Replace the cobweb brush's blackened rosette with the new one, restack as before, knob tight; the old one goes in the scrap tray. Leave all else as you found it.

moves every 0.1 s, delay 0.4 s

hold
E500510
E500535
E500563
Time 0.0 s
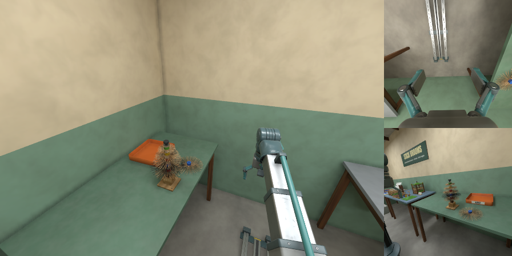C525 R573627382500600500408500540096e569579360 E524525

E500579
E500573
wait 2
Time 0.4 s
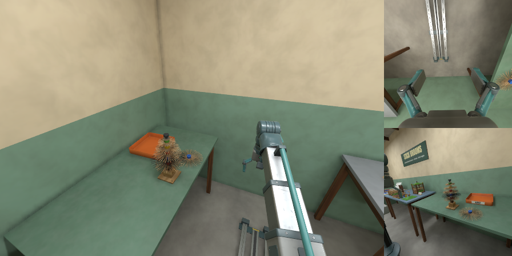C527 R574629381500600500409500540096e570581358 E524531

hold
hold
hold
hold
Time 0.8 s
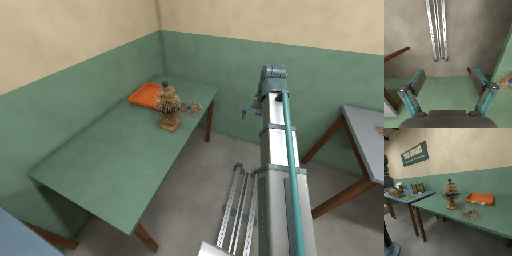C544 R572621387500600500409500540096e568574364 E524545

hold
R500499500
R500496500e500496500
R500490500e500490500
R500482500e500482500
R500474500e500474500
R500467500e500467500
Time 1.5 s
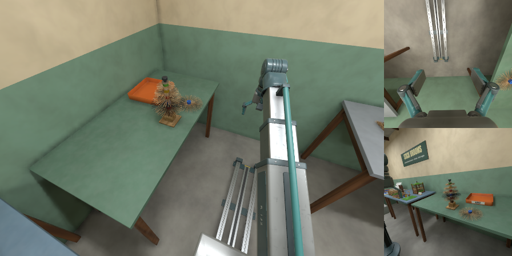C545 R572621388500600500409500540096e568573365 E524546

R500467500e500467500
R500467500e500467500
R500469500e500469500
R500471500e500471500
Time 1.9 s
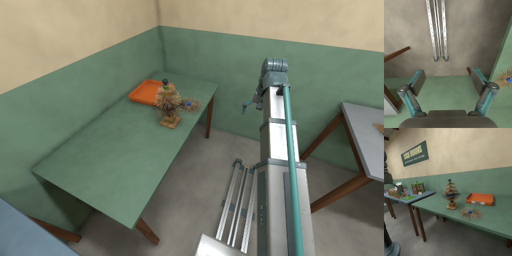C545 R571618388500600500408500538096e567571365 E524546

R500472500e500472500
R500475500e500474500
R500473500e500473500
R500474500e500473500
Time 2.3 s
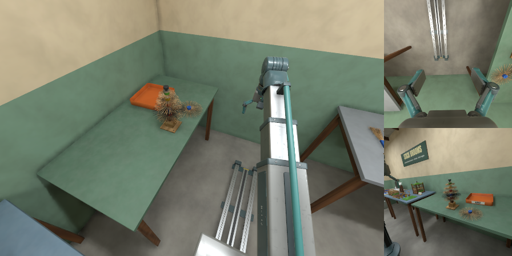C546 R573616385500600500408500540096e570569362 E524546

R500471500e500471500
R500471500e500471500
R500471500e500471500
R500474500e500474500
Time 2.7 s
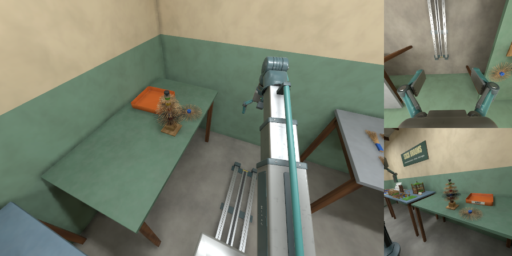C546 R573616385500600500409500541096e569569362 E524546

R500479500e500478500
R500486500
hold
hold
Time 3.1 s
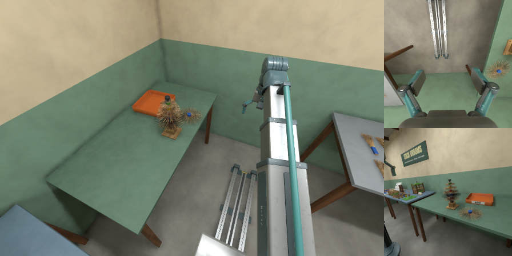C546 R574618382500600500408500540096e570572359 E524546

hold
hold
B504500503
B511500509
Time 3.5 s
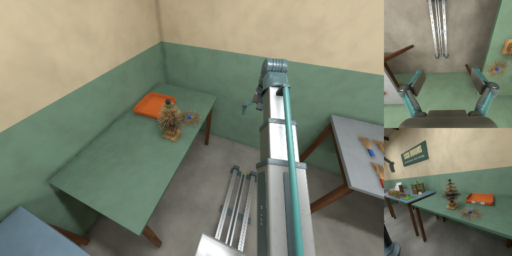C545 R573620387500600500408500540096e569573364 E524546

B519500516
B527500522
B534499528
B541498534
B548497539
B554495544
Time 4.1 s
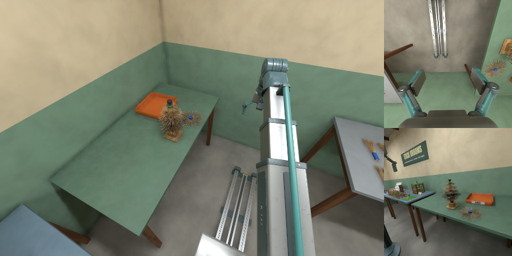C545 R572620390500600500408500538096e568572369 E524546

B560493548
B564490551
B567487554
B569484556
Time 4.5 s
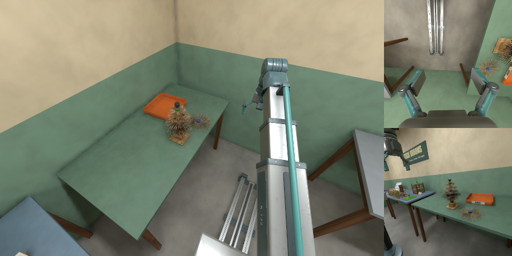C546 R572624386500600500408500539096e569576363 E524546

B570481557
B570478558
B568475558
B566472556
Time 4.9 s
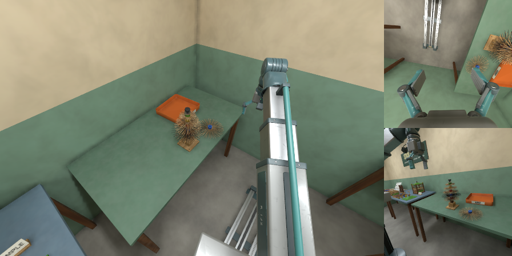C546 R571618393500600500407500537096e567570373 E524546

B562471554
B558470552
B553470549
B547471544
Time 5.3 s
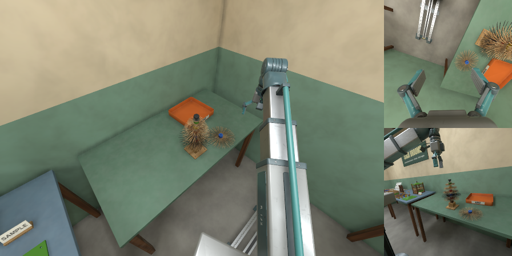C545 R569618394500600500407500536096e567571374 E524546

B540473540
B534476535
B528479529
B522482523
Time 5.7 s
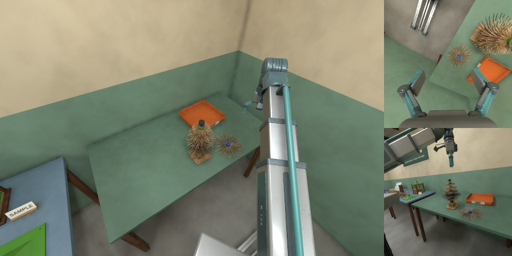C545 R576618394500600500407500538096e573570373 E524546

B516487517
B509492510
hold
hold
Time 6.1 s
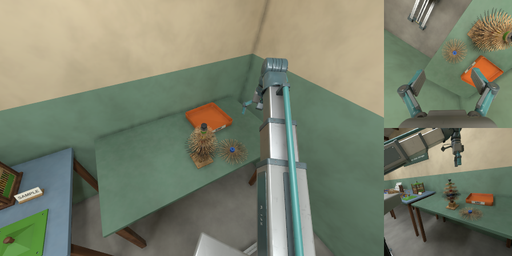C546 R574621386500600500408500539096e570573364 E524546

hold
hold
hold
hold
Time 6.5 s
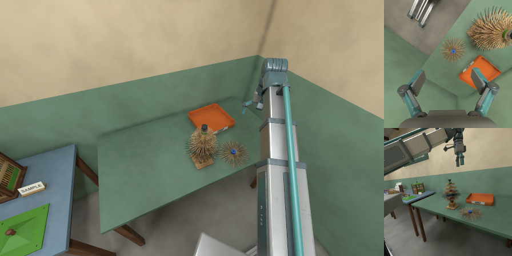C546 R575618387500600500408500540096e571571364 E524546

hold
R494500501500502500460
R487500502500504500500
R473500505500509500500
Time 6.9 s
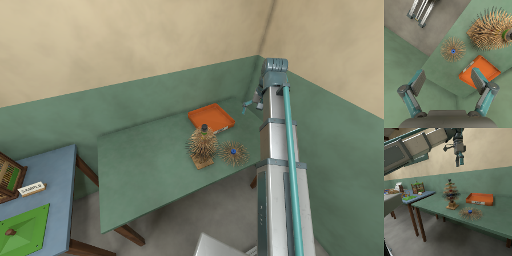C546 R575618387500600500408500540096e571571364 E524546

R461500507500514500500
R449502509500518500500
R441504510500521500500
R437507511500522500500
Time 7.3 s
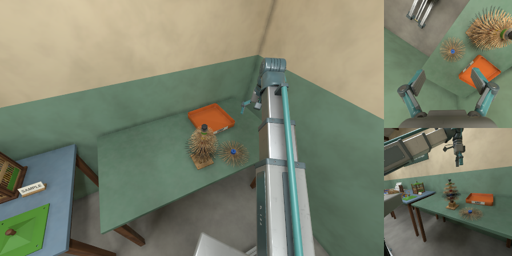C546 R571618388500600500410500544090e568571365 E524546

R436509512500522500500
R436513512500522501500
R437516511500522501500
R438518510501522501500
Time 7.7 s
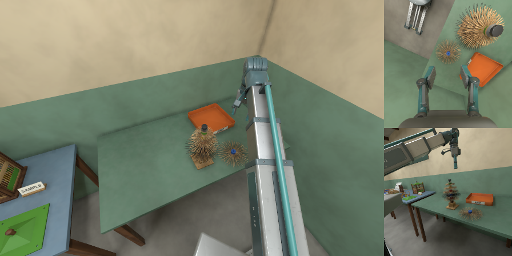C546 R553619391501600500422501562056e553571368 E524546

R442519510501521500500
R452519508500518500500
R465519506500514501500
R479518504
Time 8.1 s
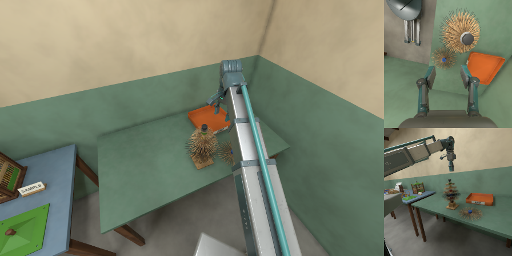C546 R533624395500600500439501580056e535575371 E524546

R489516502500504501500
R495512501
R499507500
R500504500
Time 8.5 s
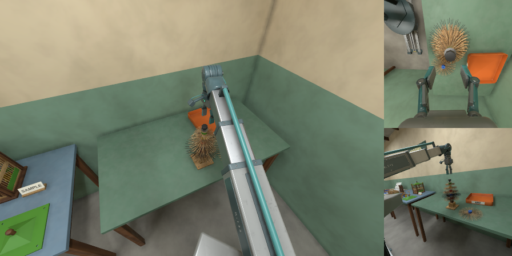C546 R520629397501600500453500589056e525579373 E524546

hold
hold
R500501500
hold
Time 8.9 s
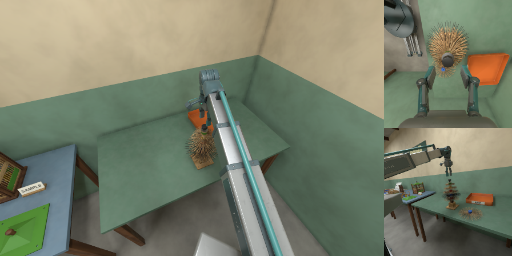C546 R518633397500600500455500589056e523583373 E524546

hold
R500500500500512500500
R500500500500525500500
R500500500500544500500
R500500500500558500500
R500500500500568500500
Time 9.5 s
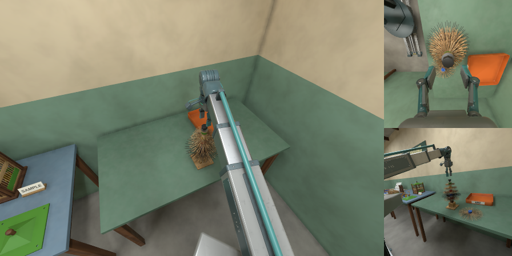C546 R518634397500600500456500590056e523584373 E524546

R500500500500572500500
R500500500500574500500
R500500500500572500500
R500500500500561500500
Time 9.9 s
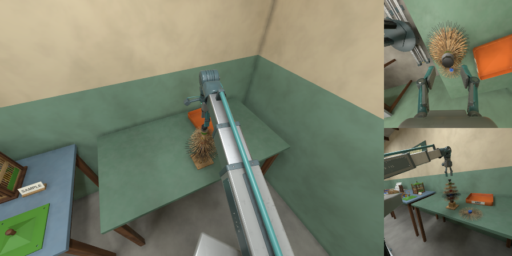C546 R518634397500600500503500600056e523584373 E524546

R500500500500546500500
R502504501500527500500
R503508502
R504512502500505500500
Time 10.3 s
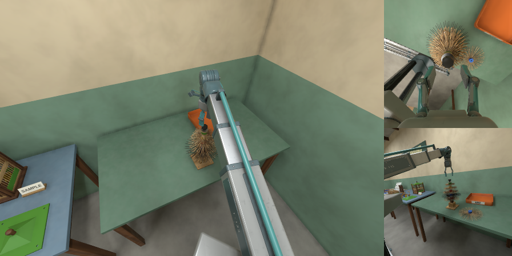C546 R518634397500600500568500573056e523584373 E524546

R504512502
R503509502
R502506501
hold
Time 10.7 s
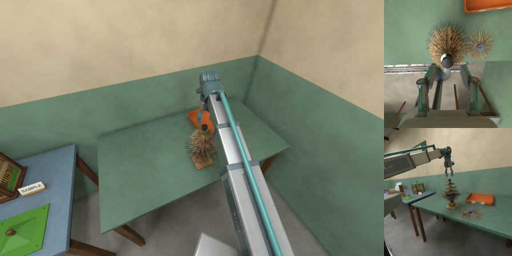C546 R519635397500600500592500540056e524585374 E524546

hold
hold
hold
R498503500
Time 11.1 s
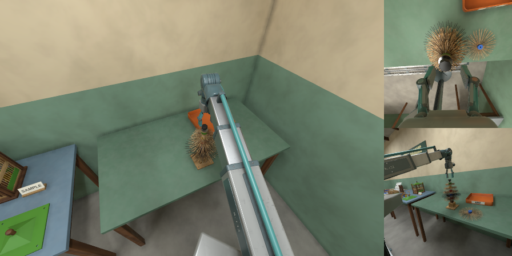C546 R520638398500600500592500539056e524587374 E524546

R496506499
R494512498
R495516498
R497517498
R499514499
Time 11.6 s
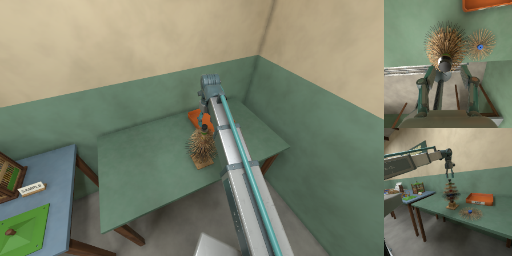C546 R519639398500600500592500539056e524588374 E524546

R500510500
R500506500
hold
hold
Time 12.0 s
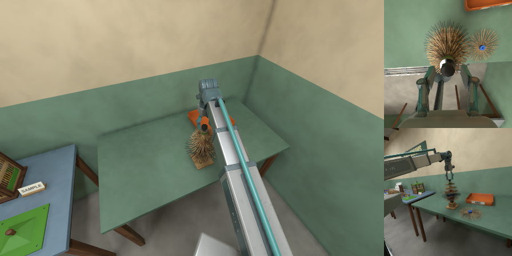C546 R518644397500600500592500539056e523592373 E524546

R500500500500500500460
R500500500500500500460
R500500500500500500460
R500500500500500500460
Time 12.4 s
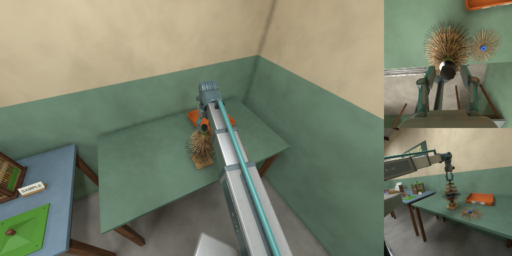C546 R518646397500600500592500539056e523594373 E524546

R500500500500500500460
R500500500500500500490
R500500500500500500490
R500500500500500500490
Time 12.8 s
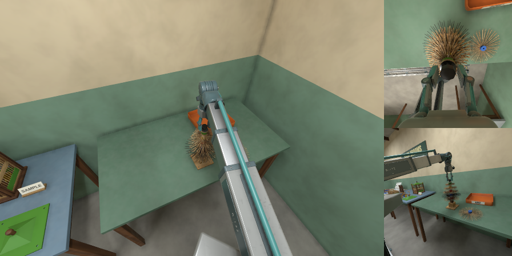C546 R518646397500600500592500539033e523594373 E524546

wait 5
R500500500500488500500
R500500500500475500500
R500500500500456500500
R500500500500441500500
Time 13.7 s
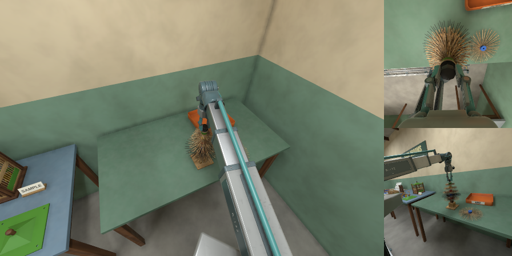C546 R518646397500600500592500539032e523594373 E524546

R500500500500431500500
R500500500500428500500
R500500500500427500500
R500500500500426500500
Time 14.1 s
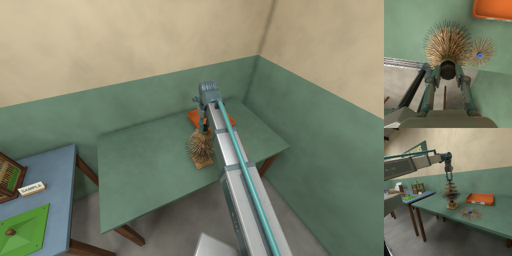C546 R518646397500600500570500572032e523594373 E524546

R500500500500426500500
R500500501500426500500
R500500501501426500500
R500500501501426500500
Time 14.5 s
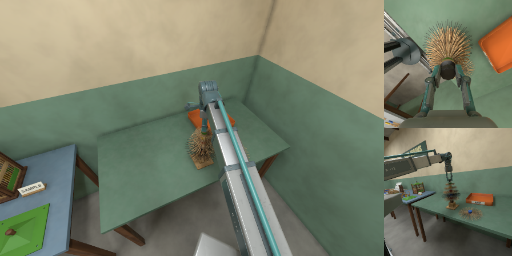C546 R518646397500600500506500600032e523594373 E524546

R500500500501426500500
R500500501501426500500
R500500500500426500500
R500500500500426500500
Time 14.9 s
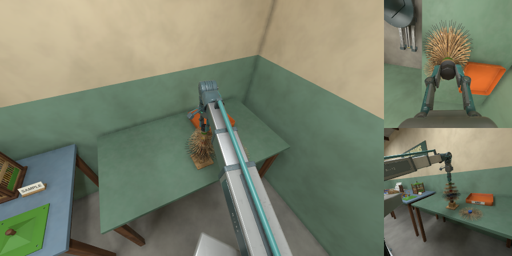C546 R518645397500600499423500564032e523594373 E524546

R500500500500426500500
R500500500500426500500
R500500500500426500500
R500500500500426500500
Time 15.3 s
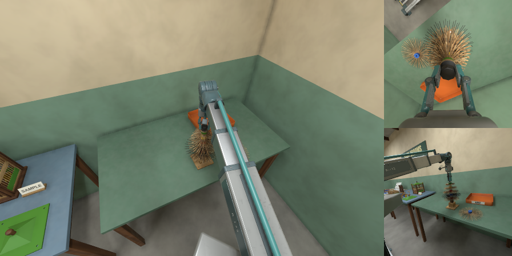C546 R518645397500600500400500497032e523594373 E524546

R500500500500426500500
R500500500500426500500
R500500500500426500500
R500500500500426500500
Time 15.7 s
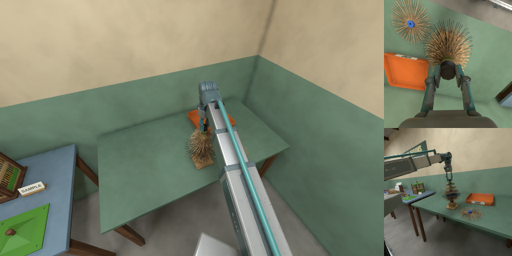C546 R518645397500600500443500418032e523594373 E524546

R500500500501426500500
R500500500501426500500
R500500500501426500500
R500500501500428500500
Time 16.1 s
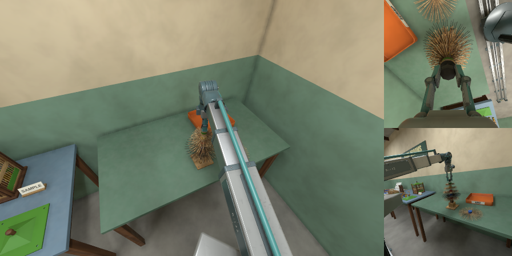C546 R518645397500600500522500402032e523594373 E524546

R500500500500437500500
R500500500500450500500
R500500500501466500500
R500500500501479500512
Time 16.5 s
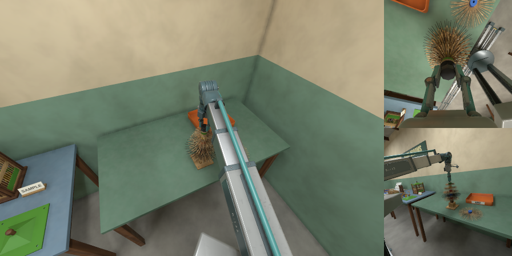C546 R518645397500600500587500450032e523594373 E524546

R500500500500489500500
R500500500500495500500
hold
R500500500500502500500
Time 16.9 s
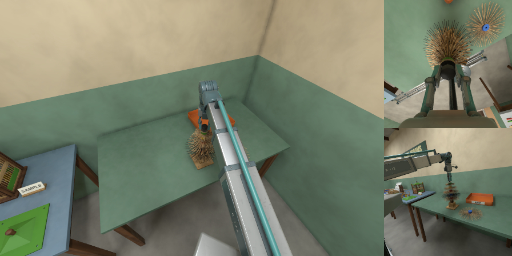C546 R518645397500600500600500494032e523594373 E524546

R500500500500512500500
R500500500500525500500
R500500500500541500500
R500500500500555500500
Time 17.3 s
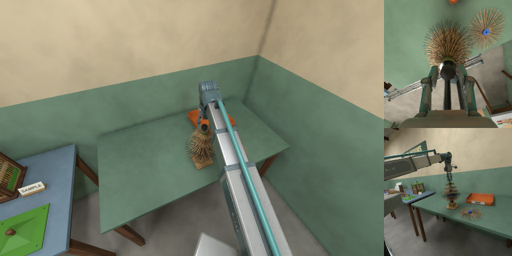C546 R518645397500600500600500499044e523594373 E524546

R500500500500564500500
R500500500500568500500
R500500500500569500500
R500500500500569500500
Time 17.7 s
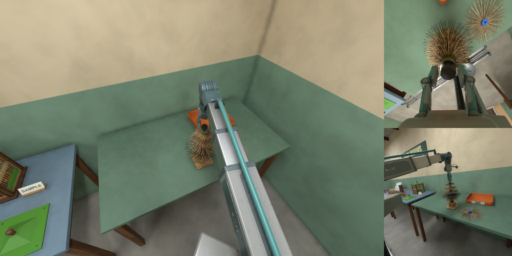C546 R518645397500600500592500461044e523594373 E524546

R500500500500569500500
R500500500500569500500
R500500500500569500500
R500500500500569500500
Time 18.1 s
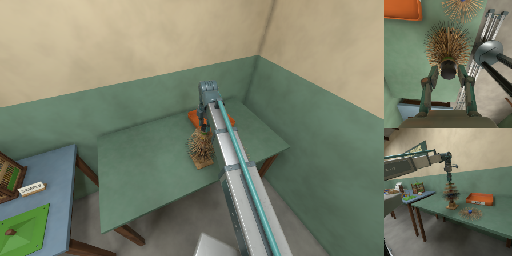C546 R518645397500600500540500408044e523594373 E524546

R500500500500569500500
R500500500500569500500
R500500500500569500500
R500500500500569500500
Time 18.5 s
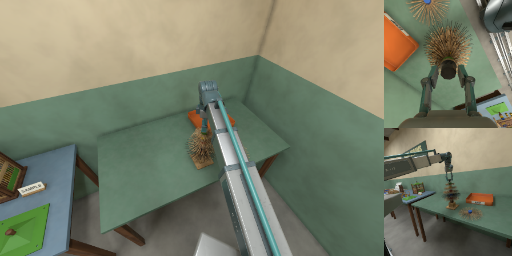C546 R518645397500600500464500407044e523594373 E524546

R500500500500569500500
R500500500500569500500
R500500500500569500500
R500500500500570500500
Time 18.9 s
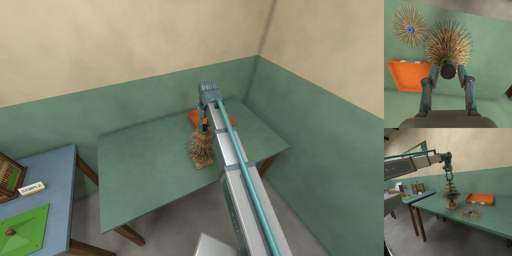C546 R518645397500600500413500450044e523594373 E524546

R500500500500570500500
R500500500501569500500
R500500500501569500500
R500500500501569500500
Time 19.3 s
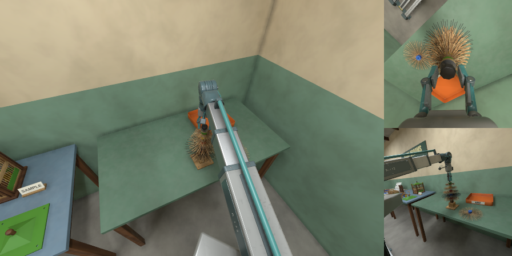C546 R518645397500600500403500525044e522594373 E524546

R500500500500569500500
R500500500500569501500
R500500500500569501500
R500500500500569500500
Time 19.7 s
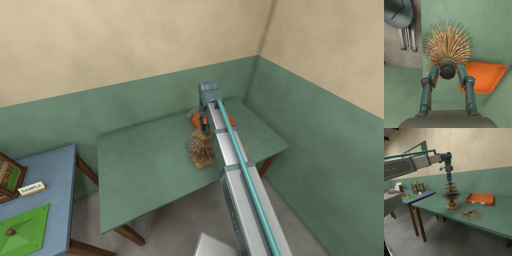C546 R518645397501600500457500590044e522594373 E524546

R500500500500569500500
R500500500500568500500
R500501500500560500500
R500500500500548500500
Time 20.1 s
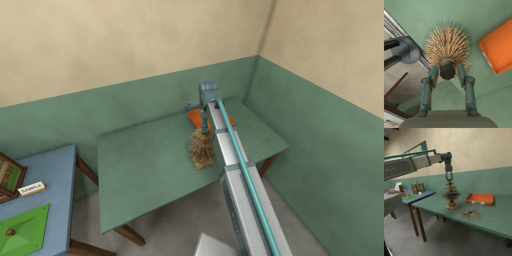C546 R518645397500600500533500594044e523594373 E524546

R500500500500530500500
hold
hold
R500500500500502500500
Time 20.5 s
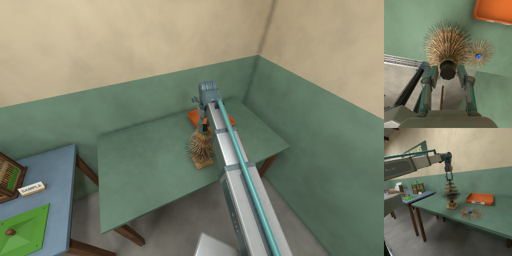C546 R518645397500600500582500557044e523594373 E524546

hold
hold
hold
R500500500500500500460
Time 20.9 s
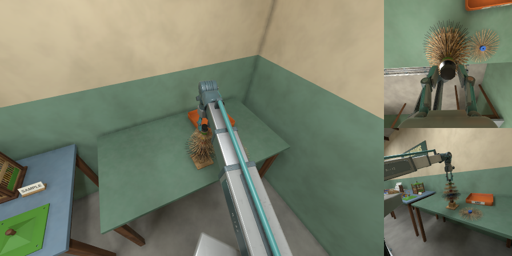C546 R518645397500600500592500540044e523594373 E524546

R500500500500500500460
R500500500500500500460
R500500500500500500460
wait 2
R500500500500493500500
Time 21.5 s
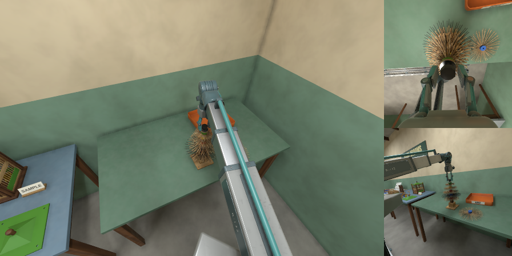C546 R518645397500600500592500539036e523594373 E524546

R500500500500482500500
R500500500500466500500
R500500500500449500500
R500500500500436500500
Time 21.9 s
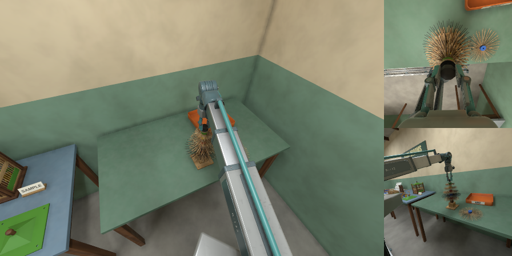C546 R518645397500600500592500539032e523594373 E524546

R500500500500429500500
R500500500500427500500
R500500500500427500500
R500500500500426500500
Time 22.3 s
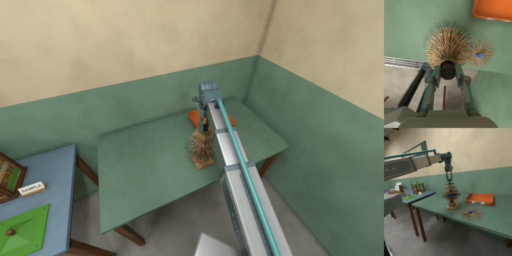C546 R518645397500600500576500565032e523594373 E524546

R500500500500426500500
R500500501500426500500
R500500501500426500500
R500500501500426500500
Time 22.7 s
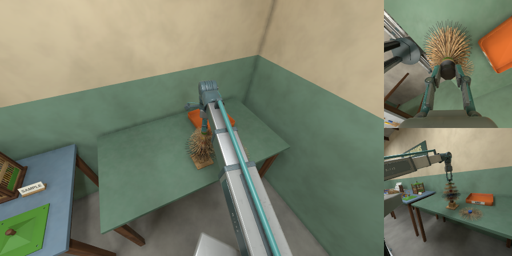C546 R518645397500600500496500600032e523593373 E524546

R500500500500426500500
R500500500500426500500
R500500500501426500500
R500500500501426500500
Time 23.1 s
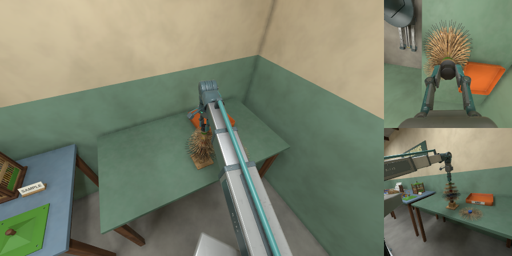C546 R518645397500600500423500564032e523593373 E524546

R500500500500426500500
R500500501500426500500
R500500501500426500500
R500500500500426500500
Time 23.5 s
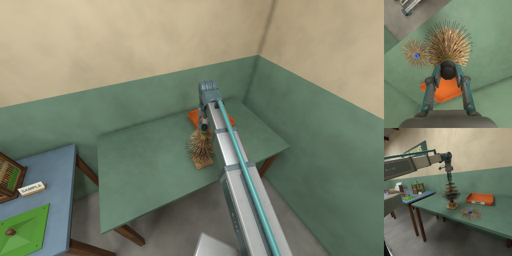C546 R518645397500600500401500487032e523593373 E524546

R500500500501426500500
R500500500501426500500
R500500500501426500500
R500500500501426500500
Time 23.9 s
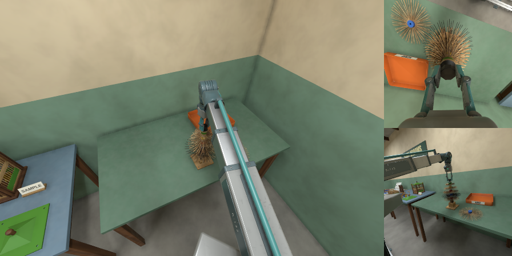C546 R518645397500600500443500418032e523593373 E524546

R500500500501426500500
R500500500501426500500
R500500500501426500500
R500500501500432500500
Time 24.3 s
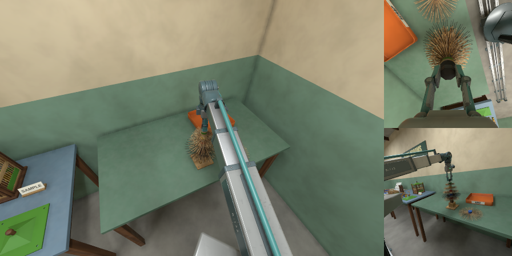C546 R518645397500600500522500402032e523593373 E524546

R500500501500443500500
R500500500500458500500
R500500500501473500500
R500500500501485500512
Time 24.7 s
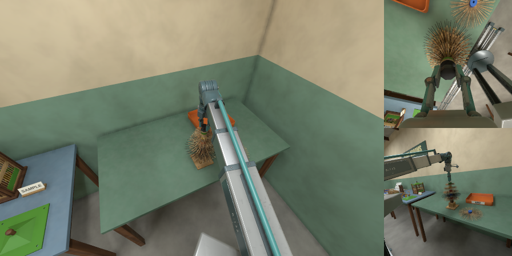C546 R518645397500600500587500450032e523593373 E524546

hold
R500500500500497500500
hold
hold
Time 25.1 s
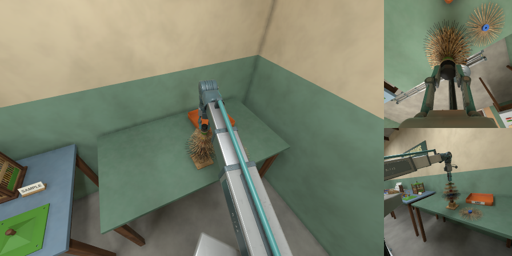C546 R518645397500600500600500495032e523593373 E524546

hold
R500500500500507500500
R500500500500518500500
R500500500500533500500
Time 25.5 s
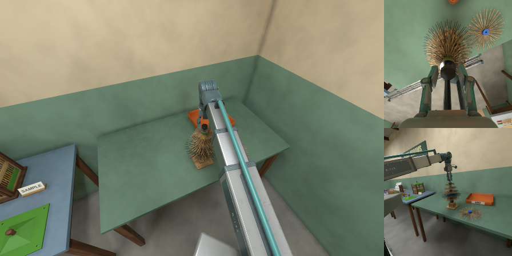C546 R518645397500600500600500499044e523593373 E524546

R500500500500549500500
R500500500500560500500
R500500500500566500500
R500500500500568500500
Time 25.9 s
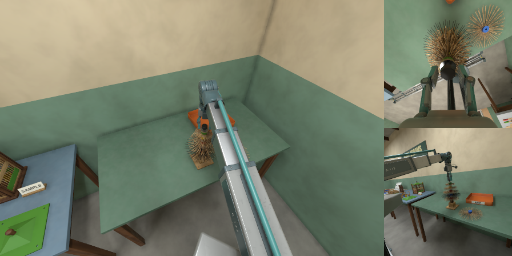C546 R518645397500600500599500483044e523593373 E524546

R500500500500569500500
R500500500500569500500
R500500500500569500500
R500500500500569500500
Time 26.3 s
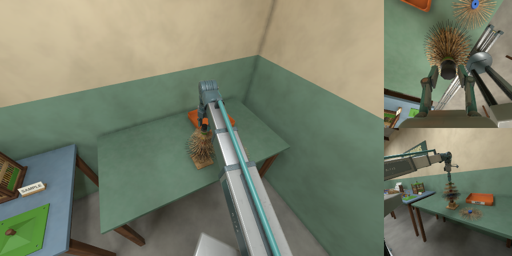C546 R518645397500600500572500430044e523593373 E524546

R500500500500569500500
R500500500500570500500
R500500500500570500500
R500500500500569500500
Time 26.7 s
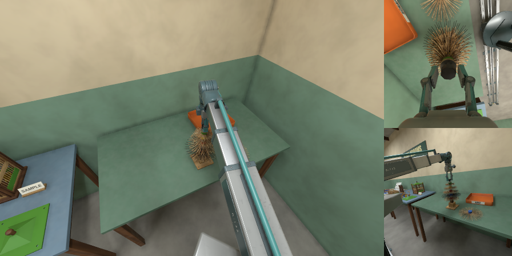C546 R518645397500600500493500400044e523593373 E524546

R500500500500569500500
R500500500500569500500
R500500500500569500500
R500500500500569500500
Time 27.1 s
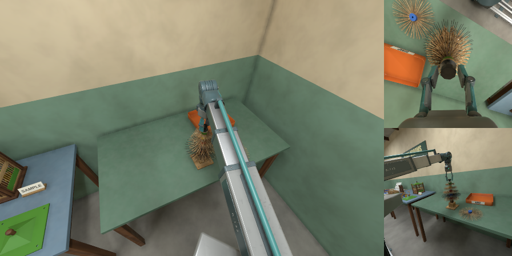C546 R518645397500600500424500434044e523593373 E524546

R500500500500569500500
R500500500500569500500
R500500500500569500500
R500500500500569500500
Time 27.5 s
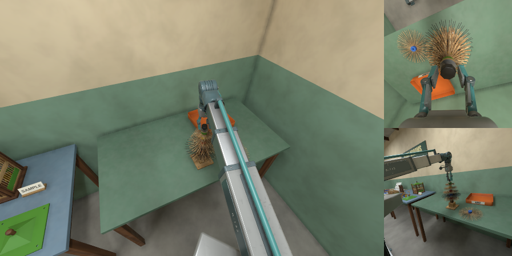C546 R518645397500600500400500496044e523593373 E524546

R500500500500569500500
R500500500501570500500
R500500500501570500500
R500500500500569500500
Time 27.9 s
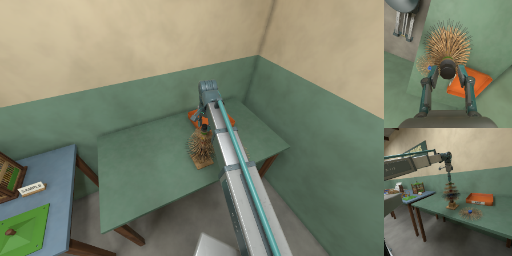C546 R518645397500600500426500567044e523593373 E524546

R500500500500569500500
R500501500500569500500
R500501500500569500500
R500500500500564500500
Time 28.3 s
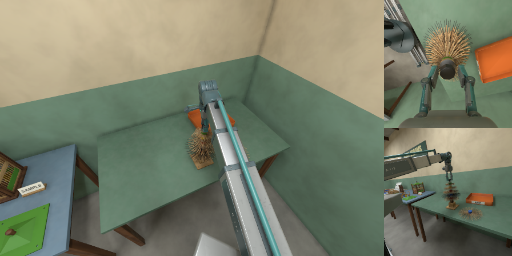C546 R518645397500600500505500600044e523593373 E524546

R500500500500554500500
R500500500501539500500
R500500500501523500500
hold
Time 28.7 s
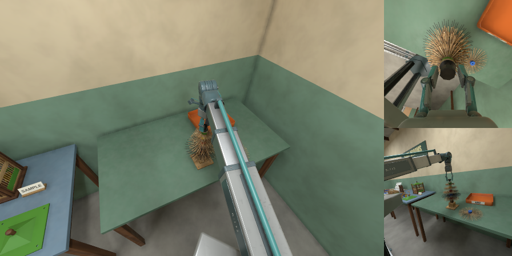C546 R518645397500600500573500569044e523593373 E524546

R500500500500503500500
hold
hold
R500500500500500500460
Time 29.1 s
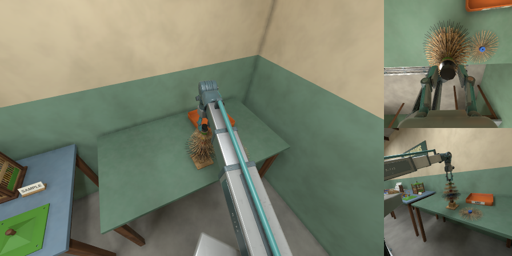C546 R518645397500600500592500540044e523593373 E524546

R500500500500500500460
R500500500500500500460
R500500500500500500460
R500500500500500500467
hold
R500500500500493500500
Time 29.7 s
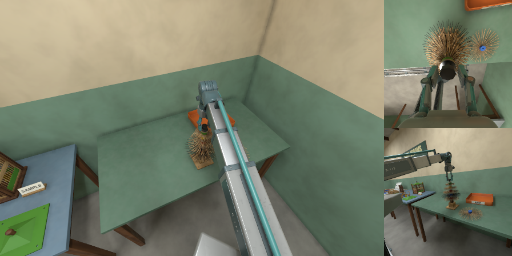C546 R518645397500600500592500539042e523593373 E524546

R500500500500482500500
R500500500500466500500
R500500500500449500500
R500500500500436500500
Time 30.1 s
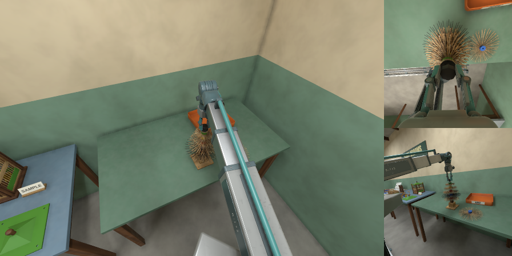C546 R518645397500600500592500539032e523593373 E524546

R500500500500430500500
R500500500500427500500
R500500500500426499500
R500500500500426499500
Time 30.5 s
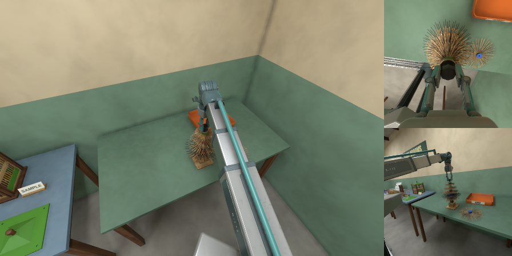C546 R518645397500600500569500572032e523593373 E524546

R500500501500426499500
R500500501500426499500
R500500501500426500500
R500500500500426500500
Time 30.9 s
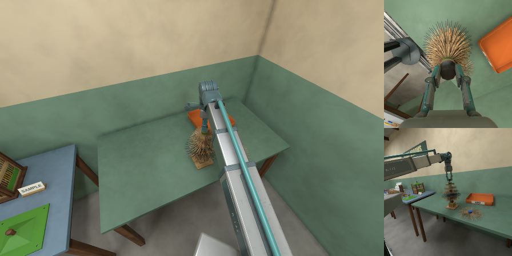C546 R518645397500600500506500600032e523593373 E524546

R500500500500426500500
R500500500500426499500
R500500500500426499500
R500500500500426499500
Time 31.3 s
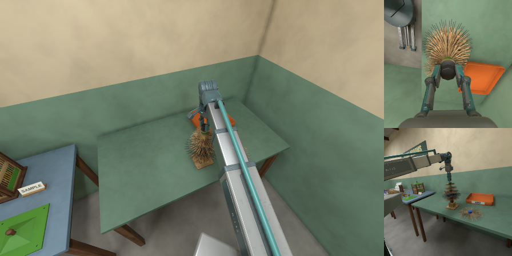C546 R518645397500600500423500564032e523593373 E524546

R500500500500426499500
R500500500500426499500
R500500500500426499500
R500500501501426499500
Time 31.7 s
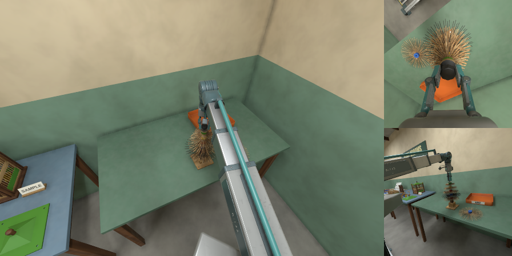C546 R518645397500600500400500497032e523593373 E524546

R500500501501426500500
R500500501501426500500
R500500501501426500500
R500500500501426500500
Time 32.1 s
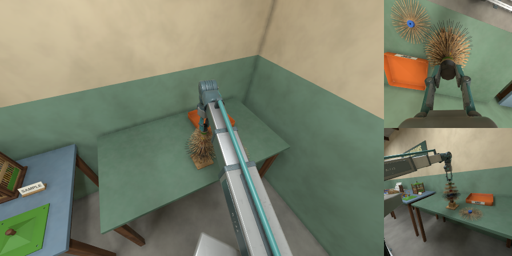C546 R518645397500600500443500418032e523593373 E524546

R500500500501426500500
R500500500501426500500
R500500500501426500500
R500500500501432500500
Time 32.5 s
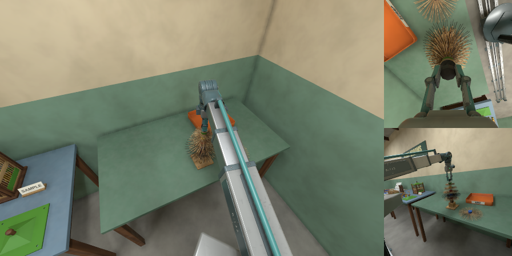C546 R518645397500600499522499403032e523593374 E524546

R500500500500443500500
R500500500500458501500
R500500500500473501500
R500500500500485500512
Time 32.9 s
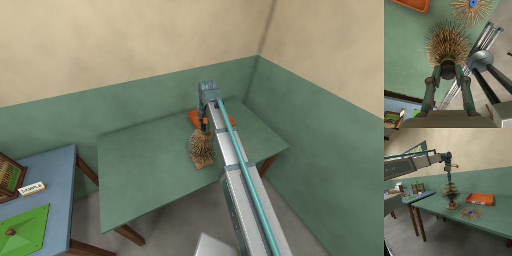C546 R518645397501600500587499451032e522593373 E524546

R500500500500493500500
hold
hold
hold
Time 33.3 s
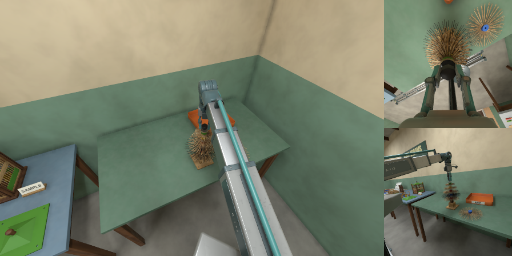C546 R518645397500600500600500493032e523593373 E524546

hold
R500500500500506500500
R500500500500517500500
R500500500500533500500
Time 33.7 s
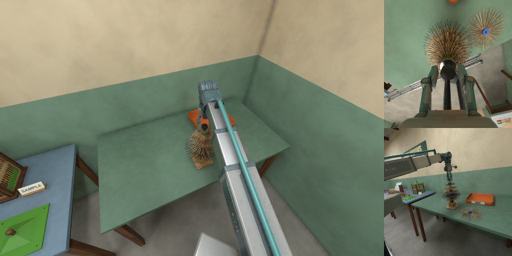C546 R518645397500600500600500499044e523593373 E524546

R500500500500549500500
R500500500500561500500
R500500500501566500500
R500500500501568500500
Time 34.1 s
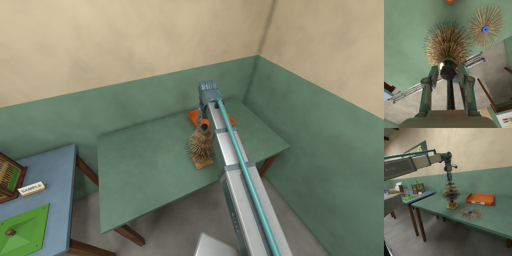C546 R518645397500600500599500483044e523593373 E524546

R500500500501569500500
R500500500500569501500
R500500500500569501500
R500500500500569500500
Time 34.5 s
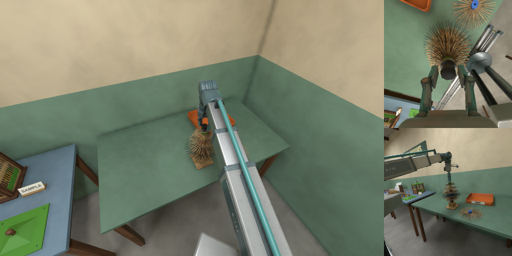C546 R518645397500600500565500424044e522593373 E524546

R500500500500569500500
R500500500500570500500
R500500500500570500500
R500500500500569500500
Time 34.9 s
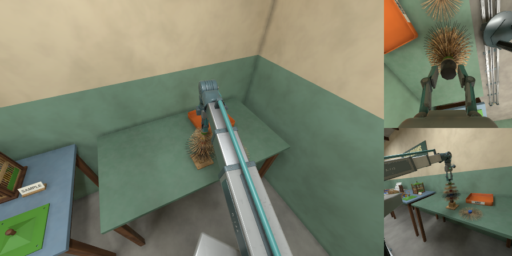C546 R518645397500600500493500400044e523593373 E524546

R500500500500569500500
R500500500500569500500
R500500500500569500500
R500500500500569500500
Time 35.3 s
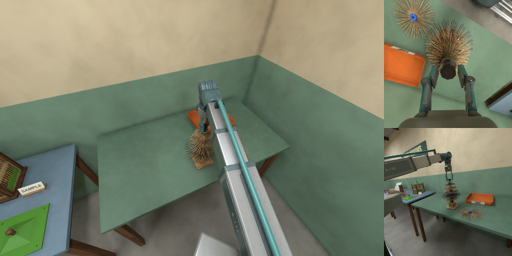C546 R518645397501600500424500434044e522593373 E524546

R500500500501569500500
R500500500501569500500
R500500500501569500500
R500500500500569501500
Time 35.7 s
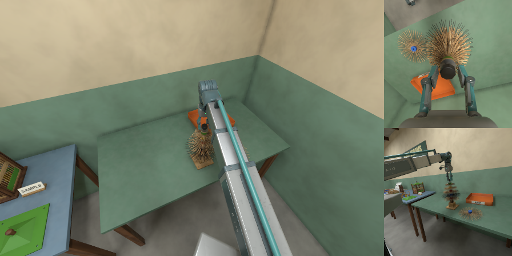C546 R518645397501600500400501506044e522593373 E524546

R500500500500570501500
R500500500500570501500
R500500500500569500500
R500500500500569500500
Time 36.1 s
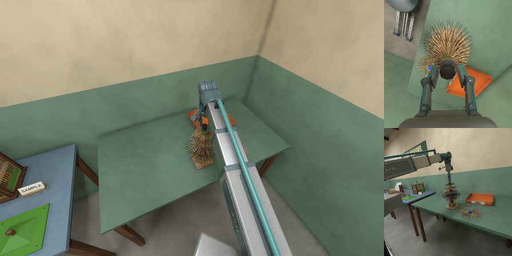C546 R518645397501600500426500567044e522593373 E524546

R500500500500569500500
R500500500500569500500
R500500500500569500500
R500500500500564500500
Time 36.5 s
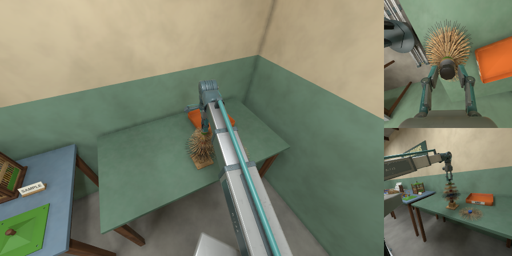C546 R518645397500600500505500600044e523593373 E524546

R500500500500554500500
R500500500500539500500
R500500500500523500500
hold
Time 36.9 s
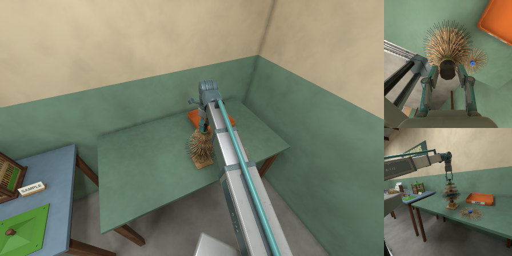C546 R518645397500600500573500569044e523593373 E524546

hold
hold
hold
R500500500500500500460
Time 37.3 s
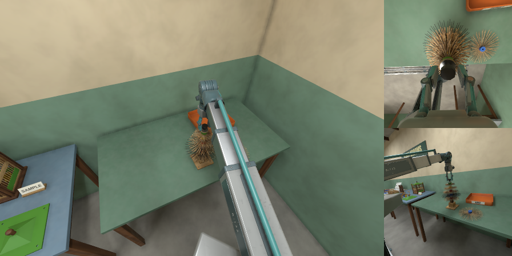C546 R518645397500600500591500541044e523593373 E524546

R500500500500500500460
R500500500500500500460
R500500500500499500460
R500500500500499500467
hold
R500500500500498500500
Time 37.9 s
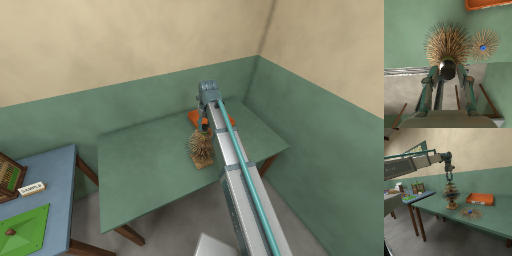C546 R518645397500600500592500539033e523593373 E524546

R500500500500489500500
R500500500500476500500
R500500500500457500500
R500500500500442500500
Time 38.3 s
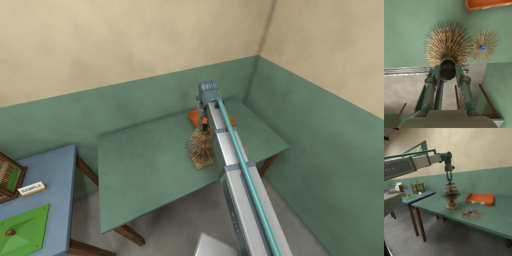C546 R518645397500600500592500540032e523593373 E524546

R500500500500432500500
R500500500500428500500
R500500500500426500500
R500500500500426500500
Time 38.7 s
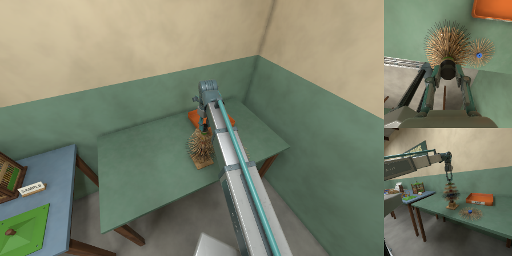C546 R518645397500600500569500572032e523593373 E524546

R500500500500426500500
R500500500500426500500
R500500501500426500500
R500500501500426500500
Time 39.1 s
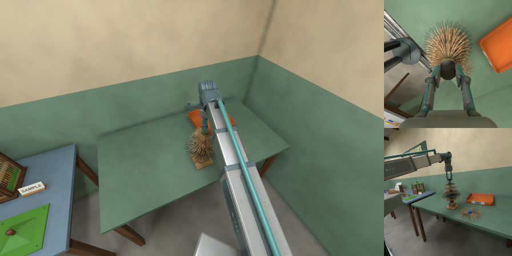C546 R518645397500600500495500600032e523593373 E524546

R500500501500426500500
R500500500500426500500
R500500500500426500500
R500500500500426500500
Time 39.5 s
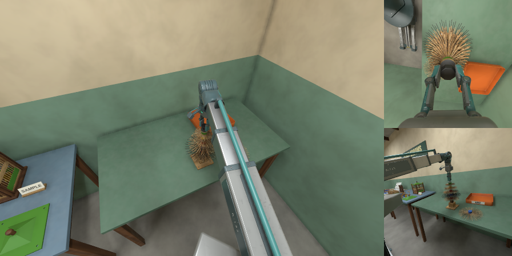C546 R518645397500600500423500564032e523593373 E524546

R500500500500426500500
R500500500500426500500
R500500500500426500500
R500500500500426500500
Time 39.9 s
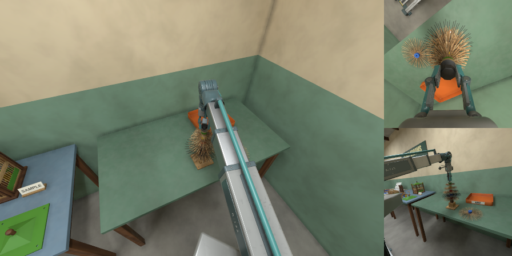C546 R518645397500600500401500486032e523593373 E524546

R500500500500426500500
R500500500500426500500
R500500500500426500500
R500500500500426500500
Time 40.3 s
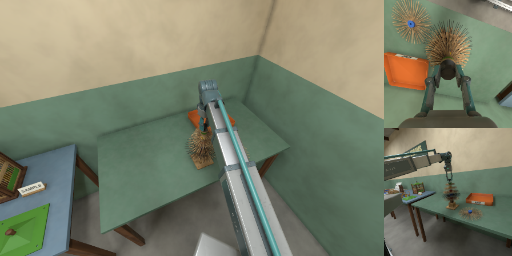C546 R518645397500600500443500418032e523593373 E524546

R500500500500426500500
R500500500500426500500
R500500500500426500500
R500500500500428500500
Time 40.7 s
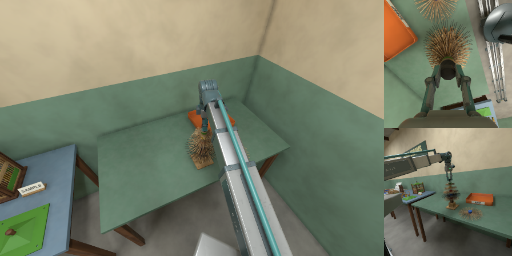C546 R518645397500600500512500401032e523593373 E524546

R500500500500438500500
R500500500500450500500
R500500500500466500500
R500500500500479500512
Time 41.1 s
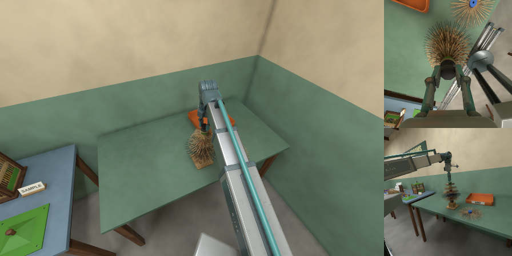C546 R518644397500600500587500450032e523593373 E524546

R500500500500489500500
hold
hold
R500500500500502500500
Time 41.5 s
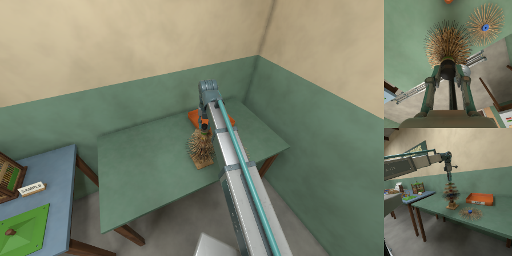C546 R518644397500600500600500495032e523593373 E524546

R500500500500512500500
R500500500500525500500
R500500500500542500500
R500500500500555500500
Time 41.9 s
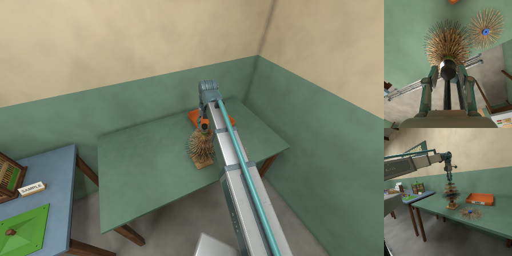C546 R518644397500600500600500499044e523593373 E524546

R500500500500564500500
R500500500500567500500
R500500500500569500500
R500500500500569500500
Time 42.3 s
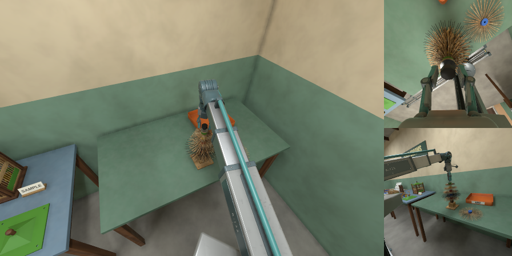C546 R518644397500600500592500461044e523593373 E524546

R500500500500569500500
R500500500500569500500
R500500500500569500500
R500500500500569500500
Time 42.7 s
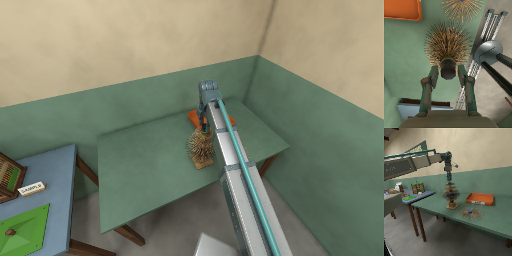C546 R518644397500600500540500408044e523593373 E524546

R500500500500569500500
R500500500500569500500
R500500500500569500500
R500500500500569500500
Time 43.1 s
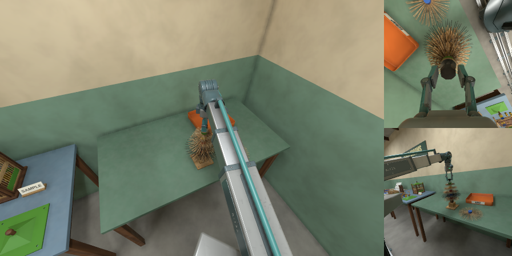C546 R518644397500600500464500407044e523593373 E524546

R500500500500569500500
R500500500500569500500
R500500500500570500500
R500500500500570500500
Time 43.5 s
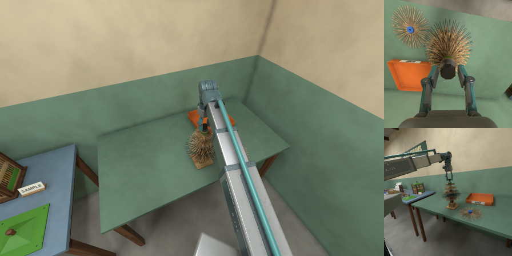C546 R518644397500600500413500450044e523593373 E524546

R500500500500569500500
R500500500500569500500
R500500500500569500500
R500500500500569500500
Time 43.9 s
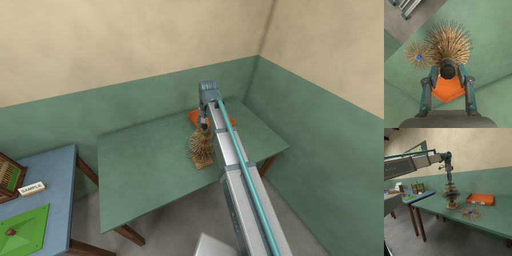C546 R518644397500600500403500525044e523593373 E524546

R500500500500569500500
R500500500500569500500
R500500500501569500500
R500500500501569500500
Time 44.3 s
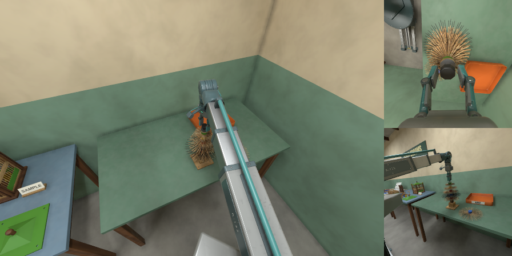C546 R518644397500600500449500586044e523593373 E524546

R500500500501569500500
R500500500500568500500
R500500500500560500500
R500500500500548500500
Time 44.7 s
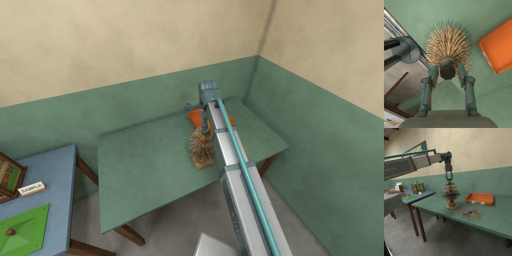C546 R518644397500600500524500597044e523593373 E524546

R500500500500530500500
hold
R500500500500506500500
hold
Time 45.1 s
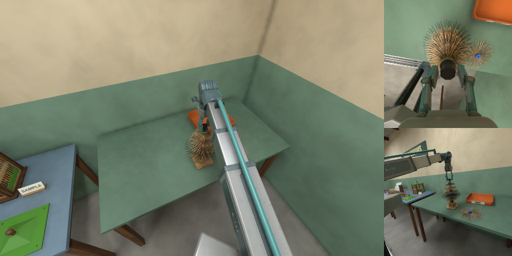C546 R518644397500600500582500557044e523593373 E524546

hold
hold
R500500500500500500460
R500500500500499500460
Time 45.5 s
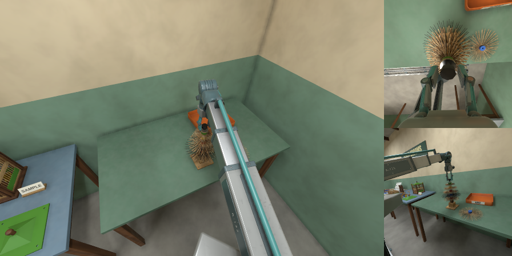C546 R518644397500600500592500539044e523593373 E524546

R500500500500500500460
R500500500500500500462
hold
hold
R500500500500493500500
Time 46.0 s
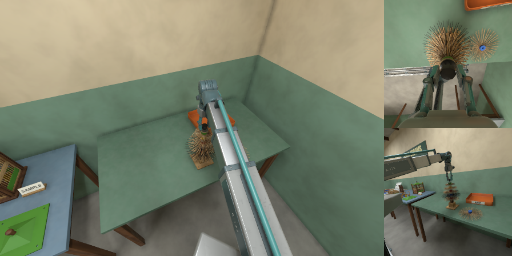C546 R518644397500600500592500539033e523593373 E524546

R500500500500482500500
R500500500500466500500
R500500500500450500500
R500500500500439500500
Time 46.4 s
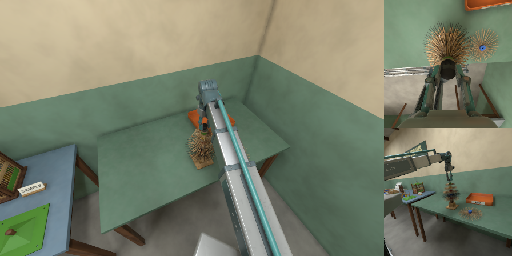C546 R518644397500600500592500539032e523593373 E524546

R500500500500433500500
R500500500500430500500
R500500501500429500500
R500500501500429500500
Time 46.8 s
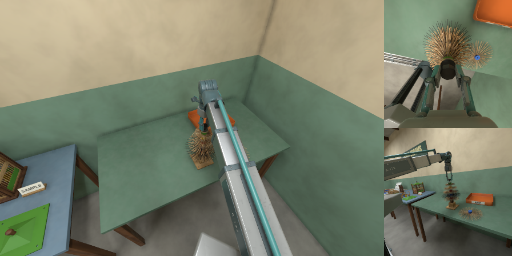C546 R518644397500600500563500578032e523593373 E524546

R500500501500429500500
R500500500500430500500
R500500500500429500500
R500500500500435500500
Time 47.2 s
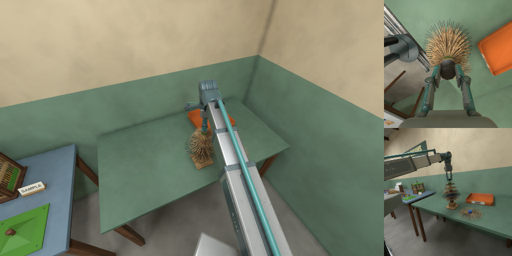C546 R518644397500600500489500599032e523593373 E524546

R500500500500445500500
R500500500500459499500
R500500500500473499500
R500500500500484500500
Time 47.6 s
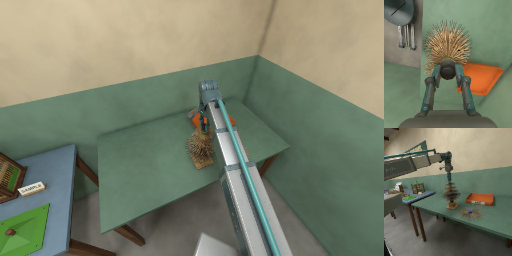C546 R518644397500600500422500563032e523593373 E524546

hold
hold
hold
hold
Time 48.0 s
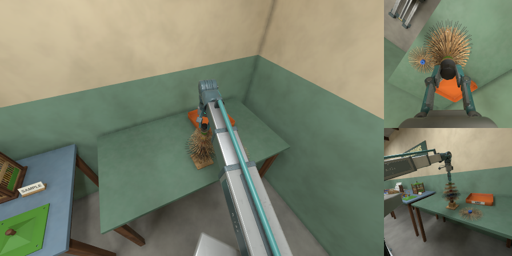C546 R518644397500600500404500529032e522593373 E524546

R500497500
R500493500
R500490500
R500490500
R500492500
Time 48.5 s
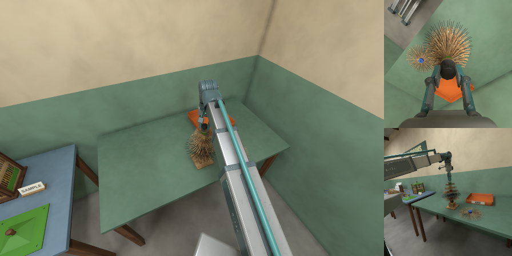C546 R518644397500600500404500527032e523593373 E524546

R500494500
hold
hold
hold
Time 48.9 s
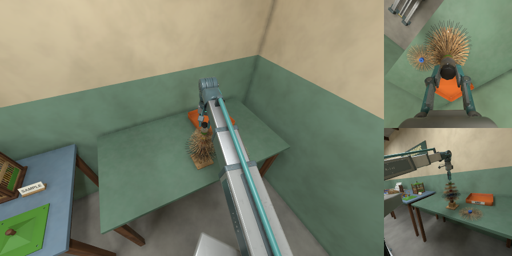C546 R518641397500600500404500527032e523590373 E524546

hold
R499495500
R497489501
R490481502500502500500
R481478503500503500500
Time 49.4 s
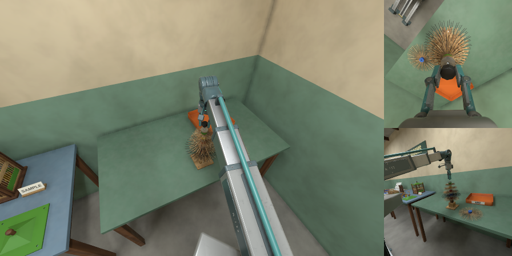C546 R518640397500600500404500527032e523589373 E524546

R466483505500506500500
R453491507500509500500
R446503509500511500500
R445514509500512500500
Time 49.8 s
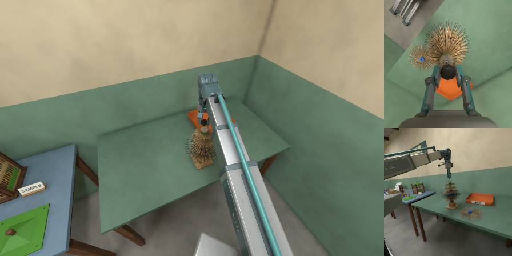C546 R516637397500600500404500528032e522587374 E524546

R452529508500512500500
R459541507500513500500
R467553505500513501500
R471559505500513501500
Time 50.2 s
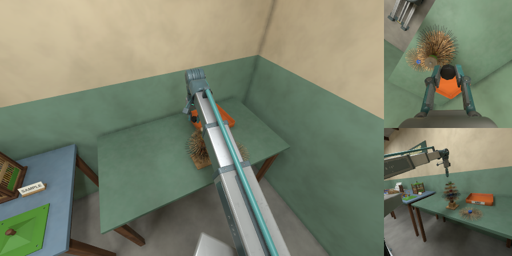C546 R502634400500600500407500537032e510583376 E524546

R474563504501512501500
R474564504501512500500
R474564504500512500500
R474564504500513500500
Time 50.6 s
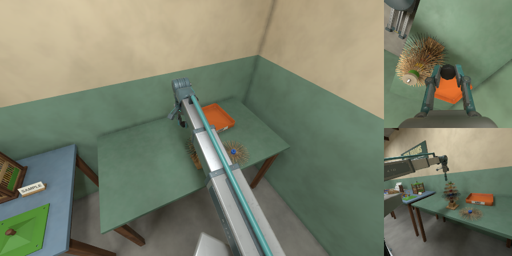C546 R487650402500600500414501552032e496597379 E524546

R475564504500513500500
R475564504500512500500
R475564504500512500500
R475564504500512501500
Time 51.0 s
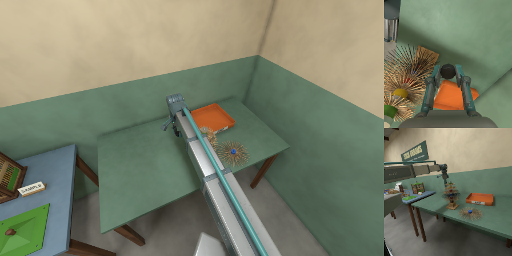C546 R480669403501600500421501562032e490611380 E524546

R476564504501512501500
R479562503501511501500
R486559502
R492553501500504500500
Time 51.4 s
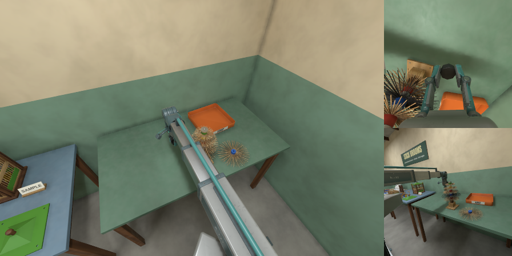C546 R471692405501600500432501574032e481634382 E524546

R496543500
R499531500
R500521500
R500515500
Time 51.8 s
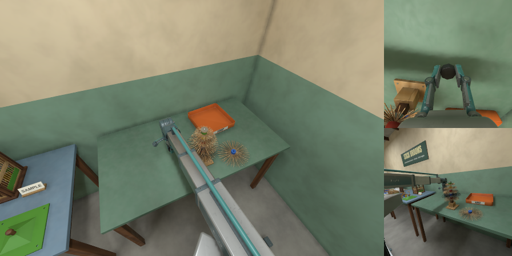C546 R465710406500600500439500580032e477647383 E524546

R500509500
hold
hold
R500503500500500500524
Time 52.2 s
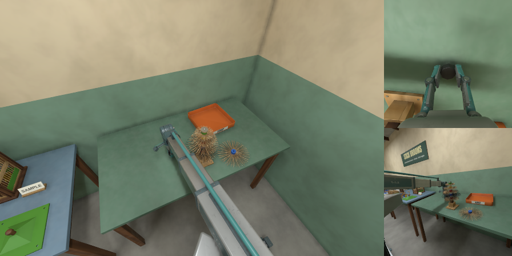C546 R465721406500600500440500580032e476659384 E524546

hold
hold
hold
hold
hold
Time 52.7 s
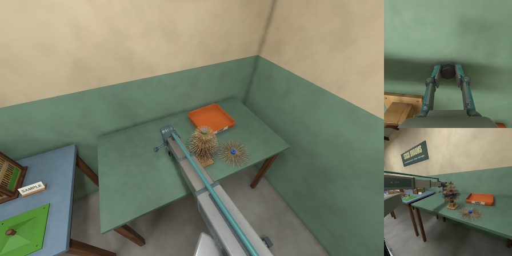C546 R465722406500600501440500580033e476659384 E524546

R500499500
R500494500
R500486500
R500473500
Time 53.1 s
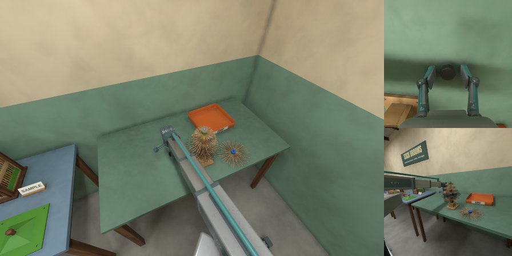C546 R465722406500600500440500580056e476660384 E524546

R501461500
R505452499499504503500
R509447498499507506500
R514444497499512510500
R518443497499515513500
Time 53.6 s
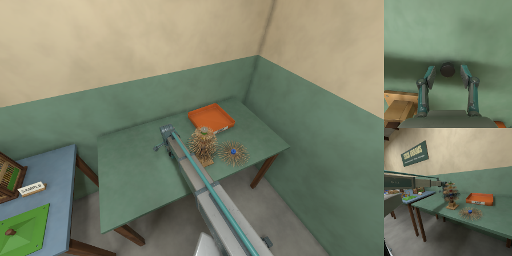C546 R465717406500600500440500580056e476653383 E524546

R521443496499517515500
R522443496499518515500
R522443496499518515500
R522443496499518515500
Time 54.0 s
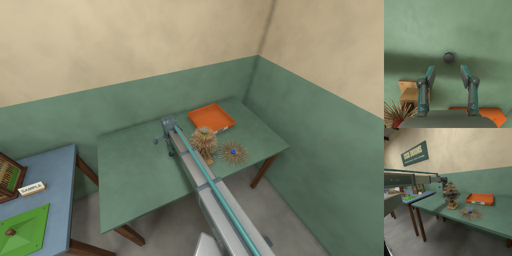C546 R468700405493600500447496585056e484638382 E524546

R522444496499517516500
R523443496499518516500
R523443496499518516500
R522443496499518515500
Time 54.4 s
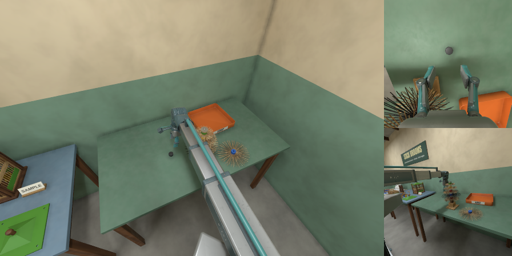C546 R475681404476597502467490594056e499623379 E524546

R522443496499518515500
R522444496499517515500
R524446496499518516500
R528450496499518516500
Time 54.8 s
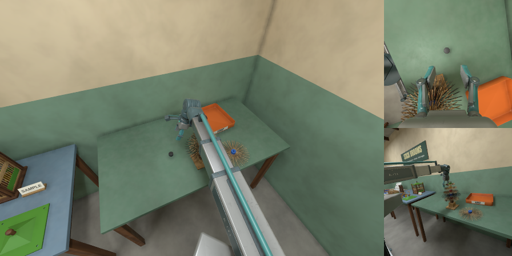C546 R481664403462592507486487598056e510613375 E524546

R533458495499518516500
R539467494499518516500
R546478493499518515500
R551488492499518515500
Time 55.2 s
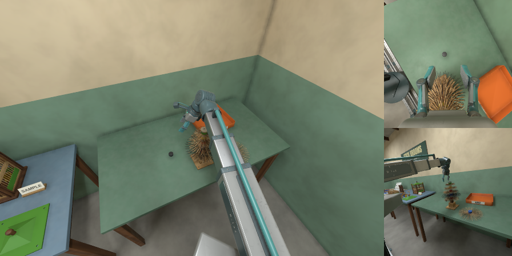C546 R490644401448584516510488599056e526599367 E524546

R551499492499517515500
R546508493500515514500
R534520495500511510500
R522528496
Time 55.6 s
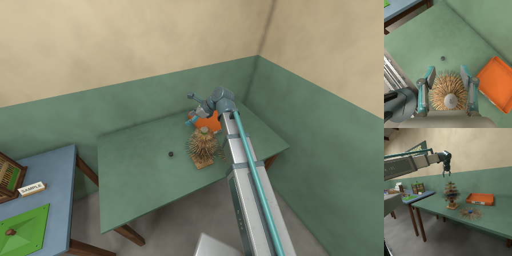C546 R503633399438574526532493594056e542597359 E524546

R511530498
R505525499
R502517500
R501511500
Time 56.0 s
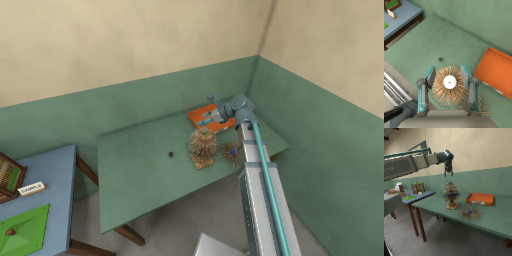C546 R516635397433565536546499589056e553602352 E524546

R500507500
hold
hold
hold
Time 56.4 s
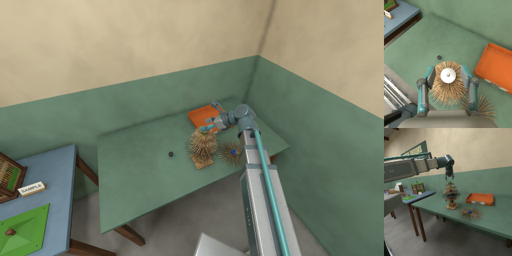C546 R519644397433564537548500588056e556610351 E524546

hold
R500503500
R500506500
R500508499
R500508499
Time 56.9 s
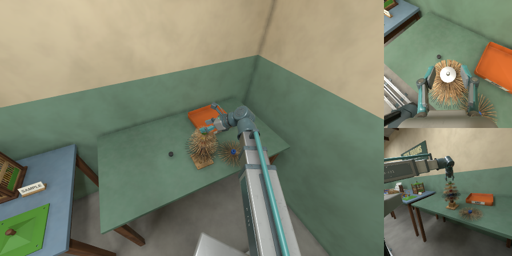C546 R519645397433564537548500588056e556611351 E524546

R500506499
R500505500
hold
hold
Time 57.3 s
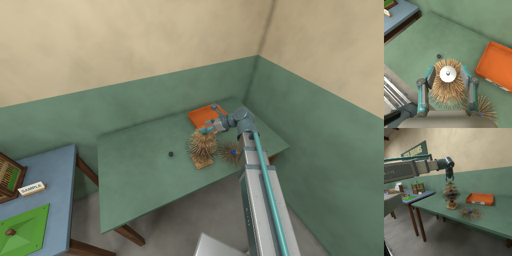C546 R519647397433564537548500588056e556612351 E524546

hold
R500500500499500500460
R500500500499500500460
R500500500500500500460
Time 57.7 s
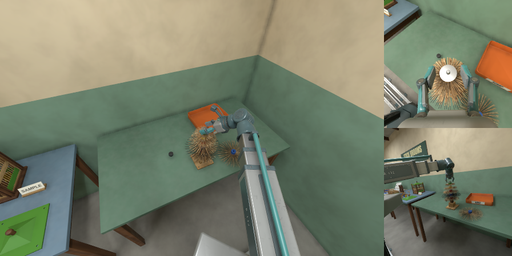C546 R519648397433564537548500588056e556614350 E524546

hold
R500500500500500500460
R500500500500500500461
hold
hold
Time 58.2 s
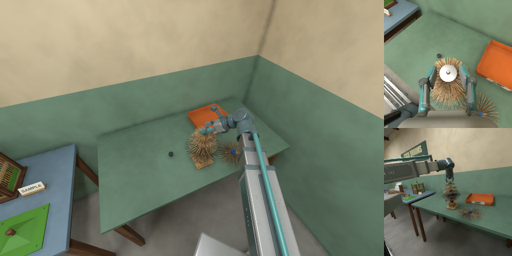C546 R519648397433564537548500588039e556614351 E524546

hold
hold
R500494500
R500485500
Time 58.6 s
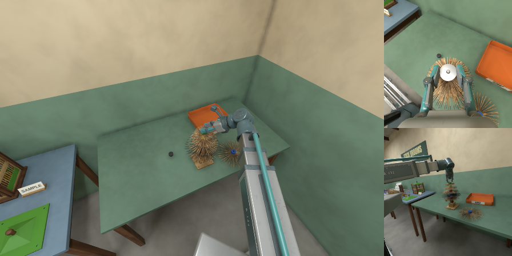C546 R519648397433564537548500588036e556614351 E524546

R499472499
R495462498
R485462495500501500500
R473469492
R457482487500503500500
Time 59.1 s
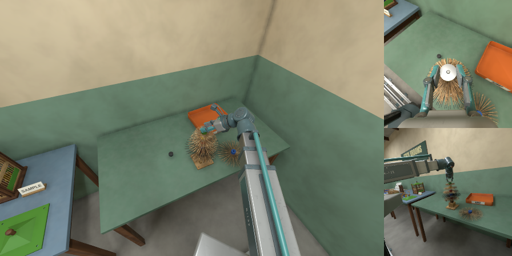C546 R519644396433564537548500588036e556611350 E524546

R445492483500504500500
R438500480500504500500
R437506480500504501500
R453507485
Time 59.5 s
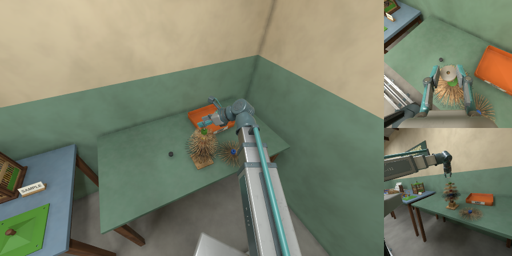C546 R511634394434565538549500587037e549602348 E524546

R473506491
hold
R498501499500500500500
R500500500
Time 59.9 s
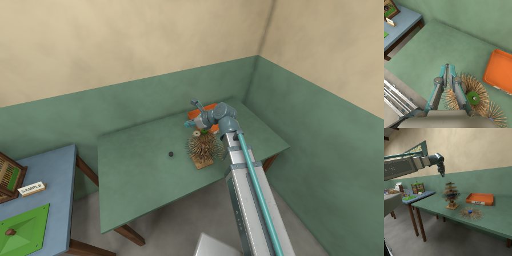C546 R492635388435565541553500585000e533603341 E524546

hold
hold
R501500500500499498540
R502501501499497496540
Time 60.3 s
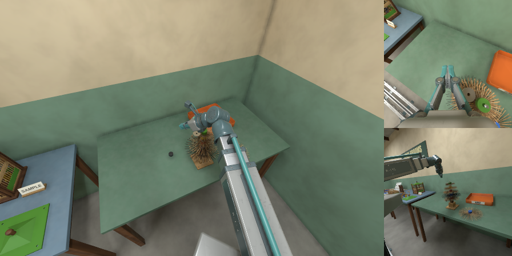C546 R489635387436564541554500584000e531603340 E524546

R505501502498494492540
R508502503497490488540
R511502503497488485538
R512503504496486483500
R513503504496485482500
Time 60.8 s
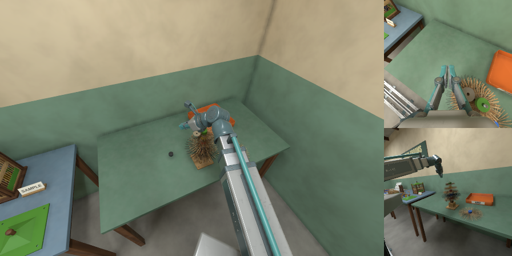C546 R490635387436566540553499585006e531603340 E524546

R513503504496485481500
R513503504496485481500
R513503504496485481500
R514503504496485481500
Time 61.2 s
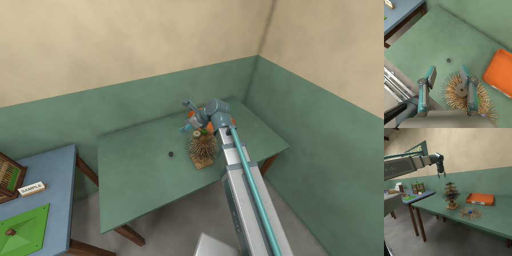C546 R493636388444577529540495592056e529597349 E524546

R514503504496485481500
R514502504496485480500
R513502505496485480500
R513502505496485481500
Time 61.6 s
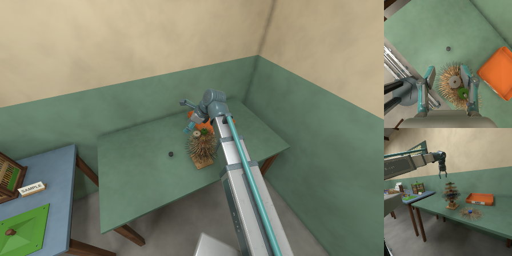C546 R497637390456588518524492597056e527593355 E524546

R513502505496485481500
R513504504496486482500
R512507504496487483500
R508513503497491487500
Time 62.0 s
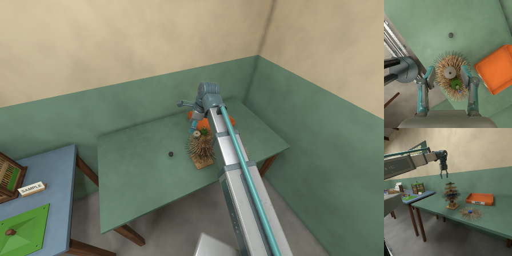C546 R502638391476597507503493600056e520589364 E524546

R506518502499494492500
R503520501
R502519500500499499500
R500514500
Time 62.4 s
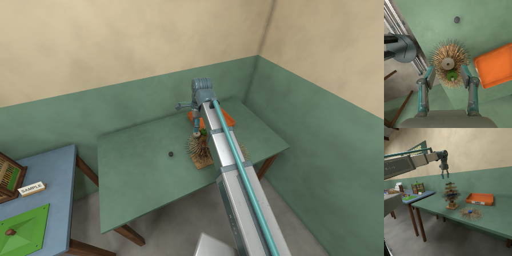C546 R506640393495600501487499599056e514589369 E524546

R500510500
R500505500
hold
R500501500
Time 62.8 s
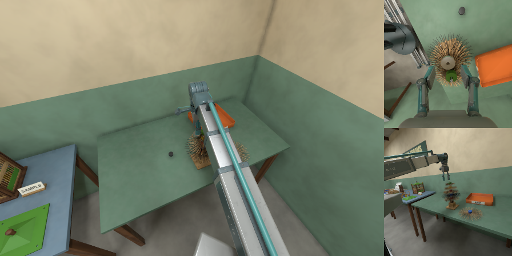C546 R507646393500600500483500599056e514594369 E524546

hold
hold
R500505500
R500510500
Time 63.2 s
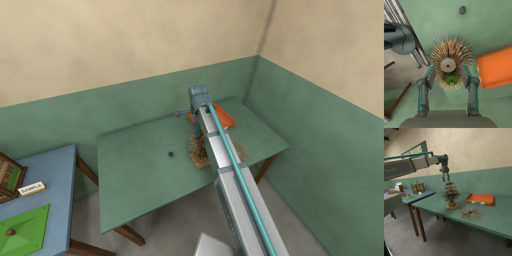C546 R507648393500600500483500599056e514596369 E524546

R500515500
R500515500
R501512500
R501508500
hold
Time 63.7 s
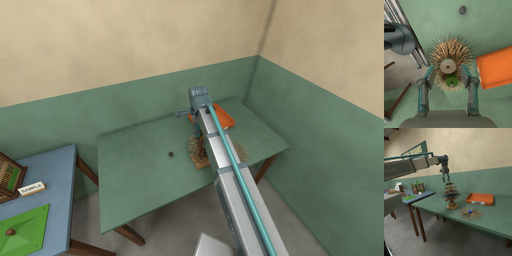C546 R507650393500600500483500599056e514598369 E524546

hold
hold
R500500500500500500460
R500500500500500500460
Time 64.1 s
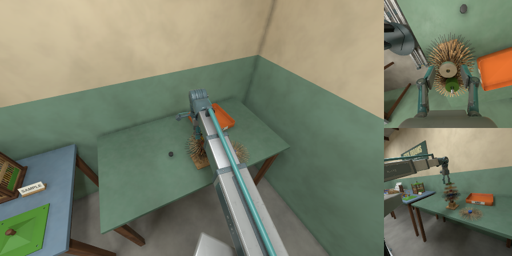C546 R508653393500600500483500599056e514601369 E524546

R500500500500500500460
R500500500500500500460
R500500500500500500460
hold
hold
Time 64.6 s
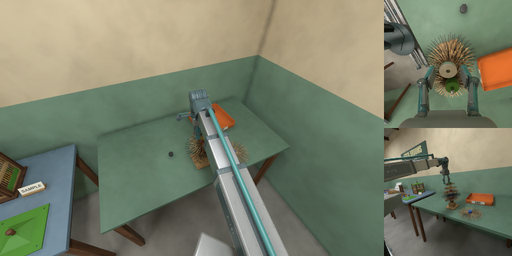C546 R508654393500600500483500599046e514601369 E524546

hold
R500494500
R499487500
R494480499500501500500
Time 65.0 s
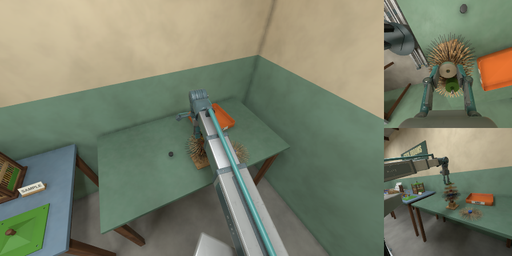C546 R508653393500600500483500599038e514601369 E524546

R487479496500502500500
R473485492500505500500
R460493487500508500500
R448501484500511500500
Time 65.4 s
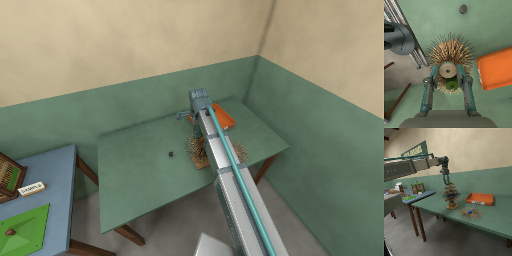C546 R507650393500600500483500599038e514598369 E524546

R442508482500512500500
R442516482500513500500
R447524484500513500500
R455535486500513501500
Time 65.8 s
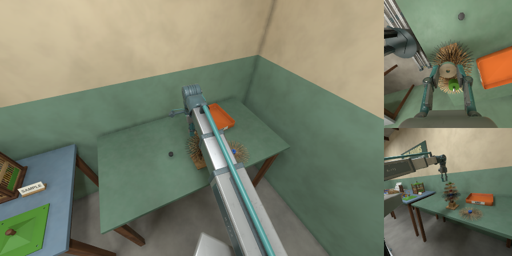C546 R496647389500600500491500600038e504595366 E524546

R463545489500513501500
R471555491500513501500
R477561493500513500500
R481566494500513500500
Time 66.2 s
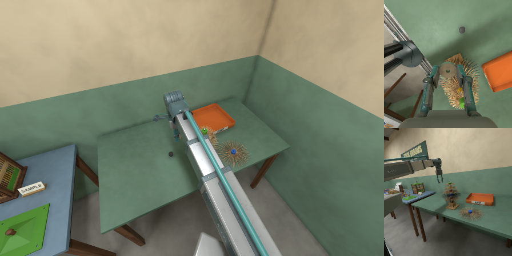C546 R478654384501600500506500600038e489601362 E524546

R482567495500513500500
R482568495500513500500
R482567495500513500500
R482567495500513501500
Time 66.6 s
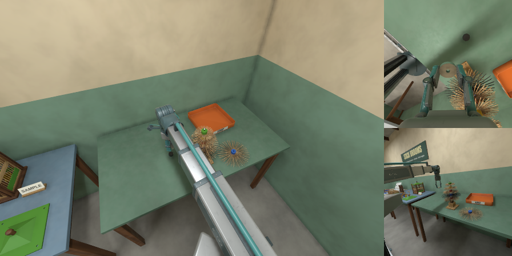C546 R470673381501600500520500598038e482617360 E524546

R484567495500512501500
R488564496500509501500
R492559497500506500500
R496549498
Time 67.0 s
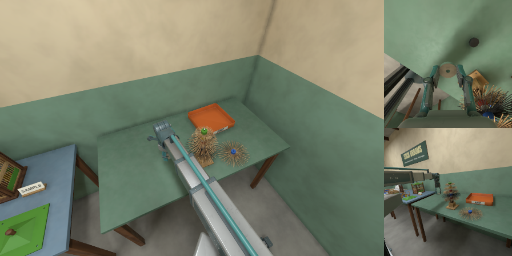C546 R464695380501600500535500594038e476636359 E524546

R498539499
R500528500
R500519500
hold
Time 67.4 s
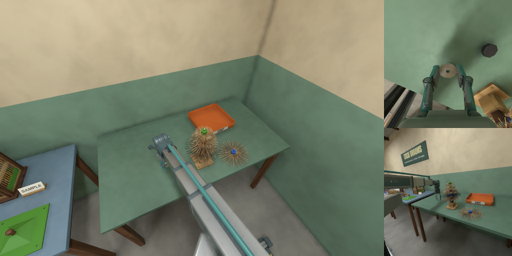C546 R461713379500600500542500591038e474649358 E524546

hold
hold
hold
R500500500500500500518
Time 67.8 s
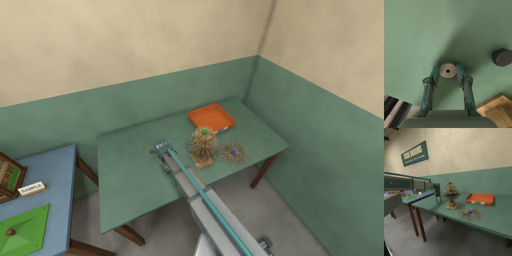C546 R460723379500600500543500590038e473660358 E524546

hold
hold
hold
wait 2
R500497500
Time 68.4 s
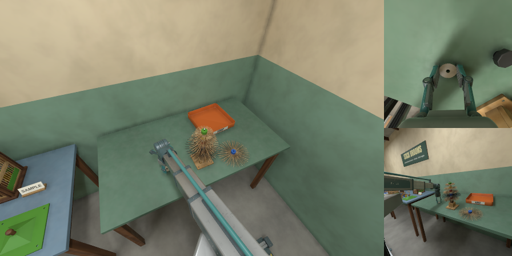C546 R460723379500600500543500590044e473660358 E524546

R500491500
R501479500
R502465501
R506452502501500502494
R511444503503501506500
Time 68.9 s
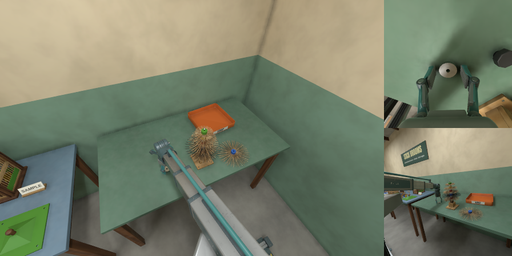C546 R460723379500600500543500590056e473659358 E524546

R517438505505501510500
R522436507507501512500
R525435508507501514500
R526435508507501514500
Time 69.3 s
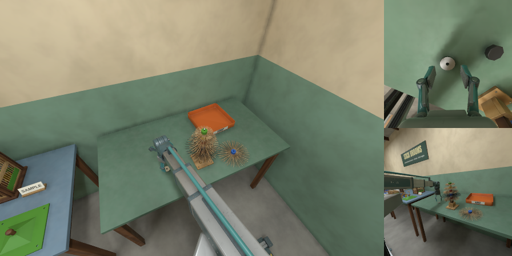C546 R461711379499600500543500590056e476647358 E524546

R527435508507501514500
R527435509508501514500
R527435509508501514500
R527435509508501514500
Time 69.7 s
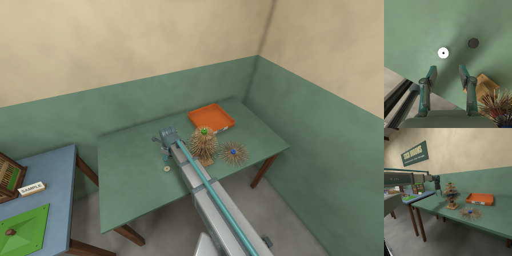C546 R468690381486599507544500590050e490630355 E524546

R528435509508501514500
R528434509507501515500
R529436509507501515500
R530439510507501515500
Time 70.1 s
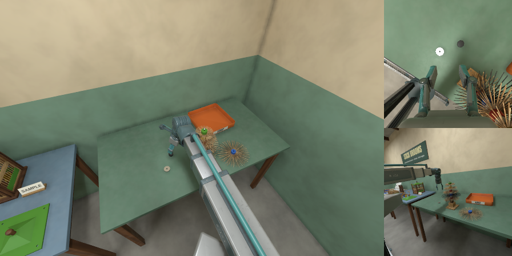C546 R477669384471594515545499589050e505615352 E524546

R535447511508501514500
R541457513508501514500
R549469515508501514500
R557481517508501515500
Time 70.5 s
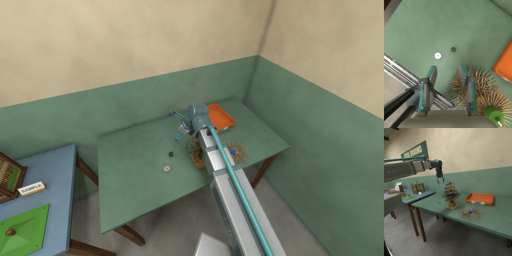C546 R486647387456587523546500589050e520601350 E524546

R558493517507501514500
R554504516506501513500
R542516512505501510500
R528530508
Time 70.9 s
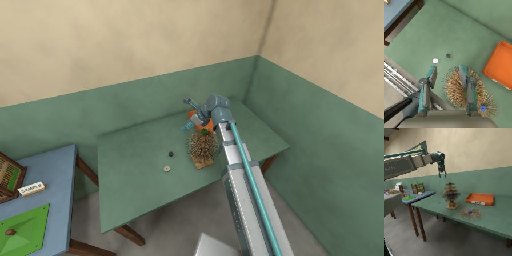C546 R500634391443576531547500588050e538596349 E524546

R515535504
R506532502
R502523501
R501515500
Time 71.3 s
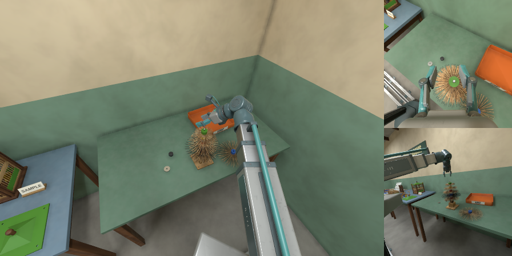C546 R516635396433565536548500588050e554604351 E524546

R501509500
R500505500
hold
hold
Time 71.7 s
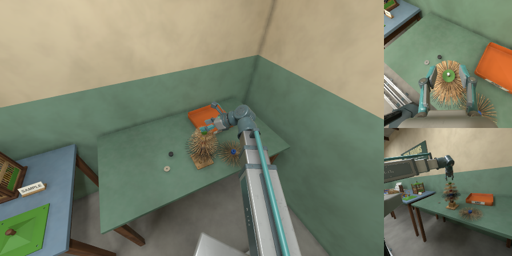C546 R519645397433564537548500588050e556612351 E524546

R500501500
hold
hold
hold
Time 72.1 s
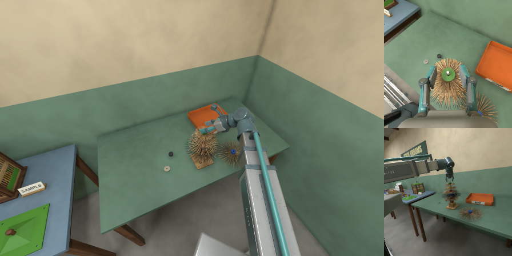C546 R519647397433564537548500588050e556613351 E524546

R500505500
R500509500
R501513500
R501514500
R501511499
R500507499
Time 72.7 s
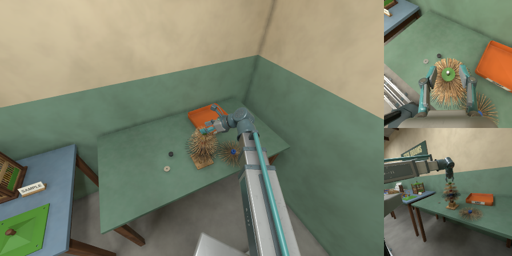C546 R519648397433564537548500588050e556614351 E524546

hold
R500502500
R500501500500500500460
R500500500500500500460
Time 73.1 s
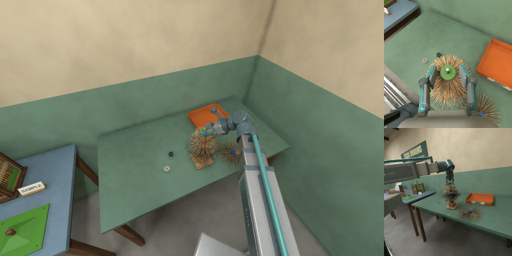C546 R519652396433564537548500588050e556617350 E524546

R500500500500500500460
hold
R500500500500500500460
R500500500500500500467
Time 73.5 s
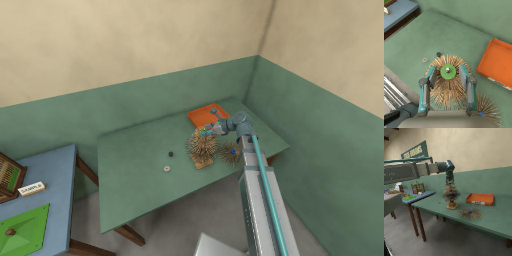C546 R519652396433564537548500588050e556617350 E524546

hold
hold
hold
hold
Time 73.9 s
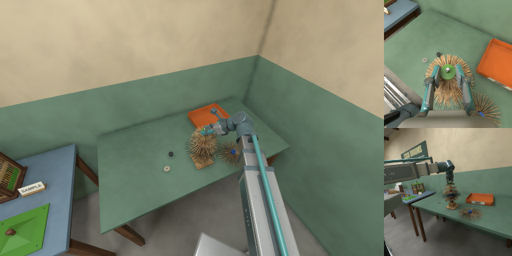C546 R519652396433564537548500588032e556617350 E524546

R500495500
R500488500
R500477500
R500469500
R500469500
R500475500
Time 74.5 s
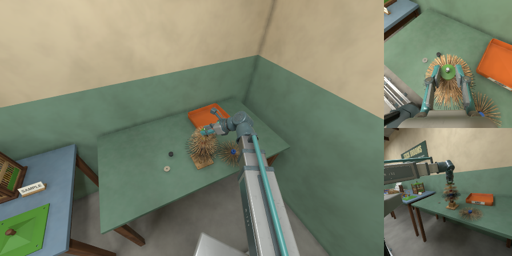C546 R519652396433564537548500588032e556616350 E524546

R500485500
hold
hold
hold
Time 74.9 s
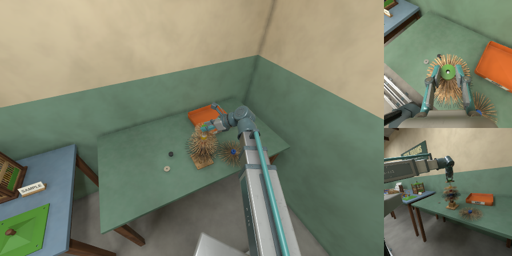C546 R519644396433565537548500588032e556610351 E524546

hold
R500493500
R498486500
R492478500
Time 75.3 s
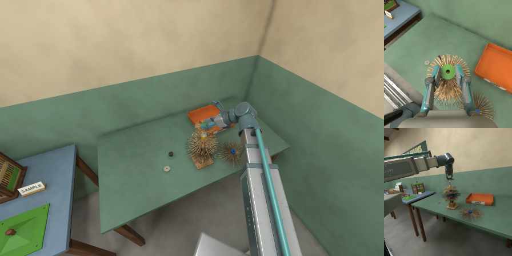C546 R519640396433564537548500588032e556607351 E524546

R483474499
R468478499500501500500
R453486498500502500500
R441495497500503500500
R434501496500503500500
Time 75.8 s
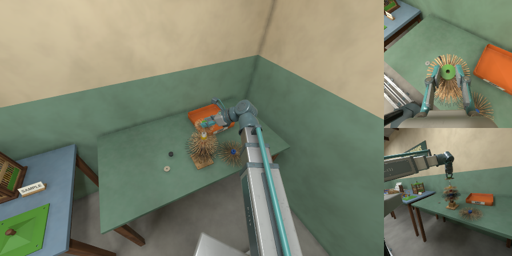C546 R518636396433564537548500588032e555604351 E524546

R435509496500503500500
R438517496501503501500
R443527497501503501500
R448535497500503501500
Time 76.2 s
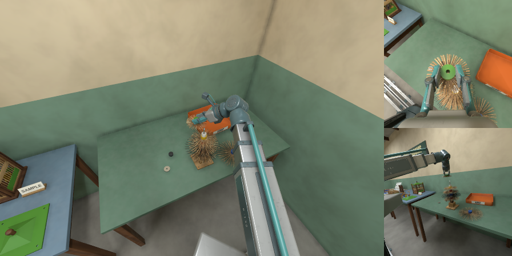C546 R503631396434565538550500587032e540599349 E524546

R454545498500503500500
R458553498500503500500
R461558498500503500500
R462561498500503500500
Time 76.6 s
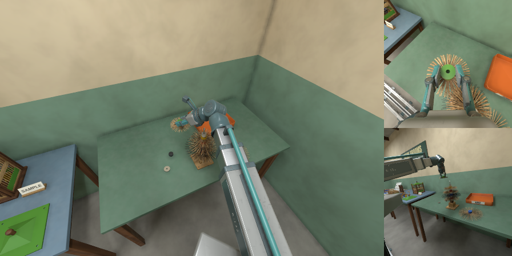C546 R483637395435564541553500585032e523606347 E524546

R463562498500503500500
R463562497500503500500
R464562497500504500500
R463561497
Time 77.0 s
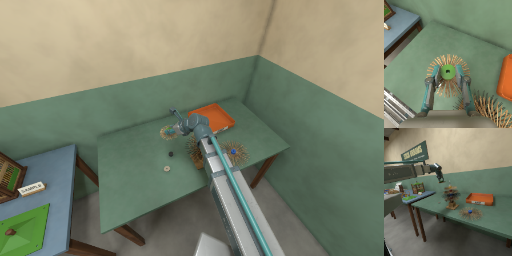C546 R470651394436564543556500583032e514616346 E524546

R463561498500503499500
R463562498500503499500
R464562498500503500500
R466562498500503500500
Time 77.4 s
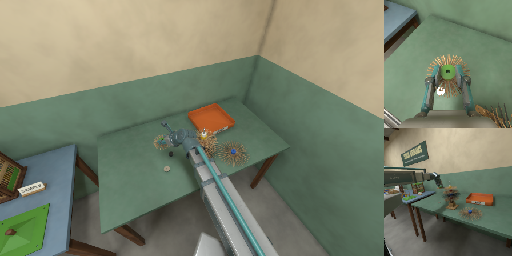C546 R456674393438564545559500581032e500638344 E524546

R473561498
R482558499
R491550499499501500500
R497540499
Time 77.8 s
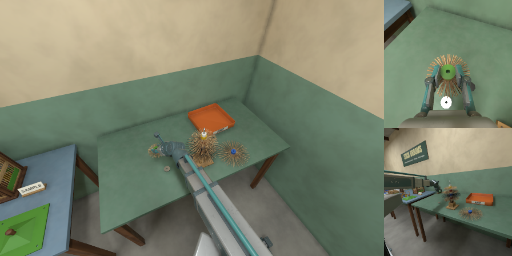C546 R444695393440564548562500579032e489655344 E524546

R500529500
R500520500
R500511500
hold
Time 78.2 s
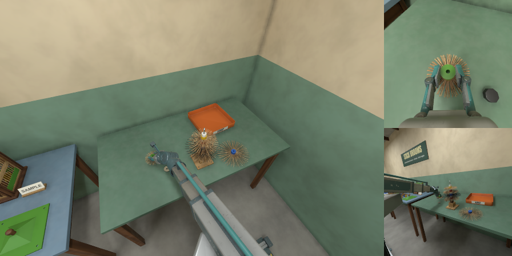C546 R438711392440564549563500578032e484667344 E524546

hold
hold
R500500500500500500518
hold
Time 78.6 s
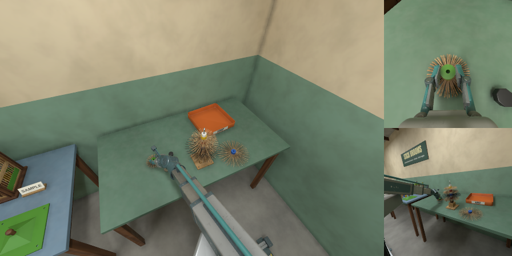C546 R438720392441564548564500577032e484674345 E524546

hold
hold
hold
hold
R500499500
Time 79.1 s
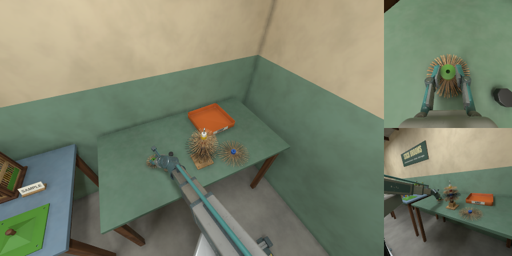C546 R438720392441564548564500577038e484674345 E524546

R500493500
R500485500
R502471500
R504458500
R512448501500499500500
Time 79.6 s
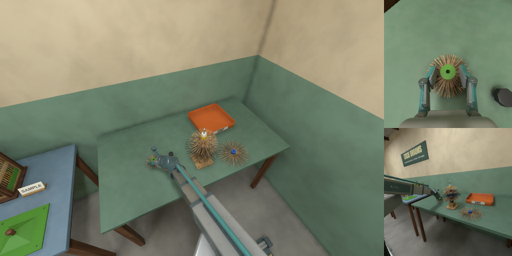C546 R438720392441564548564500577050e484674345 E524546

R520444501500498500500
R531443501500497500500
R539443501500497500500
R545444502500497500500
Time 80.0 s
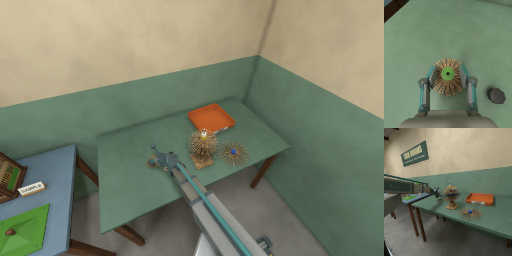C546 R439710392441564548563500577050e485663344 E524546

R546444503501497500500
R547444503501497500500
R547444502500497500500
R547444502500497500500
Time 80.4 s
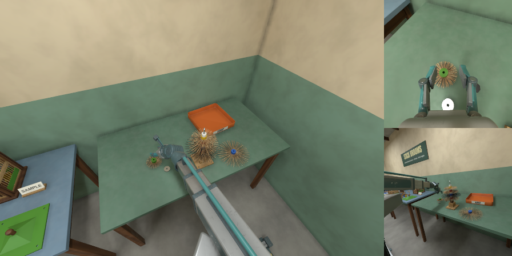C546 R449691393440565547561500579050e496647344 E524546

R547445502500496500500
R547445503
R547444503500496500500
R547444502
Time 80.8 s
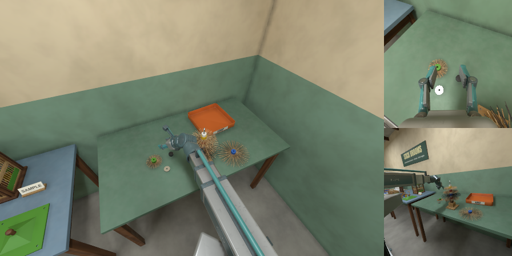C546 R464673394438565545558500581050e510632345 E524546

R547444502500496500500
R547447502500497501500
R549451503500496501500
R554462503
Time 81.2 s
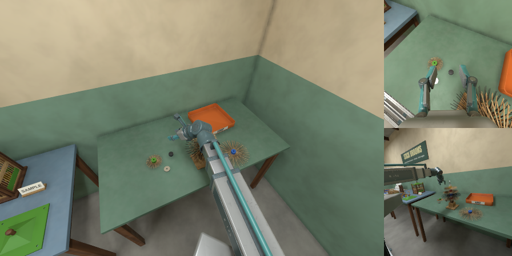C546 R480654394436565542555500584050e524617346 E524546

R559473503500497500500
R558489503500497500500
R553504503500497500500
R540522503
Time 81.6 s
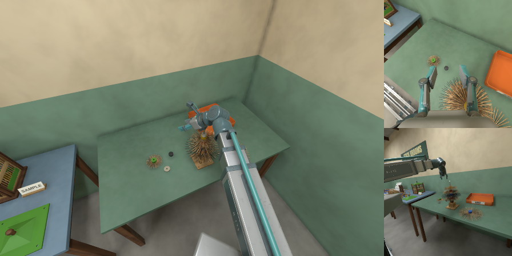C546 R493639395435565540552500585050e534606348 E524546

R526536502
R513548501
R505551500
R502545500
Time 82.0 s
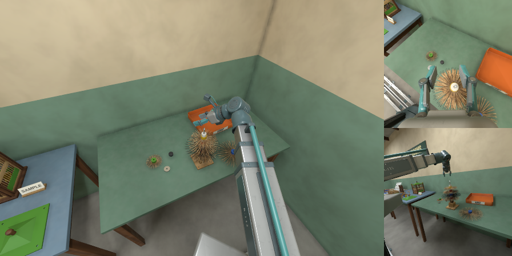C546 R514634396433564537549500587050e553603351 E524546

R501534499
R501521500
R500512500
R500506500
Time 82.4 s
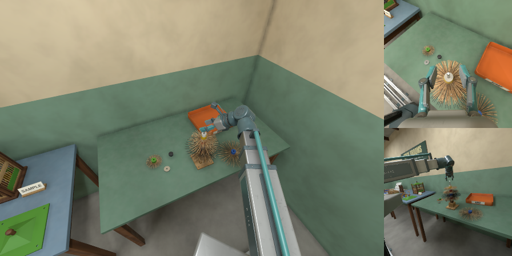C546 R519648396433564537548501588050e556615350 E524546

hold
R500502500
R500501500
hold
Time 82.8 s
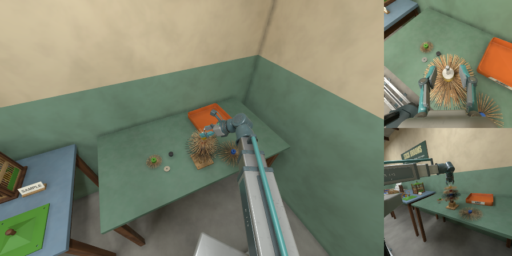C546 R519656396433564537548500587050e556620350 E524546

hold
R500506500
R500512500
R500517500
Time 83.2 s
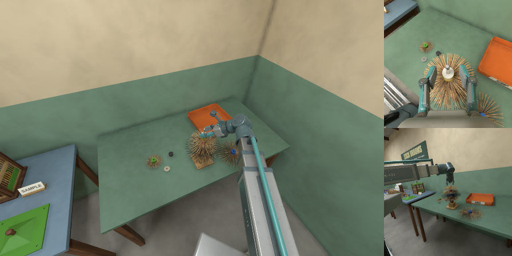C546 R519656396433564537549500587050e556620350 E524546

R500517500
R500513500
R500508500
hold
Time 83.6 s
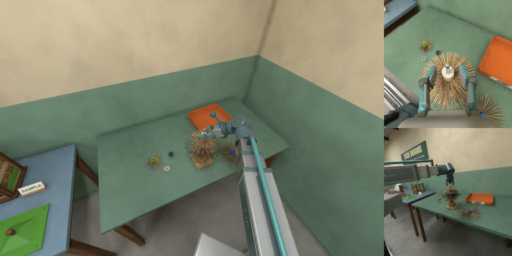C546 R519659396433564537549501587050e556623350 E524546

R500501500
R500500500501499500460
R500500500501499500460
R500500500500500500460
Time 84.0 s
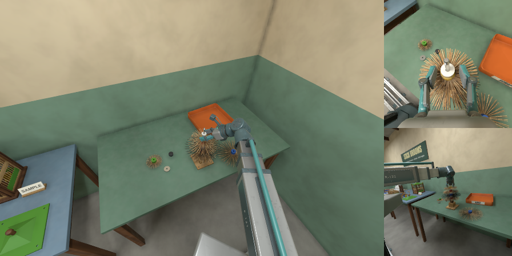C546 R519663396433564537549500587050e556625350 E524546

R500500500500500500460
R500500500500500500467
hold
hold
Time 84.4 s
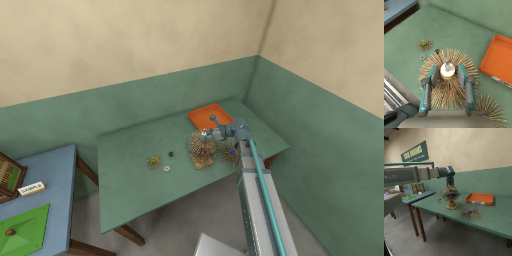C546 R519663396433564537548500588033e556626350 E524546

hold
R500495500
R500488500
R500473500
R500461500
R500452500
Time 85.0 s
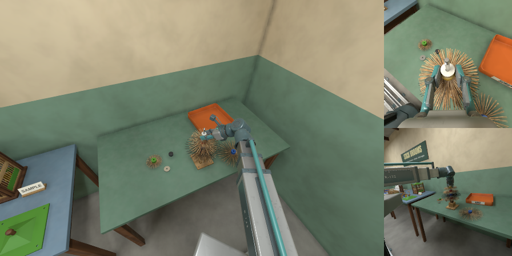C546 R519663396433564537548500588032e556626350 E524546

R500451500
R500459500
R500470500
R500483500
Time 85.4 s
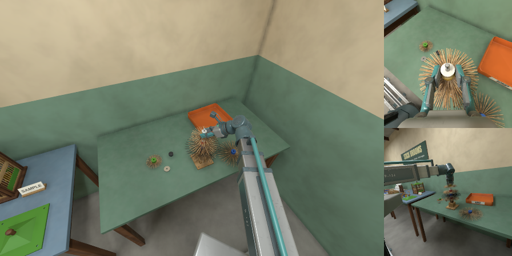C546 R519654396433564537548500588032e556617350 E524546

hold
hold
hold
hold
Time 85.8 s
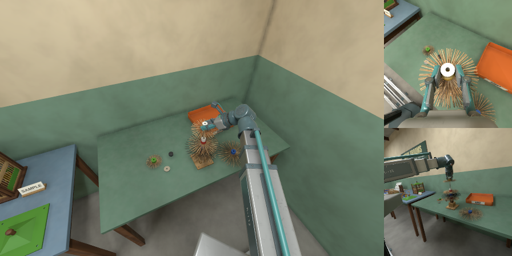C546 R519641396433564537548500588032e556607351 E524546

R500494500
R499487499
R494478496
R487474491500499500500
R474478483500497500500
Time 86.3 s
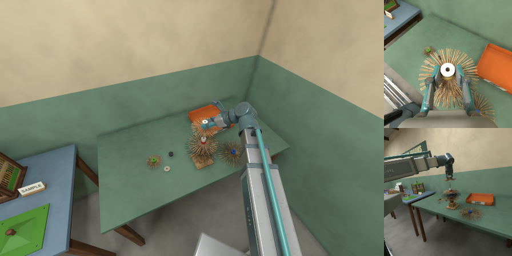C546 R519640396433564537548500588032e556607351 E524546

R463487475500495500500
R455501469500493500500
R452513467500492500500
R454527468500492500500
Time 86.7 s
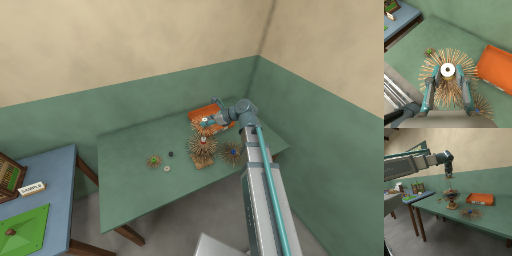C546 R517633395433564537548500588032e553601349 E524546

R457538471500492500500
R461546473500492500500
R463549474500493500500
R465549475500493500500
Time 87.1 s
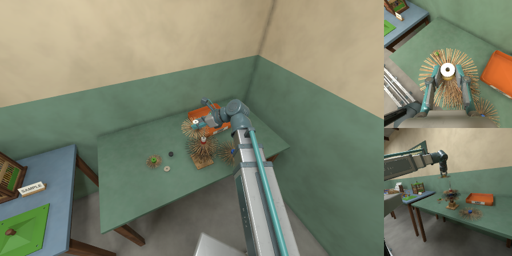C546 R503634385430565532541500591032e542603342 E524546

R467548476500493500500
R468547477499493500500
R468547477499493500500
R468546477500493500500
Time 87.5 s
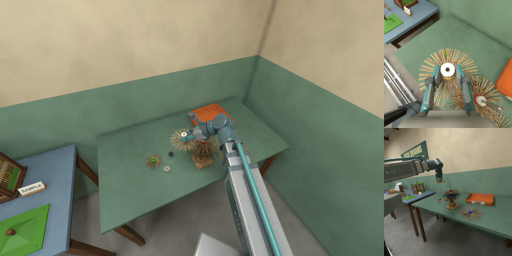C546 R489648376428564526533499594032e533616336 E524546

R468545477500493500500
R469545478500494500500
R470545478500494500500
R469545478500493500500
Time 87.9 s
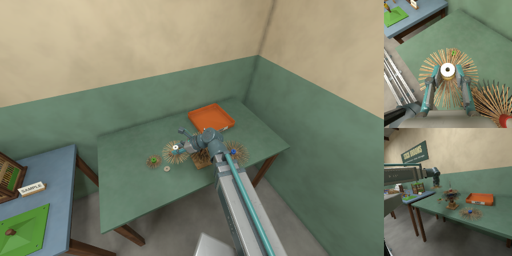C546 R480662370426564520527500596032e528625334 E524546

R469545478500493500500
R469546478500493499500
R469546477499493499500
R469547478500493500500
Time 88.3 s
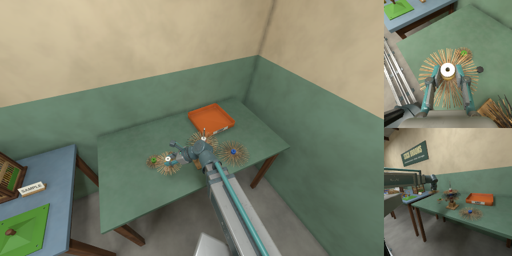C546 R468679361425564515519500598032e518640329 E524546

R471549479500494500500
R477550484500495500500
R485549489
R493544495
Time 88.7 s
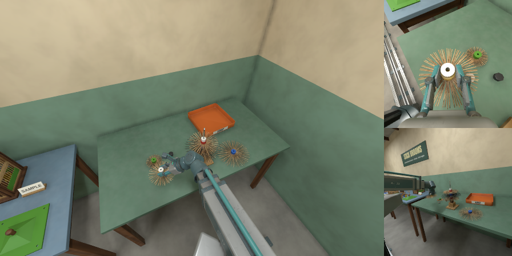C546 R459692355424564509512500599032e512649327 E524546

R498536498
R500527499
R500518500
R500510500
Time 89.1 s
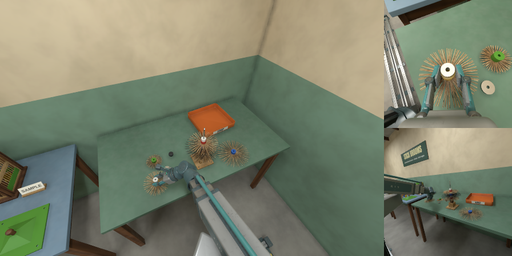C546 R451710349423564505506500600032e505666326 E524546

hold
hold
hold
R500500500500500500518
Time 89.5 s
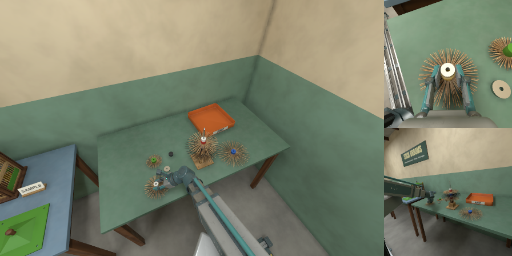C546 R450719349423564504505500600032e504672326 E524546

hold
hold
hold
hold
hold
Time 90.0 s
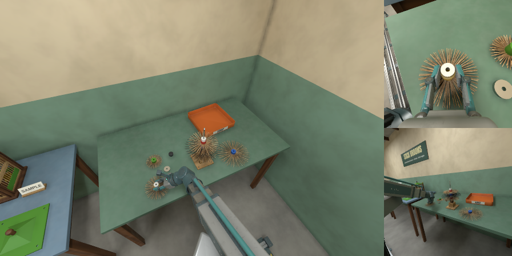C546 R450720349424564504505500600033e504672326 E524546

R500499500
R500494500
R500486500
R500472500
R501460500
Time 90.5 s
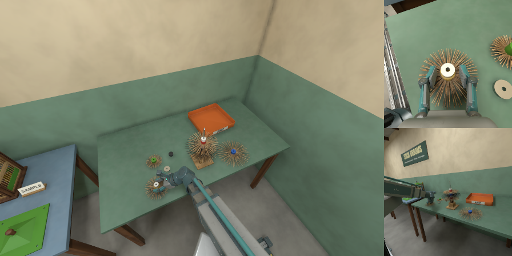C546 R450720349424564504505500600050e504672326 E524546

R504451503
R509447506500501500500
R517446512500504500500
R525446518500506500500
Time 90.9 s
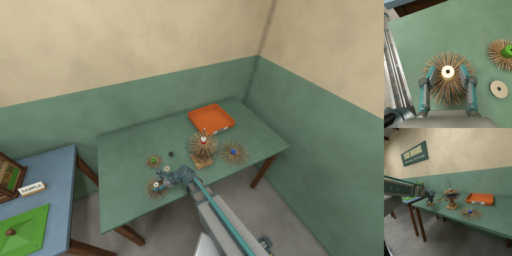C546 R450712349424564504505500600050e504666326 E524546

R533447523500508500500
R537448525500508501500
R539448527500508501500
R539448527500508501500
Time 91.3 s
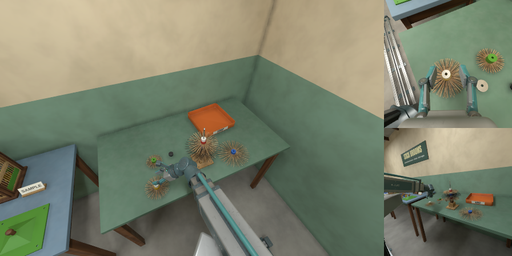C546 R455695352424565507508500600050e508651326 E524546

R539448527500508500500
R539449527500508500500
R539449527500508500500
R539449528500508500500
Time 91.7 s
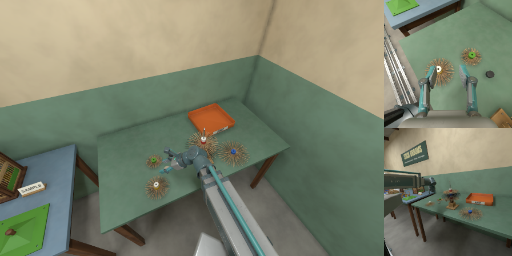C546 R467677360425564513517500599050e518637329 E524546

R539448528500508500500
R539448528500508500500
R539448528500508500500
R540450528500508500500
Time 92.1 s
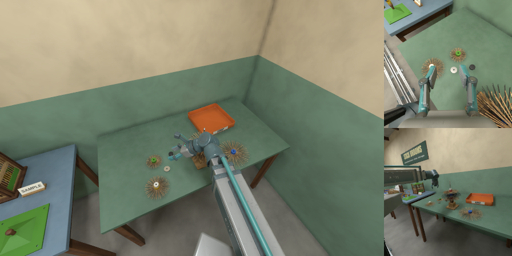C546 R480661369426565520526500597050e528624334 E524546

R541454529500508500500
R544461530501509500500
R547472533501508501500
R549483534500508501500
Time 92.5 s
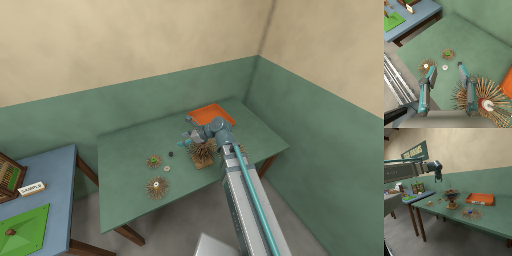C546 R493643378428565526534500594050e537610339 E524546

R546498532500507500500
R539512527500506500500
R527528518
R516540511
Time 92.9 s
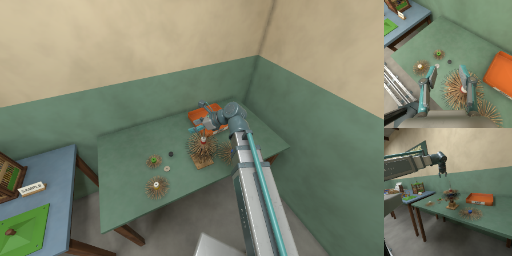C546 R508633389431564533543500590050e548601345 E524546

R507550505
R503555502
R501556500500501499500
R501554500
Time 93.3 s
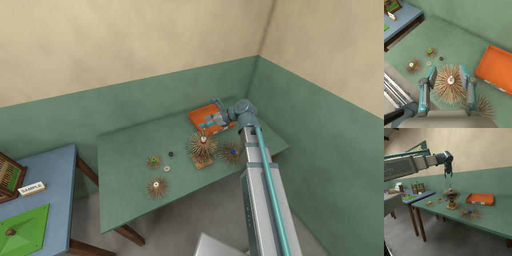C546 R518639396432564536547500588050e556607351 E524546

R500544499
R500532500
R500519500
R500511500
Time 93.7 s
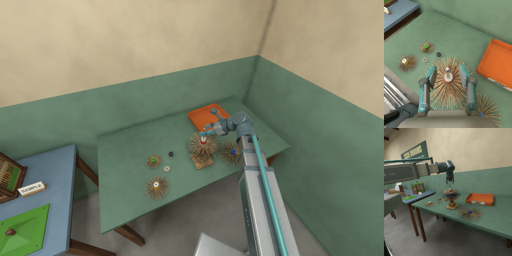C546 R519657396433564537548500588050e556621351 E524546

R500506500
R500504500
hold
hold
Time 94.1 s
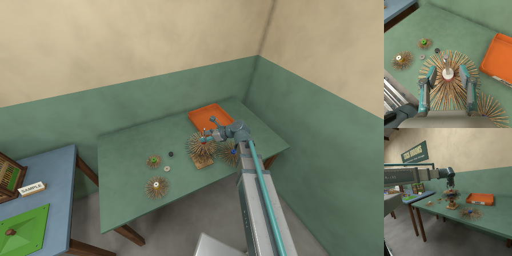C546 R519666396433564537548500588050e556628350 E524546

hold
R500506500
R500511500
R500516500
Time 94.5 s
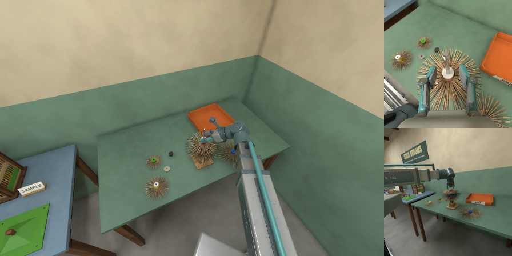C546 R519667396433565537548500588050e556629350 E524546

R500517500
R500514499
R500509500
hold
hold
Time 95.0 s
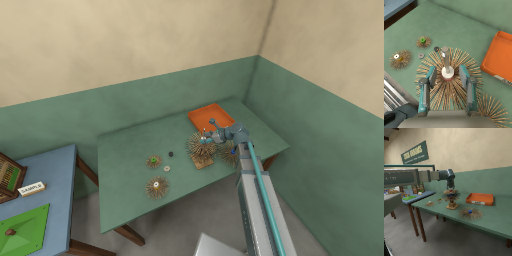C546 R519670397433565537548500588050e556632351 E524546

hold
R500500500500500500460
R500500500500500500460
R500500500500500500460
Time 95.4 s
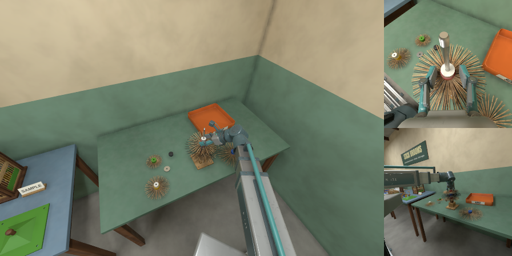C546 R519673396433565537548500588050e556634351 E524546

R500500500500500500460
R500500500500500500464
hold
hold
hold
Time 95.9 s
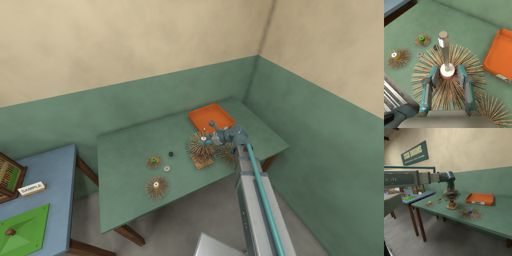C546 R519673396433565537548500588033e556634351 E524546

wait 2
R500494500
R500487500
R500473500
R500460500
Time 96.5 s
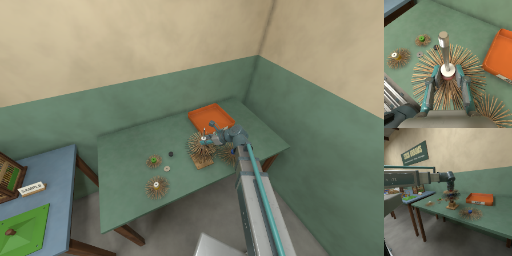C546 R519673396433565537548500588032e556634351 E524546

R500449499
R500443500
R500442500
R500446500
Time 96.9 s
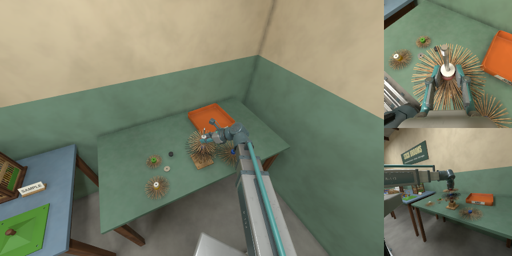C546 R519666396433565537548500588032e556628350 E524546

R500457500
R500469500
R499483500
hold
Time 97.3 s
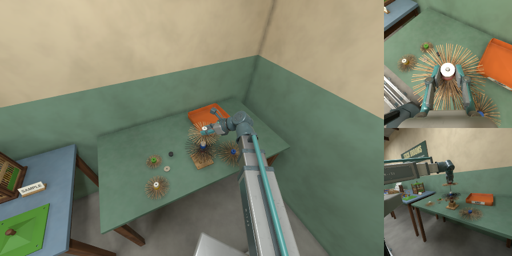C546 R519650396433565537548500588032e556617350 E524546

hold
hold
hold
R501493500
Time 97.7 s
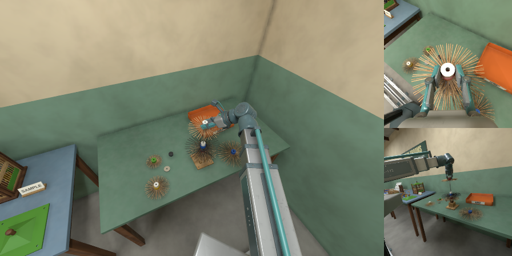C546 R519640396433565537548500588032e556607351 E524546

R502486501
R507477503
R515474507
R529478513
R542487519500499501500
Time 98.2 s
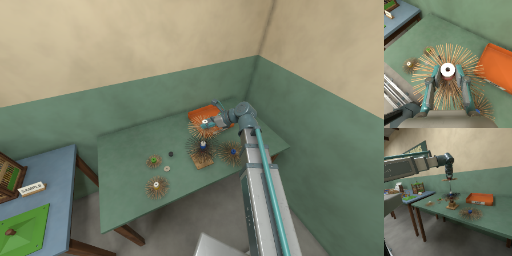C546 R519639396433565537548500588032e556607351 E524546

R552496524
R558503527
R560511528500499500500
R559519528
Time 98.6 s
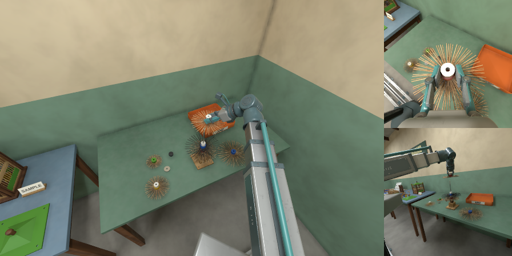C546 R527631400433565537548500588032e562599355 E524546

R557529526500499499500
R555535525
R553541524
R552544524500499500500
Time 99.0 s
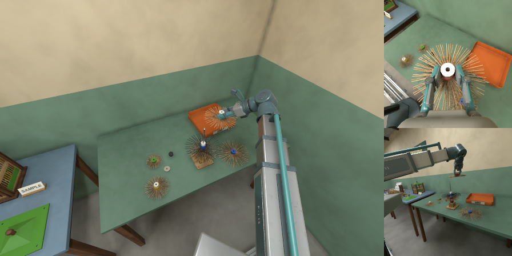C546 R546634409432564536547500588032e579601364 E524546

R551546524
R551546523
R551546523500499499500
R551546523
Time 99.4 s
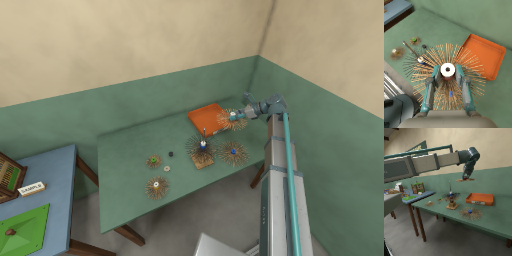C546 R563646417432564535546500589032e594612373 E524546

R551546523
R551546523
R552545523
R551546524500499500500
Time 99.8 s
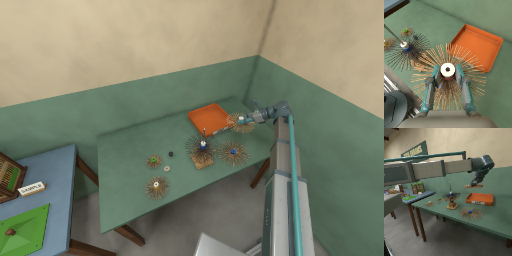C546 R578659424431564535545500589032e606621380 E524546

R551546524
R551546524
R551546523500499499500
R551546523
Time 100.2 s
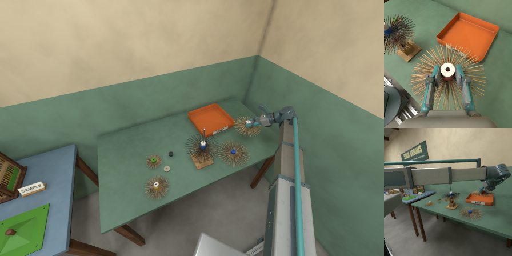C546 R594674431431564534544500590032e621634388 E524546

R550547522
R547547521500499500500
R537549517
R526550512
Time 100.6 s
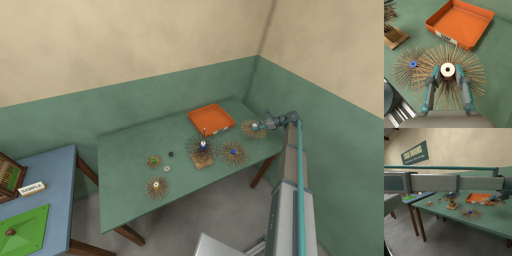C546 R611689439431564533543500590032e637648397 E524546

R513546506
R505539502
R502529500
R500519500
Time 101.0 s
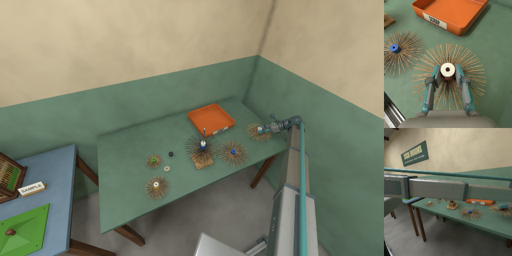C546 R626705446430564533542500591032e651662405 E524546

R500511500
R500505500
hold
hold
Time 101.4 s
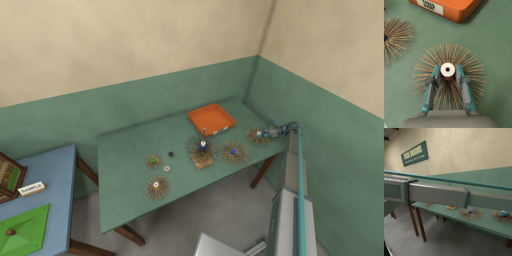C546 R628718447430564533542500591032e655675407 E524546

R500500500500500500518
hold
hold
hold
hold
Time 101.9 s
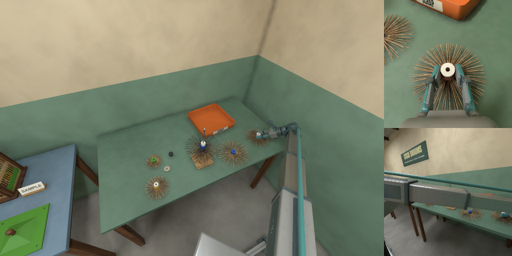C546 R628720447430564533542500591032e655677407 E524546

hold
R500499500
R500493500
R500485500
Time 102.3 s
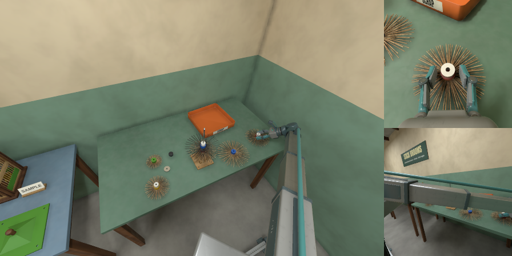C546 R628720447430564533542500591050e655677407 E524546

R500472500
R498460499499500500496
R494452497
R487450494
R475454488
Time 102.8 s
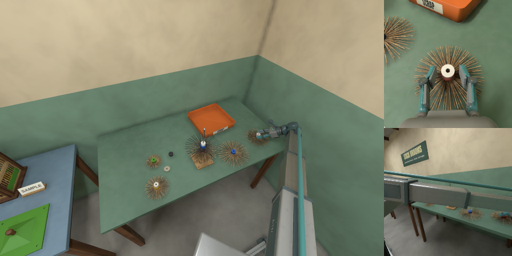C546 R628716447430564533542500591050e655673407 E524546

R463457483501501500500
R453461479
R447463476
R445465474500501500500
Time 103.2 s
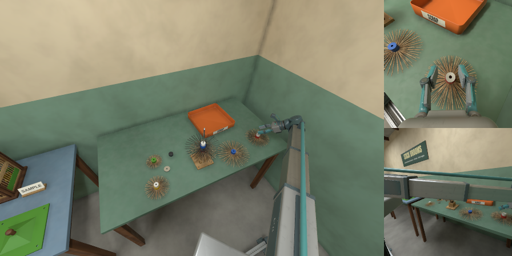C546 R626702446431564532542500591046e653662407 E524546

R444465474
R444465474
R444465474500501500500
R444465475
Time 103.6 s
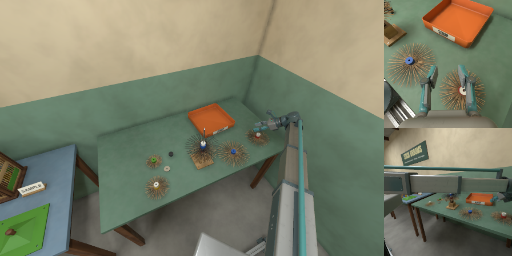C546 R608688438431564533543500590046e636647397 E524546

R444466474500501501500
R445465474
R444466474500501501500
R444465474
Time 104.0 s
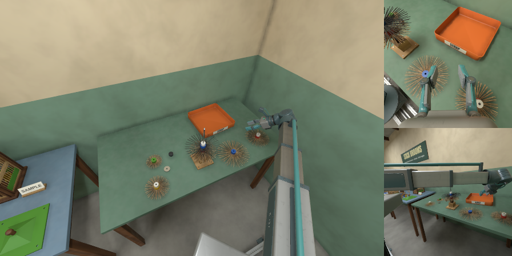C546 R592677430432565534544500590046e623640390 E524546

R444465474
R444465474500501500500
R445465475
R444466475
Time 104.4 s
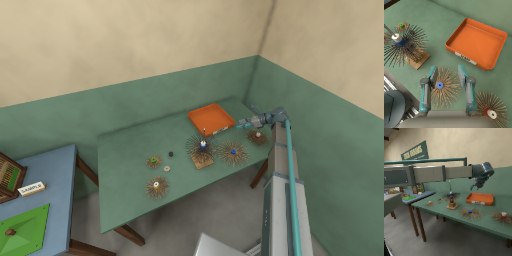C546 R572665421432564535545500589046e602627377 E524546

R444466474500501501500
R444466474
R444465474
R445465475
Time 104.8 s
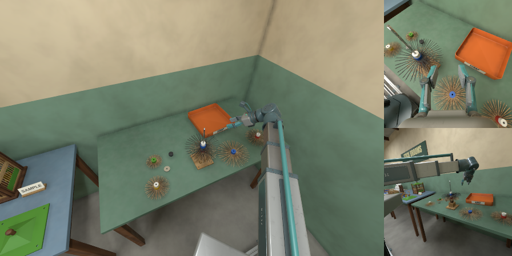C546 R556655414433565535546500589046e589620370 E524546

R447467475500501500500
R453475478
R460486481
R472506487
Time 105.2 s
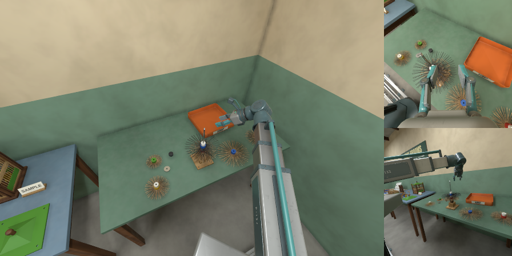C546 R535642404433565536547500588046e570608359 E524546

R482523492
R491540496
R496550498
R499556499
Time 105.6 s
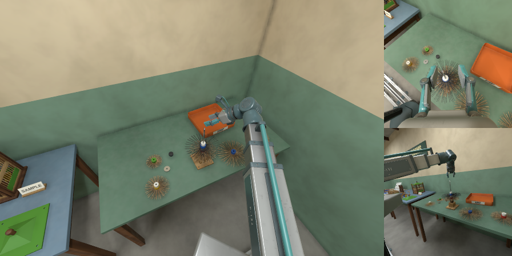C546 R521636398433565537548500588046e558603352 E524546

R500558499
R500557500
R501554500
R500544500
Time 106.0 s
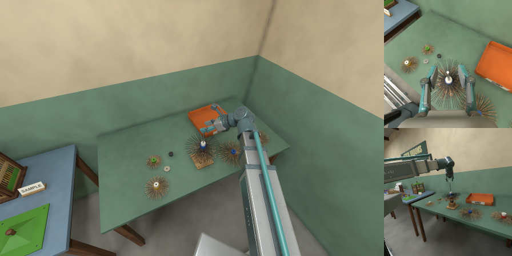C546 R519651396433564537548500588046e556616351 E524546

R501532500
R500519500
R500511500
R500506500
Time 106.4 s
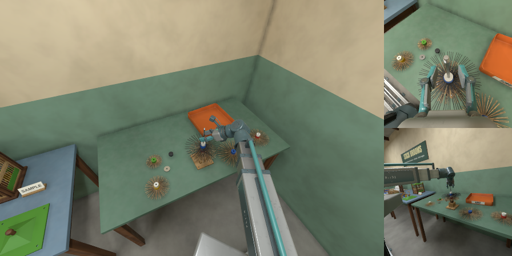C546 R519667396433564537548500588046e556627351 E524546

hold
R500502500
hold
hold
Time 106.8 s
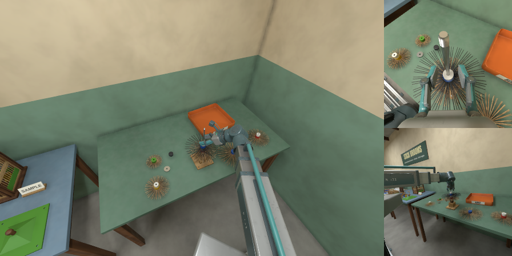C546 R519674396433564537548500588046e556635351 E524546

hold
R500504500
R500508500
R500512500
R500512500
R500509500
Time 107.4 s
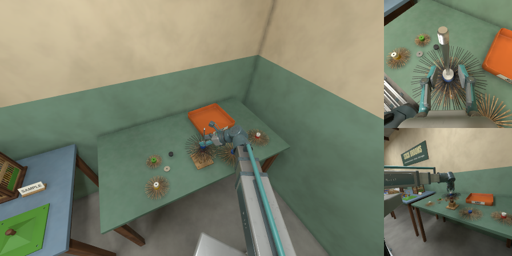C546 R519674396433565537548500588046e556635351 E524546

R500506500
hold
hold
hold
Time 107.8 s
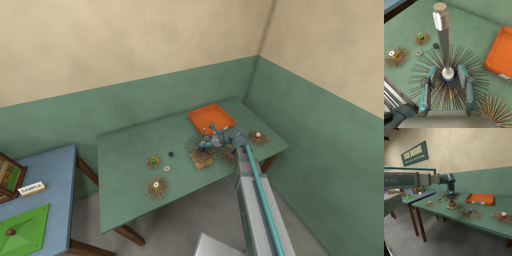C546 R519678396433565537548500588046e556638351 E524546

R501501500500500500460
R501501500500500500460
R500500500500500500460
R500500500500500500460
R500500500500500500468
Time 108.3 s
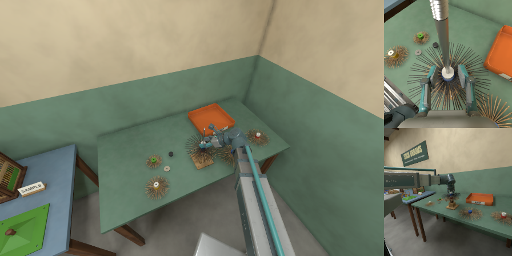C546 R519679396433565537548500588046e556639351 E524546

R500500500
hold
hold
hold
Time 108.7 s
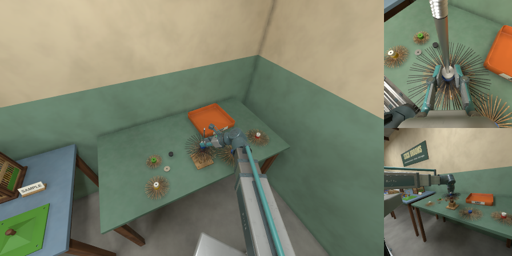C546 R519679396433565537548500588027e556639351 E524546

hold
R500493500
R500485500
R500469499
R500456499
R500446500
R500442500
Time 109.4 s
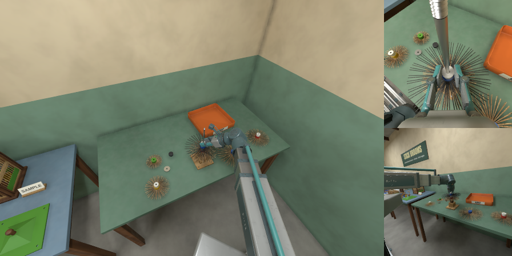C546 R519678397433565537548500588026e556637351 E524546

R500440500
R500439500
R500440500
R502443501
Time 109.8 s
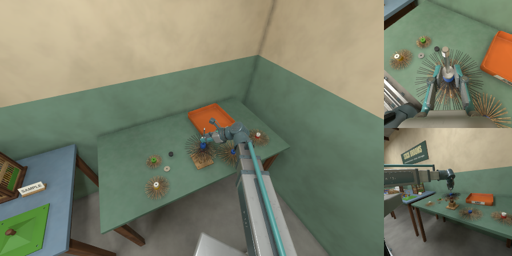C546 R519666396433565537548500588026e556628350 E524546

R509452504
R519464507
R532484512
R542502515
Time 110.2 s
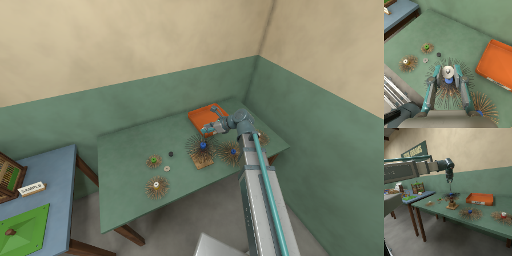C546 R519644396433565537548500588026e556608351 E524546

R544524516
R542542515
R539554513
R538559513500500500500
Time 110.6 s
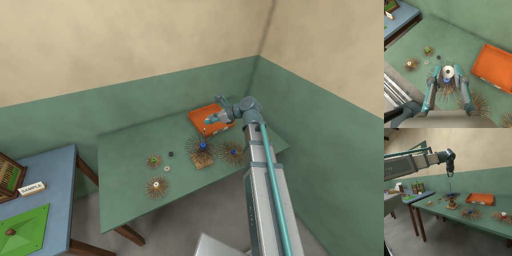C546 R526634399433565537548500588026e563602354 E524546

R537561512
R537562513
R537562513
R537562513
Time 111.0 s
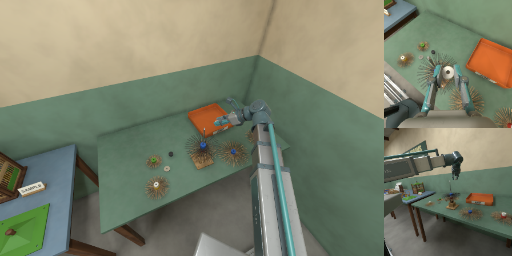C546 R539647404432564537548500588025e575614359 E524546

R537562512500499499500
R536562512
R534562512
R530562510
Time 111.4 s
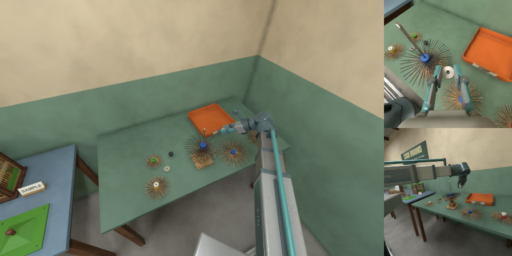C546 R550664407432564537548500588025e582627362 E524546

R522560507
R514556504
R507545502
R503533501
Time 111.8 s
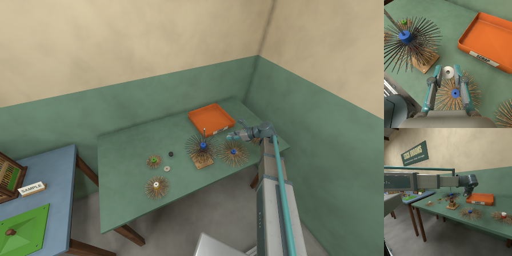C546 R563687412432564536547500588025e595649368 E524546

R501520500
R500512500
R500506500
R499504500
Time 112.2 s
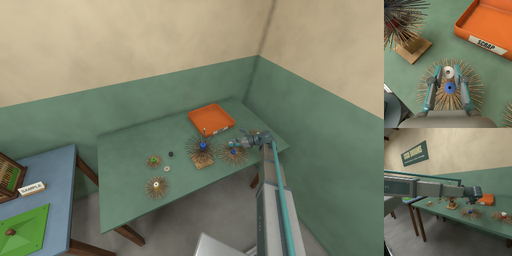C546 R568705413432564536547500588025e598663370 E524546

hold
hold
R500500500
hold
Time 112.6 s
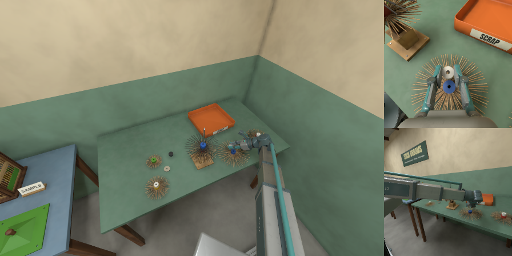C546 R568709413432564536547500588025e598665370 E524546

hold
R505501498
R509502496
R516505493
R519507491
R516510492
R511512495
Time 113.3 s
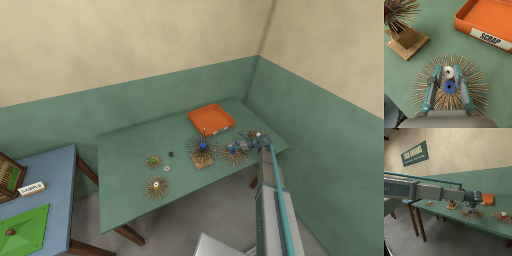C546 R568709413432564536547500588025e599666370 E524546

R504511498
R501509500
R500506500
hold
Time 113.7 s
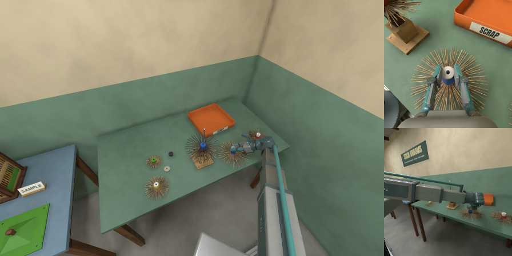C546 R574712411432564536547500588025e604668368 E524546

hold
hold
hold
R500500500500500500520
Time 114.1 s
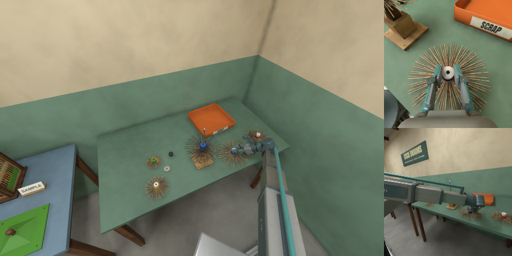C546 R574715410432564536547500588025e604670368 E524546

hold
hold
hold
hold
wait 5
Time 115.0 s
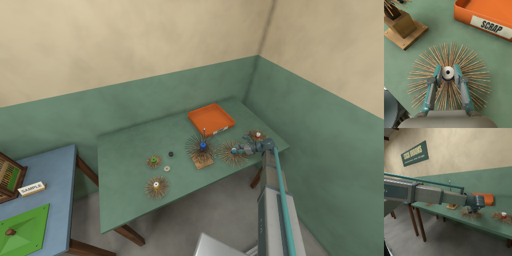C546 R574715410432564536547500588028e604670368 E524546

R500496500
R500491500
R499480500
R498467499
R493455498500500500504
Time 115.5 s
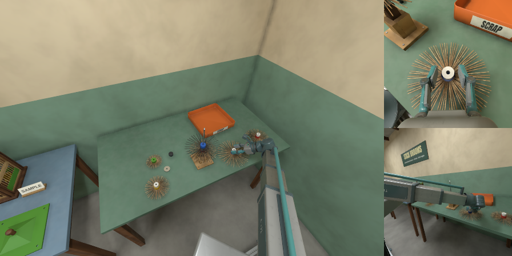C546 R574715410432564536547500588046e604670368 E524546

R486448496
R477446494
R468446492
R462447490
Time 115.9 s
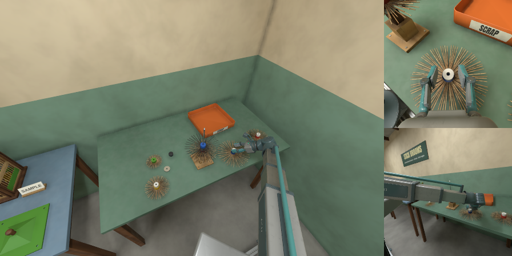C546 R574708410432564536547500588046e603662367 E524546

R458447490
R457447489
R456447489500501501500
R456447489
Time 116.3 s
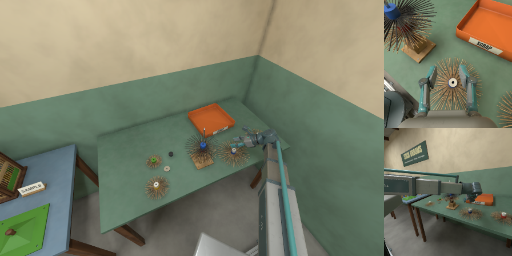C546 R567690408433565536547500588050e595647364 E524546

R456447489
R456447489
R457447489
R456446489
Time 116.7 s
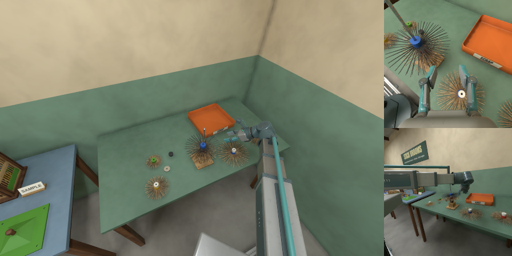C546 R553673405433565536547500588050e583632360 E524546

R456447489
R458450490
R461455490
R467468492
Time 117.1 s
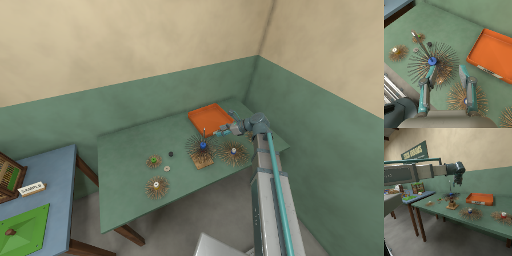C546 R540658402433565536548500588050e573621356 E524546

R475485493
R483507496
R490527498
R496543499
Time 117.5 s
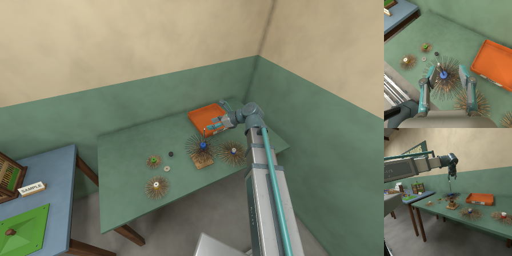C546 R526641398433565536548500588050e562607353 E524546

R499553500
R500556500500501500500
R500558500
R500557499
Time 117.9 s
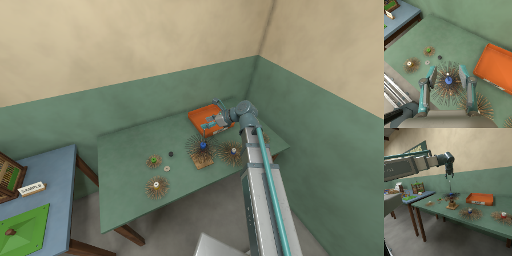C546 R519642397433564536548500588050e556610351 E524546

R501556499
R501548500
R501537500
R500525500
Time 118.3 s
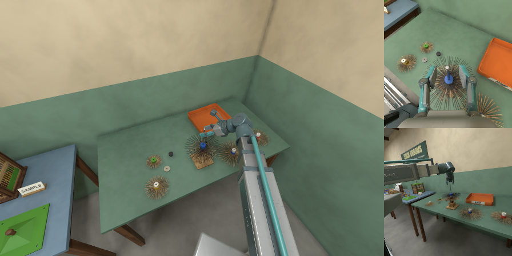C546 R519657397432564537548500588050e556621351 E524546

R500515500
R500508500
R500504500
hold
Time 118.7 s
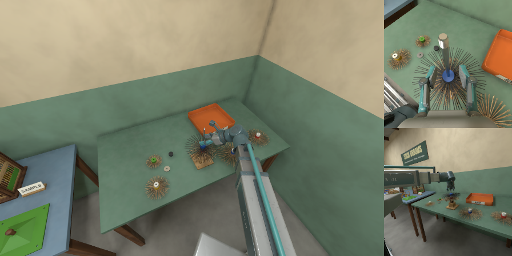C546 R519674396432564537548500588050e556635350 E524546

R500502500
hold
hold
hold
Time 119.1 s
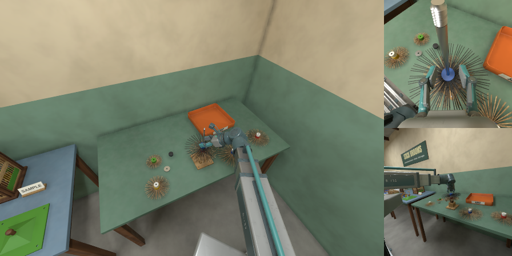C546 R519678396433564537548500588050e556638351 E524546

R500505500
R500509500
R500513500
R500514500
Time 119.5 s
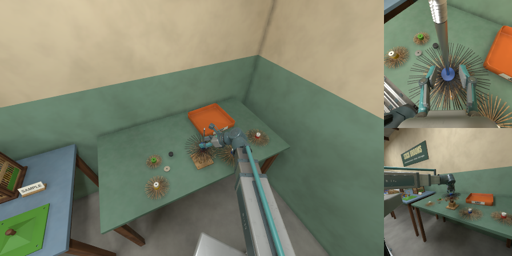C546 R519678397433564537548500588050e556638351 E524546

R500511500
R500508500
hold
hold
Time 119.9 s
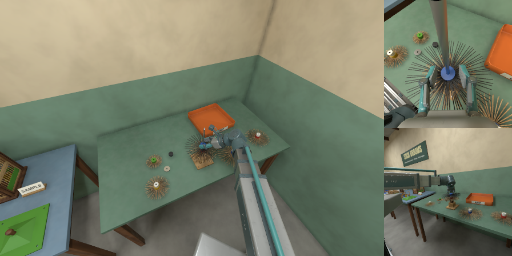C546 R519682396433564537548500588050e556641351 E524546

hold
R500500500500500500460
R500500500500500500460
R500500500500500500460
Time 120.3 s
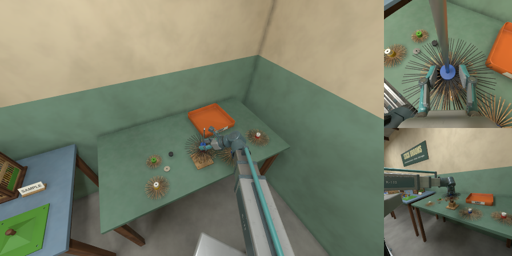C546 R519684396433564537548500588050e556643351 E524546

R500500500500500500460
R500500500500500500461
hold
hold
hold
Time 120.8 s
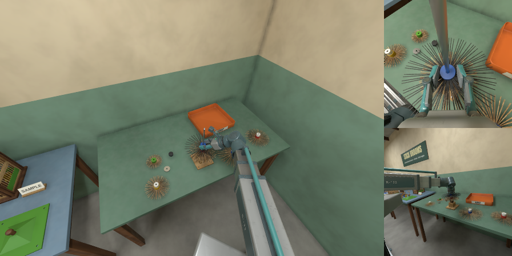C546 R519684397433564537548500588033e556643351 E524546

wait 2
R500494499
R500486499
R500472500
R500460500
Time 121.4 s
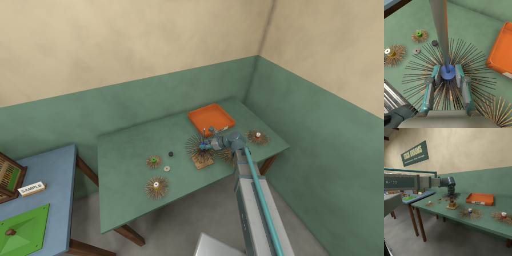C546 R519684397433564537548500588032e556643351 E524546

R500449500
R500442500
R500439500
R500439500
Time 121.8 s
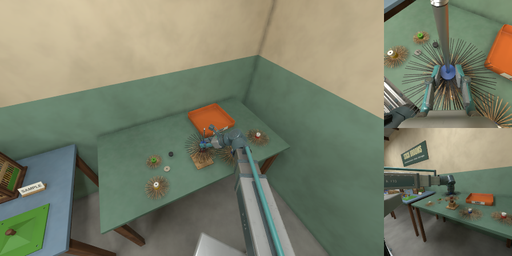C546 R519677396433564537548500588032e556637351 E524546

R499441500
R499445500
R500457500
R500470500
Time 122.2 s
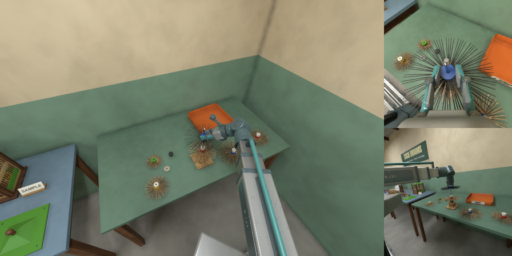C546 R519660396433565537548500588032e556625350 E524546

R500483500
hold
hold
hold
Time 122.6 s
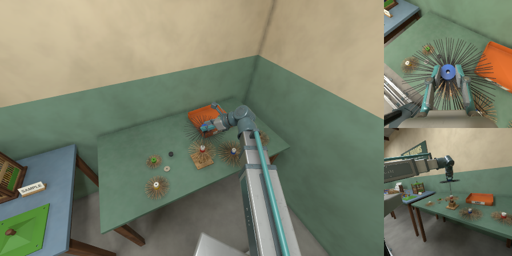C546 R519642396433564537548500588032e556609350 E524546

hold
R500494500
R500486502
R502477508
R504474516
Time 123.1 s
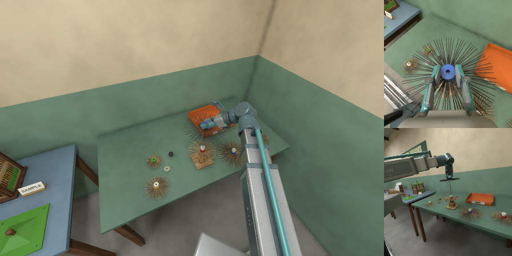C546 R519640396433564537548500588032e556607351 E524546

R508478532
R511486547
R514494560500499500500
R516498567
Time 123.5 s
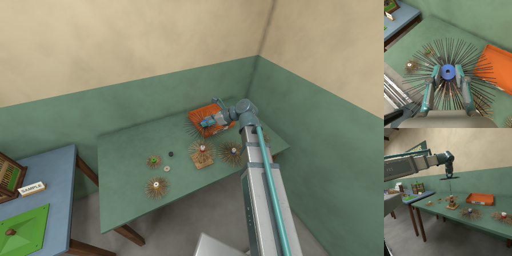C546 R519634398433564537548500588032e556602353 E524546

R517500569
R517502570
R516505568
R516508566
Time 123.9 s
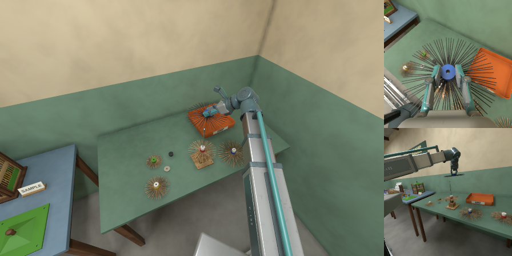C546 R523631415433564536548500588032e560599370 E524546

R515514563
R515519560
R513526556
R513531553
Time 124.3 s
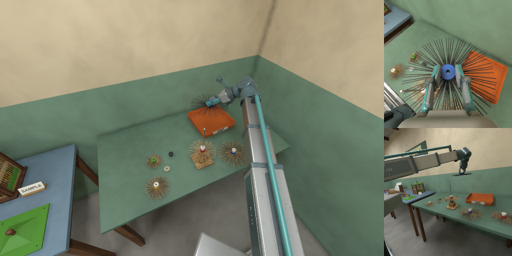C546 R529632438432564536547500588032e565599393 E524546

R512538549
R511543546
R510550542
R510555539
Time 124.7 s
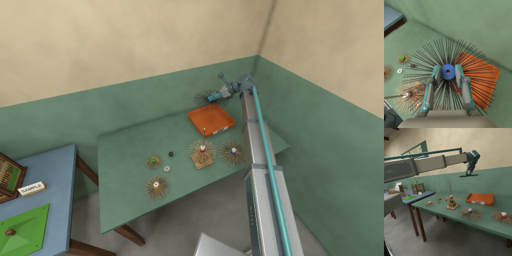C546 R533639457432564536547500588032e569605411 E524546

R509559537
R509562535
R508563534
R508564533
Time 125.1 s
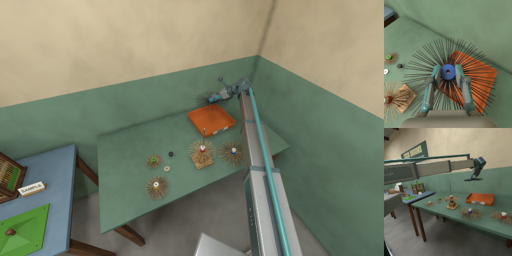C546 R536652470432564536547500588032e571615423 E524546

R508565533
R508564531500499500500
R507562525
R505557517
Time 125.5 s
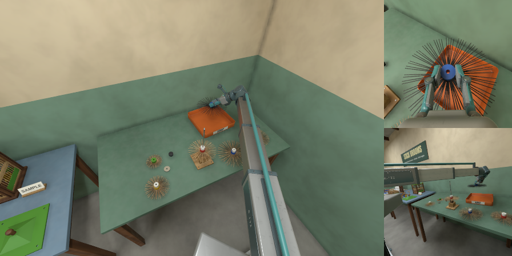C546 R539675483432564536547500588032e575637437 E524546

R502545509
R501532504
R500520501
R500512500
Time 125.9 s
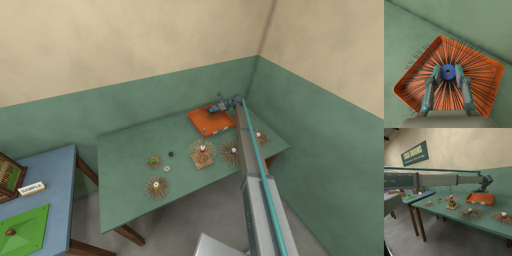C546 R541693491432564536547500588032e577651445 E524546

hold
hold
hold
hold
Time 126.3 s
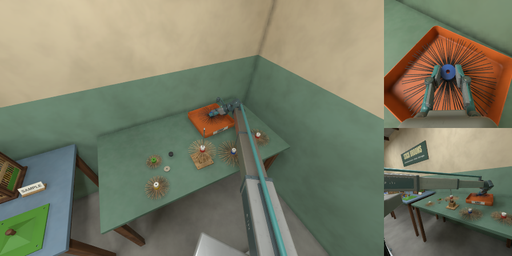C546 R542704493432564536547500588032e577663448 E524546

R500504500
R500510500
R500519500
R500526500
R500528501
R500525501
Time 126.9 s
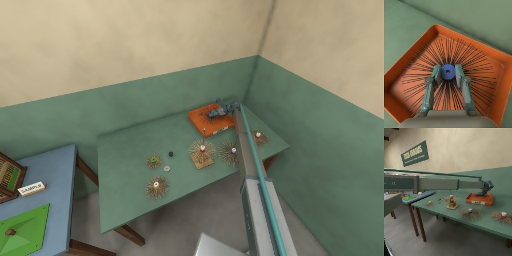C546 R542706493432564536547500588032e577665448 E524546

R500520500
R500515499
R500509500
R500504500500500500518
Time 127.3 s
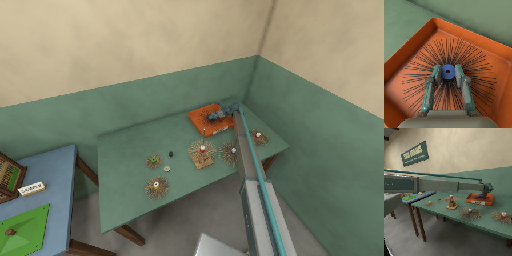C546 R542714493432564536547500588032e577672448 E524546

hold
hold
R500500500
hold
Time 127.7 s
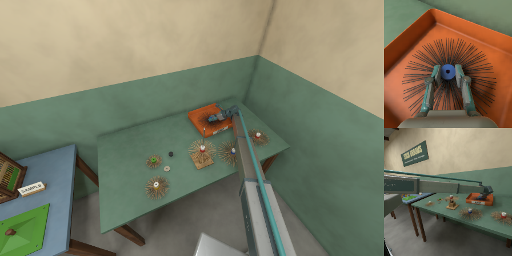C546 R542718493432564536547500588032e577676448 E524546

hold
R500499500
R500494500
R500486500
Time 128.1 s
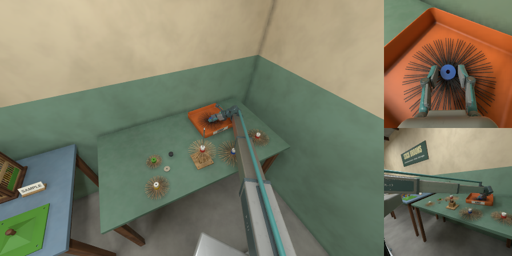C546 R542719493432564536547500588050e577676448 E524546

R500473500
R500461499
R501454496
R503454491
R508461481
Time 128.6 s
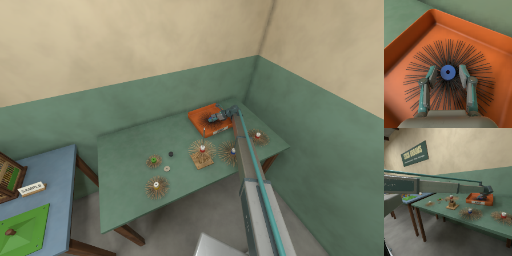C546 R542716493432564536547500588050e577673448 E524546

R513471469
R518482455
R522492445
R524497438
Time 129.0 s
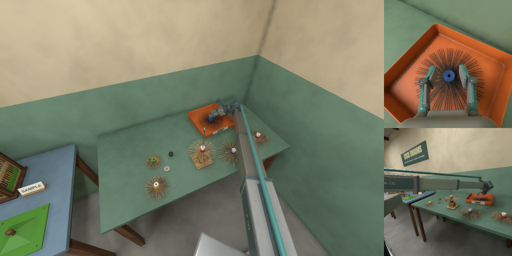C546 R542704492432564536547500588050e577662447 E524546

R525499436500500500500
R525499436
R526500436
R525500436
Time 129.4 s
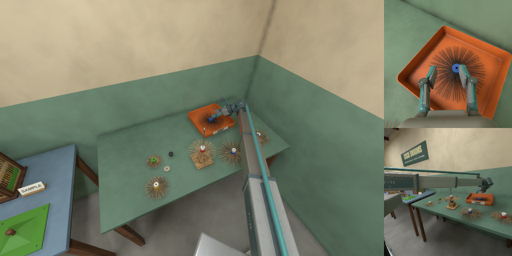C546 R548696477432564536547500588050e584655429 E524546

R526500435
R525499435
R526499435
R525499436
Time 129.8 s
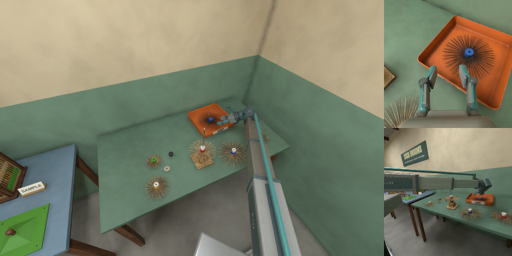C546 R556696456432564536547500588050e591655409 E524546

R525501437
R523504441
R521510447
R516519460
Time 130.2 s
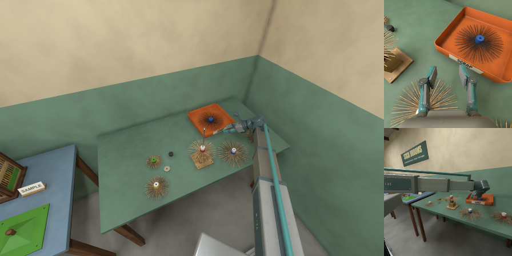C546 R564695437432564536547500588050e596654393 E524546

R511526473
R506528485
R502524493
R500517498
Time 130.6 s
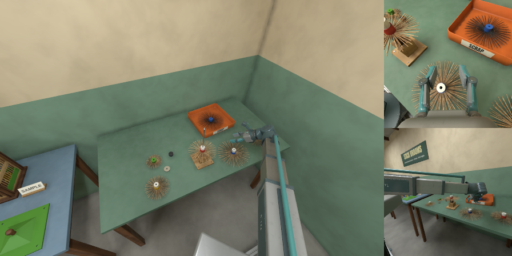C546 R573697416432564536547500588050e603656371 E524546

R500511500
hold
R500503500
hold
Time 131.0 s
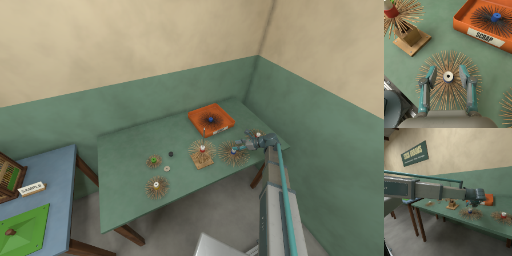C546 R575705410432564536547500588050e604663367 E524546

hold
hold
R500506500
R500513500
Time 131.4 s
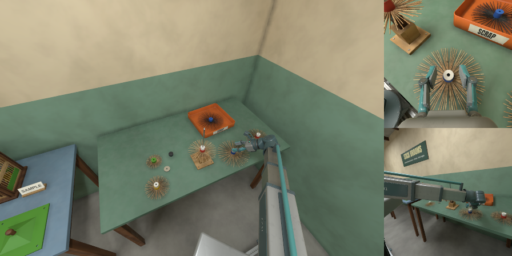C546 R575707410432564536547500588050e604664368 E524546

R501521500
R501526500
R501526500
R500522500
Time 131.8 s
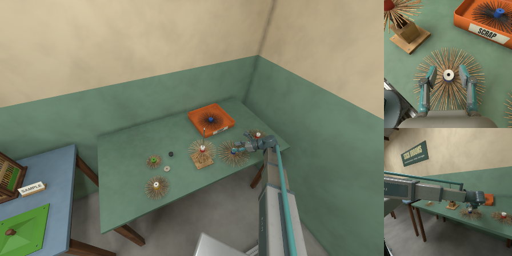C546 R575709410432564536547500588050e604665368 E524546

R500516500
R500509500
hold
hold
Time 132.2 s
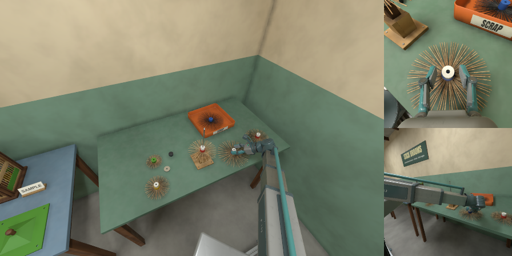C546 R575717410432564536547500588050e604673368 E524546

R500501500500500500460
R500500500500500500460
R500500500500500500460
hold
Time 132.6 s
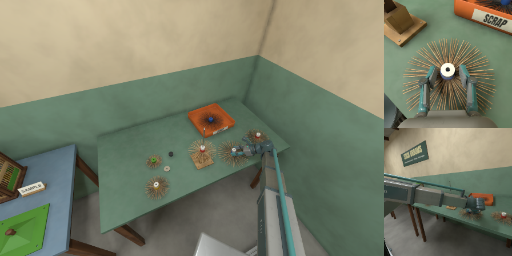C546 R575720410432564536547500588050e604674368 E524546

R500500500500500500460
R500500500500500500467
hold
hold
hold
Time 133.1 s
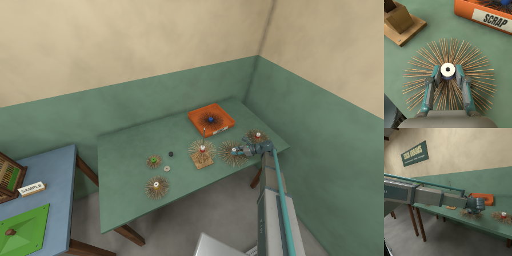C546 R575720410432564536547500588032e604675368 E524546

hold
R500494500
R500486500
R502471500
R504457500
R503445500
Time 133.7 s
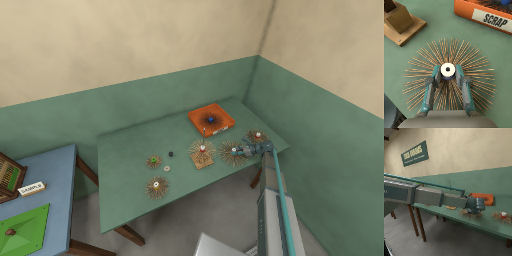C546 R575720410432564536547500588032e604674368 E524546

R500439500
R496434499
R494431499
R493430498
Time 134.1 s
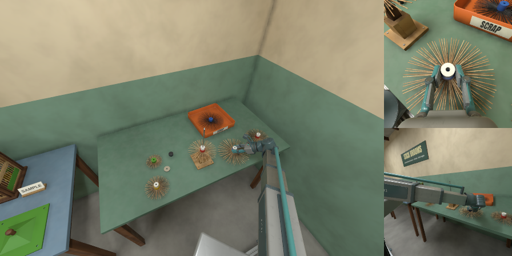C546 R575710410432564536547500588032e605664368 E524546

R492429498
R491429498
R491429498
R491430498
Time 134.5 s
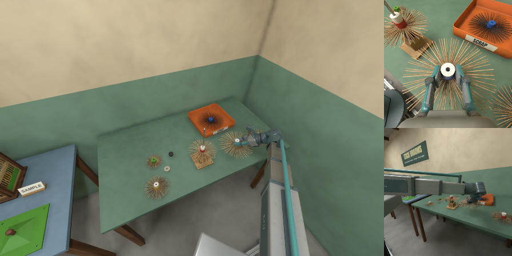C546 R575688410433565536547500588032e603645367 E524546

R491431498
R488433497
R485438496500501500500
R479445495
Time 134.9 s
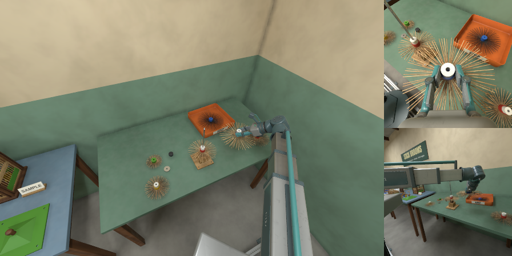C546 R572665409433565536547500588032e601625366 E524546

R472452493
R464461492
R458468490
R450477488
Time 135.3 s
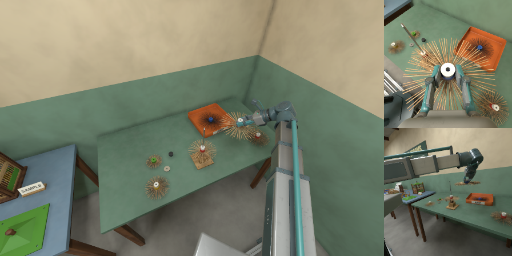C546 R568643408433565536547500588032e597607364 E524546

R444484486
R439492485
R438496485
R439499485
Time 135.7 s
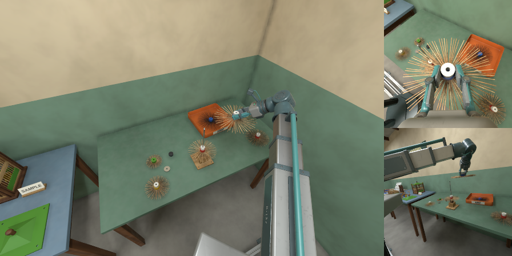C546 R558632406433565536548500588032e589599362 E524546

R442501486
R452506488
R463512491
R476519494
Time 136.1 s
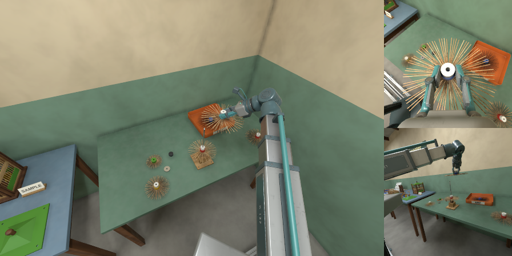C546 R537628401433565536548500588032e569596355 E524546

R486525496
R494525498
R498522499
R500515500
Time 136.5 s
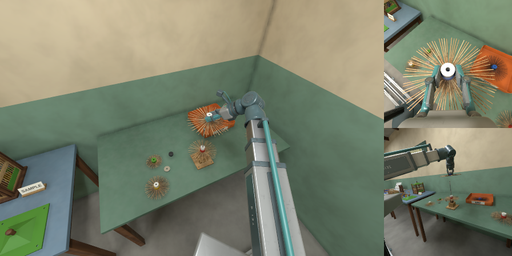C546 R521630397433565537548500588032e557599352 E524546

hold
hold
hold
hold
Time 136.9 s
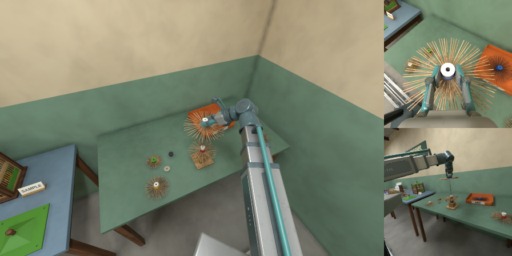C546 R519638396433564536548500588032e556605351 E524546

R500501499
R500503499
R500504499
R500506500
R500507500
R500507500
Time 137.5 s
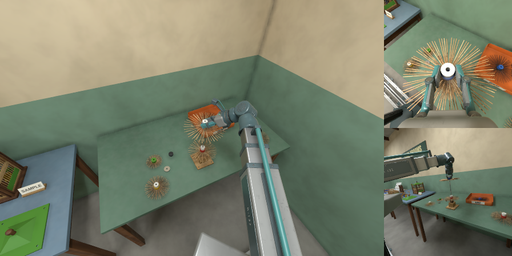C546 R519639396433565536548500588032e556606351 E524546

R500505500
hold
hold
hold
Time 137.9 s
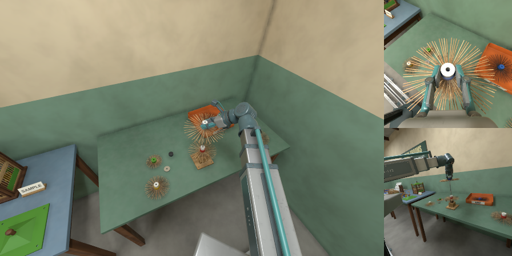C546 R519641396433565536548500588032e556608351 E524546

R500507500
R500514500
R500527500
R500537500
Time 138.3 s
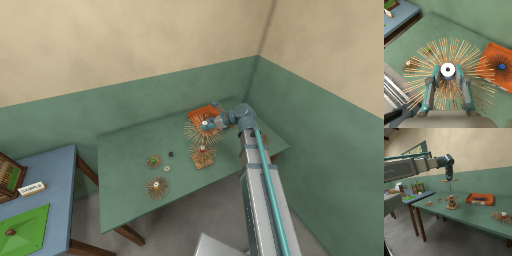C546 R519642396433565536548500588032e556609351 E524546

R500544500
R500547500
R500547500
R501547500
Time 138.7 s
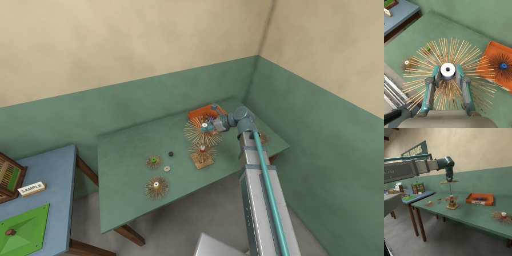C546 R519649396433564536548500588032e556614351 E524546

R501547500
R501547500
R500542500
R500536499
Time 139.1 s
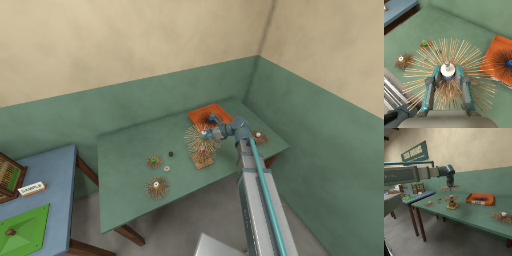C546 R519665396433564536548500588032e556627351 E524546

R500527499
R500519499
R500510500
R500505500
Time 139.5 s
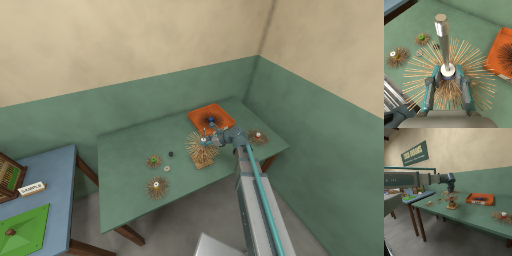C546 R519679396433564537548500588032e556639351 E524546

hold
hold
R500501500500500500518
hold
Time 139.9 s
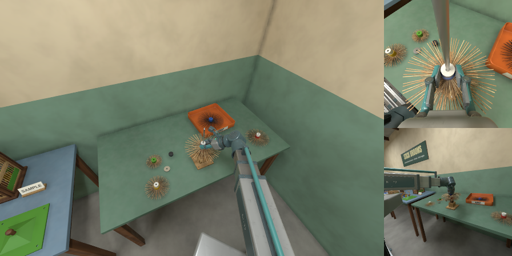C546 R519684396433564537548500588032e556643351 E524546

hold
hold
R500499500
R500494500
R500485500
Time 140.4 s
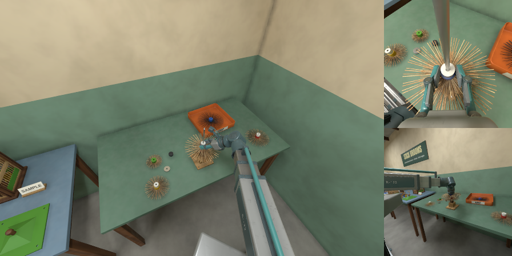C546 R519684396433564537548500588046e556643351 E524546

R500471500
R500458500
R500448500
R500443500
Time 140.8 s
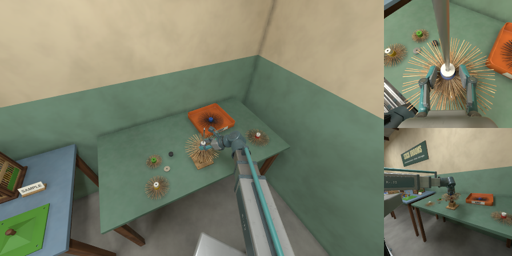C546 R519683396433564537548500588050e556642351 E524546

R500441500
R500441500
R500440500
R500441500
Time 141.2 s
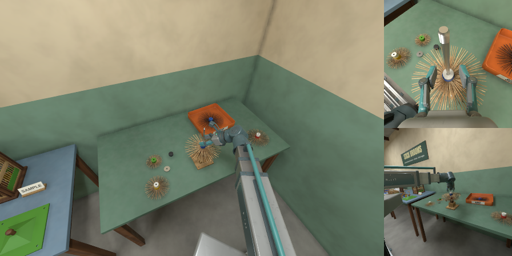C546 R519669396433565537548500588050e556629350 E524546

R503444502
R508450504
R520461510
R532473515
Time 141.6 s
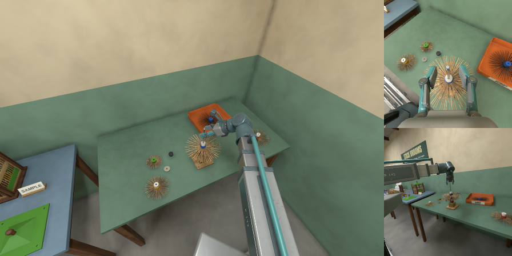C546 R519650396433565537548500588050e556613351 E524546

R546486522
R555496526
R560505528500499500500
R561512528
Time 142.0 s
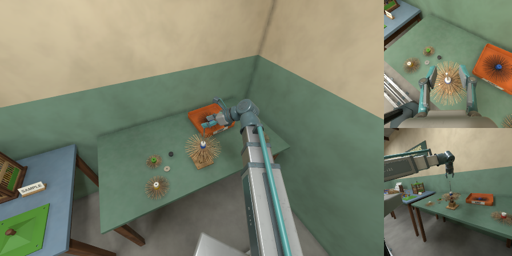C546 R523634398433565537548500588050e560601353 E524546

R559521527500499500500
R558528526500499500500
R556534525500499500500
R555538525
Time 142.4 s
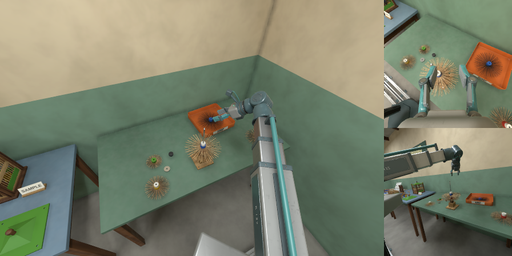C546 R540633406433564536547500588050e576601363 E524546

R554540525
R553541525500499499500
R553542524
R553542524
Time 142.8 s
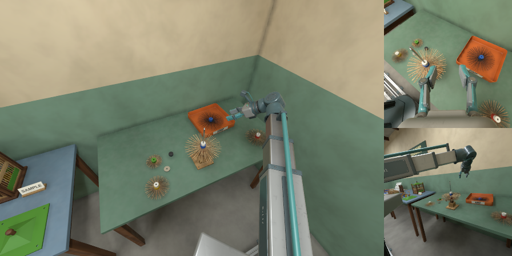C546 R559642415432564535546500589050e593609372 E524546

R553541524500499500500
R553541525
R554541525
R553541524500499499500
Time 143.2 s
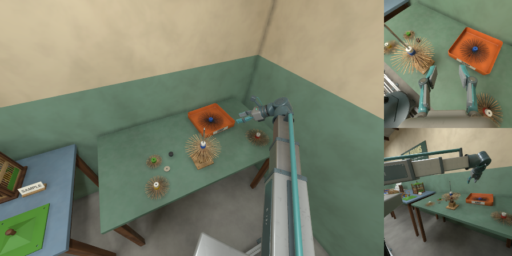C546 R574654422432564535545500589050e604618379 E524546

R553542524
R553541524500499499500
R554542525
R553541524500499500500
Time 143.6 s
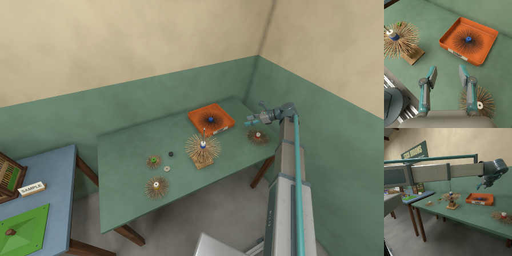C546 R594669431431564534544500590050e624633390 E524546

R551543523
R546544521
R536546516
R525546511
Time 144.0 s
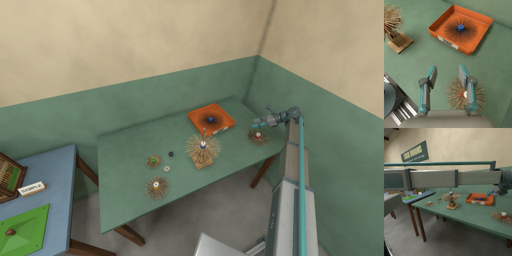C546 R609681438431564533543500590050e637641397 E524546

R513539506
R506530503
R502519501
R500512500
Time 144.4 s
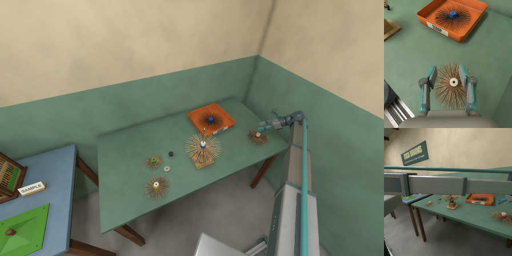C546 R624695445430564533543500590050e651655405 E524546

R500506500
R500503500
hold
hold
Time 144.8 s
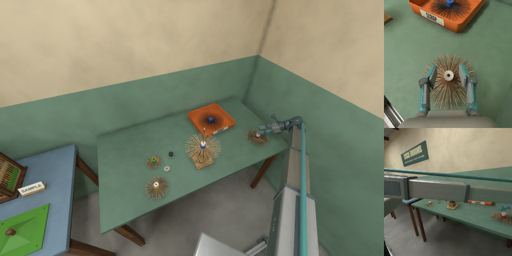C546 R628706447430564533543500590050e655665407 E524546

hold
R500506500
R500513500
R500521501
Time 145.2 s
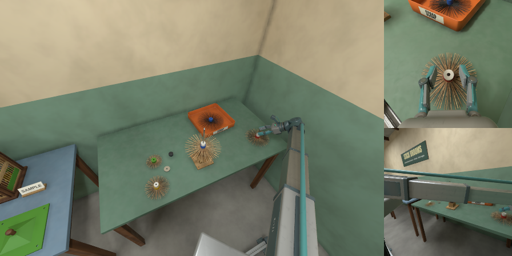C546 R628708447431564533543500590050e654666407 E524546

R500526501
R500526500
R500522500
R500515500
R500509500
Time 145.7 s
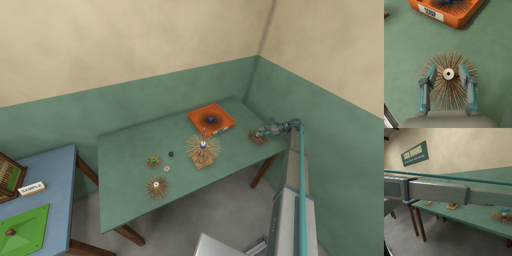C546 R628711447431564533543500590050e655669407 E524546

hold
hold
R500501500500500500460
R500500500500500500460
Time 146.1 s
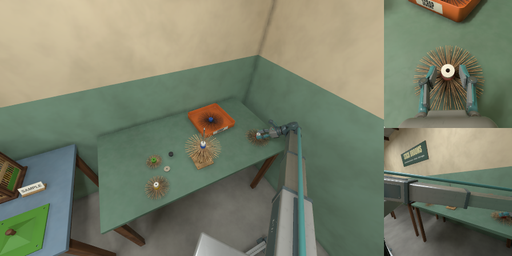C546 R628719447431564533543500590050e655676407 E524546

R500500500500500500460
R500500500500500500460
R500500500500500500467
hold
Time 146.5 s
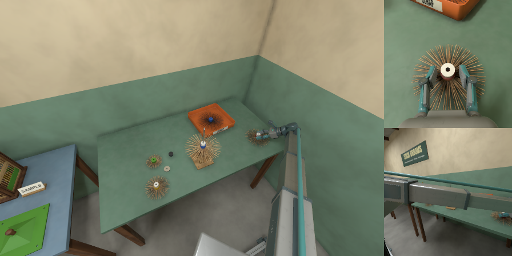C546 R628720447431564533543500590049e655676407 E524546

hold
hold
R500494500
R500486500
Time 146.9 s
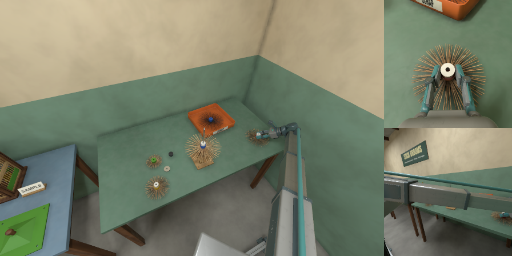C546 R628720447431564533543500590032e655677407 E524546

R498472499
R496461498
R488453495
R480450491
R469451485
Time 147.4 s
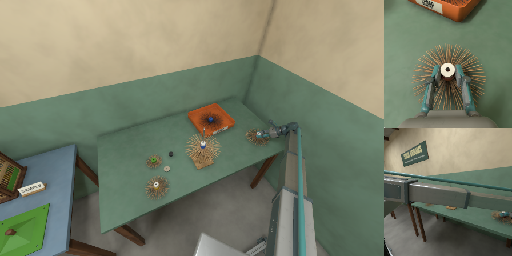C546 R628716447431564533543500590032e655673407 E524546

R460452482
R454453479500501500500
R452454478
R452455477
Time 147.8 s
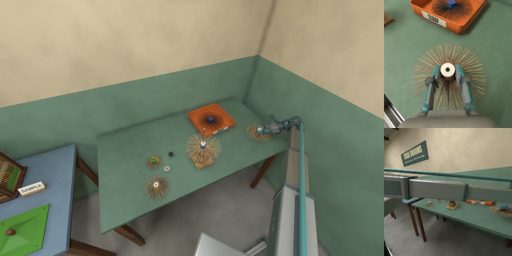C546 R624702445431564533543500590032e652663406 E524546

R452455478
R452455478500501501500
R451454478
R451455477
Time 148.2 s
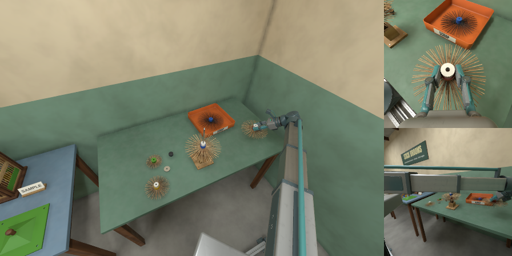C546 R607685437431565534544500590032e635645396 E524546

R451454478
R452455478500501500500
R452454478
R452455478
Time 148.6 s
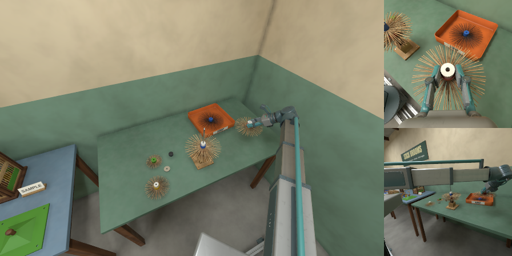C546 R594672431432564534545500590032e624636390 E524546

R452455477
R452455478500501501500
R451455477
R451456477
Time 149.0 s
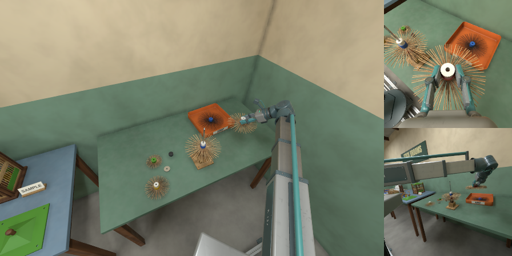C546 R578657424432565535545500589032e609622382 E524546

R450458477
R449462477500501500500
R447469476
R444478474
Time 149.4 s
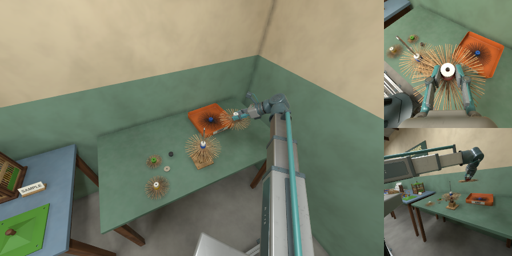C546 R562642416432565535546500589032e595610373 E524546

R442486473
R442492473500501501500
R445498474
R455506479
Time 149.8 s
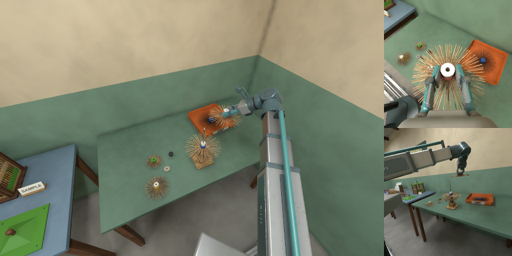C546 R545630409433565536547500588032e580599365 E524546

R467513484
R479519490
R488524494
R494524497
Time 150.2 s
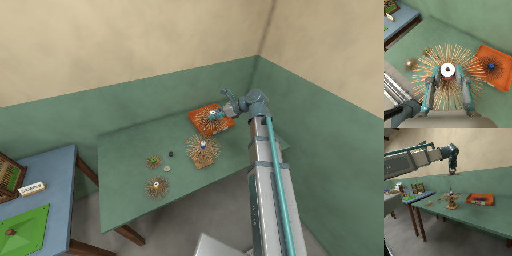C546 R525628399433565537548500588032e561597354 E524546

R498522499
R500514500
hold
hold
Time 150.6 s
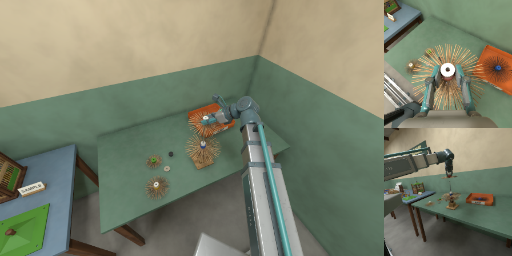C546 R519635396433564536548500588032e556603351 E524546

R500501500
hold
hold
R500502500
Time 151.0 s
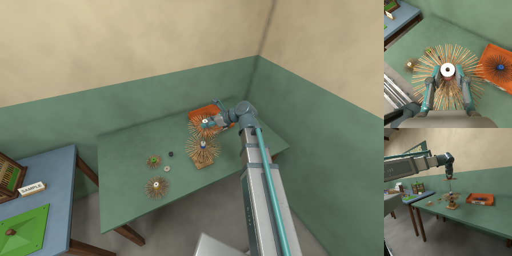C546 R519639396433564537548500588032e556606351 E524546

R500503500
R500505500
R500506500
R500507500
R500507500
hold
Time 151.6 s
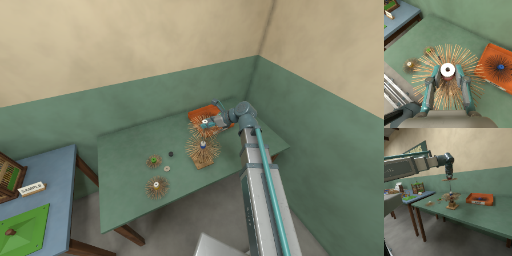C546 R519640397433564536548500588032e556607351 E524546

hold
hold
hold
R500506500
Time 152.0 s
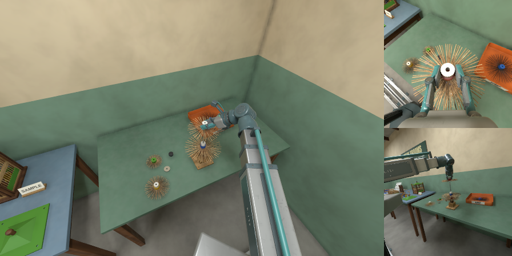C546 R519642396433564536548500588032e556608351 E524546

R500513500
R500525500
R500535500
R501541500
R501544500
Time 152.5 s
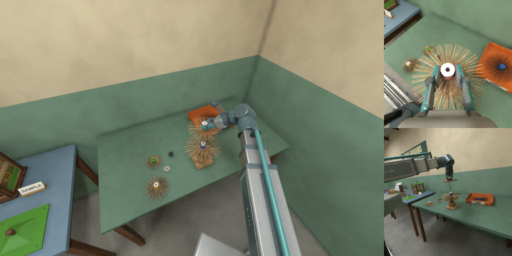C546 R519644397433564537548500588032e556610351 E524546

R501545500
R500544500
R500539500
R500532500
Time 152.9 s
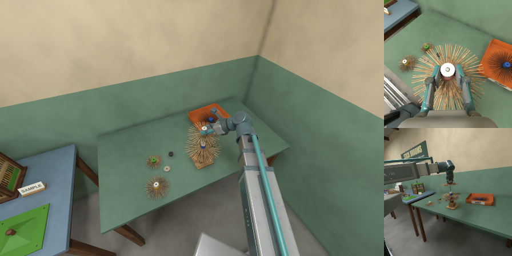C546 R519656397433564536548500588032e556620351 E524546

R500524500
R500516500
R500509500
hold
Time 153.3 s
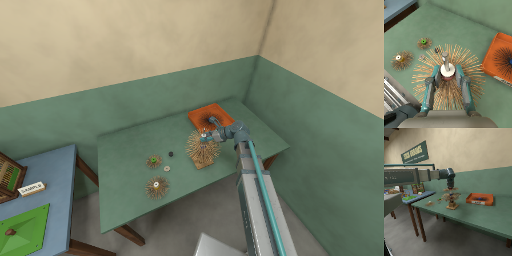C546 R519669397433564537548500588032e556631351 E524546

hold
R500502500
hold
hold
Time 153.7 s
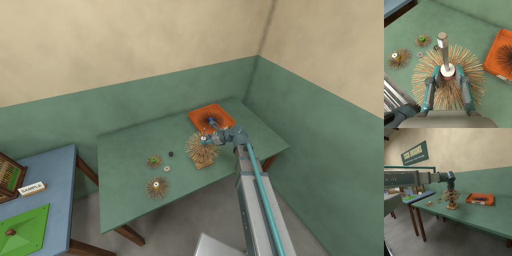C546 R519673397433564537548500588032e556634351 E524546

R500502500500500500518
hold
hold
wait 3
R500496500
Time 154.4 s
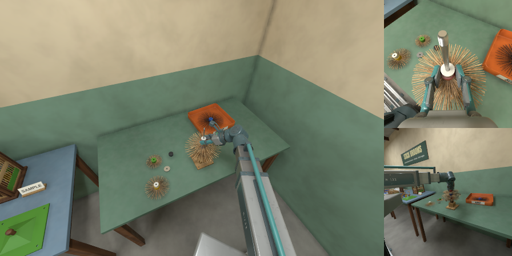C546 R519674397433564537548500588041e556635351 E524546

R500490500
R500477500
R500463500
R500451500
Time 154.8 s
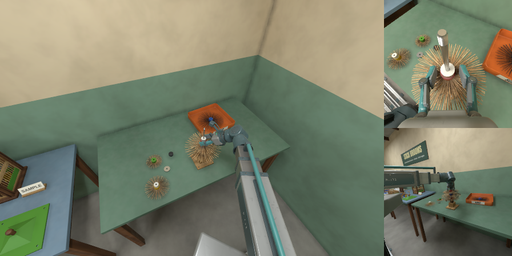C546 R519673397433564537548500588050e556635351 E524546

R500444499
R500441499
R500439500500500500500
R497442499
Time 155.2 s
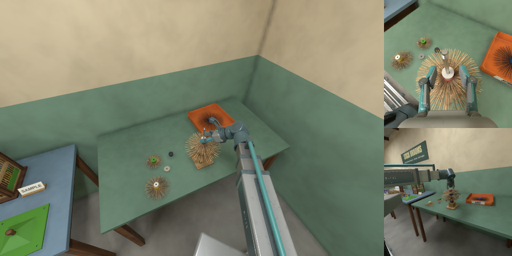C546 R519666397433564537548500588050e556630351 E524546

R493447496
R483458489500498500500
R471471480500496500500
R459487472500493500500
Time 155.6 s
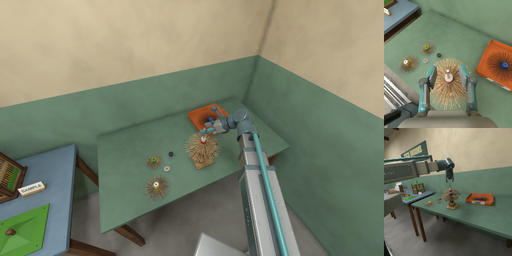C546 R519644396433565537548500588050e556610351 E524546

R452502467500492501500
R449517465500491501500
R451530466500491501500
R454541468500491500500
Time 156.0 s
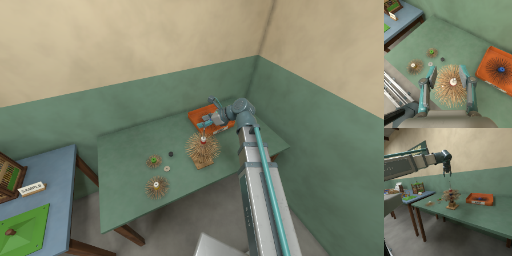C546 R511633391432565534545500589050e550601347 E524546

R456548469500492500500
R457551470500492500500
R458551470500492500500
R458552470500491500500
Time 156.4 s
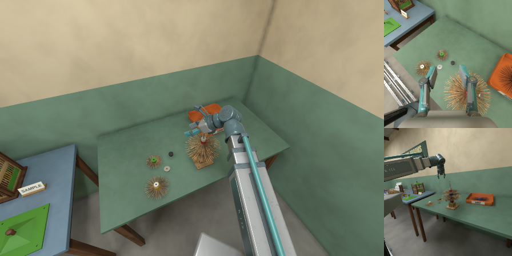C546 R495641380429564527536500593050e538608340 E524546

R458552470500491500500
R458552470500491500500
R458552471500491500500
R458552471500491500500
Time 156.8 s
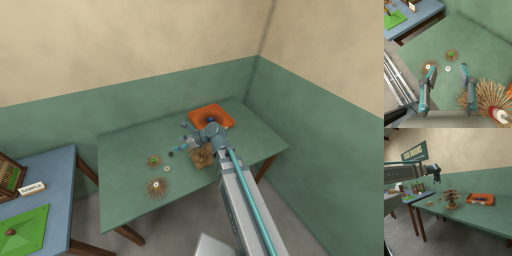C546 R481657370426564521527500596050e528621334 E524546

R459552471500491500500
R460552471500491500500
R461553472500492500500
R467553476500493500500
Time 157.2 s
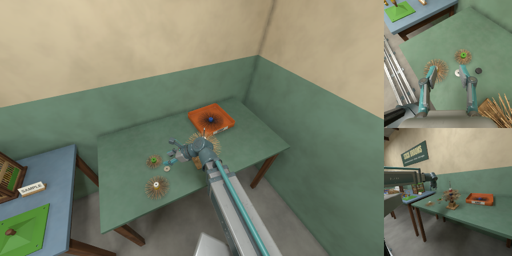C546 R467675361424564514517500598050e518635330 E524546

R475553483500495500500
R485547489
R493537495
R497525498
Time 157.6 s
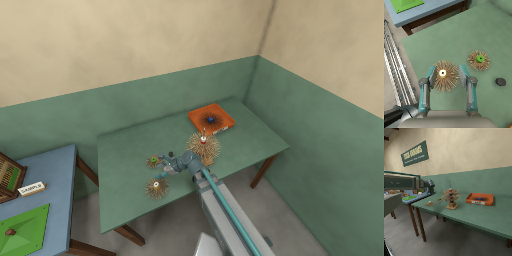C546 R454692352423564507508500600050e508649326 E524546

R499515499
R500509500
R500505500
hold
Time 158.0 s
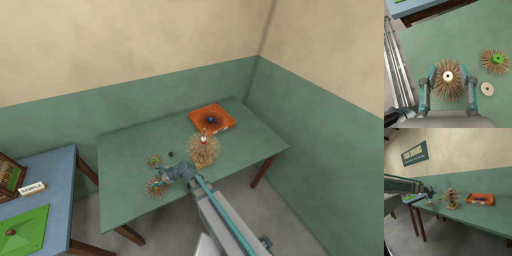C546 R450704349423564505506500600050e505659325 E524546

hold
hold
R501506500
R501513500
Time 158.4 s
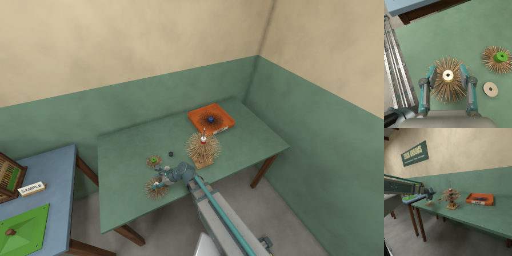C546 R450708349423564505506500600050e504662325 E524546

R501521500
R500526499
R500526499
R500522500
R500515500
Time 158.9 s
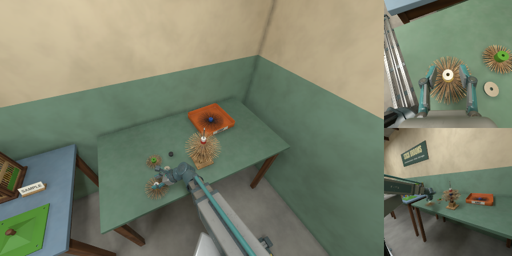C546 R450710349423564505506500600050e504665326 E524546

R500509500
hold
hold
hold
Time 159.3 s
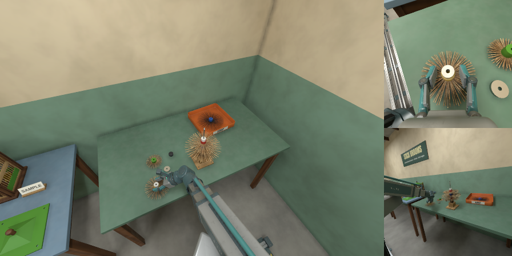C546 R450718349423564505506500600050e504671326 E524546

R500500500500500499460
R500500500500500499460
R500500500500500500460
R500500500500500500460
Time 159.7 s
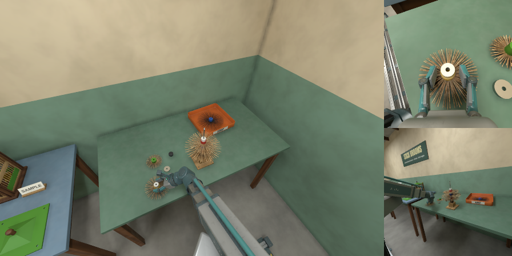C546 R450720349423564505506500600050e504672326 E524546

R500500500500500500466
hold
hold
hold
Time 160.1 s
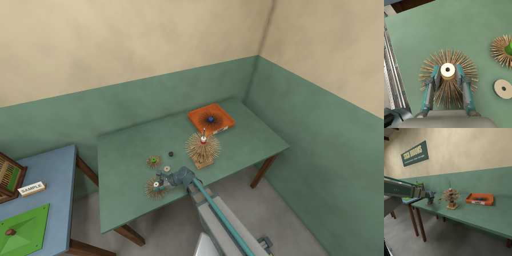C546 R450720349424564505506500600033e504672326 E524546

R500493500
R501485500
R502472501
R504461502
R508452506500501500500
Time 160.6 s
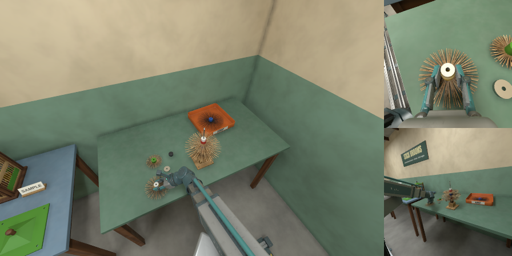C546 R450720349424565505506500600032e504672326 E524546

R514448510500503501500
R522448515500505501500
R527449519500506501500
R531450521500507500500
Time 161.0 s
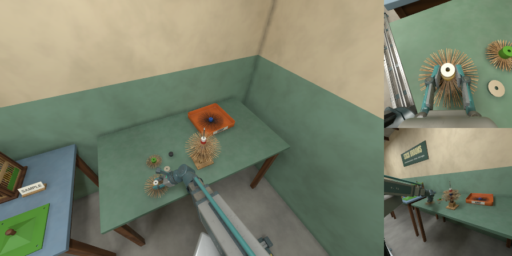C546 R451710349424565505506500600032e505662326 E524546

R531452522500507500500
R531453522500507500500
R531453522500506500500
R531453522500506500500
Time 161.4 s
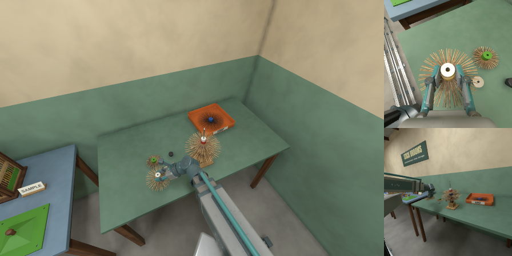C546 R458693354424564508511500599032e512648327 E524546

R531453522500506500500
R532454522500507501500
R532454522500507501500
R532453522500507500500
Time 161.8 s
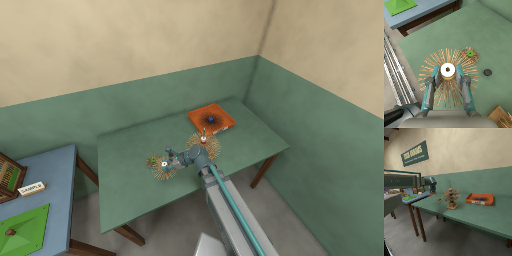C546 R467680360425565513517500598032e518639329 E524546

R532452522500507500500
R533451523500507500500
R533450524500507500500
R535448525500507500500
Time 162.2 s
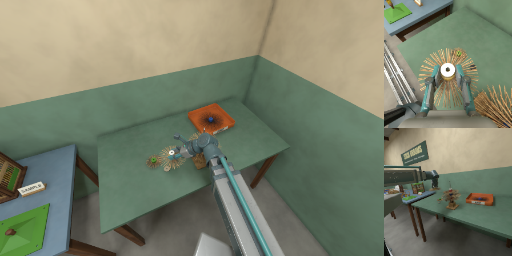C546 R479662369426564519526500597032e528624334 E524546

R536448526500508500500
R539452527501508500500
R543459530501508500500
R548472533500507501500
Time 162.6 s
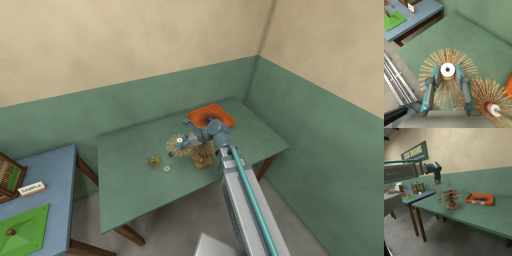C546 R490646376428565525533500594032e535610338 E524546

R550484535500507501500
R544498531500506500500
R535509524500505500500
R522519515
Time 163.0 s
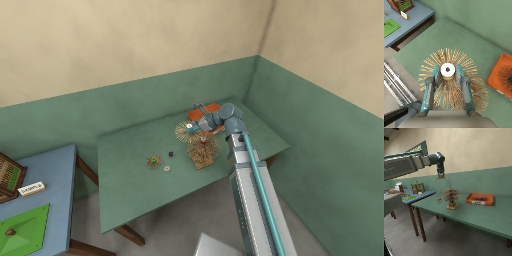C546 R503631385431565532541500591032e545599344 E524546

R513525509500502500500
R506526504
R503522502
R501515500
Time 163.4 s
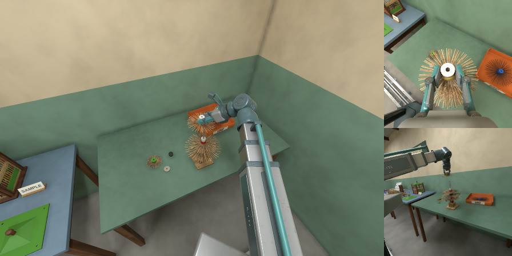C546 R516630395432564536547500588032e555599350 E524546

hold
hold
R500501500
hold
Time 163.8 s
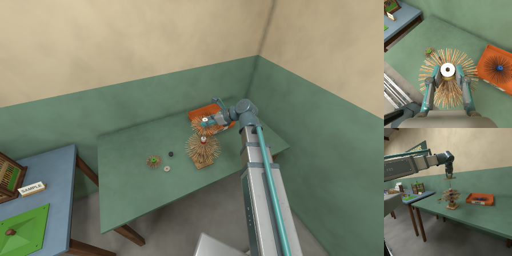C546 R519637396432564536548500588032e556605351 E524546

hold
R500501500
R500503500
R500505500
R500506500
R500506500
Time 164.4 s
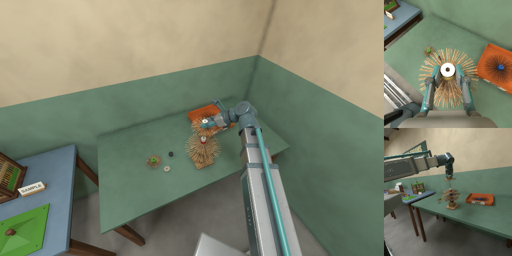C546 R519639397433564536548500588032e556606351 E524546

R500507500
hold
hold
hold
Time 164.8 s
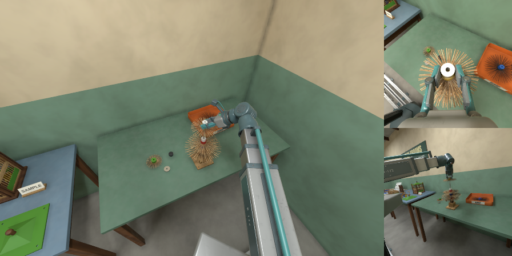C546 R519641397433564536548500588032e556608351 E524546

hold
R500505500
R500511500
R500522500
R500530500
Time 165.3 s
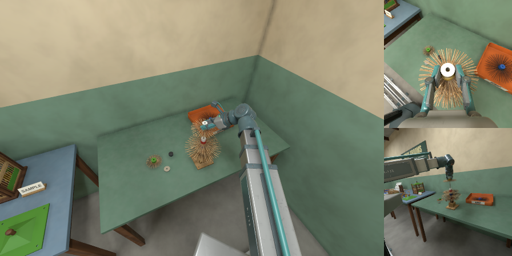C546 R519642397433564536548500588032e556609351 E524546

R500537500
R501538500
R501534500
R501527500
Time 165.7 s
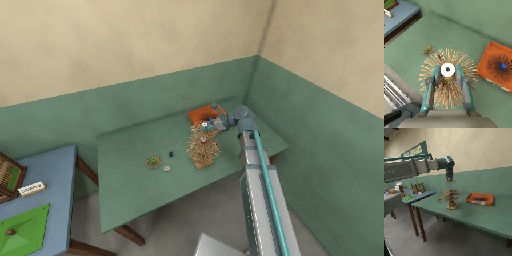C546 R519648397432564536548500588032e556614351 E524546

R500520499
R500514500
hold
R500504500
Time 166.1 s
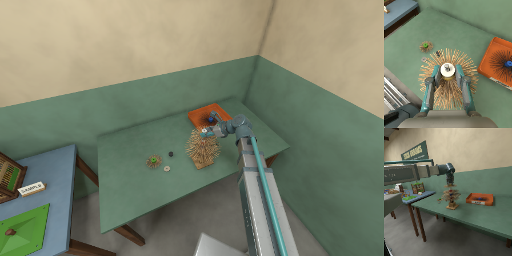C546 R519659397432564536548500588032e556623351 E524546

hold
hold
R500501500500500499500
hold
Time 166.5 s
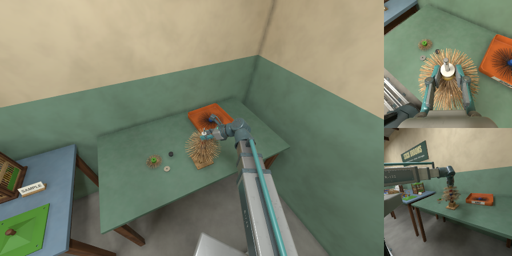C546 R519663397432564537548500588032e556626351 E524546

hold
hold
R500501500500500500518
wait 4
R500500500
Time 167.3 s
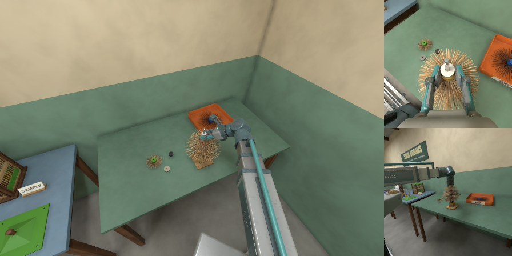C546 R519663397433564537548500588032e556626351 E524546

R500497500
R500490500
R500478500
R500464500
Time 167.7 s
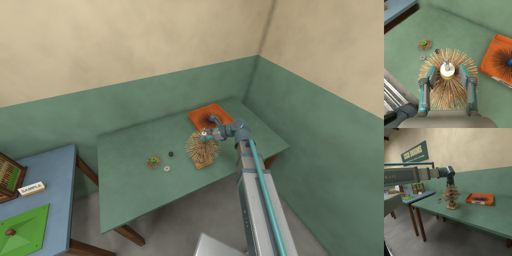C546 R519663396433564537548500588050e556626350 E524546

R500452500
R500444500
R498446500
R494454500
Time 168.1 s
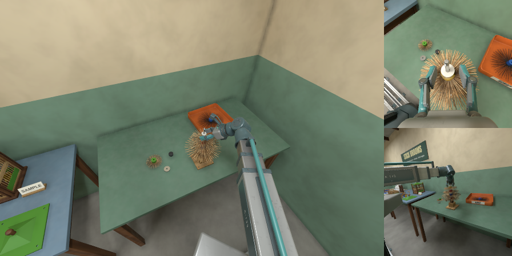C546 R519659397433564537548500588050e556621350 E524546

R487470499
R478489499500501500500
R467510498500502500500
R457527498500503500500
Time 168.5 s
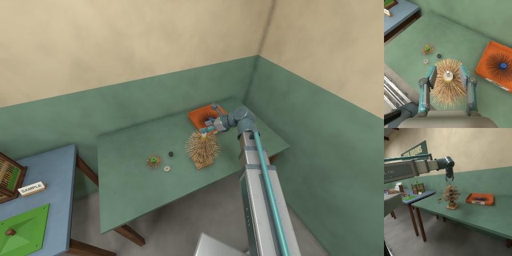C546 R519642397433565537548500588050e555607351 E524546

R450538498500504500500
R446544497500504500500
R445546497500504500500
R445546497500504500500
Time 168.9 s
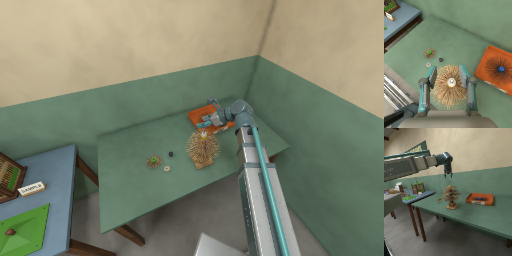C546 R511639396434565538549500587050e547607350 E524546

R445546497500504501500
R445546497500504500500
R445546497500503500500
R445546497500503500500
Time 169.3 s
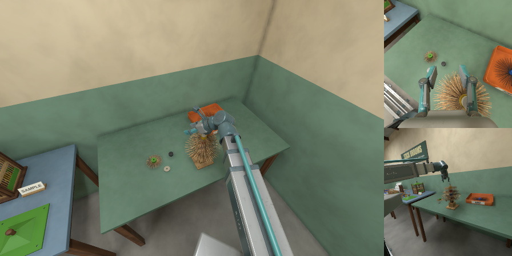C546 R496651395435565540552500585050e536616348 E524546

R445546497500503500500
R445546497500504500500
R445546497500504500500
R445546497500504500500
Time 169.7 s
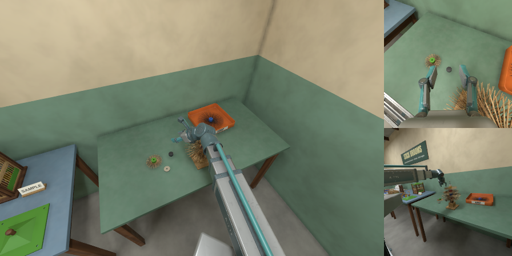C546 R476668395437565543556500583050e517631346 E524546

R447546497500503500500
R450547497500503500500
R457549497500503500500
R468549498
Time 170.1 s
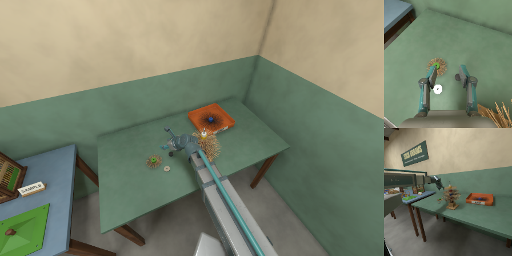C546 R458683394439564546560500580050e500644345 E524546

R480545499
R490536499
R497525499
R499515499
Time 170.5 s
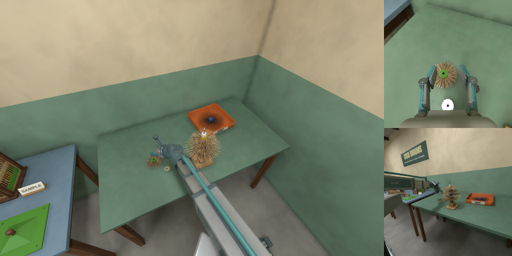C546 R443697393440564548563500578050e489654344 E524546

R500509500
hold
hold
R501501500
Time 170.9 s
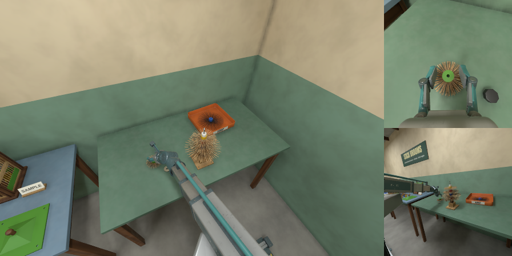C546 R438710392441564549563500577050e484666344 E524546

hold
hold
hold
R500503500
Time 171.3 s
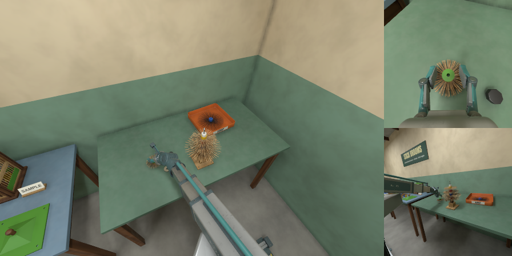C546 R438712392441564548563500577050e484667345 E524546

R500507500
R500513500
R500516500
R500517499
R500514499
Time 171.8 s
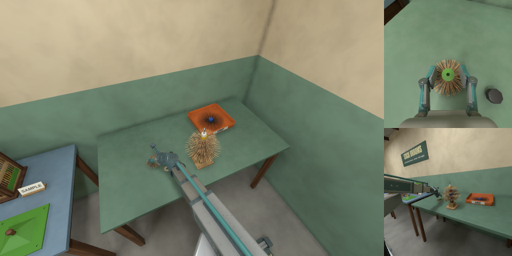C546 R438712392441564548563500577050e484667345 E524546

R500510500
R500506500
hold
hold
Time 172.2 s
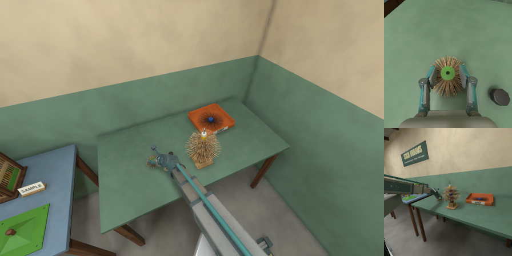C546 R438718392441564548563500577050e484672345 E524546

hold
R500500500500500500460
R500500500500500500460
R500500500500500500460
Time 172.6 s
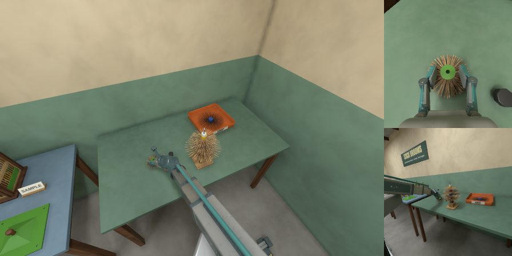C546 R438719392441564548563500577050e484673345 E524546

hold
R500500500500500500460
R500500500500500500467
hold
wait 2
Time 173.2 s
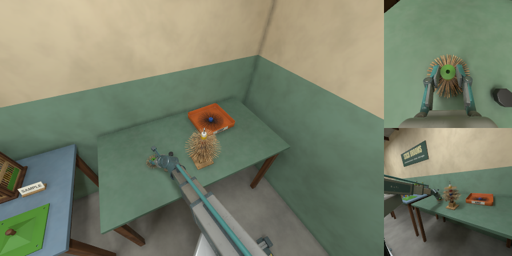C546 R438719392441564548563500577033e484674345 E524546

hold
R500494500
R501486500
R502471500
R505458500
R511449500
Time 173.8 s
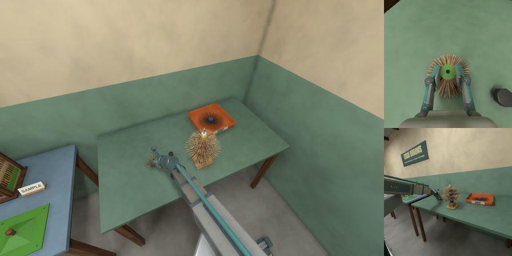C546 R438719392441564548563500577032e484673345 E524546

R519445501500499500500
R529444501500498500500
R537444502500497500500
R542444502500496501500
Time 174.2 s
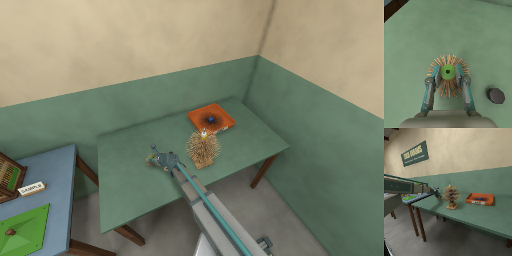C546 R439712392441565548563500577032e485667344 E524546

R543444502
R544444502501497500500
R544444502501497500500
R544444503500497500500
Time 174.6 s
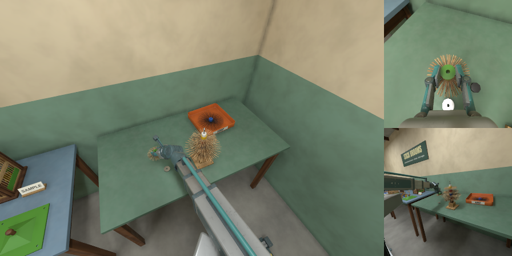C546 R448692393440565547562500579032e496648344 E524546

R544444503500497500500
R544444503500497500500
R544444502500497500500
R544444502500497500500
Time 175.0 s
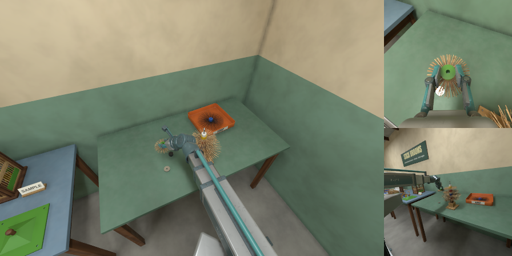C546 R463673393438564545558500581032e509632345 E524546

R544444502500497500500
R544445502501496500500
R544446502
R547452503500497501500
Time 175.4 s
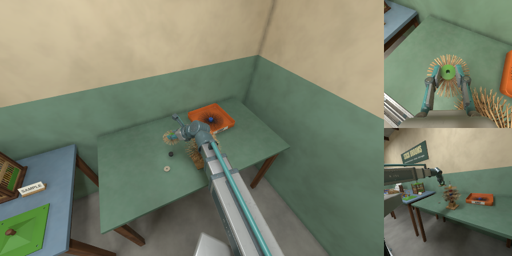C546 R476657394437565543556500583032e518621346 E524546

R551460503500497500500
R556474504500497500500
R558486503500497500500
R551500503500497500500
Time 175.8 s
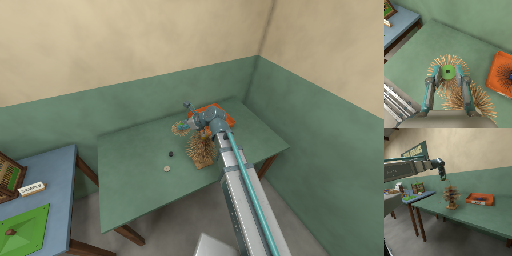C546 R492637395435564540552500585032e534603348 E524546

R540510502
R525519501
R514525501
R506526500
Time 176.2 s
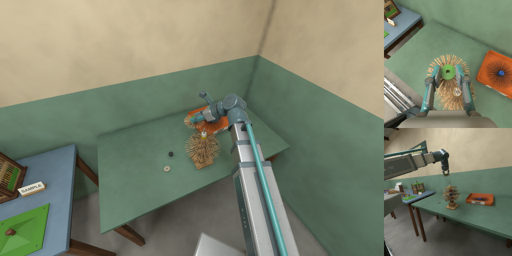C546 R510628396433564538550500587032e550597350 E524546

R503522500
R501515500
hold
hold
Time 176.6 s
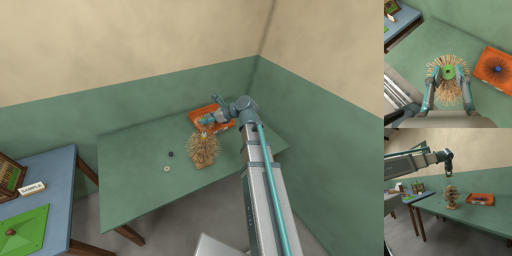C546 R518634396433564537548500588032e556603351 E524546

hold
hold
R500502500
R500503500
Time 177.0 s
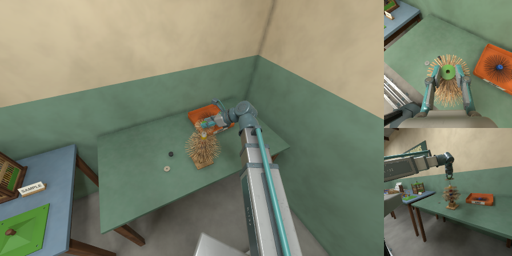C546 R519639396433564537548500588032e556606350 E524546

R500505500
R500505500
R500506500
R500507500
hold
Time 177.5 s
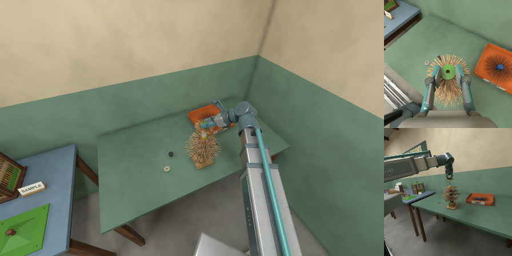C546 R519640397433564537548500588032e556607351 E524546

R500503500
hold
hold
R500507500
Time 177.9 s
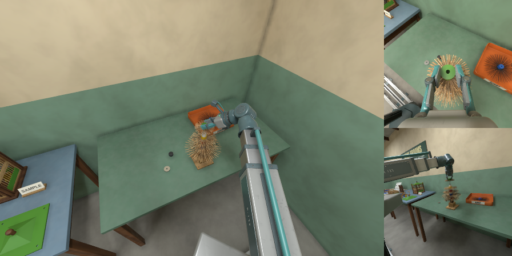C546 R519642397433564537548500588032e556608350 E524546

R500514500
R500522500
R500525500
R500523500
R500518500
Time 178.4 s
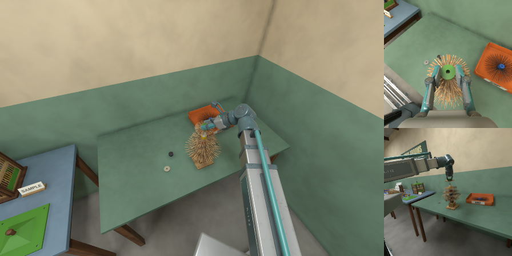C546 R519644397433564537548500588032e556610350 E524546

hold
R500505500
hold
hold
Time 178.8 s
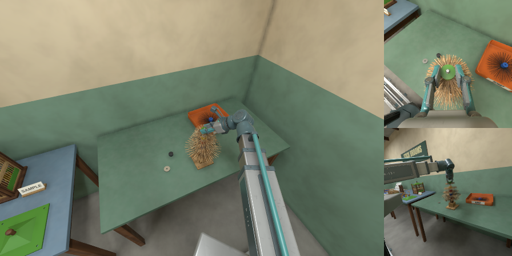C546 R519651397433564537548500587032e556616350 E524546

R501501500500500500518
hold
R500501500
hold
hold
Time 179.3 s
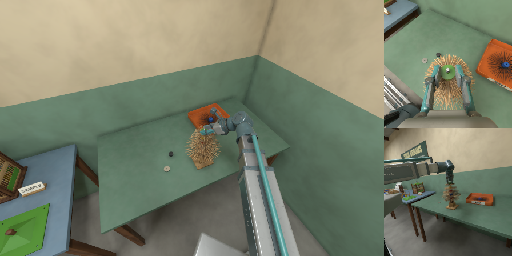C546 R519652397433564537548500587032e556617350 E524546

hold
R500497500
R500490500
R500479500
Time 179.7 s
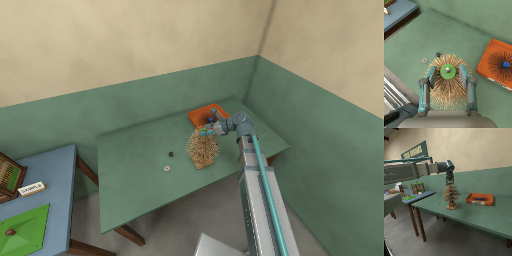C546 R519652396433564537548500588050e556617350 E524546

R500464500
R497456499500500500506
R492454497
R480462494500501500500
R466473490500502500500
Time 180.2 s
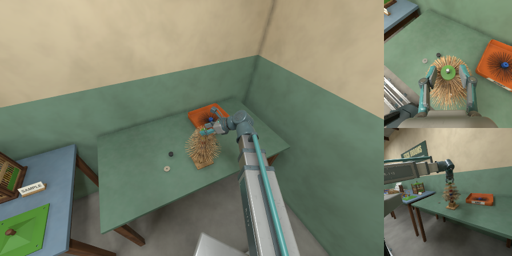C546 R519650396433564537548500587050e556615350 E524546

R453487485500503500500
R444498482500504501500
R443510482500504501500
R447522483500505501500
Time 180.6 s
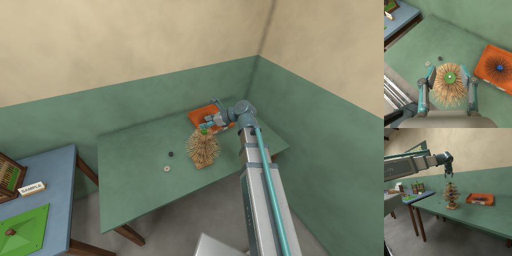C546 R515634395433564538549500587056e551602349 E524546

R454535485500505500500
R461547487500505500500
R467556489500504500500
R470562490500504500500
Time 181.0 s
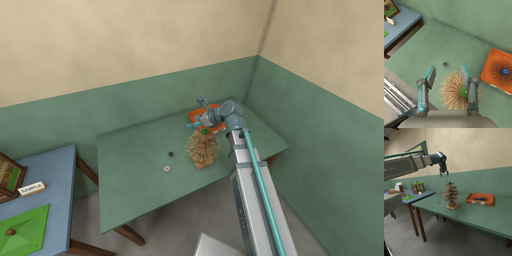C546 R498634390435564540553500585056e536603342 E524546

R471564491500504500500
R472564491500505500500
R472564491500505500500
R472564490500505500500
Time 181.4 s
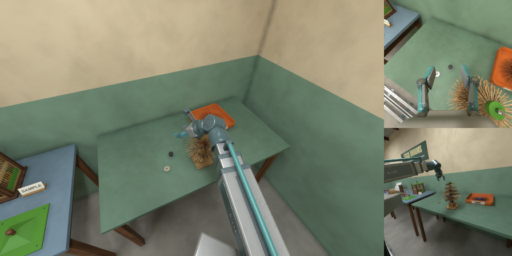C546 R486647386437564543557500582056e528613337 E524546

R472564490500505500500
R472564490500505500500
R473565491500504500500
R474565492500504499500
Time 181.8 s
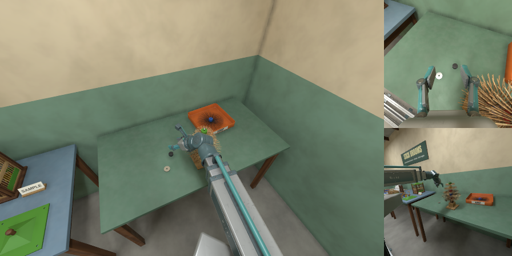C546 R477668383439564547561500579056e519630333 E524546

R478563493499504499500
R484559495
R490550496
R496539498
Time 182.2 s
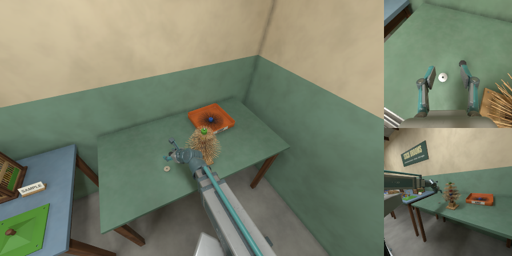C546 R466692380442564551566500575056e508651329 E524546

R498526499500500500500
R500516499
R500508500
R500505500
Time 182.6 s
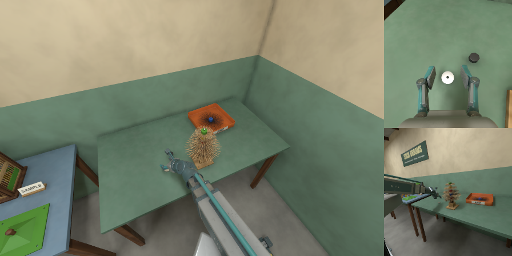C546 R461710378444564552568500573056e503666328 E524546

hold
hold
hold
R501505500
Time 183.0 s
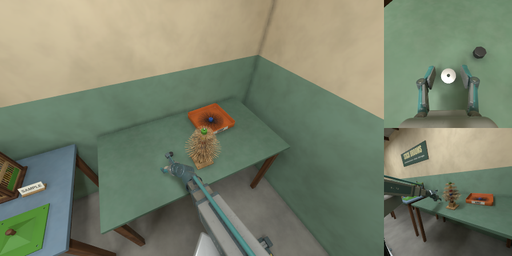C546 R461716378444564552568500573056e503669328 E524546

R501509499
R501513499
R501514499
R501511500
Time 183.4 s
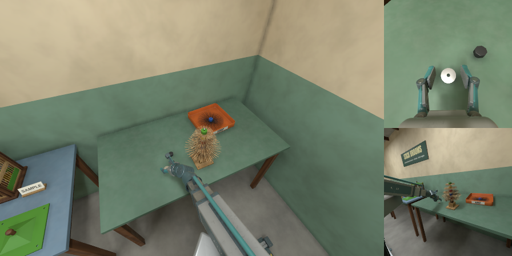C546 R461717378444564552568500573056e503670328 E524546

R501508500
R500504500
hold
hold
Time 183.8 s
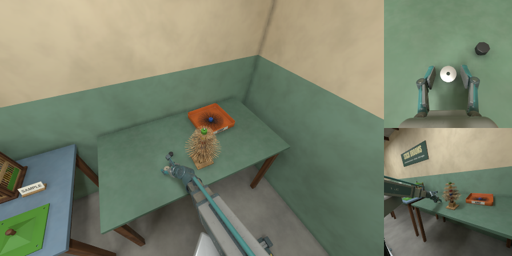C546 R461720378444564552568500573056e503672328 E524546

R500500500500500500460
R500500500500500500460
R500500500500500500460
R500500500500500500460
R500500500500500500460
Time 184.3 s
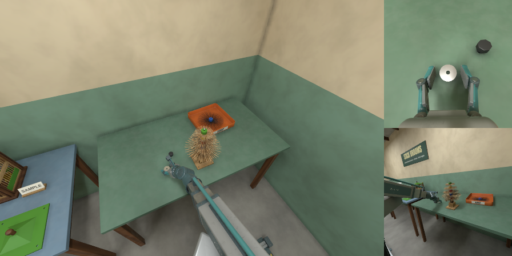C546 R461722378444564552568500573056e503674328 E524546

hold
hold
hold
R500493500
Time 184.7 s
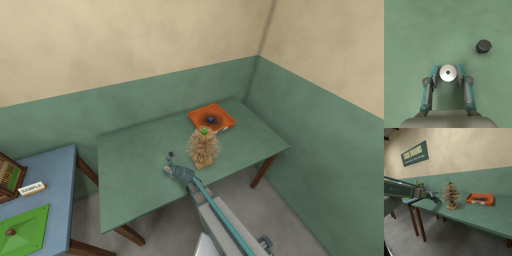C546 R461722378444564552568500573039e503674328 E524546

R500485500
R501471500
R503460501
R509449503500499500500
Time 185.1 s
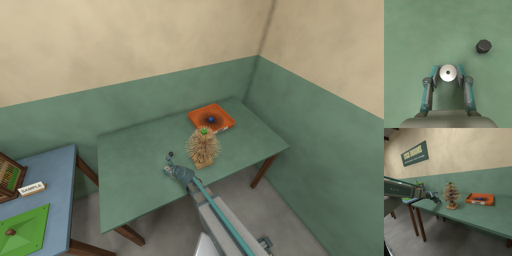C546 R461722378444564552568500573038e503674328 E524546

R515443505500498500500
R522441507500496500500
R528440509500496500500
R532440510501495500500
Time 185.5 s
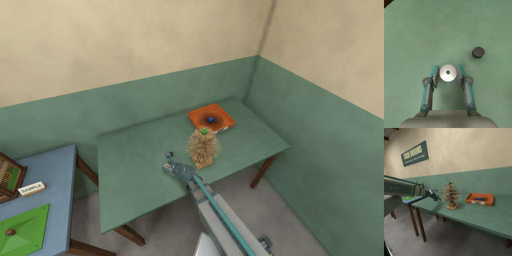C546 R462710378444565552568500573038e505664328 E524546

R534439511501495501500
R534439511501495501500
R534439511500496501500
R534440511500496500500
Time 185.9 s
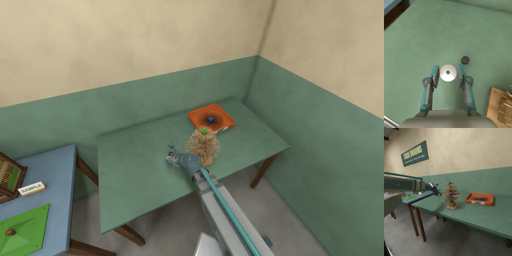C546 R470691381442565549565500576038e512648330 E524546

R534440511500496500500
R534440511500495500500
R534439511500495500500
R534439511500495500500
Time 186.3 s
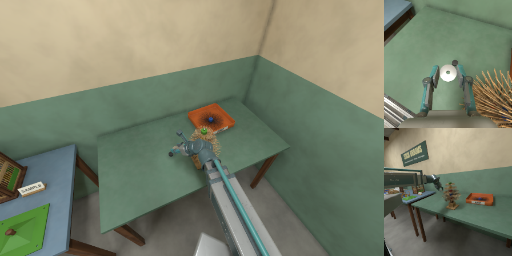C546 R482671385439564546561500580038e523632334 E524546

R534440511500495500500
R535443512501495500500
R538448513501495501500
R543461515500495501500
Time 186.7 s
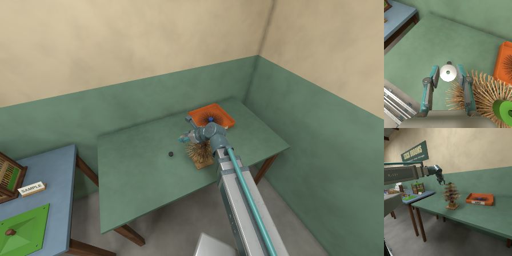C546 R493651388437565543556500583038e533616339 E524546

R547476516500496500500
R543494514500497500500
R534508511500497500500
R522519507
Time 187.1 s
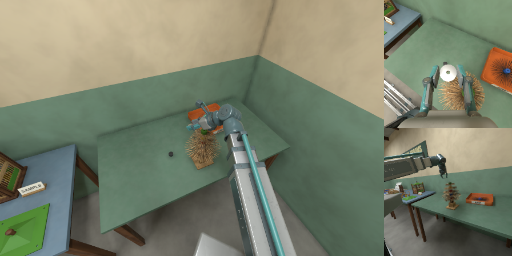C546 R503635391435564540552500585038e541604343 E524546

R513524504
R506525502
R502522501
R501515500
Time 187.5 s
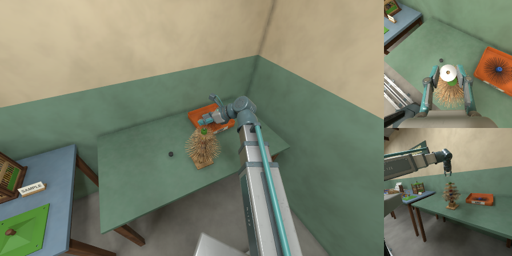C546 R517633396433564537548500588038e555602350 E524546

hold
hold
hold
hold
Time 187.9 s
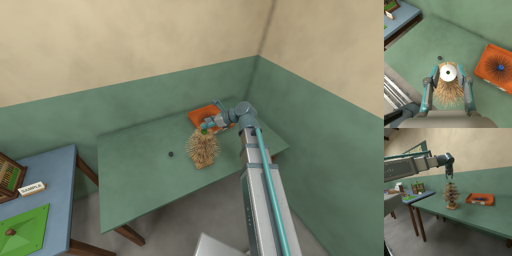C546 R519641397432564537548500588038e556608351 E524546

R500501500
R500502500
R500504500
R500505500
R500507500
R500508500
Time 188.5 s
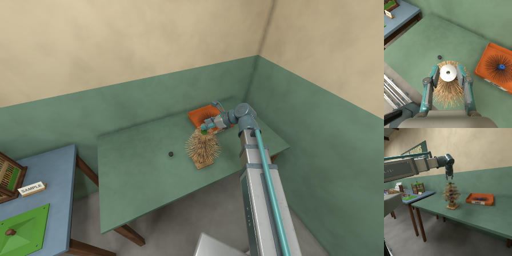C546 R519642396433564537548500588038e556608351 E524546

hold
hold
hold
hold
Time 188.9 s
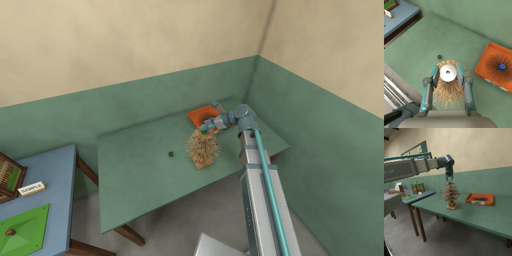C546 R519644397433564537548500588038e556610351 E524546

R500504500
R500507500
R500510500
R500511500
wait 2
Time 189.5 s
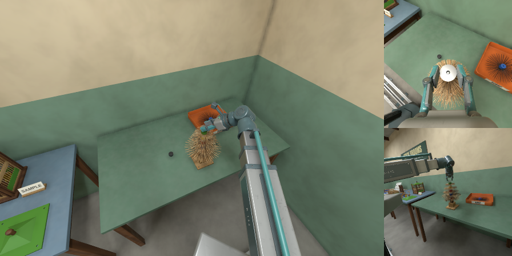C546 R519645397433564537548500588038e556611351 E524546

hold
hold
R500501500500500500517
hold
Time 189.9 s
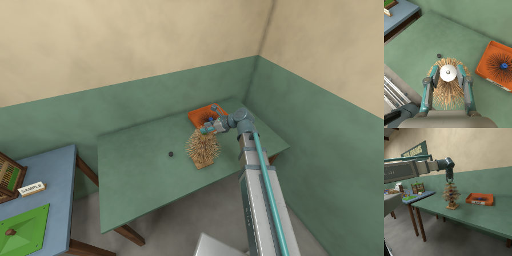C546 R519648397433564537548500588038e556614351 E524546

hold
hold
hold
hold
R500496500
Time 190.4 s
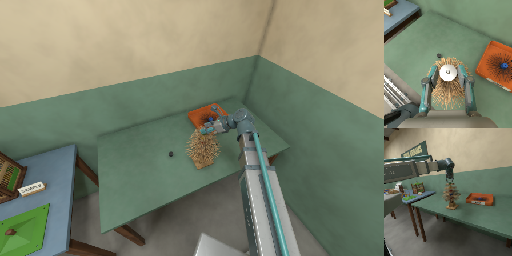C546 R519648397433564537548500588054e556614351 E524546

R500490500
R500479500
R499466501
R494460501501498499496
R486462502501494497500
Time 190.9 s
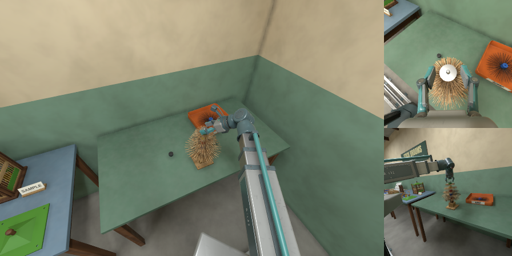C546 R519648396433564537548500588056e556613351 E524546

R476472504503489494500
R466484506504484491500
R459494507505481489500
R455498507505479489500
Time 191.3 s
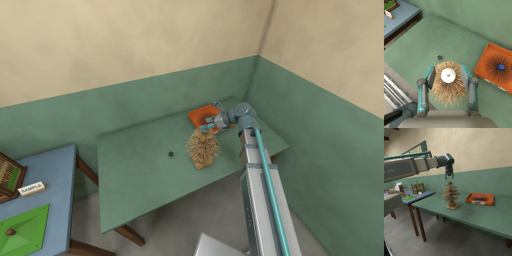C546 R518639397433564537548500588056e556606351 E524546

R455501507505478489500
R456504507504478489500
R459508507505478489500
R462512506505479488500
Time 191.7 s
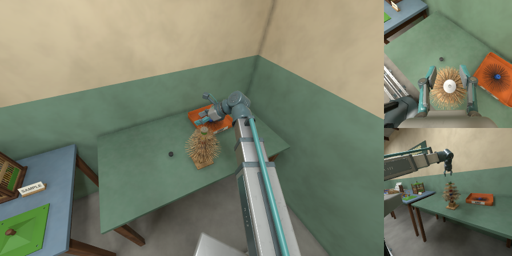C546 R507632398434570528531491595052e544597359 E524546

R465516505505479488500
R469521505505478488500
R472525505505478489500
R476530504505478489500
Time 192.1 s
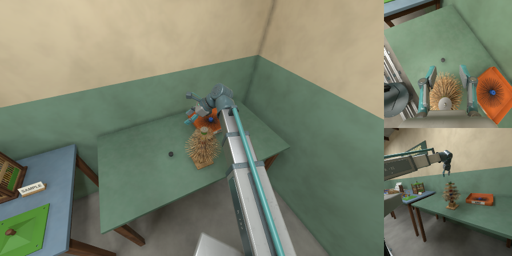C546 R495633400437576517508485599052e533595366 E524546

R480535503505479488500
R483540502505479488500
R485542502505479488500
R487545502505478488500
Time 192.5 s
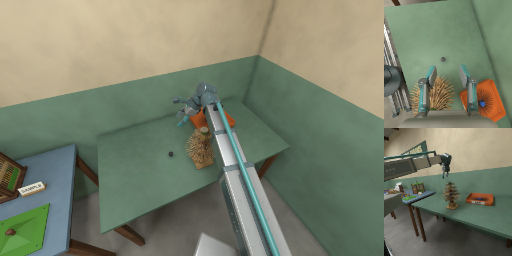C546 R483640402446584506478479595052e517598376 E524546

R488545502505478488500
R488546502505478488500
R488545503505479488500
R488545503505479488500
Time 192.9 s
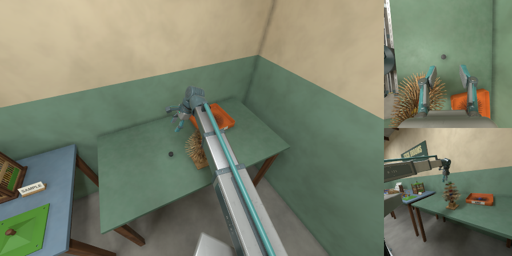C546 R477653403457590499454479586052e507606380 E524546

R488545503505479488500
R488545502505478489500
R488546502505478489500
R488545502505478488500
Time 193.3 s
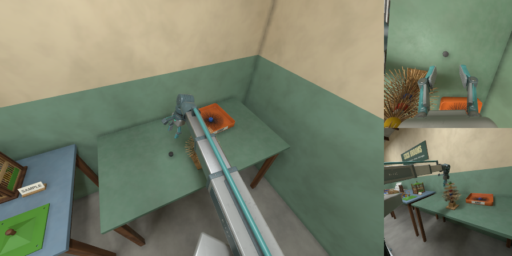C546 R473668404470595496431482570052e497617383 E524546

R488546503505479488500
R488546503505479488500
R490547503504482490500
R493547501503487493500
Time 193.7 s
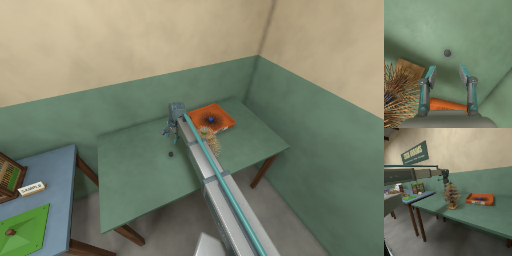C546 R469683405484599496414488550052e487628384 E524546

R496542501502492496500
R498534500
R499524500
R499515500
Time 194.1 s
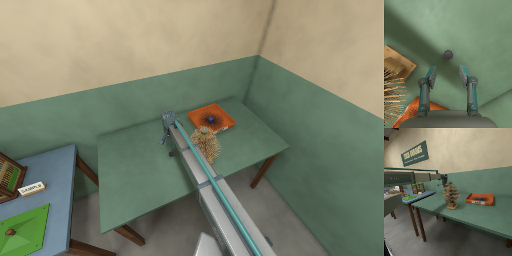C546 R466699406498600499404498529052e477641384 E524546

R500508500
R500504500
R500503500
hold
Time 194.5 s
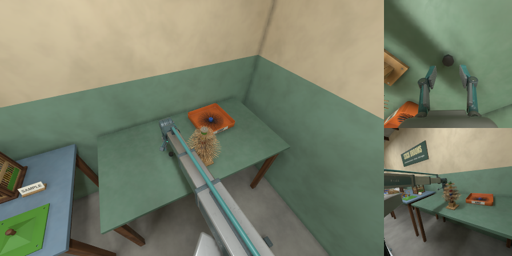C546 R465710406500600500403500524052e476649384 E524546

hold
hold
hold
R500505499
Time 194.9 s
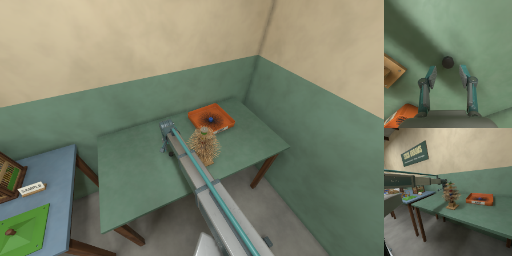C546 R465711406500600500403500524052e476650384 E524546

R500510499
R499517499
R499521499
R499521499
R500519499
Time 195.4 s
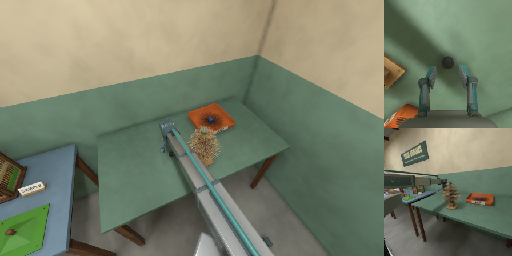C546 R465712406500600500403500524052e476651384 E524546

R500513499
R500508500
hold
hold
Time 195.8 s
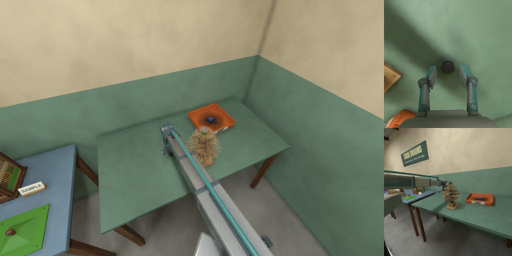C546 R464718405500600500403500524052e476657383 E524546

R500501500500500500460
R500500500500500500460
R500500500500500500460
R500500500500500500460
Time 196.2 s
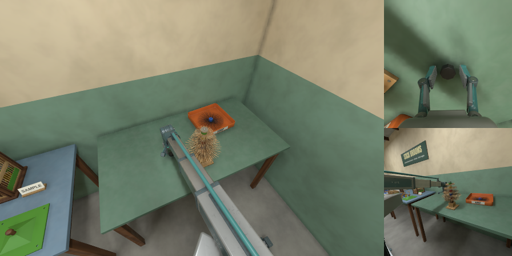C546 R464721405500600500403500524052e476659383 E524546

R500500500500500500467
hold
hold
hold
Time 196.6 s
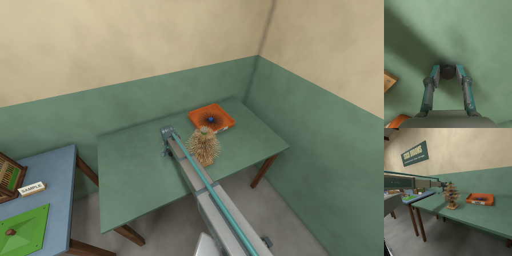C546 R464721405500600500403500524032e476659383 E524546

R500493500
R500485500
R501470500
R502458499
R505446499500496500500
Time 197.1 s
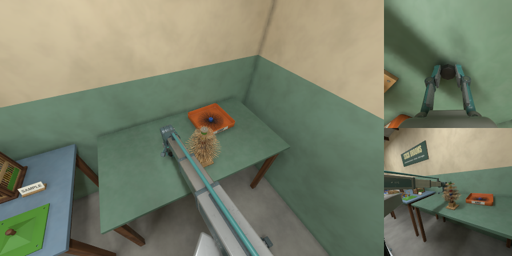C546 R464721405500600500403500524032e476659383 E524546

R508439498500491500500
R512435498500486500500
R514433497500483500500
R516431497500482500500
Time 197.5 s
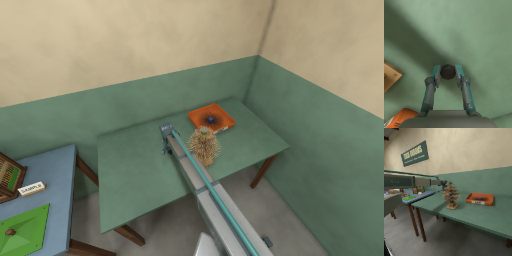C546 R465712405500600500403500524033e476648383 E524546

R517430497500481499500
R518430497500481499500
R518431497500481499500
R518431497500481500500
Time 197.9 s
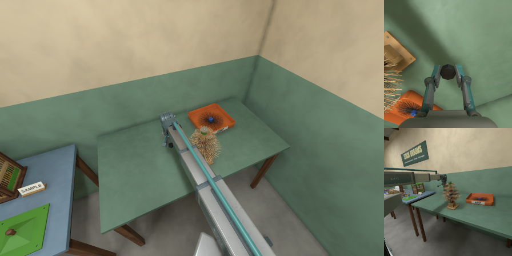C546 R468690404500600500400500509032e480629382 E524546

R518431497500481500500
R519433497500481500500
R521436497499481500500
R527443496499481500500
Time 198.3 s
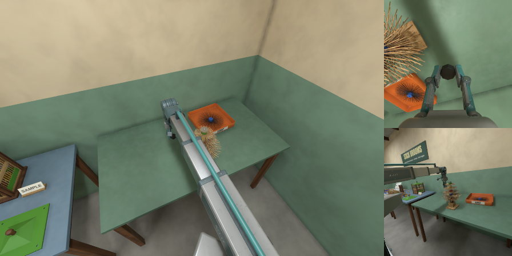C546 R473670404500600500400500491032e484614381 E524546

R533451495500481500500
R543463494500481500500
R551474493500481499500
R559485491500481499500
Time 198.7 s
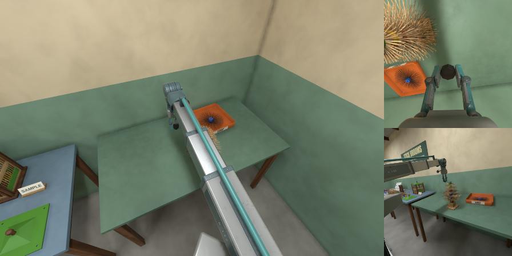C546 R481645403500600500406500467032e491591380 E524546

R563493490500481499500
R561500490500482500500
R553505491500484500500
R538513494500489500500
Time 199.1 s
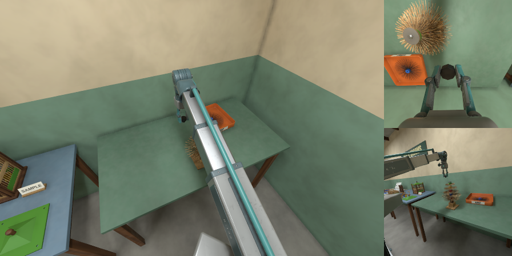C546 R495633401500600500415500447032e505582377 E524546

R523518496500494499500
R511521498
R505520500
R502514500
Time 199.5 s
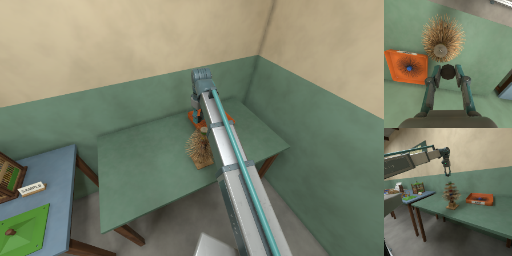C546 R512633398499600500426500433032e518583374 E524546

hold
R500503500
hold
hold
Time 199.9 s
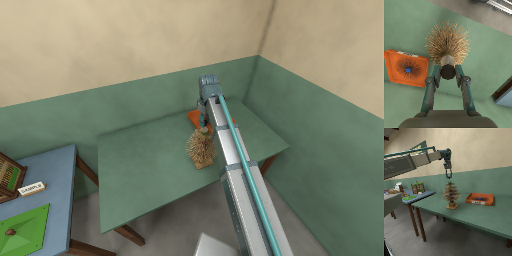C546 R518639397500600500429500429032e523589373 E524546

R500501501
R499503501
R499505501
R499506500
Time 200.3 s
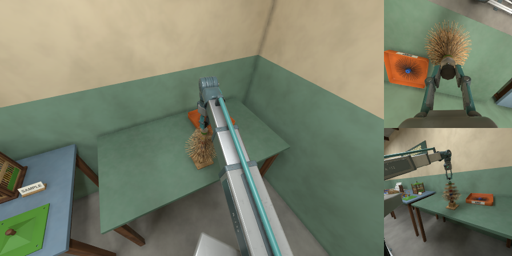C546 R518641397500600500429500429032e523590373 E524546

R500506500
R500507500
hold
hold
hold
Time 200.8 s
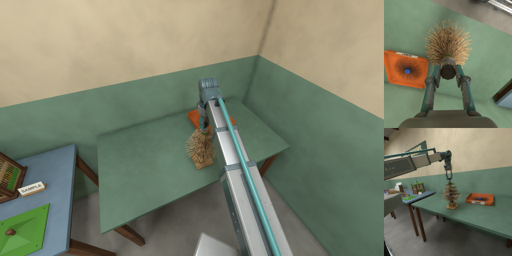C546 R518642397500600500429500429032e523591373 E524546

R500499500
R500494500
R500493500
hold
hold
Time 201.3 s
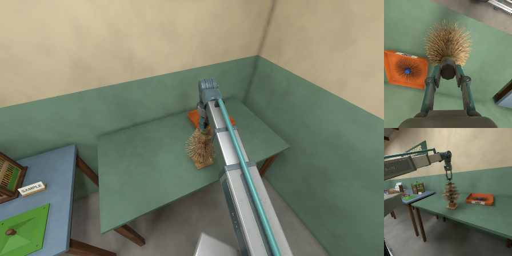C546 R518643397500600500429500429032e522592373 E524546

hold
hold
hold
R500501500
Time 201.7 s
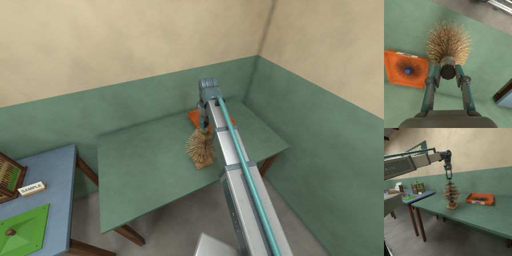C546 R518641397500600500429500429032e523590373 E524546

R500503500
R500504500
hold
hold
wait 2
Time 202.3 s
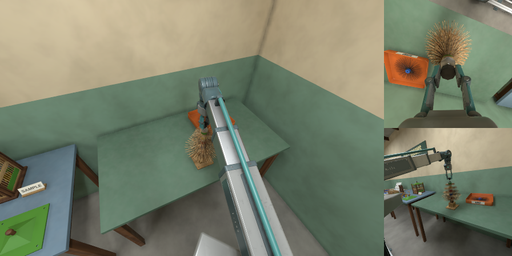C546 R518642397500600500429500429032e523591373 E524546

R500501500
R500501499
R500502499
R500502499
R500504500
R500505500
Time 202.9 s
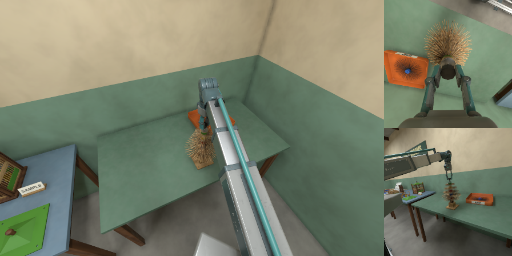C546 R518642397500600500429500429032e523591373 E524546

hold
hold
R500501500
hold
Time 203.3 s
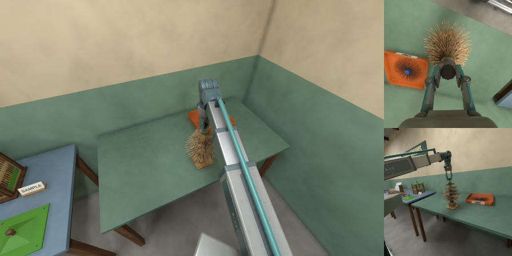C546 R518643397500600500429500429032e523592373 E524546

hold
R500502500
R500502500
R500503500
hold
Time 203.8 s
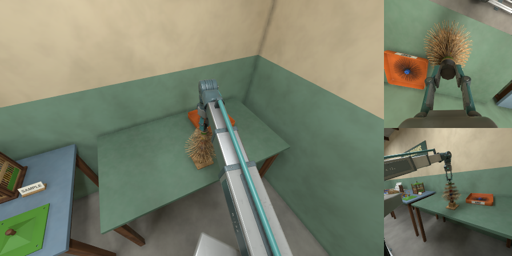C546 R518644397500600500429500429032e523593373 E524546

hold
R500503500500511500500
R500503500500525500500
R500503500500542500500
R500503501500555500500
R500503501500563500500
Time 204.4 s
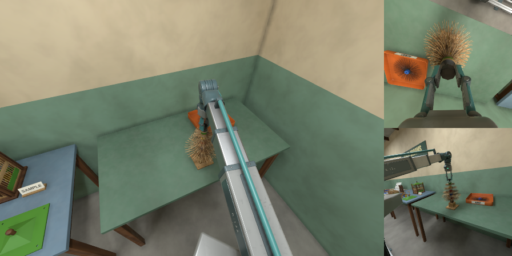C546 R518644397500600500429500429032e523593373 E524546

R500503500500567500500
R500503500500569500500
R500503500500569500500
R500503500500569500500
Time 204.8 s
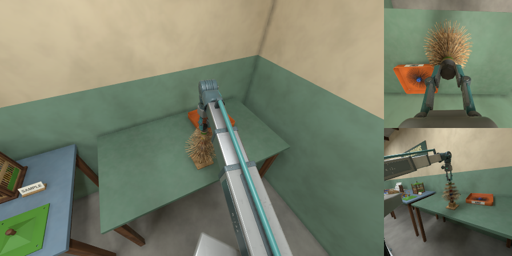C546 R518644397500600500405500468032e523593373 E524546

R500503500500569500500
R500503500500569500500
R500503500500568500500
R500503500500568500500
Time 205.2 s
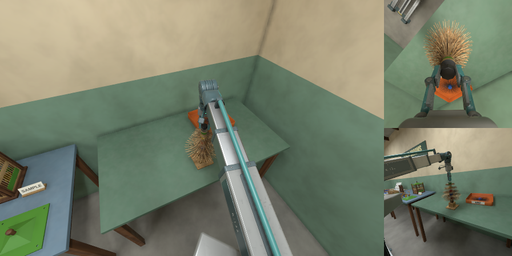C546 R518644397500600500409500542032e523593373 E524546

R500503500500568500500
R500503500500569500500
R500503500500569500500
R500503500500569500500
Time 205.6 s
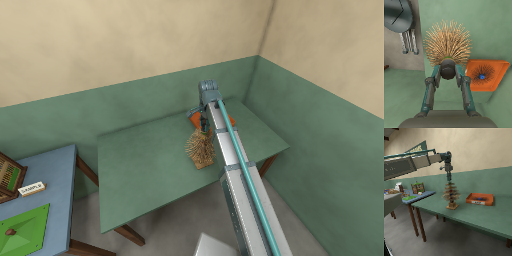C546 R518644397500600500455500589032e523593373 E524546

R500503500500567500500
R501503500500559500500
R501503500500549500500
R500503500500534500500
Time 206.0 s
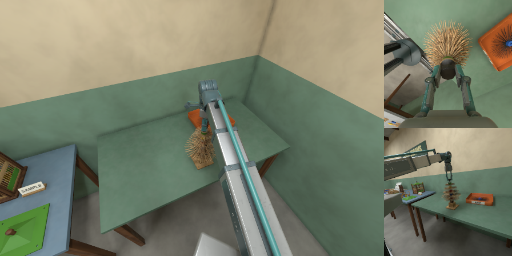C546 R518644397500600500538500593032e522593373 E524546

R500503500500522500512
hold
hold
R500501500500502500500
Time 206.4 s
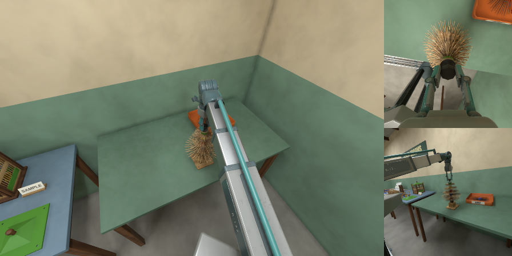C546 R518644397500600500585500552032e523593373 E524546

R500499499500499500500
R500500500500489500500
R500500500500475500500
R500500500500457500500
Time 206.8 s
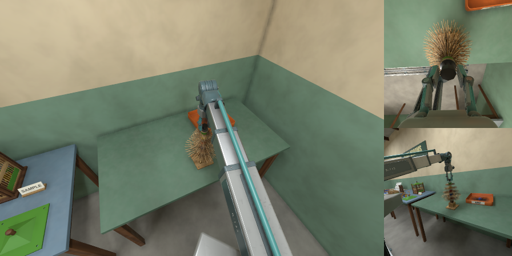C546 R518645397500600500592500540044e523593373 E524546

R500500500500442500500
R500500500500433500500
R500500500500429500500
R500500500500428500500
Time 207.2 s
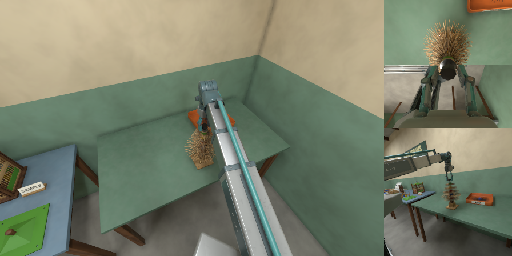C546 R518645397500600500587500549044e523593373 E524546

R500500500500427500500
R500500500500427500500
R500500500500427500500
R500500500500427500500
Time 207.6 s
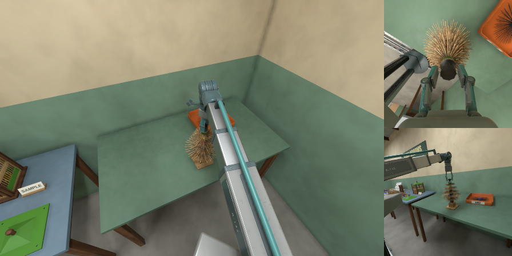C546 R518645397500600500527500596044e523593373 E524546

R500500500500427499500
R500500500500427499500
R500500500500426499500
R500500500500426500500
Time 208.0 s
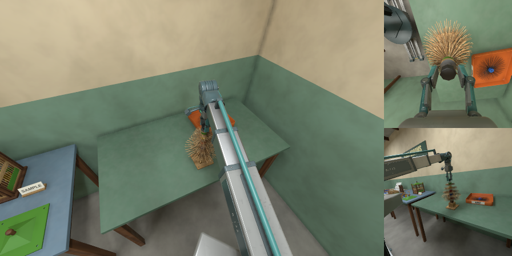C546 R518645397500600500448500585044e523593373 E524546

R500500500500427500500
R500500500500427500500
R500500500500427500500
R500500500500427499500
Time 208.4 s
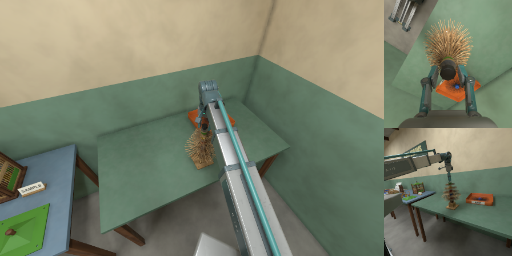C546 R518645397500600500402500520044e523593373 E524546

R500500500500427499500
R500500500500427499500
R500500500500427500500
R500500500500427500500
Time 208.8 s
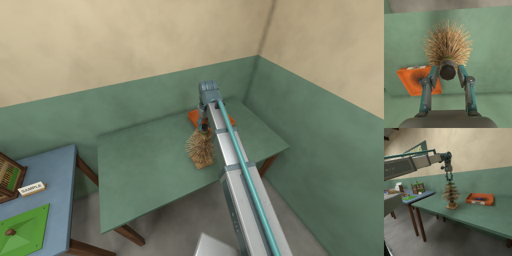C546 R518645397500600500419500441044e523593373 E524546

R500500500500427500500
R500500500500427500500
R500500500500426500500
R500501500500426500500
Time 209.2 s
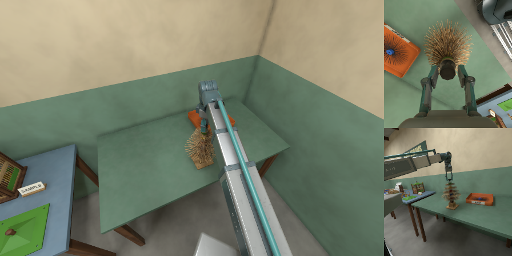C546 R518645397500600500487500401044e523593373 E524546

R500501500500428500500
R500500500500438500500
R500500500500451500500
R500500500500469500500
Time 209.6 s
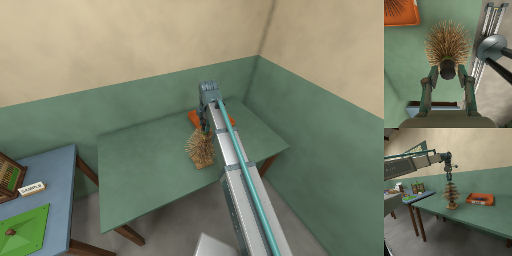C546 R518645397500600500564500423044e523593373 E524546

hold
R500500500
hold
hold
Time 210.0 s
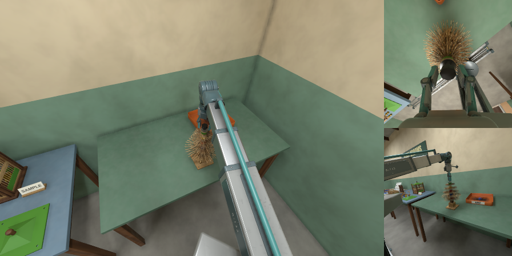C546 R518645397500600500598500480044e523593373 E524546

hold
R500500500500500500460
R500500500500500500460
R500500500500500500460
hold
R500500500500500500463
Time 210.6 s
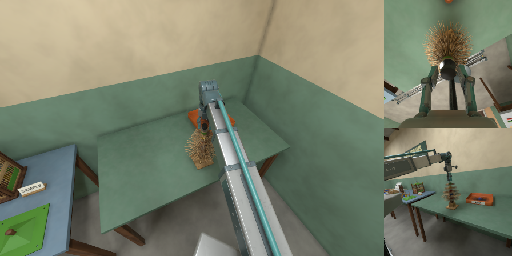C546 R518645397500600500599500489044e523593373 E524546

hold
hold
hold
R500500500500506500500
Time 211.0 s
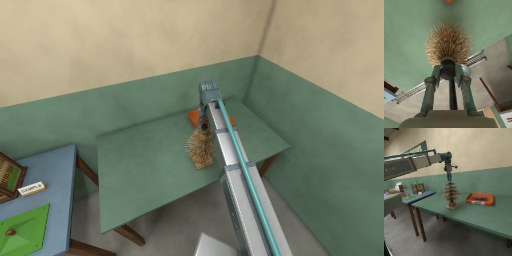C546 R518645397500600500599500489032e523593373 E524546

R500500500500518500500
R500500500500534500500
R500500500500551500500
R500500500500563500500
R500500500500569500500
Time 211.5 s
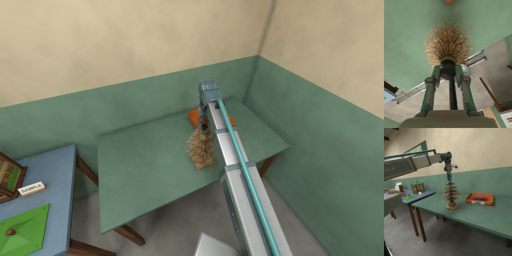C546 R518645397500600500599500486031e523593373 E524546

R500500500500571500500
R500500500500572500500
R500500500500573500500
R500500500500573500500
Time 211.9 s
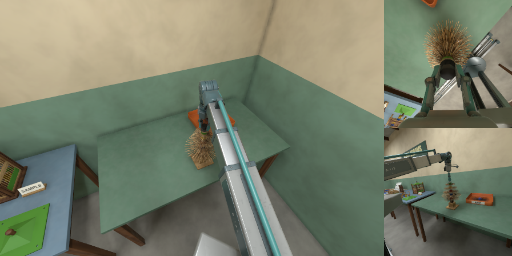C546 R518645397500600500576500436031e523593373 E524546

R500500500500573500500
R500500500500572500500
R500500500500572500500
R500500500500572500500
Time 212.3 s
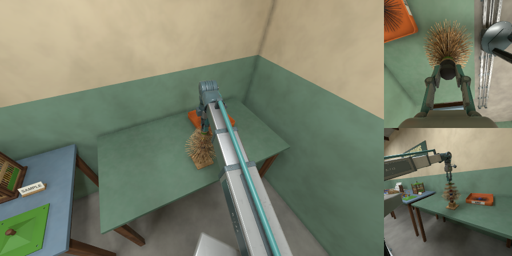C546 R518645397500600500506500400031e523593373 E524546

R500500500500573500500
R500500500500573500500
R500500500500573501500
R500500500500572501500
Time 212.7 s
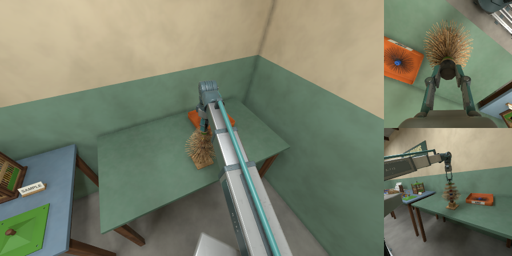C546 R518645397500600500432500427031e523593373 E524546

R500500500500572501500
R500500500500573500500
R500500500500573500500
R500500500500573500500
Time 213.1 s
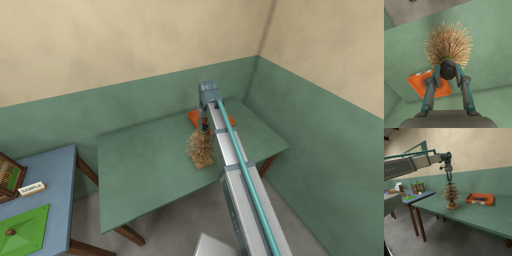C546 R518645397500600500400500500031e523593373 E524546

R500500500500572500500
R500500500501572500500
R500500500501573500500
R500500500501573500500
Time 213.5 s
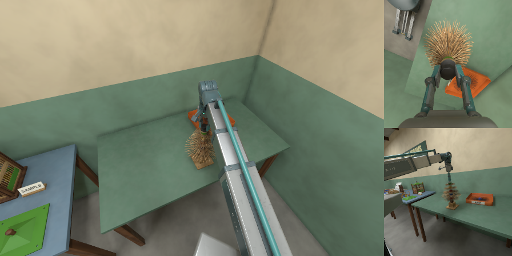C546 R518645397500600500431501572031e523593373 E524546

R500500500501573500500
R500500500501572500500
R500500500501567500500
R500500500501556500500
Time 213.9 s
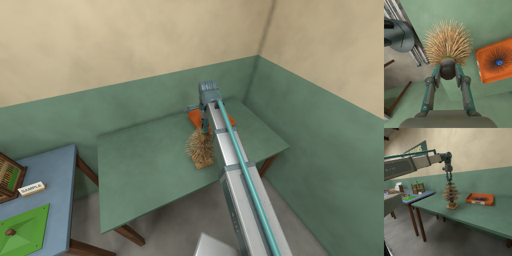C546 R518645397500600500495500600031e523593373 E524546

R500500500500542500500
R500500500500527500500
R500500500500516500512
hold
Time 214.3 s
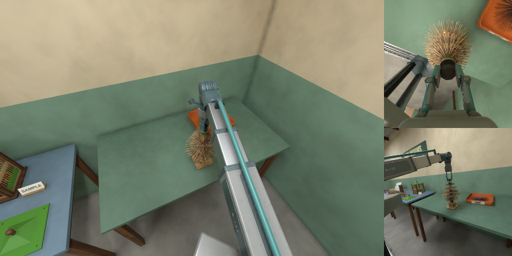C546 R518645397500600500574500567031e523593373 E524546

hold
hold
hold
hold
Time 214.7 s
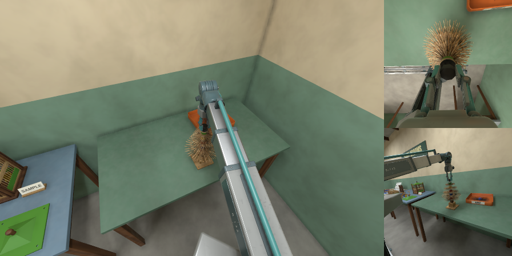C546 R518645397500600500591500541031e523593373 E524546

R500500500500493500500
R500500500500482500500
R500500500500466500500
R500500500500449500500
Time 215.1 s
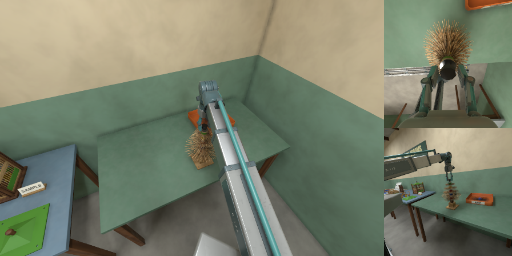C546 R518645397500600500592500539044e523593373 E524546

R500500500500437500500
R500500500500430500500
R500500500500428500500
R500500500500427500500
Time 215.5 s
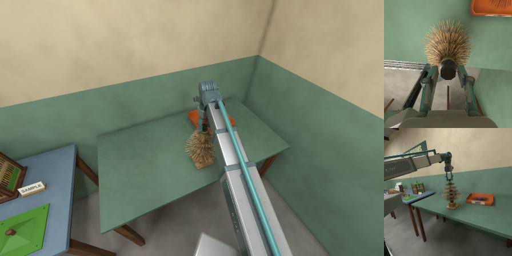C546 R518645397500600500576500565044e523593373 E524546

R500500500500427500500
R500500500500427500500
R500500500500427500500
R500500500500427500500
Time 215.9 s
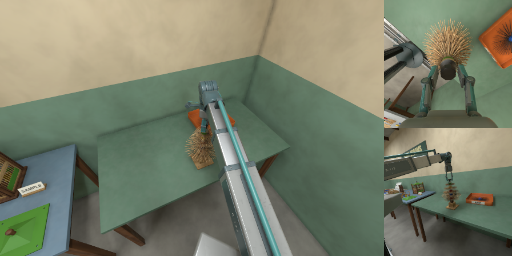C546 R518645397500600500517500599044e523593373 E524546

R500500500500427500500
R500500500500427500500
R500500500500427500500
R500500500500427500500
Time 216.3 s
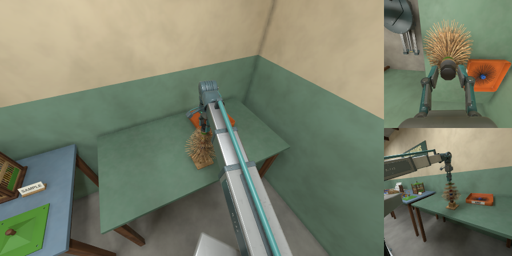C546 R518645397500600500439500579044e523593373 E524546

R500500500500427500500
R500500500500427500500
R500500500500427500500
R500500500500426500500
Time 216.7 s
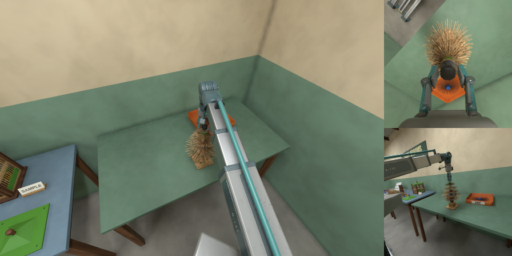C546 R518645397500600500400500499044e523593373 E524546

R500500500500426500500
R500500500500427500500
R500500500500427500500
R500500500500427500500
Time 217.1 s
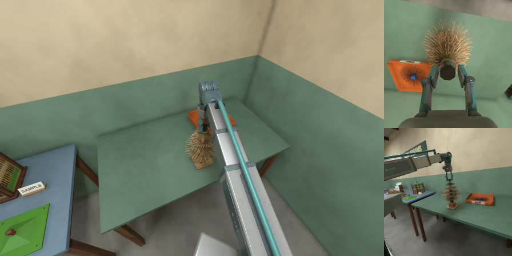C546 R518645397500600500425500434044e523593373 E524546

R500500500500427500500
R500500500500427500500
R500500500501427500500
R500500500501427500500
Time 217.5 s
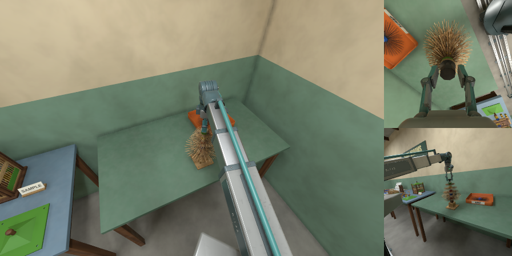C546 R518645397500600500498500400044e523593373 E524546

R500500500500433500500
R500500500500443500500
R500500500500460500500
R500500500500477500500
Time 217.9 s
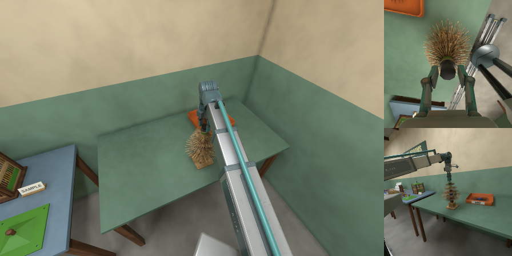C546 R518645397500600500578500438044e523593373 E524546

hold
hold
hold
hold
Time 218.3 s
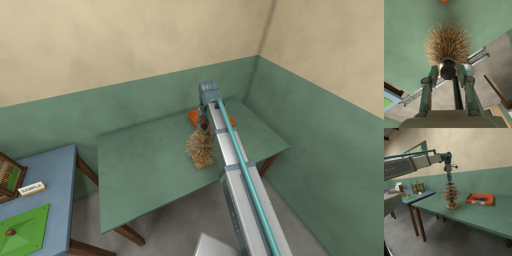C546 R518645397500600500599500486044e523593373 E524546

R500500500500500500460
R500500500500500500460
R500500500500500500460
R500500500500500500462
hold
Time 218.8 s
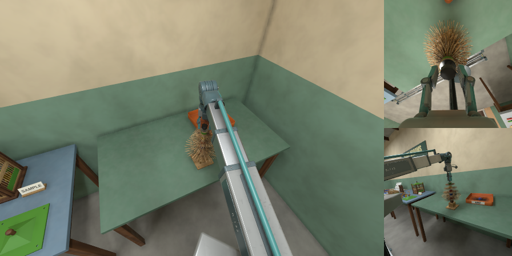C546 R518645397500600500599500489044e523593373 E524546

hold
R500500500500502500500
R500500500500512500500
R500500500500525500500
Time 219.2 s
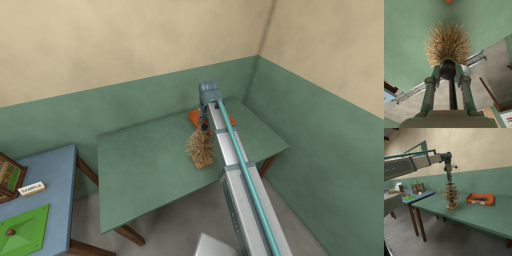C546 R518645397500600500599500489032e523593373 E524546

R500500500500543500500
R500500500500557500500
R500501500500566500500
R500501500500571500500
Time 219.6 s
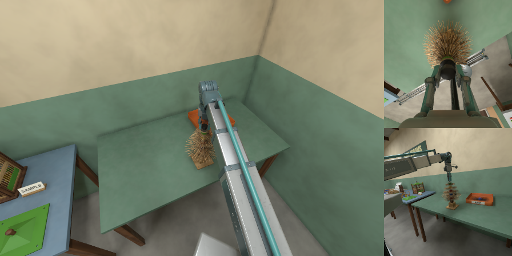C546 R518645397500600500598500478032e523593373 E524546

R500501500500572500500
R500501500500573500500
R500501500500572500500
R500501500500572500500
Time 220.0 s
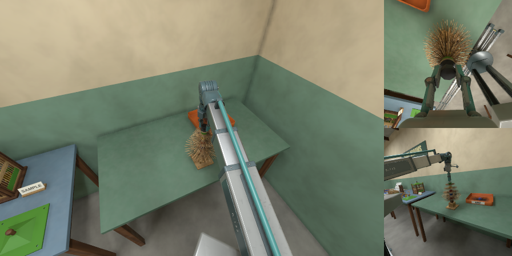C546 R518645397500600500562500422032e523593373 E524546

R500501500500572500500
R500500500500573500500
R500500500500573500500
R500500500500573500500
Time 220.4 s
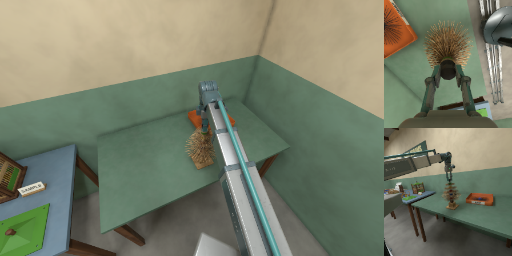C546 R518645397500600500496500400032e523594373 E524546

R500501500500573500500
R500501500500573500500
R500501500500572500500
R500501500500572500500
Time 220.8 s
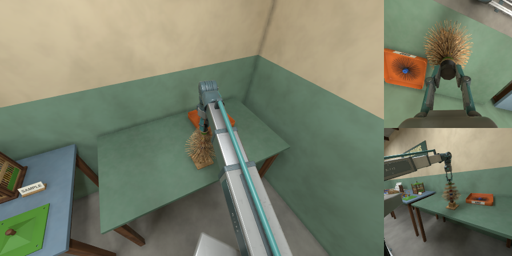C546 R518645397500600500418500442032e523594373 E524546

R500501500500572500500
R500501500500573500500
R500501500500573500500
R500501500500573500500
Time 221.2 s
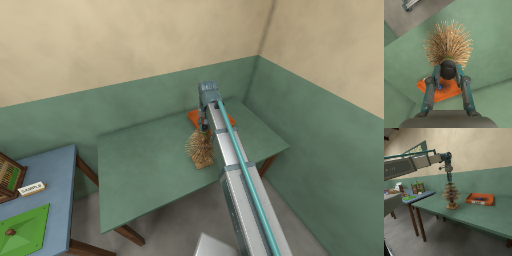C546 R518645397500600500402500520032e523594373 E524546

R500501500500573500500
R500501500500572500500
R500501500500572500500
R500501500500572500500
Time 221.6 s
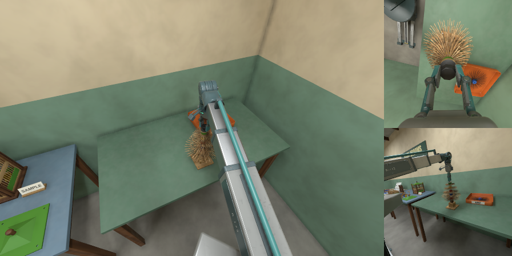C546 R518645397500600500447500585032e523594373 E524546

R500501500500573500500
R500501500500571500500
R500500500500562500500
R500500500500550500500
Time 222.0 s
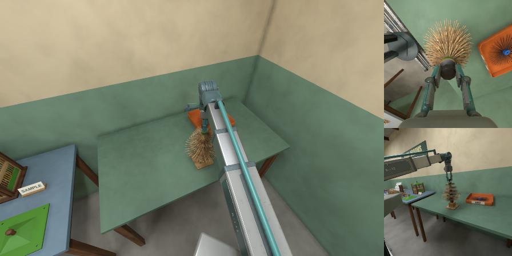C546 R518645397500600500525500597032e523594373 E524546

R500500500500534500500
R500500500500521500512
R500500500500511500500
hold
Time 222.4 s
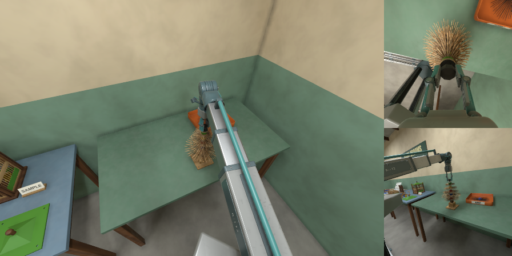C546 R518645397500600500579500561032e523594373 E524546

hold
R500500500500498500500
R500500500500488500500
R500500500500475500500
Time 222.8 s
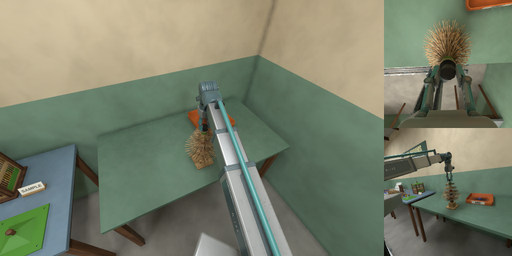C546 R518645397500600500592500539044e523594373 E524546

R500500500500457500500
R500500500500442500500
R500500500500433500500
R500500500500429500500
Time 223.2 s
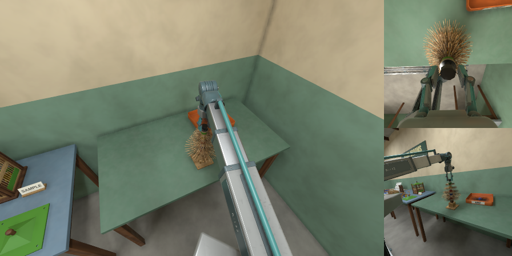C546 R518645397500600500587500549044e523594373 E524546

R500500500500427500500
R500500500500427500500
R500500500500427500500
R500500500500427500500
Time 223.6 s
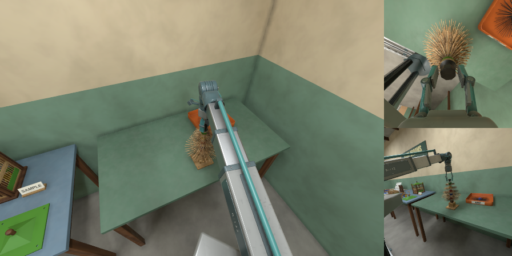C546 R518645397500600500537500593044e523594373 E524546

R500500500500427500500
R500500500500427500500
R500500500500427500500
R500500500500427500500
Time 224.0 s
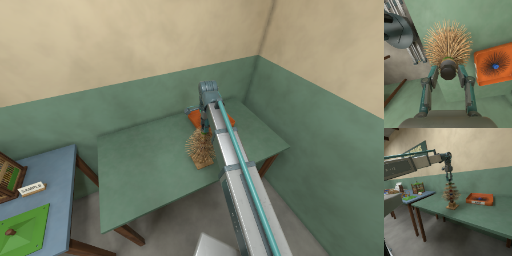C546 R518645397500600500466500594044e523594373 E524546

R500500500500427500500
R500500500500427500500
R500500500500426500500
R500500500500426500500
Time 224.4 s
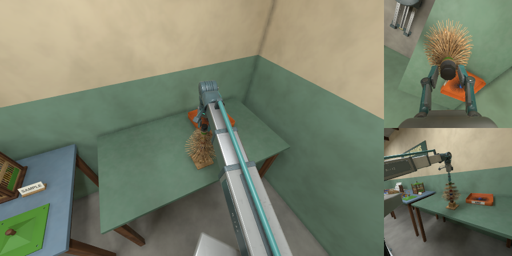C546 R518645397500600500405500530044e523594373 E524546

R500500500500427500500
R500500500500427500500
R500500500500427500500
R500500500500427500500
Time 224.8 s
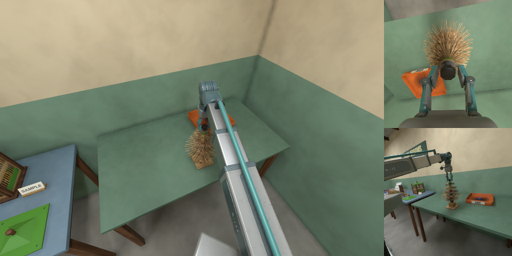C546 R518645397500600500409500459044e523594373 E524546

R500501500500427500500
R500501500500427500500
R500500500501427500500
R500500500501427500500
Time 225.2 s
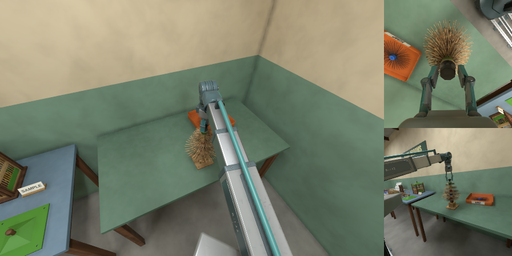C546 R518645397500600500478500403044e523594373 E524546

R500500500501427500500
R500500500500428499500
R500500500500438499500
R500500500500450500500
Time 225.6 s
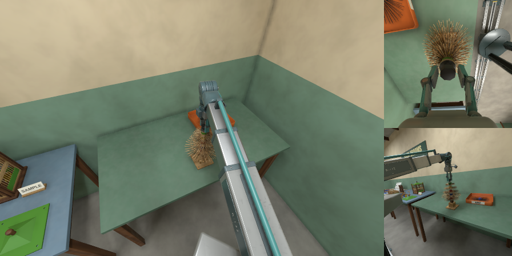C546 R518646397500600500556500417044e523594373 E524546

R500500500500469500500
hold
hold
hold
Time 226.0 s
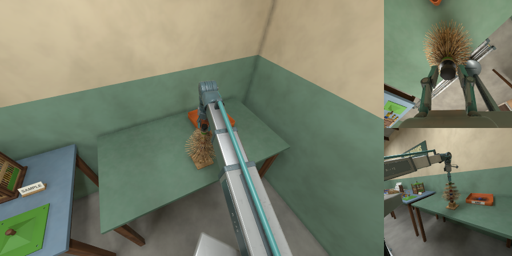C546 R518646397500600500597500475044e523594373 E524546

hold
R500500500500500500460
R500500500500500500460
R500500500500500500460
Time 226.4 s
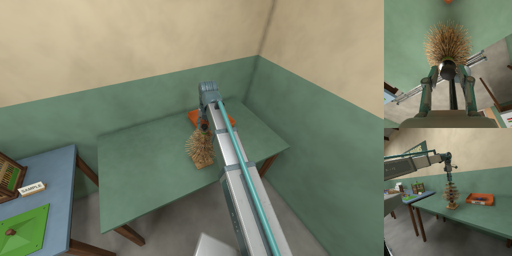C546 R518646397500600500599500489044e523594373 E524546

R500500500500500500460
hold
hold
R500500500500502500500
R500500500500512500500
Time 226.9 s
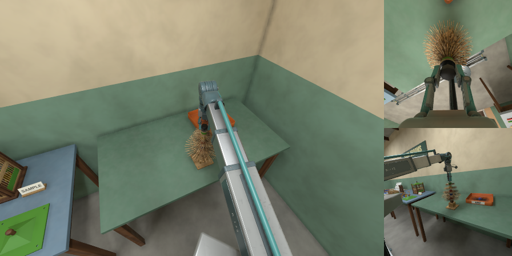C546 R518646397500600500599500489032e523594373 E524546

R500500500500525500500
R500500500500543500500
R500500500500557500500
R500500500500566500500
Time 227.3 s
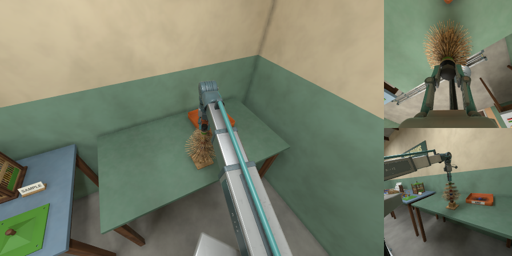C546 R518646397500600500599500486032e523594373 E524546

R500500500500570500500
R500500500500572500500
R500500500500573500500
R500500500500573500500
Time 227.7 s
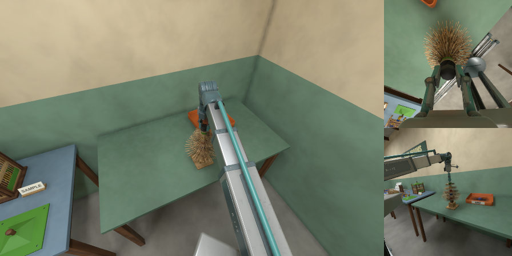C546 R518646397500600500577500436032e523594373 E524546

R500500500500573500500
R500500500500572500500
R500500500500572500500
R500500500500572500500
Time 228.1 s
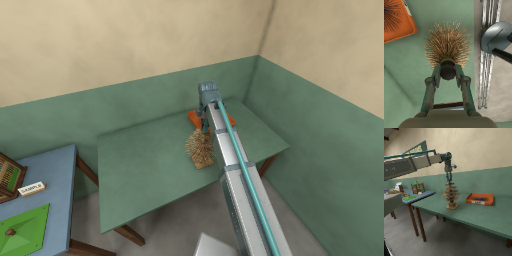C546 R518646397500600500516500401032e523594373 E524546

R500500500501573500500
R500500500501573500500
R500500500500573500500
R500500500500573500500
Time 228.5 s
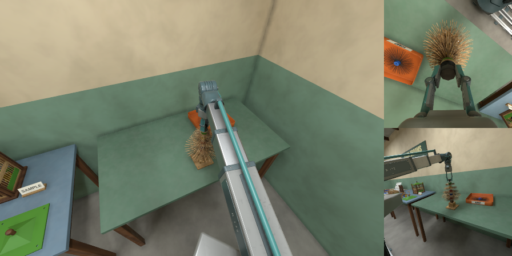C546 R518646397500600500432500427032e523594373 E524546

R500500500500572500500
R500500500500572500500
R500500500500572500500
R500500500500573500500
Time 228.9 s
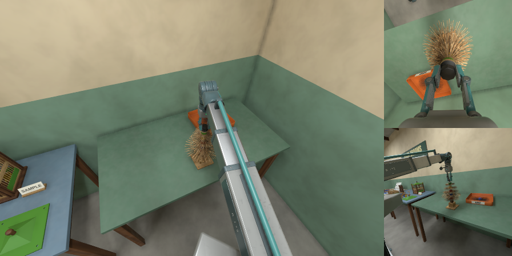C546 R518646397500600500400500500032e523594373 E524546

R500500500500573500500
R500500500500573500500
R500500500500573500500
R500500500500573500500
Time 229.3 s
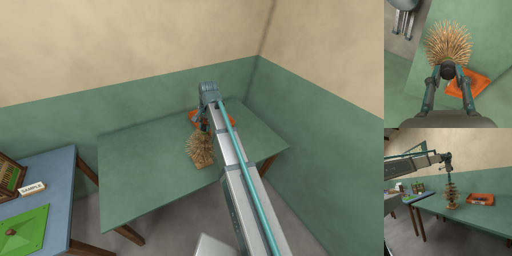C546 R518646397500600500431500572032e523594373 E524546

R500500500500572500500
R500500500500572500500
R500500500500571500500
R500500500500562500500
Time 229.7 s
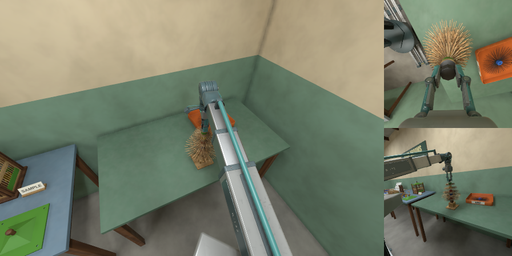C546 R518646397500600500506500600032e523594373 E524546

R500500500500550500500
R500500500500534500500
R500500500500521500512
hold
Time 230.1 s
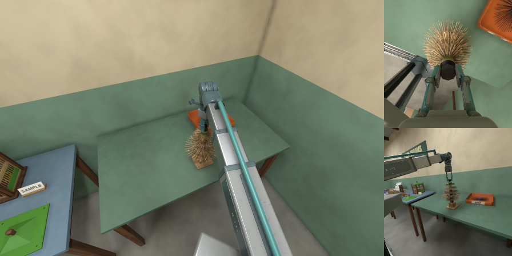C546 R518646397500600500569500573032e523594373 E524546

hold
R500500500500502500500
hold
hold
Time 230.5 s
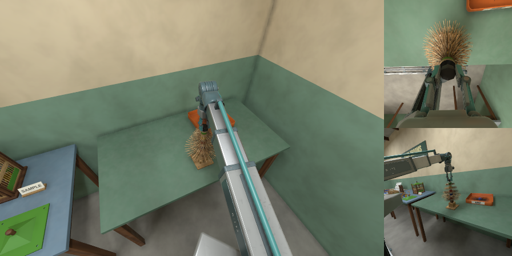C546 R518646397500600500591500541032e523594373 E524546

R500500500500498500500
R500500500500488500500
R500500500500475500500
R500500500500457500500
R500500500500442500500
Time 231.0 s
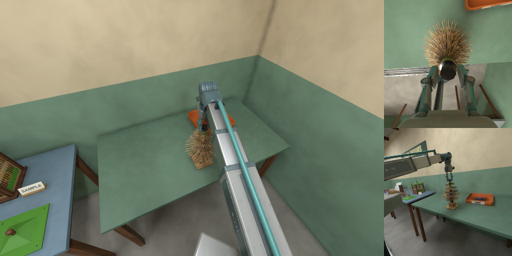C546 R518646397500600500592500539044e523594373 E524546

R500500500500433500500
R500500500500429500500
R500500500500427500500
R500500500500427500500
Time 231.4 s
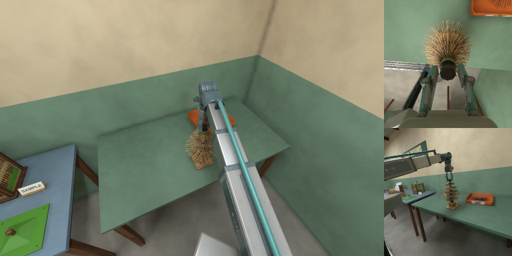C546 R518646397500600500576500565044e523594373 E524546

R500500500500427500500
R500500500500427500500
R500500500500427500500
R500500500500427500500
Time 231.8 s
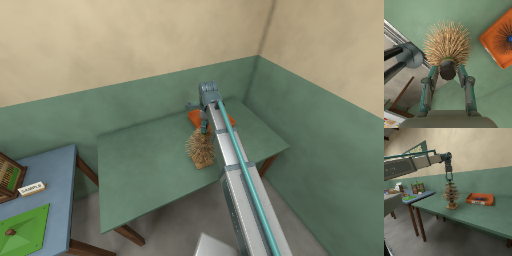C546 R518646397500600500507500600044e523594373 E524546

R500500500500427499500
R500500500500426499500
R500500500500426500500
R500500500500427500500
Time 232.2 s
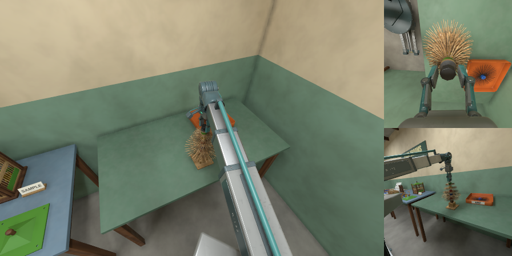C546 R518646397500600500432500573044e523594373 E524546

R500500500500427500500
R500500500500427500500
R500500500500427500500
R500500500500427500500
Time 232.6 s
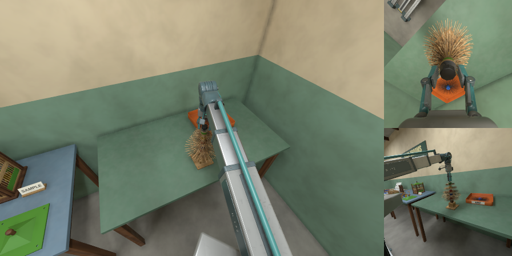C546 R518646397500600500400500499044e523594373 E524546

R500500500500427500500
R500500500500427500500
R500500500500427500500
R500500500500427500500
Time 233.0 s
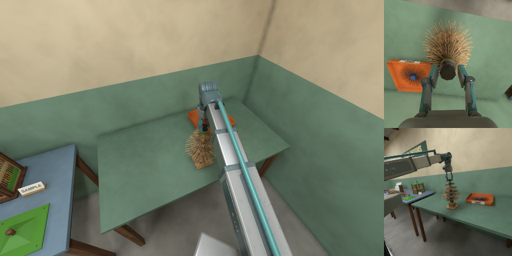C546 R518646397500600500425500434044e523594373 E524546

R500500500500426500500
R500500500500426500500
R500500500500427500500
R500500500500429500500
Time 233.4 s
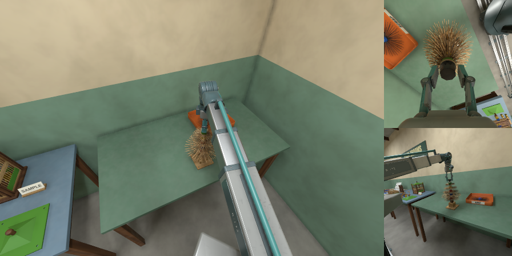C546 R518646397500600500508500400044e523594373 E524546

R500500500500438500500
R500500500501451500500
R500500500501469500500
hold
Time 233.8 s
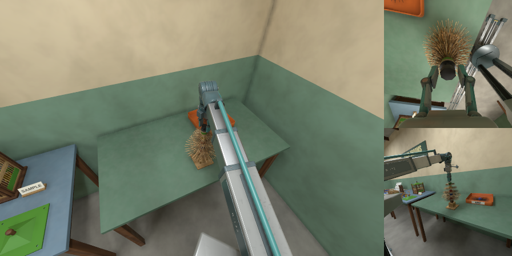C546 R518646397500600500579500438044e523594373 E524546

R500500500500494500500
hold
hold
hold
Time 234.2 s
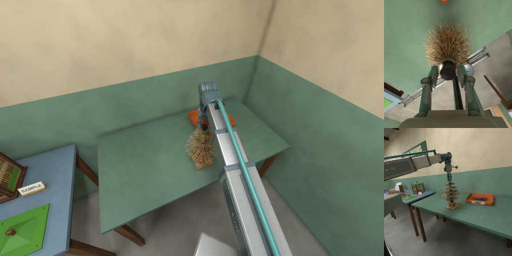C546 R518646397500600500599500486044e523594373 E524546

R500500500500500500460
R500500500500500500460
R500500500500500500460
R500500500500500500465
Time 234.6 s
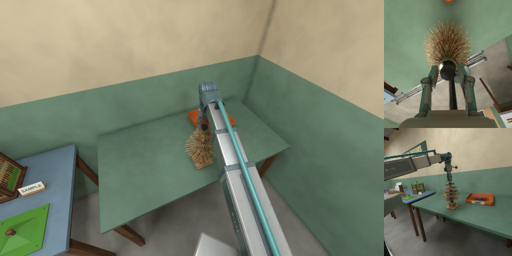C546 R518646397500600500599500489044e523594373 E524546

hold
hold
R500500500500507500500
R500500500500518500500
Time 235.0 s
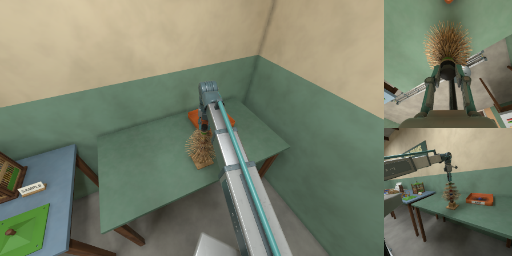C546 R518646397500600500599500489032e523594373 E524546

R500500500500534500500
R500500500500551500500
R500500500500563500500
R500500500500570500500
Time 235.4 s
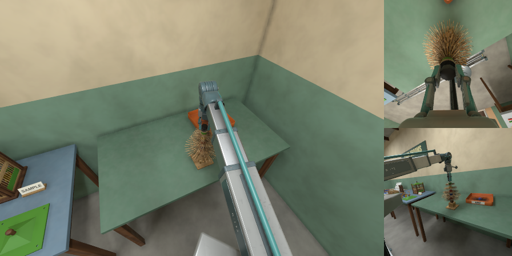C546 R518646397500600500598500483031e523594373 E524546

R500500500500573500500
R500500500500574500500
R500500500500574500500
R500500500500573500500
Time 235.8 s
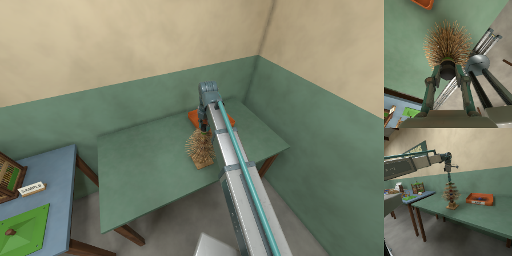C546 R518646397500600500569500428031e523594373 E524546

R500500500500573500500
R500500500500573500500
R500500500500574500500
R500500500500574500500
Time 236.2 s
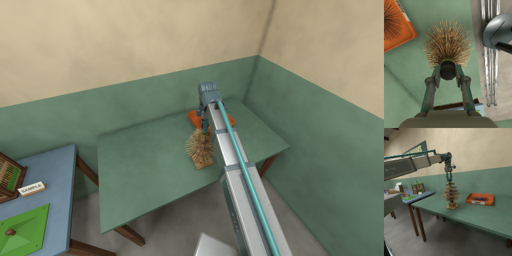C546 R518646397500600500494500400031e523594373 E524546

R500500500500574500500
R500500500500574500500
R500500500501574500500
R500500500501573500500
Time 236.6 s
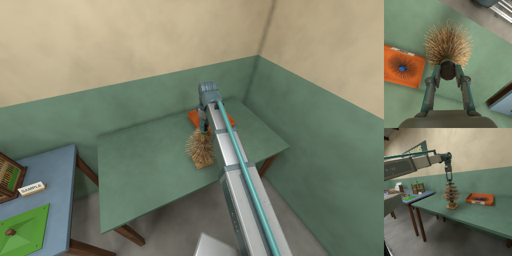C546 R518646397500600500430500429031e523594373 E524546

R500500500501573500500
R500500500500573500500
R500500500500574500500
R500500500500574500500
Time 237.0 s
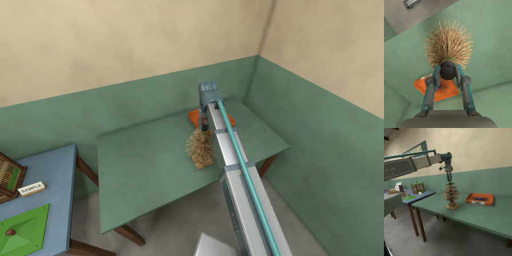C546 R518646397500600500401500514031e523594373 E524546

R500500500500574500500
R500500500500574500500
R500500500500568500500
R500500500500557500500
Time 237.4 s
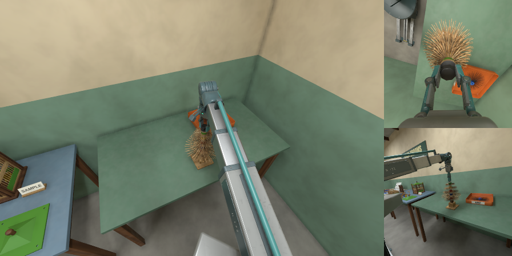C546 R518646397500600500443500582031e523594373 E524546

R500500500500542500500
R500500500500528500500
R500500500500517500500
hold
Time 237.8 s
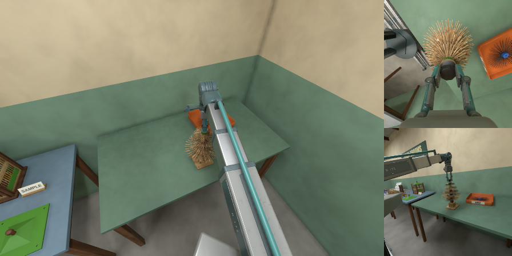C546 R518646397500600500515500599031e523594373 E524546

hold
hold
hold
R500500500500502500528
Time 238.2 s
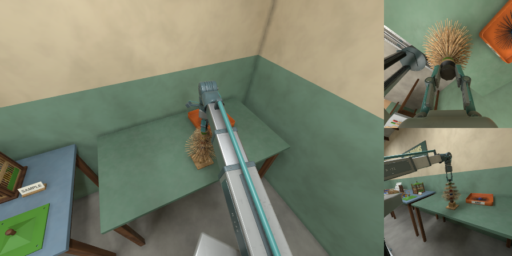C546 R518646397500600500538500592032e523594373 E524546

hold
hold
hold
hold
hold
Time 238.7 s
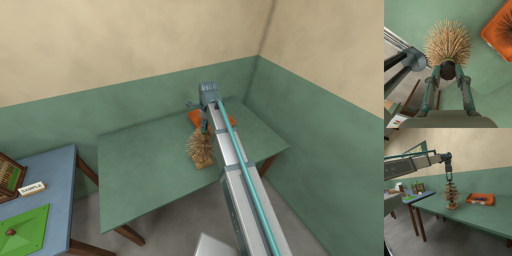C546 R518646397500600500539500592035e523594373 E524546

R500499500500500500536
R500493500
R500485499
R501472498
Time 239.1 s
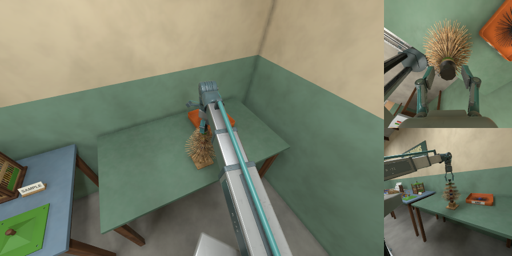C546 R518646397500600500540500591060e523594373 E524546

R501461494
R503459484
R506464470
R509472454
R511479442
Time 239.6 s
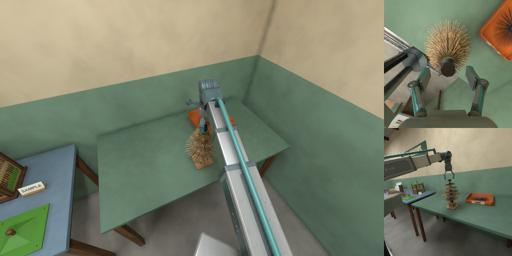C546 R518640397500600500540500592090e523588373 E524546

R512483438
R512486440500500500500
R510490453
R507493466
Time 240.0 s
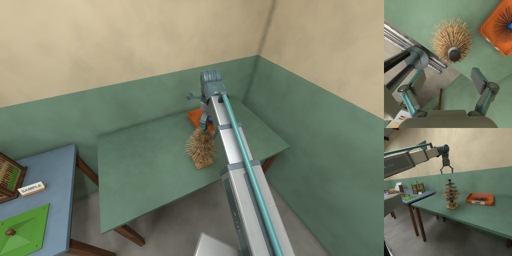C546 R520630389500600500540500592096e524580365 E524546

R503496482
R501498492
hold
hold
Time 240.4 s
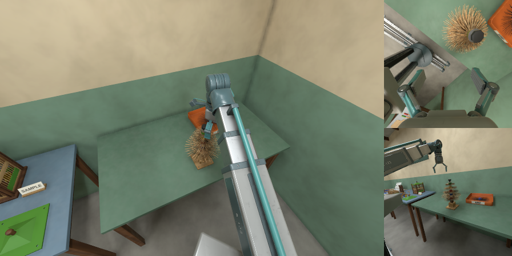C546 R523625370500600500540500592096e528577347 E524546

hold
hold
hold
hold
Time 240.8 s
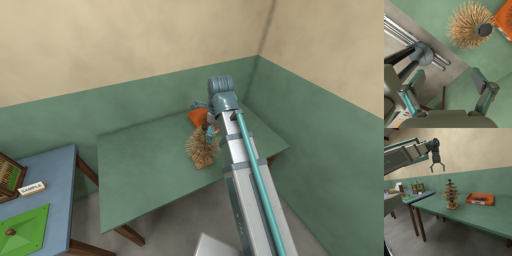C546 R524623365500600500540500592096e529577342 E524546

hold
hold
hold
hold
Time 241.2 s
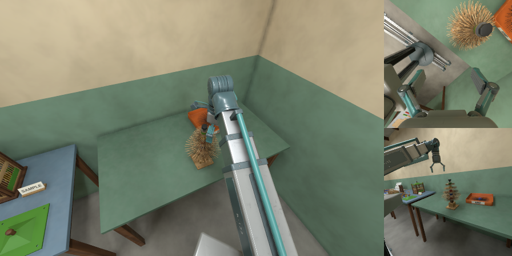C546 R524623365500600500540500592096e529576342 E524546

hold
hold
hold
hold
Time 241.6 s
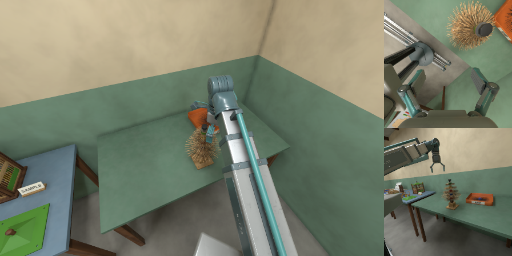C546 R524623365500600500540500592096e529577342 E524546

done
